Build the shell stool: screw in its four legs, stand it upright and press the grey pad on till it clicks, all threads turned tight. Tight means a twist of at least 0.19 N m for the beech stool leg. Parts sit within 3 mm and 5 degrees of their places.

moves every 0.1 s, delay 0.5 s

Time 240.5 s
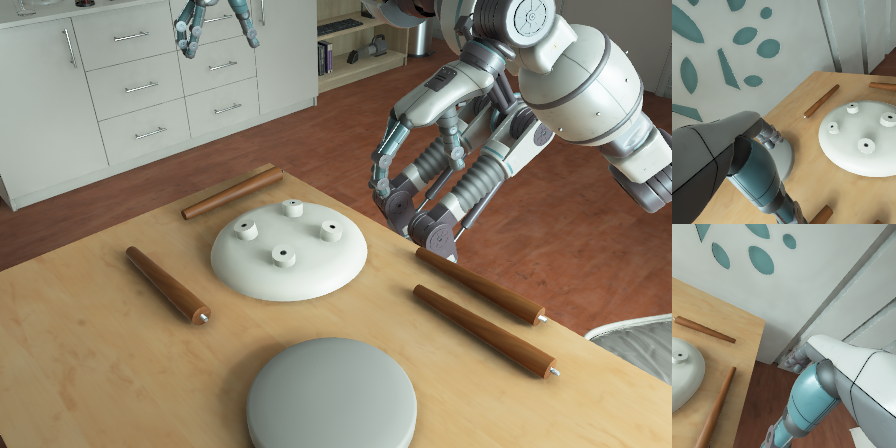C534 R437585551500600500411500454119t521486652i530630654m506630655e424553671 L531599437500600499589501546119t521513652i530370654m506370654e640617468

hold
B502502502
B506508508
B511515516
B517523523
B521529529
B524533533
B525534535
B524533535
B523531533
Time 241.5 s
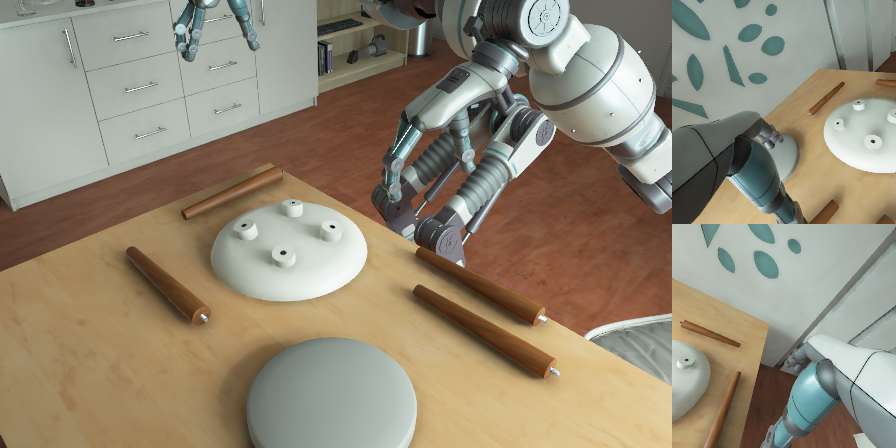C534 R438585542500600500413500451119t521486652i530630654m506630655e422553664 L536599431500600499587501549119t521513652i530370654m506370654e643617465

B520527528
B516522522
B511515515
B505507507
hold
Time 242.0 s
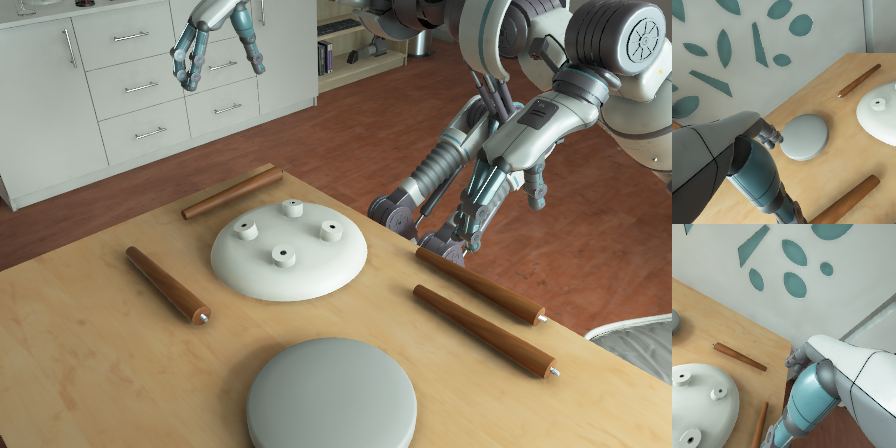C534 R447585502500600500419500441119t521486652i530630654m506630655e416552623 L557600404500600499581501559119t521513652i530370654m506370654e659617453

hold
hold
hold
hold
hold
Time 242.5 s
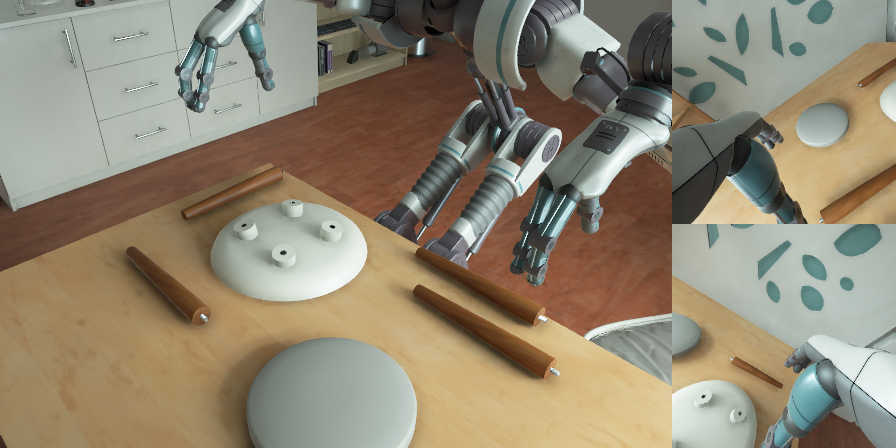C534 R454586483500600501423500436119t521486652i530630654m506630655e415552598 L569600392500600500577501564119t521513652i530370654m506370654e669617446

hold
hold
hold
Li502500500m501500500
Li503500500m502500500
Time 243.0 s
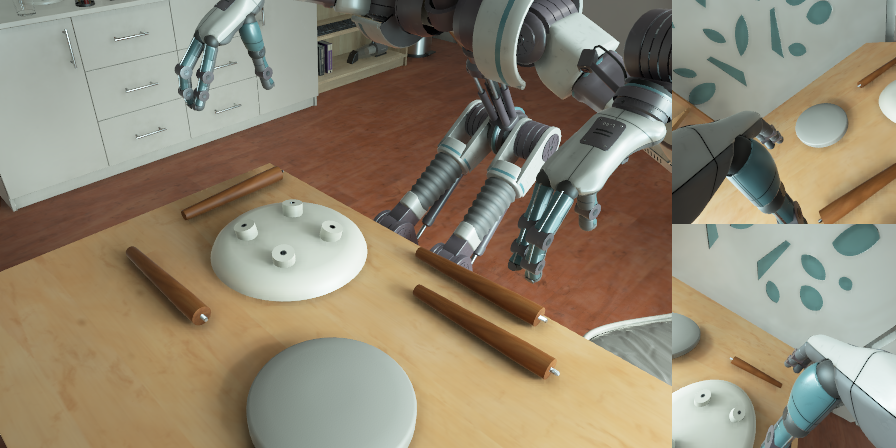C534 R453585484500600500423500436119t521486652i530630654m506630655e415553599 L569600393500600499577501564119t521513652i530370654m506370654e669617446

Li503500500m503500500
hold
hold
hold
hold
hold
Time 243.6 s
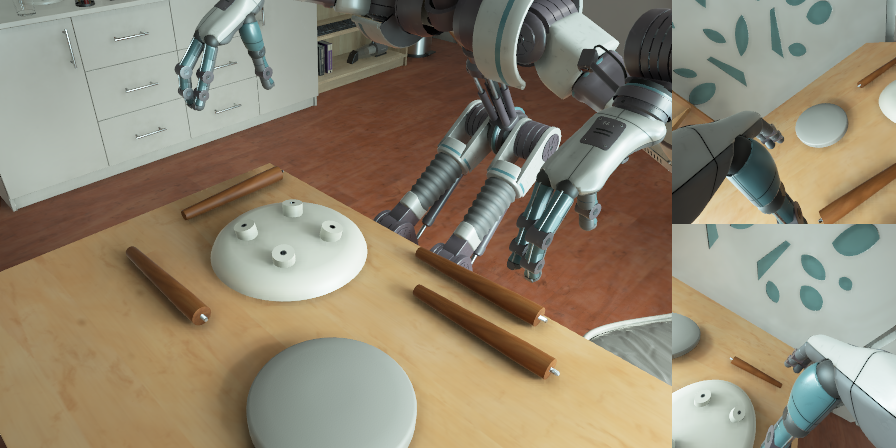C534 R453585484500600500423500436119t521486652i530630654m506630655e415553599 L569599393500600499577501564119t521514652i532371654m507370654e669617446

hold
Ri501500500m501500500
Ri503500500m502500500
Rm503500500
Ri503501500
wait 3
R495509494t500501500i500496501m500499500 L499506507500513500500t500499500i500504501m500501500
R489518486500499500500t500504501i500493501m500496500 L498512516500527500500t500496501i500507501m500505500
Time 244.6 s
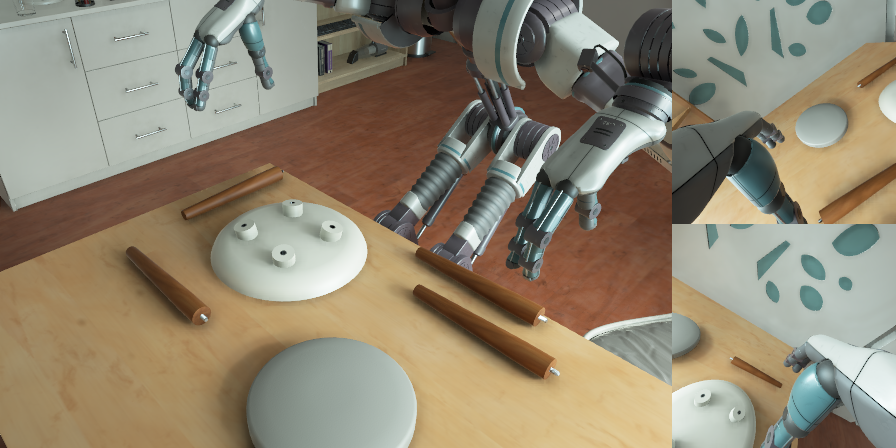C534 R453585484500600500423500436119t521486652i533629654m508630655e415553599 L569599393500600499577501564119t521514652i533371654m509370654e669617446

R484528479t500507501i500491501m500492500 L497518523500539500500t500493501i500510501m500508500
R481532475500499500500t500509501i500490500m500490500 L497521527501548500500t500491501i501510500m500510500
R480534474500499500500t500511501i500490500m500489500e499517491 L497522529501552500500t500489501i501510500m500510500
R480535474499498500500t500511500i500490500m500489500e500516491 L497522530501553500500t500489500i500510500m500511500
R479534474t500511500i500490500m500489500 L497522531501553500500t500489500i500510500m500511500e500484491
R479535474499499500500t500510500i500489500m500489500 L497522531502553500500t500489500i500511500m500511500e504471488
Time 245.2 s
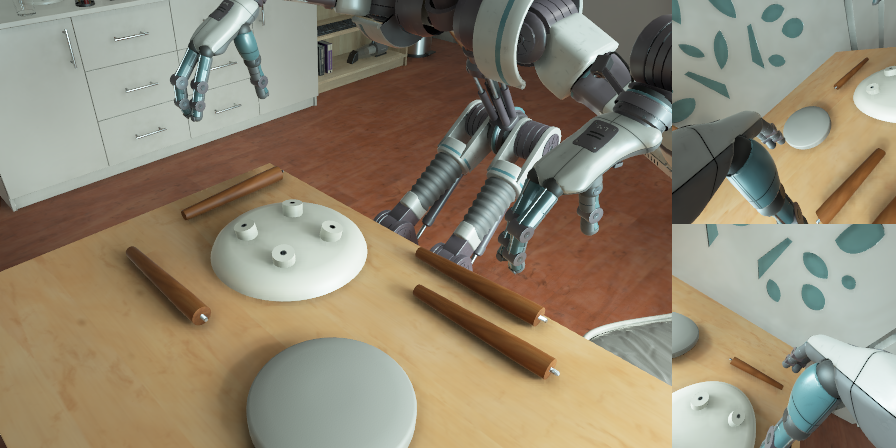C534 R450590480500600500423500436117t521489652i534624655m509628654e415555597 L568603397500600499591501542116t522511652i533376655m509373654e669620447

R480534473499499500500t500510500i500490500m500489500 L497522531502552499500t500490500i500504500m500511500e501466484
R480534473499498501500t500509500i500496500m500495500 L498522530502551499500t500491500i500504500m500505500
R481532476t500503500i500497500m500495500 L498520527501547500500t500497500i500503500m500505500
R483528479499499500500t500503500 L498517524501542500500t500497500
R486524482499499500500t500505500i500496500m500496500 L498515522501538500500t500491499i500505499m500506499e491460482
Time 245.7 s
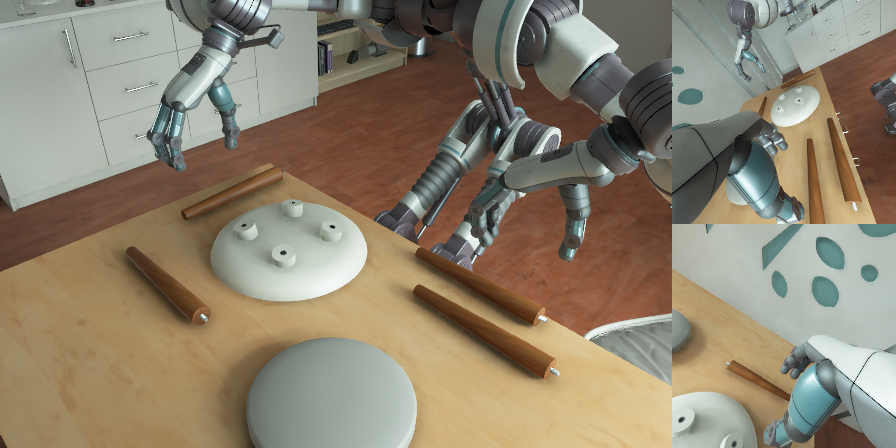C534 R439608467500600501425501434083t522505653i534608655m509610654e415564592 L567614413500600498587499451083t522495653i534393655m509390654e667621446

R488520484t500499500i500499500m500499500 L498513519501532499500t500499500i500501500m500501500e491470485
R490518487t499500500m500499500 L499511516501528499500e484499489
R490517488t500499500i500502500m500501500 L498512516501526500500e479519492
R492516488499499500500i500501500 L498512514501524500500e484507492
R494513492 L499510512500521500500e490491492
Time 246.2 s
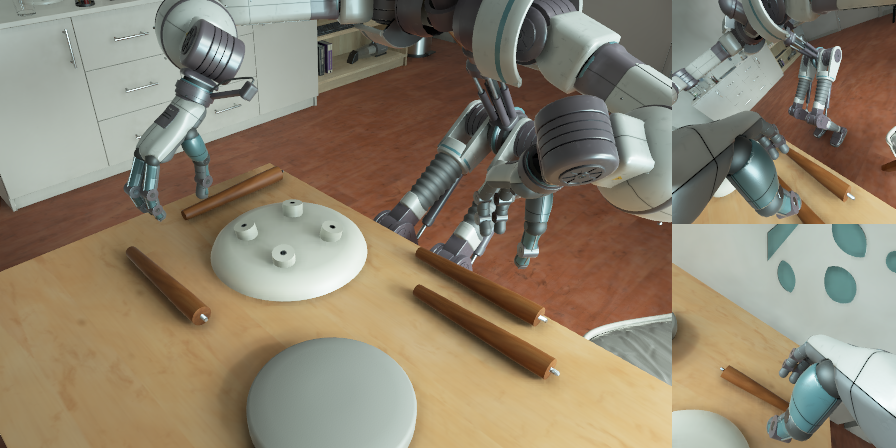C534 R429625454501600501426501433066t522515653i534600655m509601655e416574584 L565625427499600499520499402065t522485653i534400655m509399654e665605438

R496511495 L499508511500518500500e494483492
R497510496 L499508511500517500500e493483492
R497511496 L499509510500517500500e492483492
R496511495 L499509510500517500500e491482492
R497513496 L499513511500518500500e491488493
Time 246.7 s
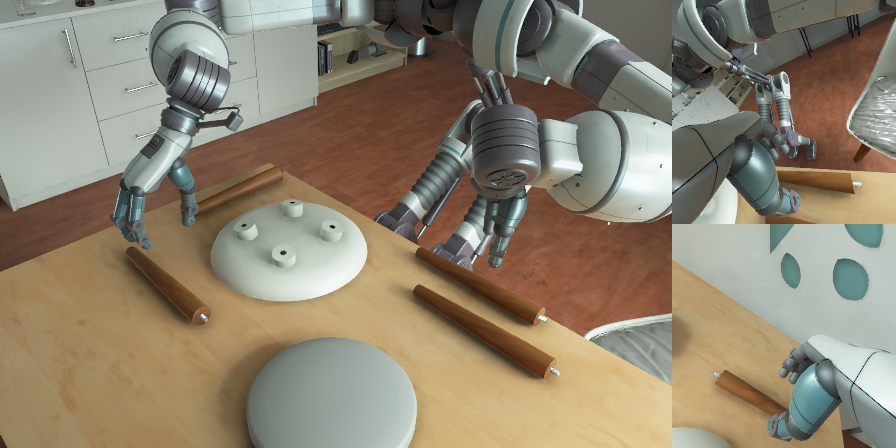C534 R424634447501600501427501432064t521515653i534600655m509600655e418579579 L564631436500600500470500404064t522484653i534400655m509400654e657601432

R498520498 L499525511501519500500e491500495
R499523499 L500533510501516500500e491506497
R500522499 L500531505500509500500
R500515499 L500521501
R500508500 L500510500
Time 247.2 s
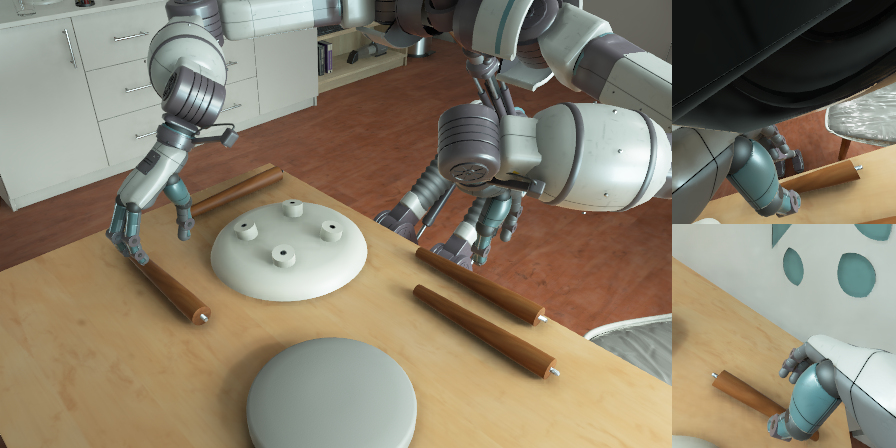C534 R422640445500600500427500432064t521516653i534600655m509601655e418582578 L564636441500600499442499419064t522484653i534400655m509400654e653592427

hold
hold
R500509500t500501500i500499500m500499500e500501500 L500509498t500499500i500501500m500501500
R499518500t500504500i500495500m500495500e501506500 L499518496t500496500i500505500m500504500
R499522500t500505500e501509500 L499521496m500505500
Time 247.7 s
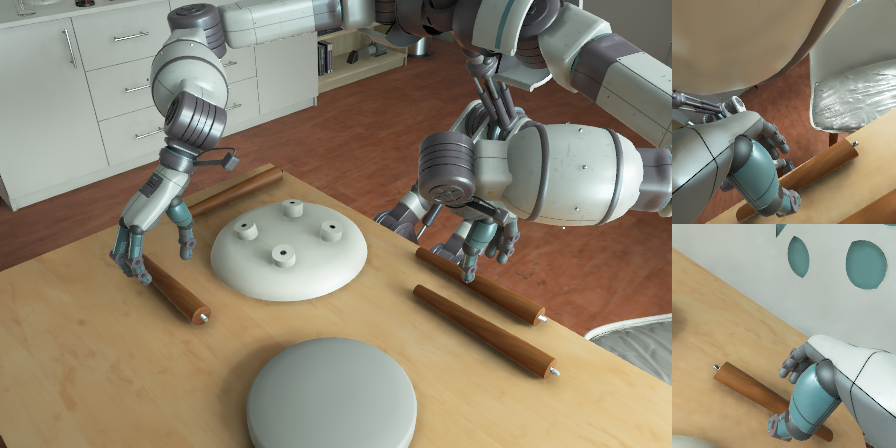C534 R422649445500600500427500432064t521516653i534600655m509601655e419587577 L564649444500600500427500431064t522484653i534400655m509400654e650594426

R499518500t500505500i500495500m500495500 L499518497t500496500i500505500m500505500
R500514501t500504500i500494500m500495500 L500514499t500496500i500506500m500505500
R500509500t500504500i500494500m500495500 L500509499t500496500i500506500m500505500
R500505500t500504500i500494500m500495500 L500505500t500496500i500506500m500505500
Rt500504500i500494500m500495500 Lt500496500i500506500m500505500
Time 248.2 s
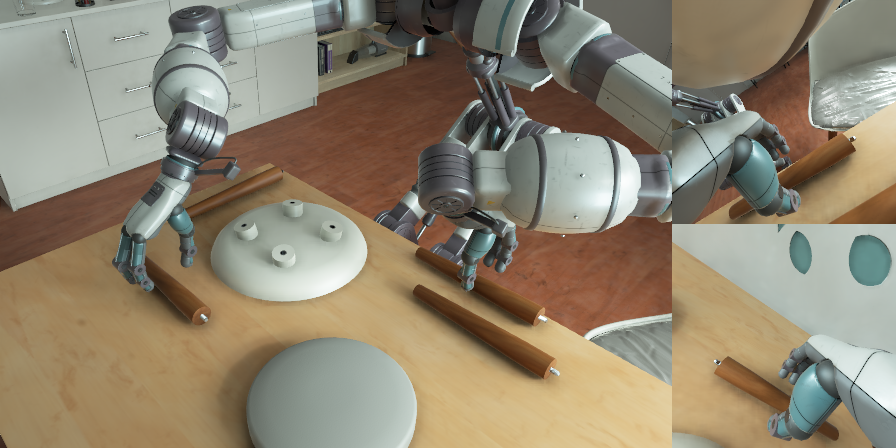C534 R421654445500600500427500432060t522517654i534597655m509598655e419589577 L563654443500600500427500431059t522482653i534403655m509402654e649595426

Rt500505500i500494500m500495500 Lt500495500i500506500m500505500
R500500500t500505500i500494500m500495500 L500500500t499495500i500506500m500505500
Rt500505500i500494500m500495500 Lt499495500i500506500m500505500
Rt499505500i500494500m500495500 Lt500495500i500506500m500505500
Rt499505500i500494500m501495500 Lt500495500i500506500m500505500
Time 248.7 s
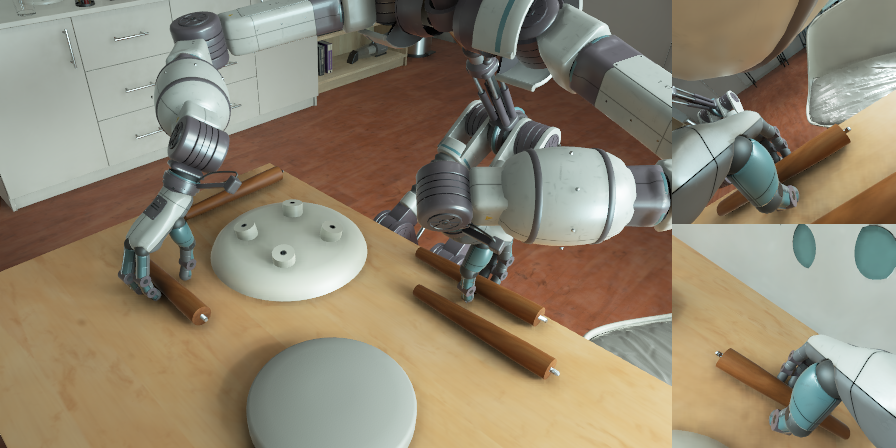C534 R421660445500600500427500432045t522524654i534589655m509590655e420592577 L563660442500600500427500431046t522477654i534412655m509410654e649598427

Rt500500499i500494500m501495500 Lt500499500i500506500m500505500
Ri500499500m500495500 Li500502499m500505500
Rm500495500 Lm500505500
Rm500495500 Lm500505500
R500498500500499500500t500508499i499494498m500497498 L500499500t501490498i499504499m500502499
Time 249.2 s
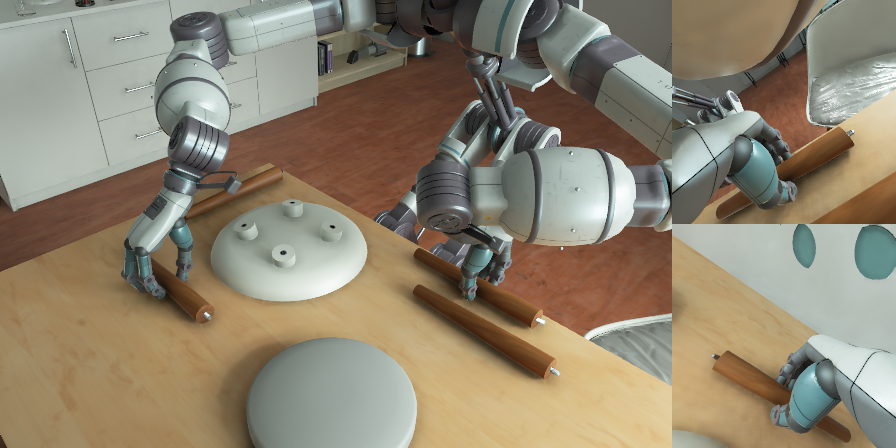C534 R421660445500600500427500432030t521530654i534579655m509582655e420592577 L563660442500600500427500431030t521470654i534421655m509418654e649598426

R500489501497496500500t502522495i498487496m499492496 L500491500499498502500t502476494i498511497m500508496
R500477502494492501500t503535490i497482494m499486493 L500481500499496504500t504463488i497516495m499514493
R503461506490487501500t504538487i497481493m499484492e489487532 L497467501498492507500t504461486i497519493m499517491
R507450512486481501500i497480493e487486545 L491459502496489511500i497520493m499518492
R515446522481475503500t504537487m498483493e486489562 L477461503495484517500
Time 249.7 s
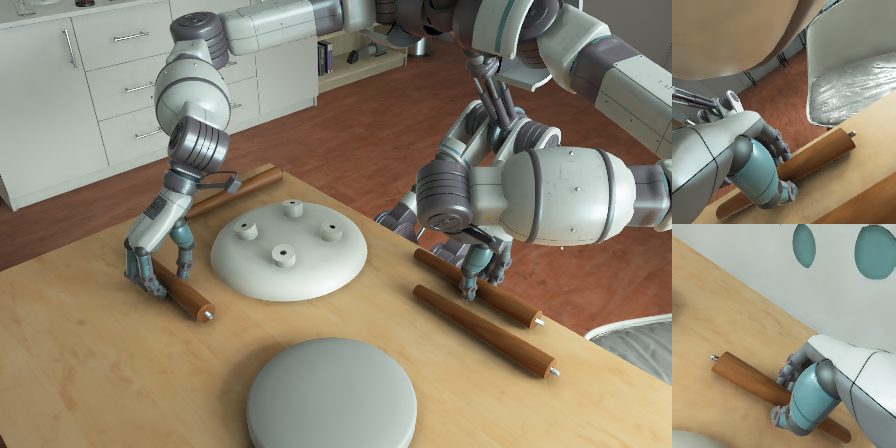C534 R421660445500600500427500431028t521528653i534578655m509576655e420592577 L563660443500600500427500431028t521472654i534423654m509424655e649598427

R522448530478471506500 L464469503496481521500
R526450535476469508500 L456475503498480524500
R528453537475469511500e498497571 L452478502499479525500
R529460538474469514500 L451479502500480527500
R531468539474469517500 L451480502502481528500
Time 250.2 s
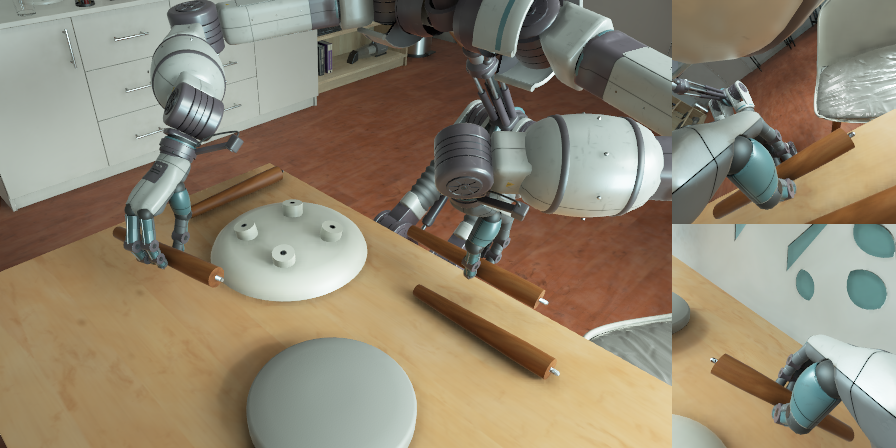C534 R423643447499599483445486417024t521532653i534576655m510576654e416588589 L560646443487599494438487423024t521468653i533424655m510424654e655590428

R531477540473471521500 L451480502504482528500
R531483540472473524500 L451481502505483529500
R533491541472475527500 L450481501505484530500
R533495541471477530500 L450481502506486530500
R534501541471480534500 L450482503508488531500
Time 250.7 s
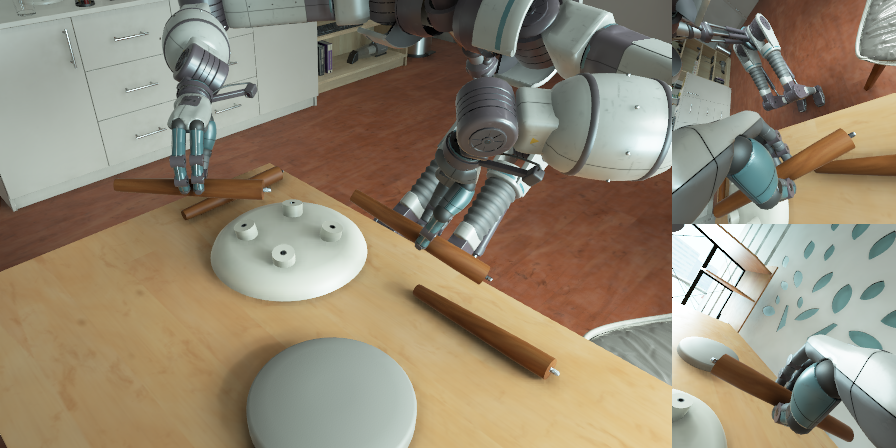C534 R437618464499582442502443418024t521531653i534575655m509576654e413586625 L534633444451585480481467408024t521467653i533423655m510423655e661582430

R534504541470484536500 L450483502509489531500e489515495
R535506541469488539500 L449483502510491531500e482527492
R534507540469492539500 L450483502509493531500
R530508534474497535500e515512527 L458491502508495525500
R526509527478500529500e513510523 L467497503507497520500e477566504
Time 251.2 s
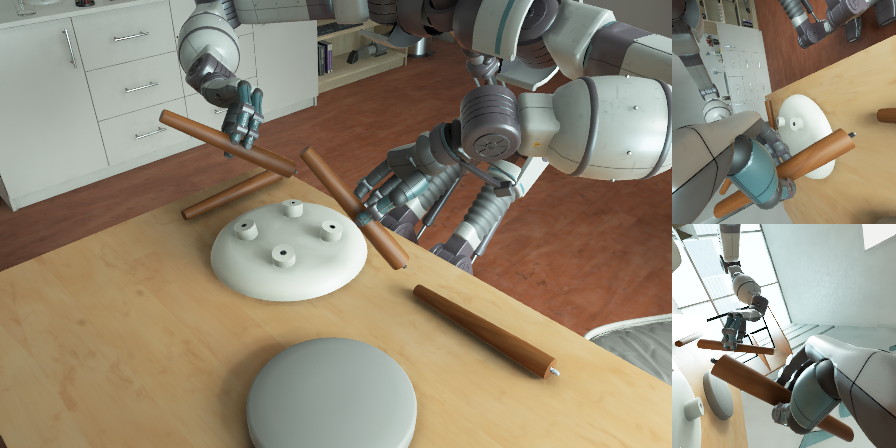C534 R454609484500543410565431467024t521531653i534575655m509575654e418589649 L507621445422555469523478405024t521467653i533423655m510423655e664579432

R522509522481501524500e512510519 L474500503505498516500e479574512
R513513512488501515500 L485507503503498510500e487559515
R505514503 L494511502e495533511
R501509499 L499508502e500513506
L500503501500500501500e500504502
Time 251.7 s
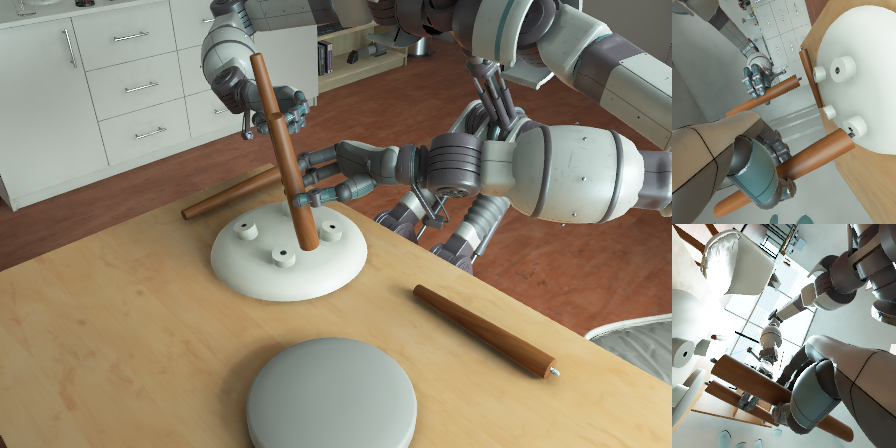C534 R471610503500493400598482502024t521531653i534575655m509575654e426598665 L482612446409518464538510408024t521467653i533424655m510423655e654597429

hold
R500500500
hold
Lt506464487m498518491
hold
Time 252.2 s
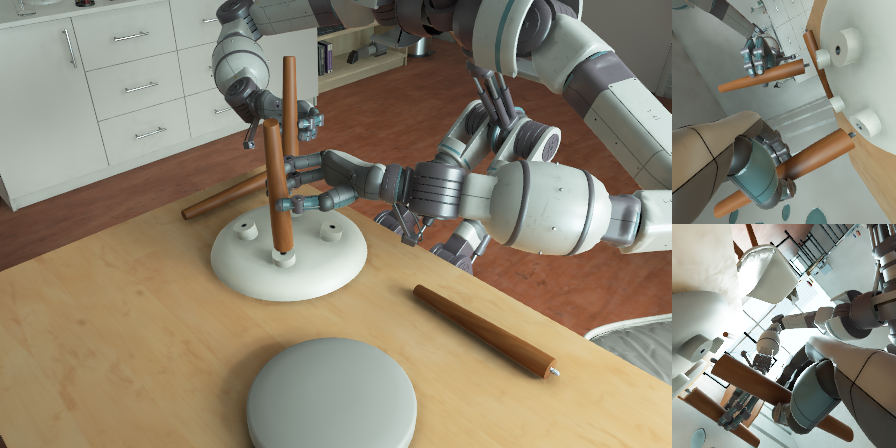C534 R476615507502479402600501502024t521531653i534575655m509575654e430603670 L476615447408509463538519409024t521467653i533424655m510423655e649620434

hold
Lt504463487
Lt503463487
hold
hold
hold
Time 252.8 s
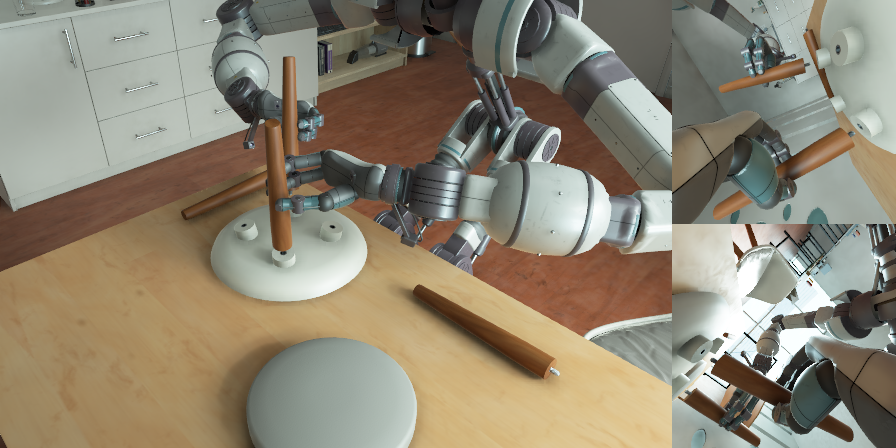C534 R476615507502479402600501502024t521531653i534575655m509575654e430603670 L476614447407508463538519409024t523468653i533423655m510424654e649620434

hold
Rt505538487
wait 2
Rt507537487
hold
Rt507537487
Rm499485493
Rt504538486
Rt503538486
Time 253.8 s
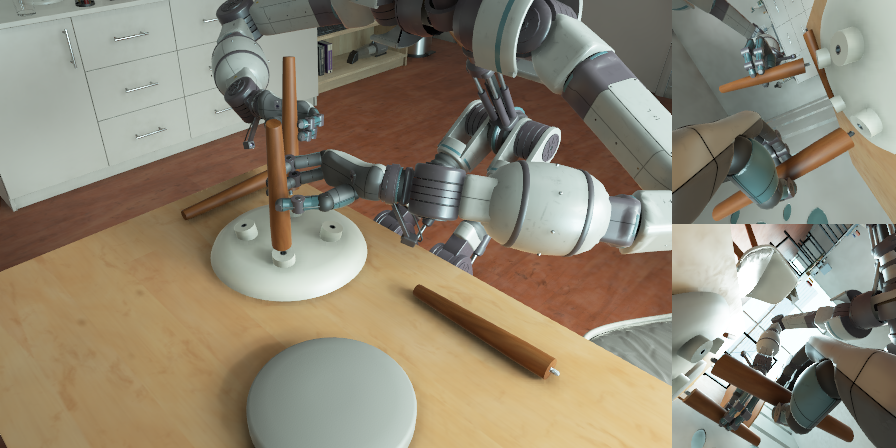C534 R476615507502479402600501502024t521531653i534575655m509575654e430603670 L476614447407508463538519409024t522468653i533423655m510424654e649620434

hold
hold
hold
R501503498501501502500 L499502502500500499500
R501505497502501504500 L498504503500500498500
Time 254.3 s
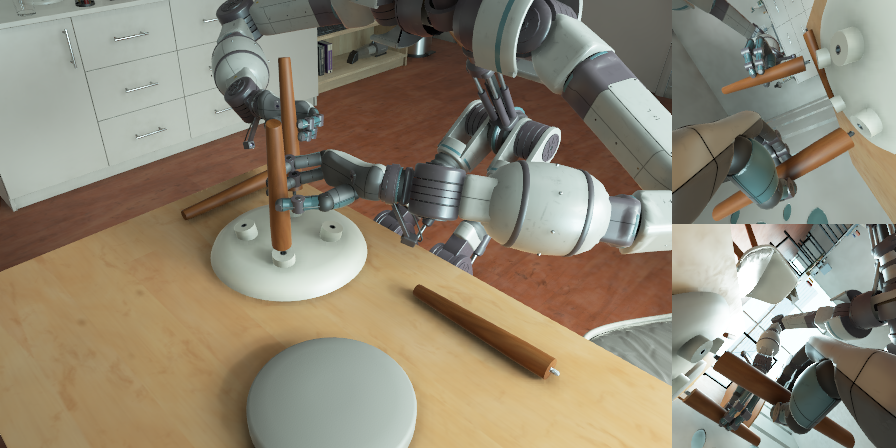C534 R476615507502479402600501502024t523531653i534575655m509574654e430603670 L476614447407508463538519409024t522468653i533423655m510424654e649620434

R501505497 L498504502500501497500
R501504498501500502500 L499504501
R501504499501500501500 L500503501
R501503499 L500503501
R500502500
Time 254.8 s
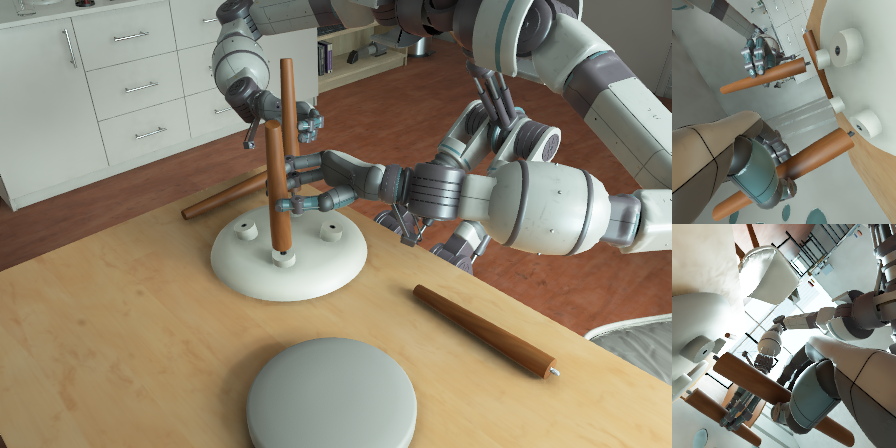C534 R476616506502480402600502501024t523531653i534575655m509575654e429603669 L476615447408509463538519409024t522468653i533423655m510424654e649619434

R500501500
hold
hold
R500500500 L501500500
R499501499
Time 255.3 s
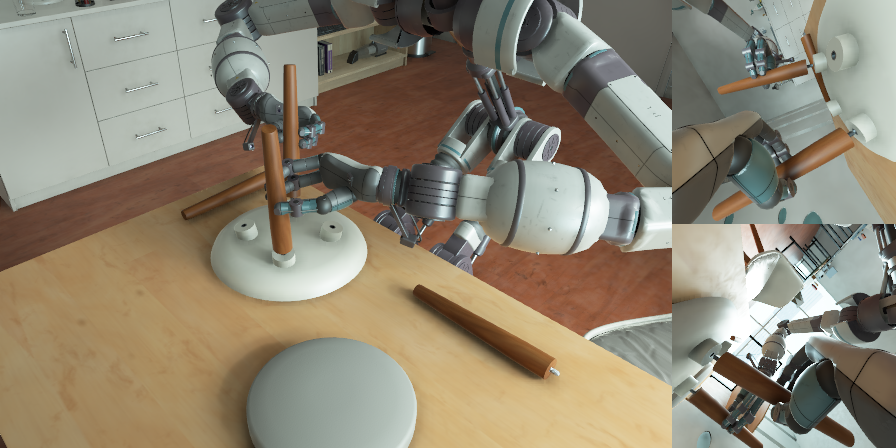C534 R476618505502482402600505501024t523531653i534575655m509575654e429603668 L476617448407511464538518409024t522468653i533423655m510424654e648617432

R499502499 L501501501
L500502501
R500502500 L500502501
R500503499 L500502501
R500504499 L500503501
R499506499 L500504500
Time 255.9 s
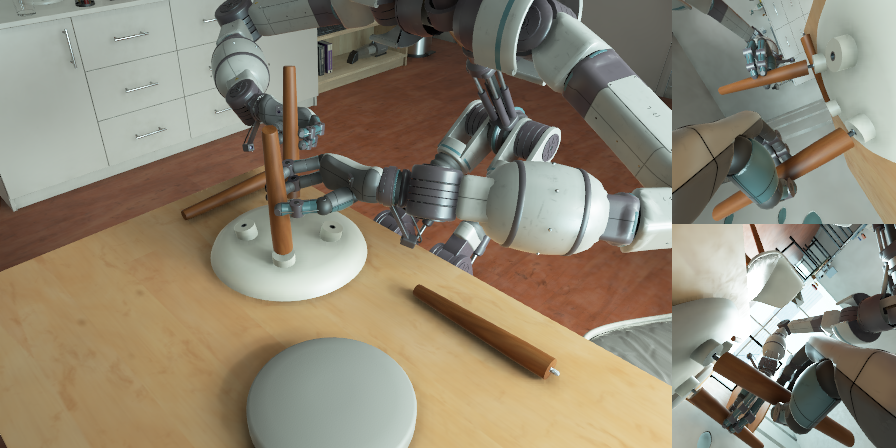C534 R476619505502482402600505501024t523531653i534575655m509575654e429603668 L476617448407511464538518409024t522468653i533423655m510424654e648617433

R499507498 L500504500
R499508498 L500504500
R498508498 L499503500
hold
hold
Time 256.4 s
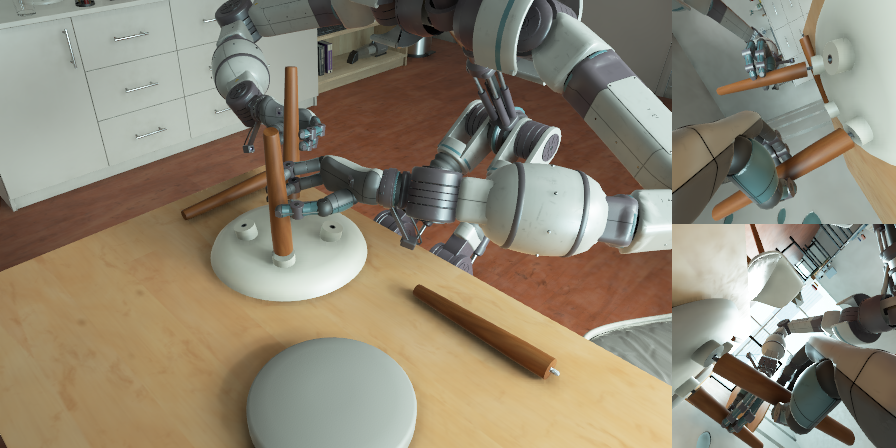C534 R477619505502481402600505501024t521531653i533575655m509575654e429604668 L476619449407511464538518409024t522468653i533423655m510424654e648618433

R497504499
R497501499
R498498500
R499496500
R499496501501500500500
hold
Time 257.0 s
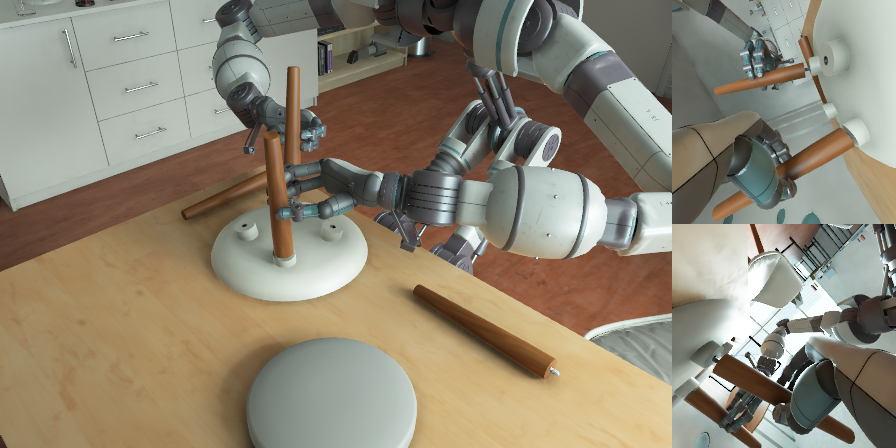C534 R477620505503481402600505502024t520532653i533575655m509575654e429604667 L476620449407511464538518409024t522468653i533424655m510424654e648620434

R500499500
hold
hold
R500499500500500499500
R500498500500500498500
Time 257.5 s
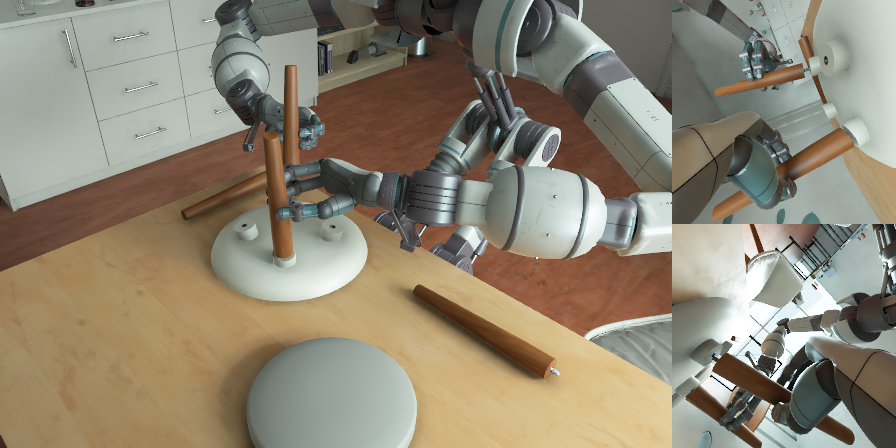C534 R476619505502482402600505501024t522531653i534576655m509575654e429603668 L476620449407511464538518409024t522468653i533424655m509424654e648620434

hold
R500499500499500499500
R500501500
R500503500
hold
hold
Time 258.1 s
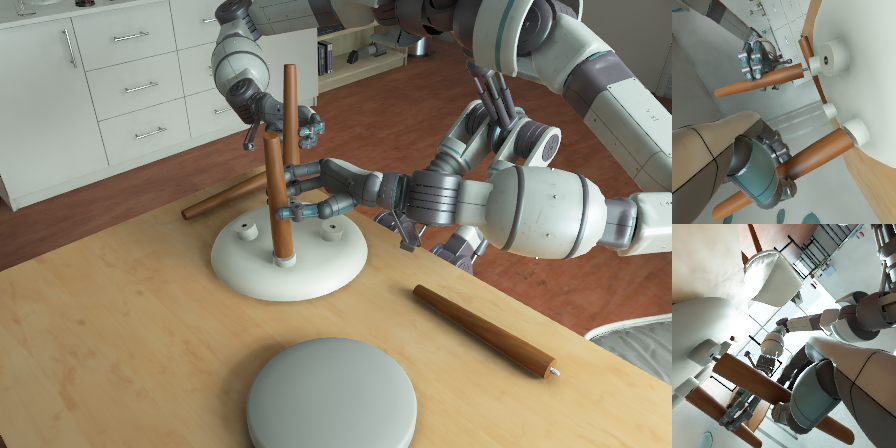C534 R476618505502483402600503501024t522531653i534576655m509575654e429603668 L476620449407511464538518409024t522468653i533424655m509424654e648620434

hold
R499501500501500500500
hold
R499501500
R500501500
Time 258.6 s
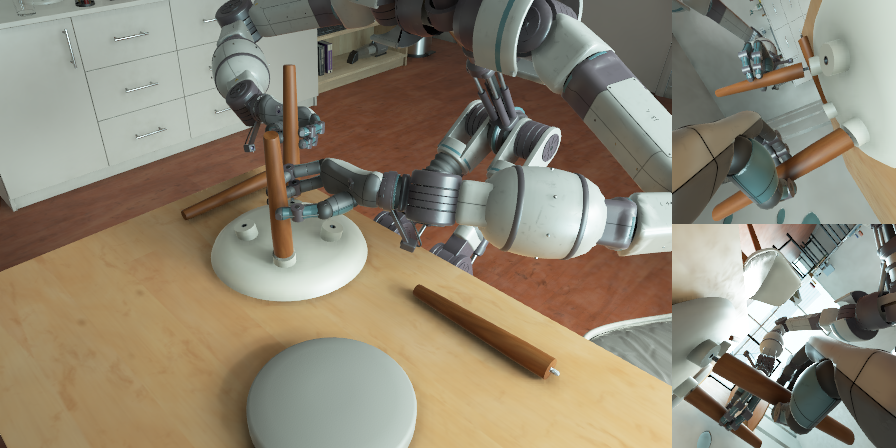C534 R476618505502482402600502501024t522531653i534576655m509575654e429604668 L476620449407511464538518409024t522468653i533424655m509424654e648620434

R500502500
R500502500
R500502499
R500502499
hold
R500501500
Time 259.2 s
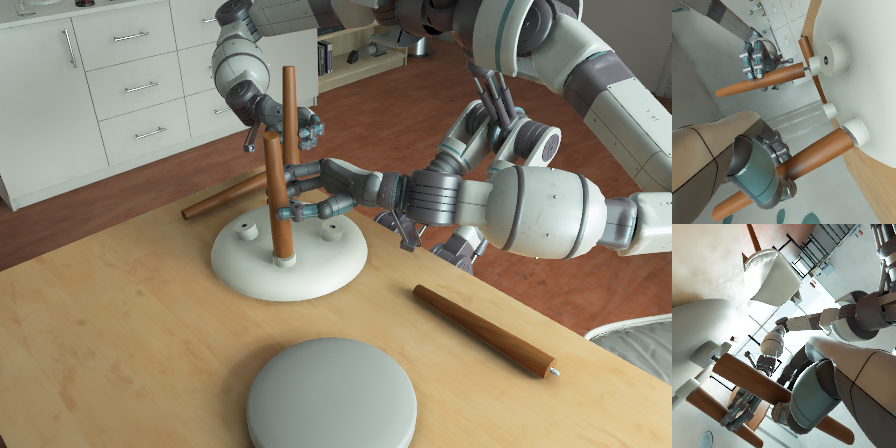C534 R476619505502483402600502501024t522531653i534576655m509575654e429604668 L476620449407511464538518409024t522468653i533424655m509424654e648620434

hold
hold
R499501500
R499503499
R500504499
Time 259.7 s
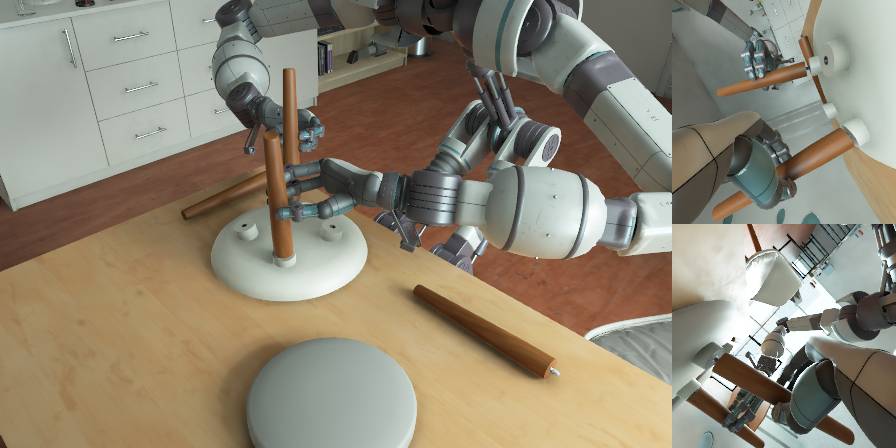C534 R476620505502483402600502501024t522531653i534576655m509575654e429604668 L476620449407511464538518409024t522468653i533424655m509424654e648620434

R500503499
R500502500
hold
hold
hold
Le500508504
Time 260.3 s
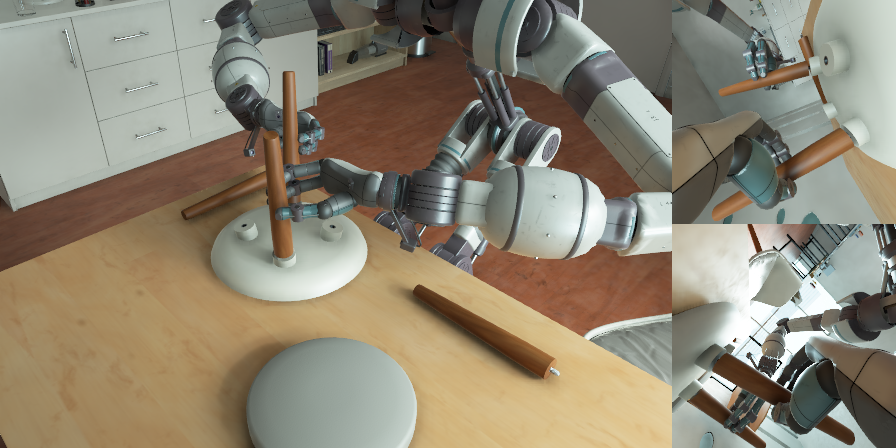C534 R476621505502482402600502501024t522531653i534576655m509575654e429605667 L476620449407511464538518409024t522468653i533424655m509424654e648620434

Le499514507
Le499516507
Le499517508
Le498519510
Le497522512
Le496525513
Rt506534489i497482494m499486494 L499501501t505466489i497518494m499516493e495528515
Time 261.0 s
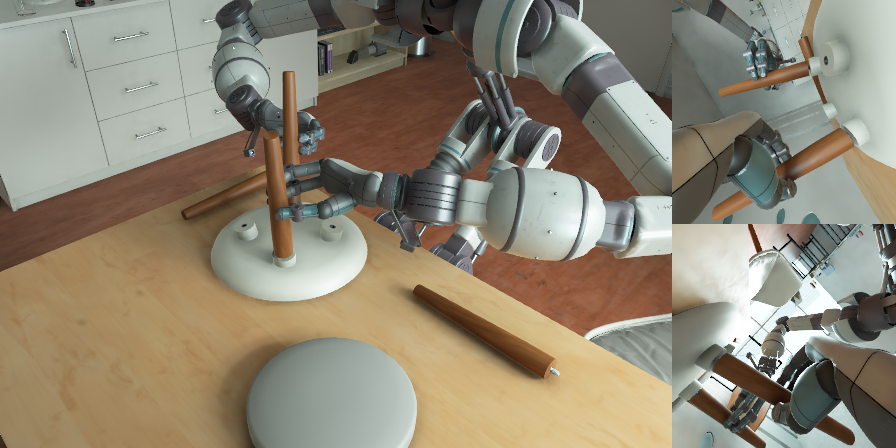C534 R476621505502482402600502501024t521531653i533576655m509575654e429605667 L476620448407511464538518409024t522468653i533424655m509424654e648623435

Rt503516496i499492497m500494497 Lt502485497i499508498m499507497e495524514
Rt500499500i501500500m500499500 Lt500499500i500499500m499500500e496516510
R500501500i500501500m500501500 Lt500500499m500499500
R500500500501500499500 L499500500t500500499i500499500
R499499500t500501500i499501500m500501500 Li500499500m500499500
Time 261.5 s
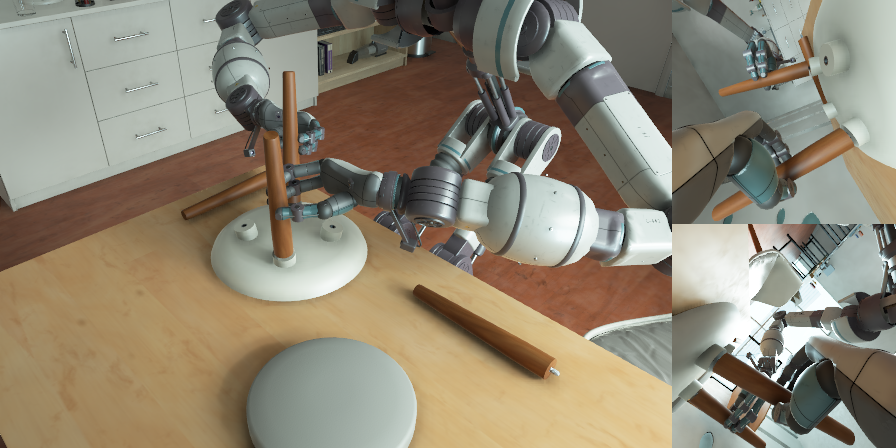C534 R476622505502482402600502501024t521531653i533576655m509575654e429605667 L476620448407511464538518409024t522468653i533424655m509424654e647634441

R499498501t500499500i500502500m500502500 L500498499t501500500i500498500m500498500
R500491503502499500500t500496499i500506499m500507499 L500494499501499499500t500503500i500493500m500492500
R500482505504499500500t500494500i500513499m500512500 L500489498502498497500t500506500i500490500m500489500
R499474508508497501500t500493500i500513500m500513500 L501484497502498496500t499508500i500488500m500488500
R499470509511494503500i500509500 L502480495503498495500t500504500
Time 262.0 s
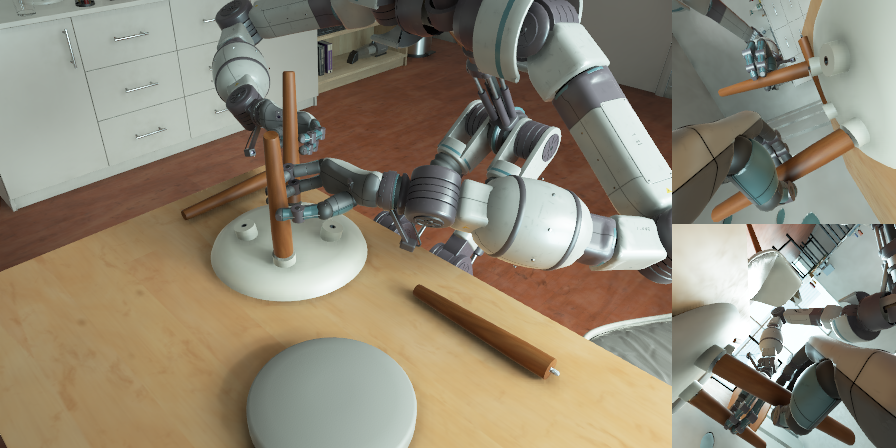C534 R476622505501483401600502501028t521529653i533577655m509577655e429605668 L476620449408511464538518409028t522471653i533422655m510423654e645640445

R498467509514492504500t500499500e494461501 L501479495503498493500t500501500
R497469507515485506500t500502500e491471491 L500475494505497490500t500498500
R495473505516477508500e485478475 L500472494507496487500e484482483
R492478503515471510500 L499470493508495485500t500499500
R492481501512469512500 L499471492509494484500
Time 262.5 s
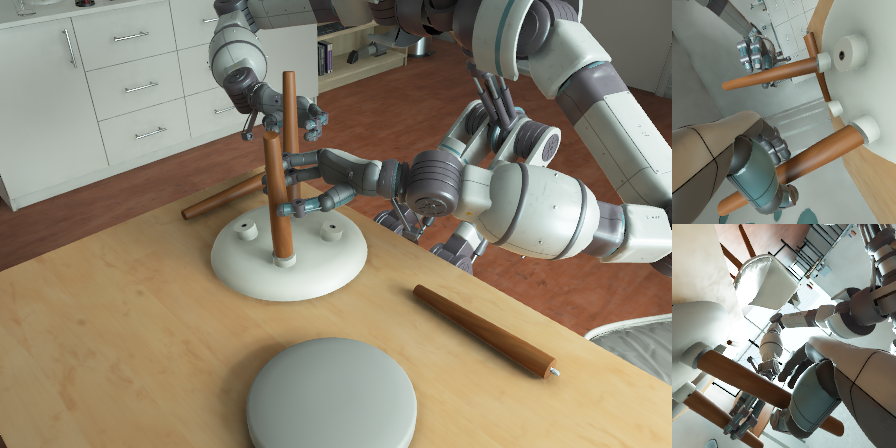C534 R476613508505491400600502505048t521522653i533591655m509590654e428598670 L476615447409516462541518411047t521477653i533410655m509410654e646633440

R494483498510469513500 L499473493510493483500
R495484497510470514500 L499475494510493483500
R496486496510470515500e485473433 L498480496511494483500
R498488495509470517500e489470431 L497485497512496483500
R500491494507471519500e494468432 L497490498513497483500
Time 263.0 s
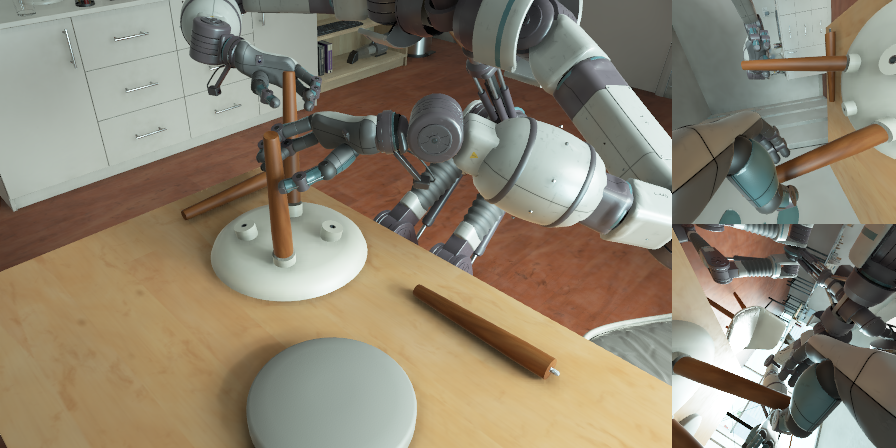C534 R475600512539520410590510541049t521524653i533593655m509592654e422582662 L477602444418539458551518416048t522476653i533408655m509408654e639622431

R501495494506471520500e499463435 L497495498513497483500
R501494494505470520500e503463438 L497495498512496484500
R502496494504470521500e506469441 L497497499511495483500
R503497495500470522500e509473450 L496497499509494482500
R504497496494470523500e511470460 L495497500508494482500
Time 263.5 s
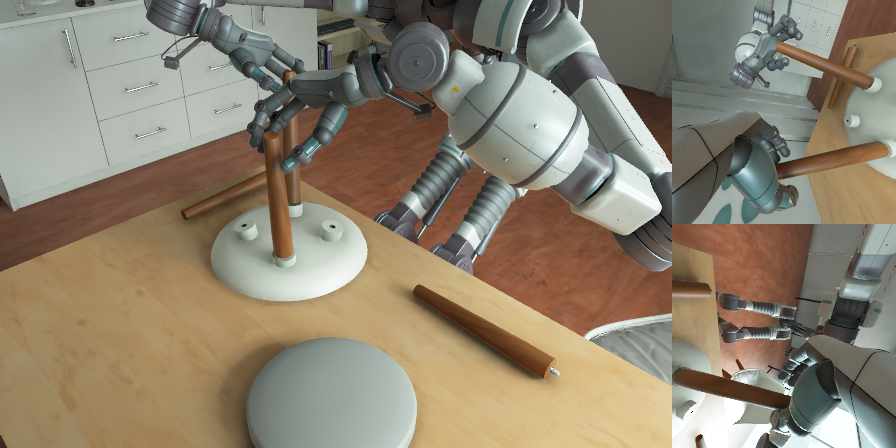C534 R475594512570548446551520584049t521524653i533593655m509592654e413570630 L477593442440570461565515426048t522476653i533408655m509408654e621614423

R505497498490469523500e514455475 L496497500507494482500
R505497499487468522500e519438488 L496498499507494482500
R504497500486466520500e517447496 L497498499508495482500e472478497
R504498500484465518500e510471502 L496499499509496482500
R503500501482463515500e501491512 L495499498509496482500
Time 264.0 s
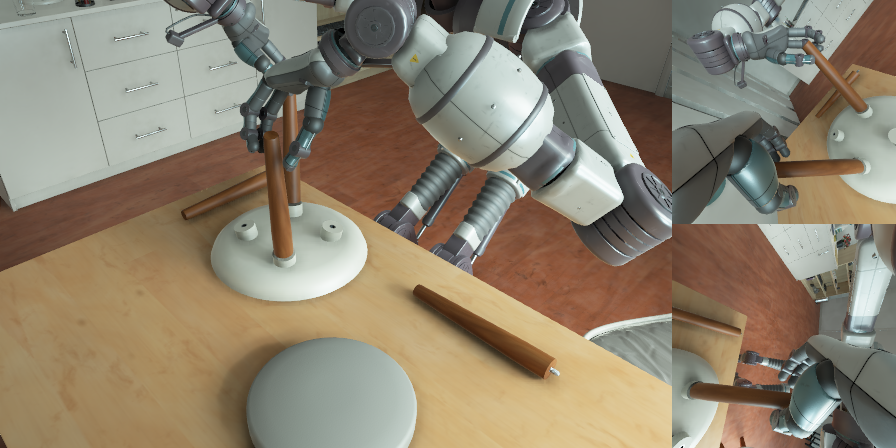C534 R475593511564576485493525597049t521524653i533593655m509592654e415553600 L476592441468591474575507434048t522476653i533408655m509408654e602608418

R502500501480462512500 L494501498508496482500
R501501502479461509500e491510535 L495500498508496482500
R502501503479460505500 L496500499509495483500e479484501
R501500503482463503500 L497500499506490488500e493480498
R501500502486470502500 L498500498503486492500
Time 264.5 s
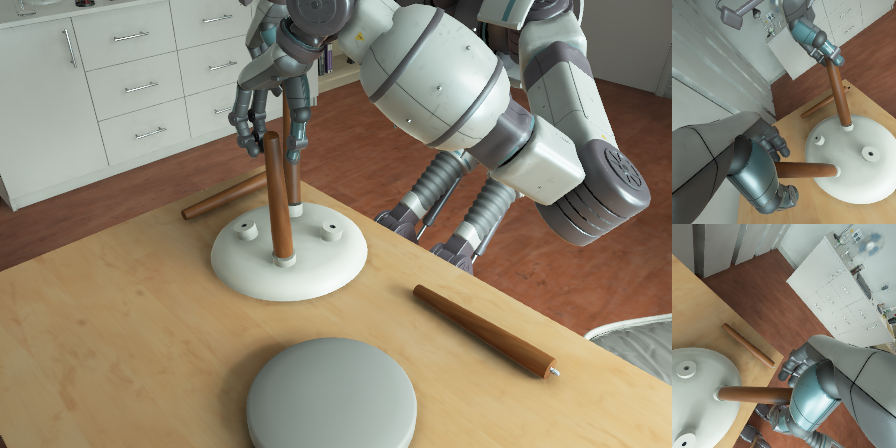C534 R476592511538592494432532565049t521524653i533593655m509592654e422531594 L476592441502599487580491441048t522476653i533408655m509408654e586598416

R501501501492482501500 L500500498501490496500e504492498
L500501499500496499500
R501501499499499500500
hold
hold
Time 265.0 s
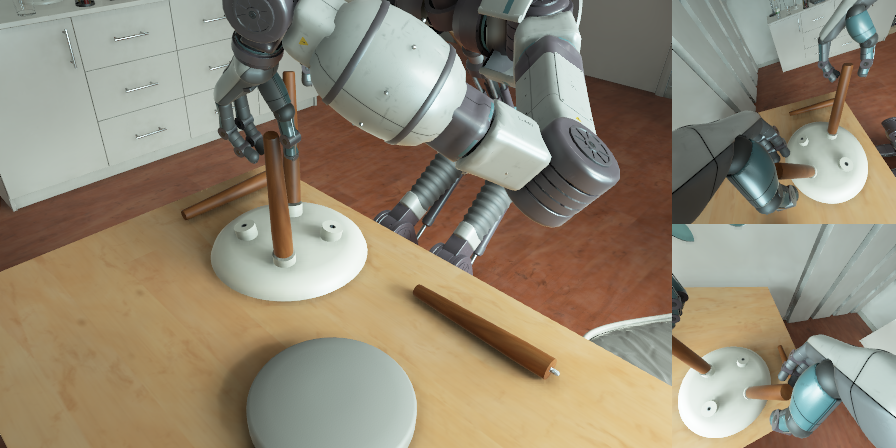C534 R475592511533593485405532496049t521524653i533593655m509592654e418537612 L475592441530595503583475449048t522476653i533408655m509408654e575590417

R500499496t500501500i500499500m500499500 L501499500t500499500i500503499m500501500
R500497492t500505500i500495500m500495500 L502499499t500495500i500506499m500505500
R500497493
Rt500505500i500495500m500495500 Li500504500m500505500
Rt500504500i500495500m500495500 Lt500497500i500503500m500505500
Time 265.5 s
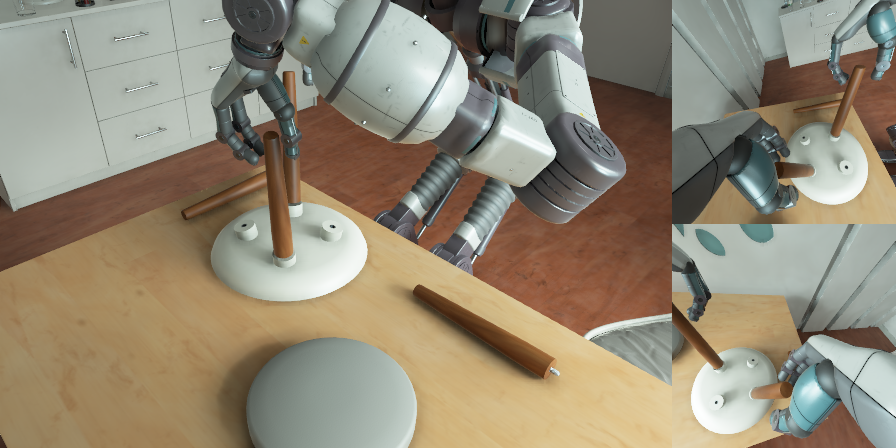C534 R476592511533593484406531484049t521524653i533593655m509592654e417541618 L475592441532595505585474455048t522476653i533408655m509408654e575588416

Rt500504500i500495500m500495500 Lt500497500i500503500m500505500
R500500500500501499500t500504500i500495500m500495500 L500500500500501500500t500496500i500503500m500505500
Rt500504500i500495500m500495500 Lt500496500i500503500m500505500
Rt500504500i500495500m500495500 Lt499496500i500503500m499500500
Rt500504500i500495500m499500500 Lt499496500i500503501m500499500
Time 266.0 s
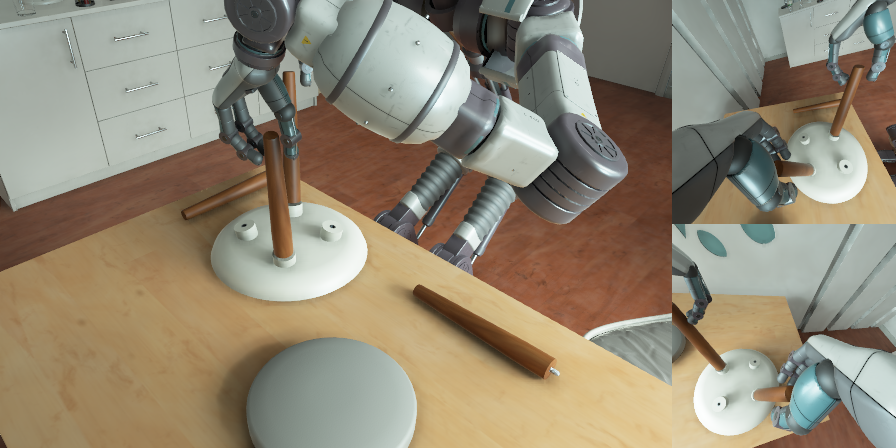C534 R476591509533593484406531484038t521529653i533587655m509587654e417540616 L475592440532595505585474455037t522472653i533414654m509414654e576588416

Rt500504500i500499500m500501500 Lt500496500i500503500
R501500501500504499500t500504500 L501500500500504501500t500496500i500498500
R501501502500517497500t500505500 L501500501500517504500t500496500
R501501502500532493500t500501500i500498500m500499500e503489489 L501500502500532507500t500496500e494493500
R501501502500544491500t500505499i499494499m500496499 L501500503500545509500t500496500e491490501
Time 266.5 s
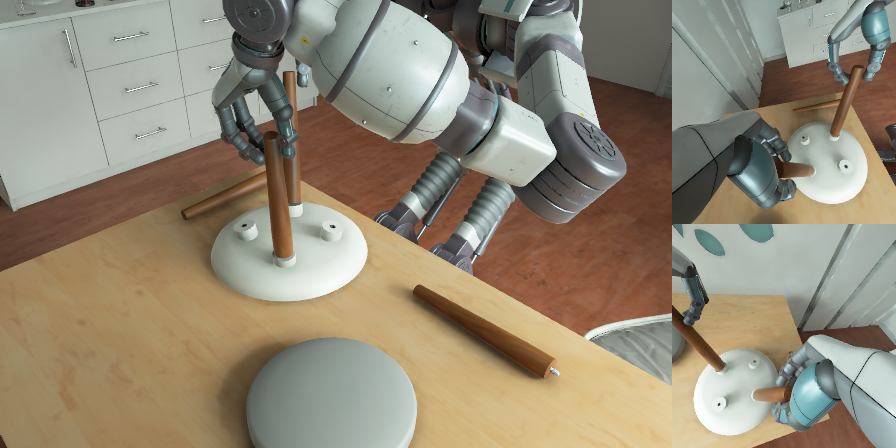C534 R476591509534593483406532485025t522535653i533580655m509580655e417540616 L475592440532595505585474454028t521466653i533418654m509418655e576588416

R502501503500551489500t501512496i499491497m500493497 L502498503501551511500t500499500i500501500m500502500
R503501503500554489500t502517495i499490497m499490497e505488483 L503500503501554511500t500493498i500504499m499505498
R503501502501555488500m499491496 L503500501500554511500t501487495i499507498m499508497e483496504
R504500501501554488500 L503500501500554511500t501484495i499507498m499509497e489485501
R505500501500552489500t503516495i498493498m500492497 L504500500500553510500t500484495e498471498
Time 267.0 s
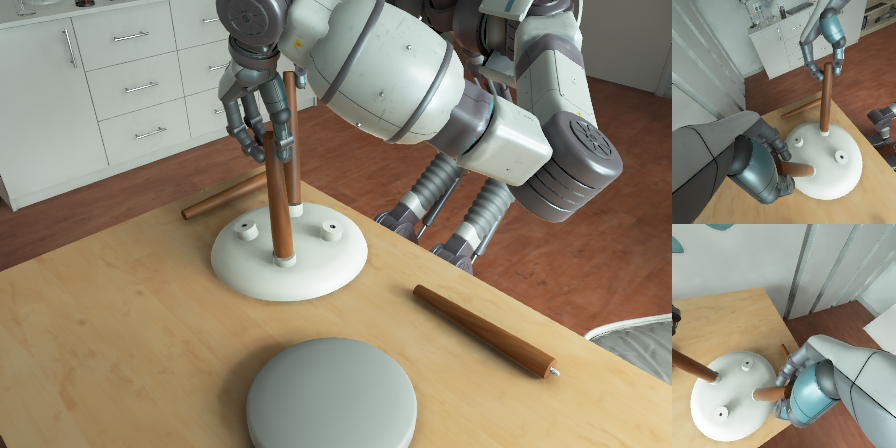C534 R476591509533590472409538515022t521538654i534580655m509582655e417538614 L475592440525597495567479429024t522461653i533417655m509417655e574588416

R504500500500551489500 L504500500500552510500t499485495e503460497
R504499499500550489500 L504500499500550510500e509452497
R504499498499550489500 L504500499499549510500e511452498
R503499498499550489500e501497509 L504500498499549510500e510454501
R502499497499548489500e501498507 L503500498499549510500e510461502
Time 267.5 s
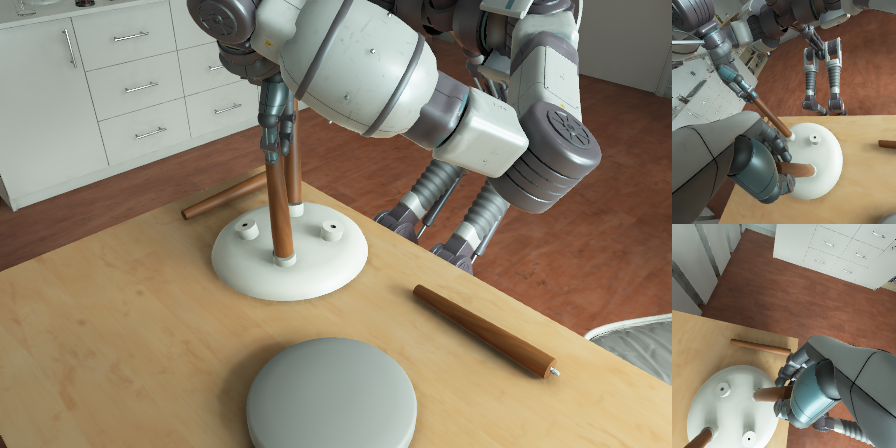C534 R477592509510585449470552580019t521540653i534577654m508580654e420532606 L475592441492599487481486403019t523459653i533421653m508418654e567585418

R502499497499543490500 L502500498499544509500e509469501
R501499497498535492500 L502500498499536508500t497484495m501508497e508481501
R501499498498521496500e498505508 L501499499499521505500
Rt501509497i499493498m500494498
R500500499499501500500t501511497m500493498
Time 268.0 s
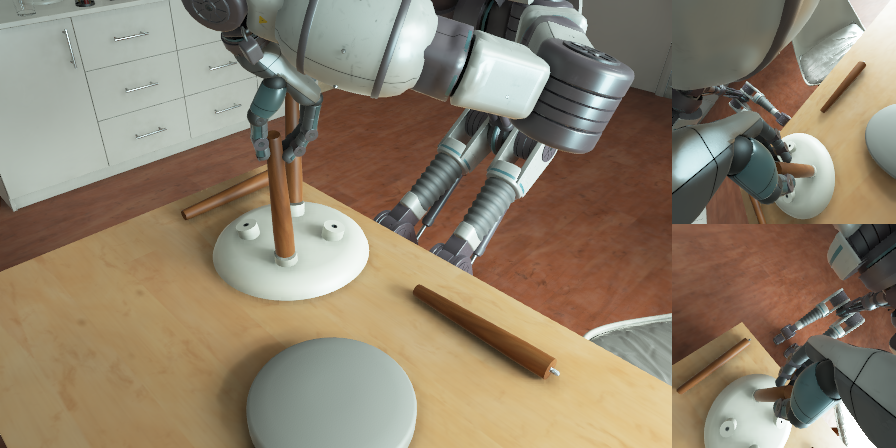C534 R477591509479586454554549568019t522540653i534578655m509581654e421529607 L476592441469595506414475455019t523460653i533421653m508418654e571563417

Rt501513496i498492497m500492497
Rt501511497i498494498m500494498 Lt497489497i500503500m500507498
R501499500499498501500t500504499i499498499m500498499e500500500 L502500501t499496499i500501500m500502499e504494500
R502499501499496501500t500499500i500501500m500501500e500500499 L503499502499495500500t500501500i500499500m500499500e506487502
R502500502500486503500 L502499503499481497500e505484502
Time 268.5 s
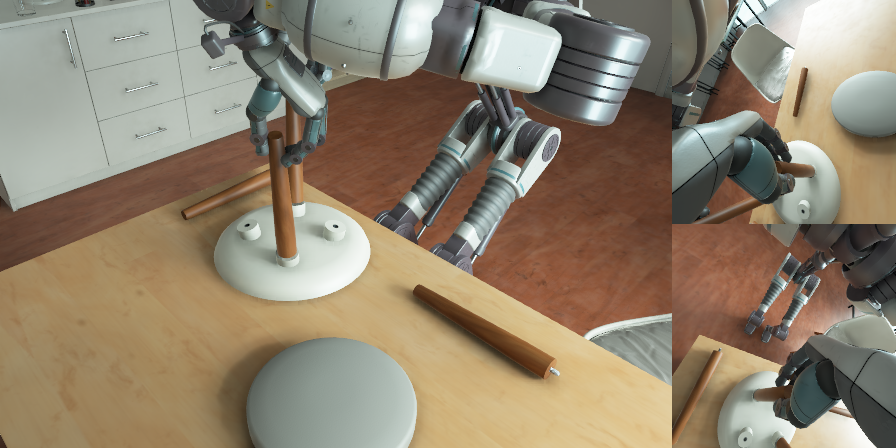C534 R477591509470589465582543538020t522540653i534578655m509581654e420530610 L476592441467592521406467494019t523459653i533421653m509417655e574554417

R501500502500476506500t500499500i500501500m500502500 L501499504500467494500m500498500
R499501502500467508500t500499500 L499499503500454491500t500500499i500499500m500498500e499491502
R498501502500461509500t500498500i500503500m500504500 L498500502500446489500t500502500i500497500m500497500
R498500502500458509500t499492500i500507500m500506500e500503491 L497499502500443488500t500507500i500493500m500496500e505492501
R498500502500458509500i500506500m500505500 L497499502500443488500t499510500i500492500m500498500
R498500502501460509500m500502500 L497499501500446489500t499507500i500495501
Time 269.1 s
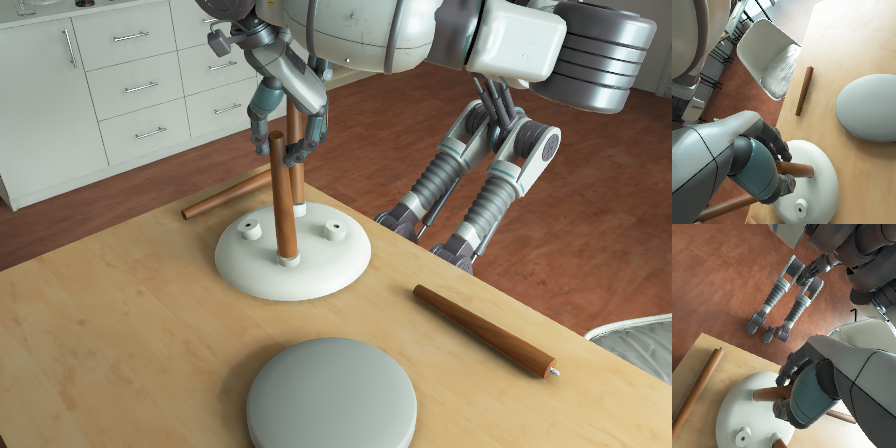C534 R478591509472588462578544545022t522538653i534580655m509581654e420531610 L477592441466593515406469483023t523461653i534419654m509417655e575550418

R497501501501462509500e500502495 L497500500501448490500i500499501
R497500499500462509500 L497500498501447490500i500502501
R498500500500461509500e499503501 L497500498500445489500i500503500e519491499
R498500500500459509500 L497500498500444489500
R497500500500459509500e498505505 L497500498500443489500e523485502
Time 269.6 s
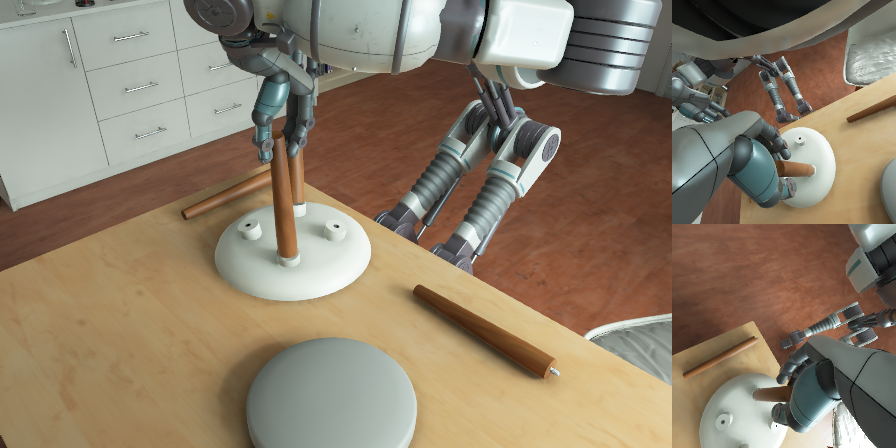C534 R478591510491585448526553581035t521531653i534586655m509587654e420533606 L476591442484598489455483412035t523468653i534413654m509413655e577546418

R497500499500461509500 L498501496499444489500t499500500
R498499499500462509500 L499500496499446490500e521481504
R499500498500463508500 L499501496499447490500e519480505
R499500498500463508500 L500501496499448490500e516477507
R499500498500463508500 L501501496499448490500e513474509
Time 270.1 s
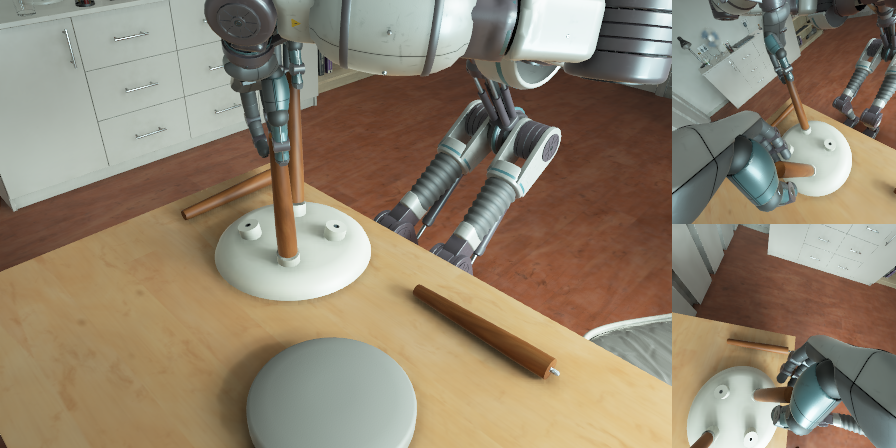C534 R478591510515585450459551575038t521529653i534587655m509587654e419535605 L476592441518598490546482413038t522471653i534413655m509413655e584543418

R499499498499463508500 L502500496499448490500e510474510
R499499498499463507500 L502500496499449490500e505472512
R499500498500465507500 L503500497498450490500e500472513
R500500498500466507500 L503500498498451489500e497481509
R500499498499466507500 L503500498499452489500e494494503
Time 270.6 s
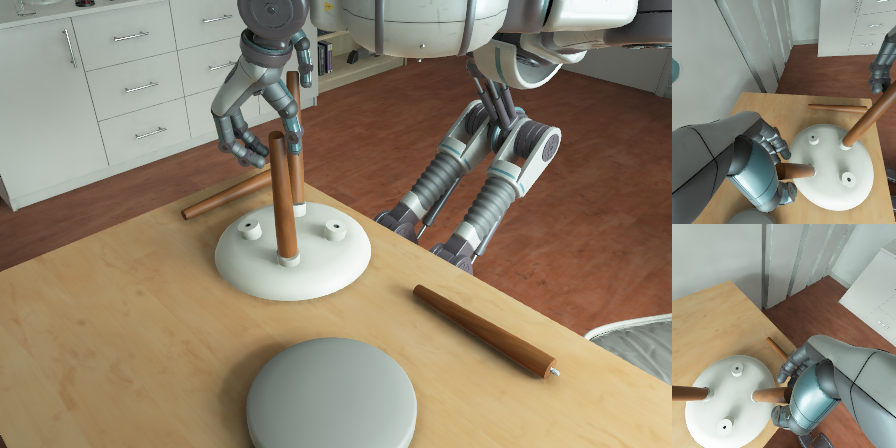C534 R477592510531589468413541528038t521529653i534587655m509587654e417539610 L476592441536592518593466489038t521471653i534413655m509413655e593533420

R500499498499466507500 L503501498499453489500e491501500
R501500498500468506500 L503501499499455490500e489505498
R501500498500471505500 L502500501499460491500e488512495
R501500498499478504500 L502500501499470492500e489516493
R500500499499488502500 L501501500499484495500
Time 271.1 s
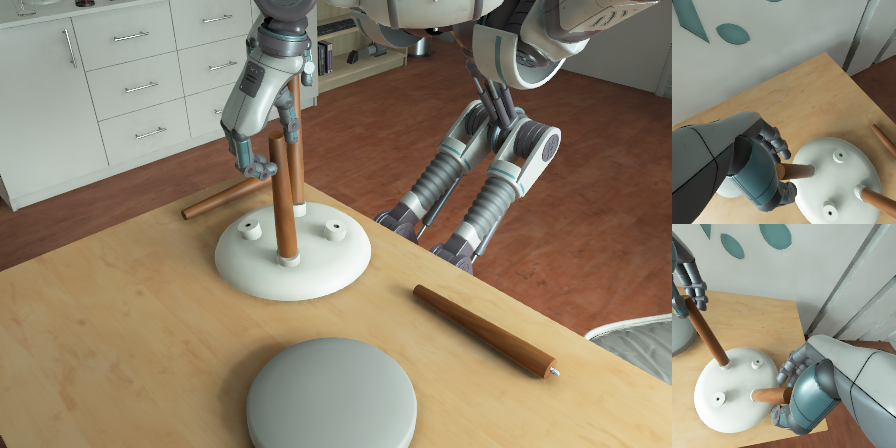C534 R477591510532594491410528467038t521529653i534587655m509587654e416544616 L476592441521586547558451565038t521471653i534413655m509413655e595520426

R500500500
hold
hold
hold
R501500500t500502500i499499500m500499500 L501500500i500501500m500501500e501507497
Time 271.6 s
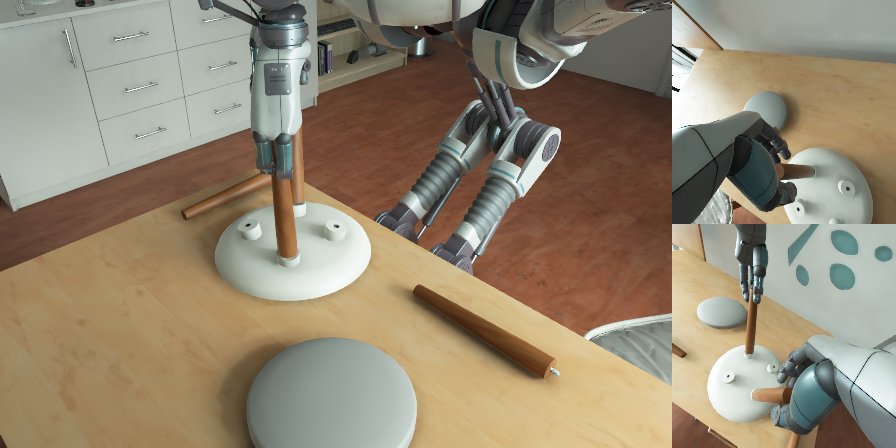C534 R477591509522597506437519424038t521529653i534587655m509587654e415549620 L477592441496585553490447584038t521471653i534413655m509413655e591524424

R502500500t500505500i499496500m500496500 Lt500497500i500505500m500505500e502509496
Rt500505500i500495500m500495500 L501501500t500496500i500505500m500505500e502509496
R500500499500501500500t500505500i500495500m500495500 Li500505500m500505500e501509496
R500500500t500504500i500495500m500495500 Lt500497501i500505500m500505500e500510496
R500500500t500503500i500495500m500495500 L500500500500501500500t500497501i500505500m500505500e500510496
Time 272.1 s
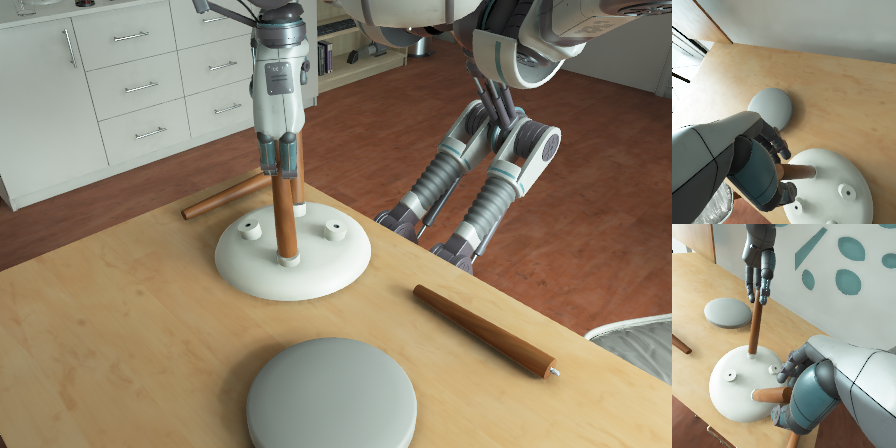C534 R477591509522597506440518422038t521529653i534587655m509587654e415549621 L477592441495585552485448584038t521471653i534413655m509413655e590525424

Rt500499500i500495500m500495500 Lt500496500i500506500m500505500e500510496
Rt500498500i500495500m500495500 Lt500494500i500506500m500505500
Rt500503499i500499499m500499499 Lt500499500i500501500m500505500
R500500501500503499500t501511498i499497499m500497498 L500500500501504501500t500497499i500502499m500501499
R500500502500516496500t501517496i499494498m500494497 L499500501501518504500t501490497i499505498m500503498
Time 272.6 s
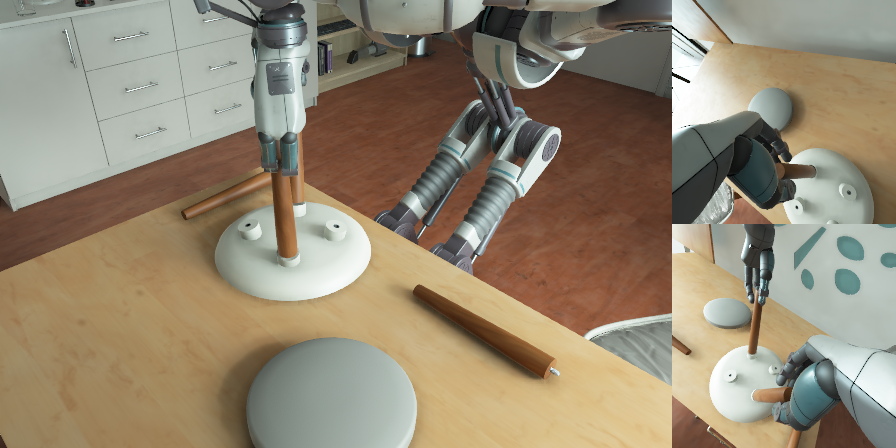C534 R477591509522597506439518423026t521535653i534581655m509581654e415549621 L477592441495585552485448584027t521467653i534420655m509419655e590530422

R499500502500530494500t501514496e503488492 L497500501501532507500t501485496i499508498m500505497
R499501502501540492500t501514497i499492498m500491497 L497500500500544510500m500506498
R500501503501546490500t502516495i499492497m500490496 L497500501501551512500t500487497
R500501503500548490500e504486483 L497500502501553512500t500486496i498509497m499508497e509521493
R501501503500548490500 L497500502501553512500t500483495i498510496m499509496e505518495
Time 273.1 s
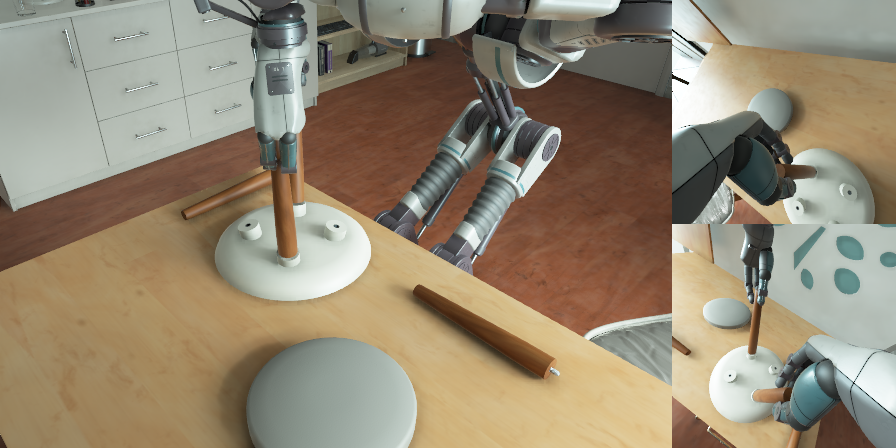C534 R477591509522597505438518424021t521536653i534577654m509578654e415549621 L477592440496585553488447584022t522466654i534423655m509424655e590532421

R501500503501547490500 L498500503502552511500t500482495
R502500502501547490500e504488482 L499499503502552511500i498510497e498517495
R502500502501547490500 L499499503502552511500
R503500502500547489500e504491487 L500499503502552511500
R503500501500547489500 L500500503502553511500e486516498
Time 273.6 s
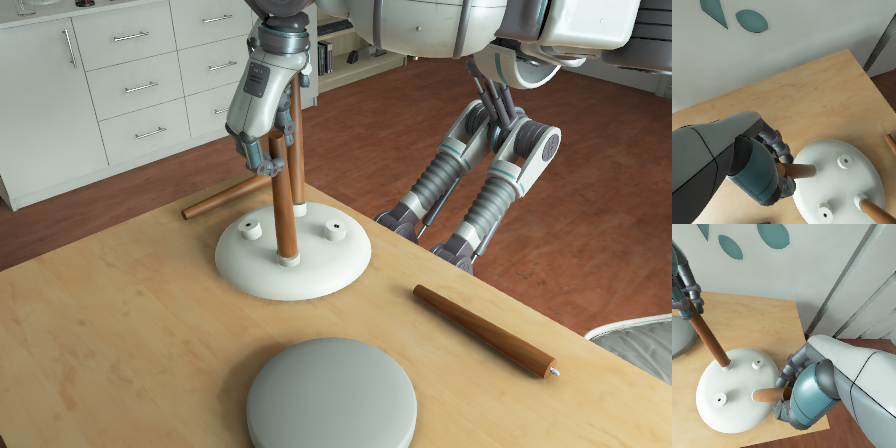C534 R477591510534593484407531482019t521537653i534575654m509578654e416543615 L476592441522587545559452565020t522464653i534424655m509424655e594541417

R503500501500548489500e504491492 L501499504501554510500
R503500500500549489500 L502499504501555510500
R503500499500550489500e502491498 L502500503501556511500
R504500499500551489500 L503501503501556510500
R503499499499549489500t503517496 L503500502500554509500e478508502
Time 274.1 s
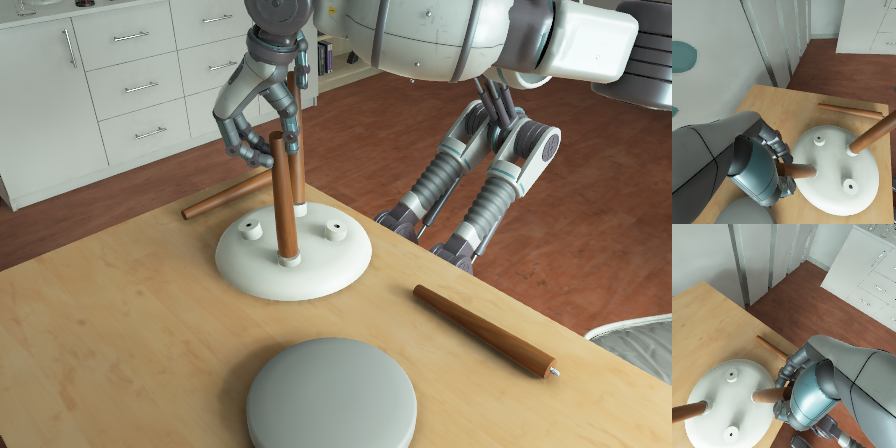C534 R478592510524587457432547557019t521537653i534575654m509578654e418537607 L476592441534593515594468485019t522464653i534424655m508424654e593551415

R503499499499546489500e500498509 L503500501500552509500e479504502
R502499498499547489500 L504500501500554509500e481503503
R502499497499550489500 L504501500500556510500e480505503
R501499497499552489500 L504501499499557511500e482504503
R500499497499551489500 L503501498499557511500e487506502
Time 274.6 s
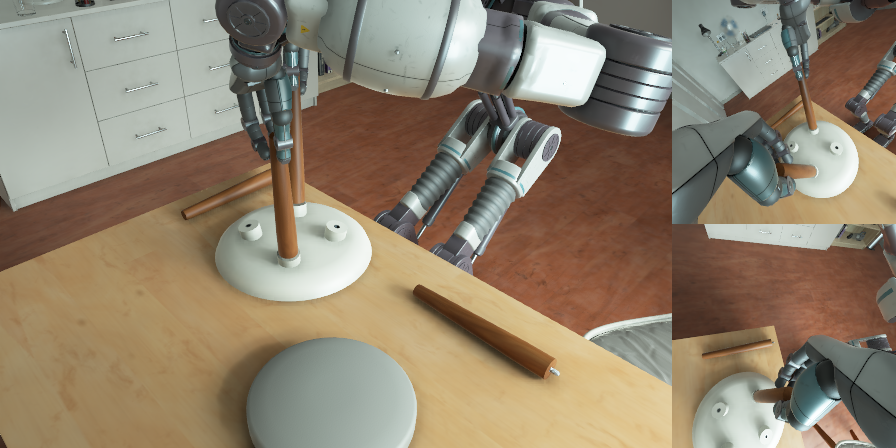C534 R478592509494585448511553584019t521537653i534575654m509578654e420533604 L476592441514598489542484411019t522464653i534424655m508424654e584558415

R500500497498549490500 L502501498499555511500e489502502
R500499497498547490500 L502501498498552510500e497489502
R499499497499542491500e499502518 L502501498498546509500e504478501
R499500498499536492500e497512514 L502501498499540508500e507479501
R499500499499524495500 L501501498499527506500
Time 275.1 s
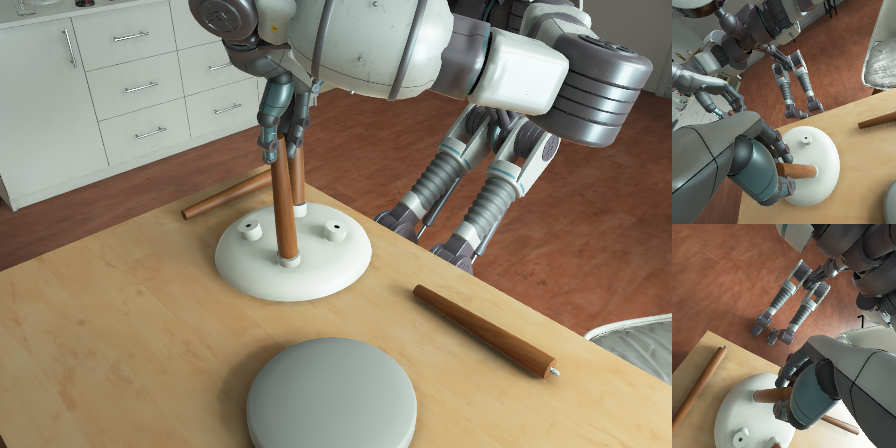C534 R478591509470588465581544539019t521537653i534575654m509578654e420530609 L477592442481598492450483415019t522463653i534424655m508424654e575561416

R499500499 L500500499499512503500
R500500500499502500500
R499500500 L500500500
Rt504517495i498494499
hold
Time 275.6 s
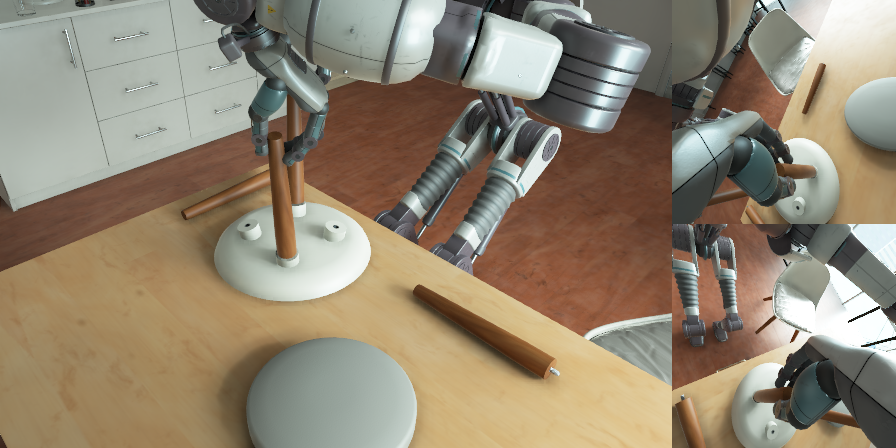C534 R478591509467594491590528466019t521537653i534575654m509578654e420530618 L477592442466593517406469484019t522464653i534425655m508425654e575556417

Rt502512497i499495499m499493498 Lt499487497i499507498m500505498e503496500
R500500500500499501500t500503499i500498499m500498499 L499500500499499500500t500496499i500502499m500501499
R501501500500495502500t499499500i500500499m500501500e500498500 L498500500499494499500t500501500i500499500m500499500e501486502
R501501501501483505500 L498500501500481497500e501483503
R501500502501469508500t499500500i500501500m500502500 L498499502500466494500t500501500i499499500m500499500
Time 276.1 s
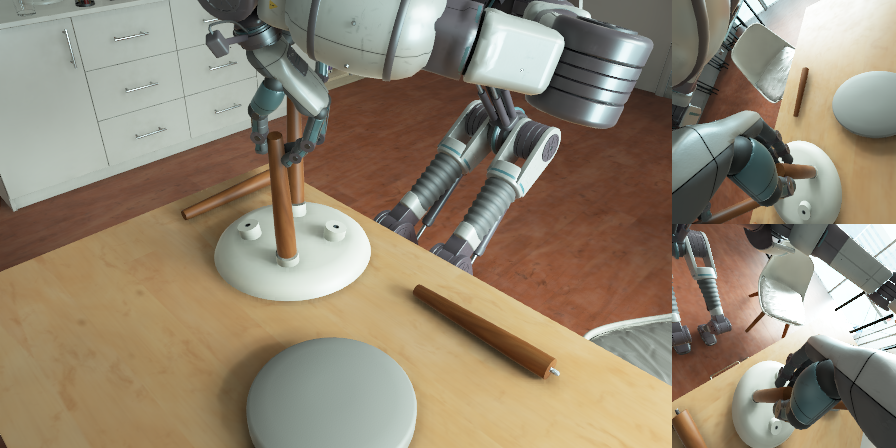C534 R478591509469595493587526458019t521538653i534576654m509578654e420531620 L477592441467592520406467494019t522464653i534425655m508425654e575555417

R500501502500457510500t500499500i500501500m500502500 L498499502500454491500t500501500m500499500e498491502
R500501503500450510500t500497500i500504500m500504500 L497500502500447489500t500504500i500497500m500497500
R500501503501448511500t500493499i500509500m500507500 L496500503500444488500t500507500i500491499m500491500e503492501
R499501503501448512500t500494500i500509501 L496500502500444488500i500489499m500490500e509493500
R499500502501450511500t500497500i500505501 L497499501500446489500t500502500i499492499m501493500e511499498
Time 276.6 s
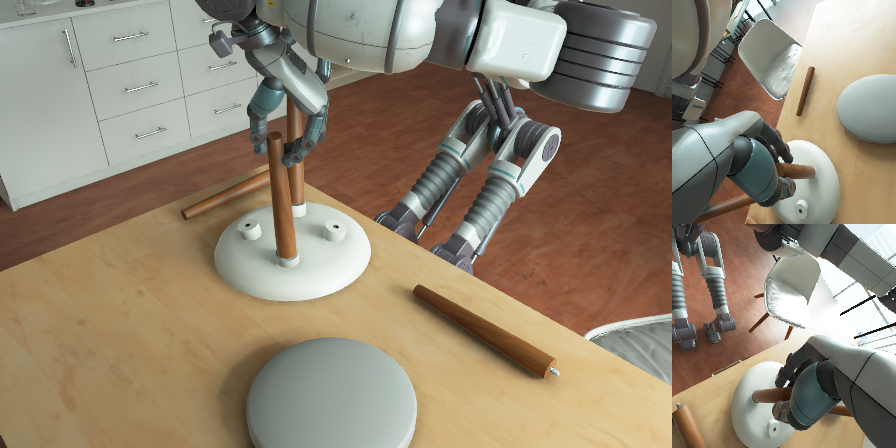C534 R478591509467594489590528468022t522535653i534577654m509579654e420530618 L477592442467593516406469483022t521465653i534423655m508424654e575550418

R498500502501453511500 L498500499500449490500i500498500m501498500
R498501502501452511500i499500500 L497500499500448490500i500502500e516497498
R497500502501450511500 L496500499500445489500
R497500502501448512500e500503493 L497500498500443489500e522487500
R497500501500448512500 L498500497500443489500
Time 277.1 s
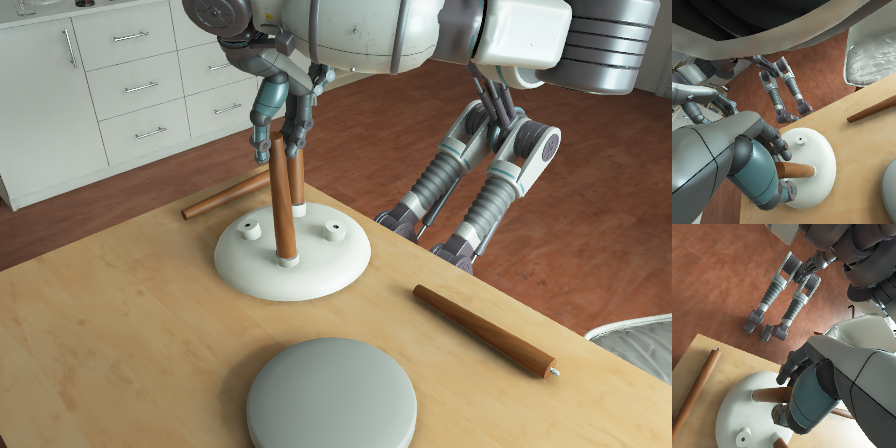C534 R478592509472587460576545546035t521530653i534585654m509585654e419535609 L476592442485598489455483412036t521471653i534414654m508415654e576546418

R497500500500448512500e499504500 L498500497499444490500e523482503
R497499499500449512500 L499501496499446490500
R497499499500451511500e498506507 L499500496499447490500e519479505
R497500498500452511500 L500501496499448490500e516477507
R497500498500452511500 L501500496499448490500e513474509
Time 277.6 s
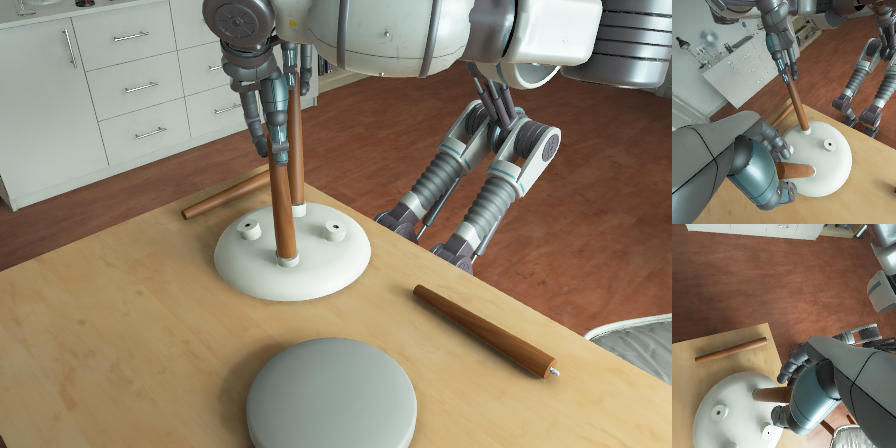C534 R478592509496585447512553584037t521529653i533586655m509586654e418538603 L476592441515598488536483408038t521471653i534413654m509413654e584543418

R498499498500452511500 L502501497499448490500e509474510
R499498497499453510500 L502500497499449490500
R499499497499455509500e497511518 L502500497498451490500e501473512
R499500497500456509500 L502500497498453490500
R500499497499455509500 L503500498499453490500e494490505
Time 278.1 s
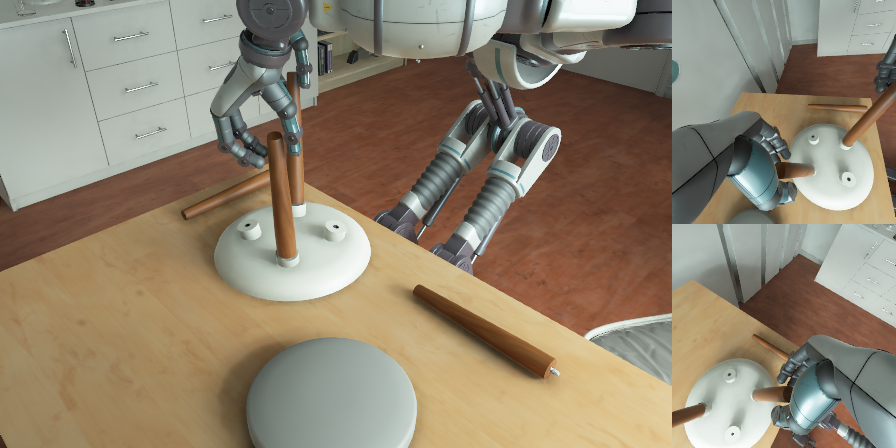C534 R478592510527588460426545549037t521529653i533587655m509586654e417542606 L476592441536592518593466488037t521471653i534413654m509413654e593533420

R501499497499455509500 L504501499499452489500e492498501
R501500497499458509500 L504501499499455489500e489505498
R501500497499463508500 L502500500499461491500e488514494
R500500499499475505500 L502501500499474493500e491516493
R500499499 L501500500499488496500
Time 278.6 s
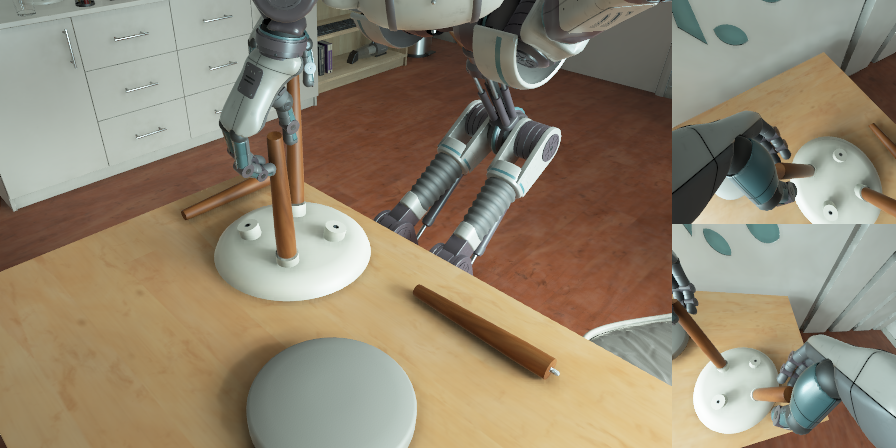C534 R477592509533594488408529474037t521529653i533587655m509586654e415547613 L476592441522586546559451564037t521471653i534413654m509413654e595520426

hold
hold
L500500500500501500500i500499500
Rt500504500i500496500m500497500 L500501500t500496500i500502500m500503500e500505498
R499500499t500505500i500495500m500496500 Lt500495500i500503500m500504500e500509496
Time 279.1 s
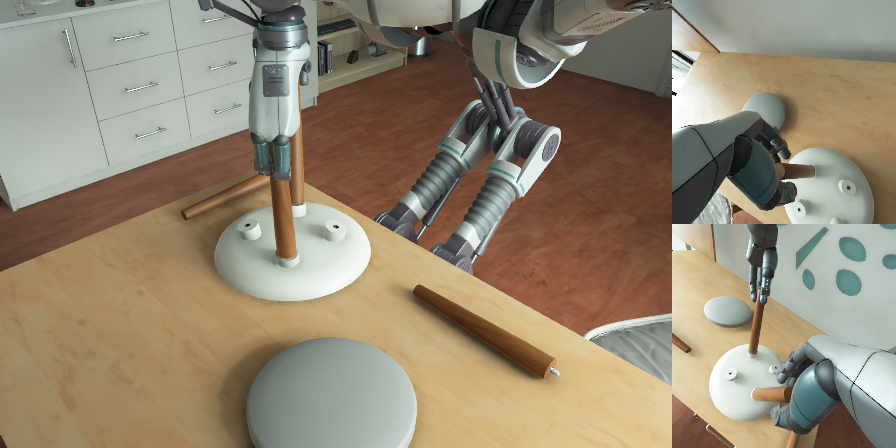C534 R477592509520598507442518421037t521529653i533587655m509586654e414553619 L476592440498585553494447584037t521471653i534413654m509413654e591524424

Rt500505500i500495500m500496500 Lt500495500m500504500e499512495
Rt500504500i500495500m500496500 Lt500495500i500503500m500505500
Rt500504500i500495500m500496500 Lt500496500i500503500m500504500e500510496
Rt500504500i500495500m500496500 L500500500500501500500t500501500i500503501m500505501
Rt500499500i500495500m500496500 Li500503500m500505500e500510496
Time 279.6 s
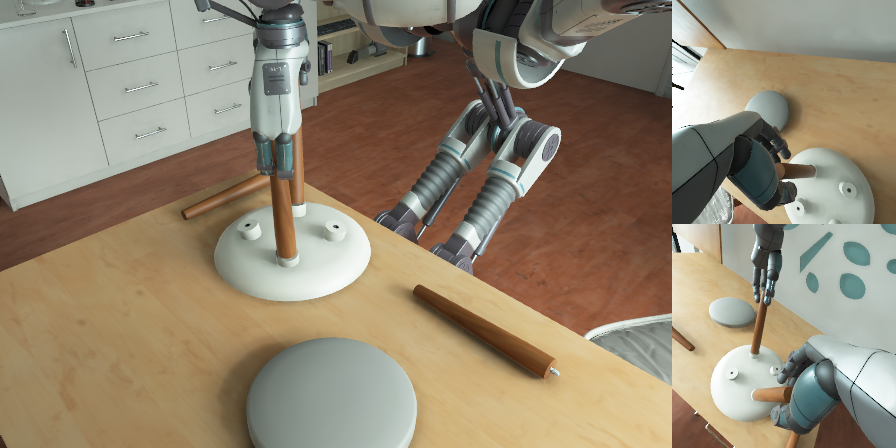C534 R477592509520598507443517420036t521530653i533586655m509586654e414553619 L476592441497585552491447585037t521470653i534413654m509414654e590525424

Ri500500499m500496500 Li500504500m500505500
Ri500501499m500495500 L500500500501501500500i500505500m500506500
R500500501500504499500t500505499i500497499m500499500 L499499501500504501500m500501500e501508497
R500500502500517496500t501512497i499493499m500497498 L498500501500517504500i500505500m500500499e502523492
R500501502500532493500t501517496i499491498m500495497 L498501501501531507500t500495499i500502499m500504498
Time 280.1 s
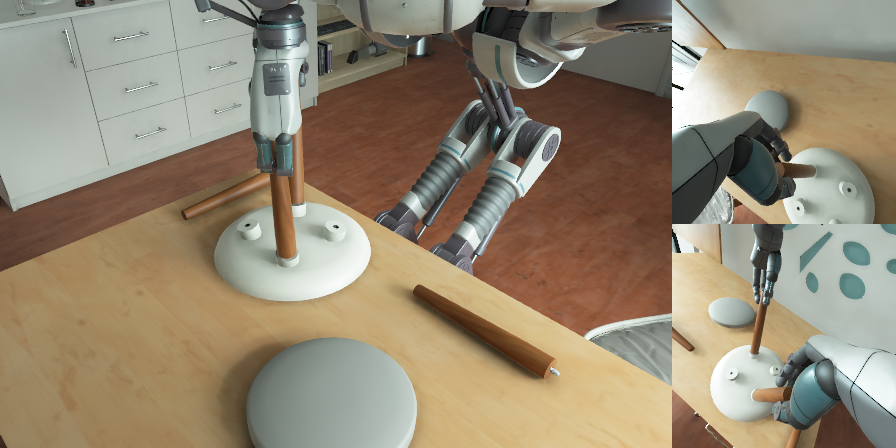C534 R477591509520598507443517420023t522536653i534578655m509579654e414553619 L476592441497585552491448585025t522465654i534418654m509421654e590530422

R499501502500543491500t502514496e503485488 L498501500501542509500t501489498i499505499m499507498
R499501503500549490500t503516496i499492498m499492497 L497500501501548511500t501483496i498508497m499509497
R500501503500551489500t504518495 L497499502501551511500t501482495i498509497m499508497e508517495
R501501503500552489500e504487478 L497500502501551511500t500483495i498511496m500509496
R501501503501552489500 L497500503502551511500
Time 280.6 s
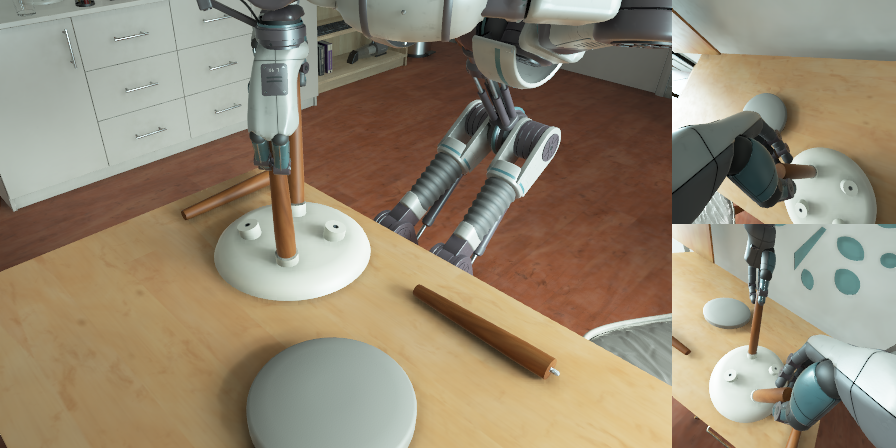C534 R477591509523597505435519426021t521536653i534576654m509577655e414552619 L476592441501585552502448585023t522467653i534423655m509424655e591535419

R502501502501552489500t505518496e504487480 L498499504502552511500e498518496
R502501501501552488500 L499499504502551511500e494516497
R503501501500551488500 L500499505502551511500e492517497
R503501501500552489500 L500499505502552510500e487517498
R504501500500553488500t505517495i498492497m500491496 L501499505502553510500e482516499
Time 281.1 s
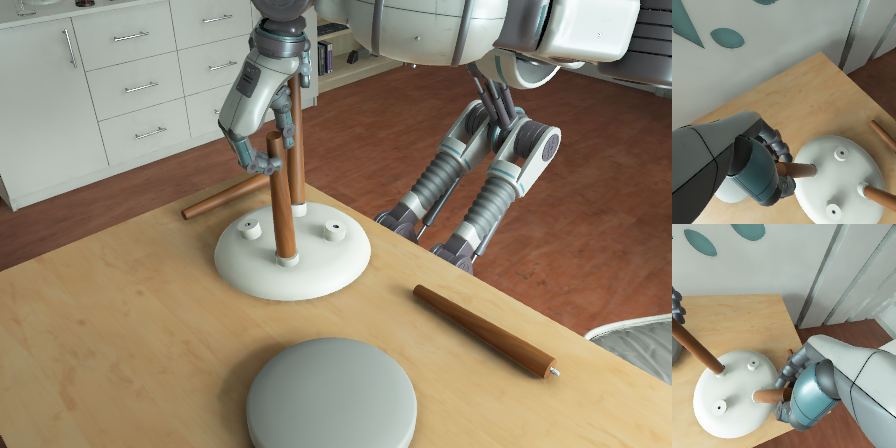C534 R477592510534592480406532490019t519536653i534575654m509577654e415546612 L476592440526587542567453557018t522463653i534422655m508427654e594545417

R504500499500554487500 L501499504502553510500e478514500
R503500498500555487500 L502499504501555510500e477511501
R504500498499556488500 L502499503501556510500e477508502
R504500498499555488500e501496509 L503500502501554510500e478505504
R503500497499553488500e500496513 L503500502500552509500
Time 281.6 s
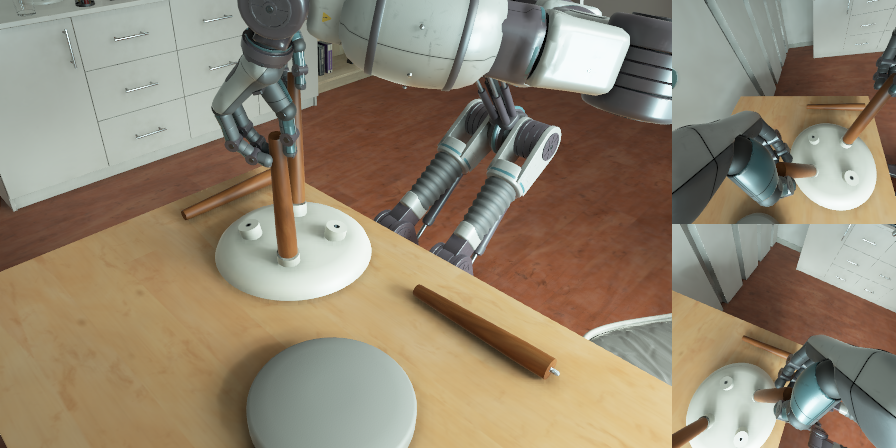C534 R478592510516586451452550572019t520537653i534575655m508578654e417540604 L476592441533594508590472467018t523463653i534423655m509428654e590554415

R502499496498553488500 L504500500500553510500t498483495e481503503
R501499496498555487500 L504500500500555510500e482505503
R500499496498557487500 L503501498499556511500e483504503
R500499496499557488500 L502501498498556511500
R499499496499555488500 L502501497498554510500e492499502
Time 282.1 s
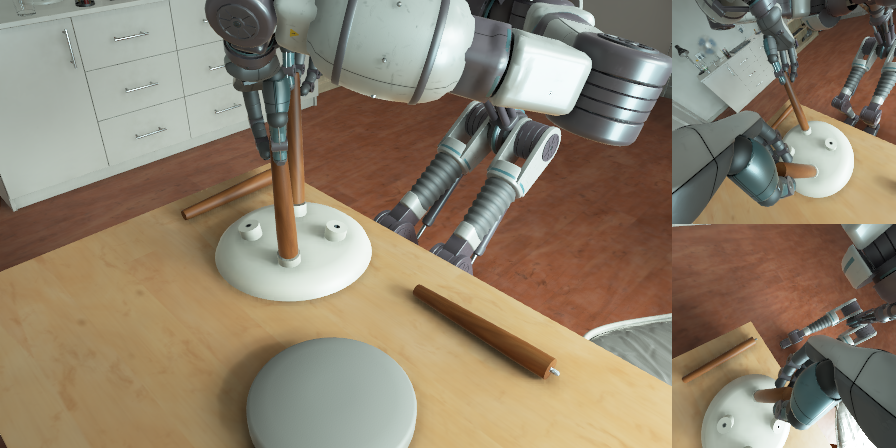C534 R478592509482586452544551574019t521537653i534575654m509577654e418537603 L476592441508599487525486404018t523464653i534423655m509428654e581560415

R498499497498553489500e504489527 L502501496498552510500e499482502
R498500498498547490500 L501501496498546509500e505474502
R498500499498539492500 L501501496498539508500e506477501
R498500499499526495500 L501501497499525505500e506486501
L500501498499510503500
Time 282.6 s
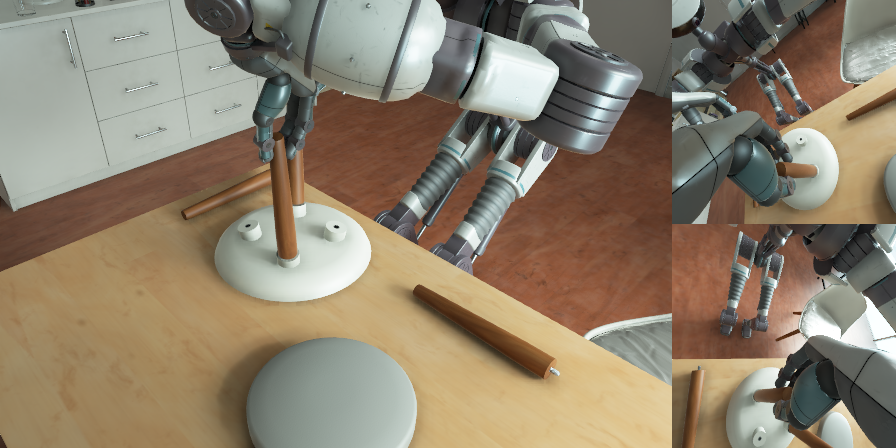C534 R478592509465591476592537507019t521537653i534575654m509578654e419534612 L476592442478597494443483420018t522463653i534422655m509428654e573563416

Ri498490497
R500500501
Rt504515496i498491497m500492497 Lt498485496i499510498m500507498
R500500500t502507499i499496499m500497499 L499500498499499500500t499493498i500504499m500503499
R500500500500498501500t500499500i501500500m500501500 L499500498499497500500t500501500i499500500m500499500e501493501
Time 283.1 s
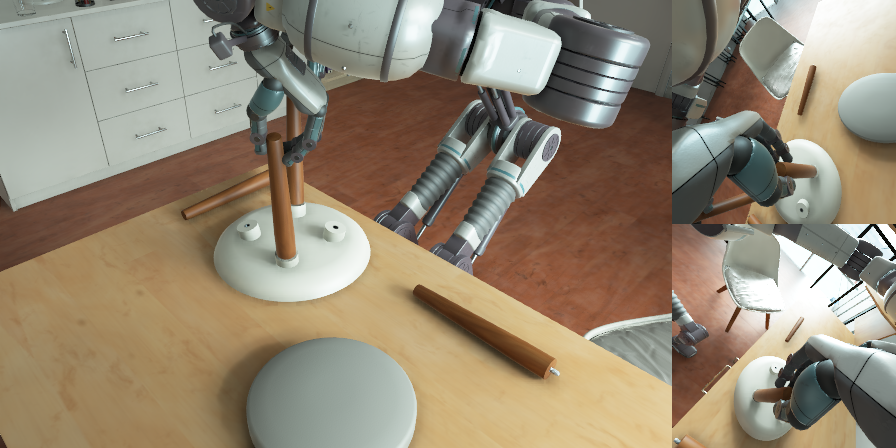C534 R478592508474597503570521431019t521537653i534576654m509578654e421529622 L477592442467592519406469489018t522463653i534423654m509428654e574555417

R500501500500487503500i500501500 L498501498499486498500i499499500e503485502
R501501501501472506500t500499500m500501500 L498500500499471495500m500499500e502485503
R501501502501459509500i499501500m500501500e496512481 L498500501499457491500t501501500i500499500m500499500
R501502502501450511500t500498500i500502500m500502500 L497501501499447489500t501502500i500498500m500499500
R501499502501445512500t500495500i500506500m500506500 L496498501499443488500t501505500i500494500m500494500e506494500
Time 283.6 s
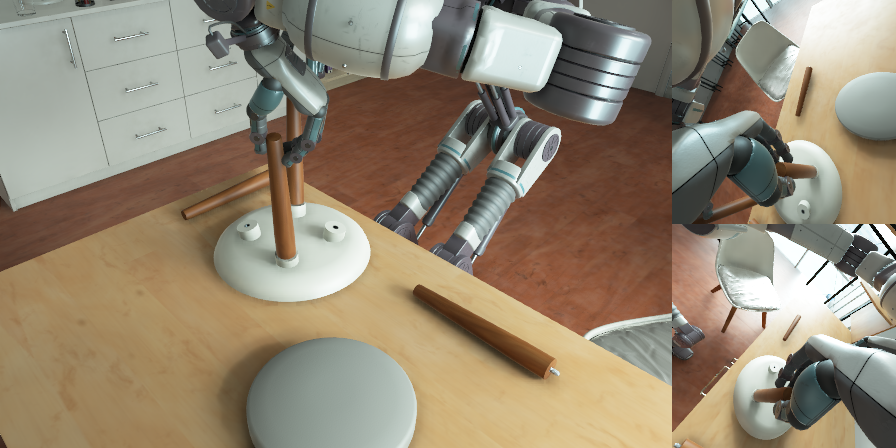C534 R478592508475597503569520430019t521537653i534576654m508578654e421529623 L477592442467592519406468491018t521464653i534423655m509428654e574554417

R501502504501444512500t500494500i500509500m500507500 L497501502500442488500t500507500i500492500m500488499e508493500
R500500503501446512500i500507500 L497500501500444489500t500504500i500495500m500487499
R499501503501449511500t501498500e499506481 L497500500500446489500t500501500m500493500
R498500502501450511500 L497499500500447490500t500499500m500499500
R498501503501448512500m501500500 L497500500500445489500
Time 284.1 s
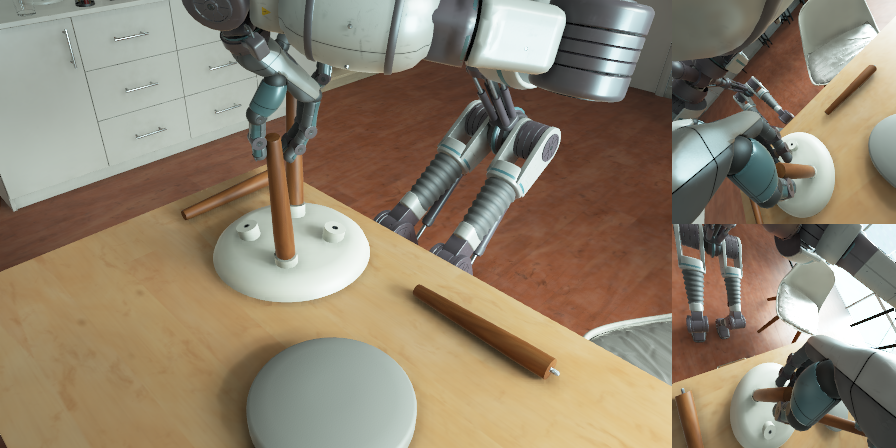C534 R478592508465592483593533485025t521534653i534579655m508580654e419533616 L476592441475597497429479433025t522467653i534420655m509424655e574548418

R498501502501446513500e501502486 L497500499500443489500e521494498
R497500501501446513500 L497500497500443489500e522489500
R496500501501447512500 L498500497500444490500e522484502
R496500501501448512500 L499500497500446490500
R496500500500449512500e498505501 L499500498500447490500e519481505
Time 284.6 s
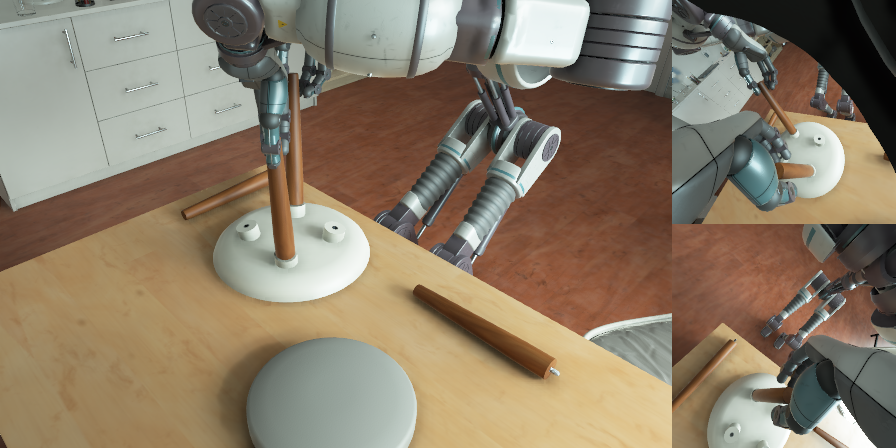C534 R478592509479586453558550565037t521529653i534587655m508586654e418537606 L475592441507599485514484402038t522471653i534414655m509412654e580545418

R496500498500450512500e498504505 L499500497499447490500
R497500498500450511500e498506508 L500500496499446490500
R498499498500449511500 L501500497499447490500
R497499498500449511500e496510515 L502501497499447489500e506473511
R498499497499451511500 L502500497499448490500
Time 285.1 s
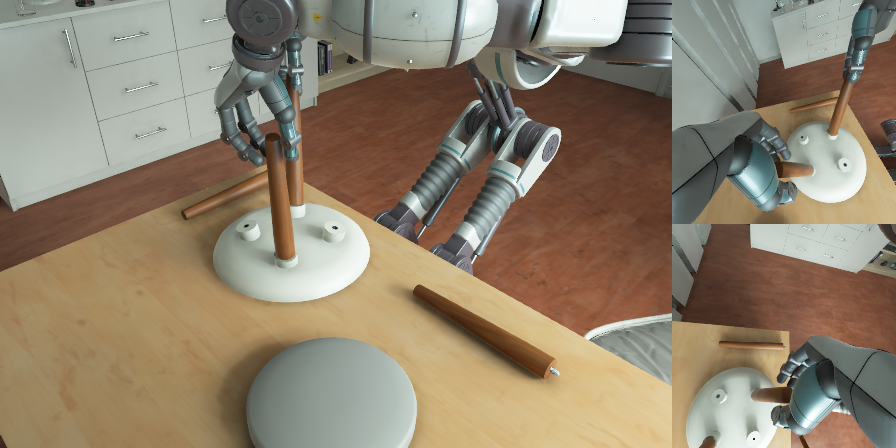C534 R478592509512585449468552579037t521529653i534587655m509586654e417540603 L476592441533594506586472457037t522471653i534414655m509413654e590539419

R498500497499453511500e497510518 L502500498499450490500e497471513
R499500497499453510500 L503500499499452490500e494486507
R500499497499453510500 L503500500499453489500e491495503
R501500496499454509500 L503502499499453489500e488498502
R501499496499459508500 L502500500499457490500e487505498
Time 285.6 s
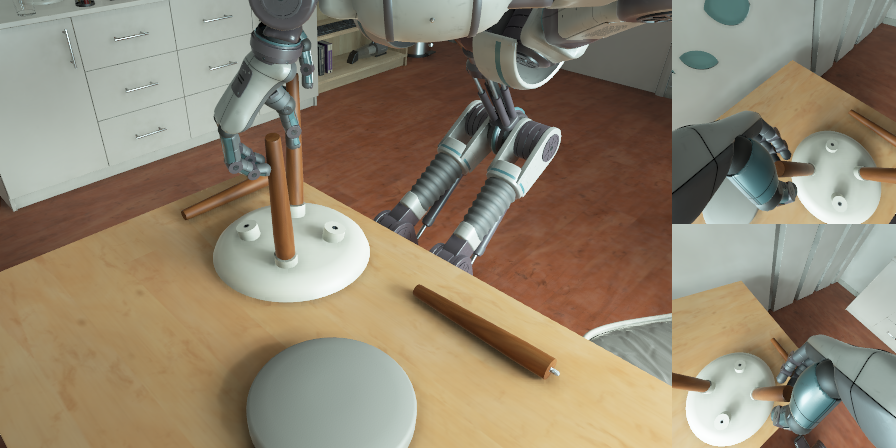C534 R477592509533590472410539519037t521529653i534587655m509586654e416544607 L476592440530587539578454544037t522471653i534414655m509413654e595526423

R500499498499465507500 L502499501499464492500e488516493
R500499499499478504500 L501500501499478495500
R500500499 Le495506498
L500499501500499499500
R500500500500500500500
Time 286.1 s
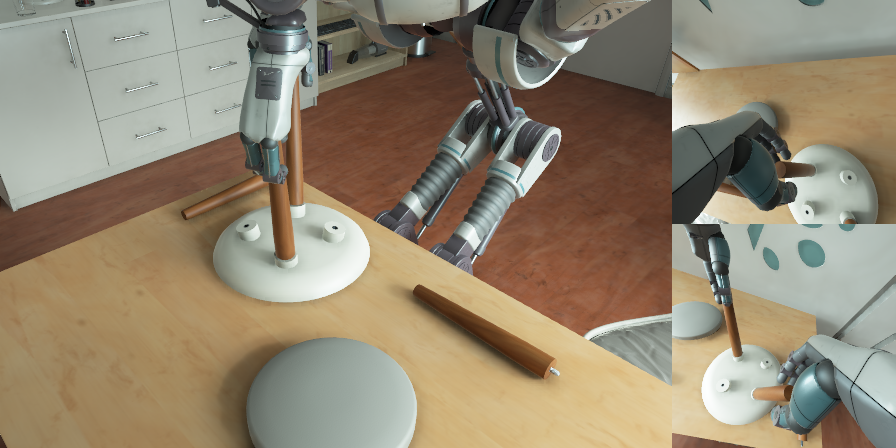C534 R477592509528596500422523442037t521529653i534587655m509586654e414550615 L476592440503585553508447584037t522471653i534414655m509413654e592519426

L500500500
hold
Rt500502500i500498500m500499500 Lt500499500i500503499
R500500499t500505500i500495500m500495500 L499501499t500495500i500506499m500504500e499504498
R499500498t500505500i500495500 Li500506500e499509496
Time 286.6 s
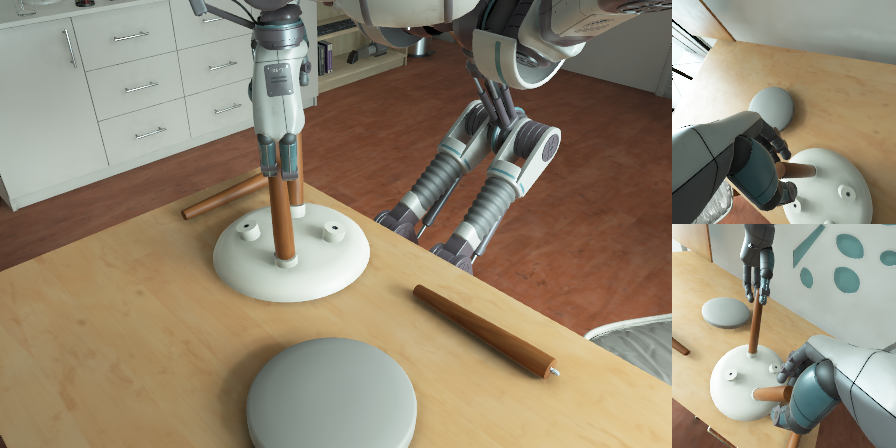C534 R477592509522597506438519424037t521529653i534587655m509586654e414553618 L476592440494585552482448583037t522471653i534414655m509413654e589524424

Rt500505500i500495500m500495500 L499501499t500495500m500504500
Rt500504500i500495500m500495500 L499500499t499496500i500504500m501504500e499510496
R500500500500501500500t500504500i500495500m500495500 Lt499496500i500505500m501504500e498510496
Rt500499500i500494500m500495500 Lt500502500i500505500m500504500e499510496
Ri500497500m499500500 L500500500500501500500t500502500i500501500m500504500e500510496
Rt500507498i499498499m499498499 Li500499500m500504501e500510496
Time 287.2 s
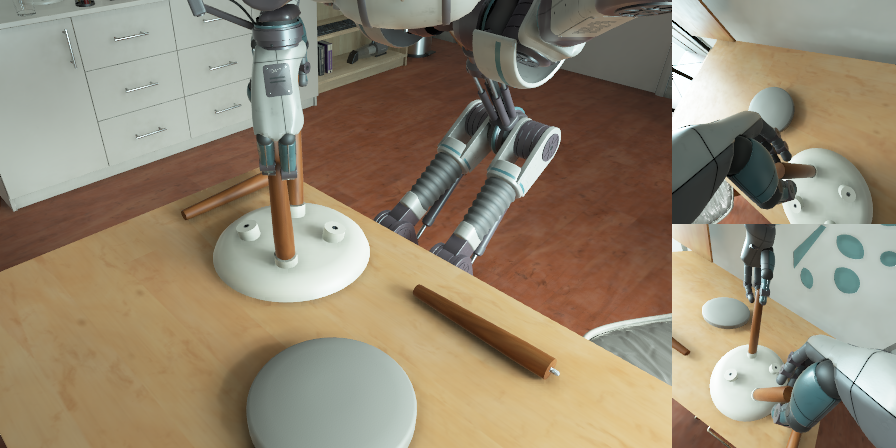C534 R477592508522597506438519424029t522533653i534583655m509583654e414553618 L476592440494585552482448583030t522467653i534419654m509416654e589526423

Rt501515496i499496498m499495498 Lm500504501
R500500501500503499500t501513497m500496498 L500500500501503501500i500499500m500505500
R500500501499515497500m500495498 L499500500501516504500t500496499i500502499m500502499
R499500502500529494500t501513497i499495499m500494498 L497500500501531507500t501492499i499505499m500503498
R499500502500540491500t502515496i499494498m500493497e502488489 L496500500500544509500t501488497i499506498m499505497e511513495
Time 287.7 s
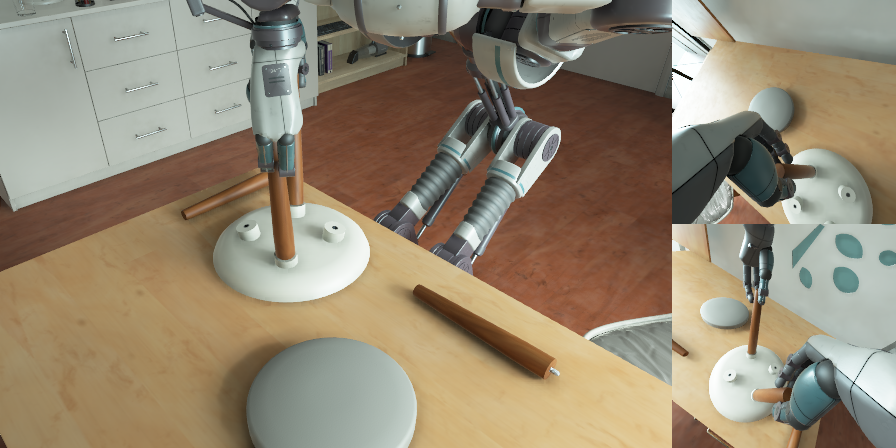C534 R477592508522597506438519424023t521534654i534577655m509577655e414553618 L476592440494585552482448583024t521467653i534423655m509421654e589530421

R499501503500547490500t502517496i498493498m500491497 L496500501501551511500t501487497i499507498m499506497e511514495
R500501503500549490500t502517495 L497500502501553512500i499508498e510518494
R501501503501549490500m500491496 L497500502501553512500t500486497i499509498m500506498
R501501503501548489500i499493498e504490480 L498500503501552512500t500485496i498510497m500507497
R502501502500548489500 L498500503502552512500t500484496e500520495
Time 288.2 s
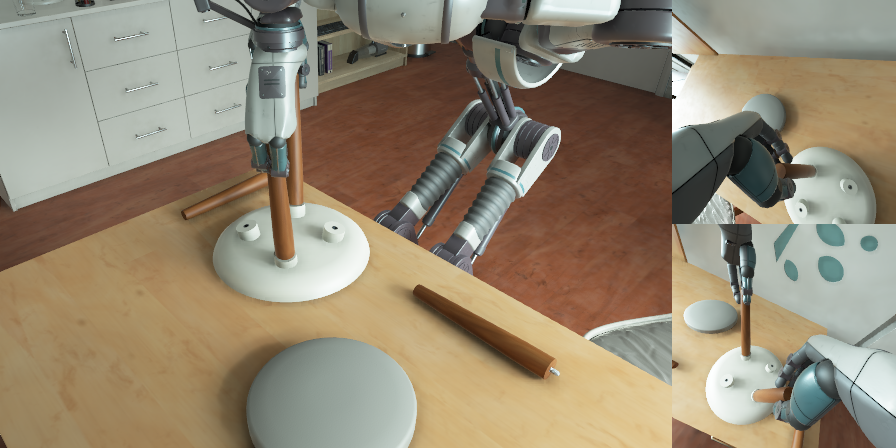C534 R477592508527596500424521439020t521537653i534577654m509578654e414552616 L476592440503585553505447585021t522465653i534423655m509425655e590535420

R503500502500548489500 L499500504502552511500
R503500502500549490500e504490486 L500500504502553511500e491517496
R503500501500548489500 L500500504502553510500t500487496i499509497m500506498e488518497
R503500500500548489500 L501500504502553510500t500485496i499510497e484518498
R503500500500549489500e501496496 L502500504502553510500m500507497e481515499
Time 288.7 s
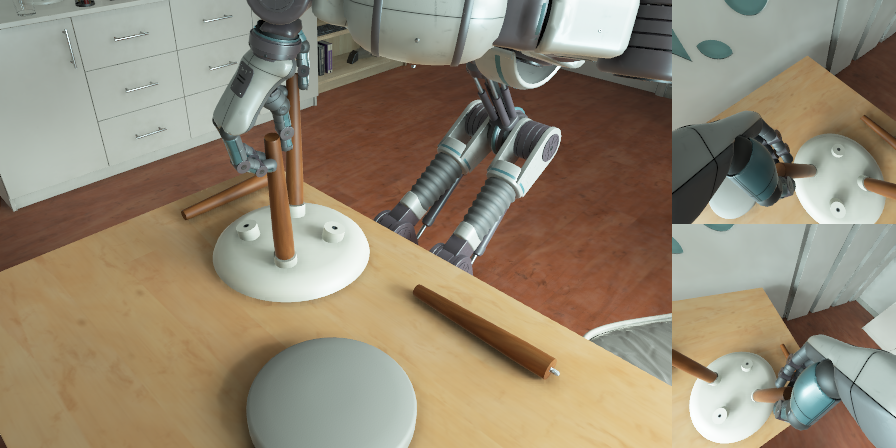C534 R477592509532590472409538516020t521537653i534576654m509578654e416546608 L475592440530588535580456541019t522463653i534423655m509425654e593544417

R504500499500550489500 L503500503501555510500t500484495e479513500
R504500498499551488500 L503500503500556511500
R504500498499550488500e501495506 L503500502500555510500e478506501
R503499498499548489500 L503501501500552509500e480501503
R503499497499549489500e501499507 L503501500500553509500e480501503
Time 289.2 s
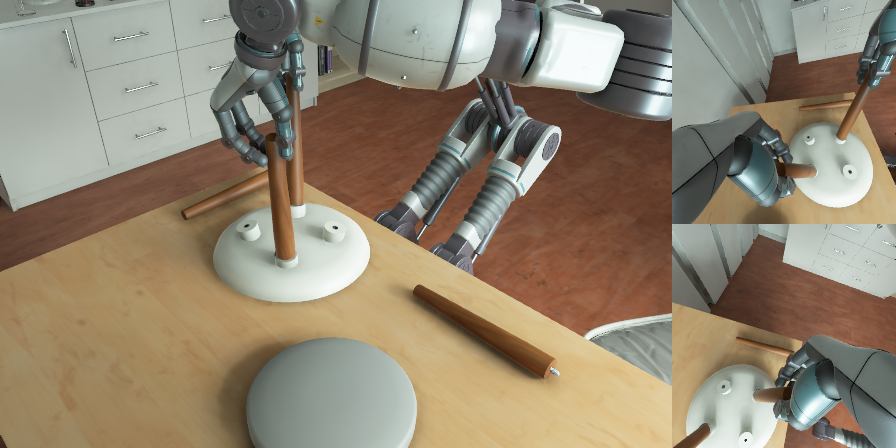C534 R478592509512585450462551577019t521538653i534576654m509579654e417540602 L475592440531595504585475454019t522463653i534423655m509425654e589553415

R502499496499551489500t503516496e499497515 L504501499500556510500
R501499496498553489500e500494519 L504501498499557511500
R501499497498553489500e500494524 L504501498499557511500
R500499497498551489500 L503502498498556511500
R499499497499548489500 L502502497498553510500e495492502
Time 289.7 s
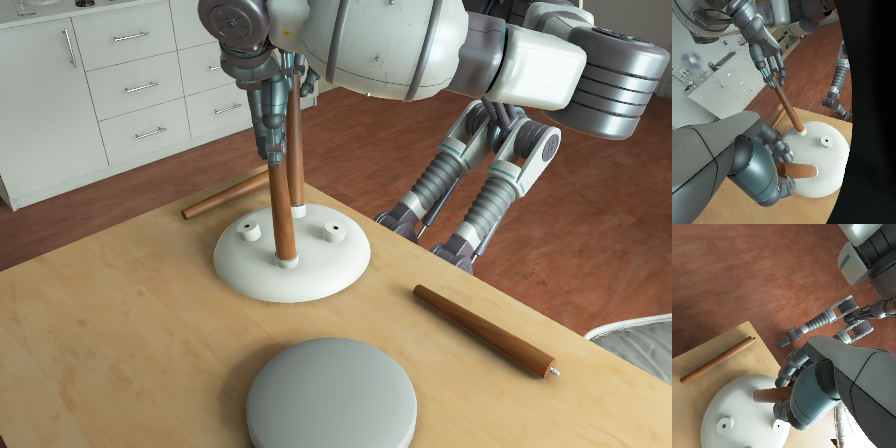C534 R478592508482586452546551573019t521538653i534576654m509579654e418538603 L475592441503599486512486402019t522463653i534423655m509426654e579558416

R499499497499544490500 L501502497498548509500e503479502
R498499498499538492500 L500502497499541508500e506478501
R499500499499528495500 L500501497499530506500e505486501
R499500499499514498500 L500501498499515504500t499486496m500505498
Lt500485496
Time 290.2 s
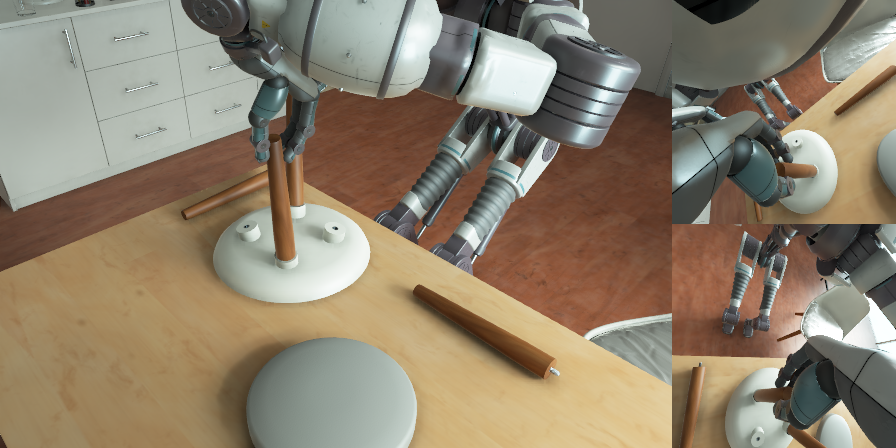C534 R478592508465591478593536501020t521537653i534576654m509579654e418536611 L476592441472596501425479438019t522463653i534423655m509425654e572562417

Lt500487497m500504499
Rt504514496i499494498m499491497 Lt500485496m500505498
Rt502508498i499497499m499495498 L499501499499499500500t500492498i499505498m500503499
R500500499500499501500t500501500i500499500m500499500 L499501499499498500500t500499500i500501500m500501500e501493501
R500500499500491502500t499499500i500501500m501501500 L499500499499490498500t500501500i500499500m500499500e502483503
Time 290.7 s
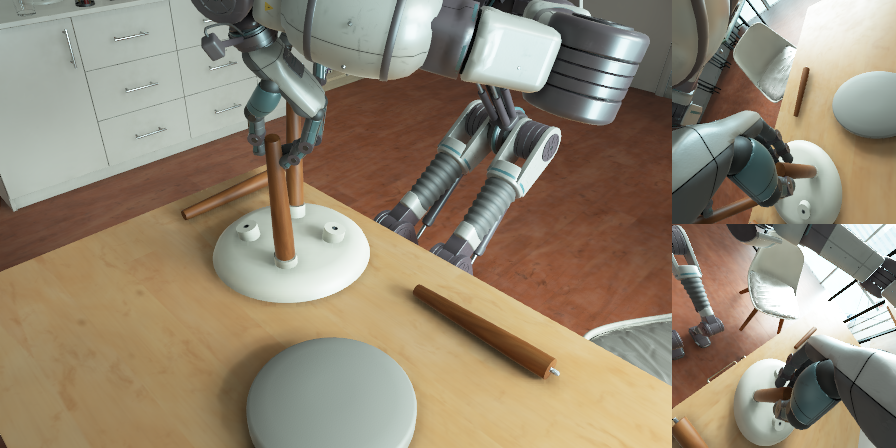C534 R478592507469595497582525449019t521537653i534576654m509579654e419532619 L476592441467592521406468494019t521463653i534423655m509425654e574554417

R501500501500478505500m501502500e498506490 L498500500499475495500m500499500
R500501502501464508500t499500500i500501500 L498500501499461492500t500501500i500499500m500498500
R500500502501454510500t500499500i500501500m500502500e498505479 L497499502499450490500i500498500e501493501
R501503503501448511500t500496500i500504500m500505500 L498502502499444488500t500504500i500496500m500496500
R500501503501446512500t500493500i499509500m500507500 L497499502500442488500t501507500i499492500m500490500e506494500
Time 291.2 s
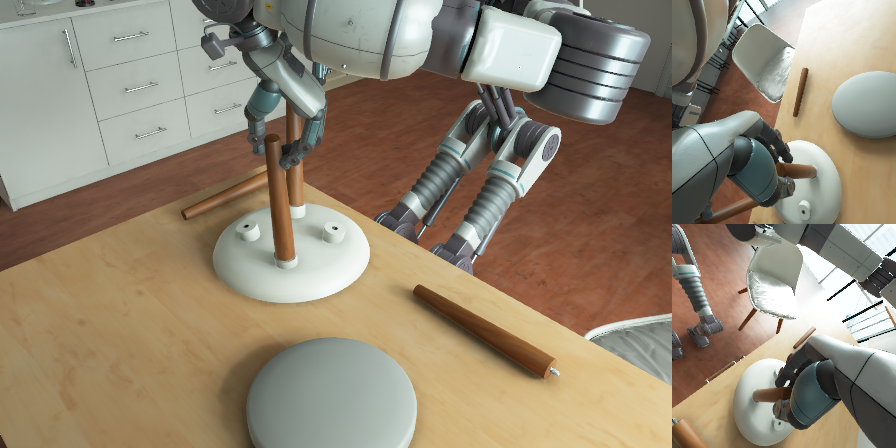C534 R478592507469595496582524448020t522537653i534577654m509578654e419532619 L476592441467592520406468494019t521464653i534423654m509426654e574553417

R499501503501447512500t500495500m500505500 L496499501500443489500t501505500m500490500
R499501503501450511500i499504500e501502482 L497498501500446489500m500494500
R499501502501452511500 L497500500500447489500m500499500
R498501502501451511500 L497499499500445489500
R497501502501448512500e500502489 L497499499500443489500e521491500
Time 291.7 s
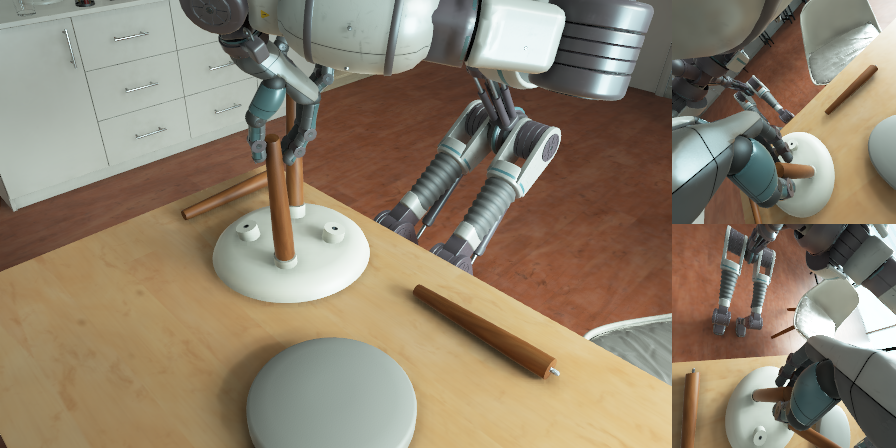C534 R478592508466590474592538509026t521534653i534580655m509582654e418537611 L476592440476597496429480432025t521466653i535420655m509421654e574548418

R496501501501448512500 L497500498500443489500
R497500501501449512500e500502496 L498499498499444489500e522485501
R497500500501450512500 L498500498499446490500e522482503
R497500500501451512500 L499499497499447490500e521478505
R497500499500452511500 L500500496500447490500
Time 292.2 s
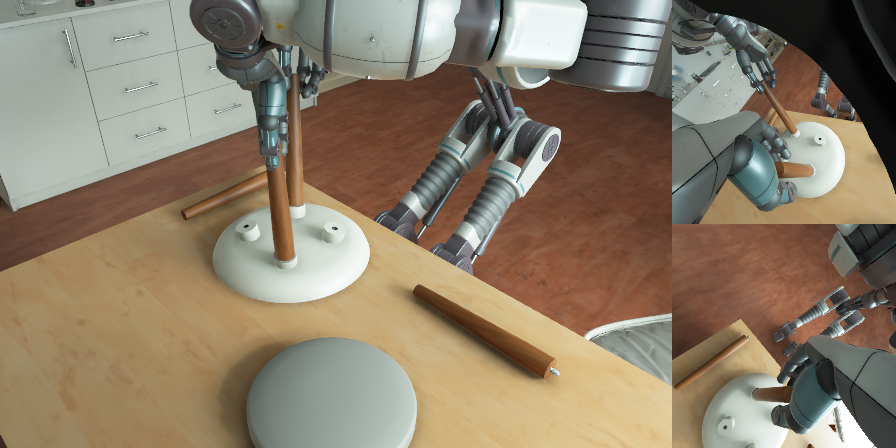C534 R478592508485585449540552576037t521530653i533587655m509587654e418540603 L475592440508599486516485403038t521471653i534413655m509413654e580545418

R497500498500453510500e497507509 L500500496499448491500e515477507
R497500498500453510500 L500501497499449490500e511474509
R498499498500453510500 L501499498499449490500
R499500498500454510500e497510515 L502499498499450490500e504472512
R499500497499454510500 L502499497498451490500
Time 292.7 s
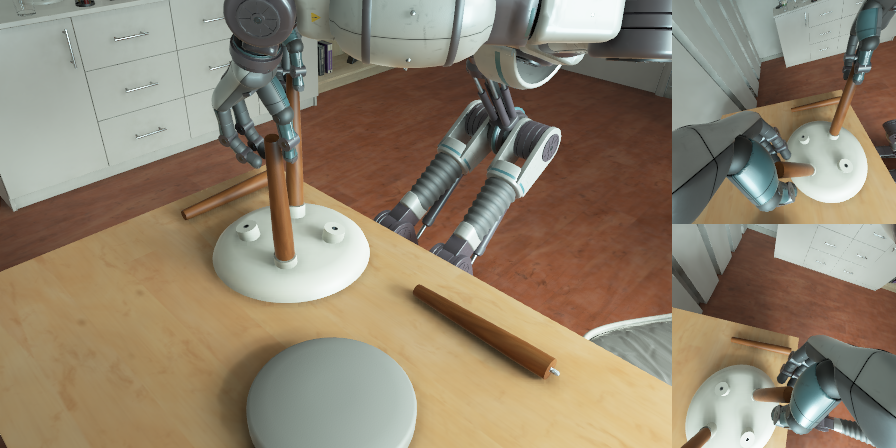C534 R478592508516586452453550573037t521530653i533587655m509587654e417542602 L475593440534594507587472459038t521471653i534413655m509413654e590537419

R499499497499455510500e497509519 L503500498498452490500
R500500497499455509500 L503500499499452490500e494493504
R501500497500455509500 L503499499499452489500e491501500
R501500496500458509500 L503501499499454489500e489510496
R501499497499463508500 L502500500499460491500e488516493
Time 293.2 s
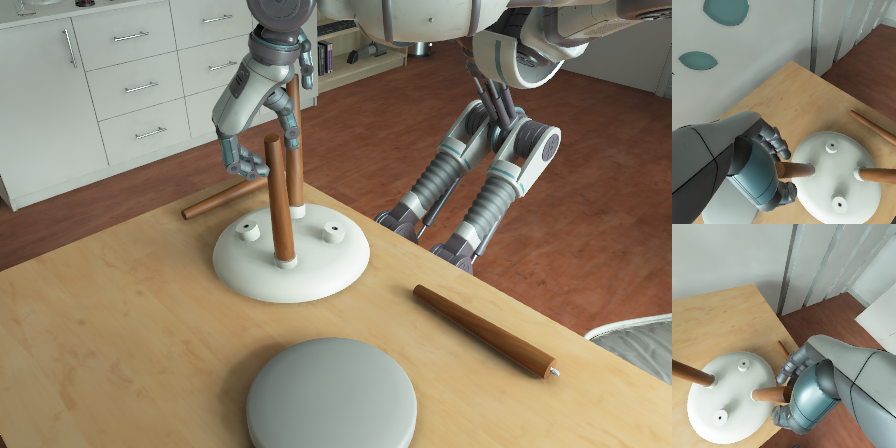C534 R477592508533591476407536509037t521530653i533587655m509587654e415546608 L475593440530587539578454543038t522471653i534413655m509413654e594524424

R501500499499472505500 L502501501499470493500e490519492
R500500499499486502500 L501500501499485496500
hold
R500500500
R501500501500500500500
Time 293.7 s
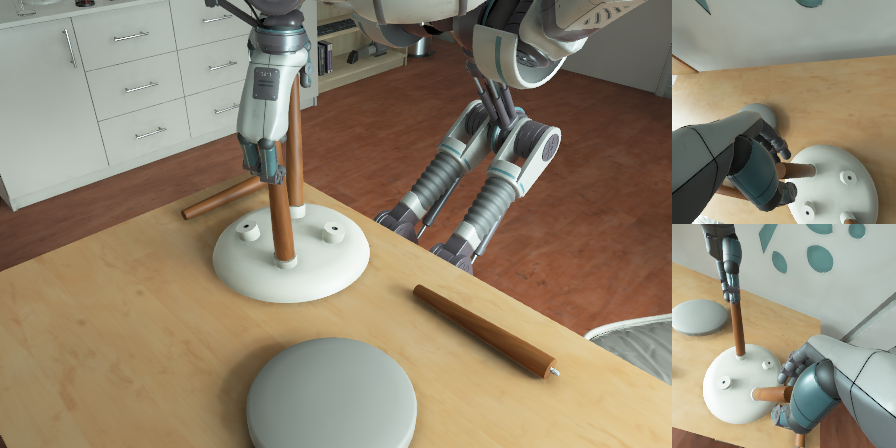C534 R477592508526597502425521437037t521530653i533587655m509587654e414551615 L476592439504585553509447584038t522471653i534413655m509413654e591520426

Rt500505500i500496500m500497500 Lt500497500i500504500m500503500
R500500499t500507500i500494500m500495500 L500500499t500495500i500506500m500505500e500509496
R500500499 Le500511495
Rt500505500i500494500m500495500 Lt500496500i500506500m500505500e500509496
Rt501500500i500494500m500495500 Lt500497500i500506500m500505500e499510496
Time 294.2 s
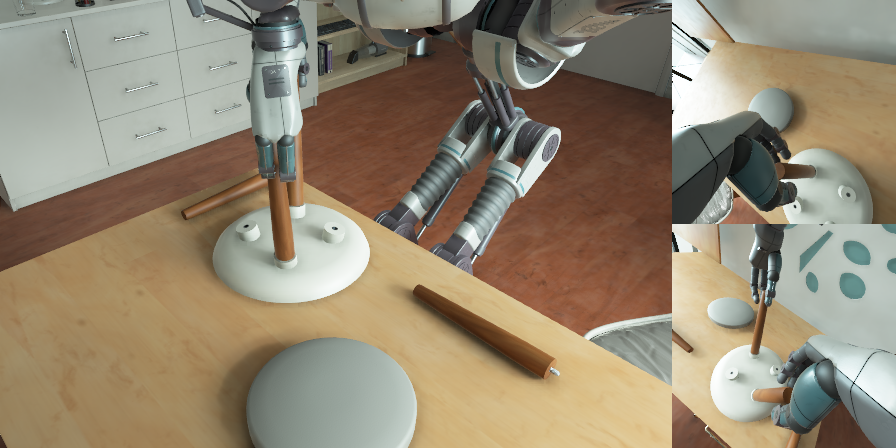C534 R477592508520598507442517420037t521530653i533587655m509587654e414554618 L476592440494585552483448584038t522471653i534413655m509413654e589524424

Ri500494500m500495500 Lt500501500i500506500m500505500
Ri500499499m500495500 L499500500i500501500m500505500e499508497
R500500500500501500500t500508498i500497499m499498499 L499500500501501500500m500505500e499511496
Rt501515496i499495498m499496498 Lm500505500e499511496
R501500501500501499500t501517496i499492498m499494497 L500500501500501500500t500498499i500503499m500501499
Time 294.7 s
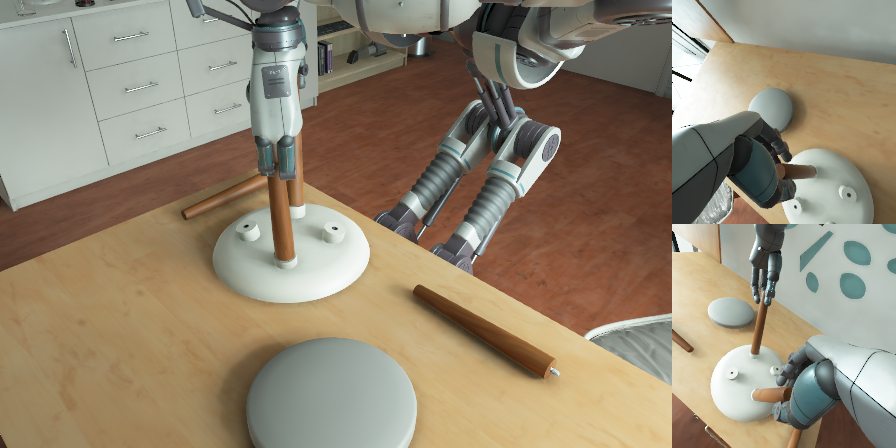C534 R477592507520598507443517420025t521536654i533580655m509581654e414554617 L476592439495585552483448584027t522467653i534420655m509418654e589528423

R500500501500508498500t502513497i499494498m500495497 L500500501500508502500t500492499i499505499m500502499
R499501502500523495500 L498500501500523505500t501487497i499507498m500505497
R499501502500536492500t502513497i499494498m500494497 L497500500501538508500i499507498e511512495
R499501503500545490500e502488488 L497500501501547510500i499508498m500507497
R499501503500549490500t503515496i499493498m500492497 L497500501501551512500t500488497i499509497
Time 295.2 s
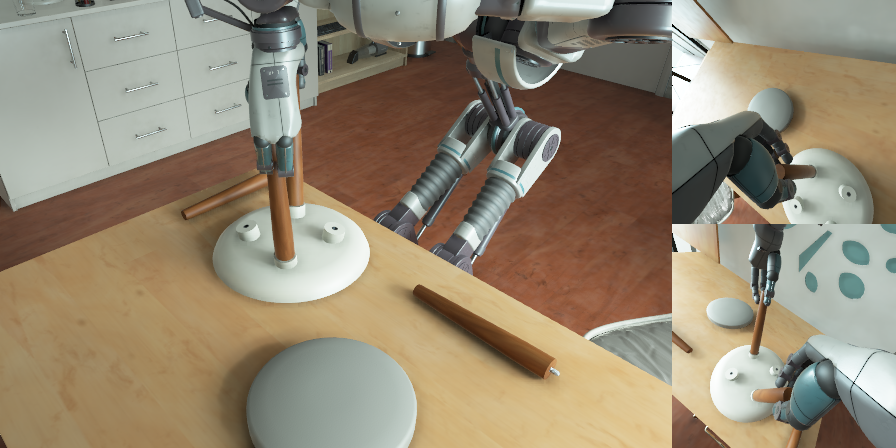C534 R477592507520598507442517420021t521536653i534577655m509578655e414554617 L476592439495585553484447583024t522468653i534423655m509425655e588533421

R500501503501551490500t503516495i498492497m500491497e504485480 L497500502502552512500t500486497i498510497m500508497e510520493
R501501503501551489500t503517495 L498500502502552512500t500484496i498510497m500509496
R502501503500551489500e504489480 L498500503502552512500e503519495
R502501503500551489500 L499500504502552511500
R503501502501551489500e504489484 L499499504502552511500e493517496
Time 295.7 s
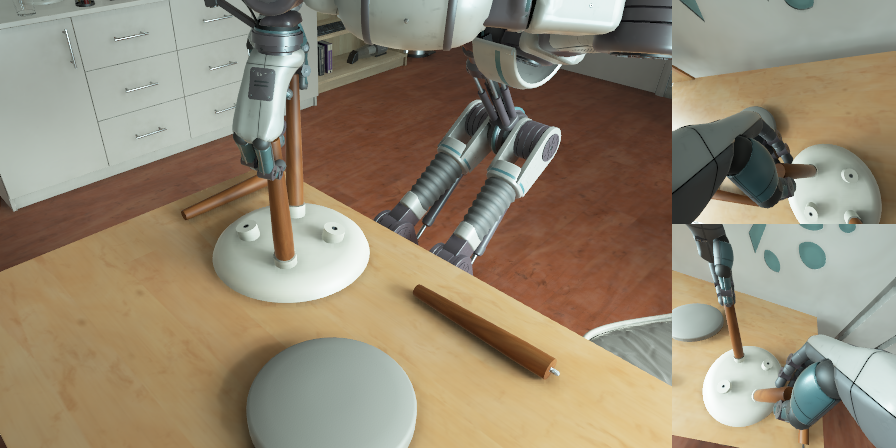C534 R477592508531595494414525455020t520538653i534576654m509579654e414551615 L475592439513585551530448580020t522465653i534424655m509424654e591537419

R503500501501550489500 L500500503502552511500e488518497
R504500500500551489500 L501500503502553511500
R504500500499552488500e502495494 L501500503502554511500e482516500
R504500500499554488500e502494498 L501500503501555511500
R504500499499555487500e501495503 L502500503501557511500
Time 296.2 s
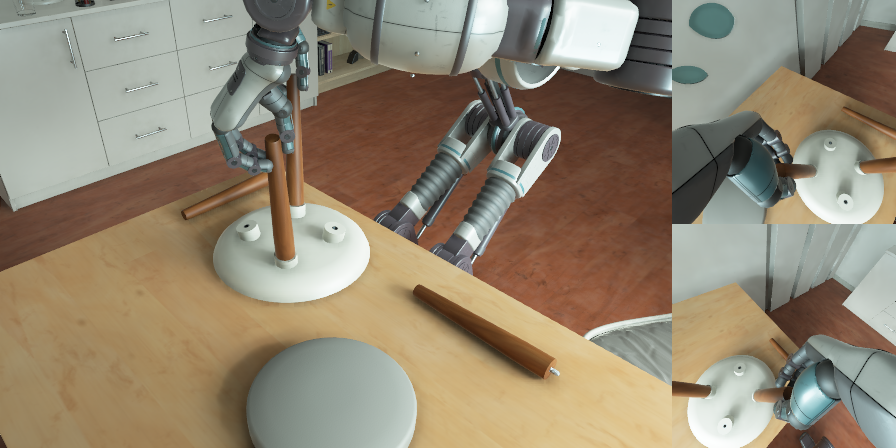C534 R477592509528588463418543539020t521538653i534576654m509579654e416545605 L475592440534590527590461517020t522465653i534424655m509425654e593547416

R503500498499554487500e500497507 L503500502501556510500
R503500498499551488500 L503500501500553509500e477502503
R502499497499550489500 L503501501500552509500
R502499497499552489500 L504501500500554510500e480504503
R501499496499555488500 L504501499500556510500e483505503
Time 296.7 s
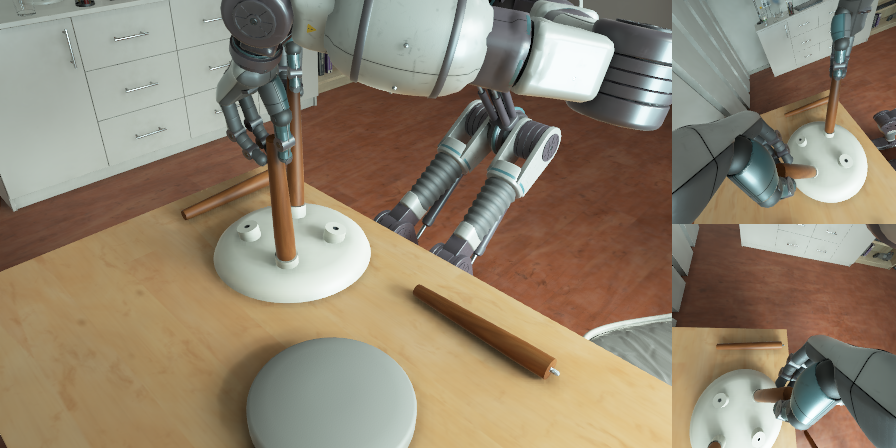C534 R478592508504585447483553583019t521538653i533576654m509579654e418541600 L475592440527596499576478439020t523464653i534424655m509425654e586556415

R500499496498556488500 L503501498499558511500e484504503
R499499496498555488500 L502502497499557511500
R499499497498552489500e502491526 L502502497499554510500e493498502
R498499497498549490500 L502502497499550509500e500483502
R498500498499544491500 L501501497498544509500e504475502
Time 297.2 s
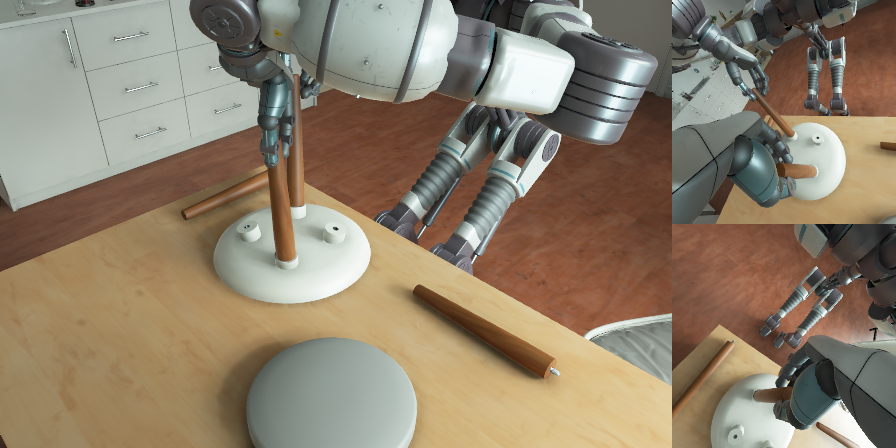C534 R478592508474587458567548556020t520538653i533576654m509579654e418539604 L475592441497599486493486401019t523464653i534424655m509425654e576560416

R498500499499536492500 L501501497498537508500t499484496m499508497e507481501
R498500499499522496500 L500501498499523505500t498489497i499507498m499506498
Rt504517495i499492498 Lt498488497
Lt499489497m500505498
Lt499487497i499508498
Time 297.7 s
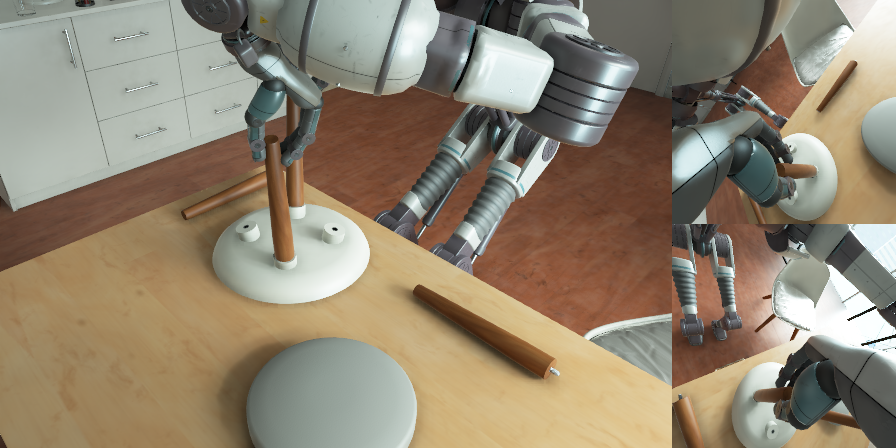C534 R478592507467594492588528463020t520538653i533576654m509579654e419534616 L476592440468594509412474459019t523464653i534424655m509425654e572559417

Rt503511497i499494498m499494498 Lt500489497i499506498
Rt501504499i499498499m500498499 L499501500500499500500t500496499i499502499m500502499e501494501
R500500499500497501500t500499500i499500500m500501500 L498501499500497499500t500501500i500499500m499500500e501488502
R501500500501484504500i500501500 L497500500499484497500m500499500e499485503
R501501501501470507500t500499500i500501500m500502500 L498500501499469494500t500501500i500499500m500499500e499486503
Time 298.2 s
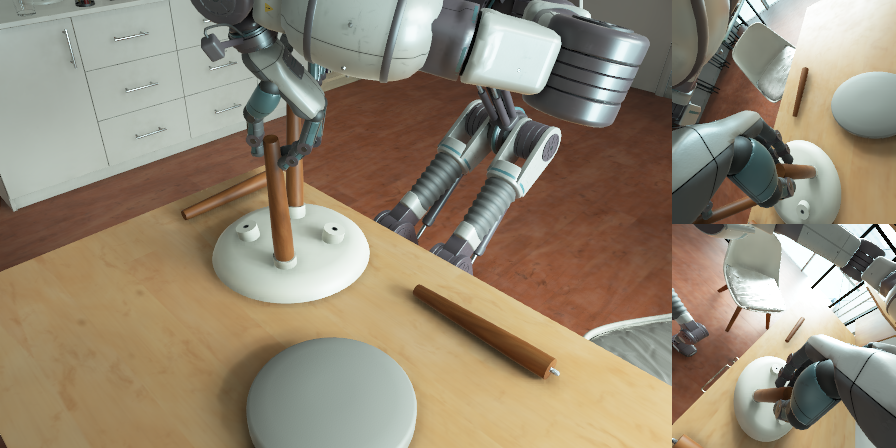C534 R478592507473596502572521434019t521538653i534576654m509579654e420532620 L476592440467592520406468493020t522465653i534425655m508425654e574555417

R501501502501458509500i500501500m500502500 L498500502499457491500t500501500i500499500m500499500
R501501502501450511500t500498500i500503500m500503500e497509478 L497500502499449490500t500503500i500497500m500498500e501493500
R501501503501446512500t500494500i500508500m500506500 L496500502500445489500t500506500i500492500m500492500
R500501503501445512500t500494500i500509500 L497499502500444489500t500506500i499490499m501489499e507493500
R499501503502447511500i500506500e499507478 L497500501500446489500t500503500i499492499m501491499
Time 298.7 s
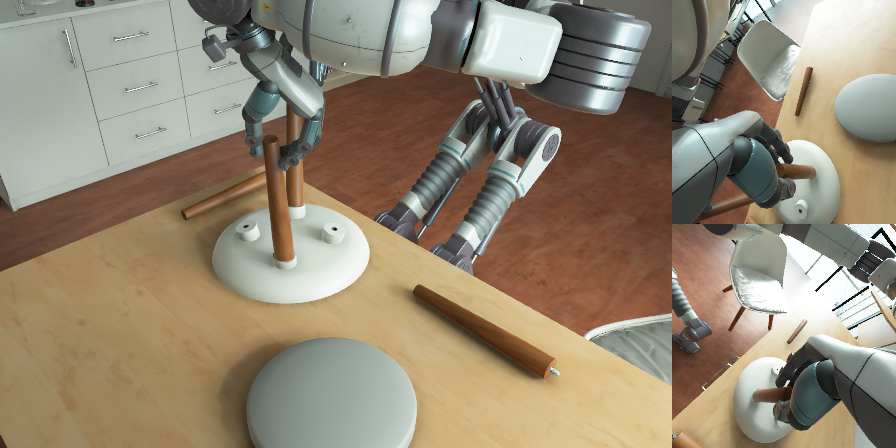C534 R478592507471596499578523442022t521536653i534578654m509579654e419533619 L476592440467593516406470484022t521466653i534423655m508424654e574551418

R498500503502449511500i500502500 L497499500500449490500t501500500i499497500m501497500e512501497
R498500503501448511500 L497499500500448490500t500499500e516500497
R498501502501447512500t501500500 L497501499500446489500
R497501502501446513500e501503488 L497500498500445489500m500501500e521491499
R497500501501445513500 L497500497500445490500e523485501
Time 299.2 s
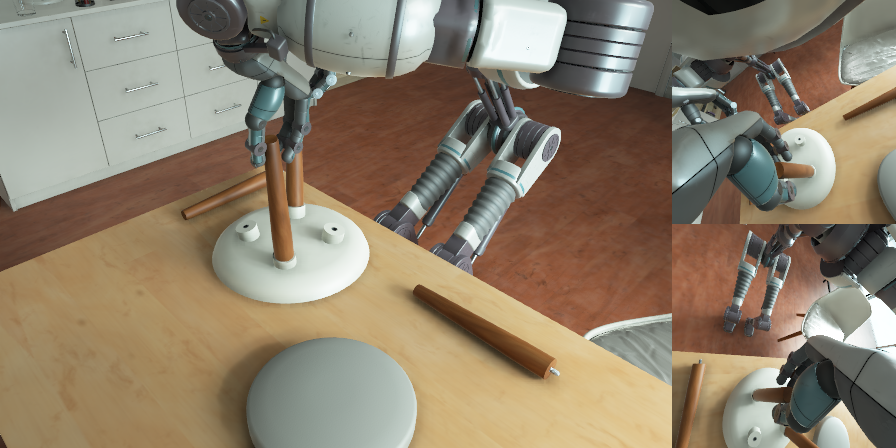C534 R478592507466589469589541521034t521531653i534585654m509585654e418538609 L475593440484598490451483414035t521471653i534416655m508416654e575547419

R497500501501446512500 L498500497499445490500
R497500501501448512500e499504500 L499500497499446490500e521482503
R496499500501449512500 L499500496499447490500
R496499499501450512500e498504507 L500500496499449490500e517480505
R497500498500450511500e497506510 L501501496499450490500e514476508
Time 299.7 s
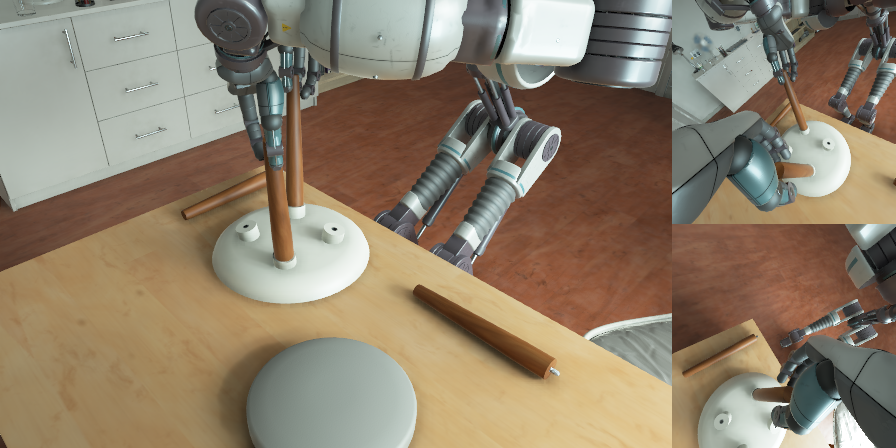C534 R478592508491585447524553581037t521529653i534587654m509586654e417541602 L474593440517598489540483410038t521471653i533413655m509413654e582544418

R498500497500450511500 L501500497499450490500e511474509
R498499498500450511500 L502500498498449490500
R498499497500449511500 L502500497498448490500e503472512
R499500497500449511500 L503501497498448489500
R499499497499450510500e497511521 L503500498499450489500e495484508
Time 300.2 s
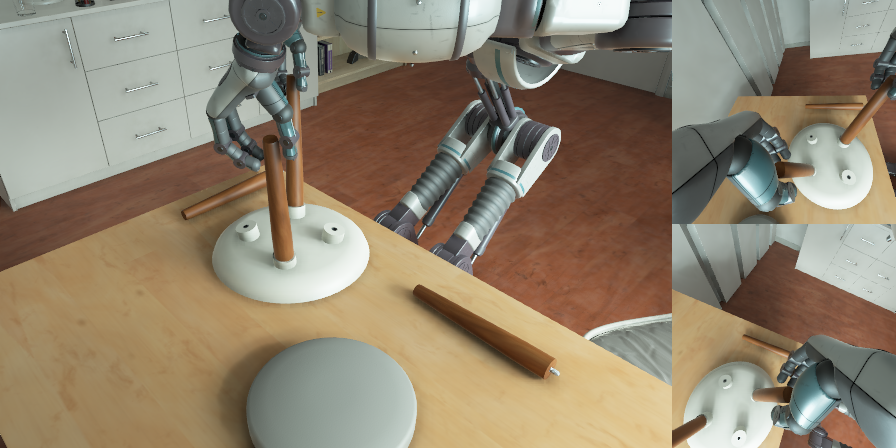C534 R478592508522587455438548563037t521529653i534587654m509586654e417544602 L474593439536592515592467481038t521471653i533413655m509413654e591534420

R500499497499452510500 L503500499499452489500e493505498
R500499497499457509500 L503500499499457490500e492519492
R501500497500464507500 L503501499498464492500e491524490
R500500498500477504500 L502501500499478494500
L501500501500491497500
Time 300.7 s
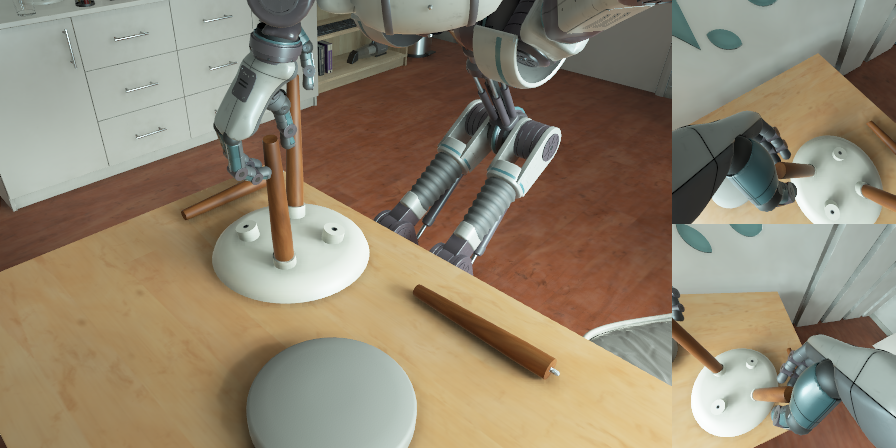C534 R477592508533593484406531485037t521529653i534587654m509586654e415549609 L475593439524586545562451561038t521471653i533413655m509413654e593520426

R500500501499498500500
hold
Rt500501500 Li500501500
Rt500504500i500496500m500496500 L499500499t500496500i500504500m500504500e500507497
R501500499t500505500 L499500499500501500500i500505500e499510496
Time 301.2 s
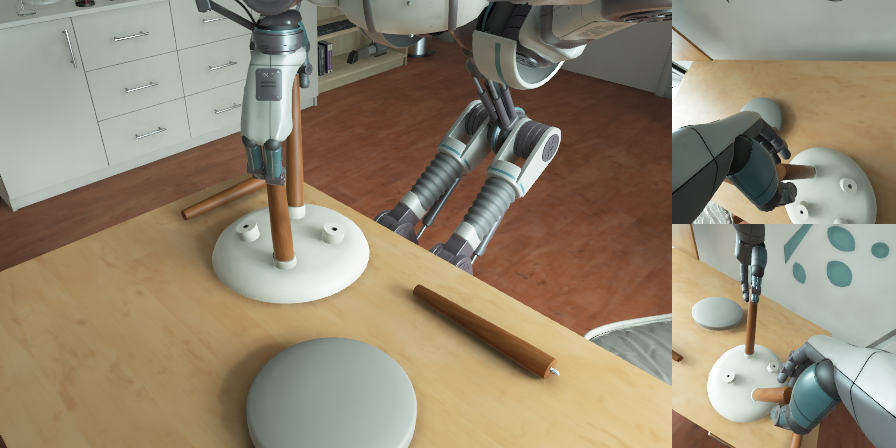C534 R477592507523597505434519427037t521529653i534587654m509586654e414553616 L475593439501585553501447585038t521471653i533413655m509413654e590526423

Ri500496500m500496500 Lt500496500i500505500m500505500e499510496
Rt500504500i500496500m500496500 Lt500497500i500505500m500505500e500510496
R500500500500501500500t500503500i500496500m500496500 L500500500t500497500i500505500m500505500
Rt500503500i500496500m500496500 Lt500496500i500505500m500505500e500508497
Rt500499500i500496500m500496500 Lt500501500i500505500m500505500e499511496
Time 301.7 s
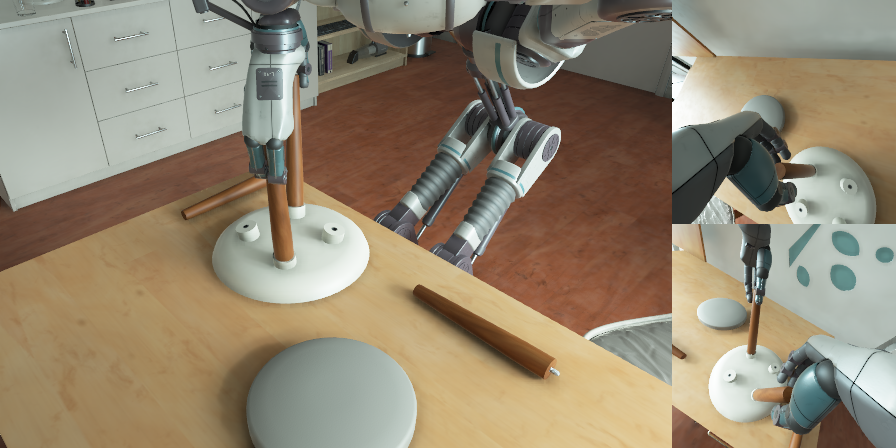C534 R477592507522597505435519426035t522531653i534586654m509586654e414554616 L475592439501585553500447585036t521471653i533414655m509414654e590527423

Ri500496500m500501500 Li500501500m500505500
Ri500496500m500501500 L500501500500501500500t500499500i500501500m499500500e499506498
R500500500500502499500i500495500 L500500501500503500500t501491499i500503499m500501499e500506498
R499500501500514497500t500505499i499499499m500497499 L499500501500514503500t501485497i499506498m500503498e502506498
R499501502500528494500t500509498i499498499m500495499 L498500500501527506500t501491498i499505499m500502499
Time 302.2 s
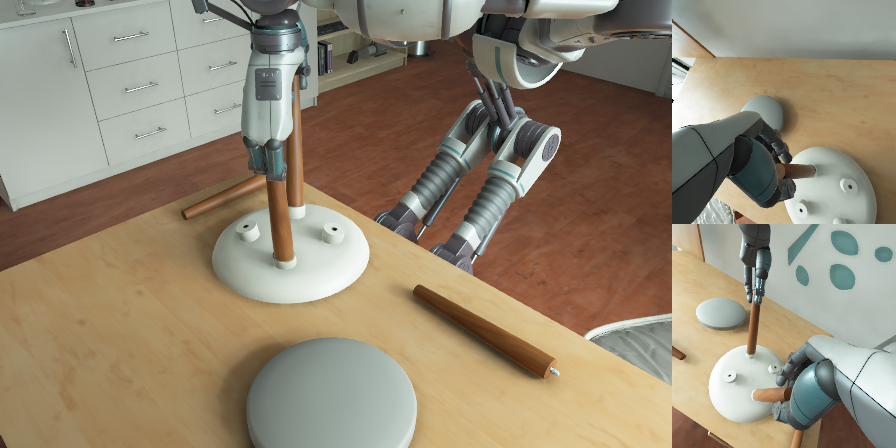C534 R477592507523597505435519427024t522536653i534580654m509580654e414554616 L475593439501585553500447585024t521466653i533422655m509422654e589532421

R500501503500540492500i499498499e502490487 L497500500501540509500t500491498m500504499
R500501504500547490500t501509498i499496499m499494498 L497500501501547511500t500490497i499506498m500505498
R500501504500551490500t502511497i499495498m499493497e504486482 L497500502501550511500t500487497i499508498m500506498e507518494
R501501503500552489500t502513497i499494498m499492497e504486480 L497500502502551511500t500485496i499509497m499506497
R501501503500552489500t502515496i499493498m500491497 L498500503502551511500t500483495i499509497m499507497
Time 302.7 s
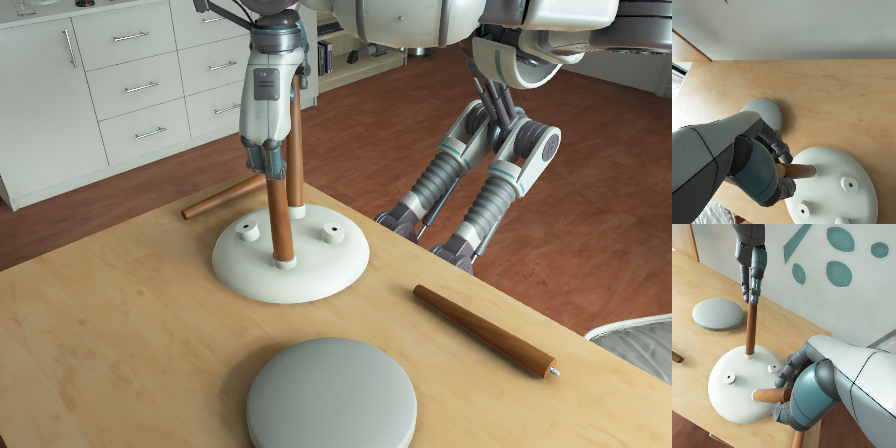C534 R477592507525597503429520432023t522535653i534576655m509579654e414553615 L475593439505585553508447585021t522465653i534423655m509424654e590536420

R502501503501552489500e504490480 L499500503502551511500e498518496
R503501503501552489500t502515496 L500500503502551511500
R504501502500551489500e504490487 L500500503502552511500
R503500501500552488500m499490496e504490491 L500500503502552511500
R504500500500553488500 L501500504502553510500
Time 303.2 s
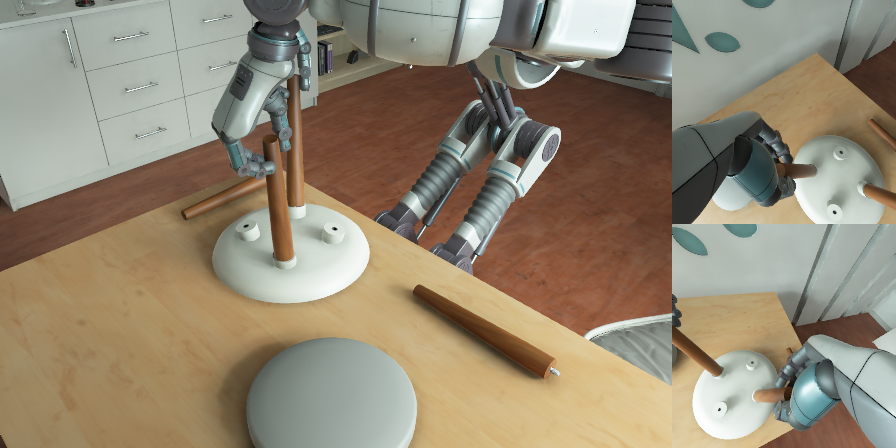C534 R477592508533591475407535505020t521537653i533576654m509579654e415548608 L474593439529588538576454547020t522464653i534423655m509424654e592544417

R504500499500554488500 L502500503501554510500e479513499
R504500499499554488500e501496502 L503500503501554510500
R503500498499554488500e500496507 L503500503501554510500
R503499497499553488500 L503500502501553509500e478504503
R502499496498552488500 L503501501500552509500
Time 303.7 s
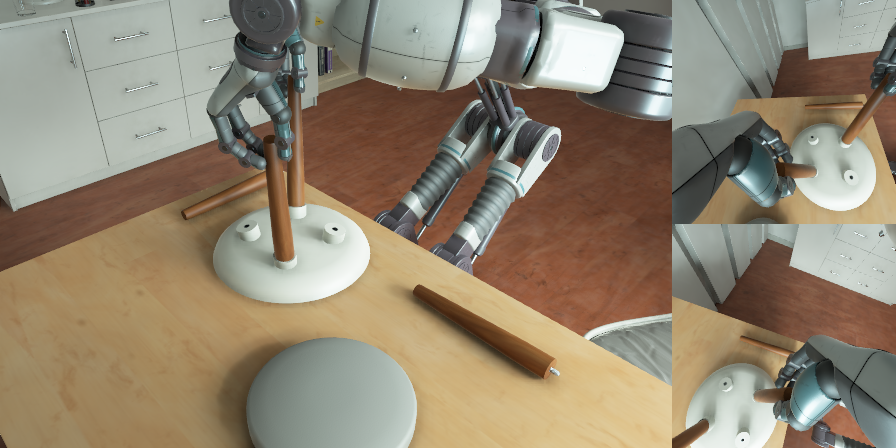C534 R478592508514586450457551575020t521537653i534575654m509579655e417543601 L474593439532594507589473463019t522463653i534423655m508425654e589553415

R501499496498553488500 L504501500500553509500e482504503
R501499496498554488500e499496521 L504501500500554510500e482503503
R500499495498554488500e500492523 L503501499500554510500e484503502
R499499495498554489500e501490525 L503501498499553510500
R498499496498553489500e501492526 L503501499499552510500e492501501
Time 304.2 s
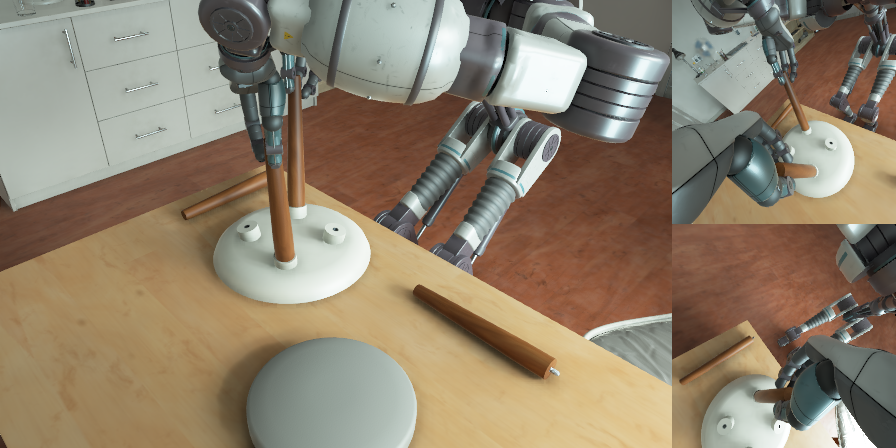C534 R479592508480586453548550572020t521537653i534575654m509579654e418540601 L474592440507599487522486404019t522463653i534423655m508425654e579559416

R497499497498550490500e502491526 L502501498499550510500e498489501
R497499497498542491500 L502501498499542508500e502479502
R498500498498532493500 L501501498499531506500e506481501
R498500499499517497500 L500501499499517503500t498485496i498510497m501505498
R498500500499506500500 L500501499
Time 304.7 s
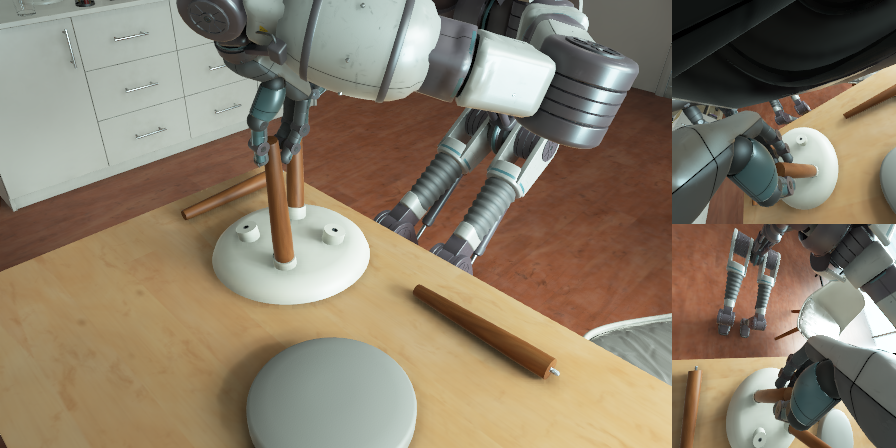C534 R479592507464591481593535495020t521537653i534575654m508579654e418537610 L475592440476597496435481426019t522463653i534423655m508425653e572561417

Rt505515496i499495498
R499500500 L500501499499500501500i498511497m500502499
hold
Rt503510497i499497499m500493497 Lt498490497i499507498
Rt501502500i500499500m500498500 Lt500498500i500502500m501500500e502494501
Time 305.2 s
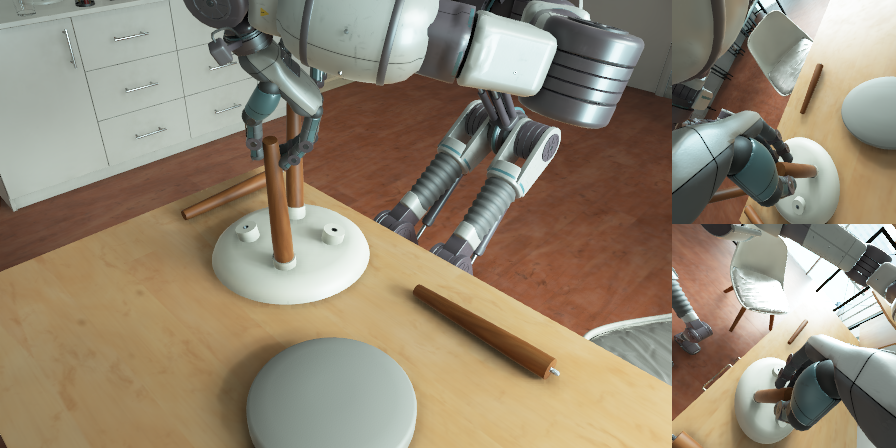C534 R478592507472596501575522437020t519537653i534575654m509579654e419533619 L475593440467593516407471480018t524463653i534423655m508427653e572556417

R499500500501500500500t500499500i500501500m500501500 Lt500501500i500499500m500499500
L500500499500499500500e503491501
Rt500499500i500501500m500501500 Li500499500m500498500e503492501
R499500499500501499500t500499500i500501500m500502500 L499500499501499500500t500500499i500499500
R499499499501501497500t500496500i500504500m500504500 L500500499503497499500t500503500i500496500m500496500
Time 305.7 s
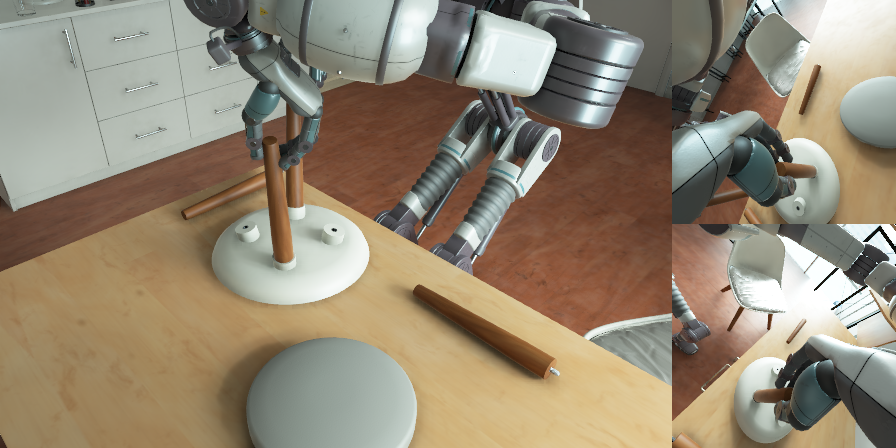C534 R478592506472596501574522437020t519537653i534575654m509579654e419533619 L475593440467593516406471481018t523464653i534423655m508428653e572555417

R497497499504502492500t501493500i500511500m500507500 L500498497508493497500t500508500i500491500m500488501
R496498498507503486500t502490500i500515500m500510500 L500498496514488495500t499511500i500489499m500485501
R494498497509505478500t502490500i500513500m500509500e497511498 L499499494522483494500t499511500i500489500m501485501e501512498
R493499497510507473500t501494500i500507500e492528501 L500501493527479494500t499506500e507516497
R492500497510509471500e490538502 L502503494530478497500t499502500e514529493
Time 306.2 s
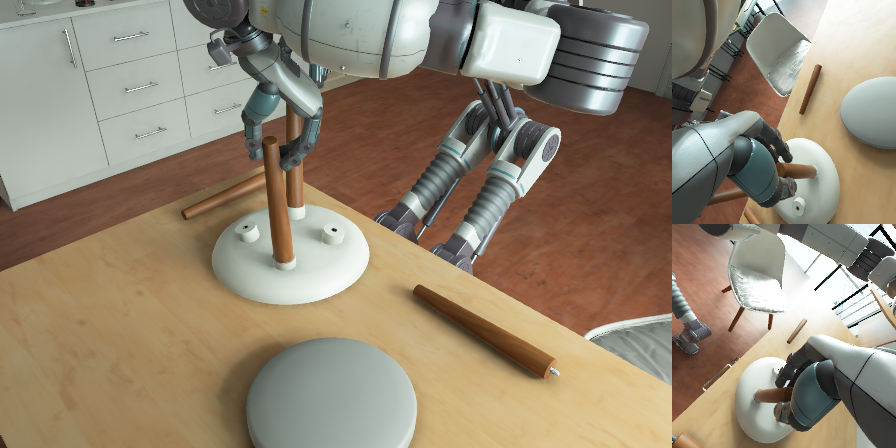C534 R478592507473596501574522436023t519535653i534577654m509581655e419534619 L475593440468593516407471480022t523466653i534421655m509425653e573552418

R492503498510510470500 L502504495530478500500m500499500
R493503499510511470500 L503505496529479504500
R495504500510511470500 L505504497527478508500t500499500
R495505500512510470500 L507504499523476512500
R495510498514509470500 L507506501518474515500
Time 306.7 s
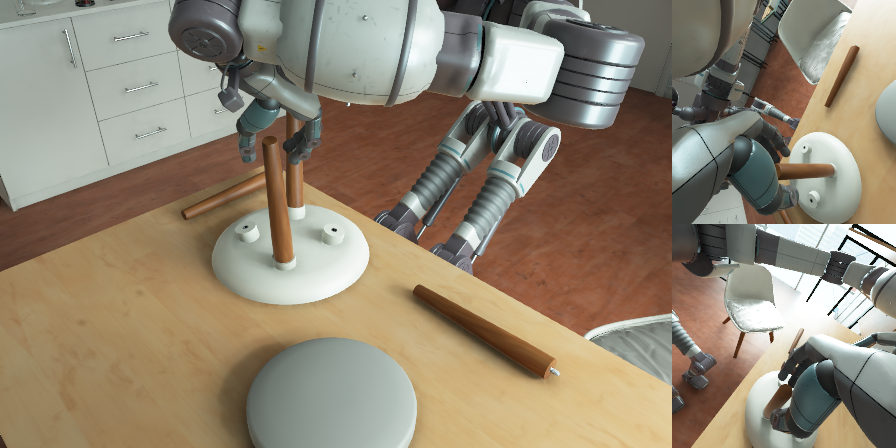C534 R477591506503599514574507433049t521524653i534593654m509593655e417541619 L475592439469588536413490451050t522478653i534407655m509408654e574557417

R496521496515509472500 L507512504514473517500
R496532494513509476500 L506522507511472516500
R498540494507509484500 L505533511507471510500e567518511
R499544493503510492500 L505542514503471503500e560512513
R499544494501510495500 L505546516501471499500e551514514
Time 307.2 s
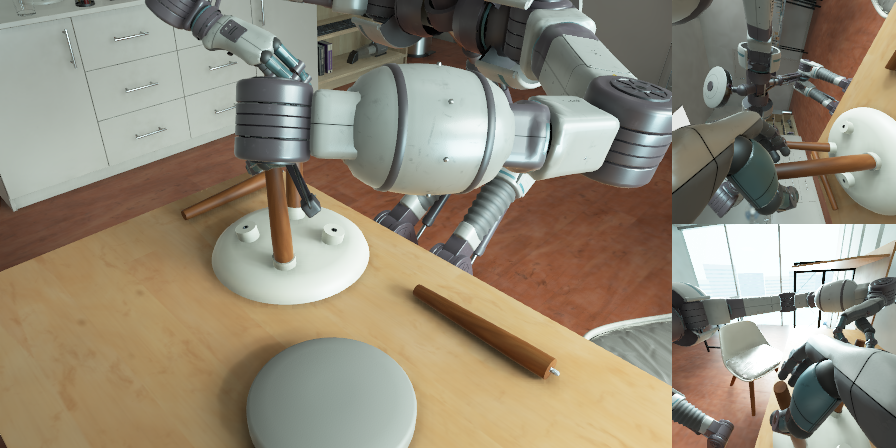C534 R476592506557578525557484420050t521523653i534594654m509593655e413561623 L476593438444561556439515422051t521478653i534406655m509406654e592575413

R499544494500510495500 L504548517500472498500e544519515
R499544493500509495500 L503548517499473499500
R499542492501507495500 L502545516499477500500e525514511
R499535494501505496500 L502537513499484502500e516517509
R500525495501503497500 L502527508499490502500e510516507
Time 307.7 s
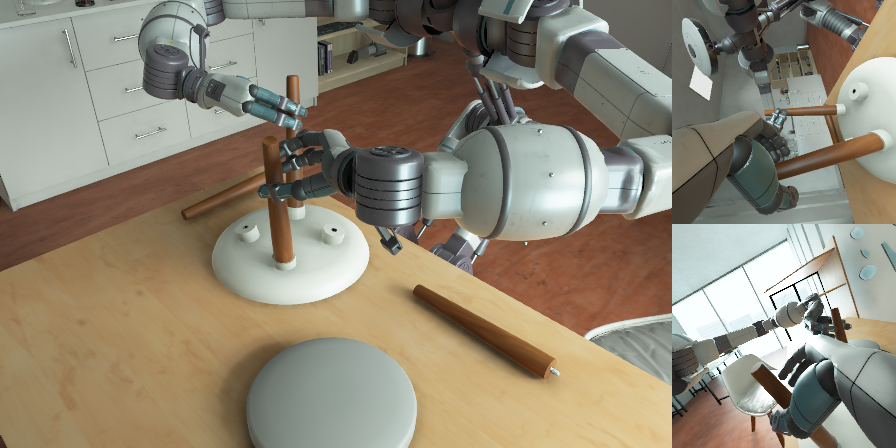C534 R475605503583549525538481410050t521523653i534594654m509593655e413580624 L476603440413540530476520405051t521477653i534406655m509406654e626586417

R500512497 L502513504499495501500e505509504
L501504502e502503501
hold
hold
L500500501
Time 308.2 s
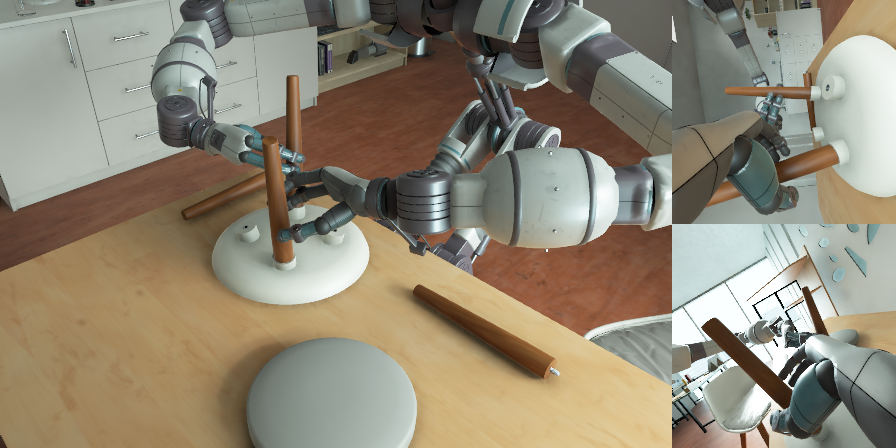C534 R475628499591540512522480405050t521523653i534594654m509593655e414594626 L477628447410541486524520405051t522477653i534406655m509406654e642594423

hold
L500500501
L499500501
hold
hold
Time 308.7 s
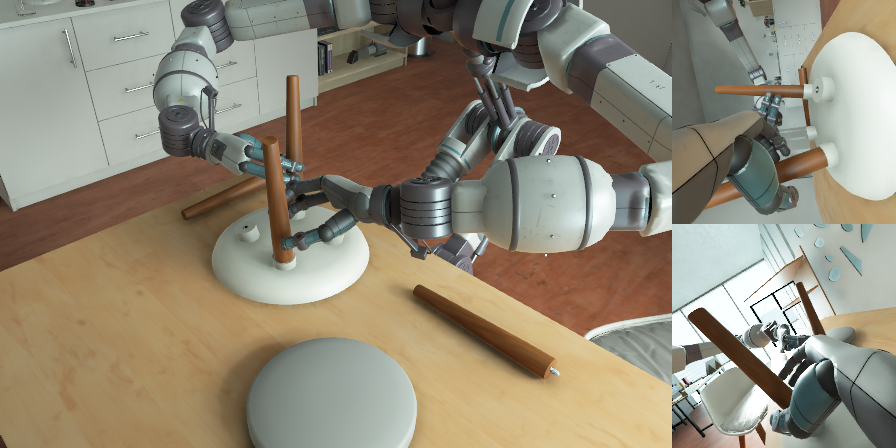C534 R475631498592539511520480404050t521523653i534594654m509593655e415595626 L477632447410540482528520406051t522477653i534406655m509406654e643597424

hold
R501500500t500503500i500499500m500497500 Lt500498500i500504500m500502500
R502501500t500505500i500496500m500495500 L499501499t500496500i500506500m500505500
Rm500495500 L498501499t500496500i500506500e499507501
R501501500t500504500i500496500m500495500 Lt500496500i500506500m500505500e499509502
Rt500503500i500497500m500495500 Lt500497500i500506500m500505500
Rt500503500i500497500m500495500 Lt500497500i500506500m500505500
Rt500503500i500497500m500495500 Lt500497500i499501499m500505500
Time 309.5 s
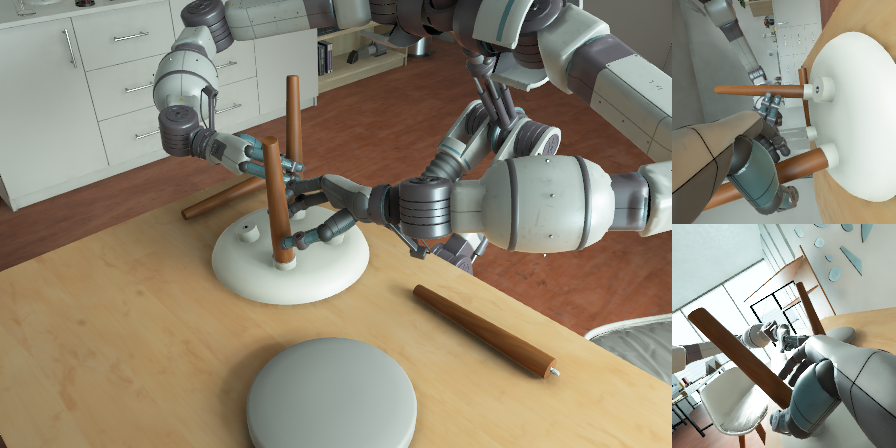C534 R475631498591539511520480404050t521523653i534594654m509593655e415595626 L477632448410540482528520406050t522477653i534406655m509406654e643597424

R500500500t500503500i500497500m500495500 Lt500496500m500505500e500507502
Rt500503500i500497500m500500499 L499501499m499500500
Rt500504500i500497500m500501499 Lt499496500m500499500
Ri500497500 L500500499t499496500i500499500
Rt500499500i500497500 Lt500496500
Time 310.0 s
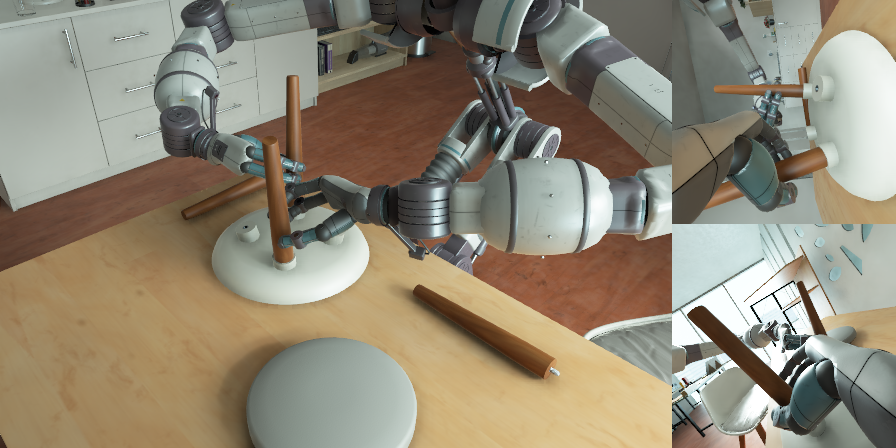C534 R476632498591539511520480404036t521529653i534588654m509584655e415596626 L477632448410540482527520406036t522472653i534415655m509415654e642599424

Ri500497500 Lt500496500
Ri500500501 Lt501494499i500503500m500504499
Rt501516497i499495499m500493498 Lt502479494i499511498m499512496
Rt503531490i498487496m499486495 Lt504465486i498518495m499519492
R500500500500502499500t505542483i497481493m499481492 L500500500500502501500t505461483i498520494m499521491
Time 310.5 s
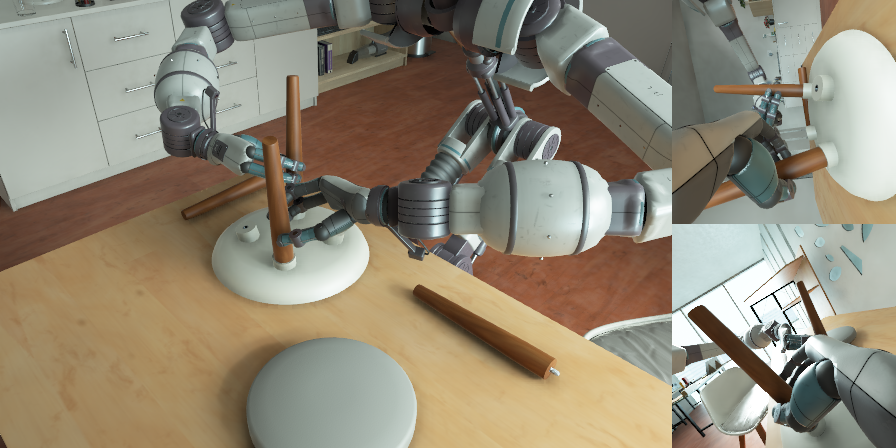C534 R476632498591539511520480404030t521533653i534583654m509585654e415596626 L477632447410540482528520406031t521467653i533415654m509415655e643601425

R500500501500506498500t505539484 L500500499500505501500t505461483i498521493m499521491
R499500502500511498500t505539484i498481493m499480492 L500500499500509502500e496517503
R499500502500515497500 L500500499500513503500t504462484
R499500503500517496500 L500501498500516504500e488530505
R499500503500518496500i497481494 L500501498500517504500e483532505
R500500503499518496500 L500501498501517504500e480532505
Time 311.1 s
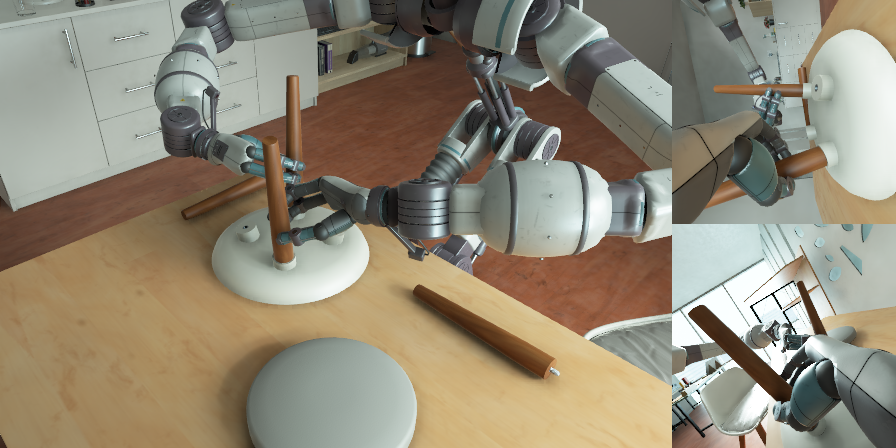C534 R476632498592539511520480404025t521536653i534580654m509583654e415596626 L477632447410540482527519406026t522463653i533416654m509417654e642602425

R500500503499519496500 L500500498501517504500e476530504
R500500503500519496500 L500500498500517504500e473530505
R500500503500519495500 L500500498500517504500e469529505
R500500503499517496500 L500500498500516503500e469527506
R500500503499515497500 L499500499500514503500e471525506
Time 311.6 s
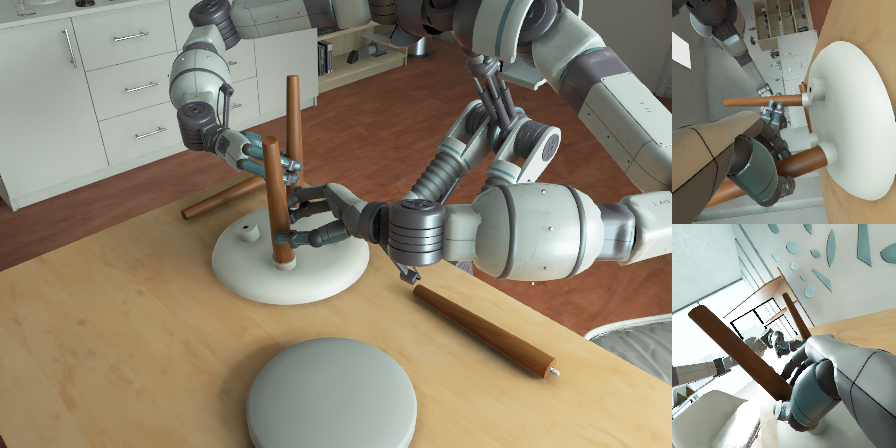C534 R476632499593534488494480402024t521537652i534580654m509583654e418598640 L476632447406535504504520402025t522462652i534416654m510417655e637613427

L500500501e481521507
R498500499500499499500t507536486i497479492m499477489 L501500503500499500500t502464485m498523489e498514507
R497499498500495500500 L501500503500496499500e507505505
L501500502500498499500e505501502
hold
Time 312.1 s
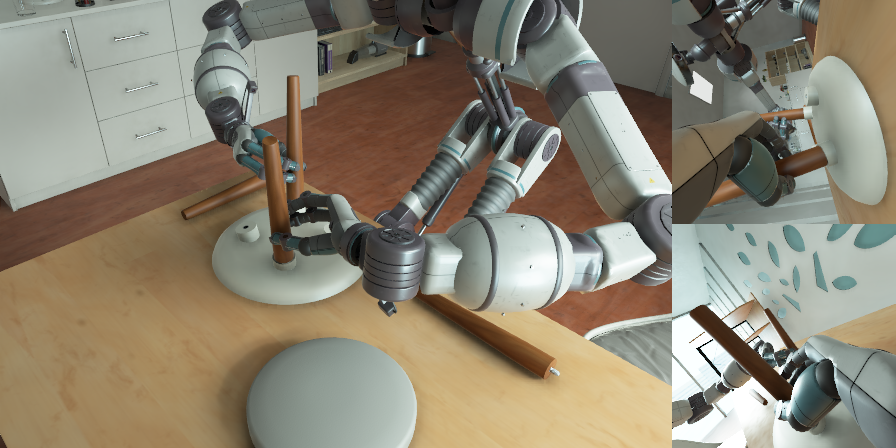C534 R476632499587528459464480409024t520538652i534581655m509584655e423604655 L476632446409529530475520405025t523461652i534415654m509416655e624628429

hold
R499500499499501500500
hold
hold
Rt504519494i498490497m499488496 Lt501481494i499511497m500512495
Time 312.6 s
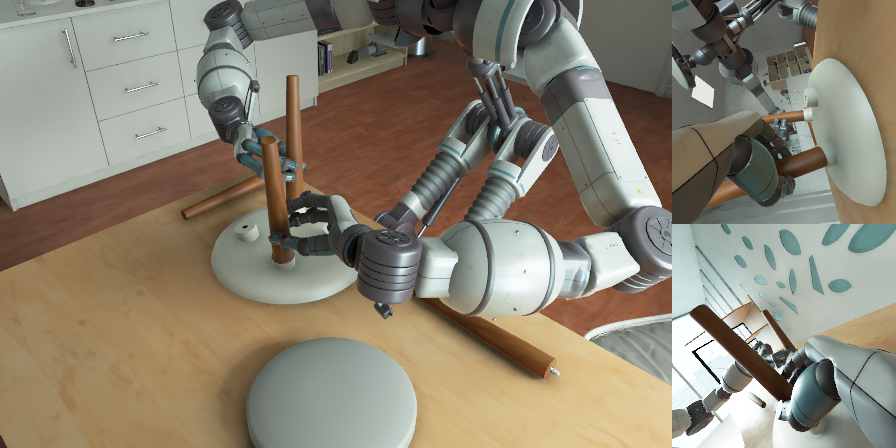C534 R476632499587527458463481409024t520538652i534581655m509584655e423604656 L476632446410530531474520405025t522461652i534416654m508417655e622634432

R499499499t499500500i500499500m500499500 L501499501t500499500i500501500m500501500
Rt500499500i500501500m500501500 Lt500501500i500499500m500499500
hold
R500500500t500501500i500501500m500501500 Lt500499500i500499500m500499500
Ri500501500m500501500 L500500500t500499500i500498500m500499500
Rt501497500i500505500m500505500 Lt500503499i500495500m500495499
Rt501491500i500509500m500508500 Lt499511500i500491500m500493499
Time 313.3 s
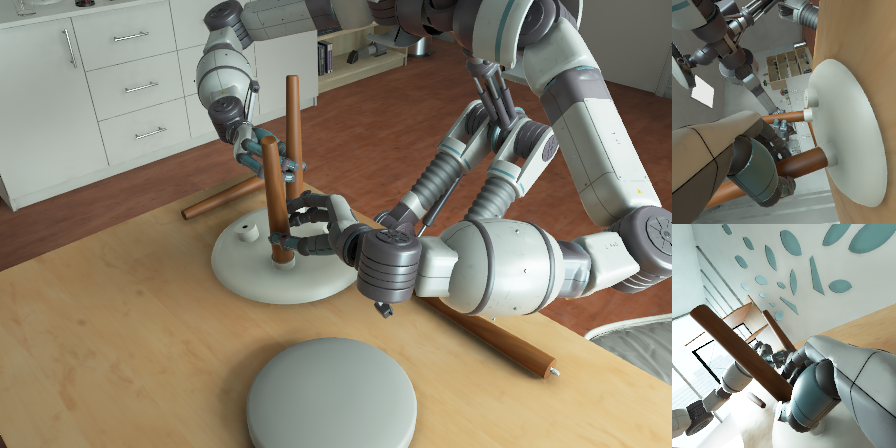C534 R476632499587527458462480409027t520535652i534581655m509584655e423604656 L477632446410530531474520406028t523464653i534415654m508416656e622634432

Rt502485500i500511500m500510500 Lt499516500i500489500m500491499
Rt501486501i500511500m500510500 Lt499515500i500488500m500491499
Rt501489500i500509499m500509499 Lt500510500i500491500m501492499
Lm501494500
Ri500503500m499501500 Li500499500
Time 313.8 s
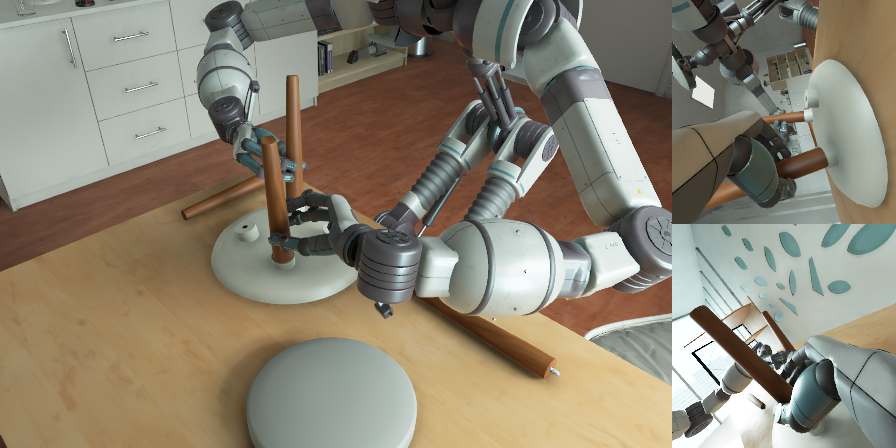C534 R476632499586527457462480410034t520533653i534585655m510588655e424604656 L477632446410530531474520406034t522467652i534411654m508412655e622634432

Rt500499500 Li500502500m500499500
hold
L501500500
R499500500
R498500501 L502500499
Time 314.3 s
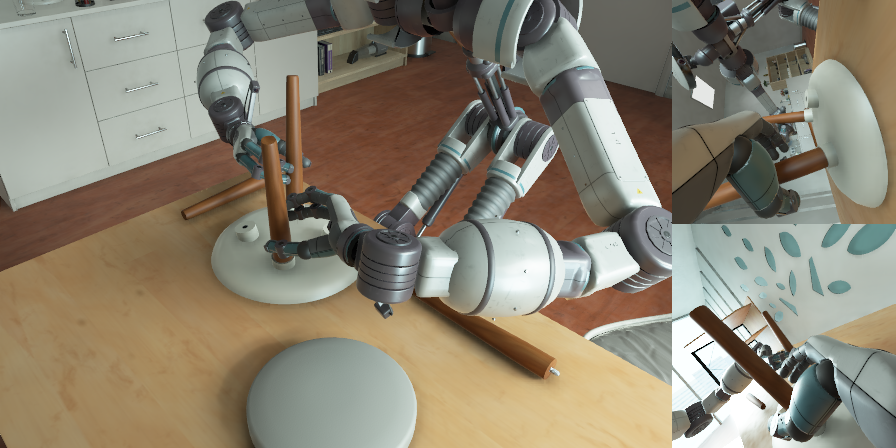C534 R476632499586527457462480410064t521516653i534600654m509601654e424605656 L477632446410530532474520406065t522484653i534397654m509400654e622634432

R495499502 L507498497
R490497505 L514495495
R484494508500500501500 L526492491503498497500e521500506
R476493513500499502500 L539491487508496492500
R473494516498498509500 L548494484516491482500
R474495517496495520500 L549497482525485472500e558458501
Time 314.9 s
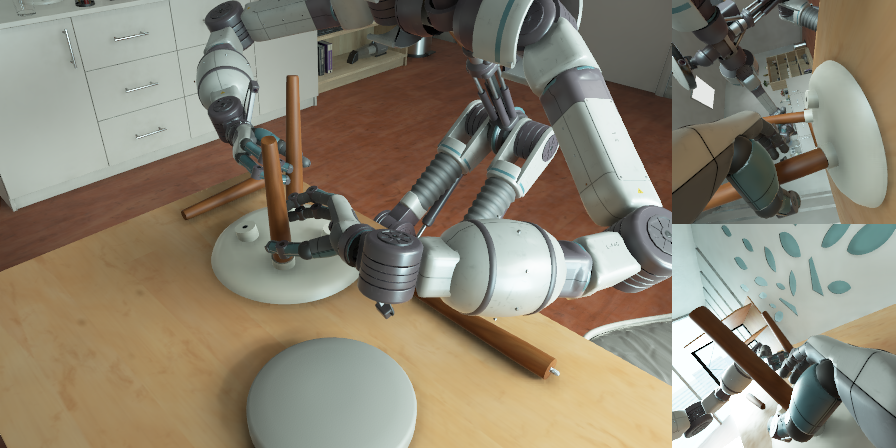C534 R475632500586527458462480410065t521515653i534600655m509600655e424604656 L477632446410530532474520406065t522484653i534399654m509400654e622634432

R479499516496493526500 L546500483529481468500e559445501
R484501514497492526500 L540502484527478470500e555437502
R488502511497492524500 L534503487523479473500e547433503
R492501507498493516500 L523502492515485482500
R496501504499496508500 L512500496507492491500
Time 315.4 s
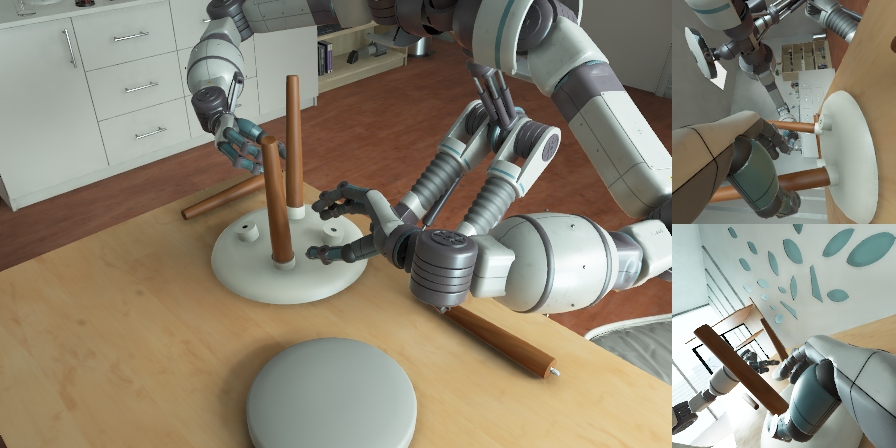C534 R464629506584534458466475410064t521515653i534600655m509600655e425599661 L496629440414542528489539409065t522484653i534399654m509400654e638629434

R498502502500498504500 L506502497503496496500
R498501501500498504500 L505501497502496496500
R498500501500498504500 L506501498502496496500
R498499502500498504500 L506500498502496496500e507485502
R498500502500498504500 L506500498503496496500e506492503
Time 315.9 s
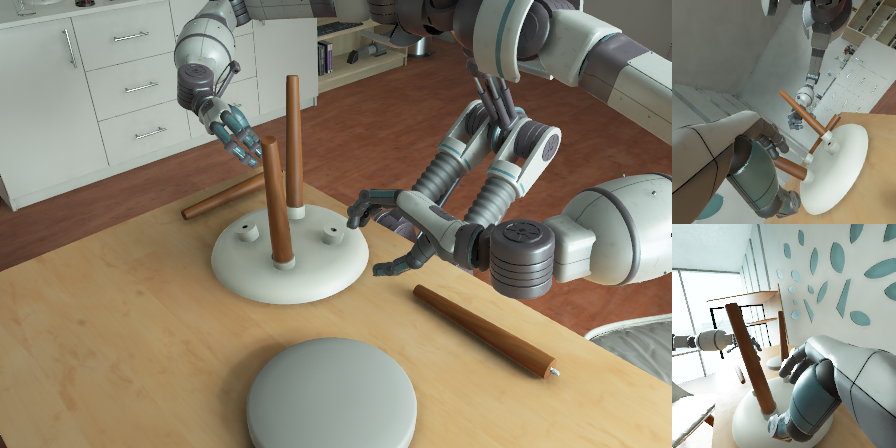C534 R457631512570563466490461408064t521515653i534600655m509600655e424589664 L514631433430568524540565435065t522484653i534399654m509400654e663598435

R498501501500498504500 L506500498503496496500e507494504
R499501501500498504500 L506501498503496496500e506491503
R499500502500498504500 L505500498503496496500e506491503
R498500502500498504500 L505500498502496496500e506497504
R498500502500499503500 L505501498502496496500e508498505
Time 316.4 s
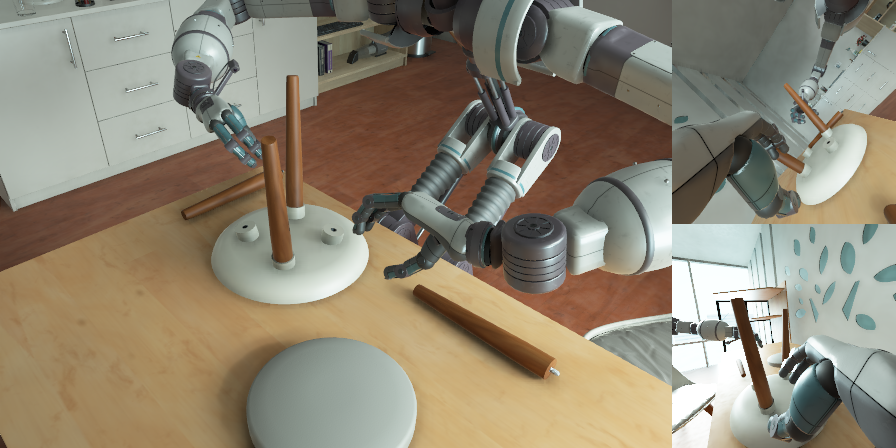C534 R456631513566567468496460408064t521515653i534600655m509600655e424587664 L517632432434572522550564441065t522484653i534399654m509400654e667589435

R499500502500499504500 L505501498503496496500e507501505
R499500502500498504500 L505500498503496496500e508508507
R498501502500497505500 L507500498503495495500
R496502503500495508500 L512501496505490492500e518522518
R494501506500493512500 L518502494507484488500e522529525
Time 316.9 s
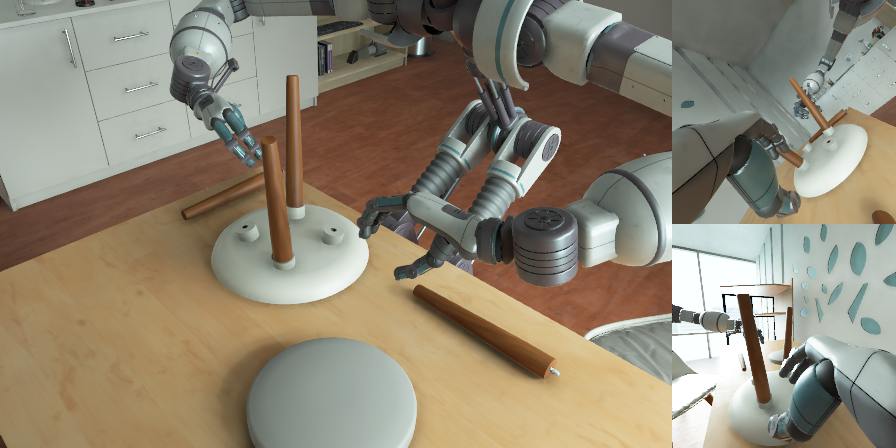C534 R455632514562572470502460408064t521515653i534600655m509600655e423586664 L520632431438576521559563449065t522484653i534399654m509400654e670585437

R494501507500492514500 L522501492508481485500e522525526
R494501508501491515500 L522500492508480485500e520517524
R493503507501490516500 L522502492507479484500e519507521
R492503507502489517500 L523503492507477484500
R492503508503488517500 L524502491506476484500
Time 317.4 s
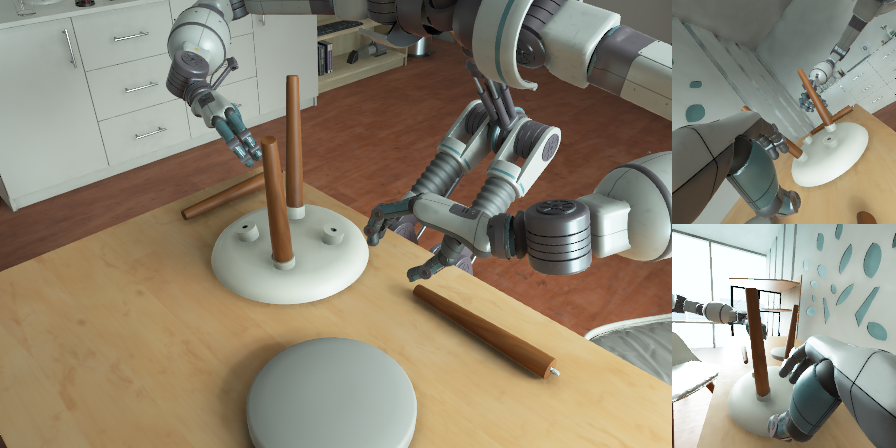C534 R453633515557577472509460409064t521515653i534600655m509600655e423584664 L523633430443580520569559459065t522484653i534399654m509400654e675590442

R493503508504488517500 L526502491504475483500
R493504509504487517500e495484488 L526503491503473483500
R492508509505486518500e495485487 L527505491502471482500e508502510
R490513509507485519500 L530507490500467481500e503508507
R492519508507487516500 L529512489498468482500
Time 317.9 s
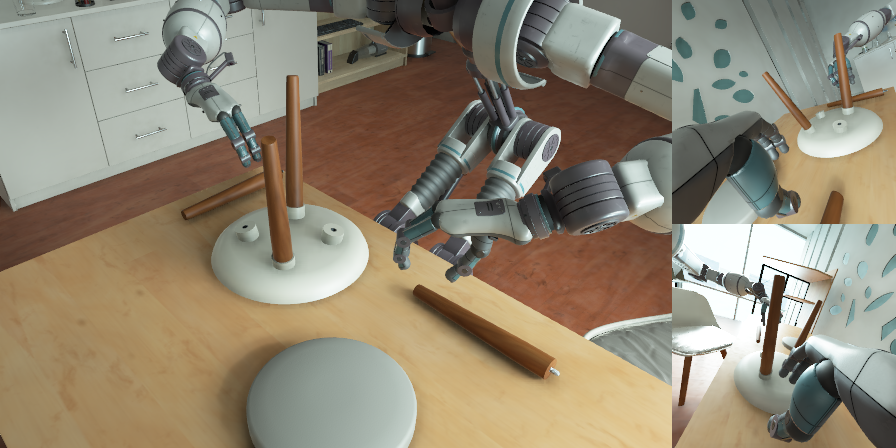C534 R448634520535592483538469413064t521515653i534600655m509600655e422579662 L537634424463592513593537502065t522484653i534399654m509400654e686598454

R495524505505492510500 L523523491497474486500
R498524502 L515530495498483490500
R500520500501499501500 L507529499
R500514500 L501521501
L500510501
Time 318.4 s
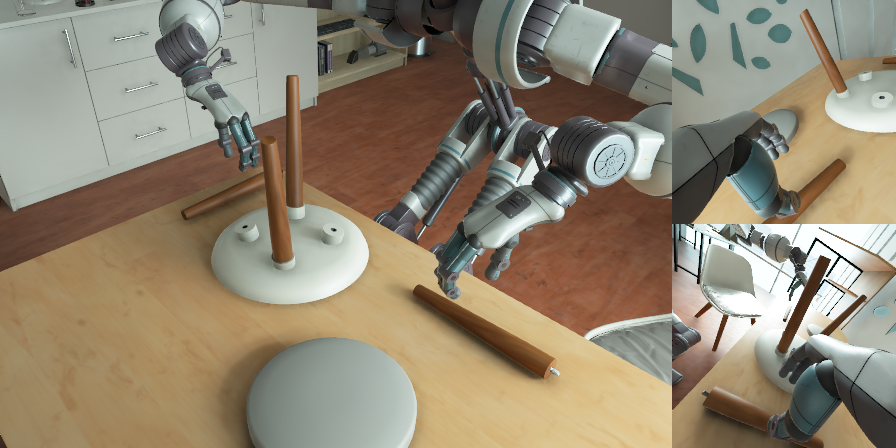C534 R443639525506600497565494424064t521515653i534600655m509600655e420573656 L553637418489599503585508553065t522484653i534399654m509400654e692597461

R501502501
hold
hold
R498509499t500504500i500497500m500497500 L499510500t500497500i500503500m500503500
R497518499t500505500i500495500m500495500 L498518499t500495500i500505500m500505500
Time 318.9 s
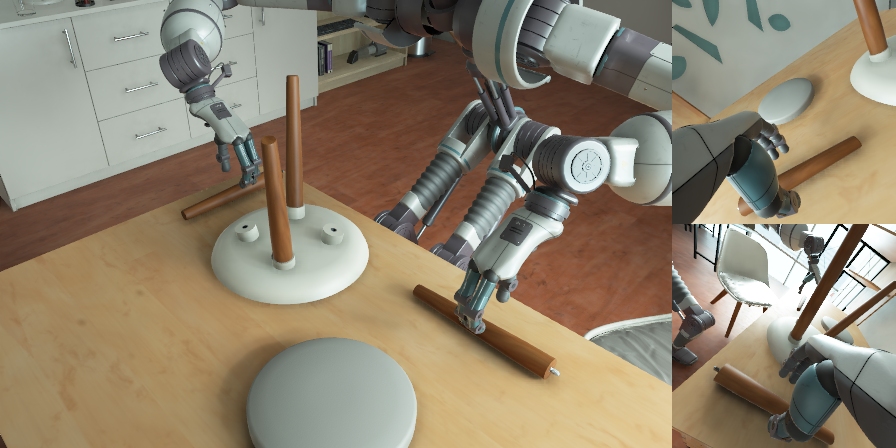C534 R442650526500600501569500427064t521515653i534600655m509600655e418575653 L559649416500600500572500569065t522484653i534399654m509400654e692597460

R497521499t500505500i500495500m500495500 L498520499i500505500
R498517500t500504500i500495500m500495500 L499516499t500496500i500505500m500505500e498496497
R499513500t500504500i500494500m500495500 L500513500t500496500i500505500m500505500
R500509500i500494500m500495500 L500509500i500505500
R500505500t500503500i500494500m500495500 L500505500t499497500i500505500m500504500
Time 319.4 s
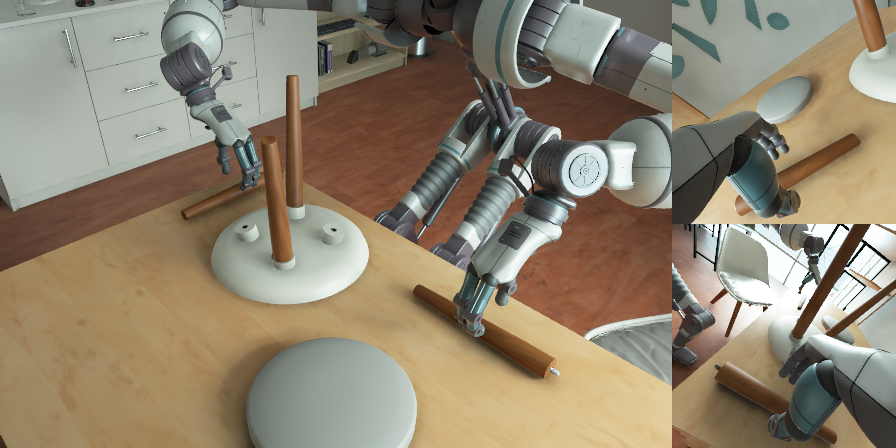C534 R442652527500600501569500427061t521517653i534599655m509599655e418575652 L559652416500600500573500569062t522483653i534401654m509401654e691597460

Rt500504500i500494500m500495500 Lt499497500i500505500m500504500
Ri500494500m500495500 Lt500497500i500505500m500504500
Rt500504500i500494500m501495500 Lt500496500i500505500m500504500
Rt500504500i500494500m501495500 Lt500496500i500505500m500504500
Rt500504500i500494500m500495500 Li500505500m500504500
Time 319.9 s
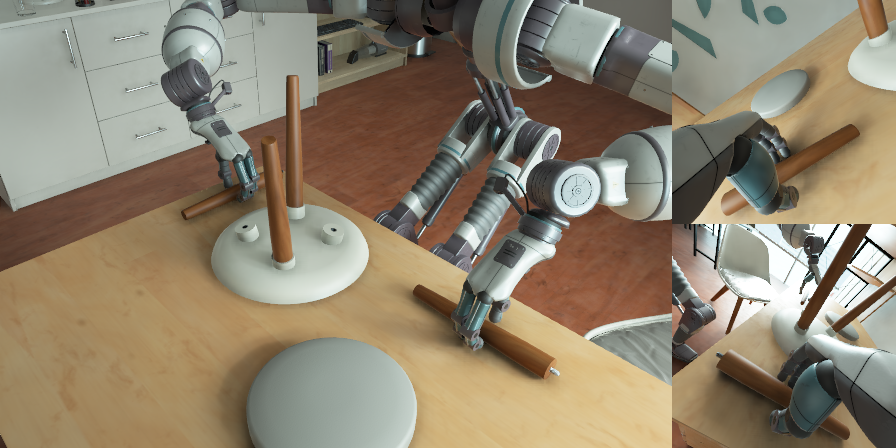C534 R441660526500600501569500427047t522523653i534590655m509591655e418579651 L559659416500600500573500569048t522477653i534409654m509409654e691596459

Rt500504500i500494500m500494500 Lt500496500i500505500m500504500
Rt500504500i500494500m500494500 Lt500496500i500505500m500504500
Rt500499500i500499500m500494500 Lt500500501i500505500m500504500
Rm500498500 Lt500502500i500505500m500504500
Rt501515497i498492497m499494497 Li499500500m500504500
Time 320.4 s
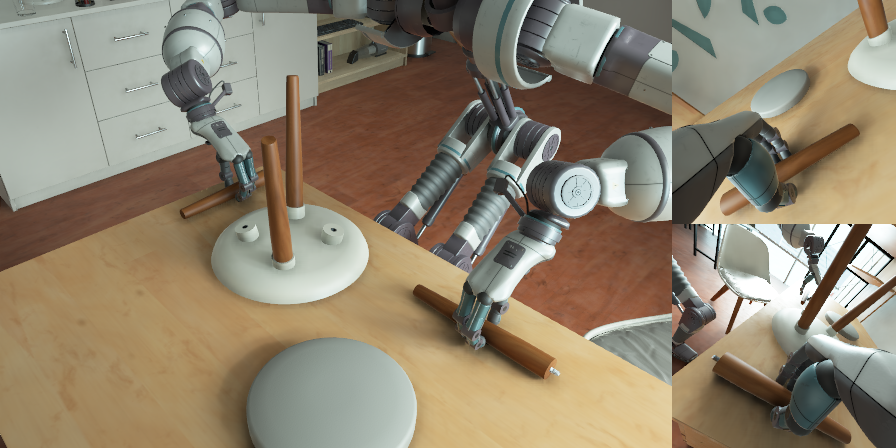C534 R441660527500600500569500427033t522528653i534581655m509583655e418579651 L559659416500600500573500569036t521472653i534416654m509415654e691596459

R500499500499499500500t502530492i497485495m499489494 L500498500m500504501
R500491500498499500500t504540487i497481493m499484492 L500489500501500501500m500504500
R501480500495498500500t504538487i497481493e503494510 L499478500504500504500i500499500m500505500
R501467498490496499500i497480493m499484493e505493516 L496465504509501509500t500493499i500503499m500503498
R500459494485493499500e506496518 L492457510513502513500t502479495i499510497m499508496
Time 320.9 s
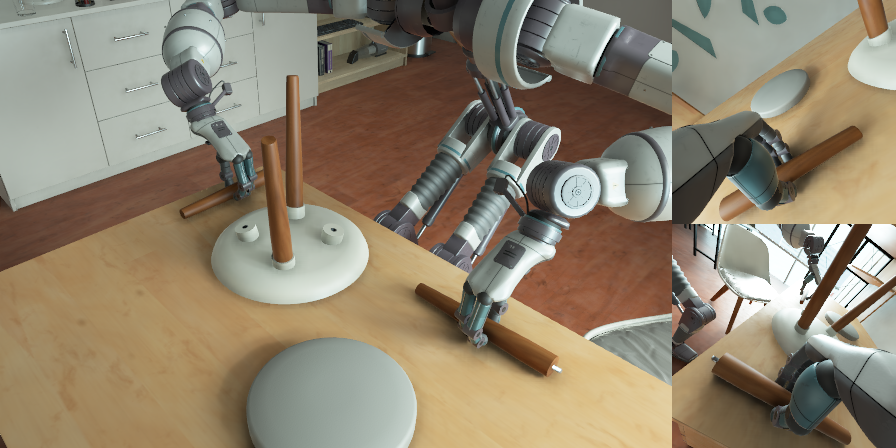C534 R441660526500600500569500427028t522528653i534577655m509576655e418579651 L559659416500600500573500569029t521472653i534423655m509421654e691596459

R501459485477490500500e506503515 L481459521519502518500t500498500i500501500m500501500
R502464476471488501500e505511511 L471467530523502522500t500501501i501501501m500502502
R503471470468488502500 L465474535525503525500t499503503i501500502
R503475467467488503500 L463476537525503526500i500503500m500504500
R503477466466488504500 L463477538526502527500t500495500i500505500m500505500e497517504
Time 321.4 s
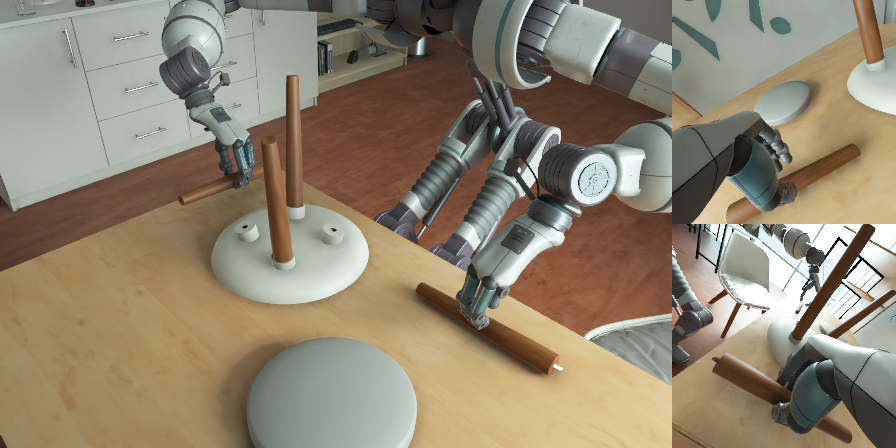C534 R441650525501599490572492431024t522532653i534576655m510576654e419577655 L557648418491599509573500568023t521469653i533423654m509427654e692598461

R503477466465489506500 L463478539526502527500t500493500i500505500m500505500
R503477465465491507500 L463479540525501527500t500494500i500505500
R504479465465492508500 L462480540525501527500t500495500i500506500e486539503
R503480466467494509500 L464481537524500526500t500495500e481548506
R503482468470496509500 L467484534522500524500t500495500e475563514
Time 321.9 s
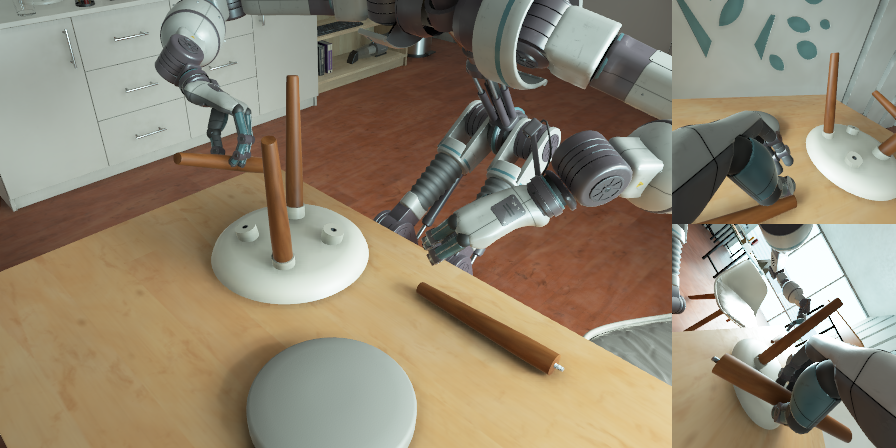C534 R443632509504580441585466460024t522532653i534576655m510576654e421584660 L540631436456576547576504565013t522463653i534428655m509431654e692605464

R504484470471497509500 L469487534520500522500t500495500
R505489471472498508500 L469490533518500521500t500495500
R504494474476499507500 L471494530516500518500t501488496i498506498m500506497
R504503484485500505500 L480504519510500511500t503475489i497512494m499512493
R503508495 L491511508t504470486i496515493m498515492
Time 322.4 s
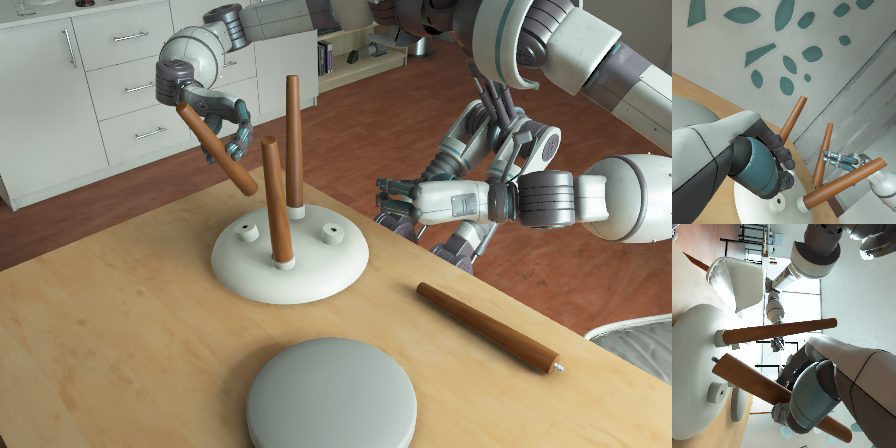C534 R444618490507534406594467496024t522532653i534576655m510576654e422604653 L520618458434523571575511566000t522455653i534435655m509435655e686620465

R503507501 L498509502t503474488i497513494m498512494
Lt502482492i498509496m499508496
Lt501490496i499506498m501502499
Lt500497498i499502499m500499500
Lt499503500i500499500m500497501
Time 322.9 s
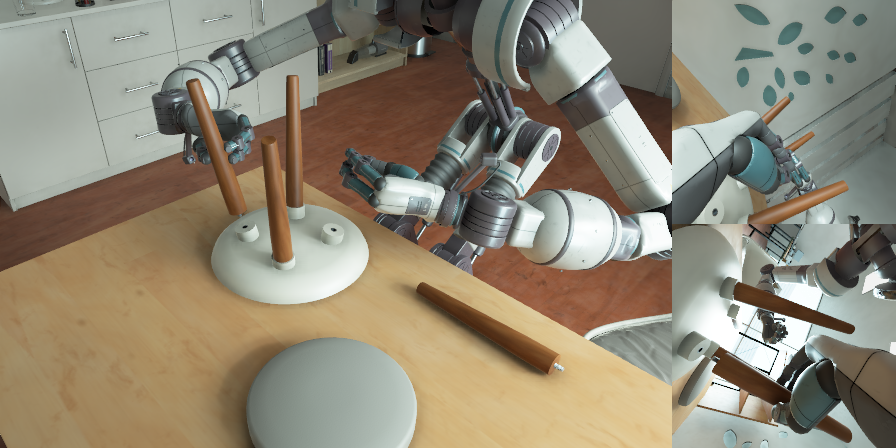C534 R446614477509497400597480509024t522532653i534576655m510576654e427625639 L507614471433485573571515569000t522447652i534437654m509438653e668656479

Li500499500
Lm500498501
hold
Lt499500500
hold
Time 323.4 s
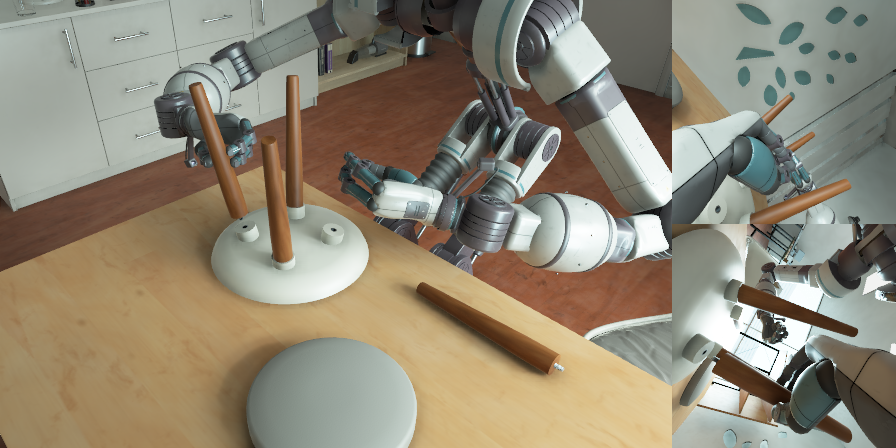C534 R446615478508497400598480509024t522532653i534576655m510576654e427627640 L507615471433485573571515569000t522447652i534437654m508438653e667658482

Lt501486495i498507498m500506497
L501500499t502475489i496513495m499512494
L507501494497500496500t501482493i498507497m500506496
L516504485492500490500t500508500i502487502m500486501
L526506475485500483500t499533502i501467502m500469503e538435466
L534508468480500478500t499540502i501465501m501468502e539430471
L536508466478500475500t499532502m501475501e532441482
R500500500 L536509465477500474500t500514500i499489499m502487499e525450488
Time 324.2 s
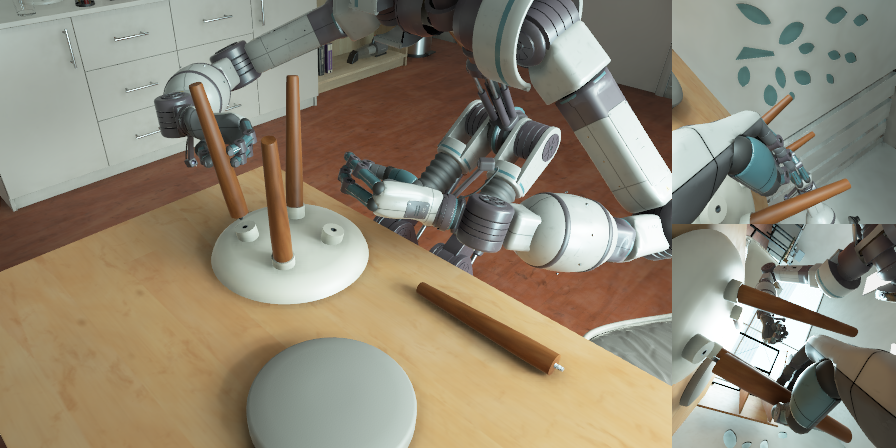C534 R446615478508497400598480509024t522532653i534576655m510576654e427627640 L507615471433485573571515569000t521446651i534438654m507438653e667658482

L536509465476499474500e520452490
L537510465476498474500t501501500e515456491
L536511466476498474500i499500500e511465492
L536512467476498474500t501499501m500501500
L535512467476498474500
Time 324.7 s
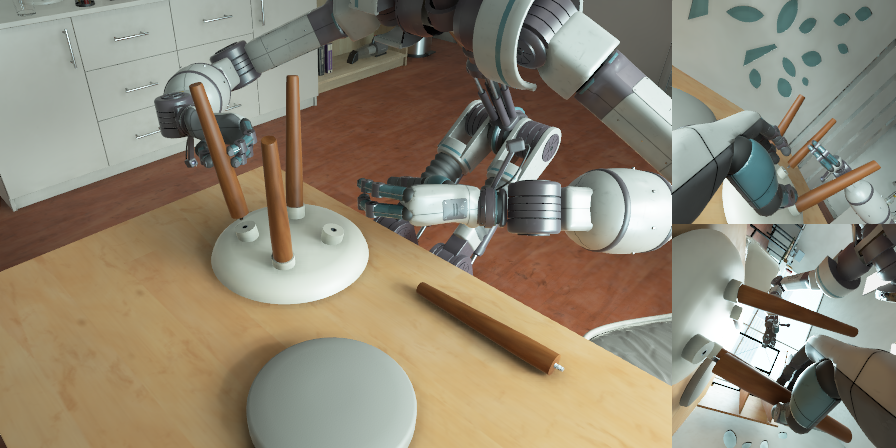C534 R447615478508497400598480509024t522532653i534576655m510576654e427627640 L521621458434526571575510566056t520481653i536403655m508405655e684630469

L535513466475497474500t501499500
L535515467475497474500
L534518469476497475500
L527523475480498480500
L518531483486499487500
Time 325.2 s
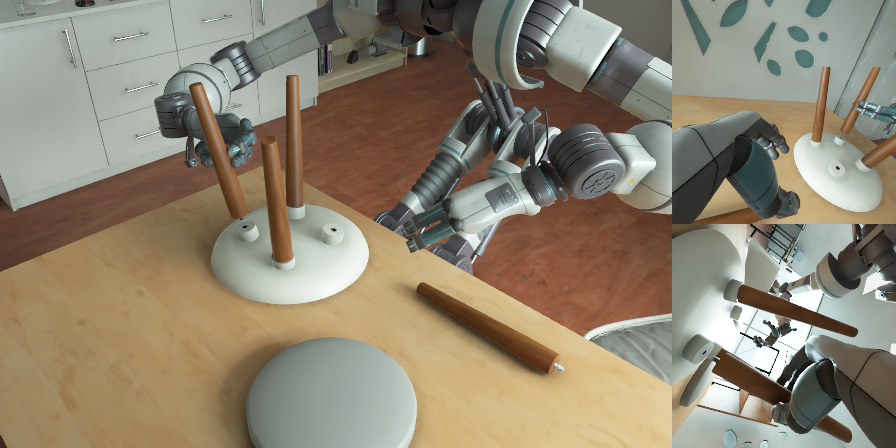C534 R446615478508497400598480509024t522532653i534576655m510576654e427627640 L540628439457578546575503566065t521485653i534400655m509399655e691610466

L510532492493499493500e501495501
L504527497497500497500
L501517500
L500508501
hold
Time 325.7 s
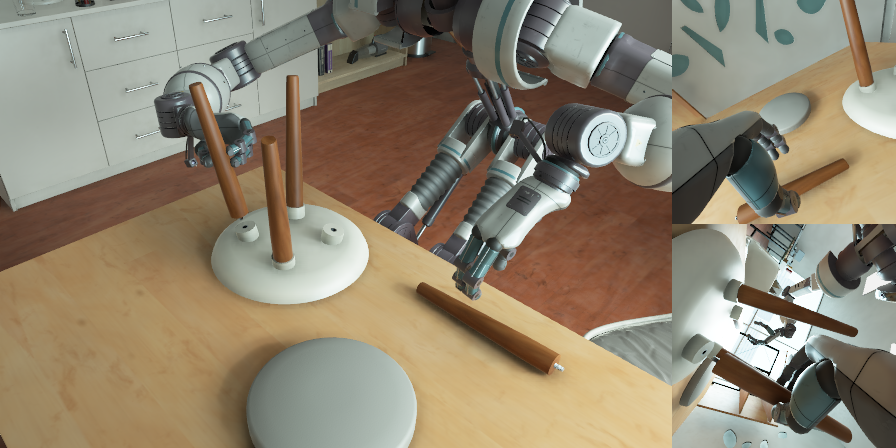C534 R446615478508497400598480509024t522532653i534576655m510576654e427627640 L559638421494600506572500569064t521484653i534400655m509400655e692602463

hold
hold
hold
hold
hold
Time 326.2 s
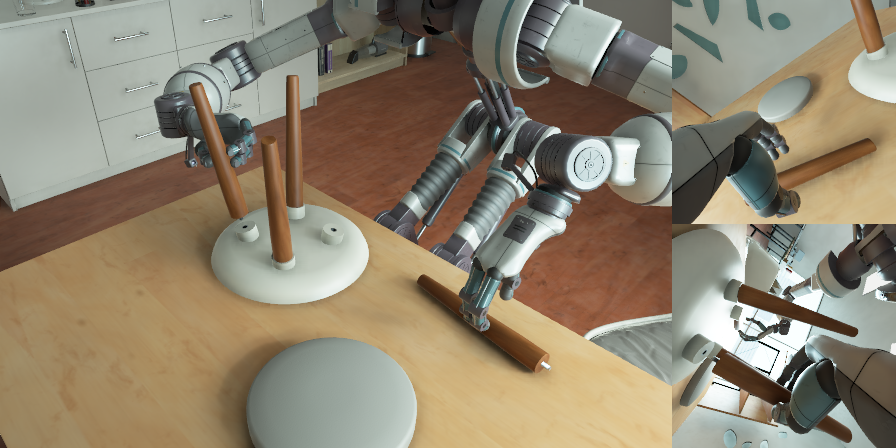C534 R446615478508497400598480509024t522532653i534576655m510576654e427627640 L561649418500600500572500570064t521484653i534400655m509400655e693601463

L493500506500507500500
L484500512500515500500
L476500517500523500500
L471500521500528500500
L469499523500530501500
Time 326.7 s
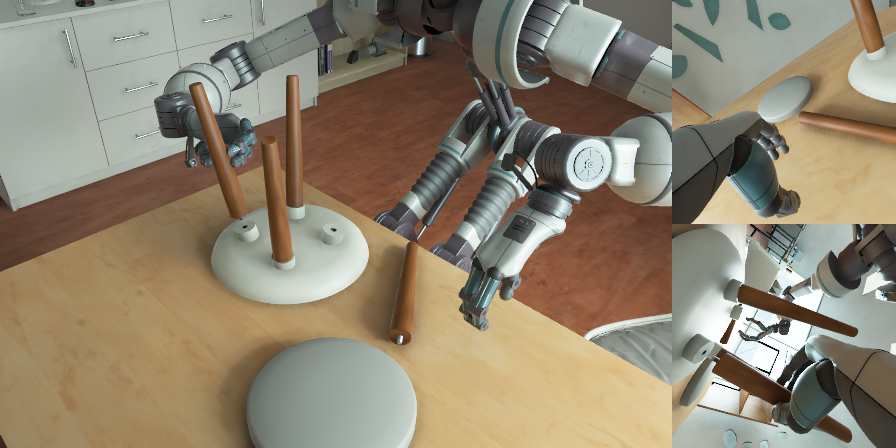C534 R446615478508497400598480509024t522532653i534576655m510576654e427627640 L561649418500600500572500570064t521484653i534400655m509400655e693601463

L468499523501530501500
L468499523501530501500
L469499522501530501500
L473500520501526500500
L479500515500519500500
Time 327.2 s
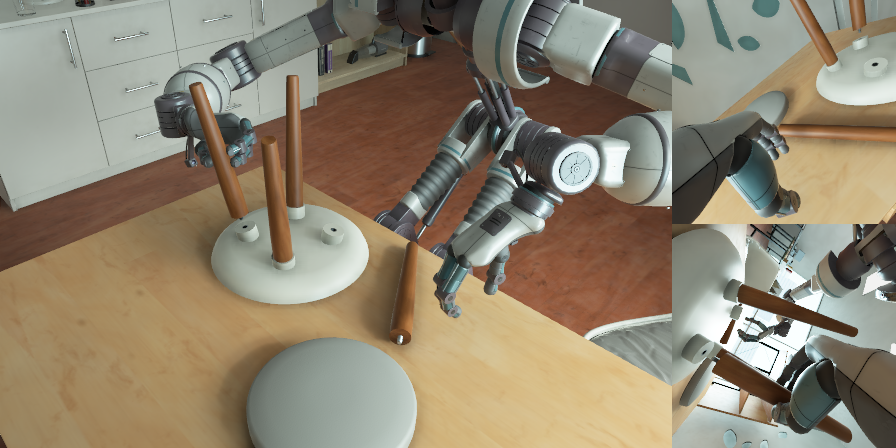C534 R446615478508497400598480509024t522532653i534576655m510576654e427627640 L552650425501600499589500545064t521484653i534400655m509400655e689596456

L489500509500511501500
L497499503501504501500
hold
hold
L496509501500501500500t500498500i500502499m500502500
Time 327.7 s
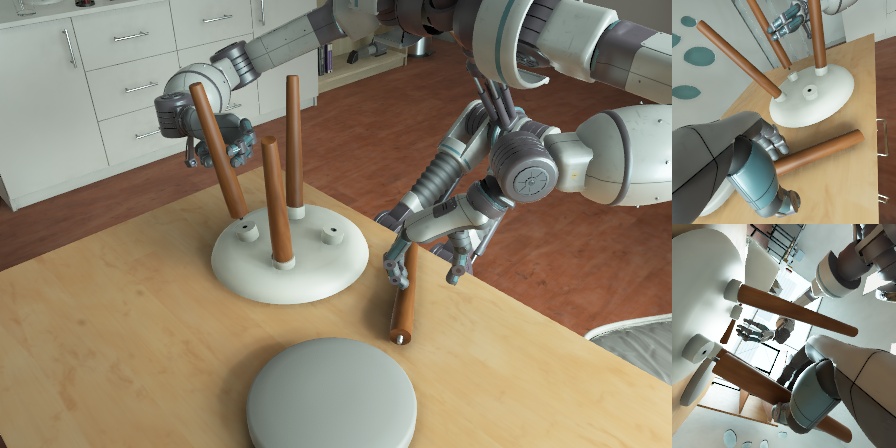C534 R446615478508497400598480509024t522532653i534576655m510576654e427627640 L536649437500600499600499493064t521484653i534400655m509400655e674581440

L493518502500502500500t500495500i500505499m500505500
L494520502i500505500m500505500
L496517501500501500500t500496500i500505500m500505500
L498513501t500496500i500505500m500505500
L500509500i500505500m500505500
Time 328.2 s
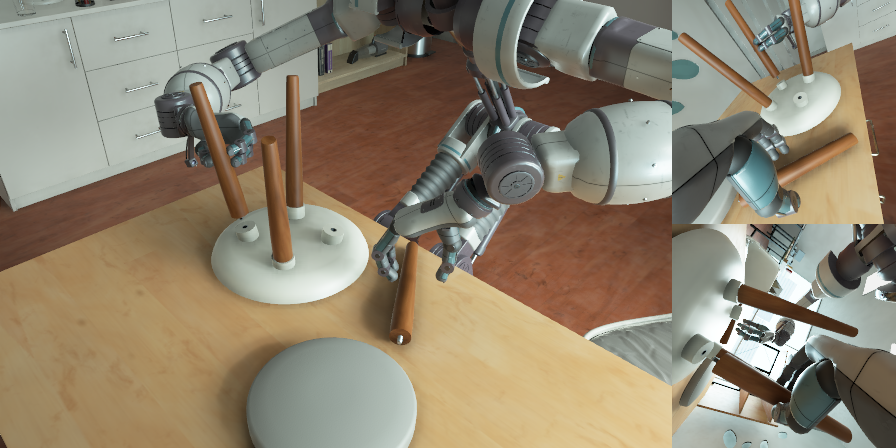C534 R446615478508497400598480509024t522532653i534576655m510576654e427627640 L534649439500600500599500483064t521484653i534400655m509400655e671577437

L501505500t500496500i500505500m500505500
Lt500496500i500505500m500505500
L500500500t500496500i500505500m500505500
Lt500496500i500505500m500505500
Lt500496500i500505500m500505500
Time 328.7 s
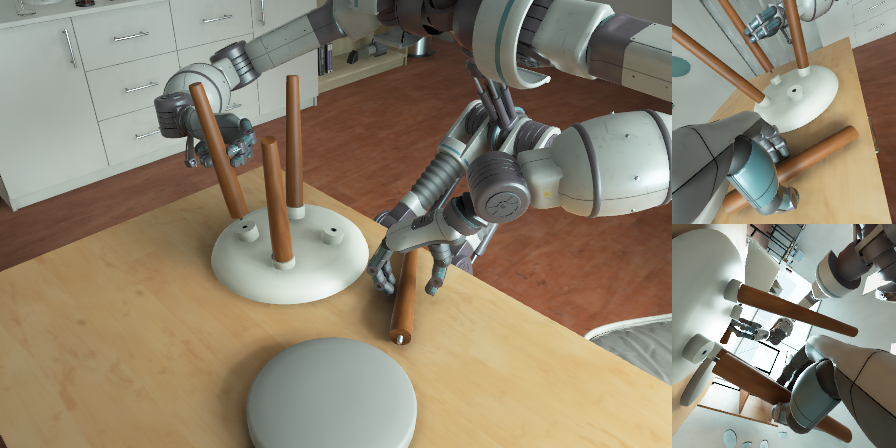C534 R446615478508497400598480509024t522532653i534576655m510576654e427627640 L531657440500600500598500481053t522479653i534406655m509406655e665573433

Lt500496500i500505500m500505500
Lt500496500i500505500m500505500
Lt499496500i500505500m500505500
Lt499496500i500505500m500501500
Lt499500500i500501500m500501500
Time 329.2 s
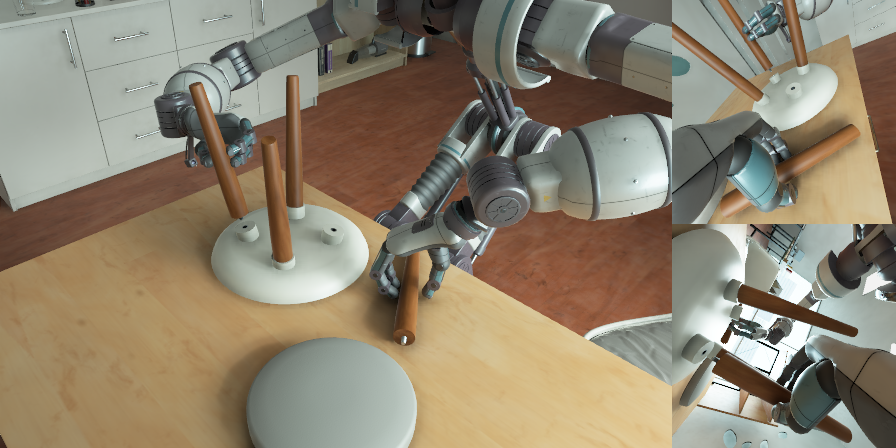C534 R446615478508497400598480509024t522532653i534576655m510576654e427627640 L531659440500600500598500481038t522473653i534415655m509415655e665573433

Lt501486497i499506498m500507497
L500498500t503473492i498512496m499513494
L500490500502499502500t504463487i497517494m499518492
L500479500504498504500
L499466501509494508500t504464487i497518493m499518492
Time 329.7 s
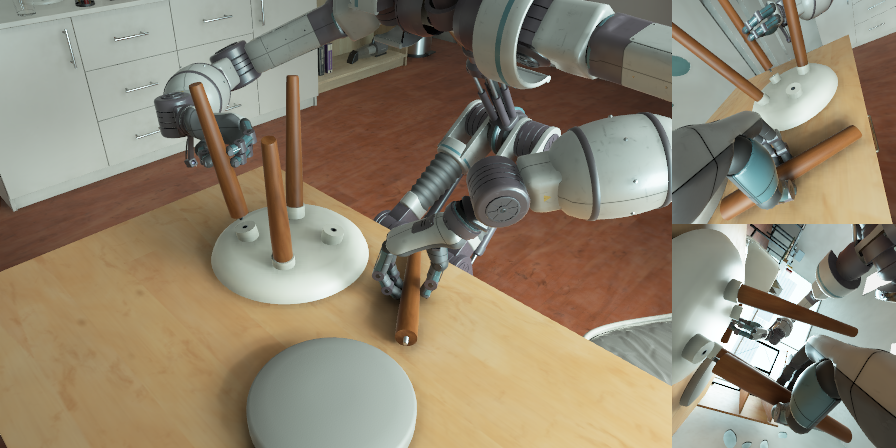C534 R446615478508497400598480509024t522532653i534576655m510576654e427627640 L531659440500600500598500481028t521469653i534421655m509421655e665573433

L497457505514491512500
L493459510520488516500e526522522
L489466515526486519500
L487473518529485519500
L486476519531486518500
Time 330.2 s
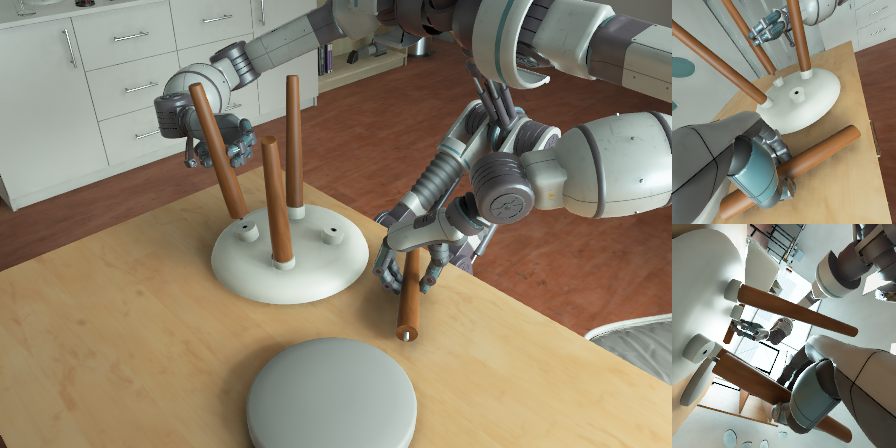C534 R446615478508497400598480509024t522532653i534576655m510576654e427627640 L531655440497600503598503483024t522466653i533422654m509422654e668575435

L486478520533487517500
L485479520533488516500
L485481519533490515500e504539514
L486482519532492513500e500548516
L486482520533493512500e496559521
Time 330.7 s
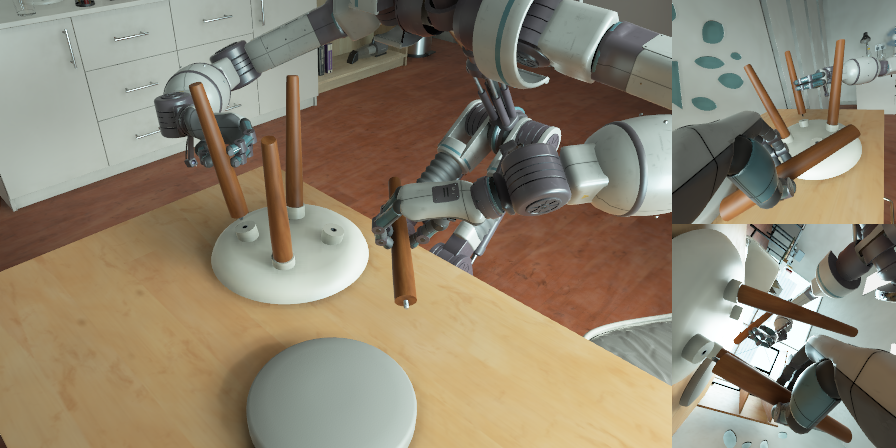C534 R446615478508497400598480509024t522532653i534576655m510576654e427627640 L525635447466587535594532511024t522466653i533422654m509422654e680587445

L484481522534495512500e491574528
L483483523535497513500e482585536
L481487524535499513500e475587542
L484496518526500509500e476568537
L491506509512500504500e485541527
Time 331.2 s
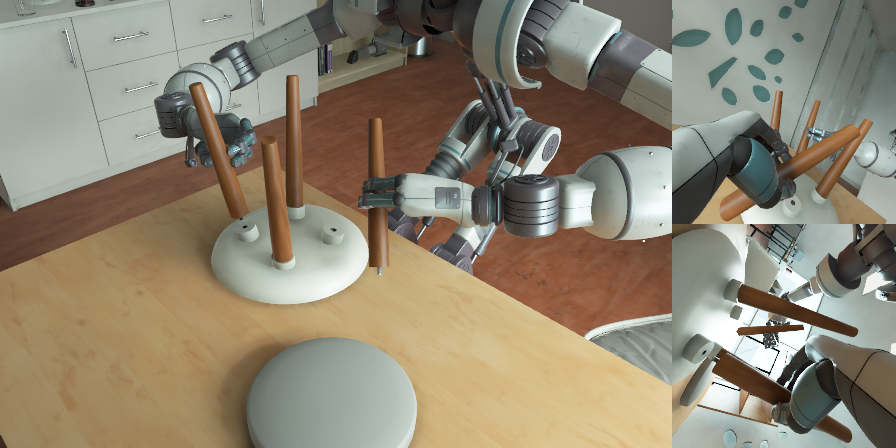C534 R446615478508497400598480509024t522532653i534576655m510576654e427627640 L517622459438543566579537550024t522466653i533422654m509422654e682604452

L497510502
hold
Rt505537487m498484493
hold
Lt506464487i498518494
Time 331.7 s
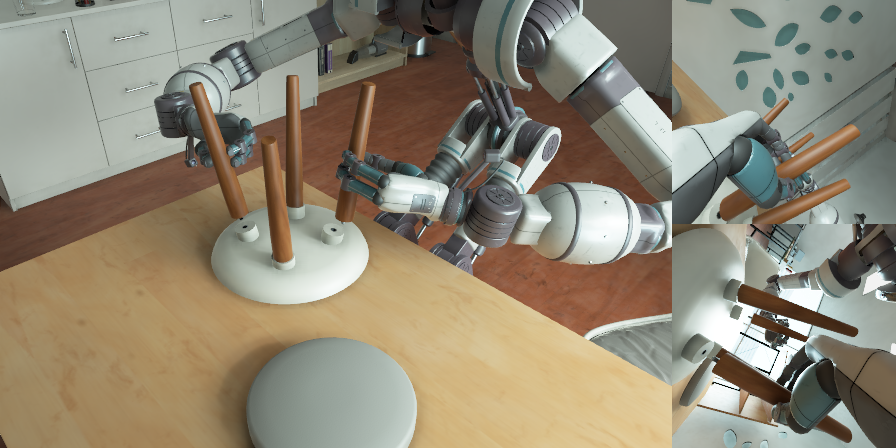C534 R446615478508497400598480509024t522532653i534576655m510576654e427627640 L508613471432487572571515569024t522466653i533422654m509422654e673644470

hold
hold
Lt504464487m499517493
hold
hold
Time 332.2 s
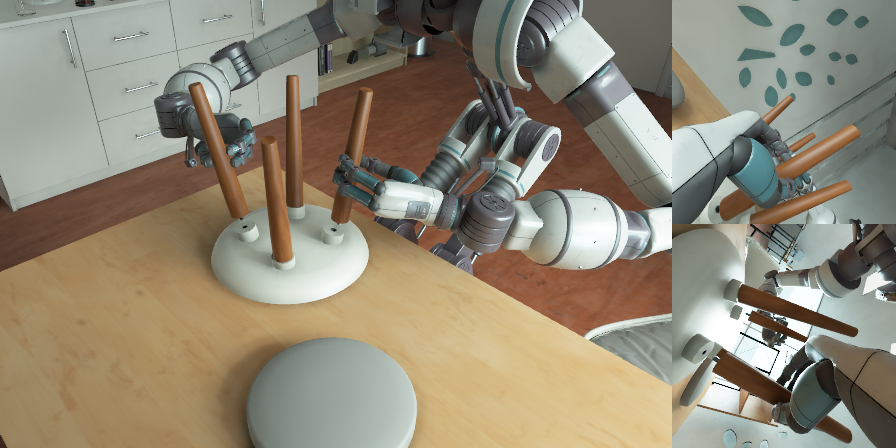C534 R446615478508497400598480509024t522532653i534576655m509576654e428626640 L507615471432485572570514570024t522466653i533422654m509422654e671648473

Lt503464487
hold
hold
hold
Rt506537487
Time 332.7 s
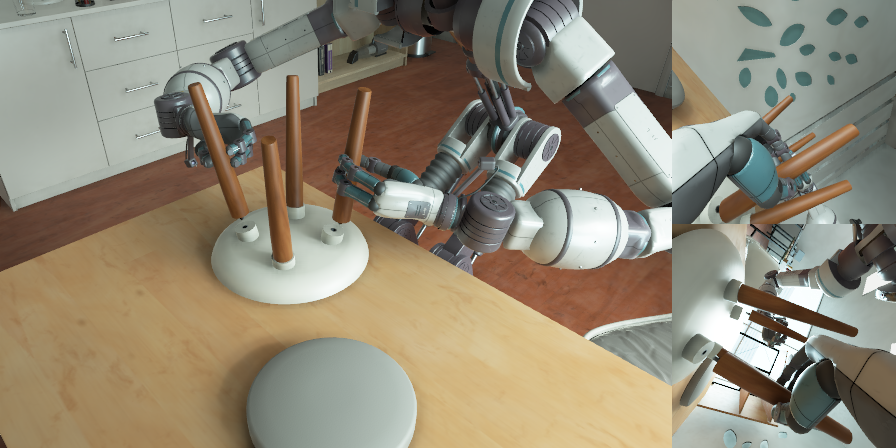C534 R446615478508497400598480509024t522532653i534576655m509576654e428627640 L507615471432485572570514570024t522466653i533422654m508422654e671648473

hold
hold
hold
Rt504537486
hold
hold
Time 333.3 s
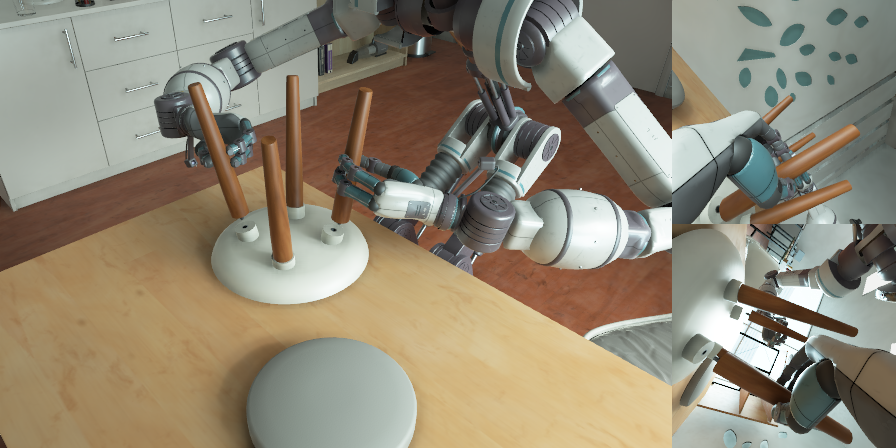C534 R446615478508497400598480509024t522532653i534576655m509576654e428627640 L507615471432485572570514570024t522466653i533422654m508422654e671648473

hold
hold
R501503499 L499501498500500502500
R502506499500500501500 L498503497500500504500e489524518
R502506499 L498504497500500504500e488525520
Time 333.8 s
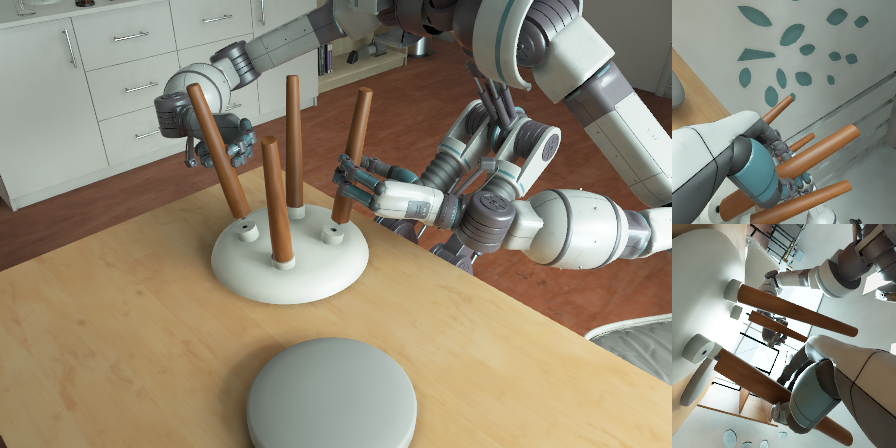C534 R446615478508497400598480509024t523532653i534576655m509576654e428627640 L507615471432485572570514570024t522466653i533422654m508422654e671648473

R501504499500500501500 L499503498e491518515
R501503500 L499502499500500501500e495510508
R501504500 L499503500e498505504
Le499502502
L500501500
hold
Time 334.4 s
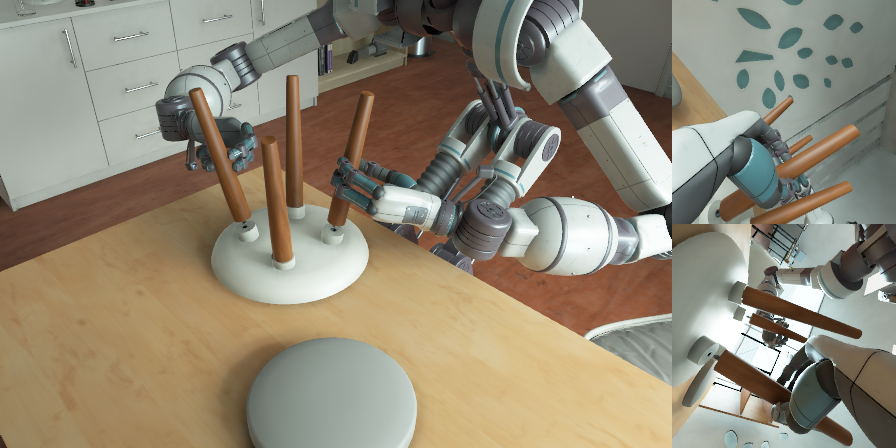C534 R447617477508497400598481509024t523532653i534576655m509576654e428627639 L506616470433482572570517570024t522466653i533422654m508422654e668655479

hold
Le501498498
Le504492492
Le507486486
Le507483484
Le506484485
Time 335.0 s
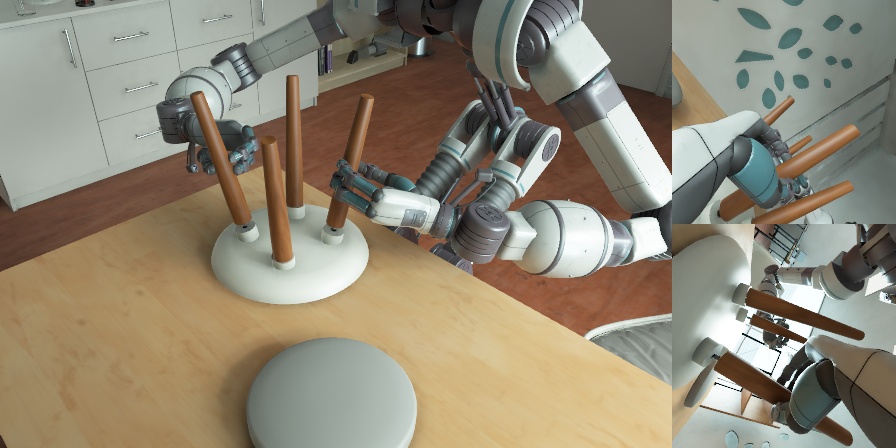C534 R447618477508497400598481509024t523532653i534576655m509576654e428628639 L506617470433482572569518570024t522466653i533422654m508422654e666658481

Le506484486
Le505485486
Le504487488
L500500500
hold
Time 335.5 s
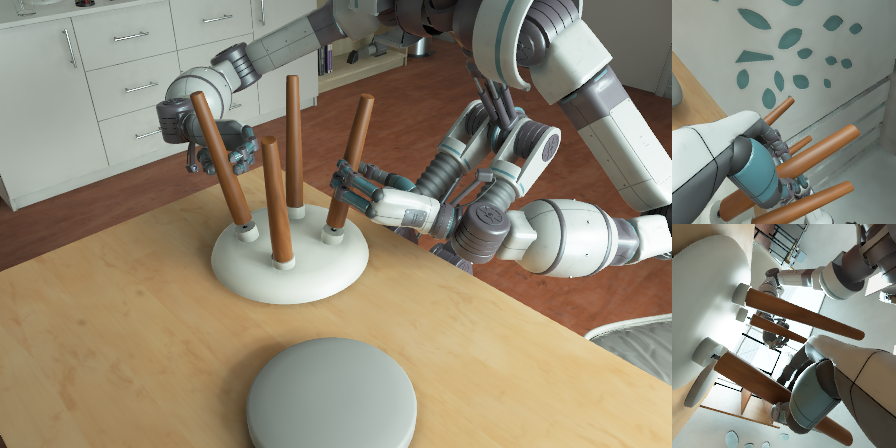C534 R447618477508497400598481509024t523532653i534576655m509576654e428628639 L506617470433482572569518570024t522466653i533422654m508422654e668653476

hold
hold
R500500500 L500501500
R501501500499500501500
R501502500 L500502501e500504504
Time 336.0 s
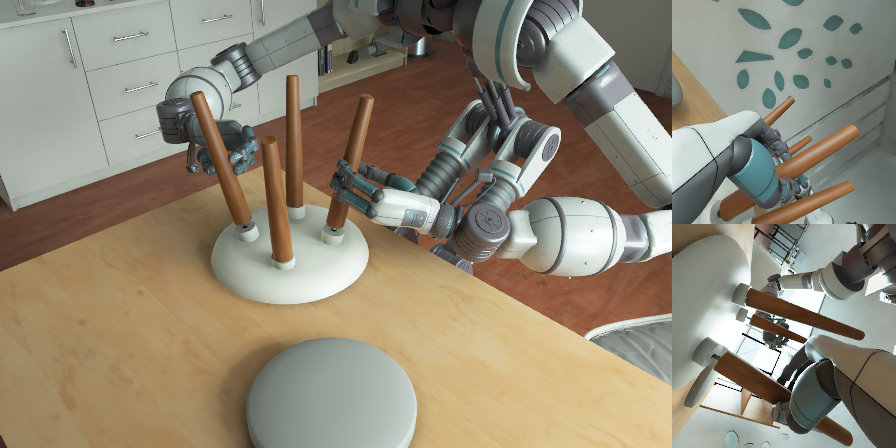C534 R447618477508497400598481509024t523532653i534576655m509576654e428628639 L506617470433482572569518570024t522466653i533422654m508422654e670647470

R501502500500500500500 L500502501e499506506
L500502500e499506506
R501502500 L500502500e499506505
R501503500 L499503500e498506505
R501504500 L499503500e498506505
R500504500 L499503500e498506506
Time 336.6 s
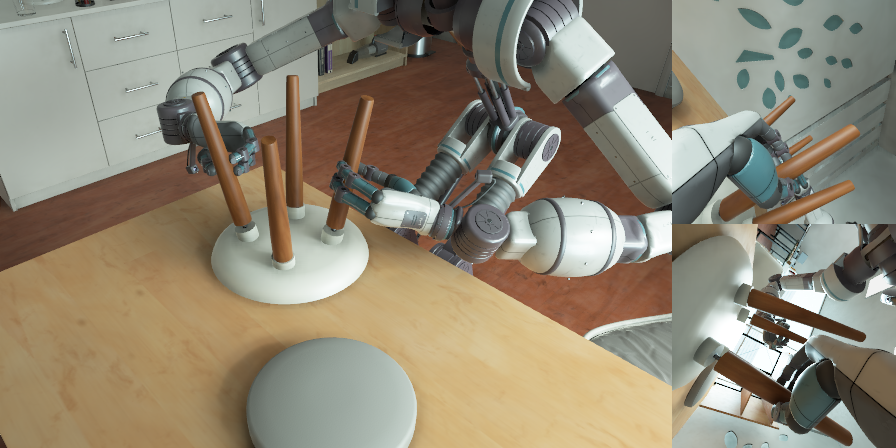C534 R447619477508497400598482509024t523532653i534576655m509576654e428628639 L506618470433482572569518570024t522466653i533422654m508422654e670647471

R501505500 L499504500e499507506
hold
hold
hold
Rt503519495i498489497m500492497 Lt503481495i499509497m500509497
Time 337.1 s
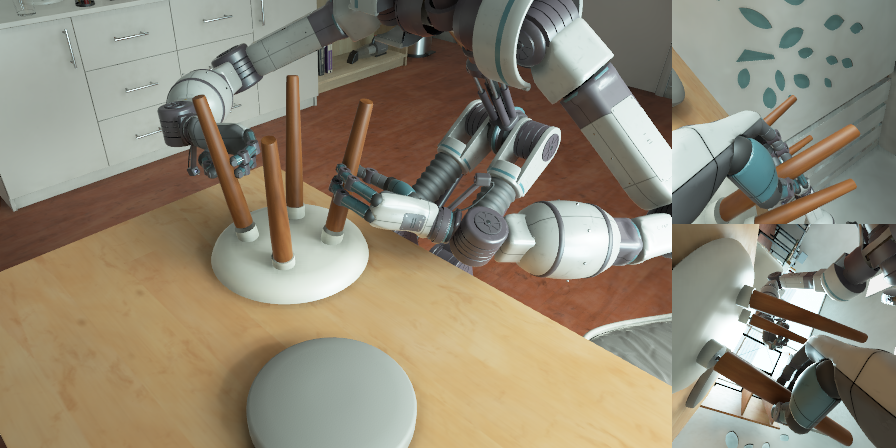C534 R448620477508497400598482509024t523532653i534576655m509576654e429629639 L505620470433482572569518570024t522466653i533422654m508422654e669651474

Rt501500500i500499500m500499500 Lt500499500i500501500m500501500e500503503
R500500500t500499500i500501500m500501500 Lt500501500i500499500m500499500
L500500501e499503503
R499499500501501500500t500501500i500501500m500501500 L500499501t500500499i500499500m500499500e500502503
R499496500502501500500t500500499i500501500m500501500 L501497501499501499500t500501500e500500500
R497487500504502500500t500496500i500505500m500505500 L502489501497502497500t500504500i500495500m500495500e503490490
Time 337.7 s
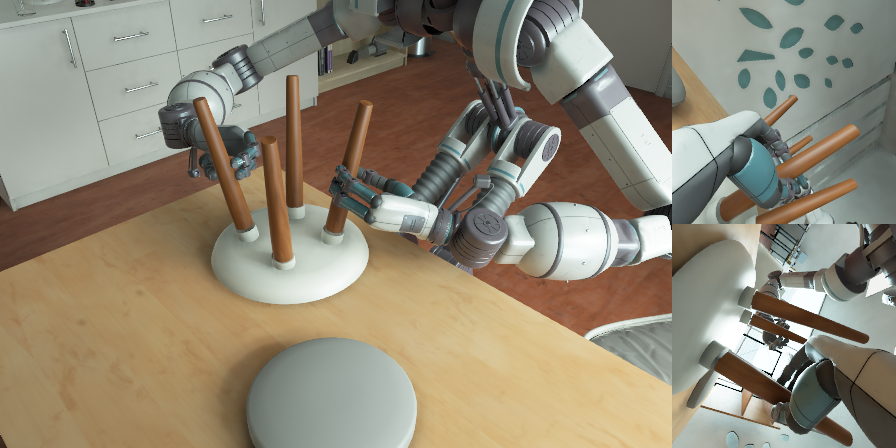C534 R448621477508497400598482509025t522531653i533576655m509576655e429629639 L505620470433482572569518570024t523467653i533422655m509422655e669653475

R494477500507502499500t500494500i500512499m500512499 L504481500495502496500t499507500i500490499m500490499e508477478
R491465501513499500500t499492500i500513499m500513499e484465497 L507471498491503493500t499508500i500487499m500487499e514454462
R488460500519496500500m500510500e481461488 L509466498488505490500t499505500i500492500m500492500e516433450
R487458498520489502500t499498500e480459473 L508462499484507487500t500502500e513421446
R486464496519480503500t500501500i500501500e479459456 L506463500481510486500e504422451
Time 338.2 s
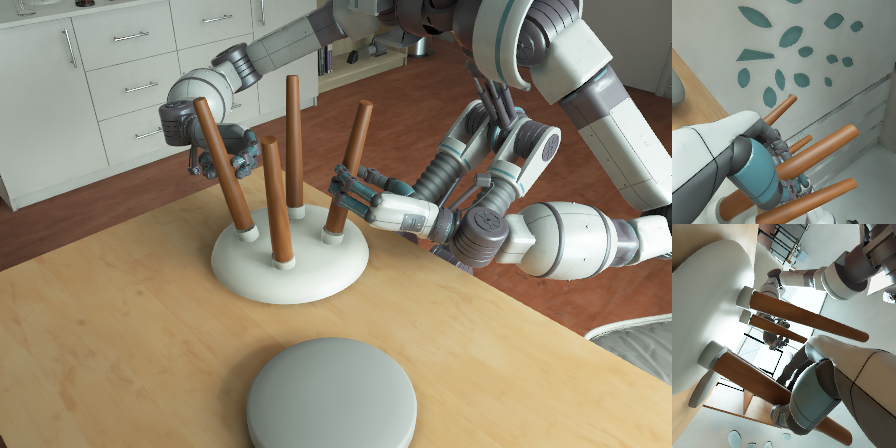C534 R447620477507499400598481507029t522529653i534579656m509578655e428628640 L506619470433483572570518569030t522469653i534419655m509419655e668654477

R486469495517474505500t500502500 L504464499478511486500i500501500e497423456
R488477495516471507500 L503468499477512487500e492422461
R492484495515470509500 L502474500476511488500
R495489494514470511500 L501480501474508489500
R497493494513470514500e503457429 L499487502473508489500
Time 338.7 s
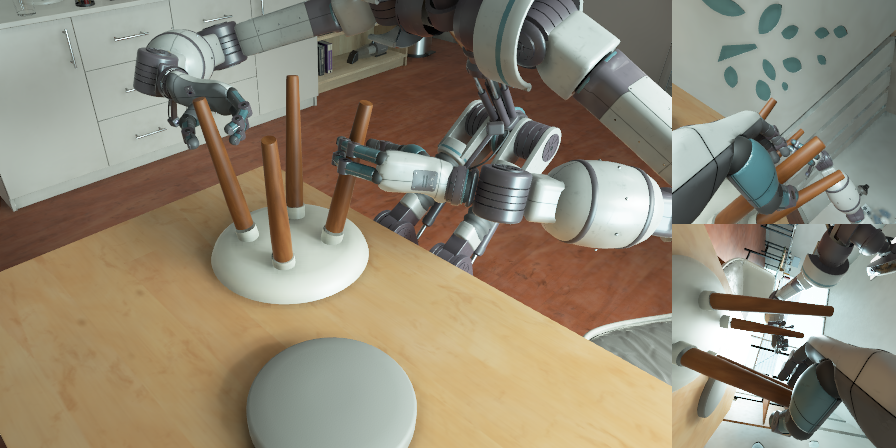C534 R443602477517526405597480512051t521521653i534593655m509592655e420611635 L510604470439511579579519558049t521477653i534407655m509407655e674627457

R499495494511471517500e507455433 L498492503473510489500e481416484
R500495494508472521500e511455442 L497494503474511488500
R502497495505473525500e512451453 L496496504476511487500
R503497496500474527500e512437470 L496495504476510487500
R504497498496474528500e511434482 L497496505475510487500
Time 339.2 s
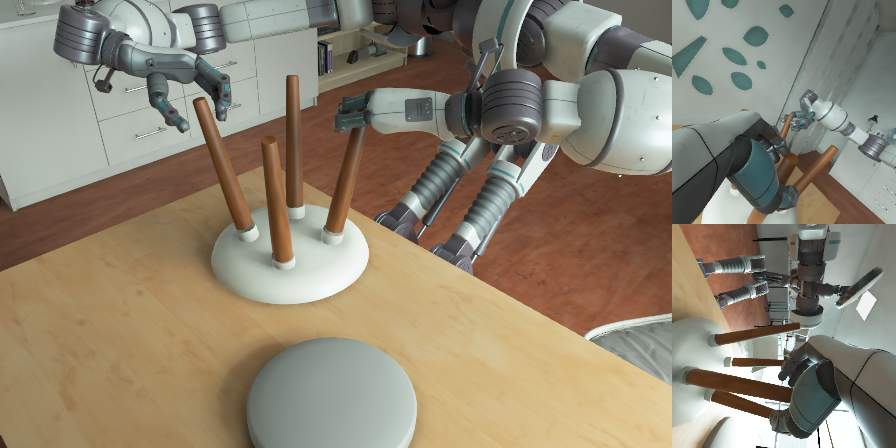C534 R439594476554553435582485555049t522523653i534593655m509592655e414592602 L511593470461557572592519534049t522477653i534408655m509407655e671586438

R505496500492473529500e512434494 L497496506475509487500e462423513
R505500501490473529500e512433505 L497498506475508487500e460424519
R503496501488475525500e513433513 L496496505476507489500e462429522
R502501503489480520500e508457516 L499500506481505491500
R501500501492487512500 L498499503488503494500
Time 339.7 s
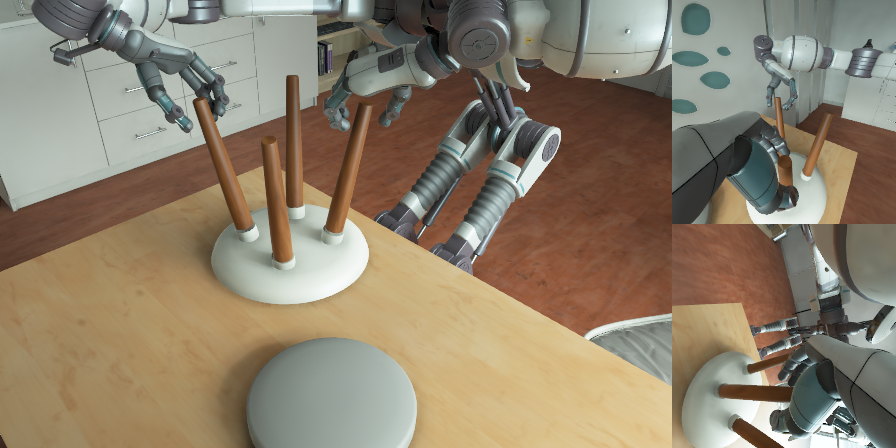C534 R439593475549580466548507587049t522523653i534593655m509592655e419566575 L511592470491590542599507508049t522477653i534408655m509407655e657541433

R501501500496494505500 L499500500494501497500
L499501498
hold
hold
hold
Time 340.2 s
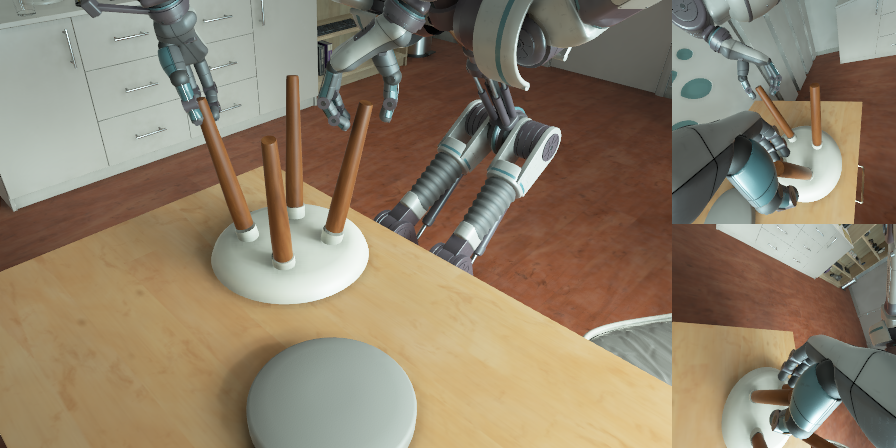C534 R440592476525591466499536593049t522523653i534593655m509593655e425535578 L511591472513599503599487497049t522477653i534408655m509407655e638505442

L500500501
hold
hold
R500500501 L500500501
L500500501
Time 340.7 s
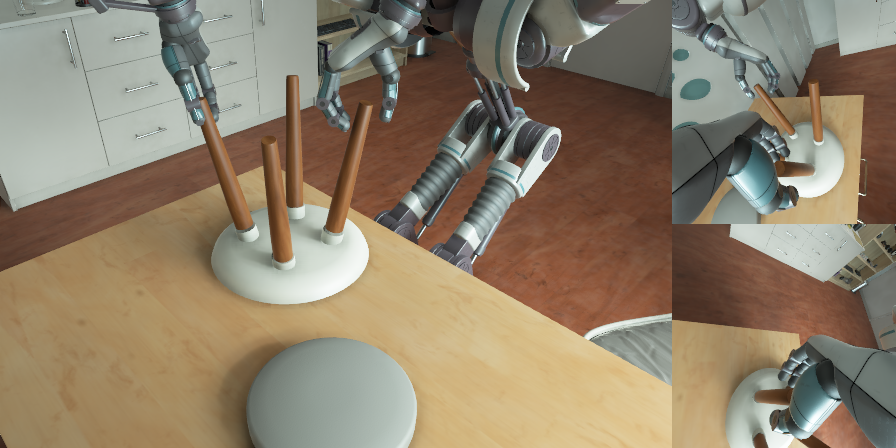C534 R441593476524590465496537593049t522523653i534593655m509593655e425534579 L511591471514599499599486497049t522477653i534408655m509407655e635501444

hold
R500499500t500501500i500498500m500498500 Lt500498500i500502500m500502500
R503498499t500504500i500495500m500495500 L498500499t500495500i500505500m500505500
R505496499 L497500499m500505500
R504497500t500504500i500495500m500495500 Lt500496500i500505500m500505500
Rt500503500i500495500m500495500 Lt500497500i500505500m500505500
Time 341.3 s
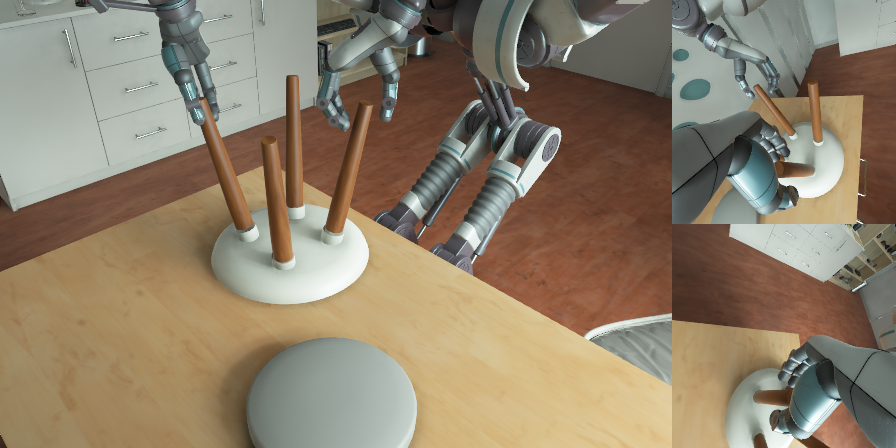C534 R440593476524590465496537593049t522523653i534593655m509593655e424534580 L511591472514599500599486497049t522477653i534408655m509407655e635501444

Rt500503500i500495500m500495500 Lt500497500i500505500m500505500
Rt500503500i500495500m500495500 Lt500497500i500505500m500505500
R500500500500501500500t500503500i500495500m500495500 L500500500500501500500t499496500i500505500m500505500
Rt500504500i500495500m500495500 Lt499496500i500505500m500505500
Ri500495500m500495500 Lt500496500i500505500m500505500
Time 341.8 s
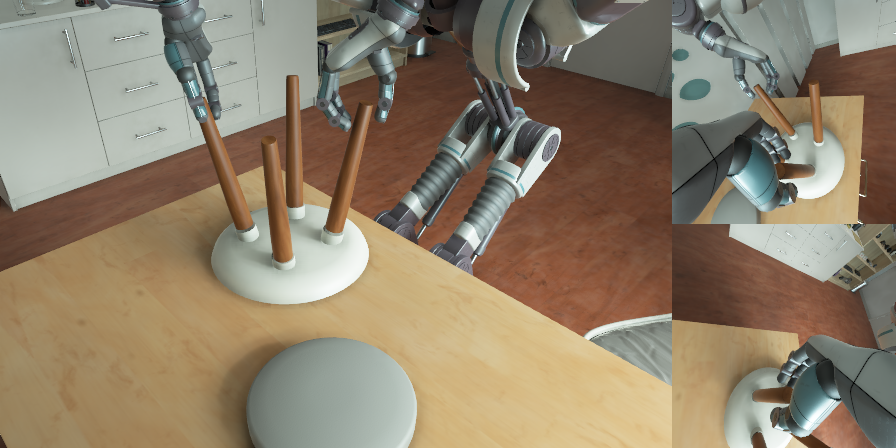C534 R442591476524590465496537593039t522527653i534587655m509587655e425533579 L510591472514599500599486497038t522472653i534414655m509413655e634501444

Rt499504500i500495500m500495500 Lt500496500i500505500m500505500
Rt499504500i500499500m500495500 Lt500496500i500500499m500502500
Rt500504500m500495500 L500500500t500499500i500501500
R501500499501501500500i500497499m500498499 L500500500500501500500t501493498i499504499m500504498
R501500499501505500500t501509498i499493498m500495497 L500500500499505500500t501487496i499508498m500507496
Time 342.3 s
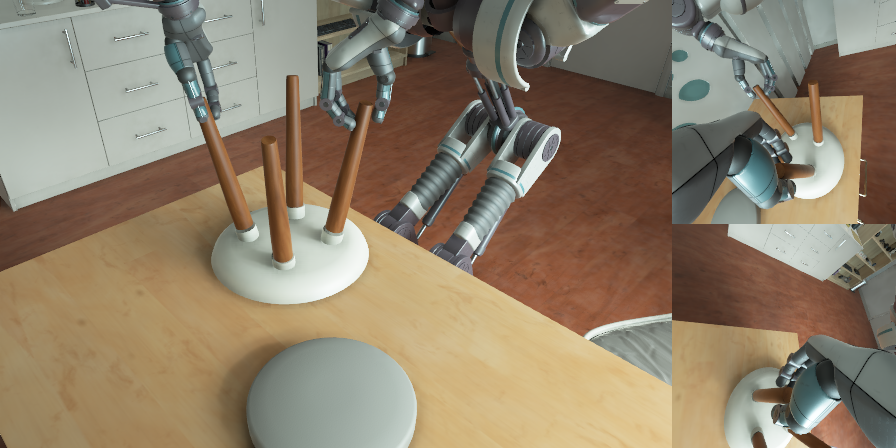C534 R442591476524590464496537593027t522532653i534579655m509579655e425533580 L510591472514599500599486496025t521467653i534421655m509421655e634501444

R501500499504518500500t501512497i499492498m500494497 L500501501496518500500t501488497i499507498m500507497
R502500499507532500500m500494497 L500500502494532501500t501488497i499507498m500508497
R503500498509542500500t502512497m500493497e505492495 L501500503492541500500t500487497m500508497
R503500497509546500500t502515496i498492498m499491496 L502501503491546500500t500486497i499507498m500509497
R502500497510549500500t502516495 L502501503490549500500t500484496i499508498
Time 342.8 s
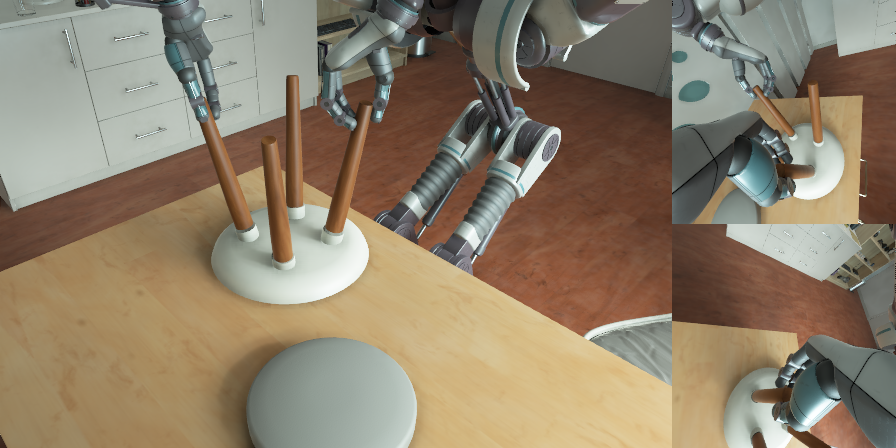C534 R442591476524591465497537593022t522534653i534577655m509575656e425533579 L510591472514599499599486496022t521465653i534423655m509423655e634501444

R501500497510552499500e502493502 L502501503489551500500t500483495i499509497m500510496
R501500497510554499500t503516496i499492497m500491496 L502501502489553500500
R500500497511555500500 L503501501489555499500
R499501497511555500500e502487510 L503502501488555499500
R498501497511556500500 L503502500487555500500
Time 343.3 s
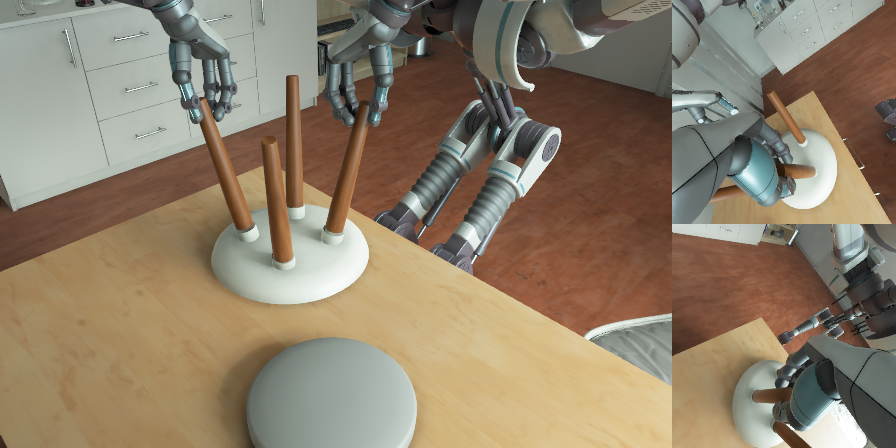C534 R442591475504595469549526583020t521535653i534575655m509576655e427530577 L510591472507598480581483444020t522464653i534424654m509423655e632512435

R497501497510556500500e504480517 L503501499487555500500
R496501498510556500500 L503501499487555499500
R496501499511556500500e511470517 L502501498487555500500
R496501499511555500500e516466514 L502501497487554500500
R497501500510549501500e512474513 L502501497488548500500
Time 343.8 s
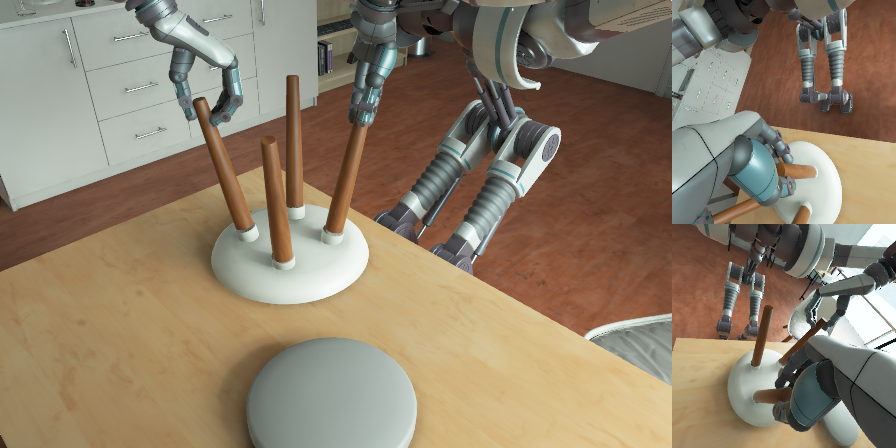C534 R442591474486599500599514500019t521535653i534575654m509575654e428526579 L510591472474591468492465407019t523464653i534425654m509423655e622520428

R498501500508540501500e502491512 L501500498490539500500
R498501500505525501500e498499510 L500500499493525500500
R499501500502511500500 L499500500
hold
hold
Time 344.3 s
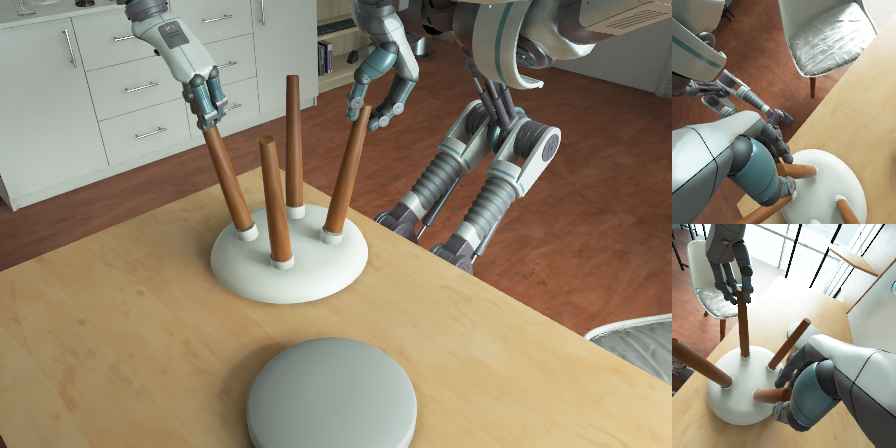C534 R441592474503596529555522419020t521535653i534575654m509575654e433512586 L511592472449585489422449464019t523464653i535425654m509423655e615521426

R500500502500498501500t502511497i499496499m500495498e498503502 Lt499489497i499505498m499507497
R501500504499495501500t500503500i500499500m500499500e492511505 L499500501501495501500t500497500i500501500m500502500
R502500504497482500500t500499500i500501500m500501500e486523502 L498500503503483501500t500501500i500499500m500499500
R502500502494467500500e484530496 L498500503506469500500
R502500502491455501500t500499500m500501500 L497500503509457500500t501501500i500499500m500499500
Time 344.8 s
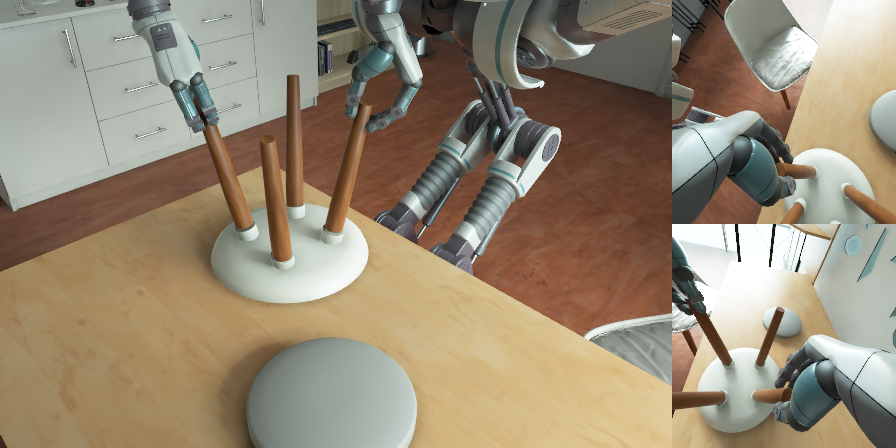C534 R441592475513594532528527408019t521535653i534574654m509575654e433510590 L511592472448585499415448492019t523463653i535425654m509423655e613521426

R503500502489447501500t500499500i500501500m500501500 L497500502510450500500m500498500
R503500503489444500500t500496500i500503500m500504500 L497500502511447500500t500504500i500497500m500496500
R502500503489443500500t500493500i499510500m500510500e496523478 L497499502512447499500t499507500i499491500m500491500
R501500503489443500500t500495500i499511499 L497499501512447499500i499489500
R501500503490444501500t500498500i499507500 L497499499512447500500t499503500i499493500
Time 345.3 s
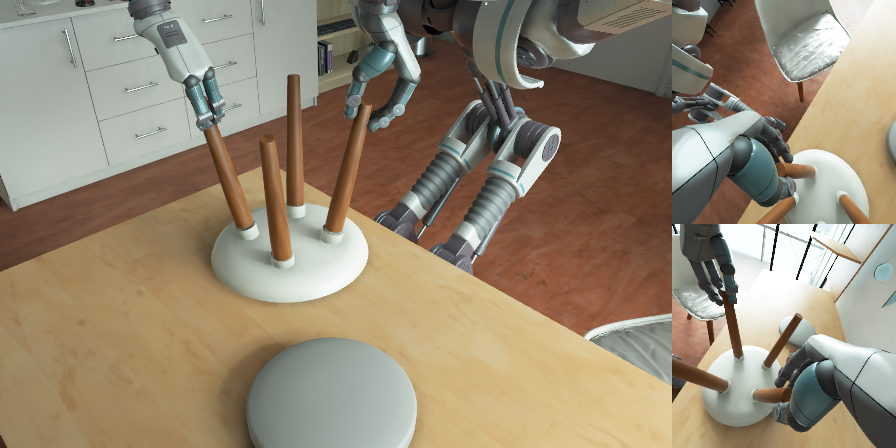C534 R441592476501596527557522421023t521534653i534577655m509576654e428518591 L510591473450586488422449463022t522465653i535423655m509422655e613520427

R500500503490446501500t500501500i500501500e501511485 L497499499511449500500t499500500i499499500m500499499
R500500503490449501500e503502488 L498499499510452500500
R499500503490449501500 L498499499510453500500
R498500503490448502500 L498499498511451501500
R497501502490447502500e500504497 L498500497510450500500
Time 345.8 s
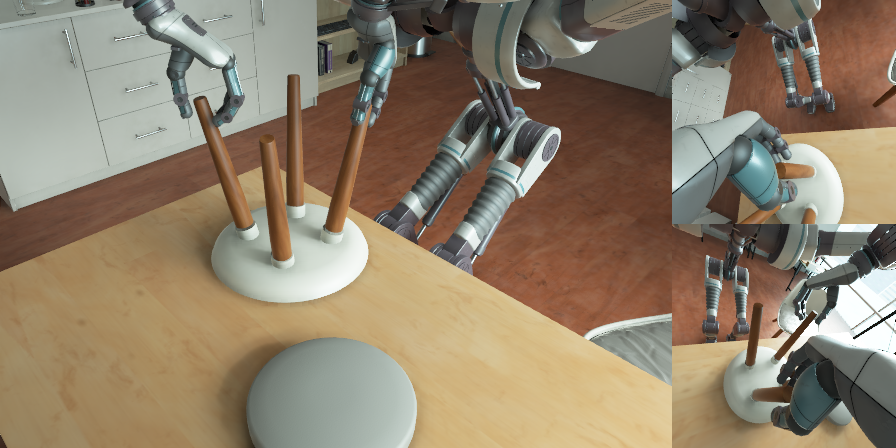C534 R442592476486599495599514504038t521528653i534587654m509586654e424533583 L510592473475591467491464407038t522471653i534413655m509413655e618518428

R497500502490448502500 L499500497510451500500
R497500502490449501500 L499499497510452500500
R496500501490450501500e496506506 L500499497509453500500
R496501500490450502500e496504509 L500500497509453500500
R496501500489451502500e495504512 L501500497509454500500
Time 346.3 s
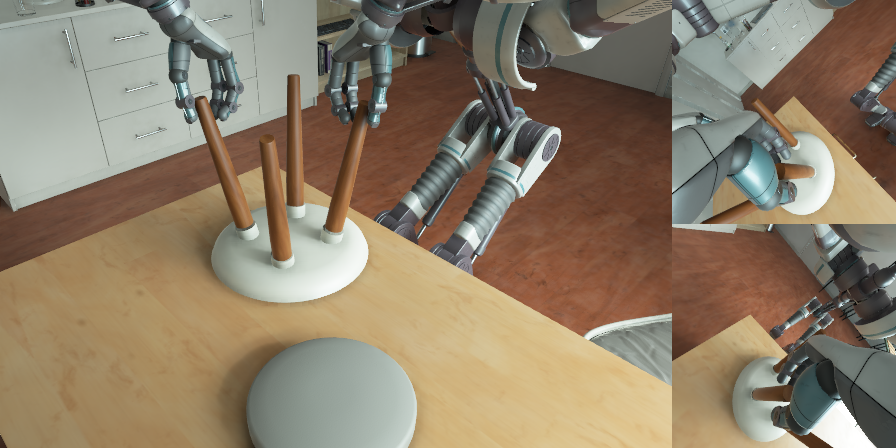C534 R442592476503595468554525580038t521529653i534587654m509587654e424537579 L509591472504597477570481431037t521471653i533413655m509413654e628514433

R497501499489451501500e494507513 L502500497509454499500
R497500498489451501500 L502500497508453499500
R497501498489450501500 L502500497508452499500
R497501498488448501500e493511516 L503501498509451499500
R498500496488447501500 L504501498510450499500e480470536
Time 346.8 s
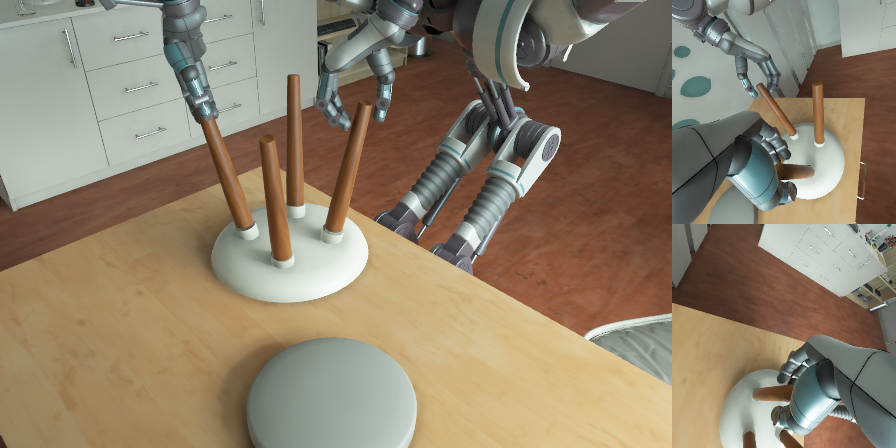C534 R442592477534588468470543585038t521529653i534587654m509587654e422540581 L509592472514599505599486507037t521471653i533413655m509413654e634500444

R499500496487447501500 L504501498510449498500e485487515
R500500495487447501500 L504502499510449498500e489501494
R501500494488446501500 L504502499510449498500e491512478
R501500495488446500500 L504502501510449498500e492521467
R502500496488449500500 L503502501510452498500e491526463
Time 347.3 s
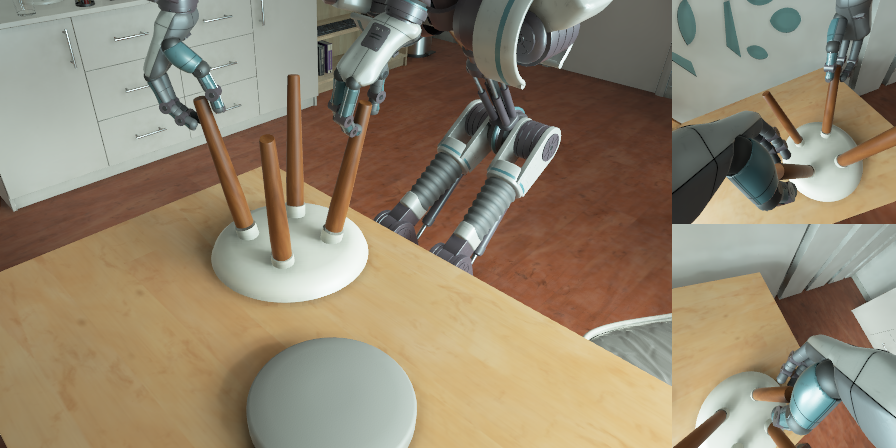C534 R441592477553584493417553518038t521529653i534587654m509587654e419546588 L510592472499595531559476577037t521471653i533413655m509413654e627477467

R501500497490457500500e497525500 L502501502509459498500e491527464
R501499498492469500500 L502501501507470498500e493522471
R501500499496484499500 L501501501503485499500
L500500501501496499500e498505494
hold
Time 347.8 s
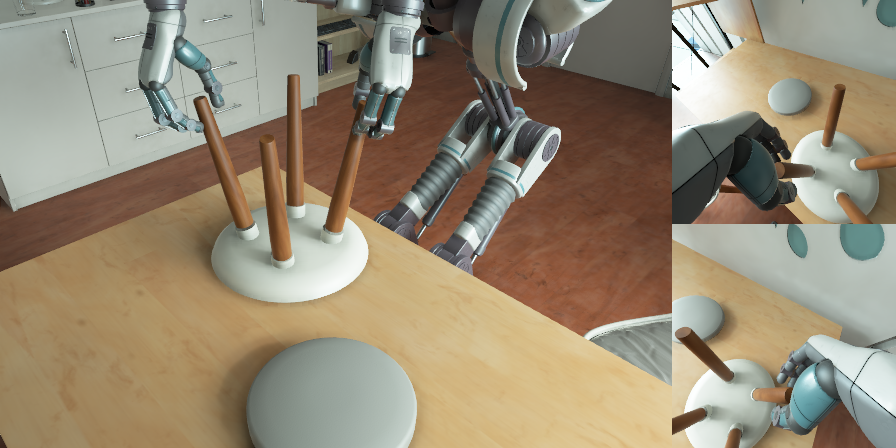C534 R441592476542587525444547432038t521529653i534587654m509587654e416554593 L510592472468589533475458587037t521471653i533413655m509413654e622479463

L501500500
hold
R500501500
R500501499 L500501499
hold
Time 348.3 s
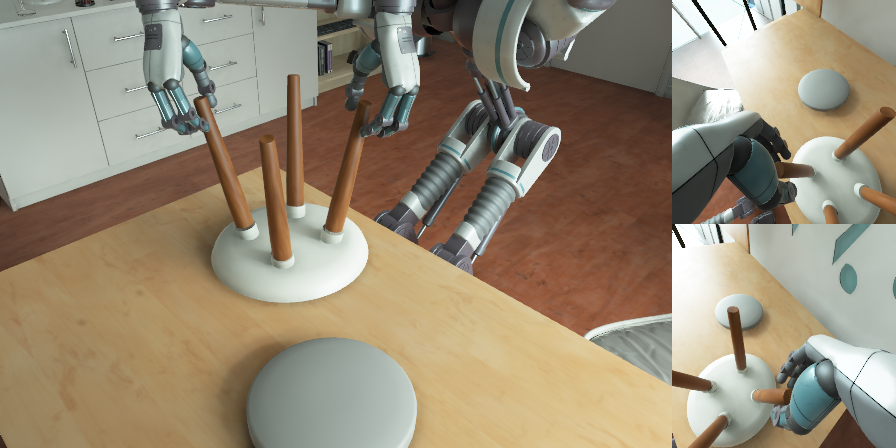C534 R441592476531590531474539412038t521529653i534587654m509587654e415562592 L510592472458587526445452569037t521471653i533413655m509413654e619487452

L500500499
hold
hold
R500500501t500502500m500499500 Lt500498500i500501500m500501500
R500500502t500505500i500496500m500495500 L500500501t500495500i500505500m500504500
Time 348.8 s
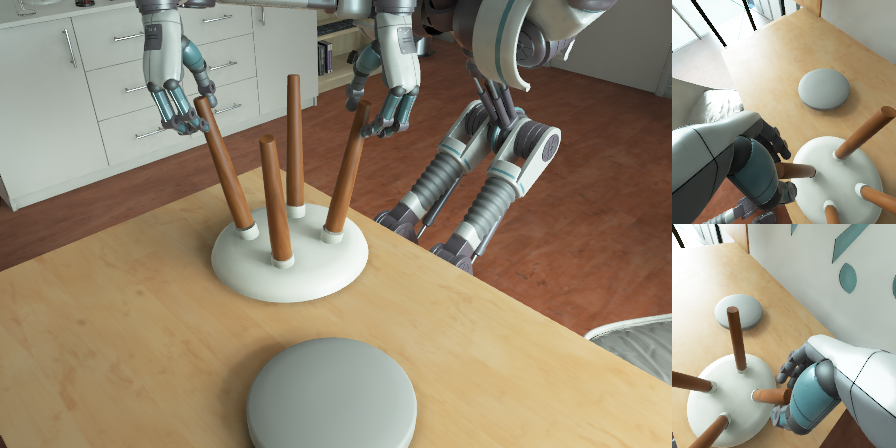C534 R441592476532590530473539412038t521529653i534587654m509587654e415562592 L510592472458587526446453569037t521471653i533413655m509413654e620488452

Rt500505500 Lt500494500m500505500
Rt500505500i500496500m500495500 L500500500500501500500t500495500i500505500m500505500
Rt500504500i500496500m500495500 L500500500t500496500i500505500m500505500
R501500500500501500500t500504500i500496500m500495500 Lt500496500i500505500m500505500
Rt500499500i500495500m500495500 Lt500496500i500505500m500505500
R500500500i500495500m500498500 Lt500501500i500500499m500501500
Ri500495500m500500499 L500500500500501500500t500494498i499503499m500502499
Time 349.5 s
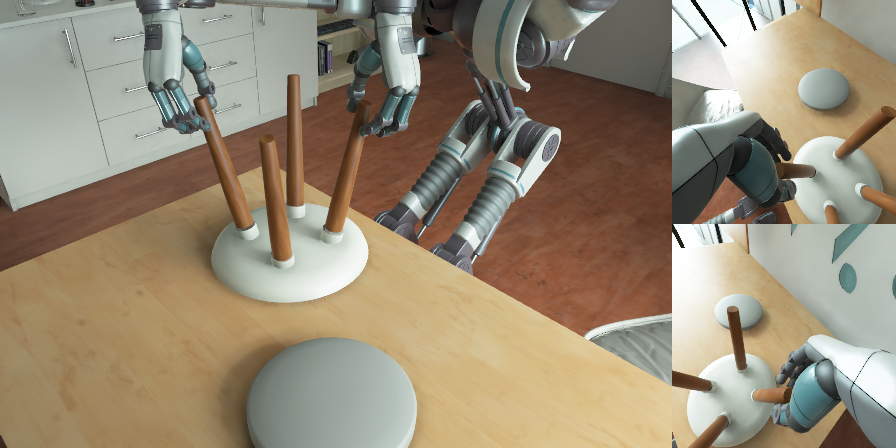C534 R441592476532590530473539412030t521533653i534584654m509583655e415562593 L510592472458587527446453569030t521467653i533417655m509416654e620488452

R500500500501504500500i500495500 L500500500499504500500t501487496i499506498m499505497
R499500501504517500500t501505499i500499499m500497499 L499500499496517501500t501481495i499509498m499508497
R499500502507532500500t501510498i499497499m500495499 L498500499493532501500t501483495
R499501503509544499500t501512497i499496498m500494498 L498500498491544501500m500508497
R499501504511550499500t502513497i499494498m500492497e503480499 L497500499490550501500e513515491
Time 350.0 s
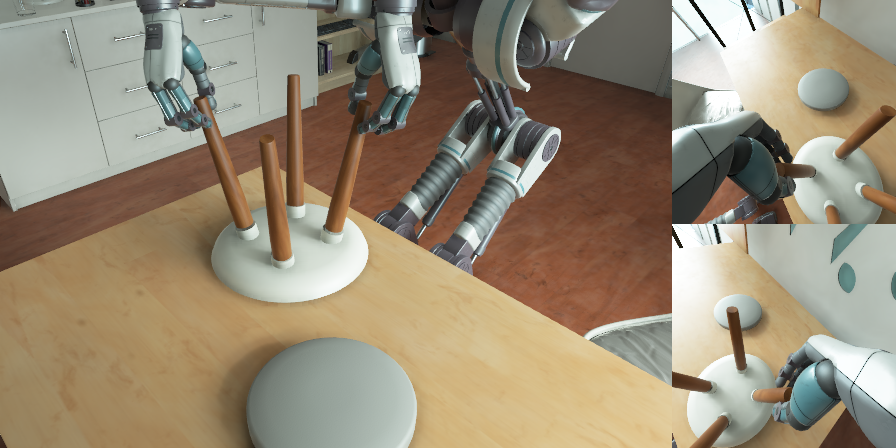C534 R441592476532590530473539412023t521534653i534577655m509578655e415562593 L511592472458587527446453570022t522464654i534422655m509422655e620488452

R499501504512553499500t502514497i499494498m500490497e505478494 L497500499490553502500e523533479
R500500504512554500500t502516496i498493498m500489496e506480489 L497500500490554502500
R502500502512554500500e506484487 L498500500490553502500
R503500503512552499500 L497500501490552502500
R502500503511550499500 L497500503491550502500
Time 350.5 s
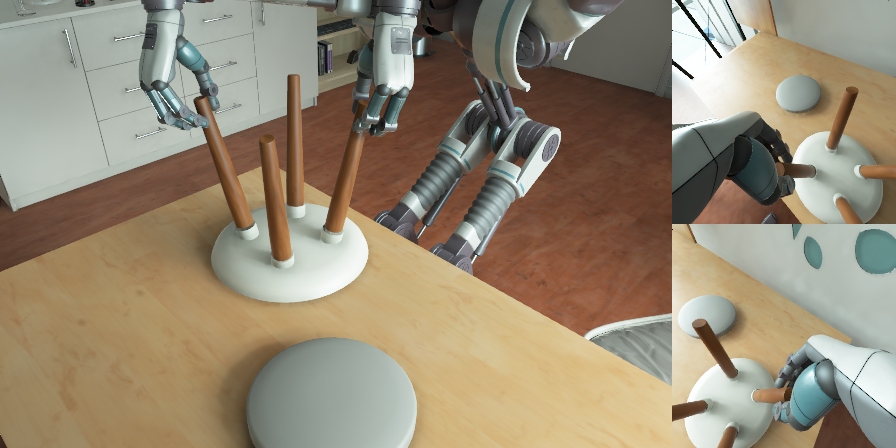C534 R441592476544587522441546434021t521536653i534575654m509578655e415558593 L510592472471590534480460590019t522462653i534423654m509422654e624493448

R503500502511548499500e507488483 L497500503491548501500
R503500502511547499500 L498500503492547501500e504526486
R504499501510546499500 L498500503492547501500
R504499500510546499500e506493486 L499500503492546501500
R504499499510546498500e506492488 L499501503492546500500
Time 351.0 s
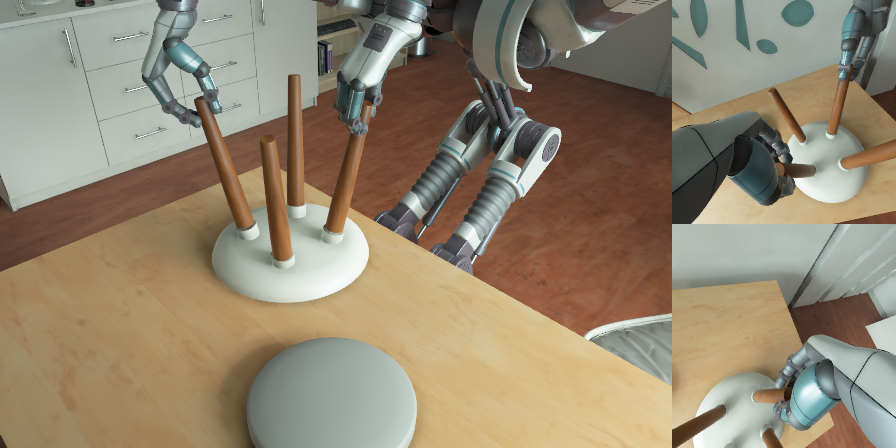C534 R441592477552585493416553512020t521536653i533575654m509578655e418549589 L510592472500596529558477578019t522462653i534423654m509422654e633508438

R504499499509547498500e505493490 L500501503491546500500
R504500499509548499500e504494492 L500501503491547500500
R504499498510548499500 L501501503491548500500
R504500497510549499500m499488495 L502501503491549500500
R503500496510552499500 L502501503490551500500
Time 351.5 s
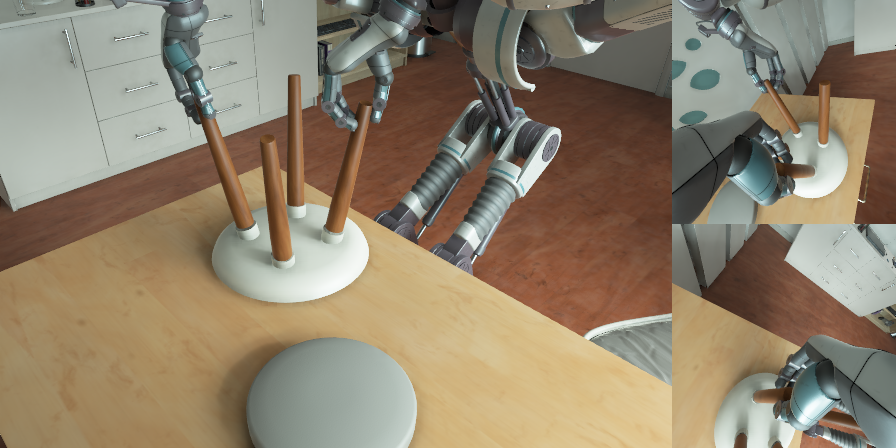C534 R441592477533589468466543584020t521537653i533575654m509578655e421544582 L510592472514599500599486500019t522462653i534423654m509422654e635520432

R502500496510554499500e501493504 L502501502489553499500e476504492
R502500496510555499500e501489507 L503501502488555499500
R501500495510556499500 L503502501487556499500
R500501495510557499500 L503502500487556500500
R498501495510557499500 L503501499487556500500
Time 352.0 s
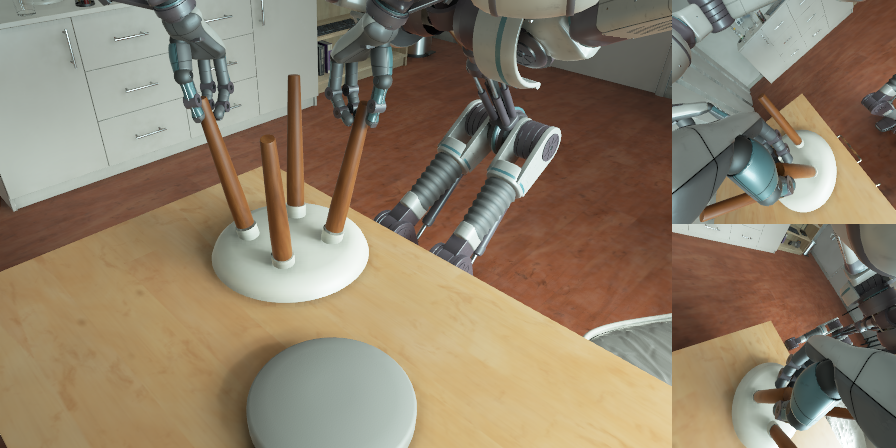C534 R442592477504595468546526585020t521536653i533575654m509578655e423541578 L510592472500597474565480427019t522462653i534423654m509422654e629526427

R498501495511557500500e502480519 L503501498487556499500
R497501496511557500500 L502501498487556499500t499483495e481498498
R496502497511557500500 L502501498487556500500
R495502498510556500500 L501501497487555501500
R496502500509548501500 L501501497488548501500e495502499
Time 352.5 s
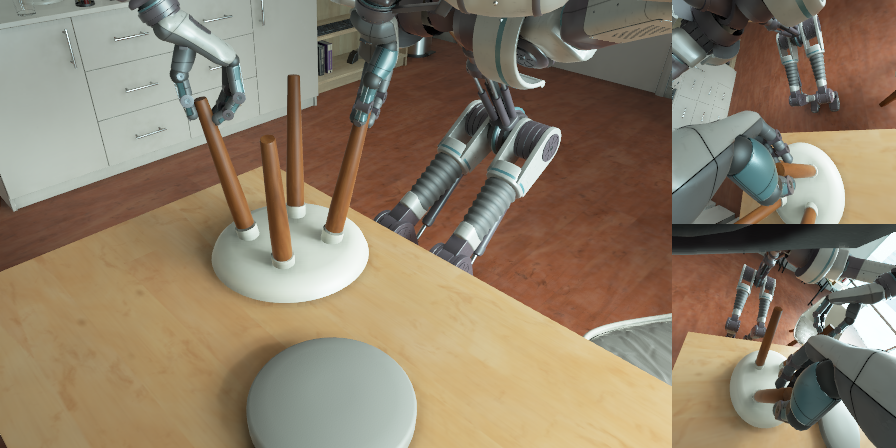C534 R442592476486599496598514509020t521536653i533575654m509578655e423536581 L510592473468590469477461411019t522462653i534423654m509423654e619527424

R496502501507538501500 L500501498490538500500
R497502500504522500500i499494498 L500501499494522500500
R498501500502508501500 L500501500497509500500
R499501501501502501500
hold
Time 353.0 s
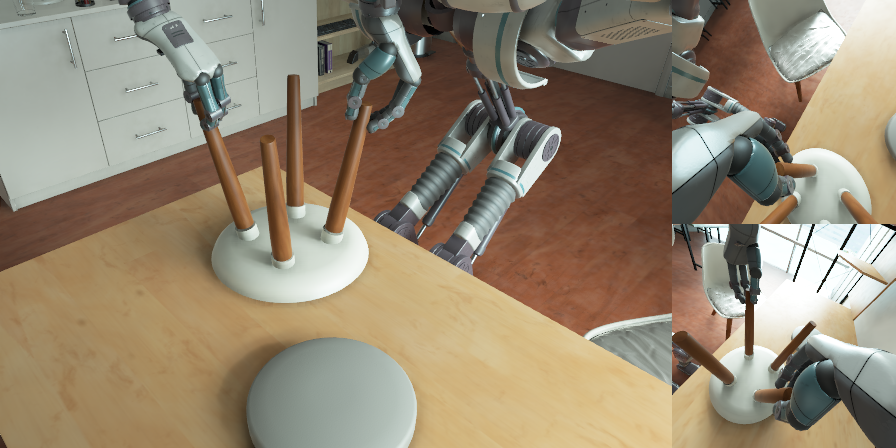C534 R442592475501596527560521423020t521536653i533575654m509578655e426524590 L510592472447585497417447482019t522462653i534423655m509423654e613528423

L500501500499499501500
hold
hold
R499501500500498500500t501513497i499496499m500490496 L500501500500498500500t499487496i499506498m500506498
R499501501500494500500t500505499i500498500m500496499 L500501501501495500500t500495499i499502499m500502499
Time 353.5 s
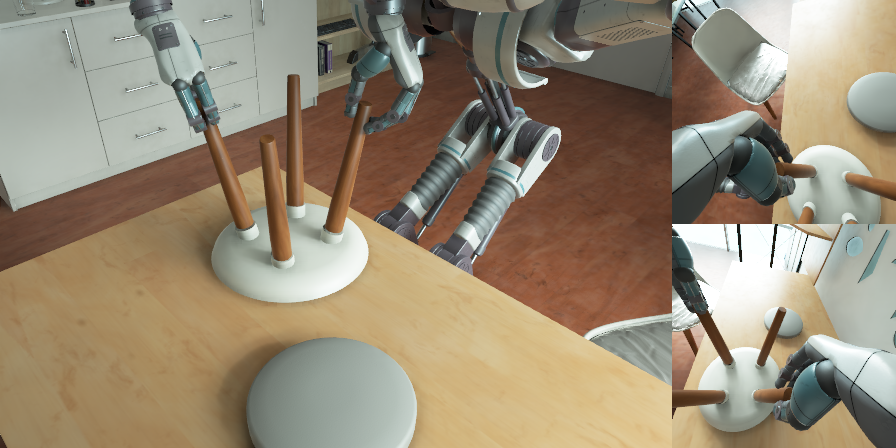C534 R441592476512594531528527408020t521536653i534575654m509578655e429517593 L511592472448585509417448518019t522462653i534423654m509423654e612528423

R500501501497481501500t500499500i500501500m500501500 L500501501503482500500t500501500i500499500m500499500
R502501501494467501500 L500500502506467500500e500500500
R502501502491454501500t499499500m500502500 L499500503509455500500t501500500i500499500m500498500
R502501502489446500500i500500499e491529483 L498500503511448499500t501500500i500499500
R502500502489442500500t500497500i500502500m500503500 L497499503512445499500t501502500i500497500m500497500
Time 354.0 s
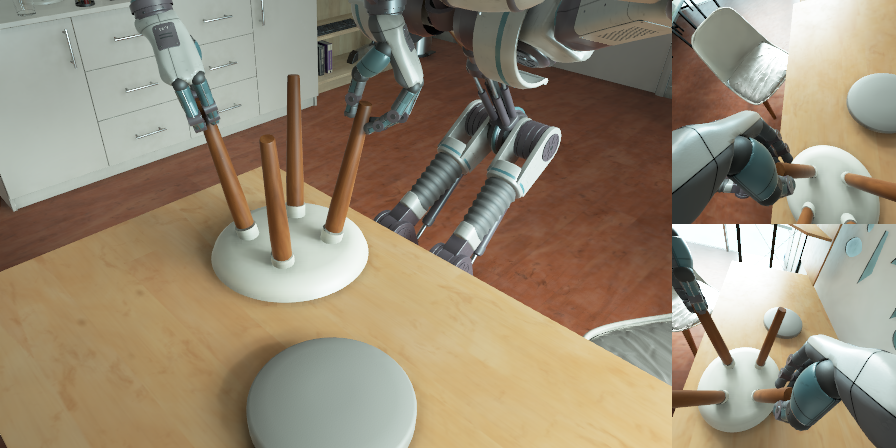C534 R441592476512594531529526408020t521536653i534575654m509578655e428517593 L511592472448585508417447518019t522463653i534423654m509423654e612528423

R502499503489441501500t500494500i499507500m500507500 L497499503513444499500t500506500i500492500m500494500
R502500504488441501500i499510500m500507500 L497499502513444500500i500490500m500493501e516504501
R501499503488441501500 L497499500512444500500i500494500
R500500503489442501500i500503500e502510482 L497499500512444499500
R499500503490442501500 L497499499512444499500i500501500
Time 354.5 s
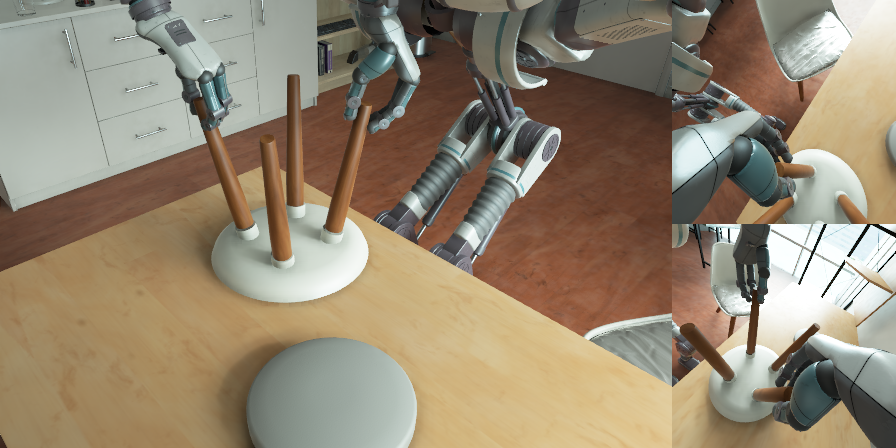C534 R441592476493598519578517440024t521535653i534578655m509579655e424528589 L510592472450586486424449460023t522465653i534421654m509421654e613527423

R499500503489443501500i500499500 L497499499512445500500
R499500503489444501500t501500500 L497499498512446500500
R498500502490446501500e499504498 L498499498511448500500e522499506
R497500501490448502500 L498499497510450500500
R497500501490450502500 L499500497510452500500
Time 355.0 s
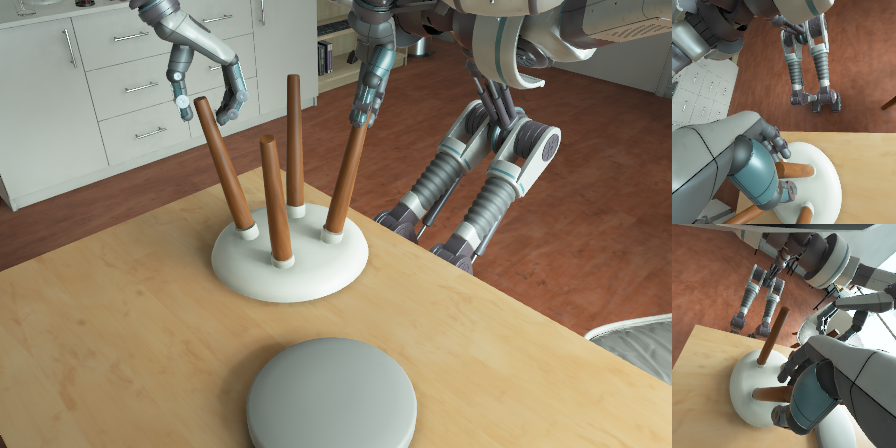C534 R442592476489598484592517536038t521529653i533588654m509587655e423538581 L510592472478592466499465406037t522470653i534412654m509414655e620527424

R497501501490451501500e496506507 L499500497510453500500
R497501500490451501500 L500500497509453500500
R497500499490451501500 L500499497509453500500e510487510
R498501498490452501500e495505514 L501500497509453500500
R498500498489452501500 L501500497509453499500
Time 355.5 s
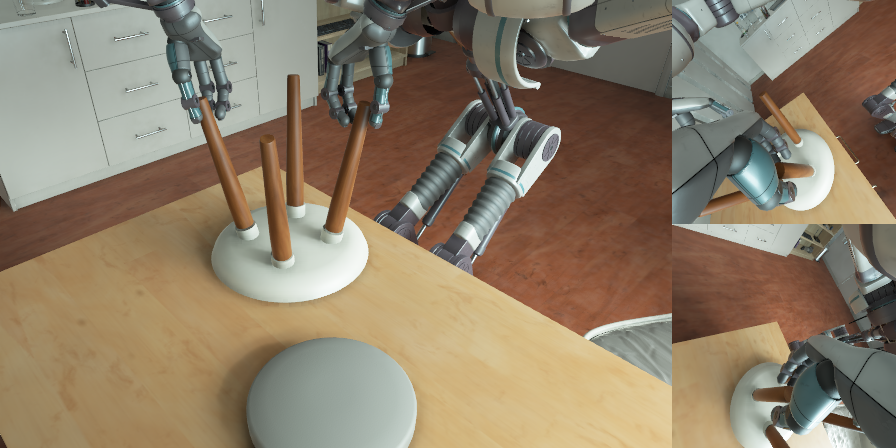C534 R442592477512593465530530591038t521529653i533587654m509587655e422542579 L510592472506597478574481435037t522471653i534413654m509413655e630525428

R498500497489452501500 L502500497509453499500
R498500498489451501500 L502500498509453499500
R499500497488450501500e494511516 L503501498509451499500e490473514
R500500496488448501500 L504501498509449498500
R500499496488446500500 L504500498510448498500
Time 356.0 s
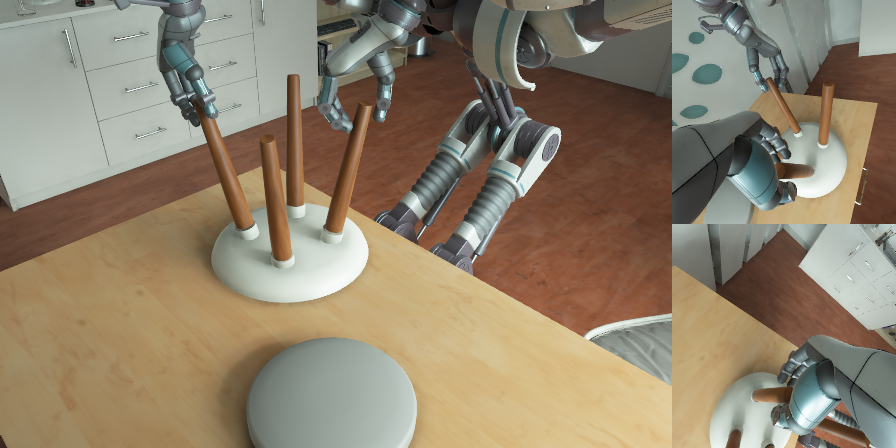C534 R441592477543586474444548567038t522529653i533587654m509587655e420546584 L510592472513599510597485519037t522471653i534413654m509413655e636519433

R501500496488445500500 L504501500510447498500
R501499496488446500500e496518508 L503501500510447498500e477468519
R502500497488448500500e497517504 L503500501510449498500
R502500497489455500500 L503500501509455498500
R502500498491463500500 L503500501507463498500
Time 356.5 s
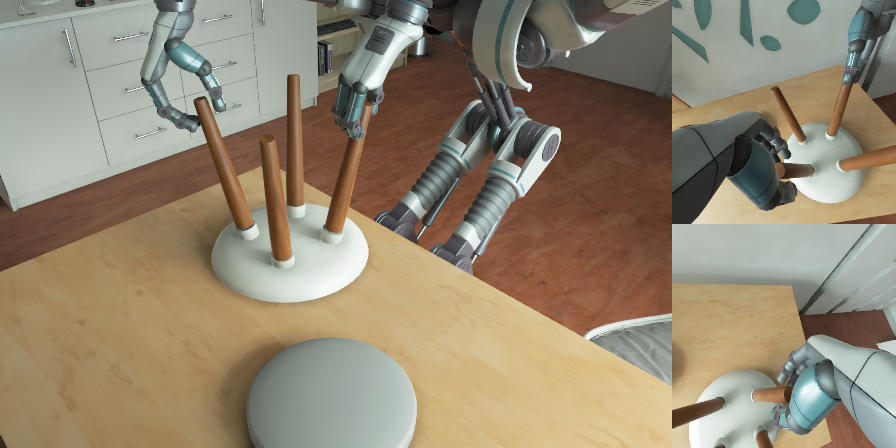C534 R441592477553585500415553497038t522529653i533587654m509587655e417552591 L510592472497595532555475579037t522471653i534413654m509413655e633506440

R502499499494477500500 L502500500504478498500
hold
R500500499500499499500 L500500500500499499500
R500500499 L500500500
hold
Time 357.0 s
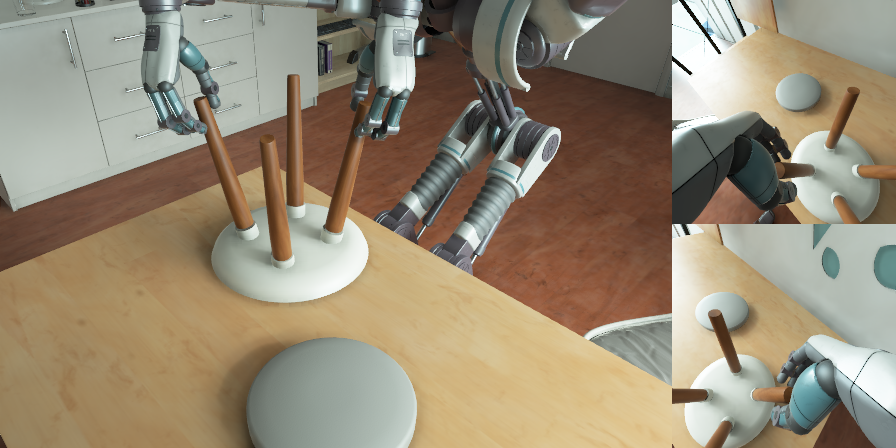C534 R441592476534589530464542416038t522529653i533587654m509587655e415561593 L510592472464587532465455582037t522471653i534413654m509413655e623492449

hold
hold
hold
R500500501
hold
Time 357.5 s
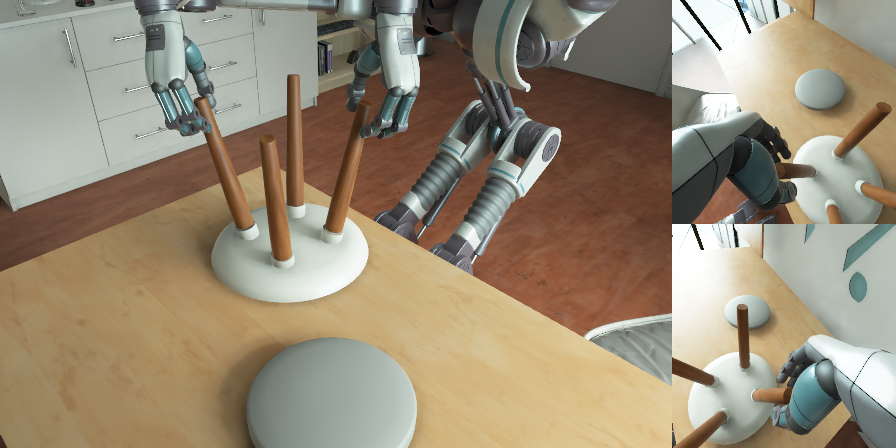C534 R441592476528591532483537409038t522529653i533587654m509587655e415564592 L511592472459587528449453572037t522471653i534413654m509413655e620488451

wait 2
Rt500503500i500497500m500496500 Lt500497500i500503500m500503500
R500500499t500505500i500496500m500494500 Lt500495500i500505500m500505500
Ri500496500 Lt500495500m500505500
Rt500504500i500495500m500494500 Lt500496500i500505500m500505500
Rt500504500i500495500m500494500 Lt500496500i500505500m500505500
R500500500500501500500t500504500i500495500m500494500 L500500501t500496500i500505500m500505500
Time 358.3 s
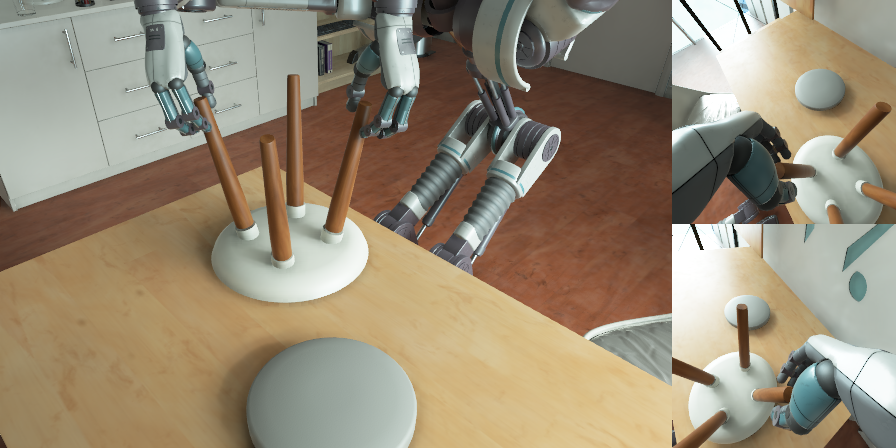C534 R441592476529590532483537409038t522529653i533587654m509587655e415564592 L510592472459587528449453572037t522471653i534413654m509414655e620488451

Rt500499500i500495500m500494500 L500500501500501500500t500501500i500505500m500505500
Ri500495500m500499499 L500500500t500498499i499501499m500502499
Ri500495500 Lt500491498i499504499m500504498
R500500501501504500500t500508498i500498499m500495498 L499500500499504500500t501483496i498506498m500506497
R499500502504517500500t501514497i499497498m500493498 L499499500496517501500t501482495i499508498m500508497
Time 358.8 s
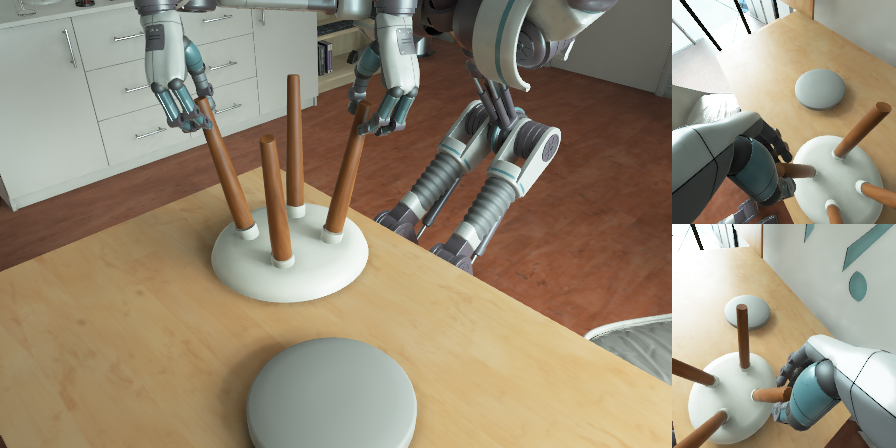C534 R441592476529590532482537409024t522535653i533580655m509578655e415564592 L510592472459587528449453572023t522464653i534421655m509421655e620488451

R499500502507532500500 L498499499494531501500t501482495i499509497m500509496
R499500502509544499500t501513497i499495498m500492497e502481503 L497499498492542501500t501483495m500510496e518524481
R499501503511550499500t501515496i499494498m499490496 L497499499490549502500
R500501504512553499500t502517495i499494498m499489495 L497499500490552502500
R501500504512555499500t502518495i499493498m499488495 L496499501490553502500
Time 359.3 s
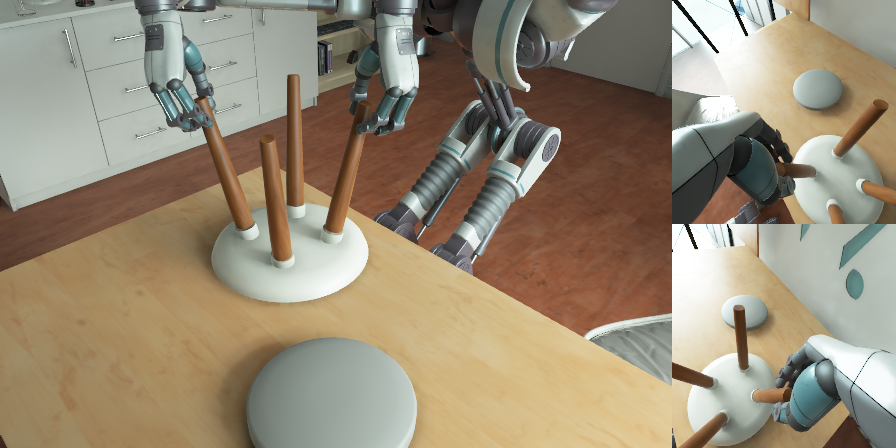C534 R441592476530590531477538411021t521535653i534576655m509576655e415564592 L510592472461588529453455576020t522463653i534422655m509422655e620488451

R501500504512555499500e506480488 L496499501490552502500e514520490
R502500503512553499500e507481485 L497499502490551502500e518534482
R503500503512551499500 L497499503491550502500
R503500502512550499500 L498500501492549502500
R503500501511549499500e507488483 L498500502492547501500
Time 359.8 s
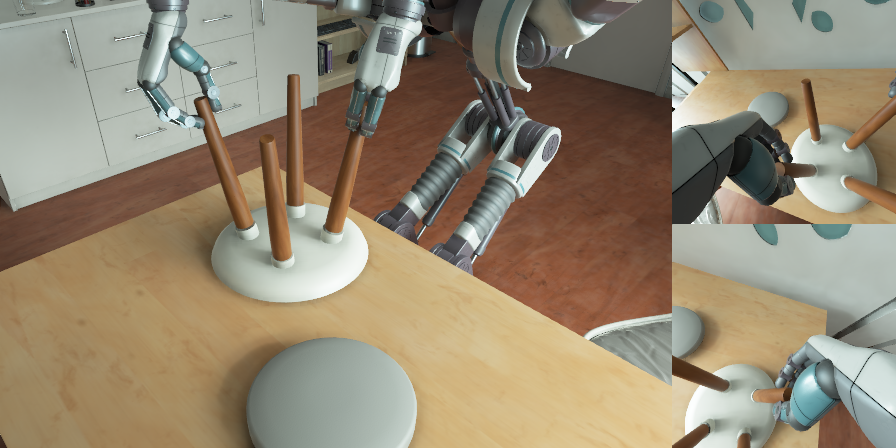C534 R440592477551585511422551465020t521536653i533576654m508577655e415556593 L510592472489593534527470591019t522462653i534423654m509422655e628499443

R504500502510548499500e508484484 L499500503492546501500
R504500501510548499500e510475489 L499500503492547501500
R504499500510549498500e509480489 L500500503492547501500
R504499499510549498500e507488489 L500500503491547500500
R503499499510549498500e505494490 L501500503491547500500
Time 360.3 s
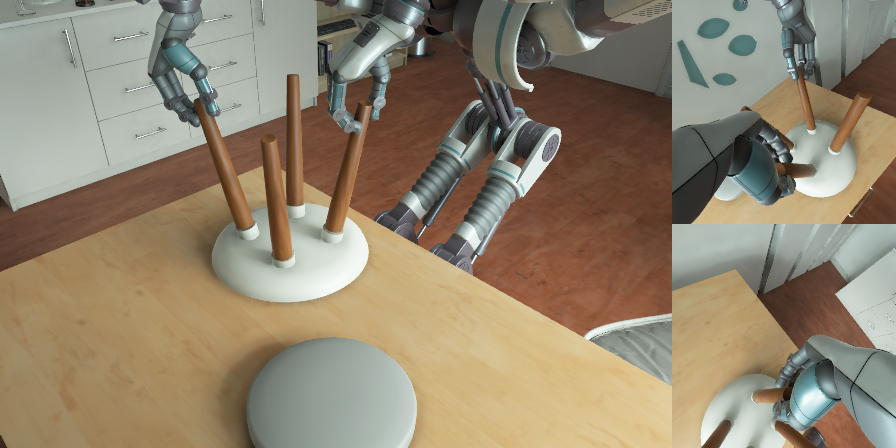C534 R441592477547586479431550552019t521536653i533576654m508576655e418548587 L510592472511598514591484537019t523463653i534423654m509423655e635514435

R503500499510549499500 L501501503491548500500
R503500498510550499500 L502501502490549500500
R503500497510553499500e503492499 L503501502489550499500
R502500497511555499500 L503501502489552499500t499484495i498508498
R501500497510553499500 L503501501489551499500
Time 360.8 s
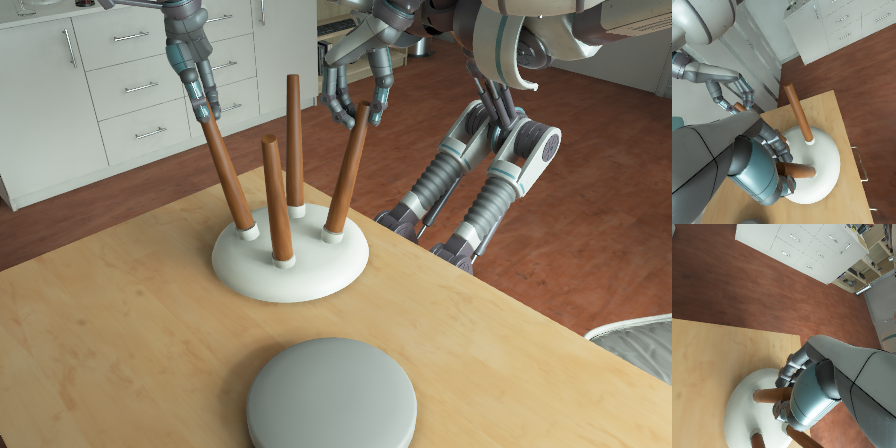C534 R442592477521591464500536593019t522536653i533575654m508576655e423539580 L509592472510598485589485458019t523462653i534423654m509423655e633523429

R500500496509550499500e497500509 L503501500490548499500
R499501497510551499500e497498511 L503501500489549499500
R498501496511555500500 L504502499488552500500
R498501496511558500500 L504501498487555500500e481500497
R497501497511559500500 L503501498487556500500e483500497
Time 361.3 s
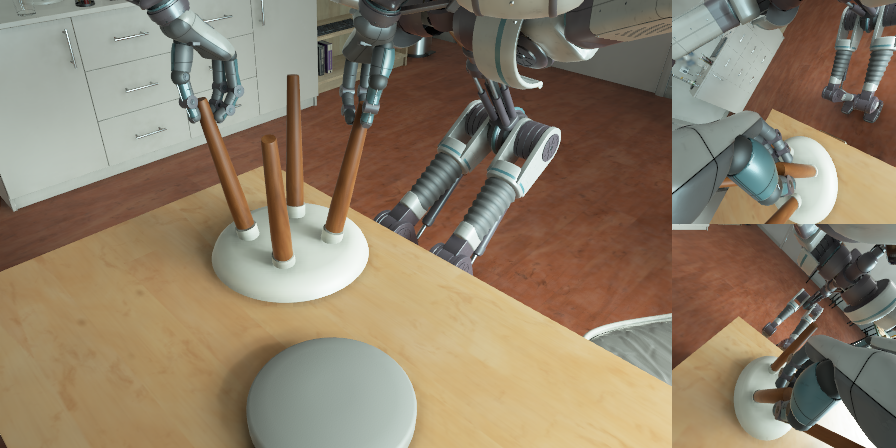C534 R442592476493597478578519559019t521536653i533575654m508576655e425535578 L510592473485593468523472407019t523462653i534422654m509423655e625527425

R496502498511558500500 L502501497487555500500
R495502499512558500500e509468520 L502501497487555501500
R495502499511553500500 L501501497488551501500
R496502500509545501500 L501500497489542501500e497503499
R497501501506530501500 L500500498492528501500
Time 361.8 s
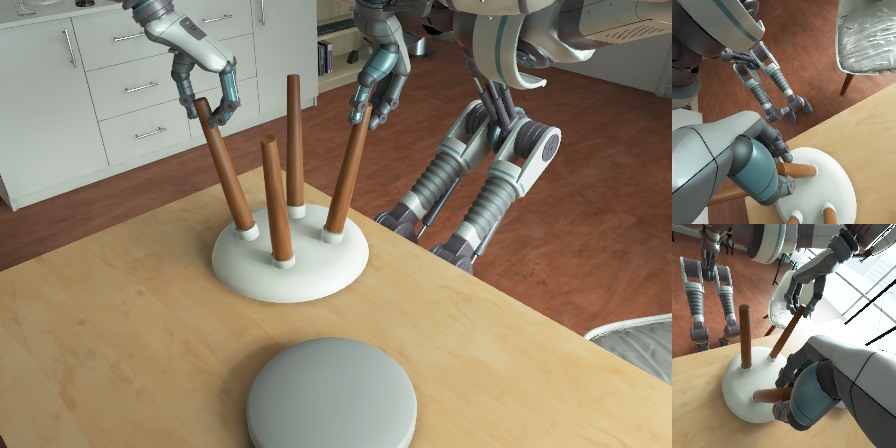C534 R442592476488599510594514470019t521536653i533575654m508576655e424532583 L510592473456587479441454434019t522462653i534423654m509423655e616528423

R499501501503514501500 L500500499496513501500
hold
hold
R500501501500499500500t501513497i499496499m500490496 L499500500500498501500t499487496i499506498m500506497
R500501502500495500500t500504499i500499500m500497499 L499500501501495501500t500496499i500502499m500502499
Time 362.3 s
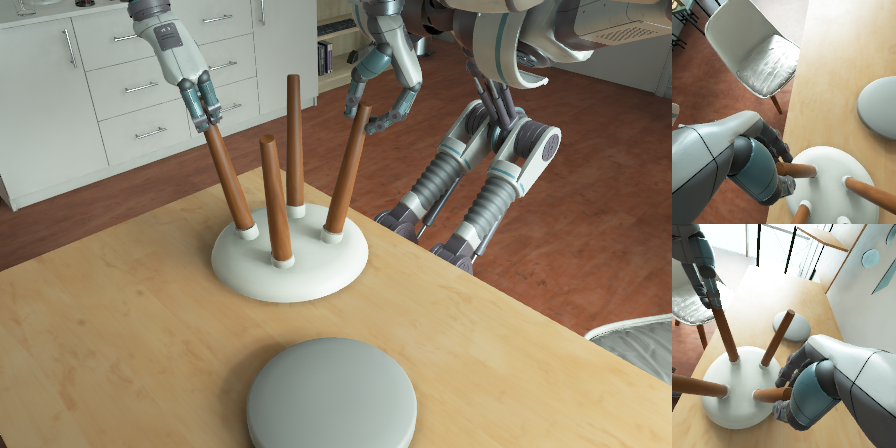C534 R441592476510595531535526410019t522536653i533575654m508576655e429517591 L511592472448585507416447513019t522463653i534423654m509424655e612528422

R501501502497482501500t500499500i500501500m500501500 L499500502503482500500t500501500i500499500m500499500
R502500502494467501500 L499500502506468500500
R503500502491454501500t500499500m500502500 L499500503509455500500t501501500i500499500m500499500e502498501
R503500502490447500500t500499500i500500499 L498500503511448500500t501501500i500499500m500499500
R503500502489444500500t500497500i500502500m500503500e493527481 L498500503512445499500t501503500i500497500m500497500
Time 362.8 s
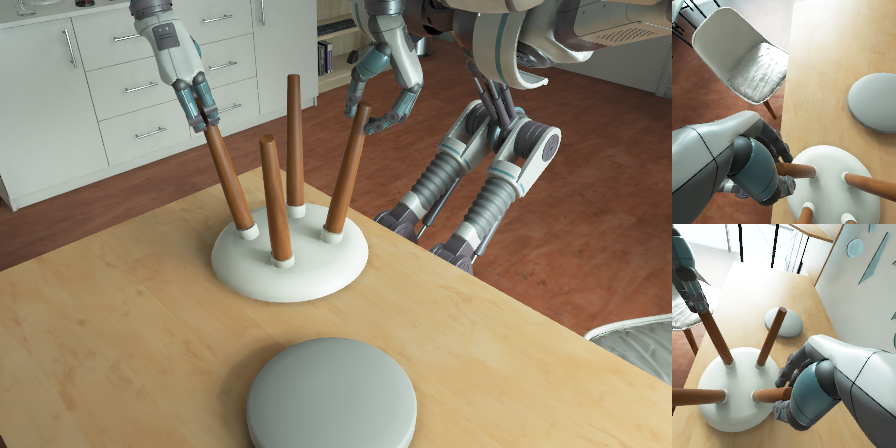C534 R441592476511594531530526408020t522536653i533576654m508576655e430514593 L510592472448585508417447517019t522463653i534423654m509423654e612529422

R502500503489443500500t499493500i500507500m500508500 L497499502513445499500t500507500i499492500m500492500
R502499503489442501500t499494500i500509500m500508499 L497499502513444500500m500492500
R501499503489442501500t500497500i500507500 L496498500512444500500t499503500
R500499503489443501500i500503500m501502500e500512484 L497499500512445500500i500499500e520504502
R499500503489443501500t500501500 L497499500512445500500
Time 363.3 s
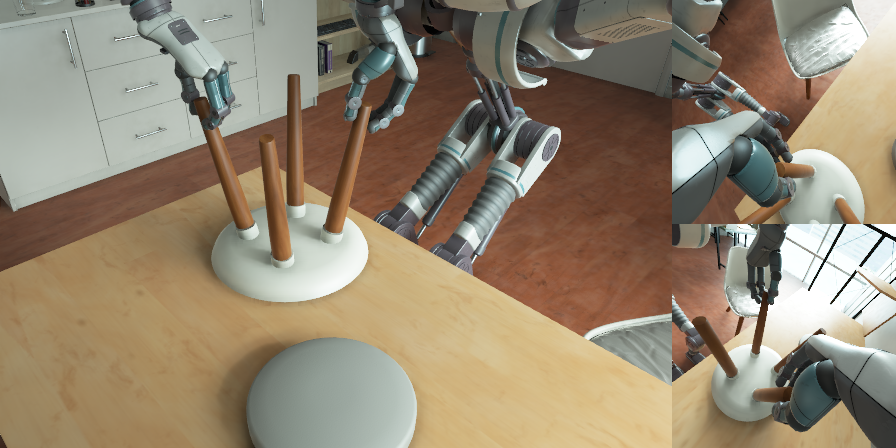C534 R442592476491598517584516448024t522534653i534578654m508578655e425526589 L510592473452586482428450451024t522465653i534421654m509421655e612527423

R499500503489444501500 L497500499512445500500
R498501503490445501500e500506495 L497499498512447500500
R497500502490447502500 L497499497511449500500
R498500501490449502500 L498500497510451501500e521498507
R497500501490451501500 L499500497510452501500
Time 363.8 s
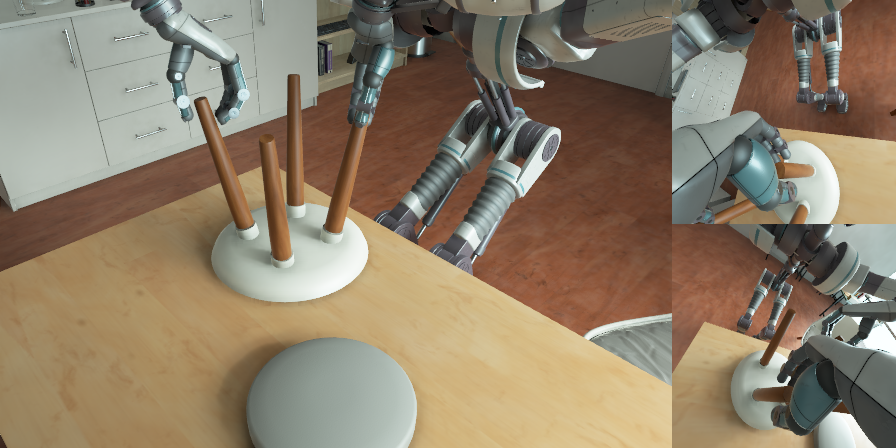C534 R442592477490598481588517544038t521529653i534587654m509587654e423536581 L510592473482592466508467406037t522471653i533413654m509413655e619526425

R497500501490452501500e497503506 L500500497510453500500
R497500500490453501500 L500499497509453500500
R497500499490453502500 L500500497509454500500
R497501499490453501500e494507512 L501500497509454500500e506485510
R497501498490453501500 L501500497509454499500
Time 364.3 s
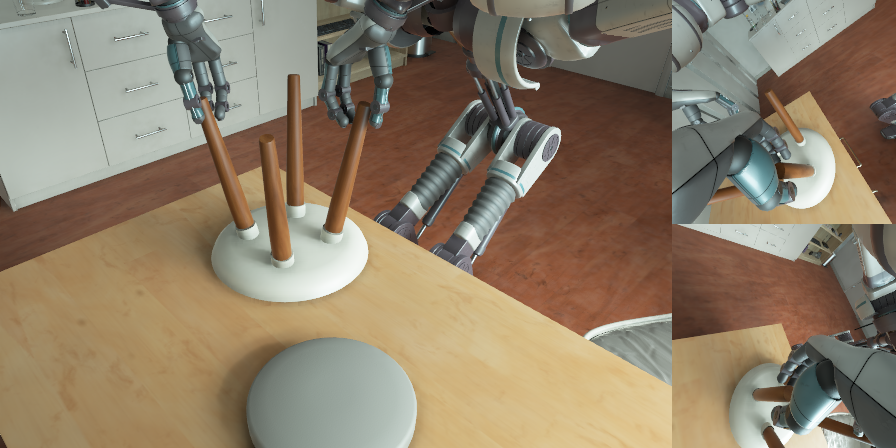C534 R442592477517592464515534593037t521529653i534587654m509587655e422541579 L509592472509598482584483448037t522471653i533414654m509413655e630524428

R497500497489453501500 L501500497509453499500
R498501497489452501500e494510516 L502501497509452499500e494477513
R499500497488450501500 L503501498509451499500
R500499497488449501500 L504501498509450498500
R500499496488448500500e494515513 L504500499510449498500
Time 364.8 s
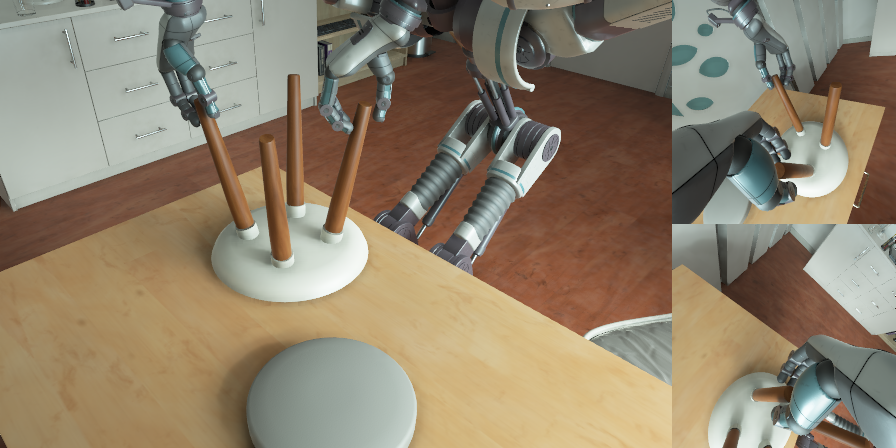C534 R441592478544586476441549564037t521529653i534587654m509587655e420544584 L510592472513598512595484527037t522471653i533414654m509413655e636518433

R500500496488447500500 L503501500510448498500
R500500496488447500500 L503501500510448498500e477469518
R502499496488449500500 L503501501510449498500
R502499497489455500500 L503501501509455498500
R502500498491463500500 L503501501507464498500
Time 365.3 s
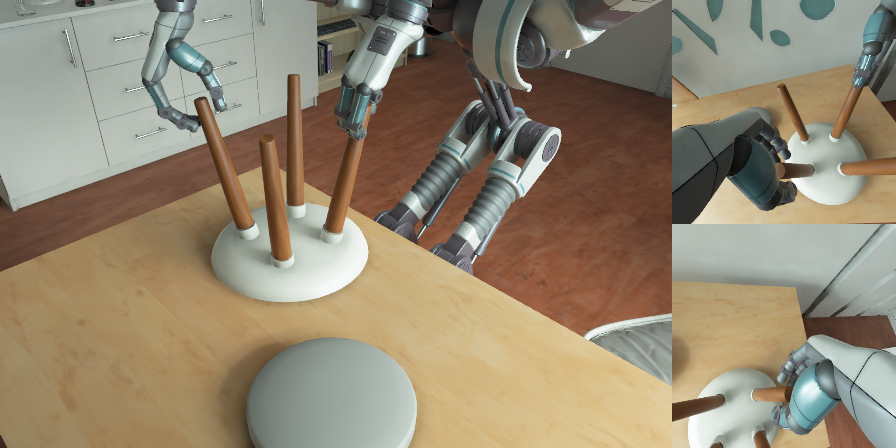C534 R441592477552585505416552483037t521529653i534587654m509587655e417550591 L510592472492594534540471587037t522471653i533414654m509413655e633506440

R501500499495478500500 L502500501504479498500
R501500499498492499500 L501500501501492499500
hold
hold
Rt500501500m500498500 Lt500498500m500502500
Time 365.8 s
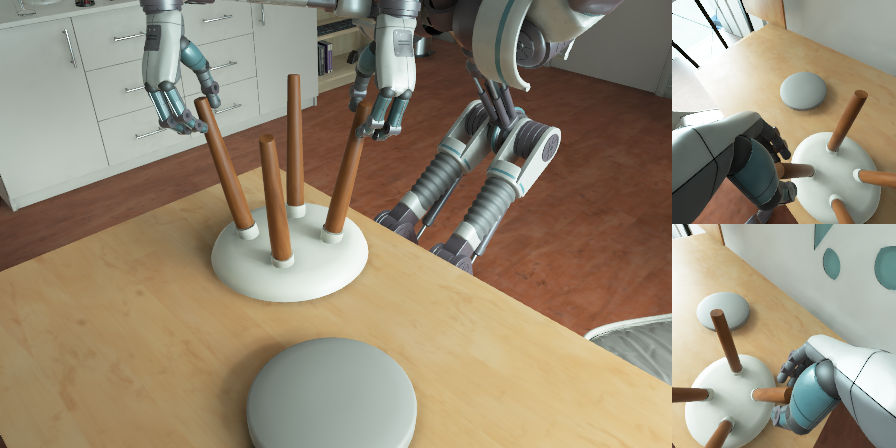C534 R441592477534589529465541416037t521529653i534587654m509587655e415560593 L510592472462587531460454579037t522471653i533414654m509413655e623491449

Rt500505500i500497501m500495500 L500500499t500495500i500504500m500505500
Rm500494500 Lm500505500
Rt500504500i500496500m500494500 Lt500496500i500504500m500505500
R500500500500501500500t500504500i500494500m500494500 Lt500496500i500504500m500506500
Ri500494500m500494500 L500500500500501500500i500504500m500505500
Rt500499500i500495500m500494500 Lt500501500i500504500m500506500
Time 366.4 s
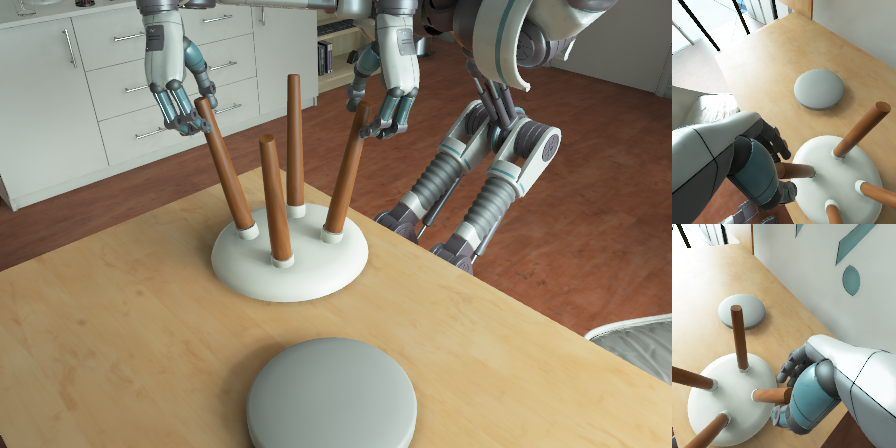C534 R441592476531590531476539411037t521529653i534587654m509586655e415562593 L510592472459587528450453573037t522470653i533414654m509413655e620488452

R500500500i500494500m500499499 Li500504500m500501500
Ri500494500 Li500504500
R500500501501504500500i500494500 L500500500500504500500i500505500
R499500502504517500500t500504499i499498499m500497499e501490503 L499500500497517500500t500496500i500501500m500503499e507510491
R498500502507532500500t501511498i499495498m499494498 L498500499493532501500t500491498i499503499m500505498
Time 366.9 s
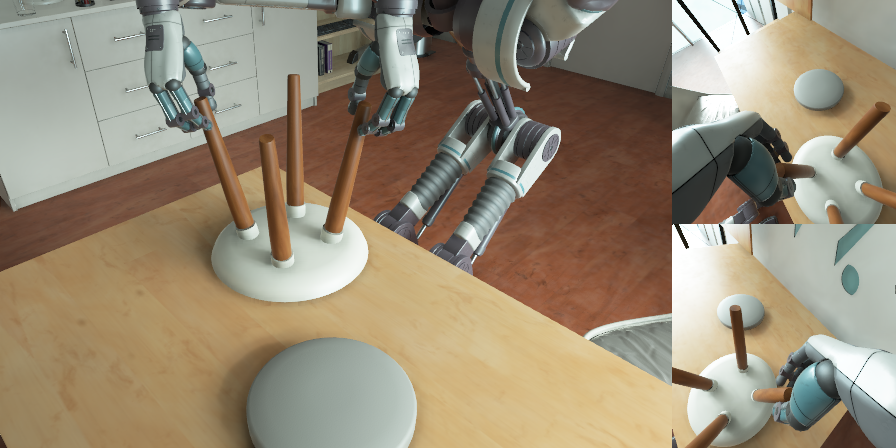C534 R441592477531590530475539411024t521535653i534580655m509578655e415562593 L510592472459587528450453573023t522465653i534420654m509422655e620488452

R498500503509543499500t501517496i498493497m499491497 L498500499491543501500t500488497i499504498m500506497
R498501504510549499500t502517496m499490497e503481499 L497499500490549501500t501487496i499506497m500507497e511514492
R499501504512552499500t502517496i499493498m500489496e504479495 L496499500489552502500t500486496i499507497m500508497e522531480
R500500504512554500500e506479490 L497499501489553502500t500484496i499508498e524541475
R502501503512553500500m499488495e506483487 L498499500490552502500m500509497
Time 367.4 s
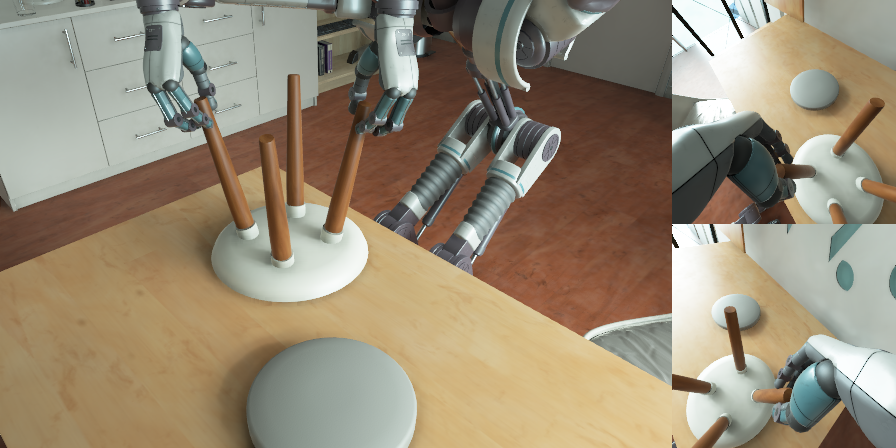C534 R441592476534589529466541415022t521533653i534575655m509577654e415561594 L510592472463588531458455579022t522466653i534424655m509423655e621490450

R503500503512551499500 L497499501491550502500
R502500503511549498500 L497500502491549502500
R503500502511548498500e507488482 L498500502491548502500
R504500502511547499500 L499500503492547501500t499485496i499507498m499507497
R505500501511547499500 L499500503492547501500t499484495m499508496
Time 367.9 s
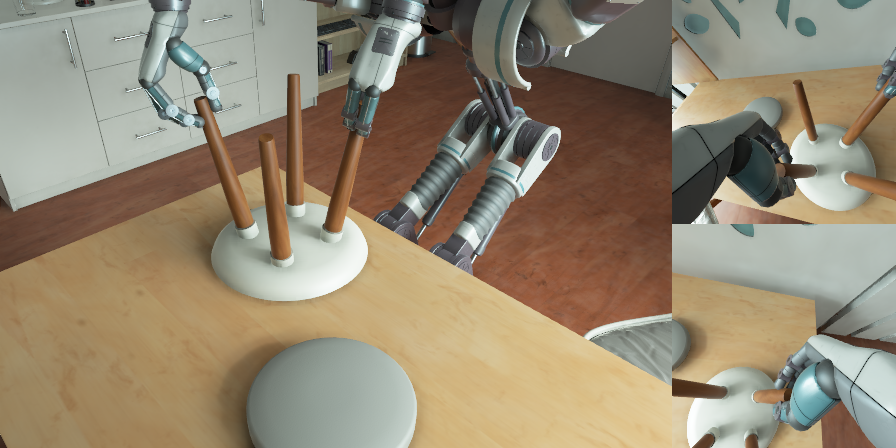C534 R440592477552585505417552480020t521536653i534573654m509578655e416551593 L510592472493594533538472588020t523464653i534423654m509424654e630503441

R504500500510546498500e506493485 L499500503492546501500
R504500500510546498500e506492487 L500501503492546500500
R504500499510547498500e505494490 L500501503492546500500
R504500498510547498500e505494490 L501501503491547500500
R504500497510548499500 L501501503491548500500
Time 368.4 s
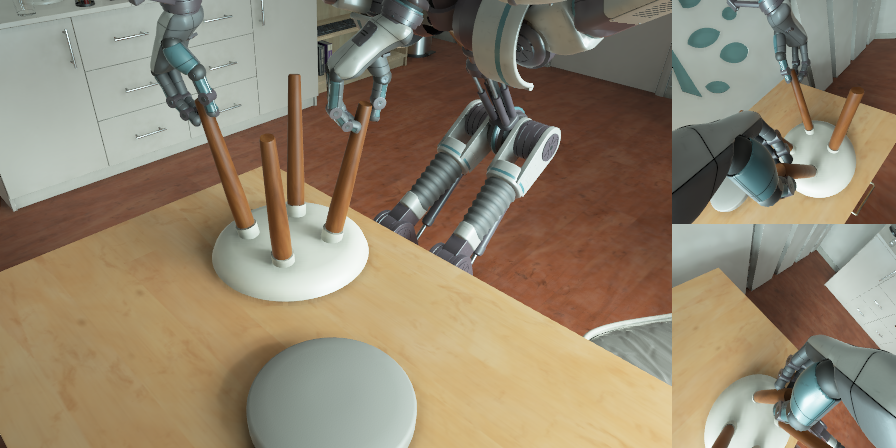C534 R441592478544586475438549561019t521536653i534573654m508578655e419545586 L510592472512599511594485529019t523464653i534424654m509424655e635516434

R504500497510549499500 L502501502490549499500
R503500496509552499500 L502501502490551499500e479506491
R502500496510554499500 L503501502489552499500
R501500495510555499500e501491506 L503501501489554499500t498484495
R501501495510556499500e500490510 L503502501488556499500t498485496
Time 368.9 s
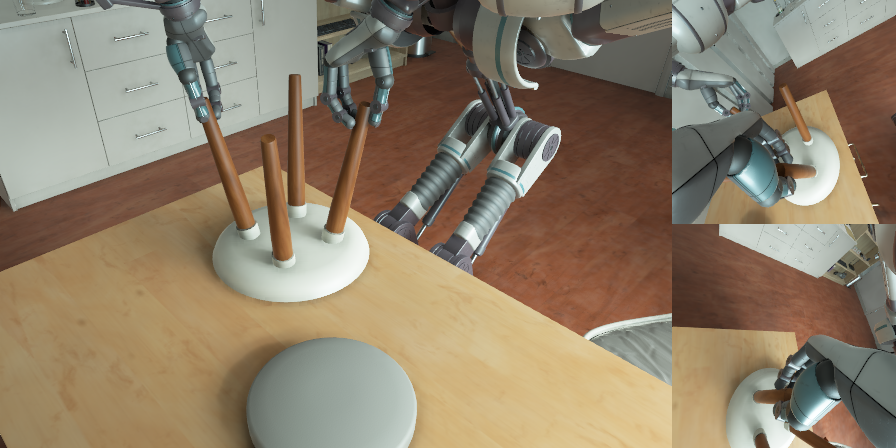C534 R442592478518592465509534593019t521536653i534573654m508578655e422541580 L510592472508598483586484451019t523464653i534424654m508425654e632524429

R499501495510557499500e499490514 L504502500487556500500t498486496
R498501495511558499500e500486517 L503501499487556500500t498485495
R497502496511558500500 L503501498487556499500
R496502496511558500500 L502501497487556500500
R495502497511557500500 L502501497487557500500t498484496e488500498
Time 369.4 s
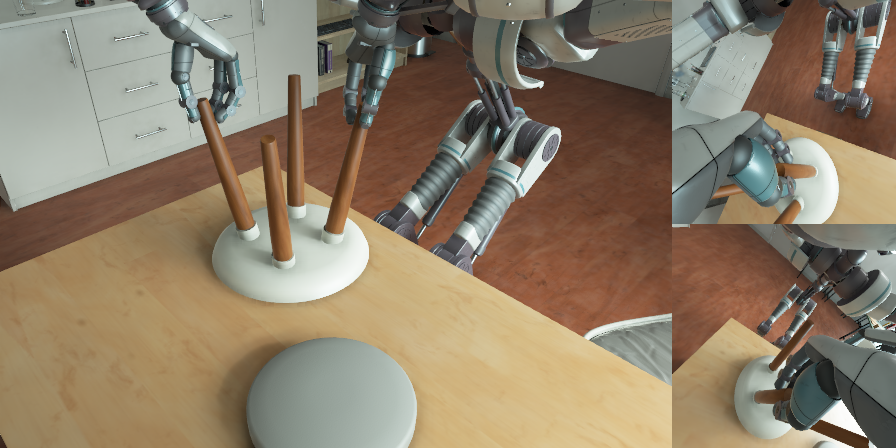C534 R442592477491598481584518552019t521536653i534573654m508578655e424537579 L510592473481593467513469406019t523463653i534424654m508425654e623527425

R495503498511557500500 L501501497486556501500
R495503499510551501500i499495498m500487494e512467516 L501500498488549501500
R496503501508541501500e514468512 L500500498490540501500
R497502501505526501500e510479507 L500500499493526500500
R498502501502511501500
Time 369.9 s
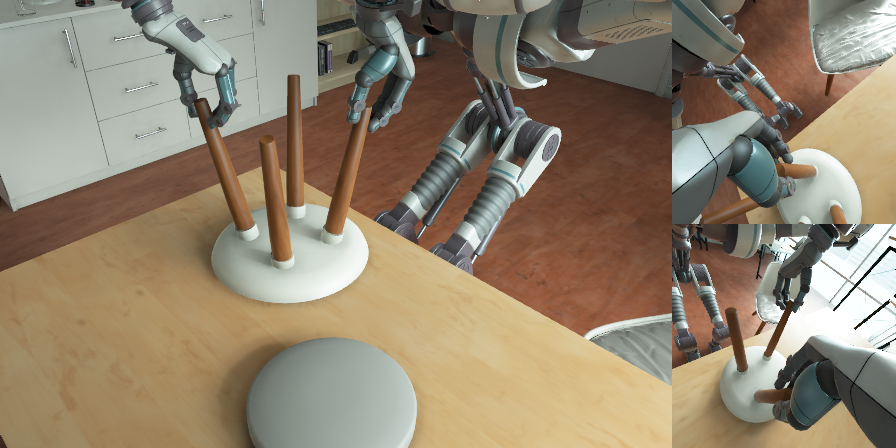C534 R442592476490598516589516456019t521536653i534573654m508578655e424529586 L510592472451586484430451448019t522464653i534424654m508425654e614527423

hold
hold
Rt500510497i499497499m500491497 Lt499490497i499505498m500505498
R498502501500495500500t500502500i500499500m500498500 L499500500500495501500t500498500i500501500m500501500
R499501502497481501500t500499500i500501500m500501500 L499500501503481500500t500501500i500499500m500499500
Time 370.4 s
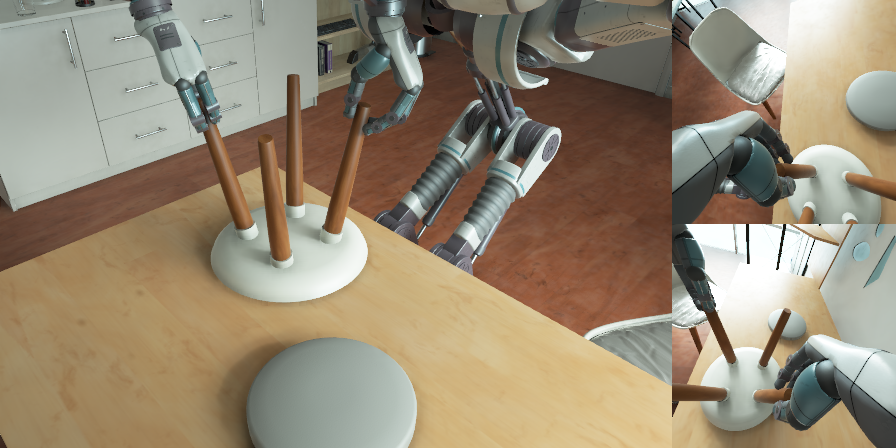C534 R441592476511594531531527409019t521536653i534573654m509578655e429516593 L510593472448585511418447522019t522464653i534424654m508425654e612529422

R501501502493466501500 L498500502507467500500
R502501502491453501500t499499500m500501500 L498500503510454500500t501500500i500499500m500499500e500499501
R502501502490446500500t500499500i500500499m500502500 L498500504511446499500t501501500i500499500m500499500
R502501502489442500500t500496500i500502500m500504500 L498500503512443499500t500504500i500496500m500497500
R501501503488441500500t500493500i500510500m500507500e496523480 L497499502513443499500t500507500i499490500m500490500e511501501
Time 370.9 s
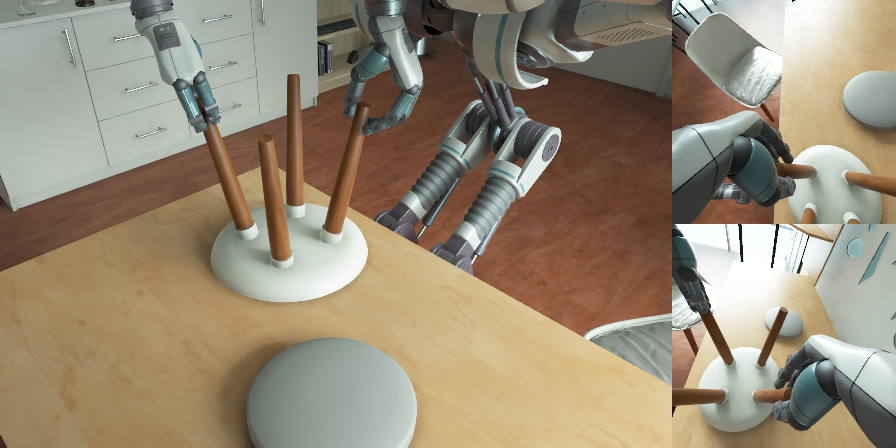C534 R441592476511594531531526409020t522536653i534574654m509578655e429516593 L510592472448585510418448522020t522464653i534424654m508425654e612529422

R501500503488441501500i500512500m500506500 L497499502513443499500t500505500m501490500
R501499503488442501500t500498500i499510500 L497499501513442499500t500502500i499495500m501494500
R501500503489442501500i499503500 L496499501513442500500i500499500
R499500503489442501500i499499500e501510486 L496499500512443500500e523503503
R499500502489443501500 L497499499512445500500
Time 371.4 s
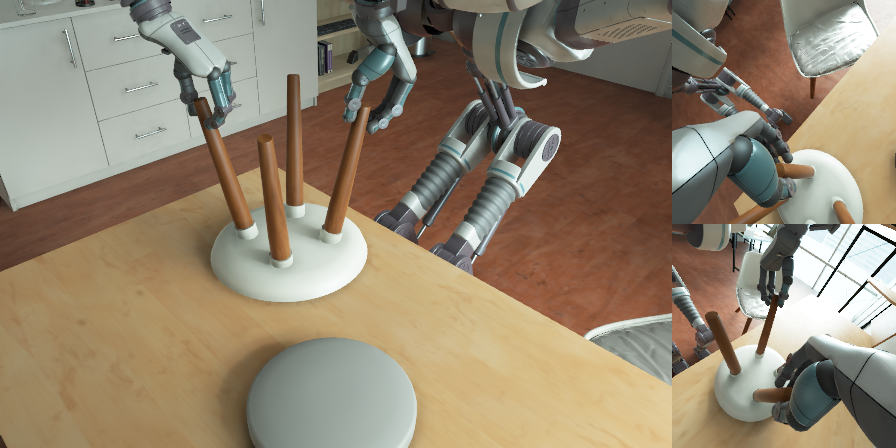C534 R441592477491598517584516449024t522534653i535576654m509580655e423530588 L510593472451586484426450455023t522466653i535422654m508422654e613526423

R499500502490446501500 L497499498512447500500
R498501502490448502500e499506497 L497499498511449500500
R497501501490450502500 L498499498510451500500
R498501501490452501500e498502504 L499499498510452500500
R498501500491453501500 L499499497510453500500e516494508
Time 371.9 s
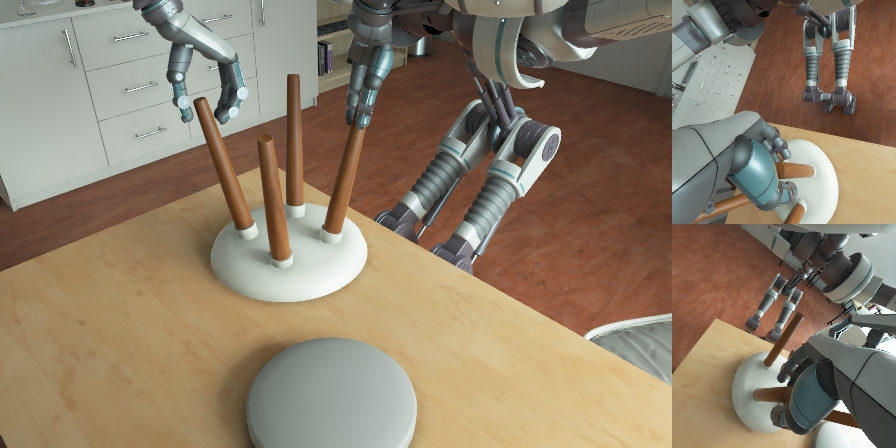C534 R441592477492597478582519553038t522529653i534588654m509586655e423538580 L509592472485593467516469406038t522471653i534413655m509413654e621526425

R498500499491453501500 L500500497509454500500
R497501499490454501500 L500500497509454500500
R497501499490454501500 L500500497509454500500
R497500499490454501500e495506514 L501500498509454499500e503483510
R498500498489453501500 L502500498509453499500
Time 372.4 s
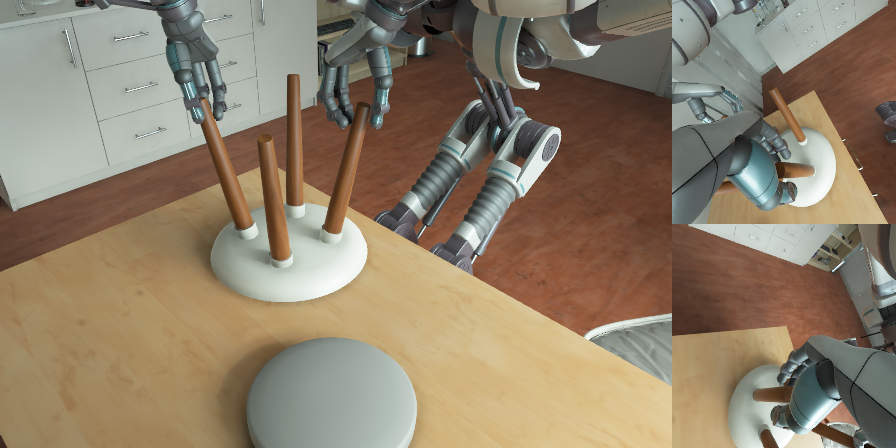C534 R441593478520591464508536593037t522529653i534587654m509586655e422542580 L509592472510598484587483453038t522471653i534413655m509413654e631523429

R498500497489452501500 L502500497509452499500
R499501497489451501500e494511515 L502500498509451499500
R499500496489451501500 L503501498509450499500
R500500496488449500500 L503501499510449499500
R501500496488447500500 L504500499510447498500
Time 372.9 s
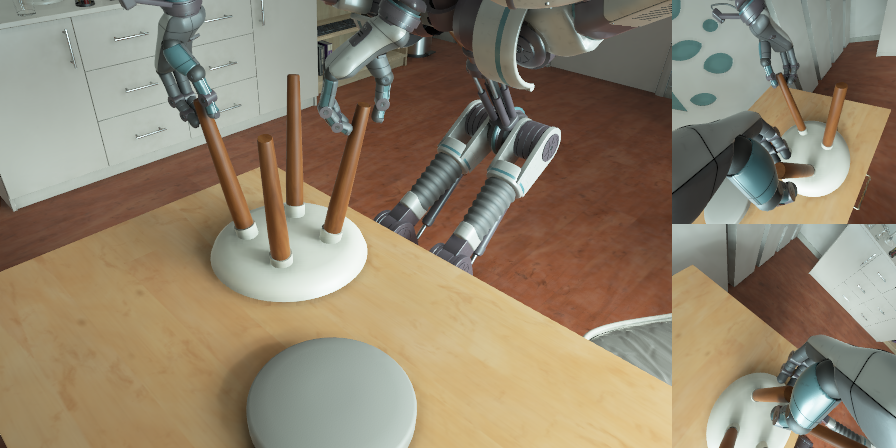C534 R441593478543586475443548566037t522529653i534587654m509586655e419546585 L509592472513599511596485523038t522471653i534413655m509413654e635516434

R501500496488446500500e495518509 L504501500510446498500e477468519
R501499497488447500500e497516505 L503501501510446498500
R502499497489451500500 L503501501510450498500e477474518
R502500497490458500500e498517500 L502500501509458498500
R502502498493470500500 L502501501507470498500
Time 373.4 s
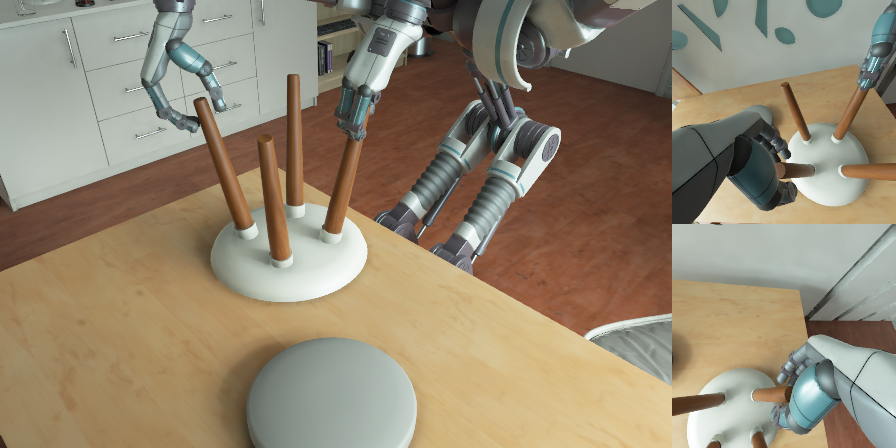C534 R441593477552585507417552479037t522529653i534587654m509586655e416552592 L510592472490593535536470588038t522471653i534413655m509413654e631503441

R501497499496485499500 L501499500503485499500
R501501500499496499500
hold
hold
Rt500504500i500498500m500496500 L499500500t500496500i500503500m500503500
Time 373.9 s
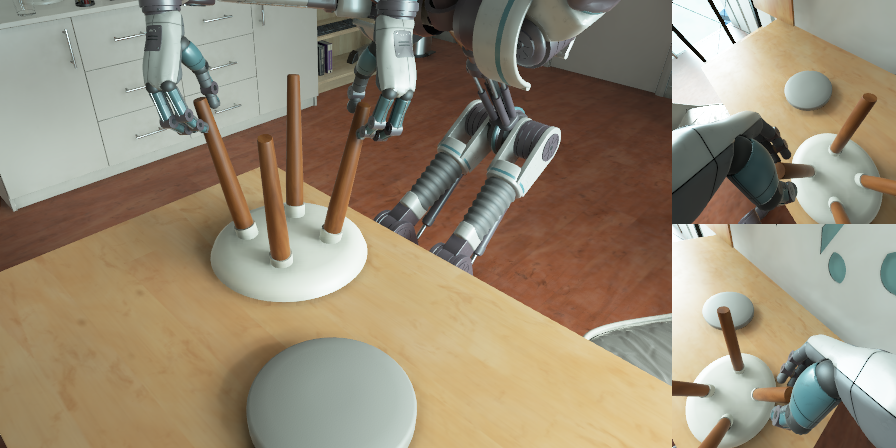C534 R441593477533590531470540414037t522529653i534587654m509586655e415562593 L510593472461587530455454576038t522471653i534413655m509413654e621489450

R499500500t500505500i500496500m500494500 Lt500495500i500505500m500505500
Rt499505500i500496500 Lt500495500m500505500
Rt499505500i500496500m500494500 L500500499t500496500i500505500m500505500
Rt500504500i500496500m500494500 Lt499496500i500505500m500505500
R500500499500501500500t500505500i500496500m500494500 Lt499496500i500505500m500505500
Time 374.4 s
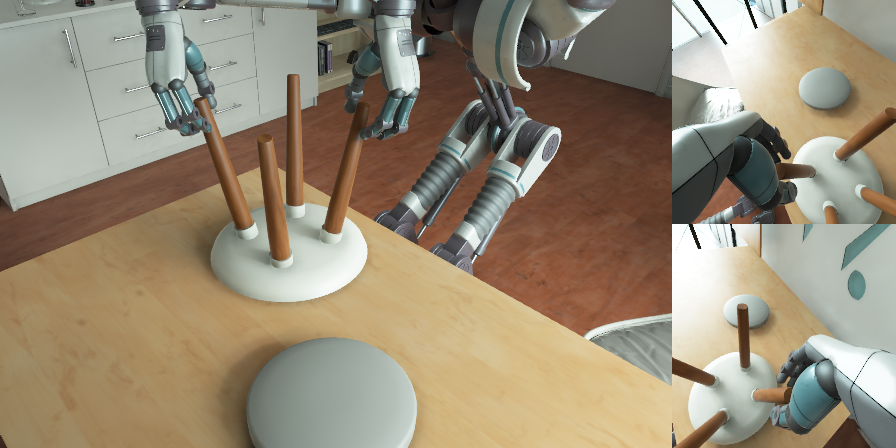C534 R441593477529590531481537409037t522529653i534587654m509586655e415563593 L510593472458587527445452568037t522471653i534413655m509413654e619487452

Rt500499499i500496500m500499499 Lt500501500i500505500m500505500
Rt500499499i500496500 L500500500500501500500i500505500m500500499
Ri500496500 Lt500495499i500501500m500502499
R499500500501504500500i500495500 L499500500499504500500t501487497i499503498m500504498
R499500501504517500500t500502500i500500499 L499500500496517500500t501484496i499504498m499506498
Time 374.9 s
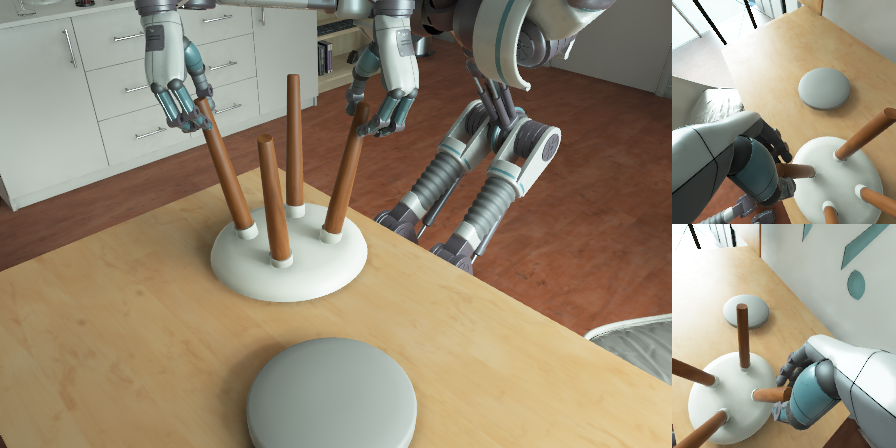C534 R440593477529590531481537409024t521535654i534581654m509578655e415563593 L510593472458587527445452568023t522465653i534421655m509421654e619487452

R498500502507532500500t501508499i499498499m500497499 L498500499493532501500t501486496i499505498
R498501503509543499500t501514497i499496498m500495498 L498500498491543502500t500486496i499506498m500507497
R498501503510549499500t502517496i499492498m500492497e502480501 L497500499490549502500t499484496i499507498m500509497e522529480
R499501503512553500500 L497500499490552502500t499483495i499507498
R500500503512554500500 L497500500490553502500
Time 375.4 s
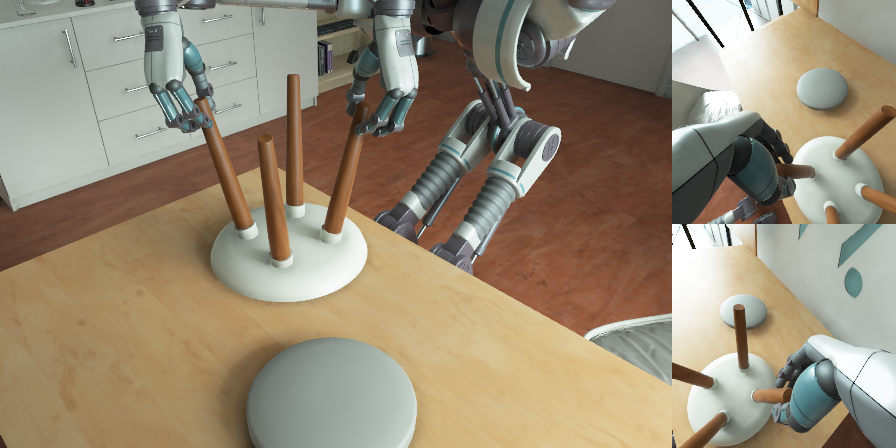C534 R440593477531590531476538411023t521533653i534576655m509577654e415563593 L510592472460587528449453572021t522464653i534424654m509422654e619487452

R501500503512553499500m499491497 L497500501490553502500
R501500503511551499500e506484487 L497500501490551502500
R502500503511549499500 L497500502491549502500
R503500502511548499500 L498500502491548502500
R503500501511547499500e507488483 L498501502492548501500
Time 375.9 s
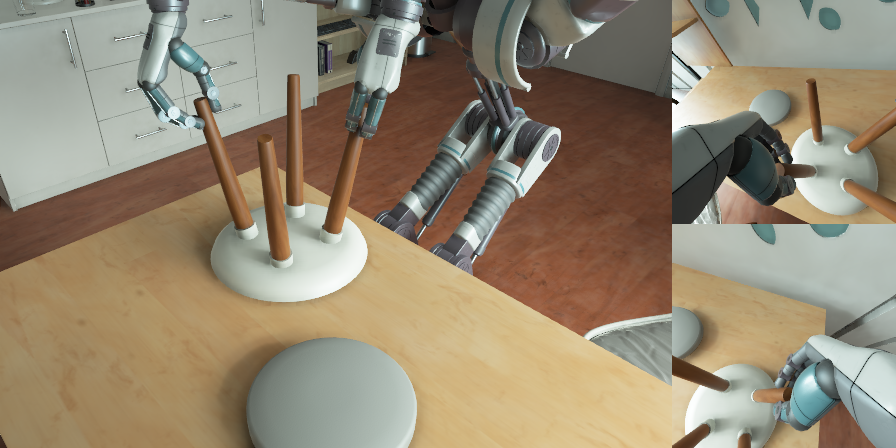C534 R440593477551585510421551466020t521536653i534575654m509577654e415554594 L509592471487593535522468592019t523463653i534424654m509422654e627498444

R503500501511547498500 L499501502492547501500
R504500501511546498500 L499501503492546501500
R504500500510546498500e506493486 L499501503492545500500t497483495e495519487
R504500499510546499500e506491488 L500501503492545500500
R504500498509545498500e505493489 L500501503492546500500
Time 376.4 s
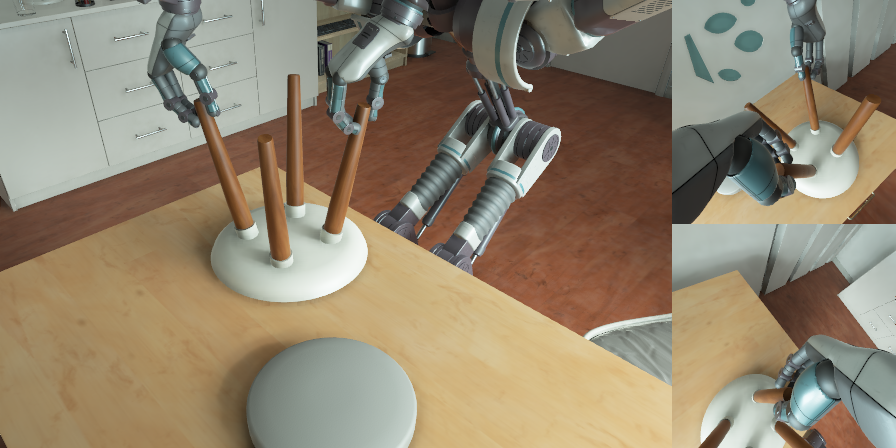C534 R441593478547586479430551550019t521536653i534575654m508577654e418548588 L509592472511598515589484542019t523463653i534424654m509422654e634512436

R503500498509546498500 L501501502492547500500
R503500498509547498500 L501501502492547499500
R503500497510550499500 L501501502491549499500
R503500496510552499500e502493501 L502502503489551499500
R502500495510555499500e501492505 L503502502489554499500
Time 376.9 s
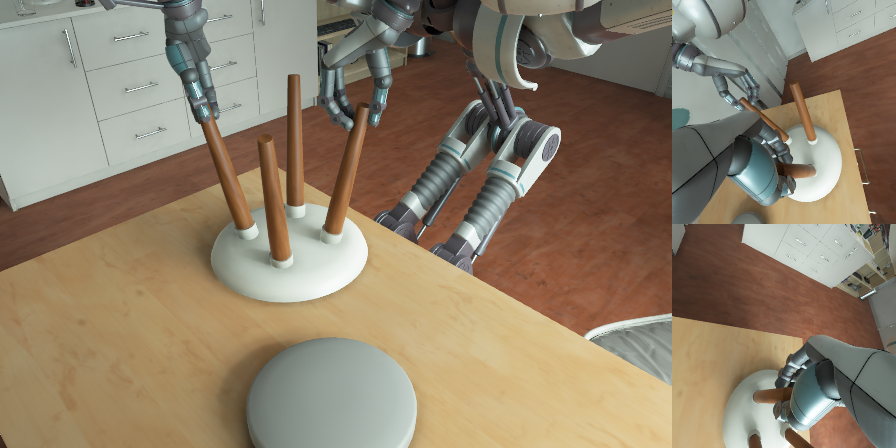C534 R441592478522591465496537593019t521536653i534575654m508577654e421542581 L509592472511599487592485464019t523463653i534424654m509422654e633522430

R501501495510557498500e500491508 L503502502488556499500
R500501495511557498500 L503502501488556499500
R499501495511557499500 L503501500487556500500
R498501496511558500500 L502501499487557500500e479499497
R497502496510558500500 L502501499487557499500
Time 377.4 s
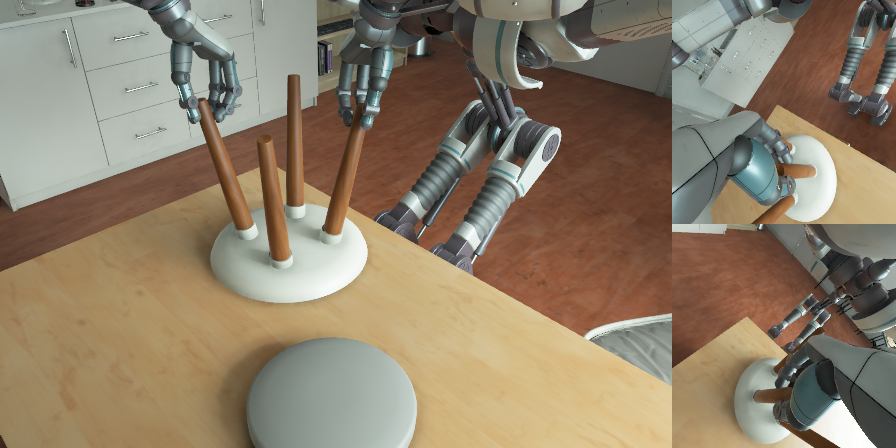C534 R442592477494597475573521565019t521536653i534575654m508577654e423540578 L509592472488594468531473409019t522463653i534424654m509422654e626527426

R496502497510557500500e504475521 L502501499487557499500
R496502498511557500500e508469521 L501501498486556500500
R496502498510553500500e510469517 L501501498488551501500t497483495
R497502499508544500500e511472513 L501501498490543501500
R498502500505529500500 L500501499493529501500
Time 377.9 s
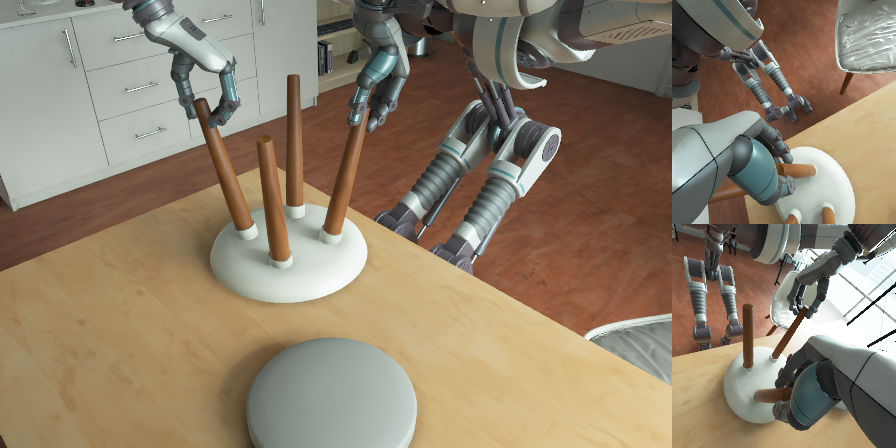C534 R441592476487599510595515472020t521536653i534575654m508577654e423534584 L510593472455587479441453434019t522463653i534424654m509422654e616528423

R499502501503513501500 L500501500496513500500
R499502501501504501500 L500501501498503500500
hold
Rt504516496i498494498m500491496
Rt502508498i499497499m500495498 Lt497491498i499503499m500504499
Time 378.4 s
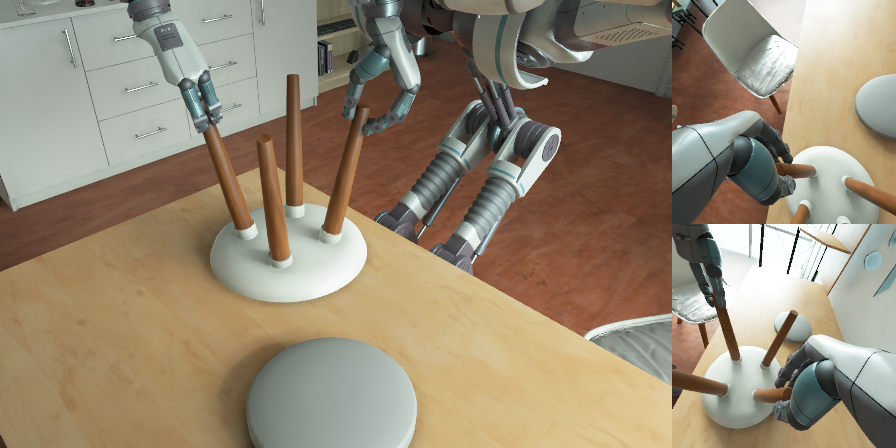C534 R441592476509595531538525411019t521536653i534575654m508577654e427520592 L510593472448585508416447513019t522463653i534424654m508423654e612529422

Rt500499500i500499500m500500501 Lt500499500i500501500m500501500
Ri500501500m500501500 Lt500501500i500499500m500499500
R500501500500498501500t500499500 L500500501500499501500
Ri500501500m500502500 L500500500500498501500t500500499i500499500m500498500
R500501501499499501500t500499500i500501500m500502500 L500500500500497500500t500501500i500499500m500498500
R500500502496496502500t500495500i500505500m500506500 L500499501502492500500t500504500i500494500m500494500
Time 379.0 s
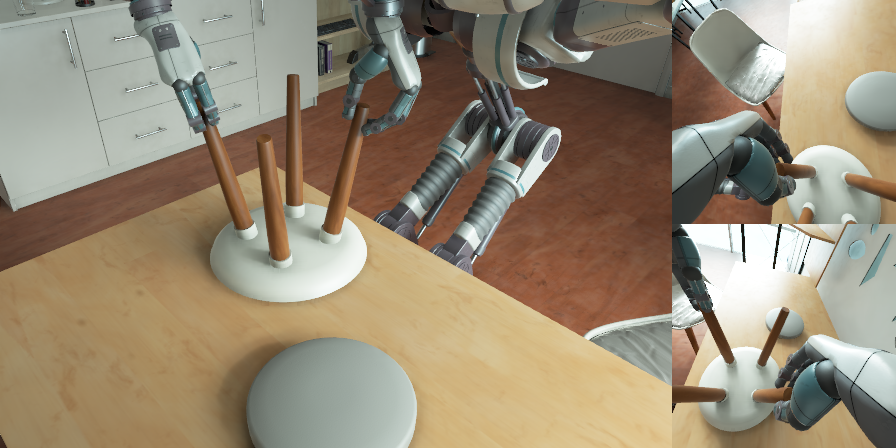C534 R441593476511595531531526409020t520536653i534575654m508577654e428517594 L510593472448585509417448520019t523463653i534424654m508423654e612529422

R501498503492492505500t501491500i500512500m500509500 L501498502504482500500t499508500i500489500m500491500
R502497505486486509500t501490500i500517500m500511500 L501497502507469499500t499511500i500488500m500488500
R503496506480480512500t501490500i499515500m500511500 L500497503509456499500t499510500i500489500m501489500e501497501
R503497508476476513500t501495500i499507500e481530541 L499498504511448499500
R502499507474475511500i499501500m501504500 L498499503512445499500
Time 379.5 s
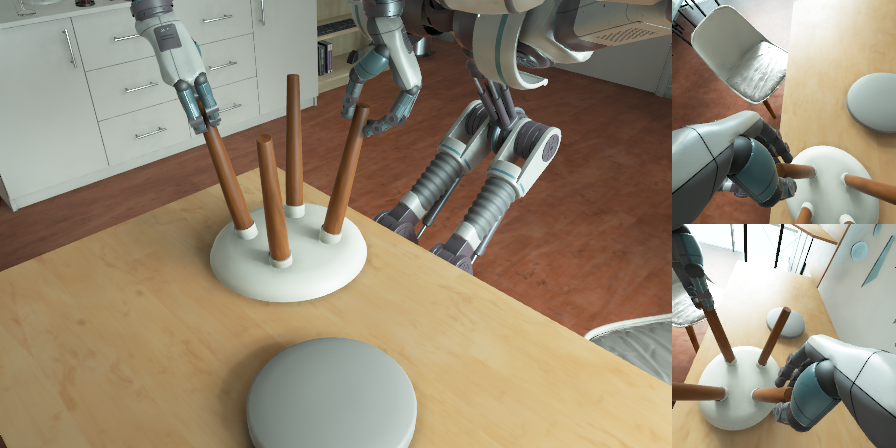C534 R441593477509595530532525409024t520534653i534577654m508579655e428517594 L510593472448585507417447516024t523466653i534422654m508421654e612529423

R500503507474475509500 L497500502513445499500t500501500
R499502506474475507500i500499500 L497500501513446500500e517505501
R500503506474475505500 L500500500517458505500
R499504506474475503500 L503500498522476515500
R498504505475476502500 L505501495523491524500
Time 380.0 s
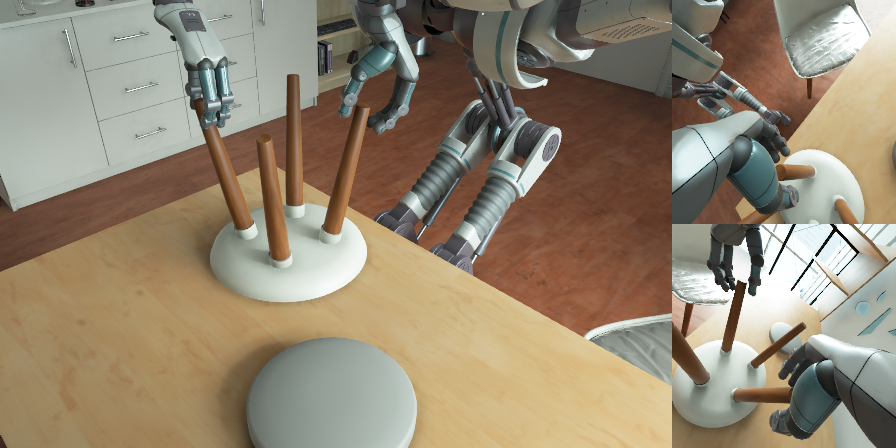C534 R441591478485599497558506419053t521522653i533596654m508594655e424522608 L510592472452586483429450450051t521478653i534407654m509406654e613527423

R498504503476476502500 L506503494522498528500
R497506502475476502500 L506504495519500530500
R496510502475477501500 L505505496517501530500
R497514502475477500500 L505507497514501531500
R499521501475477499500 L504510499509498533500
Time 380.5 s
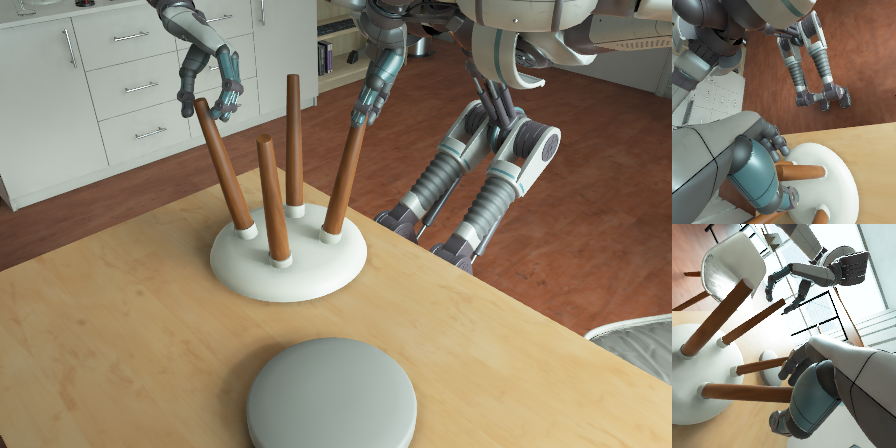C534 R440592479487583445588484456053t521521653i533594654m509595655e415550628 L510592473458588480487472405052t521479653i534406654m509406654e627535423

R501529499478476498500 L502517500505494533500
R502535498485476498500e503539469 L499527501502492527500
R503535496491476499500 L496534501501492520500
R502526496496483499500 L496527501500495512500
R502515497499491499500 L498516501500498505500
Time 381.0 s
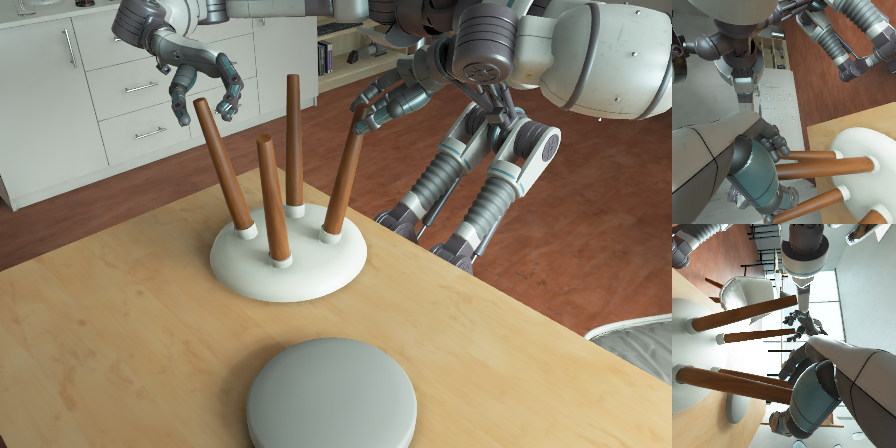C534 R440595480515550415598479505053t521521653i533594654m509595655e414581632 L511593472418557504495499400052t521479653i534406654m509406654e659565429

R502506499500496500500 L500508502500499501500
R502505500500496500500 L500506502
R501505500499496500500 L499506501
R500506499499497500500 L498506499500499500500
R500506499500497500500 L498506500
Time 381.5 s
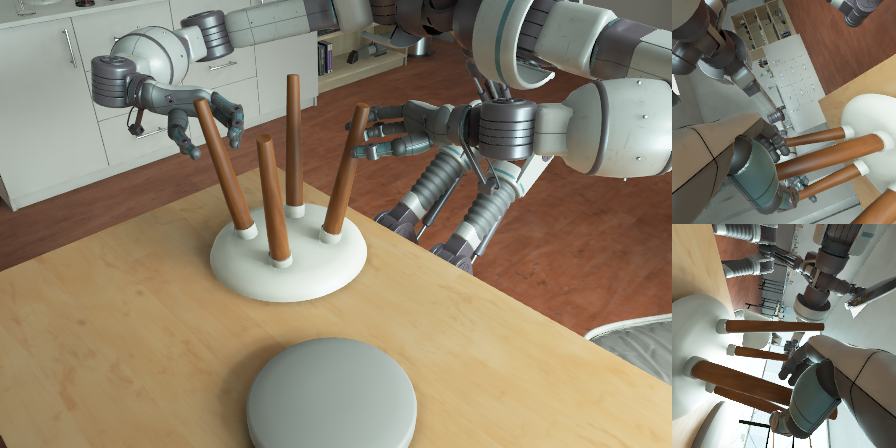C534 R442609479547531417588482543053t521521653i533594654m509595655e415600619 L509604472403523495506503400052t521479653i534406654m509406654e674578439

R501505500500497500500 L499506501
R501505499499497500500 L499506501500499500500
R501506499499496500500 L499506500
R500505499499496500500 L499506500
R500505499500497500500 L499506500500499500500
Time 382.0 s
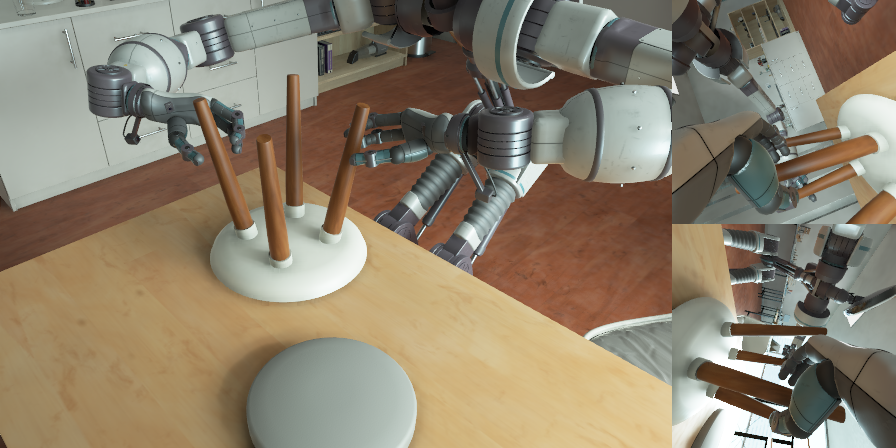C534 R443612479552529420585483549053t521521653i533594654m509595655e416602615 L508607472403522493508503400052t521479653i534406654m509406654e673578439

R500505499500497500500 L499506500
R501505500499497500500 L499506500500499500500e499503501
R501505500499497500500 L499506500e499506501
R501505499499497500500 L499505501e499508501
R500505499499496500500e501502496 L498506501500499500500e499508500
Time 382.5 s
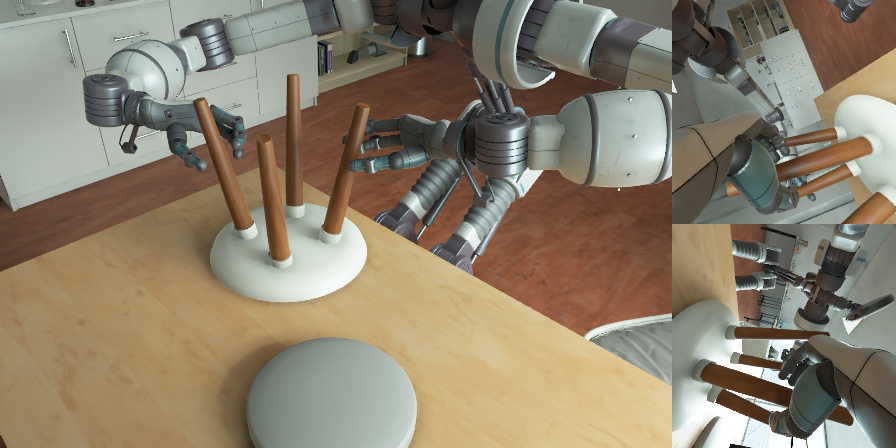C534 R444614479557528423582484555053t521521653i533594654m509595655e416603611 L508610472403522492509503400052t521479653i534406654m509406654e673578438

R500507499499495500500e501499490 L497508501501499501500e498506500
R501509499499494500500 L497510501501499501500e497506499
R502511498498493500500 L498513500500498500500e498508500
R502512498498493500500e502500485 L498516501500498500500e498513500
R501510498498493500500e501499485 L497514501500498500500e498515501
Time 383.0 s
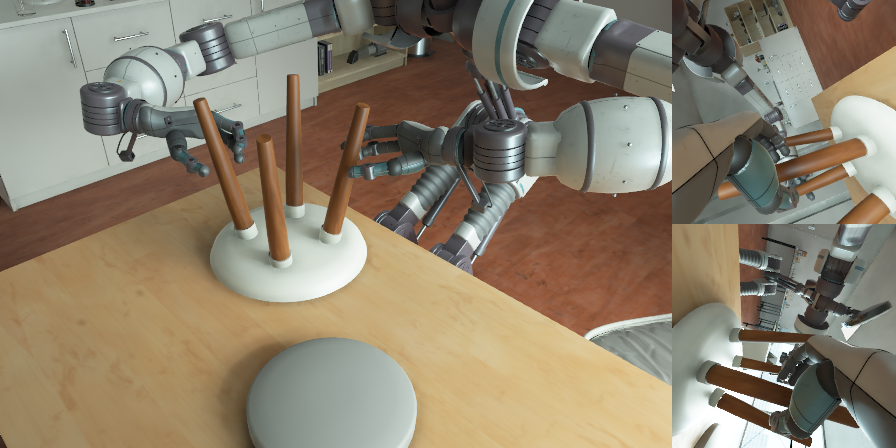C534 R444617479562527426579484560053t521521653i533594654m509595655e416605608 L507613472403522491510503401052t521479653i534406654m509406654e672580438

R501510499499493500500e502501485 L497513501501498500500e498514501
R501512499499493500500 L497513501
R501511498498493500500 L498513501500499501500
R503520498497490499500 L496523501500497502500e501536509
R506532497495486498500 L493537502501496503500e500560517
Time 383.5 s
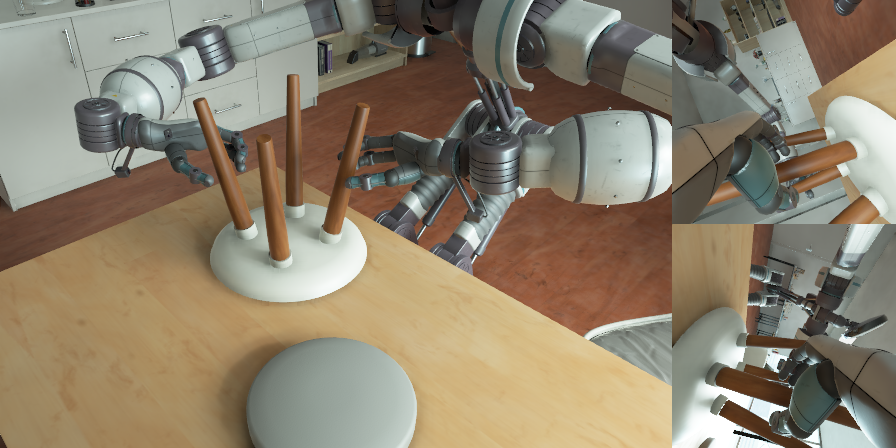C534 R445622478570524433571486569053t521521653i533594654m509595655e417605601 L506619472403521488513504401052t521479653i534406654m509406654e671585438

R506536495495486497500 L492540502501496503500e499565522
R505530496496489498500 L493534501500497503500e499554522
R503517499498494499500 L496520502e499532515
R502507500 L499508502500499500500e500512506
Le500499500
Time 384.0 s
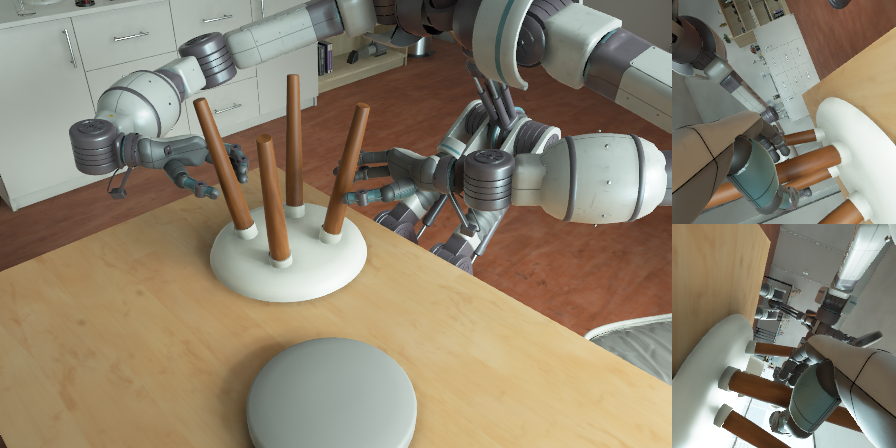C534 R446630478580521444559489580053t521521653i533594654m509595655e419608592 L504628473403518484518505402052t521479653i534406654m509406654e671597440

R500500500
R500500500500500500500
hold
Rt500502500i500498500m500497500 L499500500t500497500i499502500m500502500
R501500499t500505500i500495500m500495500 Lt500494500i499504500m500505500
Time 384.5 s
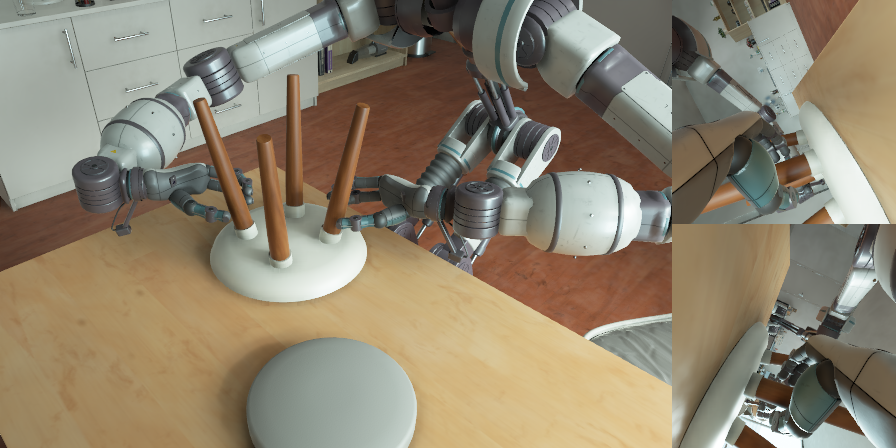C534 R449640478587515454547491588053t521521653i533594654m509595655e425614580 L501640473403515480521506402052t521479653i534406654m509406654e671620449

R501501498m500495500 L498500500i500504500e499506502
R501501498t500504500i500495500m500495500 L498500499t500495500i500504500m500505500e499508504
R501500499t500504500i500496500m500495500 L498500499t500496500i500504500m500505500e499508504
R501500499i500496500m500495500 Lt500496500i500504500m500505500e499506503
Rt500504500i500496500m500495500 Lt500496500i500504500m500505500
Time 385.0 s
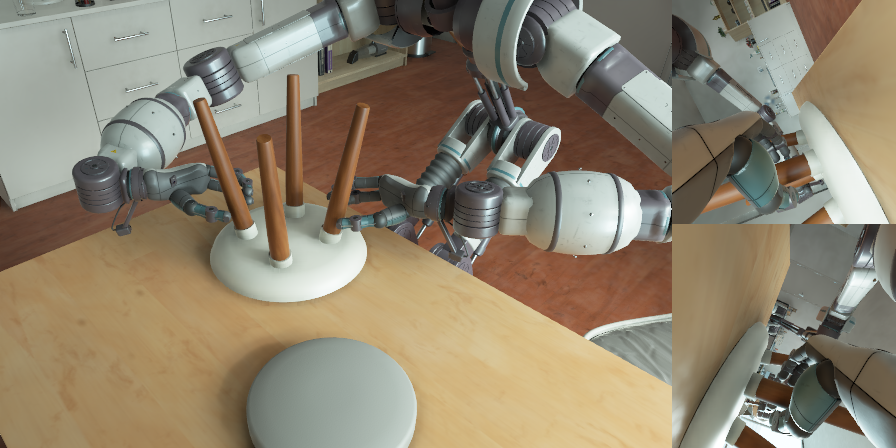C534 R449640478587516454547491588051t521522653i533593654m509593655e425614580 L501640473403515480521506402050t522477653i534407654m509407654e671620448

Rt500504500i500496500m500495500 Lt500495500i500504500m500505500e500506504
Rt500504500i500501500m500499500 Lt500495500i500504500m500505500
Rt500504500i500501500 Lt500499500i500504500m500499500e500507505
Rt500504500 Lt500497499i499500500m500502499
Rt500504500 Lt501481495i499507498m499510496
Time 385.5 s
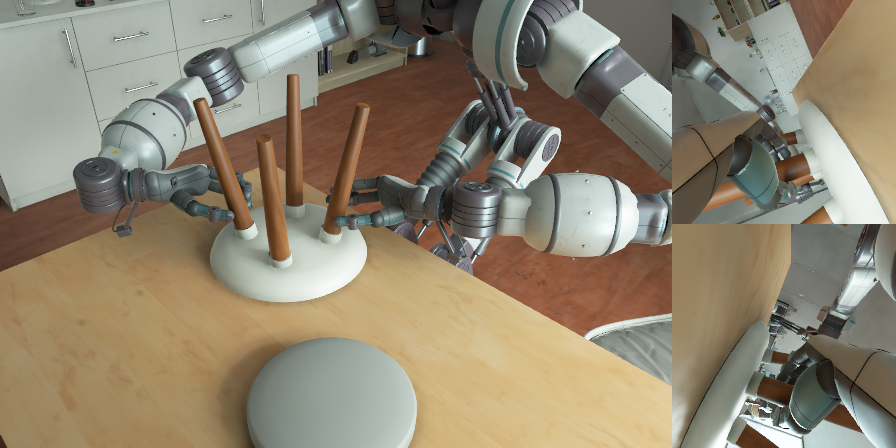C534 R449641477587516454547491588037t522528653i533586654m509585655e425614579 L501640473403515480521506403035t522470653i534414654m509415654e670623450

Rt500502499i500498499m500497499 Lt503466488i498515495m499518493
Rt501518495i499490498m499489496 Lt504458483i498520493m498521491
Rt503532488i498483495m499482493
R500500500500501500500t505540484i498480494m498479491 L500500500500501500500i498520494m499521491
R500500501501504500500 L500500500499504500500t505460484e498511505
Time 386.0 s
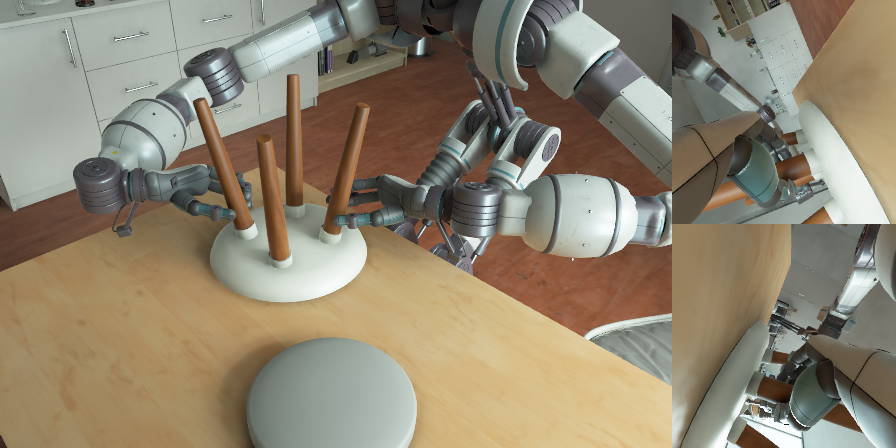C534 R449641477587516454547492588031t522533653i533586655m509584655e425614579 L501640473403515480521506402031t522468653i533416655m509417655e670626452

R501500502502509500500i498480494 L500500499498508501500m499521491e495519508
R502499503503514500500 L500501498497512501500e490524509
R502499504503517499500t505539484 L500500498497515500500e484527507
R503499504503518499500 L499500497497517500500e478529505
R503499504504519499500 L499500497497517500500e474528502
R503499503504519499500 L499500497496517501500e472523498
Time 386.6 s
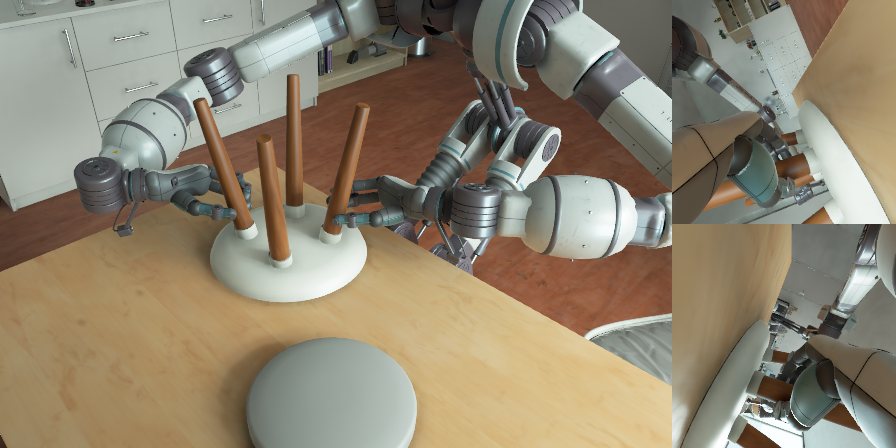C534 R449641477586516452549491586026t521536653i533584654m509582654e424614581 L500640472403515482519506402027t522465653i534417654m510418654e670627452

R503499503504519499500 L498500498496517501500
R504498502503519499500 L498500498497518500500
R504498502503518499500t506541483i498483495m500482493 L498500498497517500500e468513490
R503499502503516499500 L498500499497515500500t503463485i497523492m499523489e469518496
R502499501502511500500 L499500500498511500500
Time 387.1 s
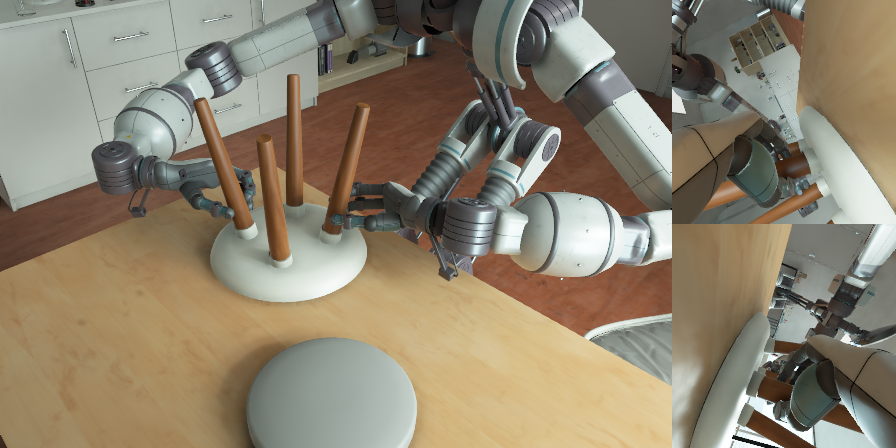C534 R450641477569520431572486568026t521535653i534583654m508581653e421616601 L501640472401514506494500400026t522464653i534417654m509418655e662641456

R500500500499501500500 L499500502500503500500
R499500499498495500500 L500501503501497500500
R499500498499495500500 L500501503501497500500t501464486m498525488
R500500498499498500500
hold
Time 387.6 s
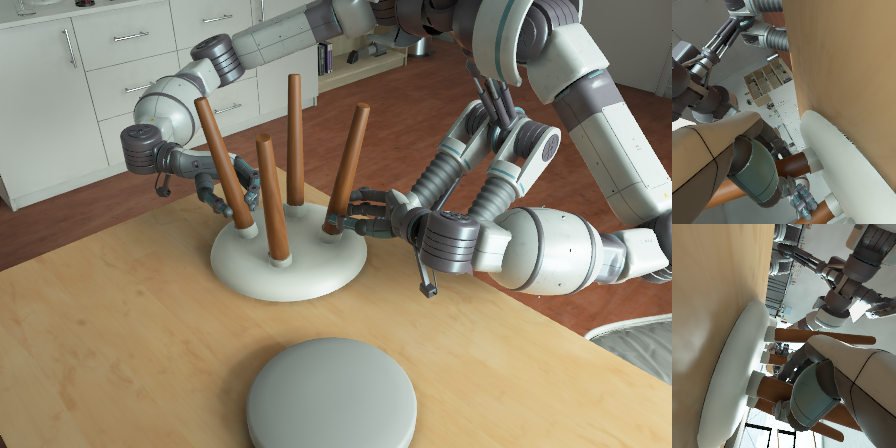C534 R450640478545525414589481541025t521536653i534582653m509580653e420616620 L501640471406514531468494406026t524462652i534415655m509417656e648648453

hold
R501495499 L499495501
R501490499 L499489501
R500482499501499499500 L499480502501501499500
R500477500502499497500 L499472502503501497500
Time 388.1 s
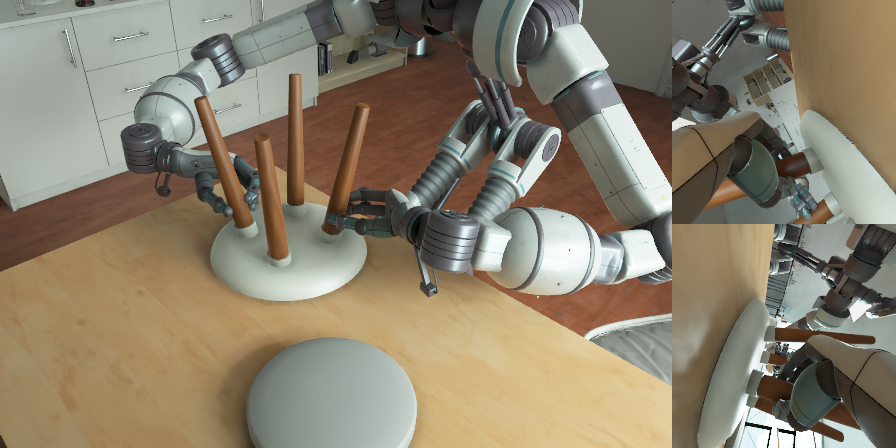C534 R450640478546524415588482543025t522537653i534583654m510580654e420617619 L500640471405515529470495405026t523463652i533416655m510417656e649649454

R499475501504500494500e496489498 L497465502505502495500e489487483
R498477502507500491500 L495463502507502493500e486484479
R496480502510500488500 L493461502510501489500t500464486e482483477
R496485503512499484500 L491460501513501485500e478483476
R496488504515499481500 L488458500516501482500e472483475
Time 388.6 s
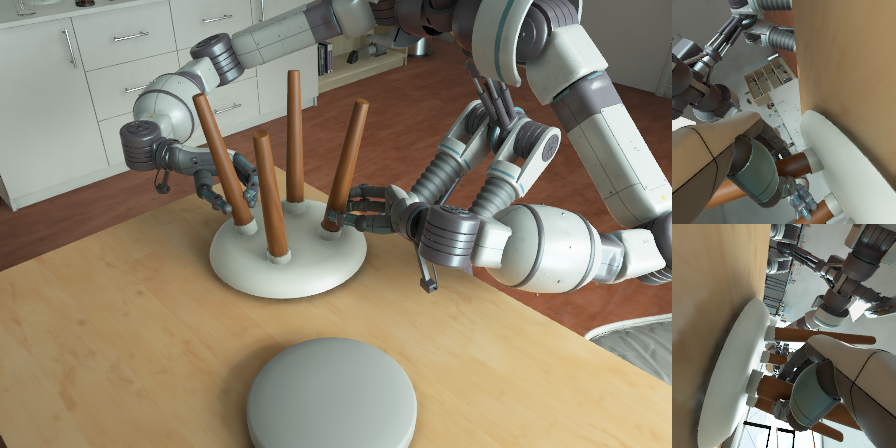C534 R450638478546524415588481543025t523536653i534583654m510580654e420615619 L500637471406516529470496405026t524463652i534416655m510417656e648648453

R496492505517500478500 L484459499519501480500e467483475
R496495507519500475500 L480460497521501478500e462485476
R497496508521500473500 L476461495523501476500e458486478
R497497509522500472500 L472464492524501474500e454486480
R497497510523500471500 L468466489525500472500e452487483
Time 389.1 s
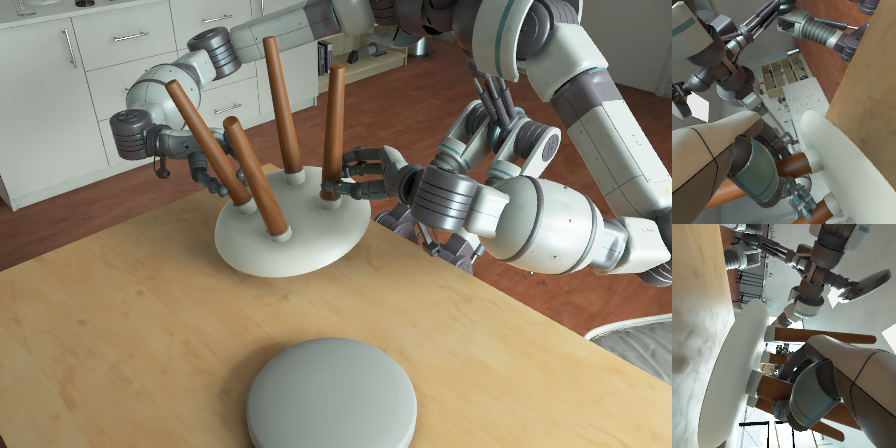C534 R448628479551528419583460538025t523536653i534583654m510580654e418612619 L498620472410528532471515405026t524464652i534416655m510417656e642639442

R497494510524500470500 L463468486526500472500e451488486
R496490509524500469500 L460470483526500472500e447495491
R496487509524500469500 L456473481526500472500e443501497
R494483508525500469500 L454476480526499471500t500463486i498521493m497524488e441507503
R492478506525500469500 L451479478526498471500e443506505
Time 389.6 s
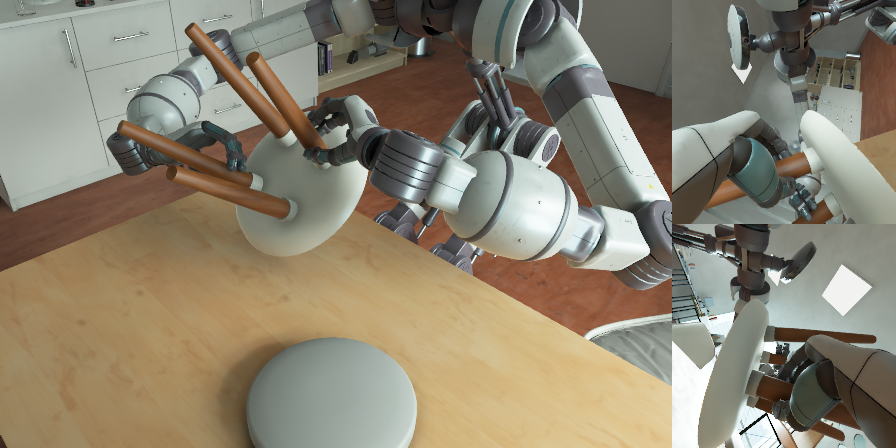C534 R446627483564530429555418515025t522536653i534583654m510580653e419614621 L488602470428550547488558419026t524464652i534416655m510418656e623630430

R490476505524500469500i497482495m498484494 L450483476526498471500e445503507
R488473502524500469500 L449487474526498471500e448499508
R485470500524500470500 L448491474526498472500e451499510
R483470498524500471500 L448497475526498472500e455496509
R481470496524500471500 L449501475525497472500e457498512
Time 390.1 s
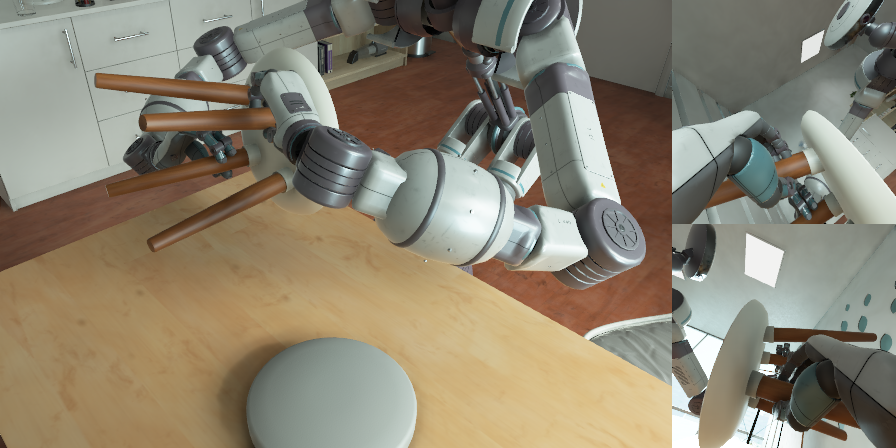C534 R443622488578520441504404473025t522536653i534582654m510580653e420614630 L469588461458556572528583452026t522464652i534417654m510418656e595626425

R479471494523500472500 L452507476523497473500
R477474492522501473500 L455513478522497474500t505463486i497519494m500525487
R477481491520501476500 L459519480521497476500e472498511
R478489490518501478500 L464524483519497479500e474504515
R479497490515500481500 L470529487515497482500
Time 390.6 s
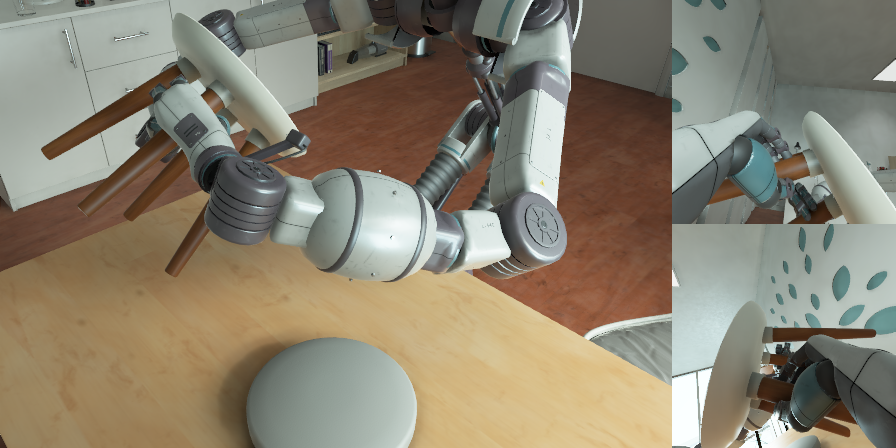C534 R435610490584500445458436435025t519536652i533582654m508580654e419605642 L444582448484534593572568488026t520465652i534418654m508418656e567624429

R482502491512500485500 L475530490512497484500
R487508492510500489500 L482530493510497488500
R491511494507500492500t509539484i498481494 L487528495507497491500
R495512495505500494500 L491524498504497494500t506462486m498525486
R497512497 L494520499502497496500
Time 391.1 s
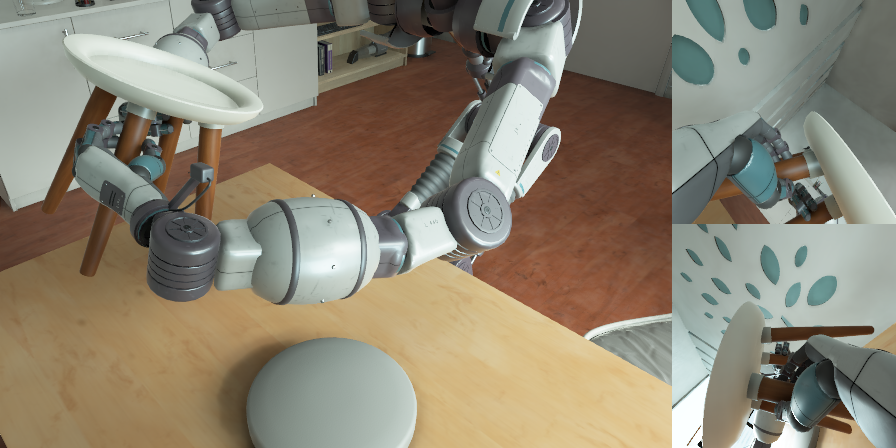C534 R423600486579483441439490421024t518537652i533583654m508580654e417591646 L422589437493501600596529507026t519465652i534419654m510417656e548621436

R500510498501500499500 L497516501
R502508499 L499511502
R503506499 L500509501
R502505498 L500507501
R502502498 L500504501
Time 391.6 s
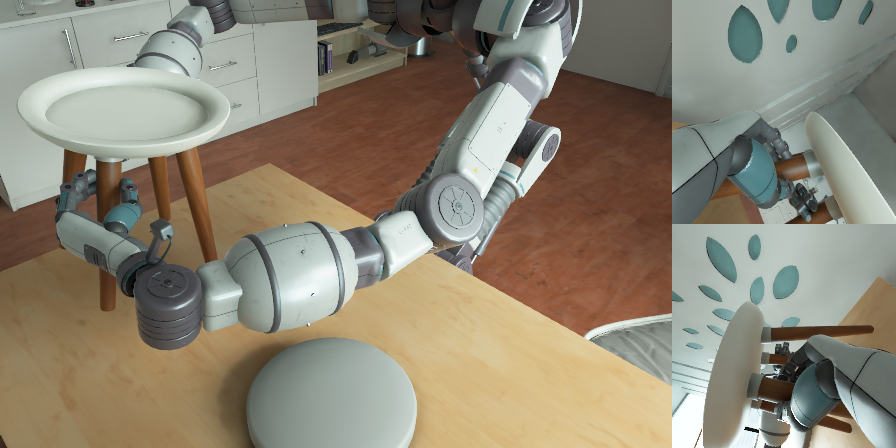C534 R415606482575477438440517422024t518537652i533583654m508580654e416586643 L413604432491486599599506510026t519465652i534419654m510417656e540622441

R502500498
L500502501
hold
Rt505529489i498484495m500487494 Lt502471490i498515495m498518491
Rt502510497i499494499m500495498 Lt500490498i499505499m499507498
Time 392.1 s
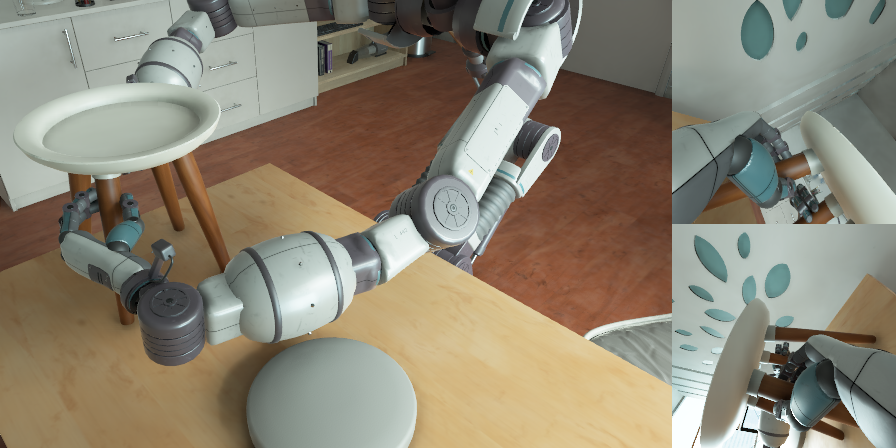C534 R414612482574476438440519422024t521537652i533584654m508580655e416589641 L412611432489485598599504511027t522465653i534418654m510418655e539624443

Rt500499500i500501500m500501500 L499502500500499500500t500501500i500499500m501500500
R501499498 Lm501500500
Ri500501500m500501500 Lm500499500
Rt500500499i500501500m500501500 Lt499500500i500499500
Rt500498500i500503500m500503500 Lt499502500i500497500m500497499
Rt500492500i500507500m500507500 Lt499506500i500493500m500492499
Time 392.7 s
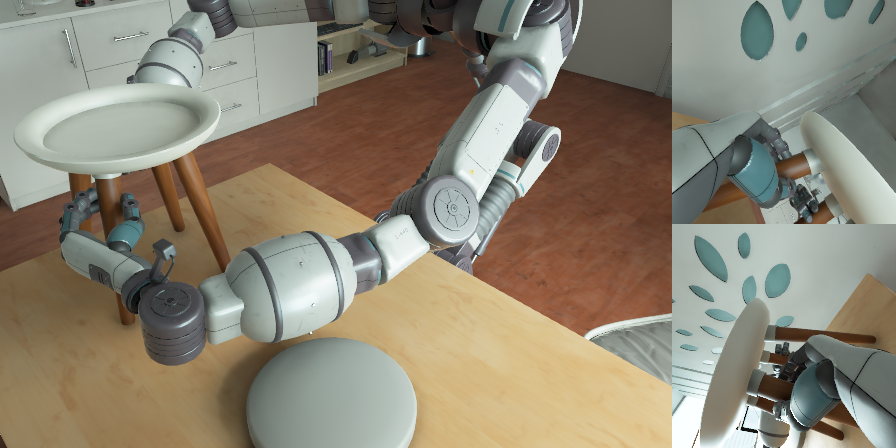C534 R414612482575476438440518422025t521537652i533584654m509580655e416589641 L412611432489486598599505512027t523465653i534417655m509418655e539624443

Rt500487501i501510500m500510500 Lt499511500i500491500m500490499
Rt500487501i501511500m500511500 Lt499511500i500490500m499490500
Rm500508500 Li500494500
Ri500503500 Lt500503500
Ri500499500
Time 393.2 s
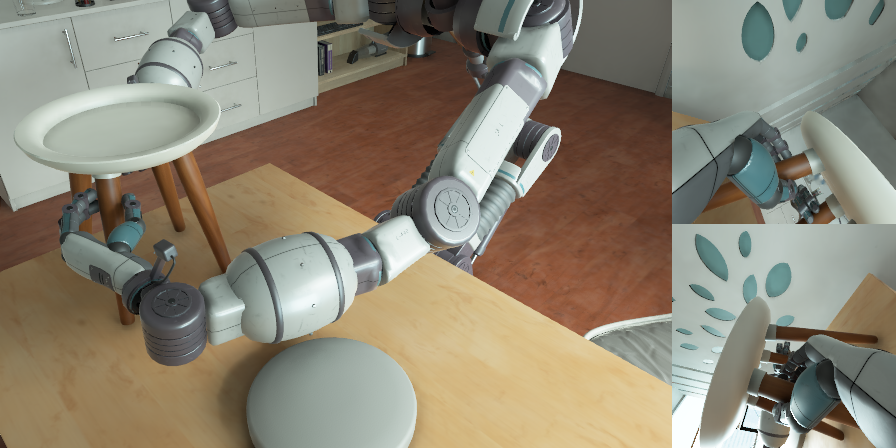C534 R415612482575477438440518422030t521534652i533586654m508582655e416589641 L412611432488486598599505512033t523468653i534415655m510416655e539625443

hold
Ri500498500m501500500
hold
R499501501
L501500499
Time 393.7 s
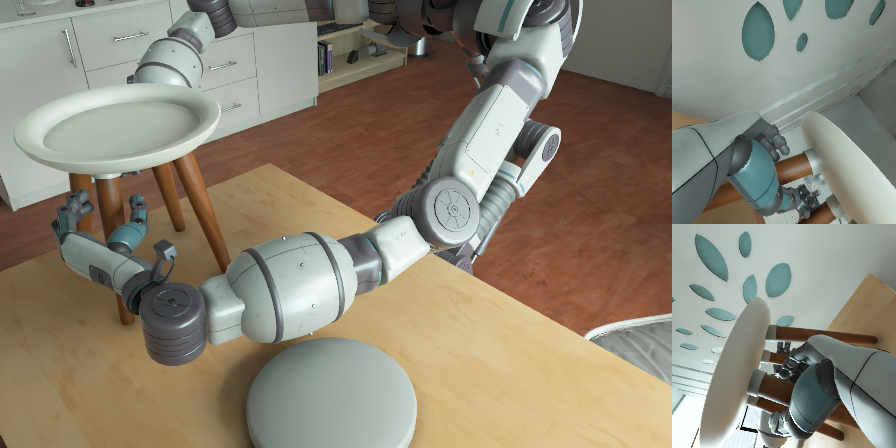C534 R415612482575477438440518422057t521520653i534599654m508596655e416589641 L412612432488486598599505512056t521480653i534404655m509404655e539625443

R497501502 L501500498
R492502507 L501501494
R486504514499501501500 L501502488
R485504526496502506500 L502503481
R490501538492504514500e509504531 L504503476499500500500
R509492546486506525500e515508544 L508503472498501497500
R529484548481508535500e520512550 L513503472496501494500
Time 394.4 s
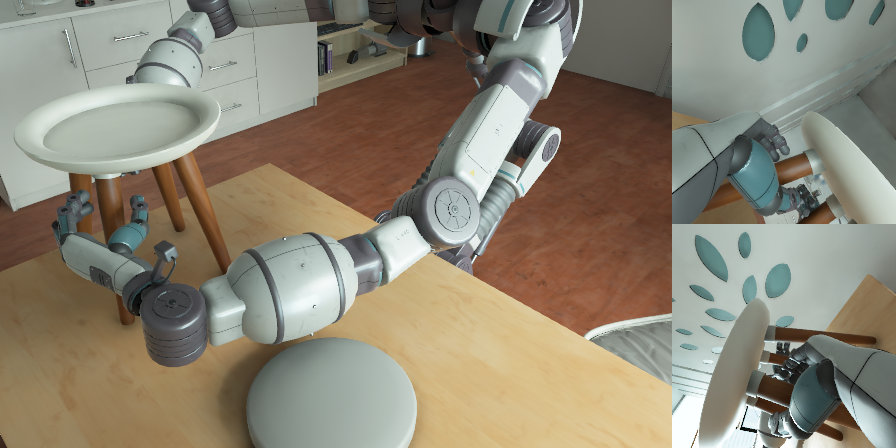C534 R414612483575477438440518422057t521519653i534597654m509596655e416589641 L412612431488486598599505513057t522480653i534404655m509404655e539625443

R540480547478507540500 L520502473493502490500
R543480545478504542500 L526503473490503487500
R545482536477501544500 L527503473489502485500
R547484526476499546500 L528505474488502484500
R548489511477496547500e501498503 L528505475488502484500
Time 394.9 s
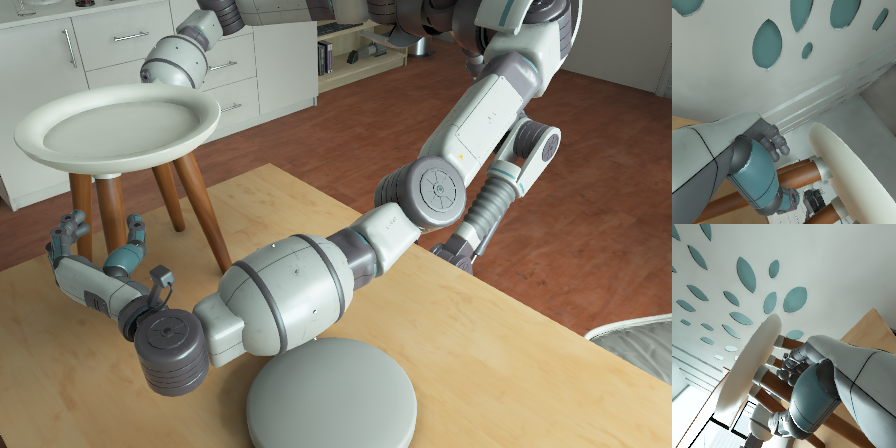C534 R412612500575488435434489426057t521519653i534597654m509596655e420591654 L414614420488487598599502512057t522480653i534403655m509404655e532616443

R548492498479493547500e493496489 L528504475488501484500e518479483
R548495484481490547500 L528504475488500484500e520481484
R548498474482488547500 L528504475488499485500e518482485
R547500465484486546500 L527504476488499485500e517482488
R546502459486485544500 L528504476488499484500
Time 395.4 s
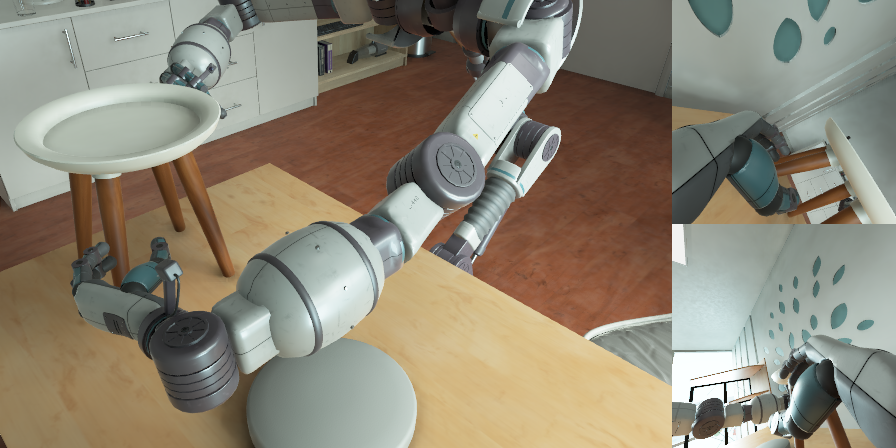C534 R435604519567520428469420449057t521519653i534597654m509596655e430593674 L428617406491507599597479510057t522480653i534403655m509404655e536603435

R545503454488483543500 L528504476488498484500
R544505452490482543500 L527503475487498485500
R542506450493482541500 L528504475487497486500
R538507449494482539500e487452416 L528504476487497486500
R535509447496482537500 L529505477487496485500
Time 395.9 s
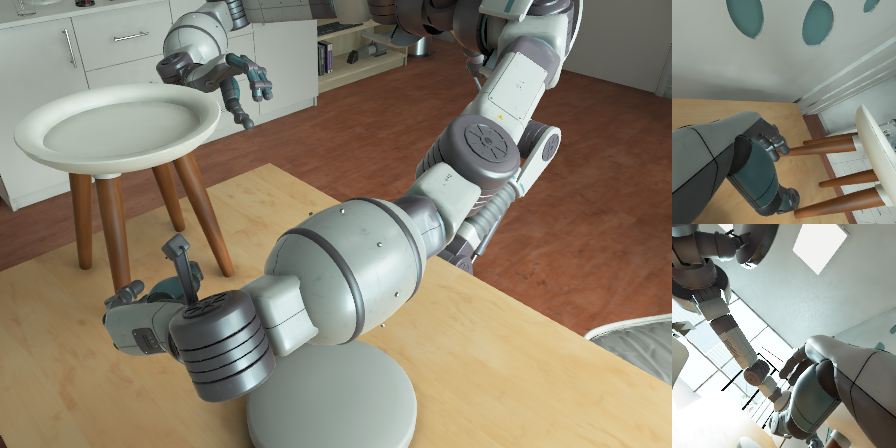C534 R459604507550548428551416480057t521519653i534597654m509596655e423591662 L443620393496530595587455518057t522480653i534403655m509404655e546594428

R532511446497482536500 L527504477487496486500
R528513446499483533500 L527504477488495486500e519485493
R524513446500483530500 L526504478488495487500
R522514445501484528500 L527503477487495487500
R521516443501484527500e540462414 L527505477486494487500
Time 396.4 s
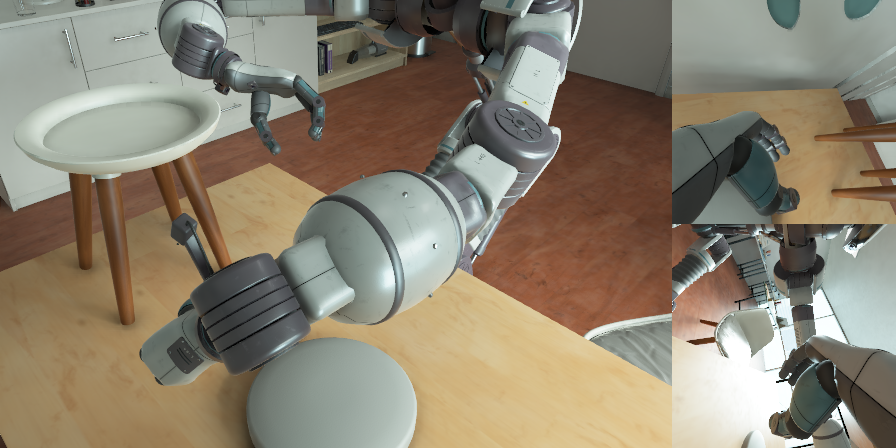C534 R480609481530567432595474516057t521519653i534597654m509596655e412577623 L458623379502551586571439535057t522480653i534403655m509404655e555586422

R519517442502485526500e544479417 L527505477486494487500
R518516443503485525500e547494422 L526505478487494488500
R519518444504485524500e550511423 L524507479487494489500
R519517442504484524500e556525425 L523508481488494490500
R519519443505484524500e561536429 L519513485490495492500
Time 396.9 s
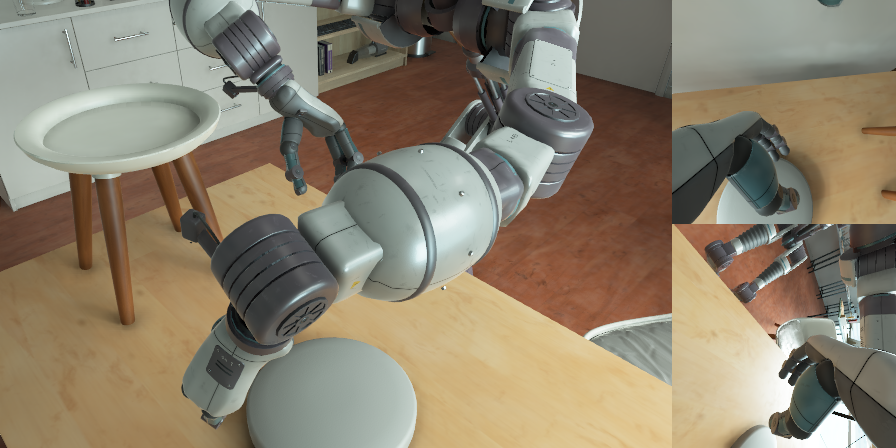C534 R493616452510577437585526546057t521519653i534597654m509596655e421553575 L473626367509568573550434555057t522480653i534403655m509404655e564580418

R518521446505486523500e564538438 L514517489493496495500
R515527460504490517500e552537456 L508521494496498497500
R509533476502494510500e533535474 L502522498
R502532490500498505500e514533489 L499519500
R499527498e504526496 L498514501
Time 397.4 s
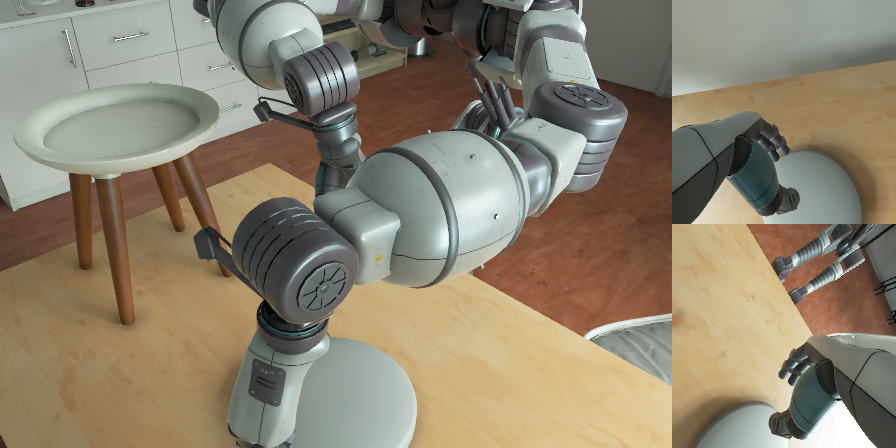C534 R502625421493582443548553570057t521519653i534597654m509596655e446553534 L486631355516580558530441575057t522480653i534403655m509404655e573576416

R500516501e499515501 L500507501
R501506501 L500503500
R501501501500500500500 L501500500
hold
hold
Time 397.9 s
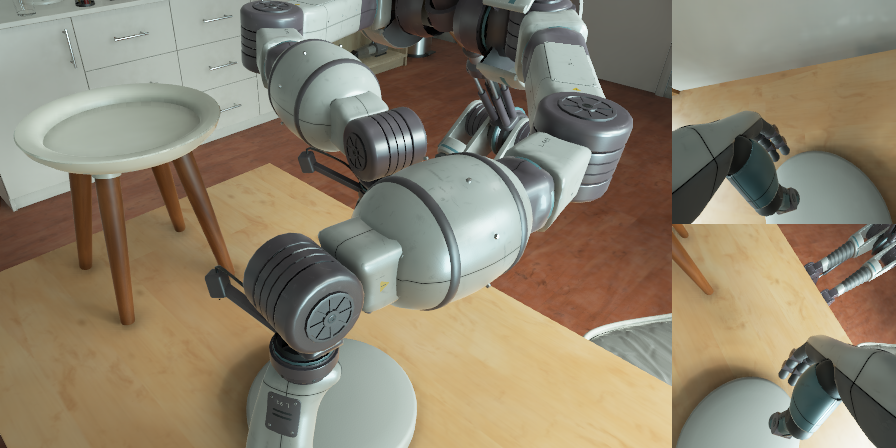C534 R506638406483583447525556579057t521519653i534597654m509596655e469571513 L489640352517582554525443578057t522480653i534403655m509404655e576579415

hold
R498507498 L498506499
R497514496 L497513499
R497521497 L497520500
R498522498 L499522500
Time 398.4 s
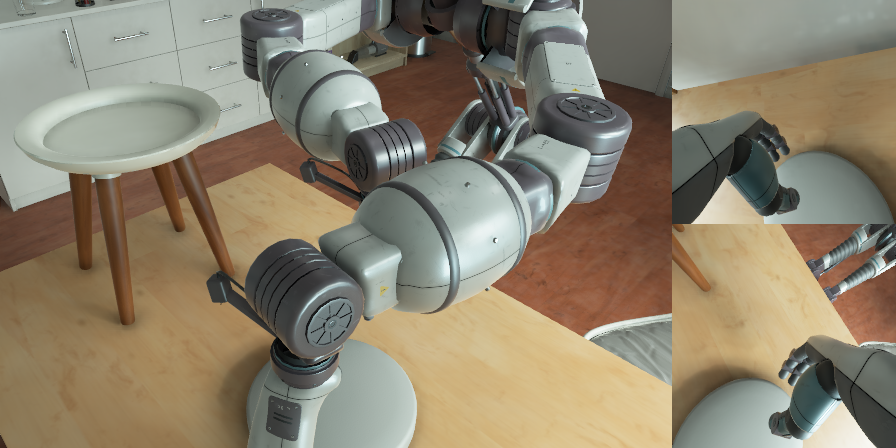C534 R506643407482582446525557578057t521519653i534597654m509596655e469575513 L489642353517583554525444579057t522480653i534403655m509404655e576580415

R498519496 L502519503
R498513493e506514498 L503513507
R497506491e508514496 L504506510
R497502490e509511496 L503503511
R497500492 L503500508
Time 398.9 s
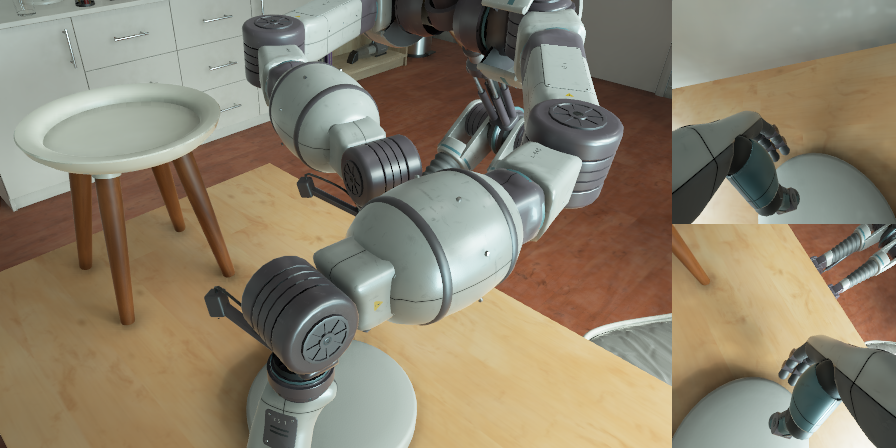C534 R505649405482583446525556579057t521519653i534597654m509596655e470578512 L488648352517582554526443578057t522480653i534403655m509404655e574582416

R498499494i500498500 L501500506i499502500
R498495495i500496500m499496499 L500496504i499505500m500506499
R498486496 L500487504m500508499e501491499
R494469500498499500500i499493500m499493499 L498470506501499499500i499508499e502484499
R489453506498498500500i499491500m499492499e484471507 L495454511501498500500i499509499m500510498e502480498
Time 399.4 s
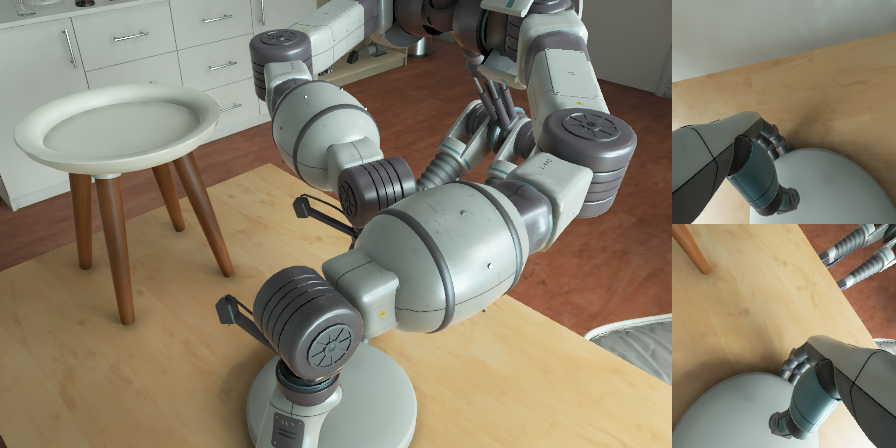C534 R504654402483583447526556579059t521519653i534599654m510599655e473584511 L489653356517583553526444579060t522480653i534401655m509400655e579585415

R481445512499496501500i499490500m499490499e477465513 L490446517501496500500i499509499m500511498e500478499
R475443516499495501500i500489500e473465517 L486443521502495499500i499509499m500512498e496477501
R472444518499494500500i500488499m500489498 L484444523502494499500i499510499e491477500
R470443518499494500500m500488498e472464523 L483444523502494499500m500513498e491477502
R471443518499494500500i499488499e476456524 L483444524502494499500i499510499m500513498e489476503
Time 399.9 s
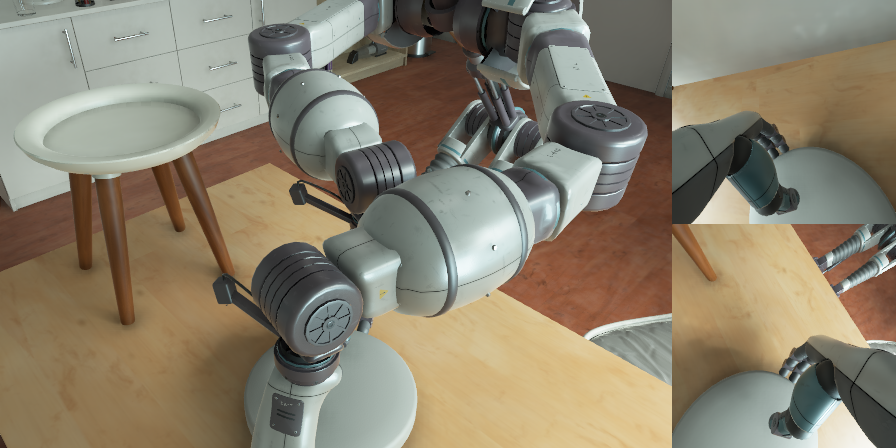C534 R503645402484583447525555579062t521519653i534602655m509602655e473581511 L489644357516583553525445580061t522480653i534400655m509398655e581582415

R472443518498494500500i499488499m499488498e479450525 L483443525502495500500i499510499m500514498e486476503
R472443518498494500500i499488499m499488498e482455525 L483443525502495500500i499510499m500514498e484476504
R472443517498494500500i499487499m499487498e486457525 L484443525503494499500i499511499m500515498e484475507
R472443516499494500500e490457525 L483444526503494499500i499510500e482474506
R472443516498494500500e490463525 L482444527503494500500i499510500e480473509
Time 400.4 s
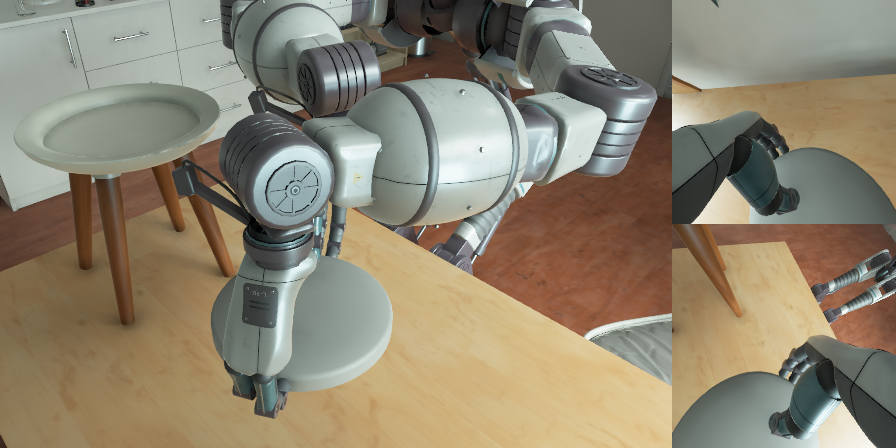C534 R491616412489583446517555582060t521519653i534599655m509600655e460564520 L481615365511584553516445582059t522480653i534402654m509400654e580570415

R470446518498493500500m499487497 L480445530503494500500m499515497
R465450522498492500500i499488498 L478449533502493500500
R457460527498490500500i499487498 L472460540502491499500i499511499m499516497e480470513
R450471532497488500500m500487497 L468471545503489499500e480474513
R446485535497487500500 L465483550503489500500i499510498m500516497e481480511
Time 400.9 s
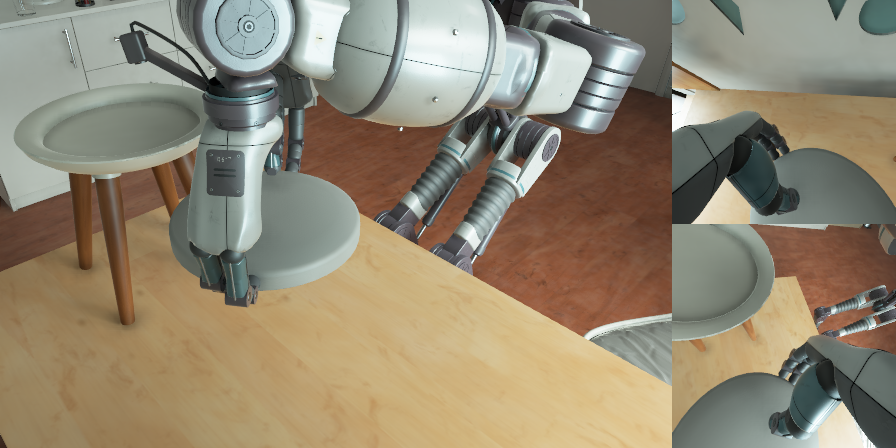C534 R477586424495584445508555583058t521519653i534597655m509598655e451540533 L473586375505584554507446584058t522480653i534403655m509401655e573557417

R444494536498487500500 L463494553502488500500e483486510
R444501536498487500500m499487498e473502547 L463500554503487500500m500516497e482490510
R444502535498487500500e478496548 L462501554503487501500
R445502535498486500500e481498546 L462502556503488501500
R446501535498486500500i499489499 L461500557503488501500
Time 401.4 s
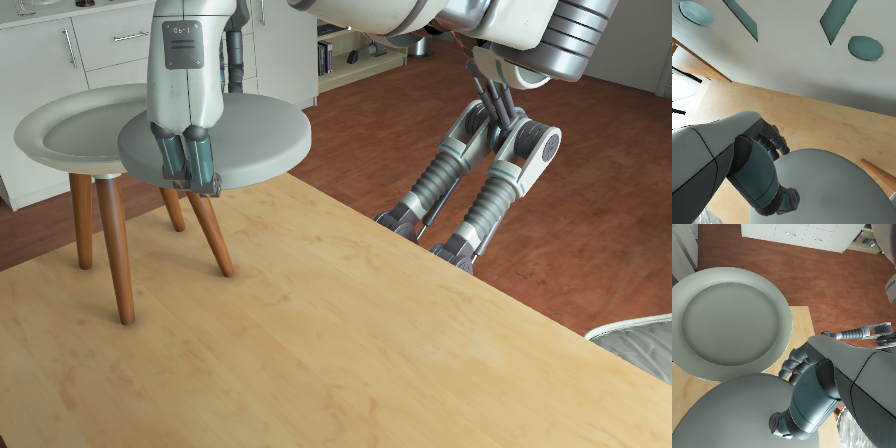C534 R456565440505583445494555583057t521519653i534596654m509597654e441530550 L460564391495584554493445583057t522480653i534404655m509402655e563542423

R446502535498486499500 L461501557503487501500
R447503533497487499500 L461503556502487501500i499508499
R453506529498488499500m500487497 L463507553502489501500m499516496e470499516
R462510524498489500500 L468509547503491501500e474499515
R480513512 L480512531503494501500i500507499
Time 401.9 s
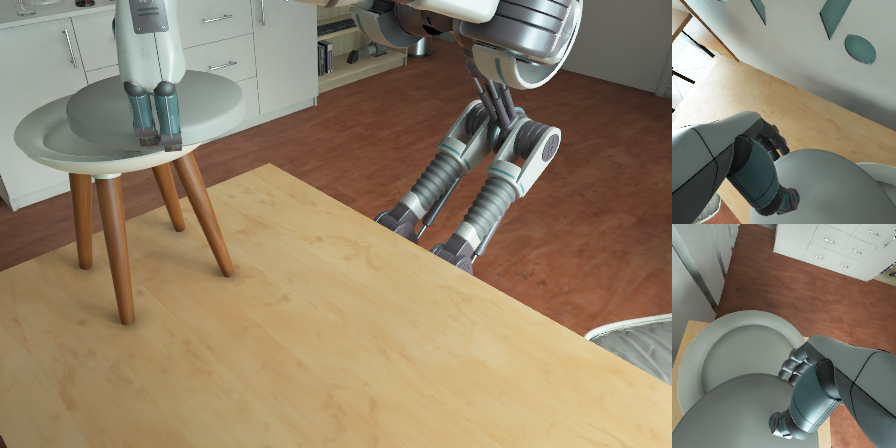C534 R426565462517584448474555580057t521519653i534596654m509597654e428529574 L442564415482584552473446580056t522480653i534405654m509403655e554537428

R496515500 L490515517
R505510493i499490499 L496511507i500506500
R507504492498499499500 L497504506
hold
Ri500491499 Li499506500
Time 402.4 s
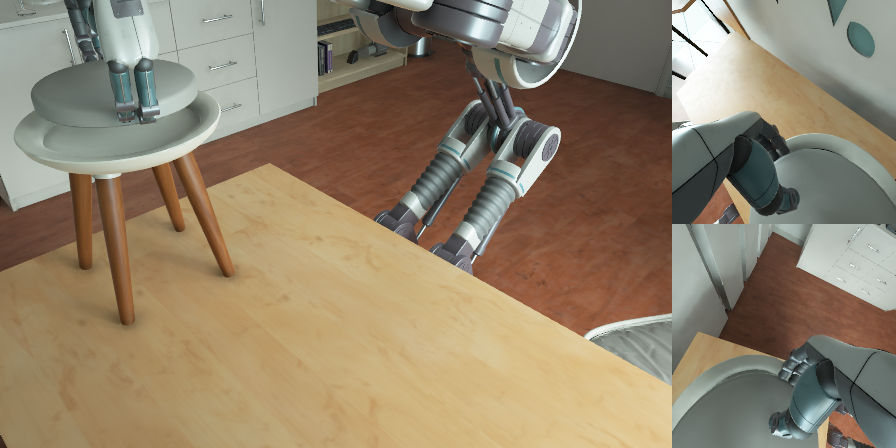C534 R400568481528583452459555572056t521519653i534595654m509596654e421535592 L425567438472584547458446572055t522480653i533405654m509404654e540536435

hold
Li499505499
Ri499491499
R506502493 L496502506
R507505491m499488498 L497505504
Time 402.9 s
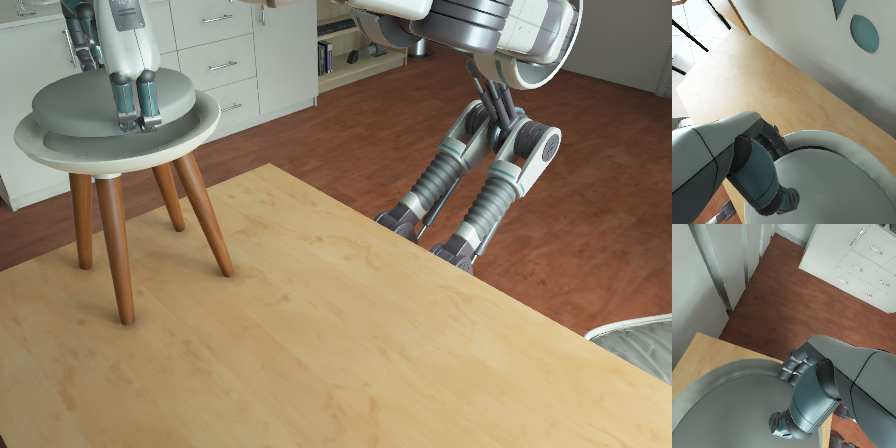C534 R399571481528584453458555572056t521519653i534595655m509596654e420537594 L425571438472584547457445572056t522480653i534405655m509404654e539538435

R508508489i499492499 L498508503m500515497
R507510490 L497509504i500504500
R506509493 L496509506
R506509495 L496509508
R506507495e499502500 L496508508m500516496
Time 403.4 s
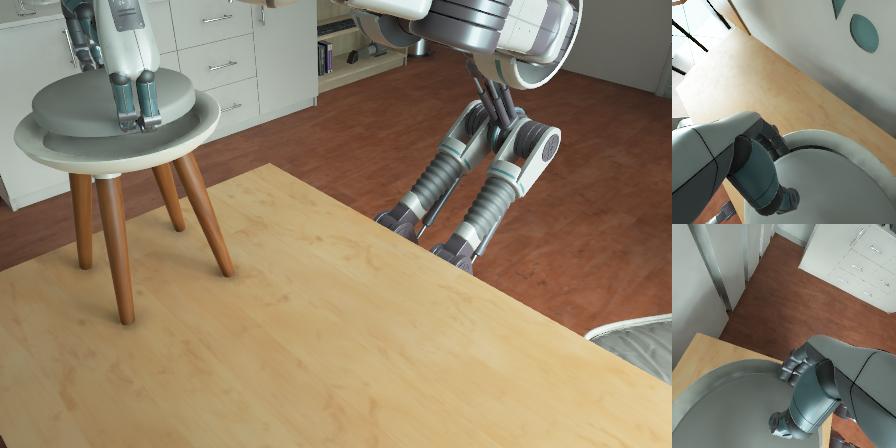C534 R399572481528584453458555572056t521519653i534595655m509596654e420537594 L425571438472584547457445572056t522480653i533405654m509404654e539539435

R505506495e500499500 L496505507
R504503496e499502501 L497503506
R503503498e499502503 L498502505
R502501500i499493500e499501504 L499500502
R501500502 L501500500i499503499
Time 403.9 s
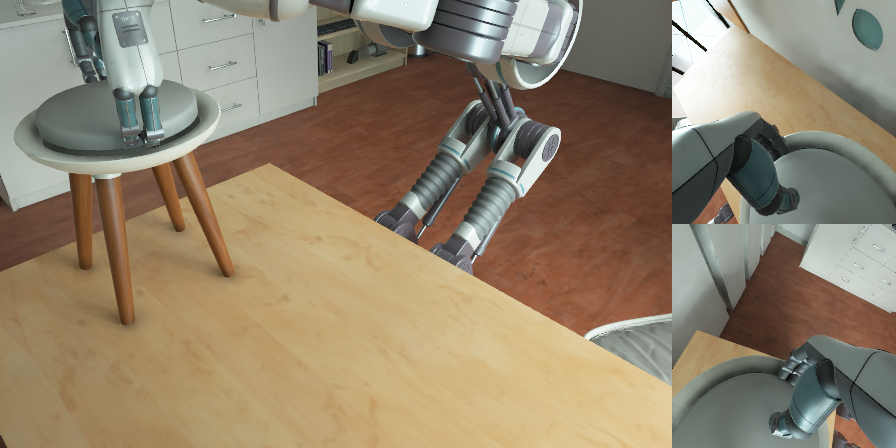C534 R400576479528584453458555572056t521519653i534596655m509596655e419540594 L426576437472584547457445572056t522480653i534404655m509403655e540541434

R500499503 L502499498
R499498505i499497500m500493498 L502498496i500499500m499510497
R498496505i500500499m500496498 L502495496i501496501m499506498
R498490504i500502500m500499499 L502489497m499501500
R500484502i501505500m500505501 L501483499i500497500m500493502
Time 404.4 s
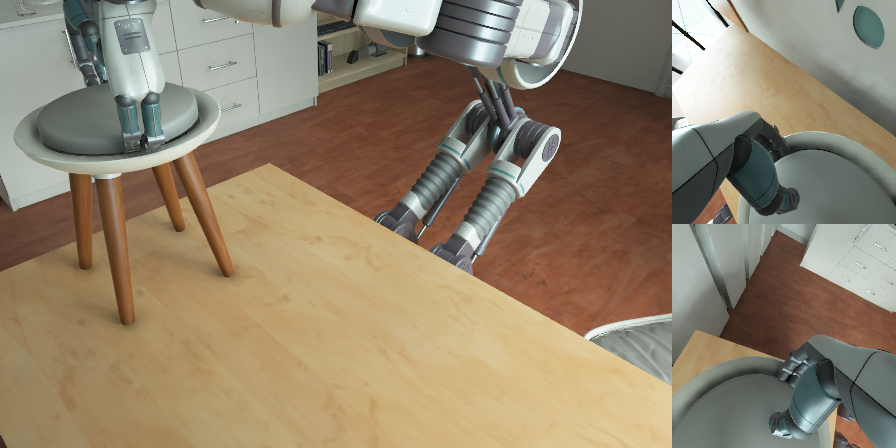C534 R399578480528583452458556572053t521519653i533593655m509593654e419539595 L426577436472583547457445572053t522480653i534407655m510407654e541542433

R503480498i501505500m500509502 L499479501m500489503e497487506
R503482496i501504500m500508502 L498481502m501490502
R502490497 L498489502m500493501
hold
hold
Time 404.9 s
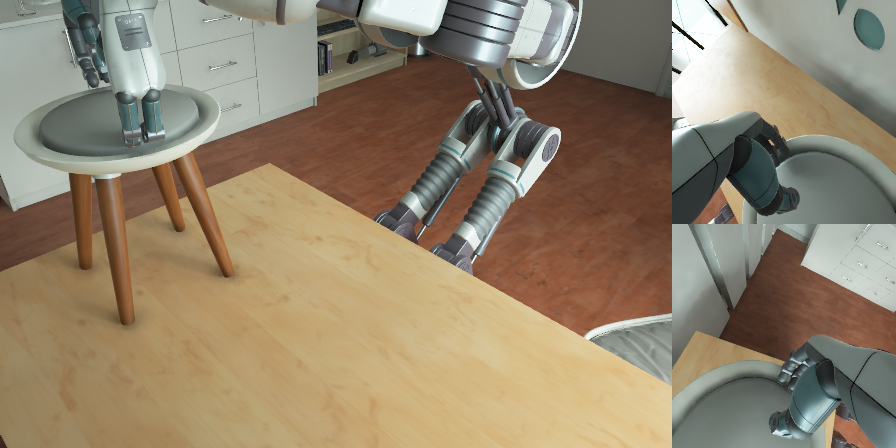C534 R398575482529582451458557571049t521520653i533591654m509587652e418539597 L427574434471583548458444571049t522480653i534405655m508416652e542542432

hold
R506501491m500501500 L495501509
R512502482 L490502517
R515505477 L487506522
R512509479 L487509519
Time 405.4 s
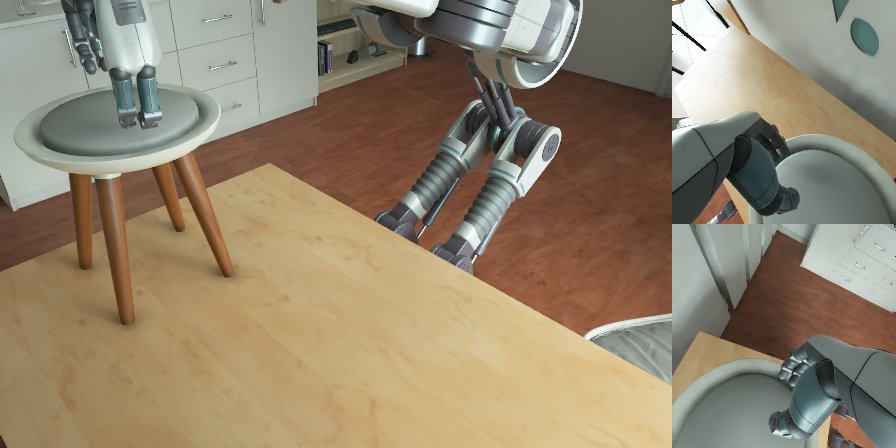C534 R399569481529582451458557571056t521520653i534596654m509595654e420536595 L427568435471583548458444571056t522480653i533404654m509404654e541538434

R508510485 L490511514
R504510492 L495510508
R502509498 L499509503
R502508500 L500508501
R501510499 L500509500e503502498
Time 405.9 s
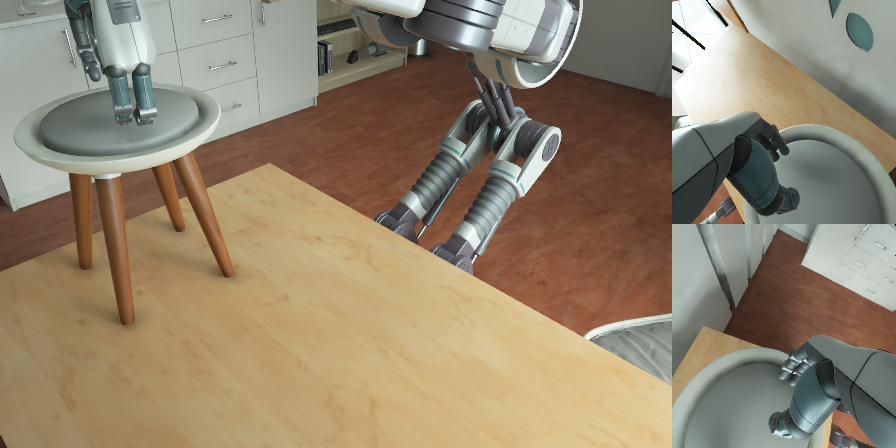C534 R404570474529582451458557571056t521519653i534596654m509596654e421536590 L423570442471583548458444571056t522480653i533404654m509404654e537538436

R500513498i499503501 L499511500e502503498
R500514498i499504501m500502501 L499512500i500497501e500504498
R501514497i499506501 L498513501i500495501m501498501e500506498
R501514496i499508501m501505501 Li500493502m501496502e501506498
R501513496i499510502m501507502 Li500492502
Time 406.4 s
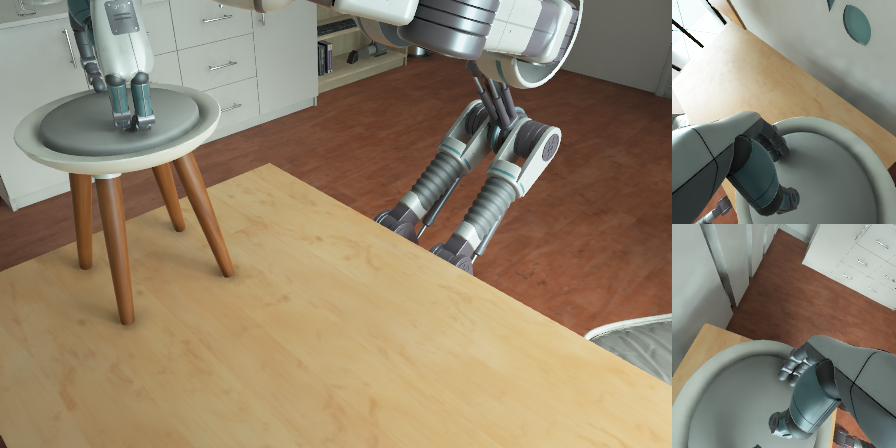C534 R405574471528583451458556571055t521519653i534594654m509595654e421538587 L421574445471583548458444571055t522480653i533406654m509404654e535541437

R501508496i500511502m501508502 L497507501i500491502m500494502
R501503496i500513502 L497502501i500490501m500494502
R500497498i499513501m501508502 L498496499i500489501m500494502
R497492502i499512501 L501490496i500490501m500495501
R492489511m500504501 L507488488m500498500
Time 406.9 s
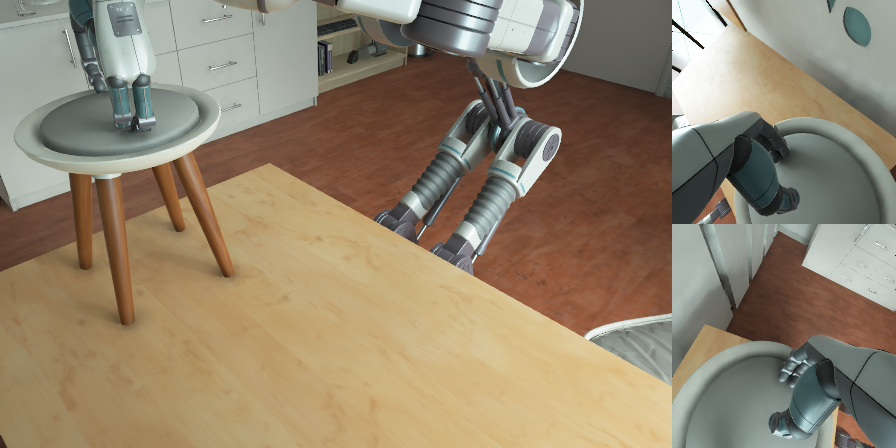C534 R405575472527583452457555571051t521519653i534590654m509592653e421538587 L421574445471583547458445572052t522480653i534409654m509407653e536541436

R488489520i501503500m499498499 L512488482i500502500m500502499
R487491524i501494499m499496499 L514491478i500506499m500503499e512495494
R487495521i501492499e497497519 L513494480e513494495
R491498512 L508498487e508498496
R496500504m500499500 Li500501500
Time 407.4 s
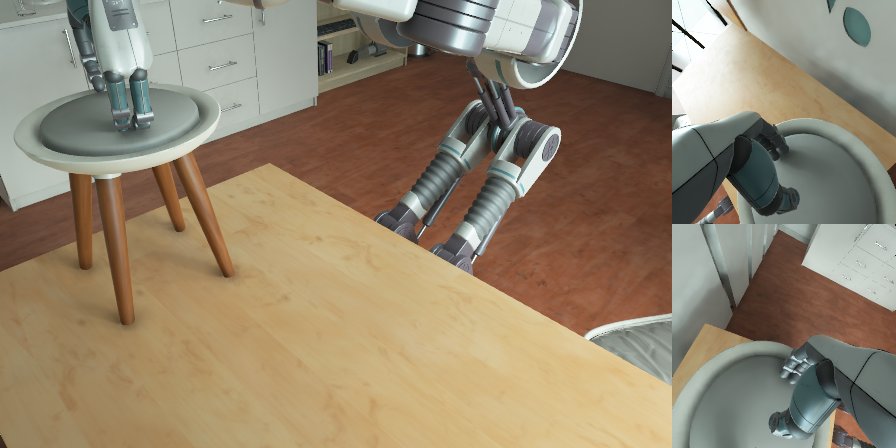C534 R405572472529583452458556571062t521519653i533603656m510601656e421537587 L421571444471583548457444571061t522480653i534398656m509400656e535540437

R500501500 Li500501500m500501500
hold
hold
hold
R502493508 L507493499
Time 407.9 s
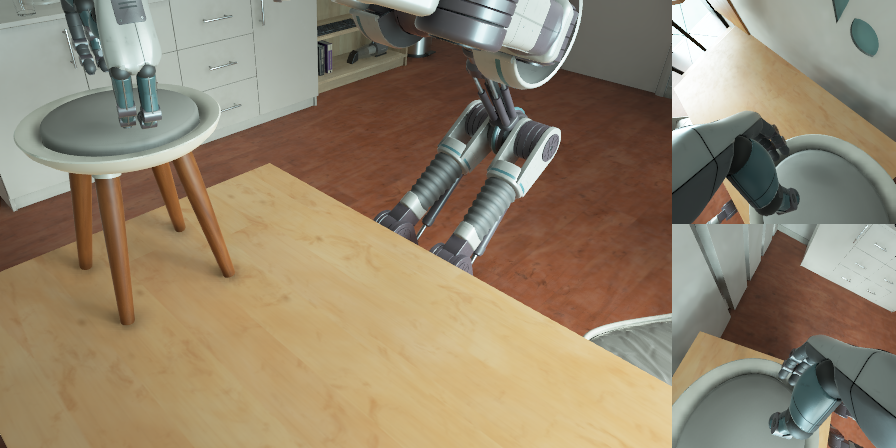C534 R399569481529582451458557571058t521519653i534597655m509597655e420536595 L427568435471583548458444571057t522480653i534403655m509403655e541538434

R503485517 L515485497
R504476526 L523476496e520480496
R506471531 L527472497e525477496
R507470534 L529469496e525480496
R505472532 L528472495e522488495
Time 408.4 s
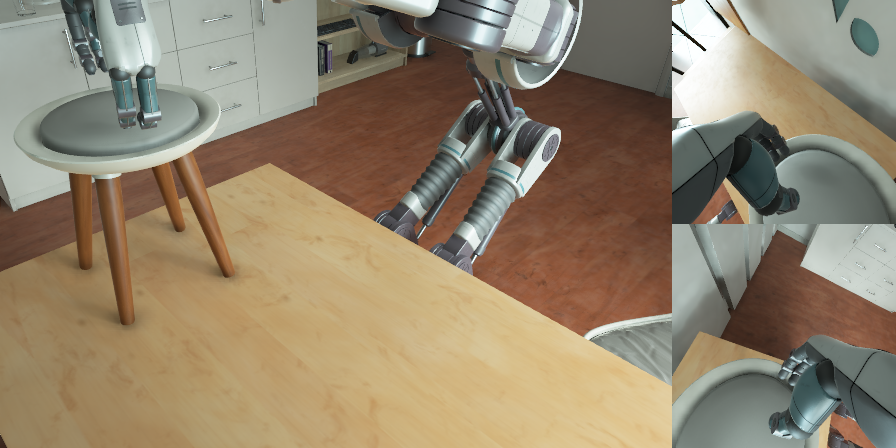C534 R399569482529582451458557571057t521519653i534597655m509597655e420536595 L427568435471583548458444571056t522480653i534404655m509404655e541538434

R503477527 L523476495e518489497
R503482520 L517482496
R502491511 L509490498
R500497503
R499500500
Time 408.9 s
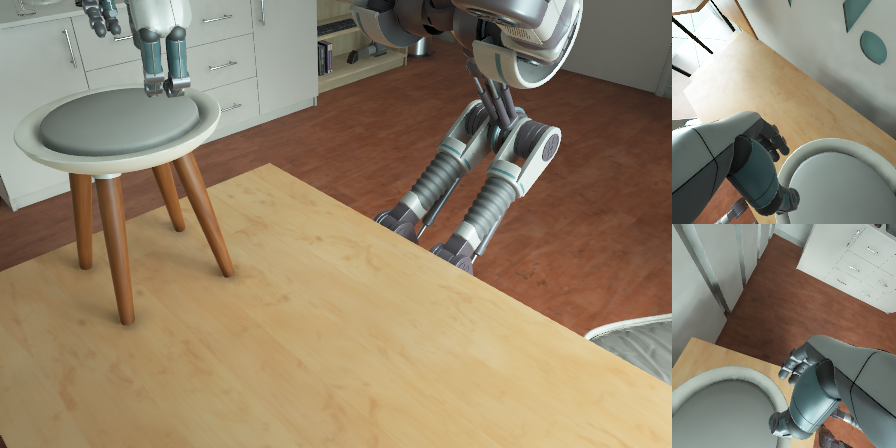C534 R402555497528582451458557571057t521519653i534597655m509597655e420532607 L440555433471583548458444571056t522480653i534404655m509404655e551530432

hold
L500501500
hold
hold
hold
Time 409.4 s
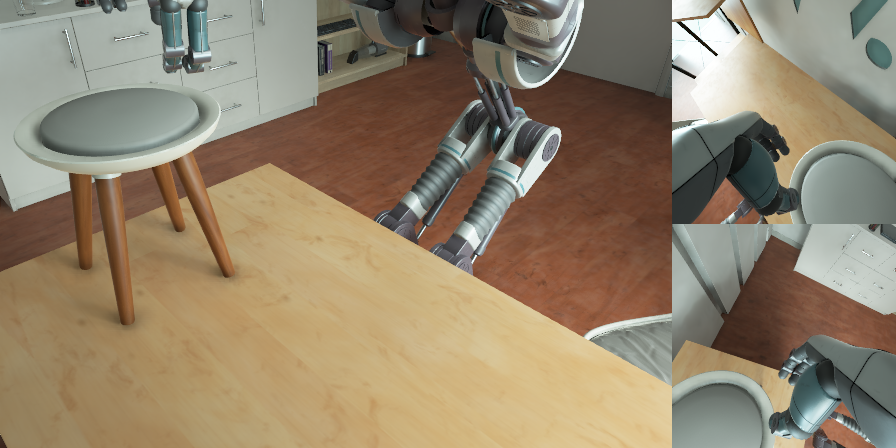C534 R403549504529582451458557571057t521519653i534597655m509597655e420529614 L446548432471583548458444571056t522480653i534404655m509404655e557526431

hold
hold
hold
hold
hold
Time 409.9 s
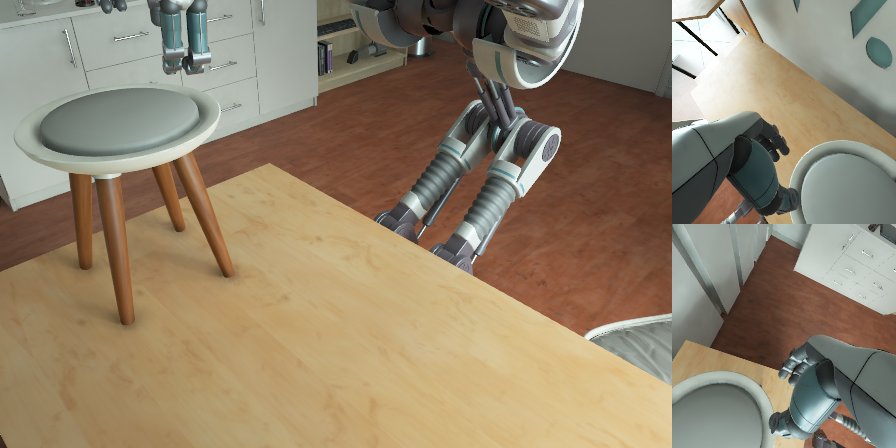C534 R403549504529582451458557571057t521519653i534597655m509597655e420529614 L446548432471583548458444571056t522480653i534404655m509404655e557526431

hold
hold
hold
hold
hold
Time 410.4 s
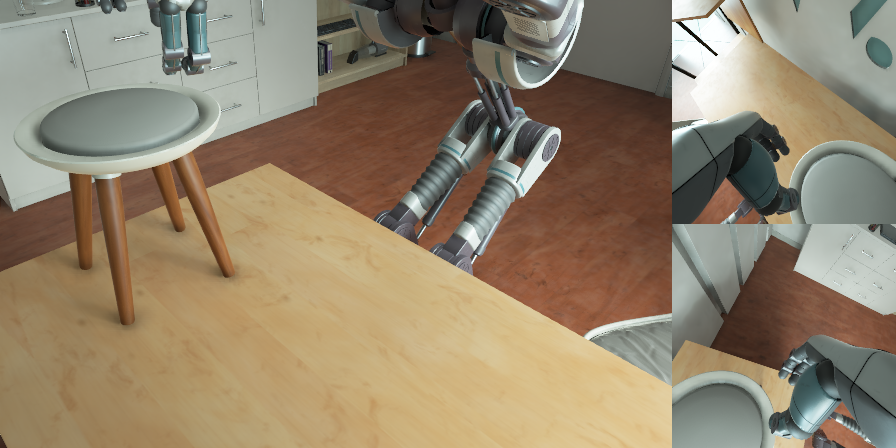C534 R403549504529582451458557571057t521519653i534597655m509597655e420529614 L446548432471583548458444571056t522480653i534404655m509404655e557526431

hold
hold
hold
hold
hold
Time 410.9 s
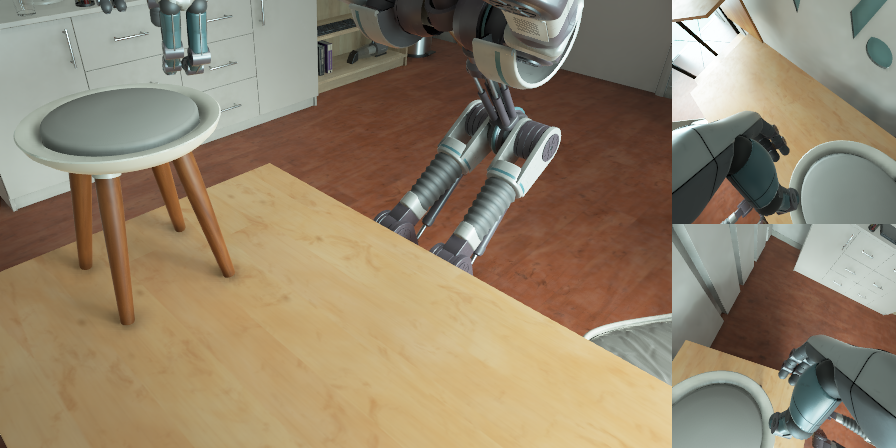C534 R403549504529582451458557571057t521519653i534597655m509597655e420529614 L446548432471583548458444571056t522480653i534404655m509404655e557526431

done
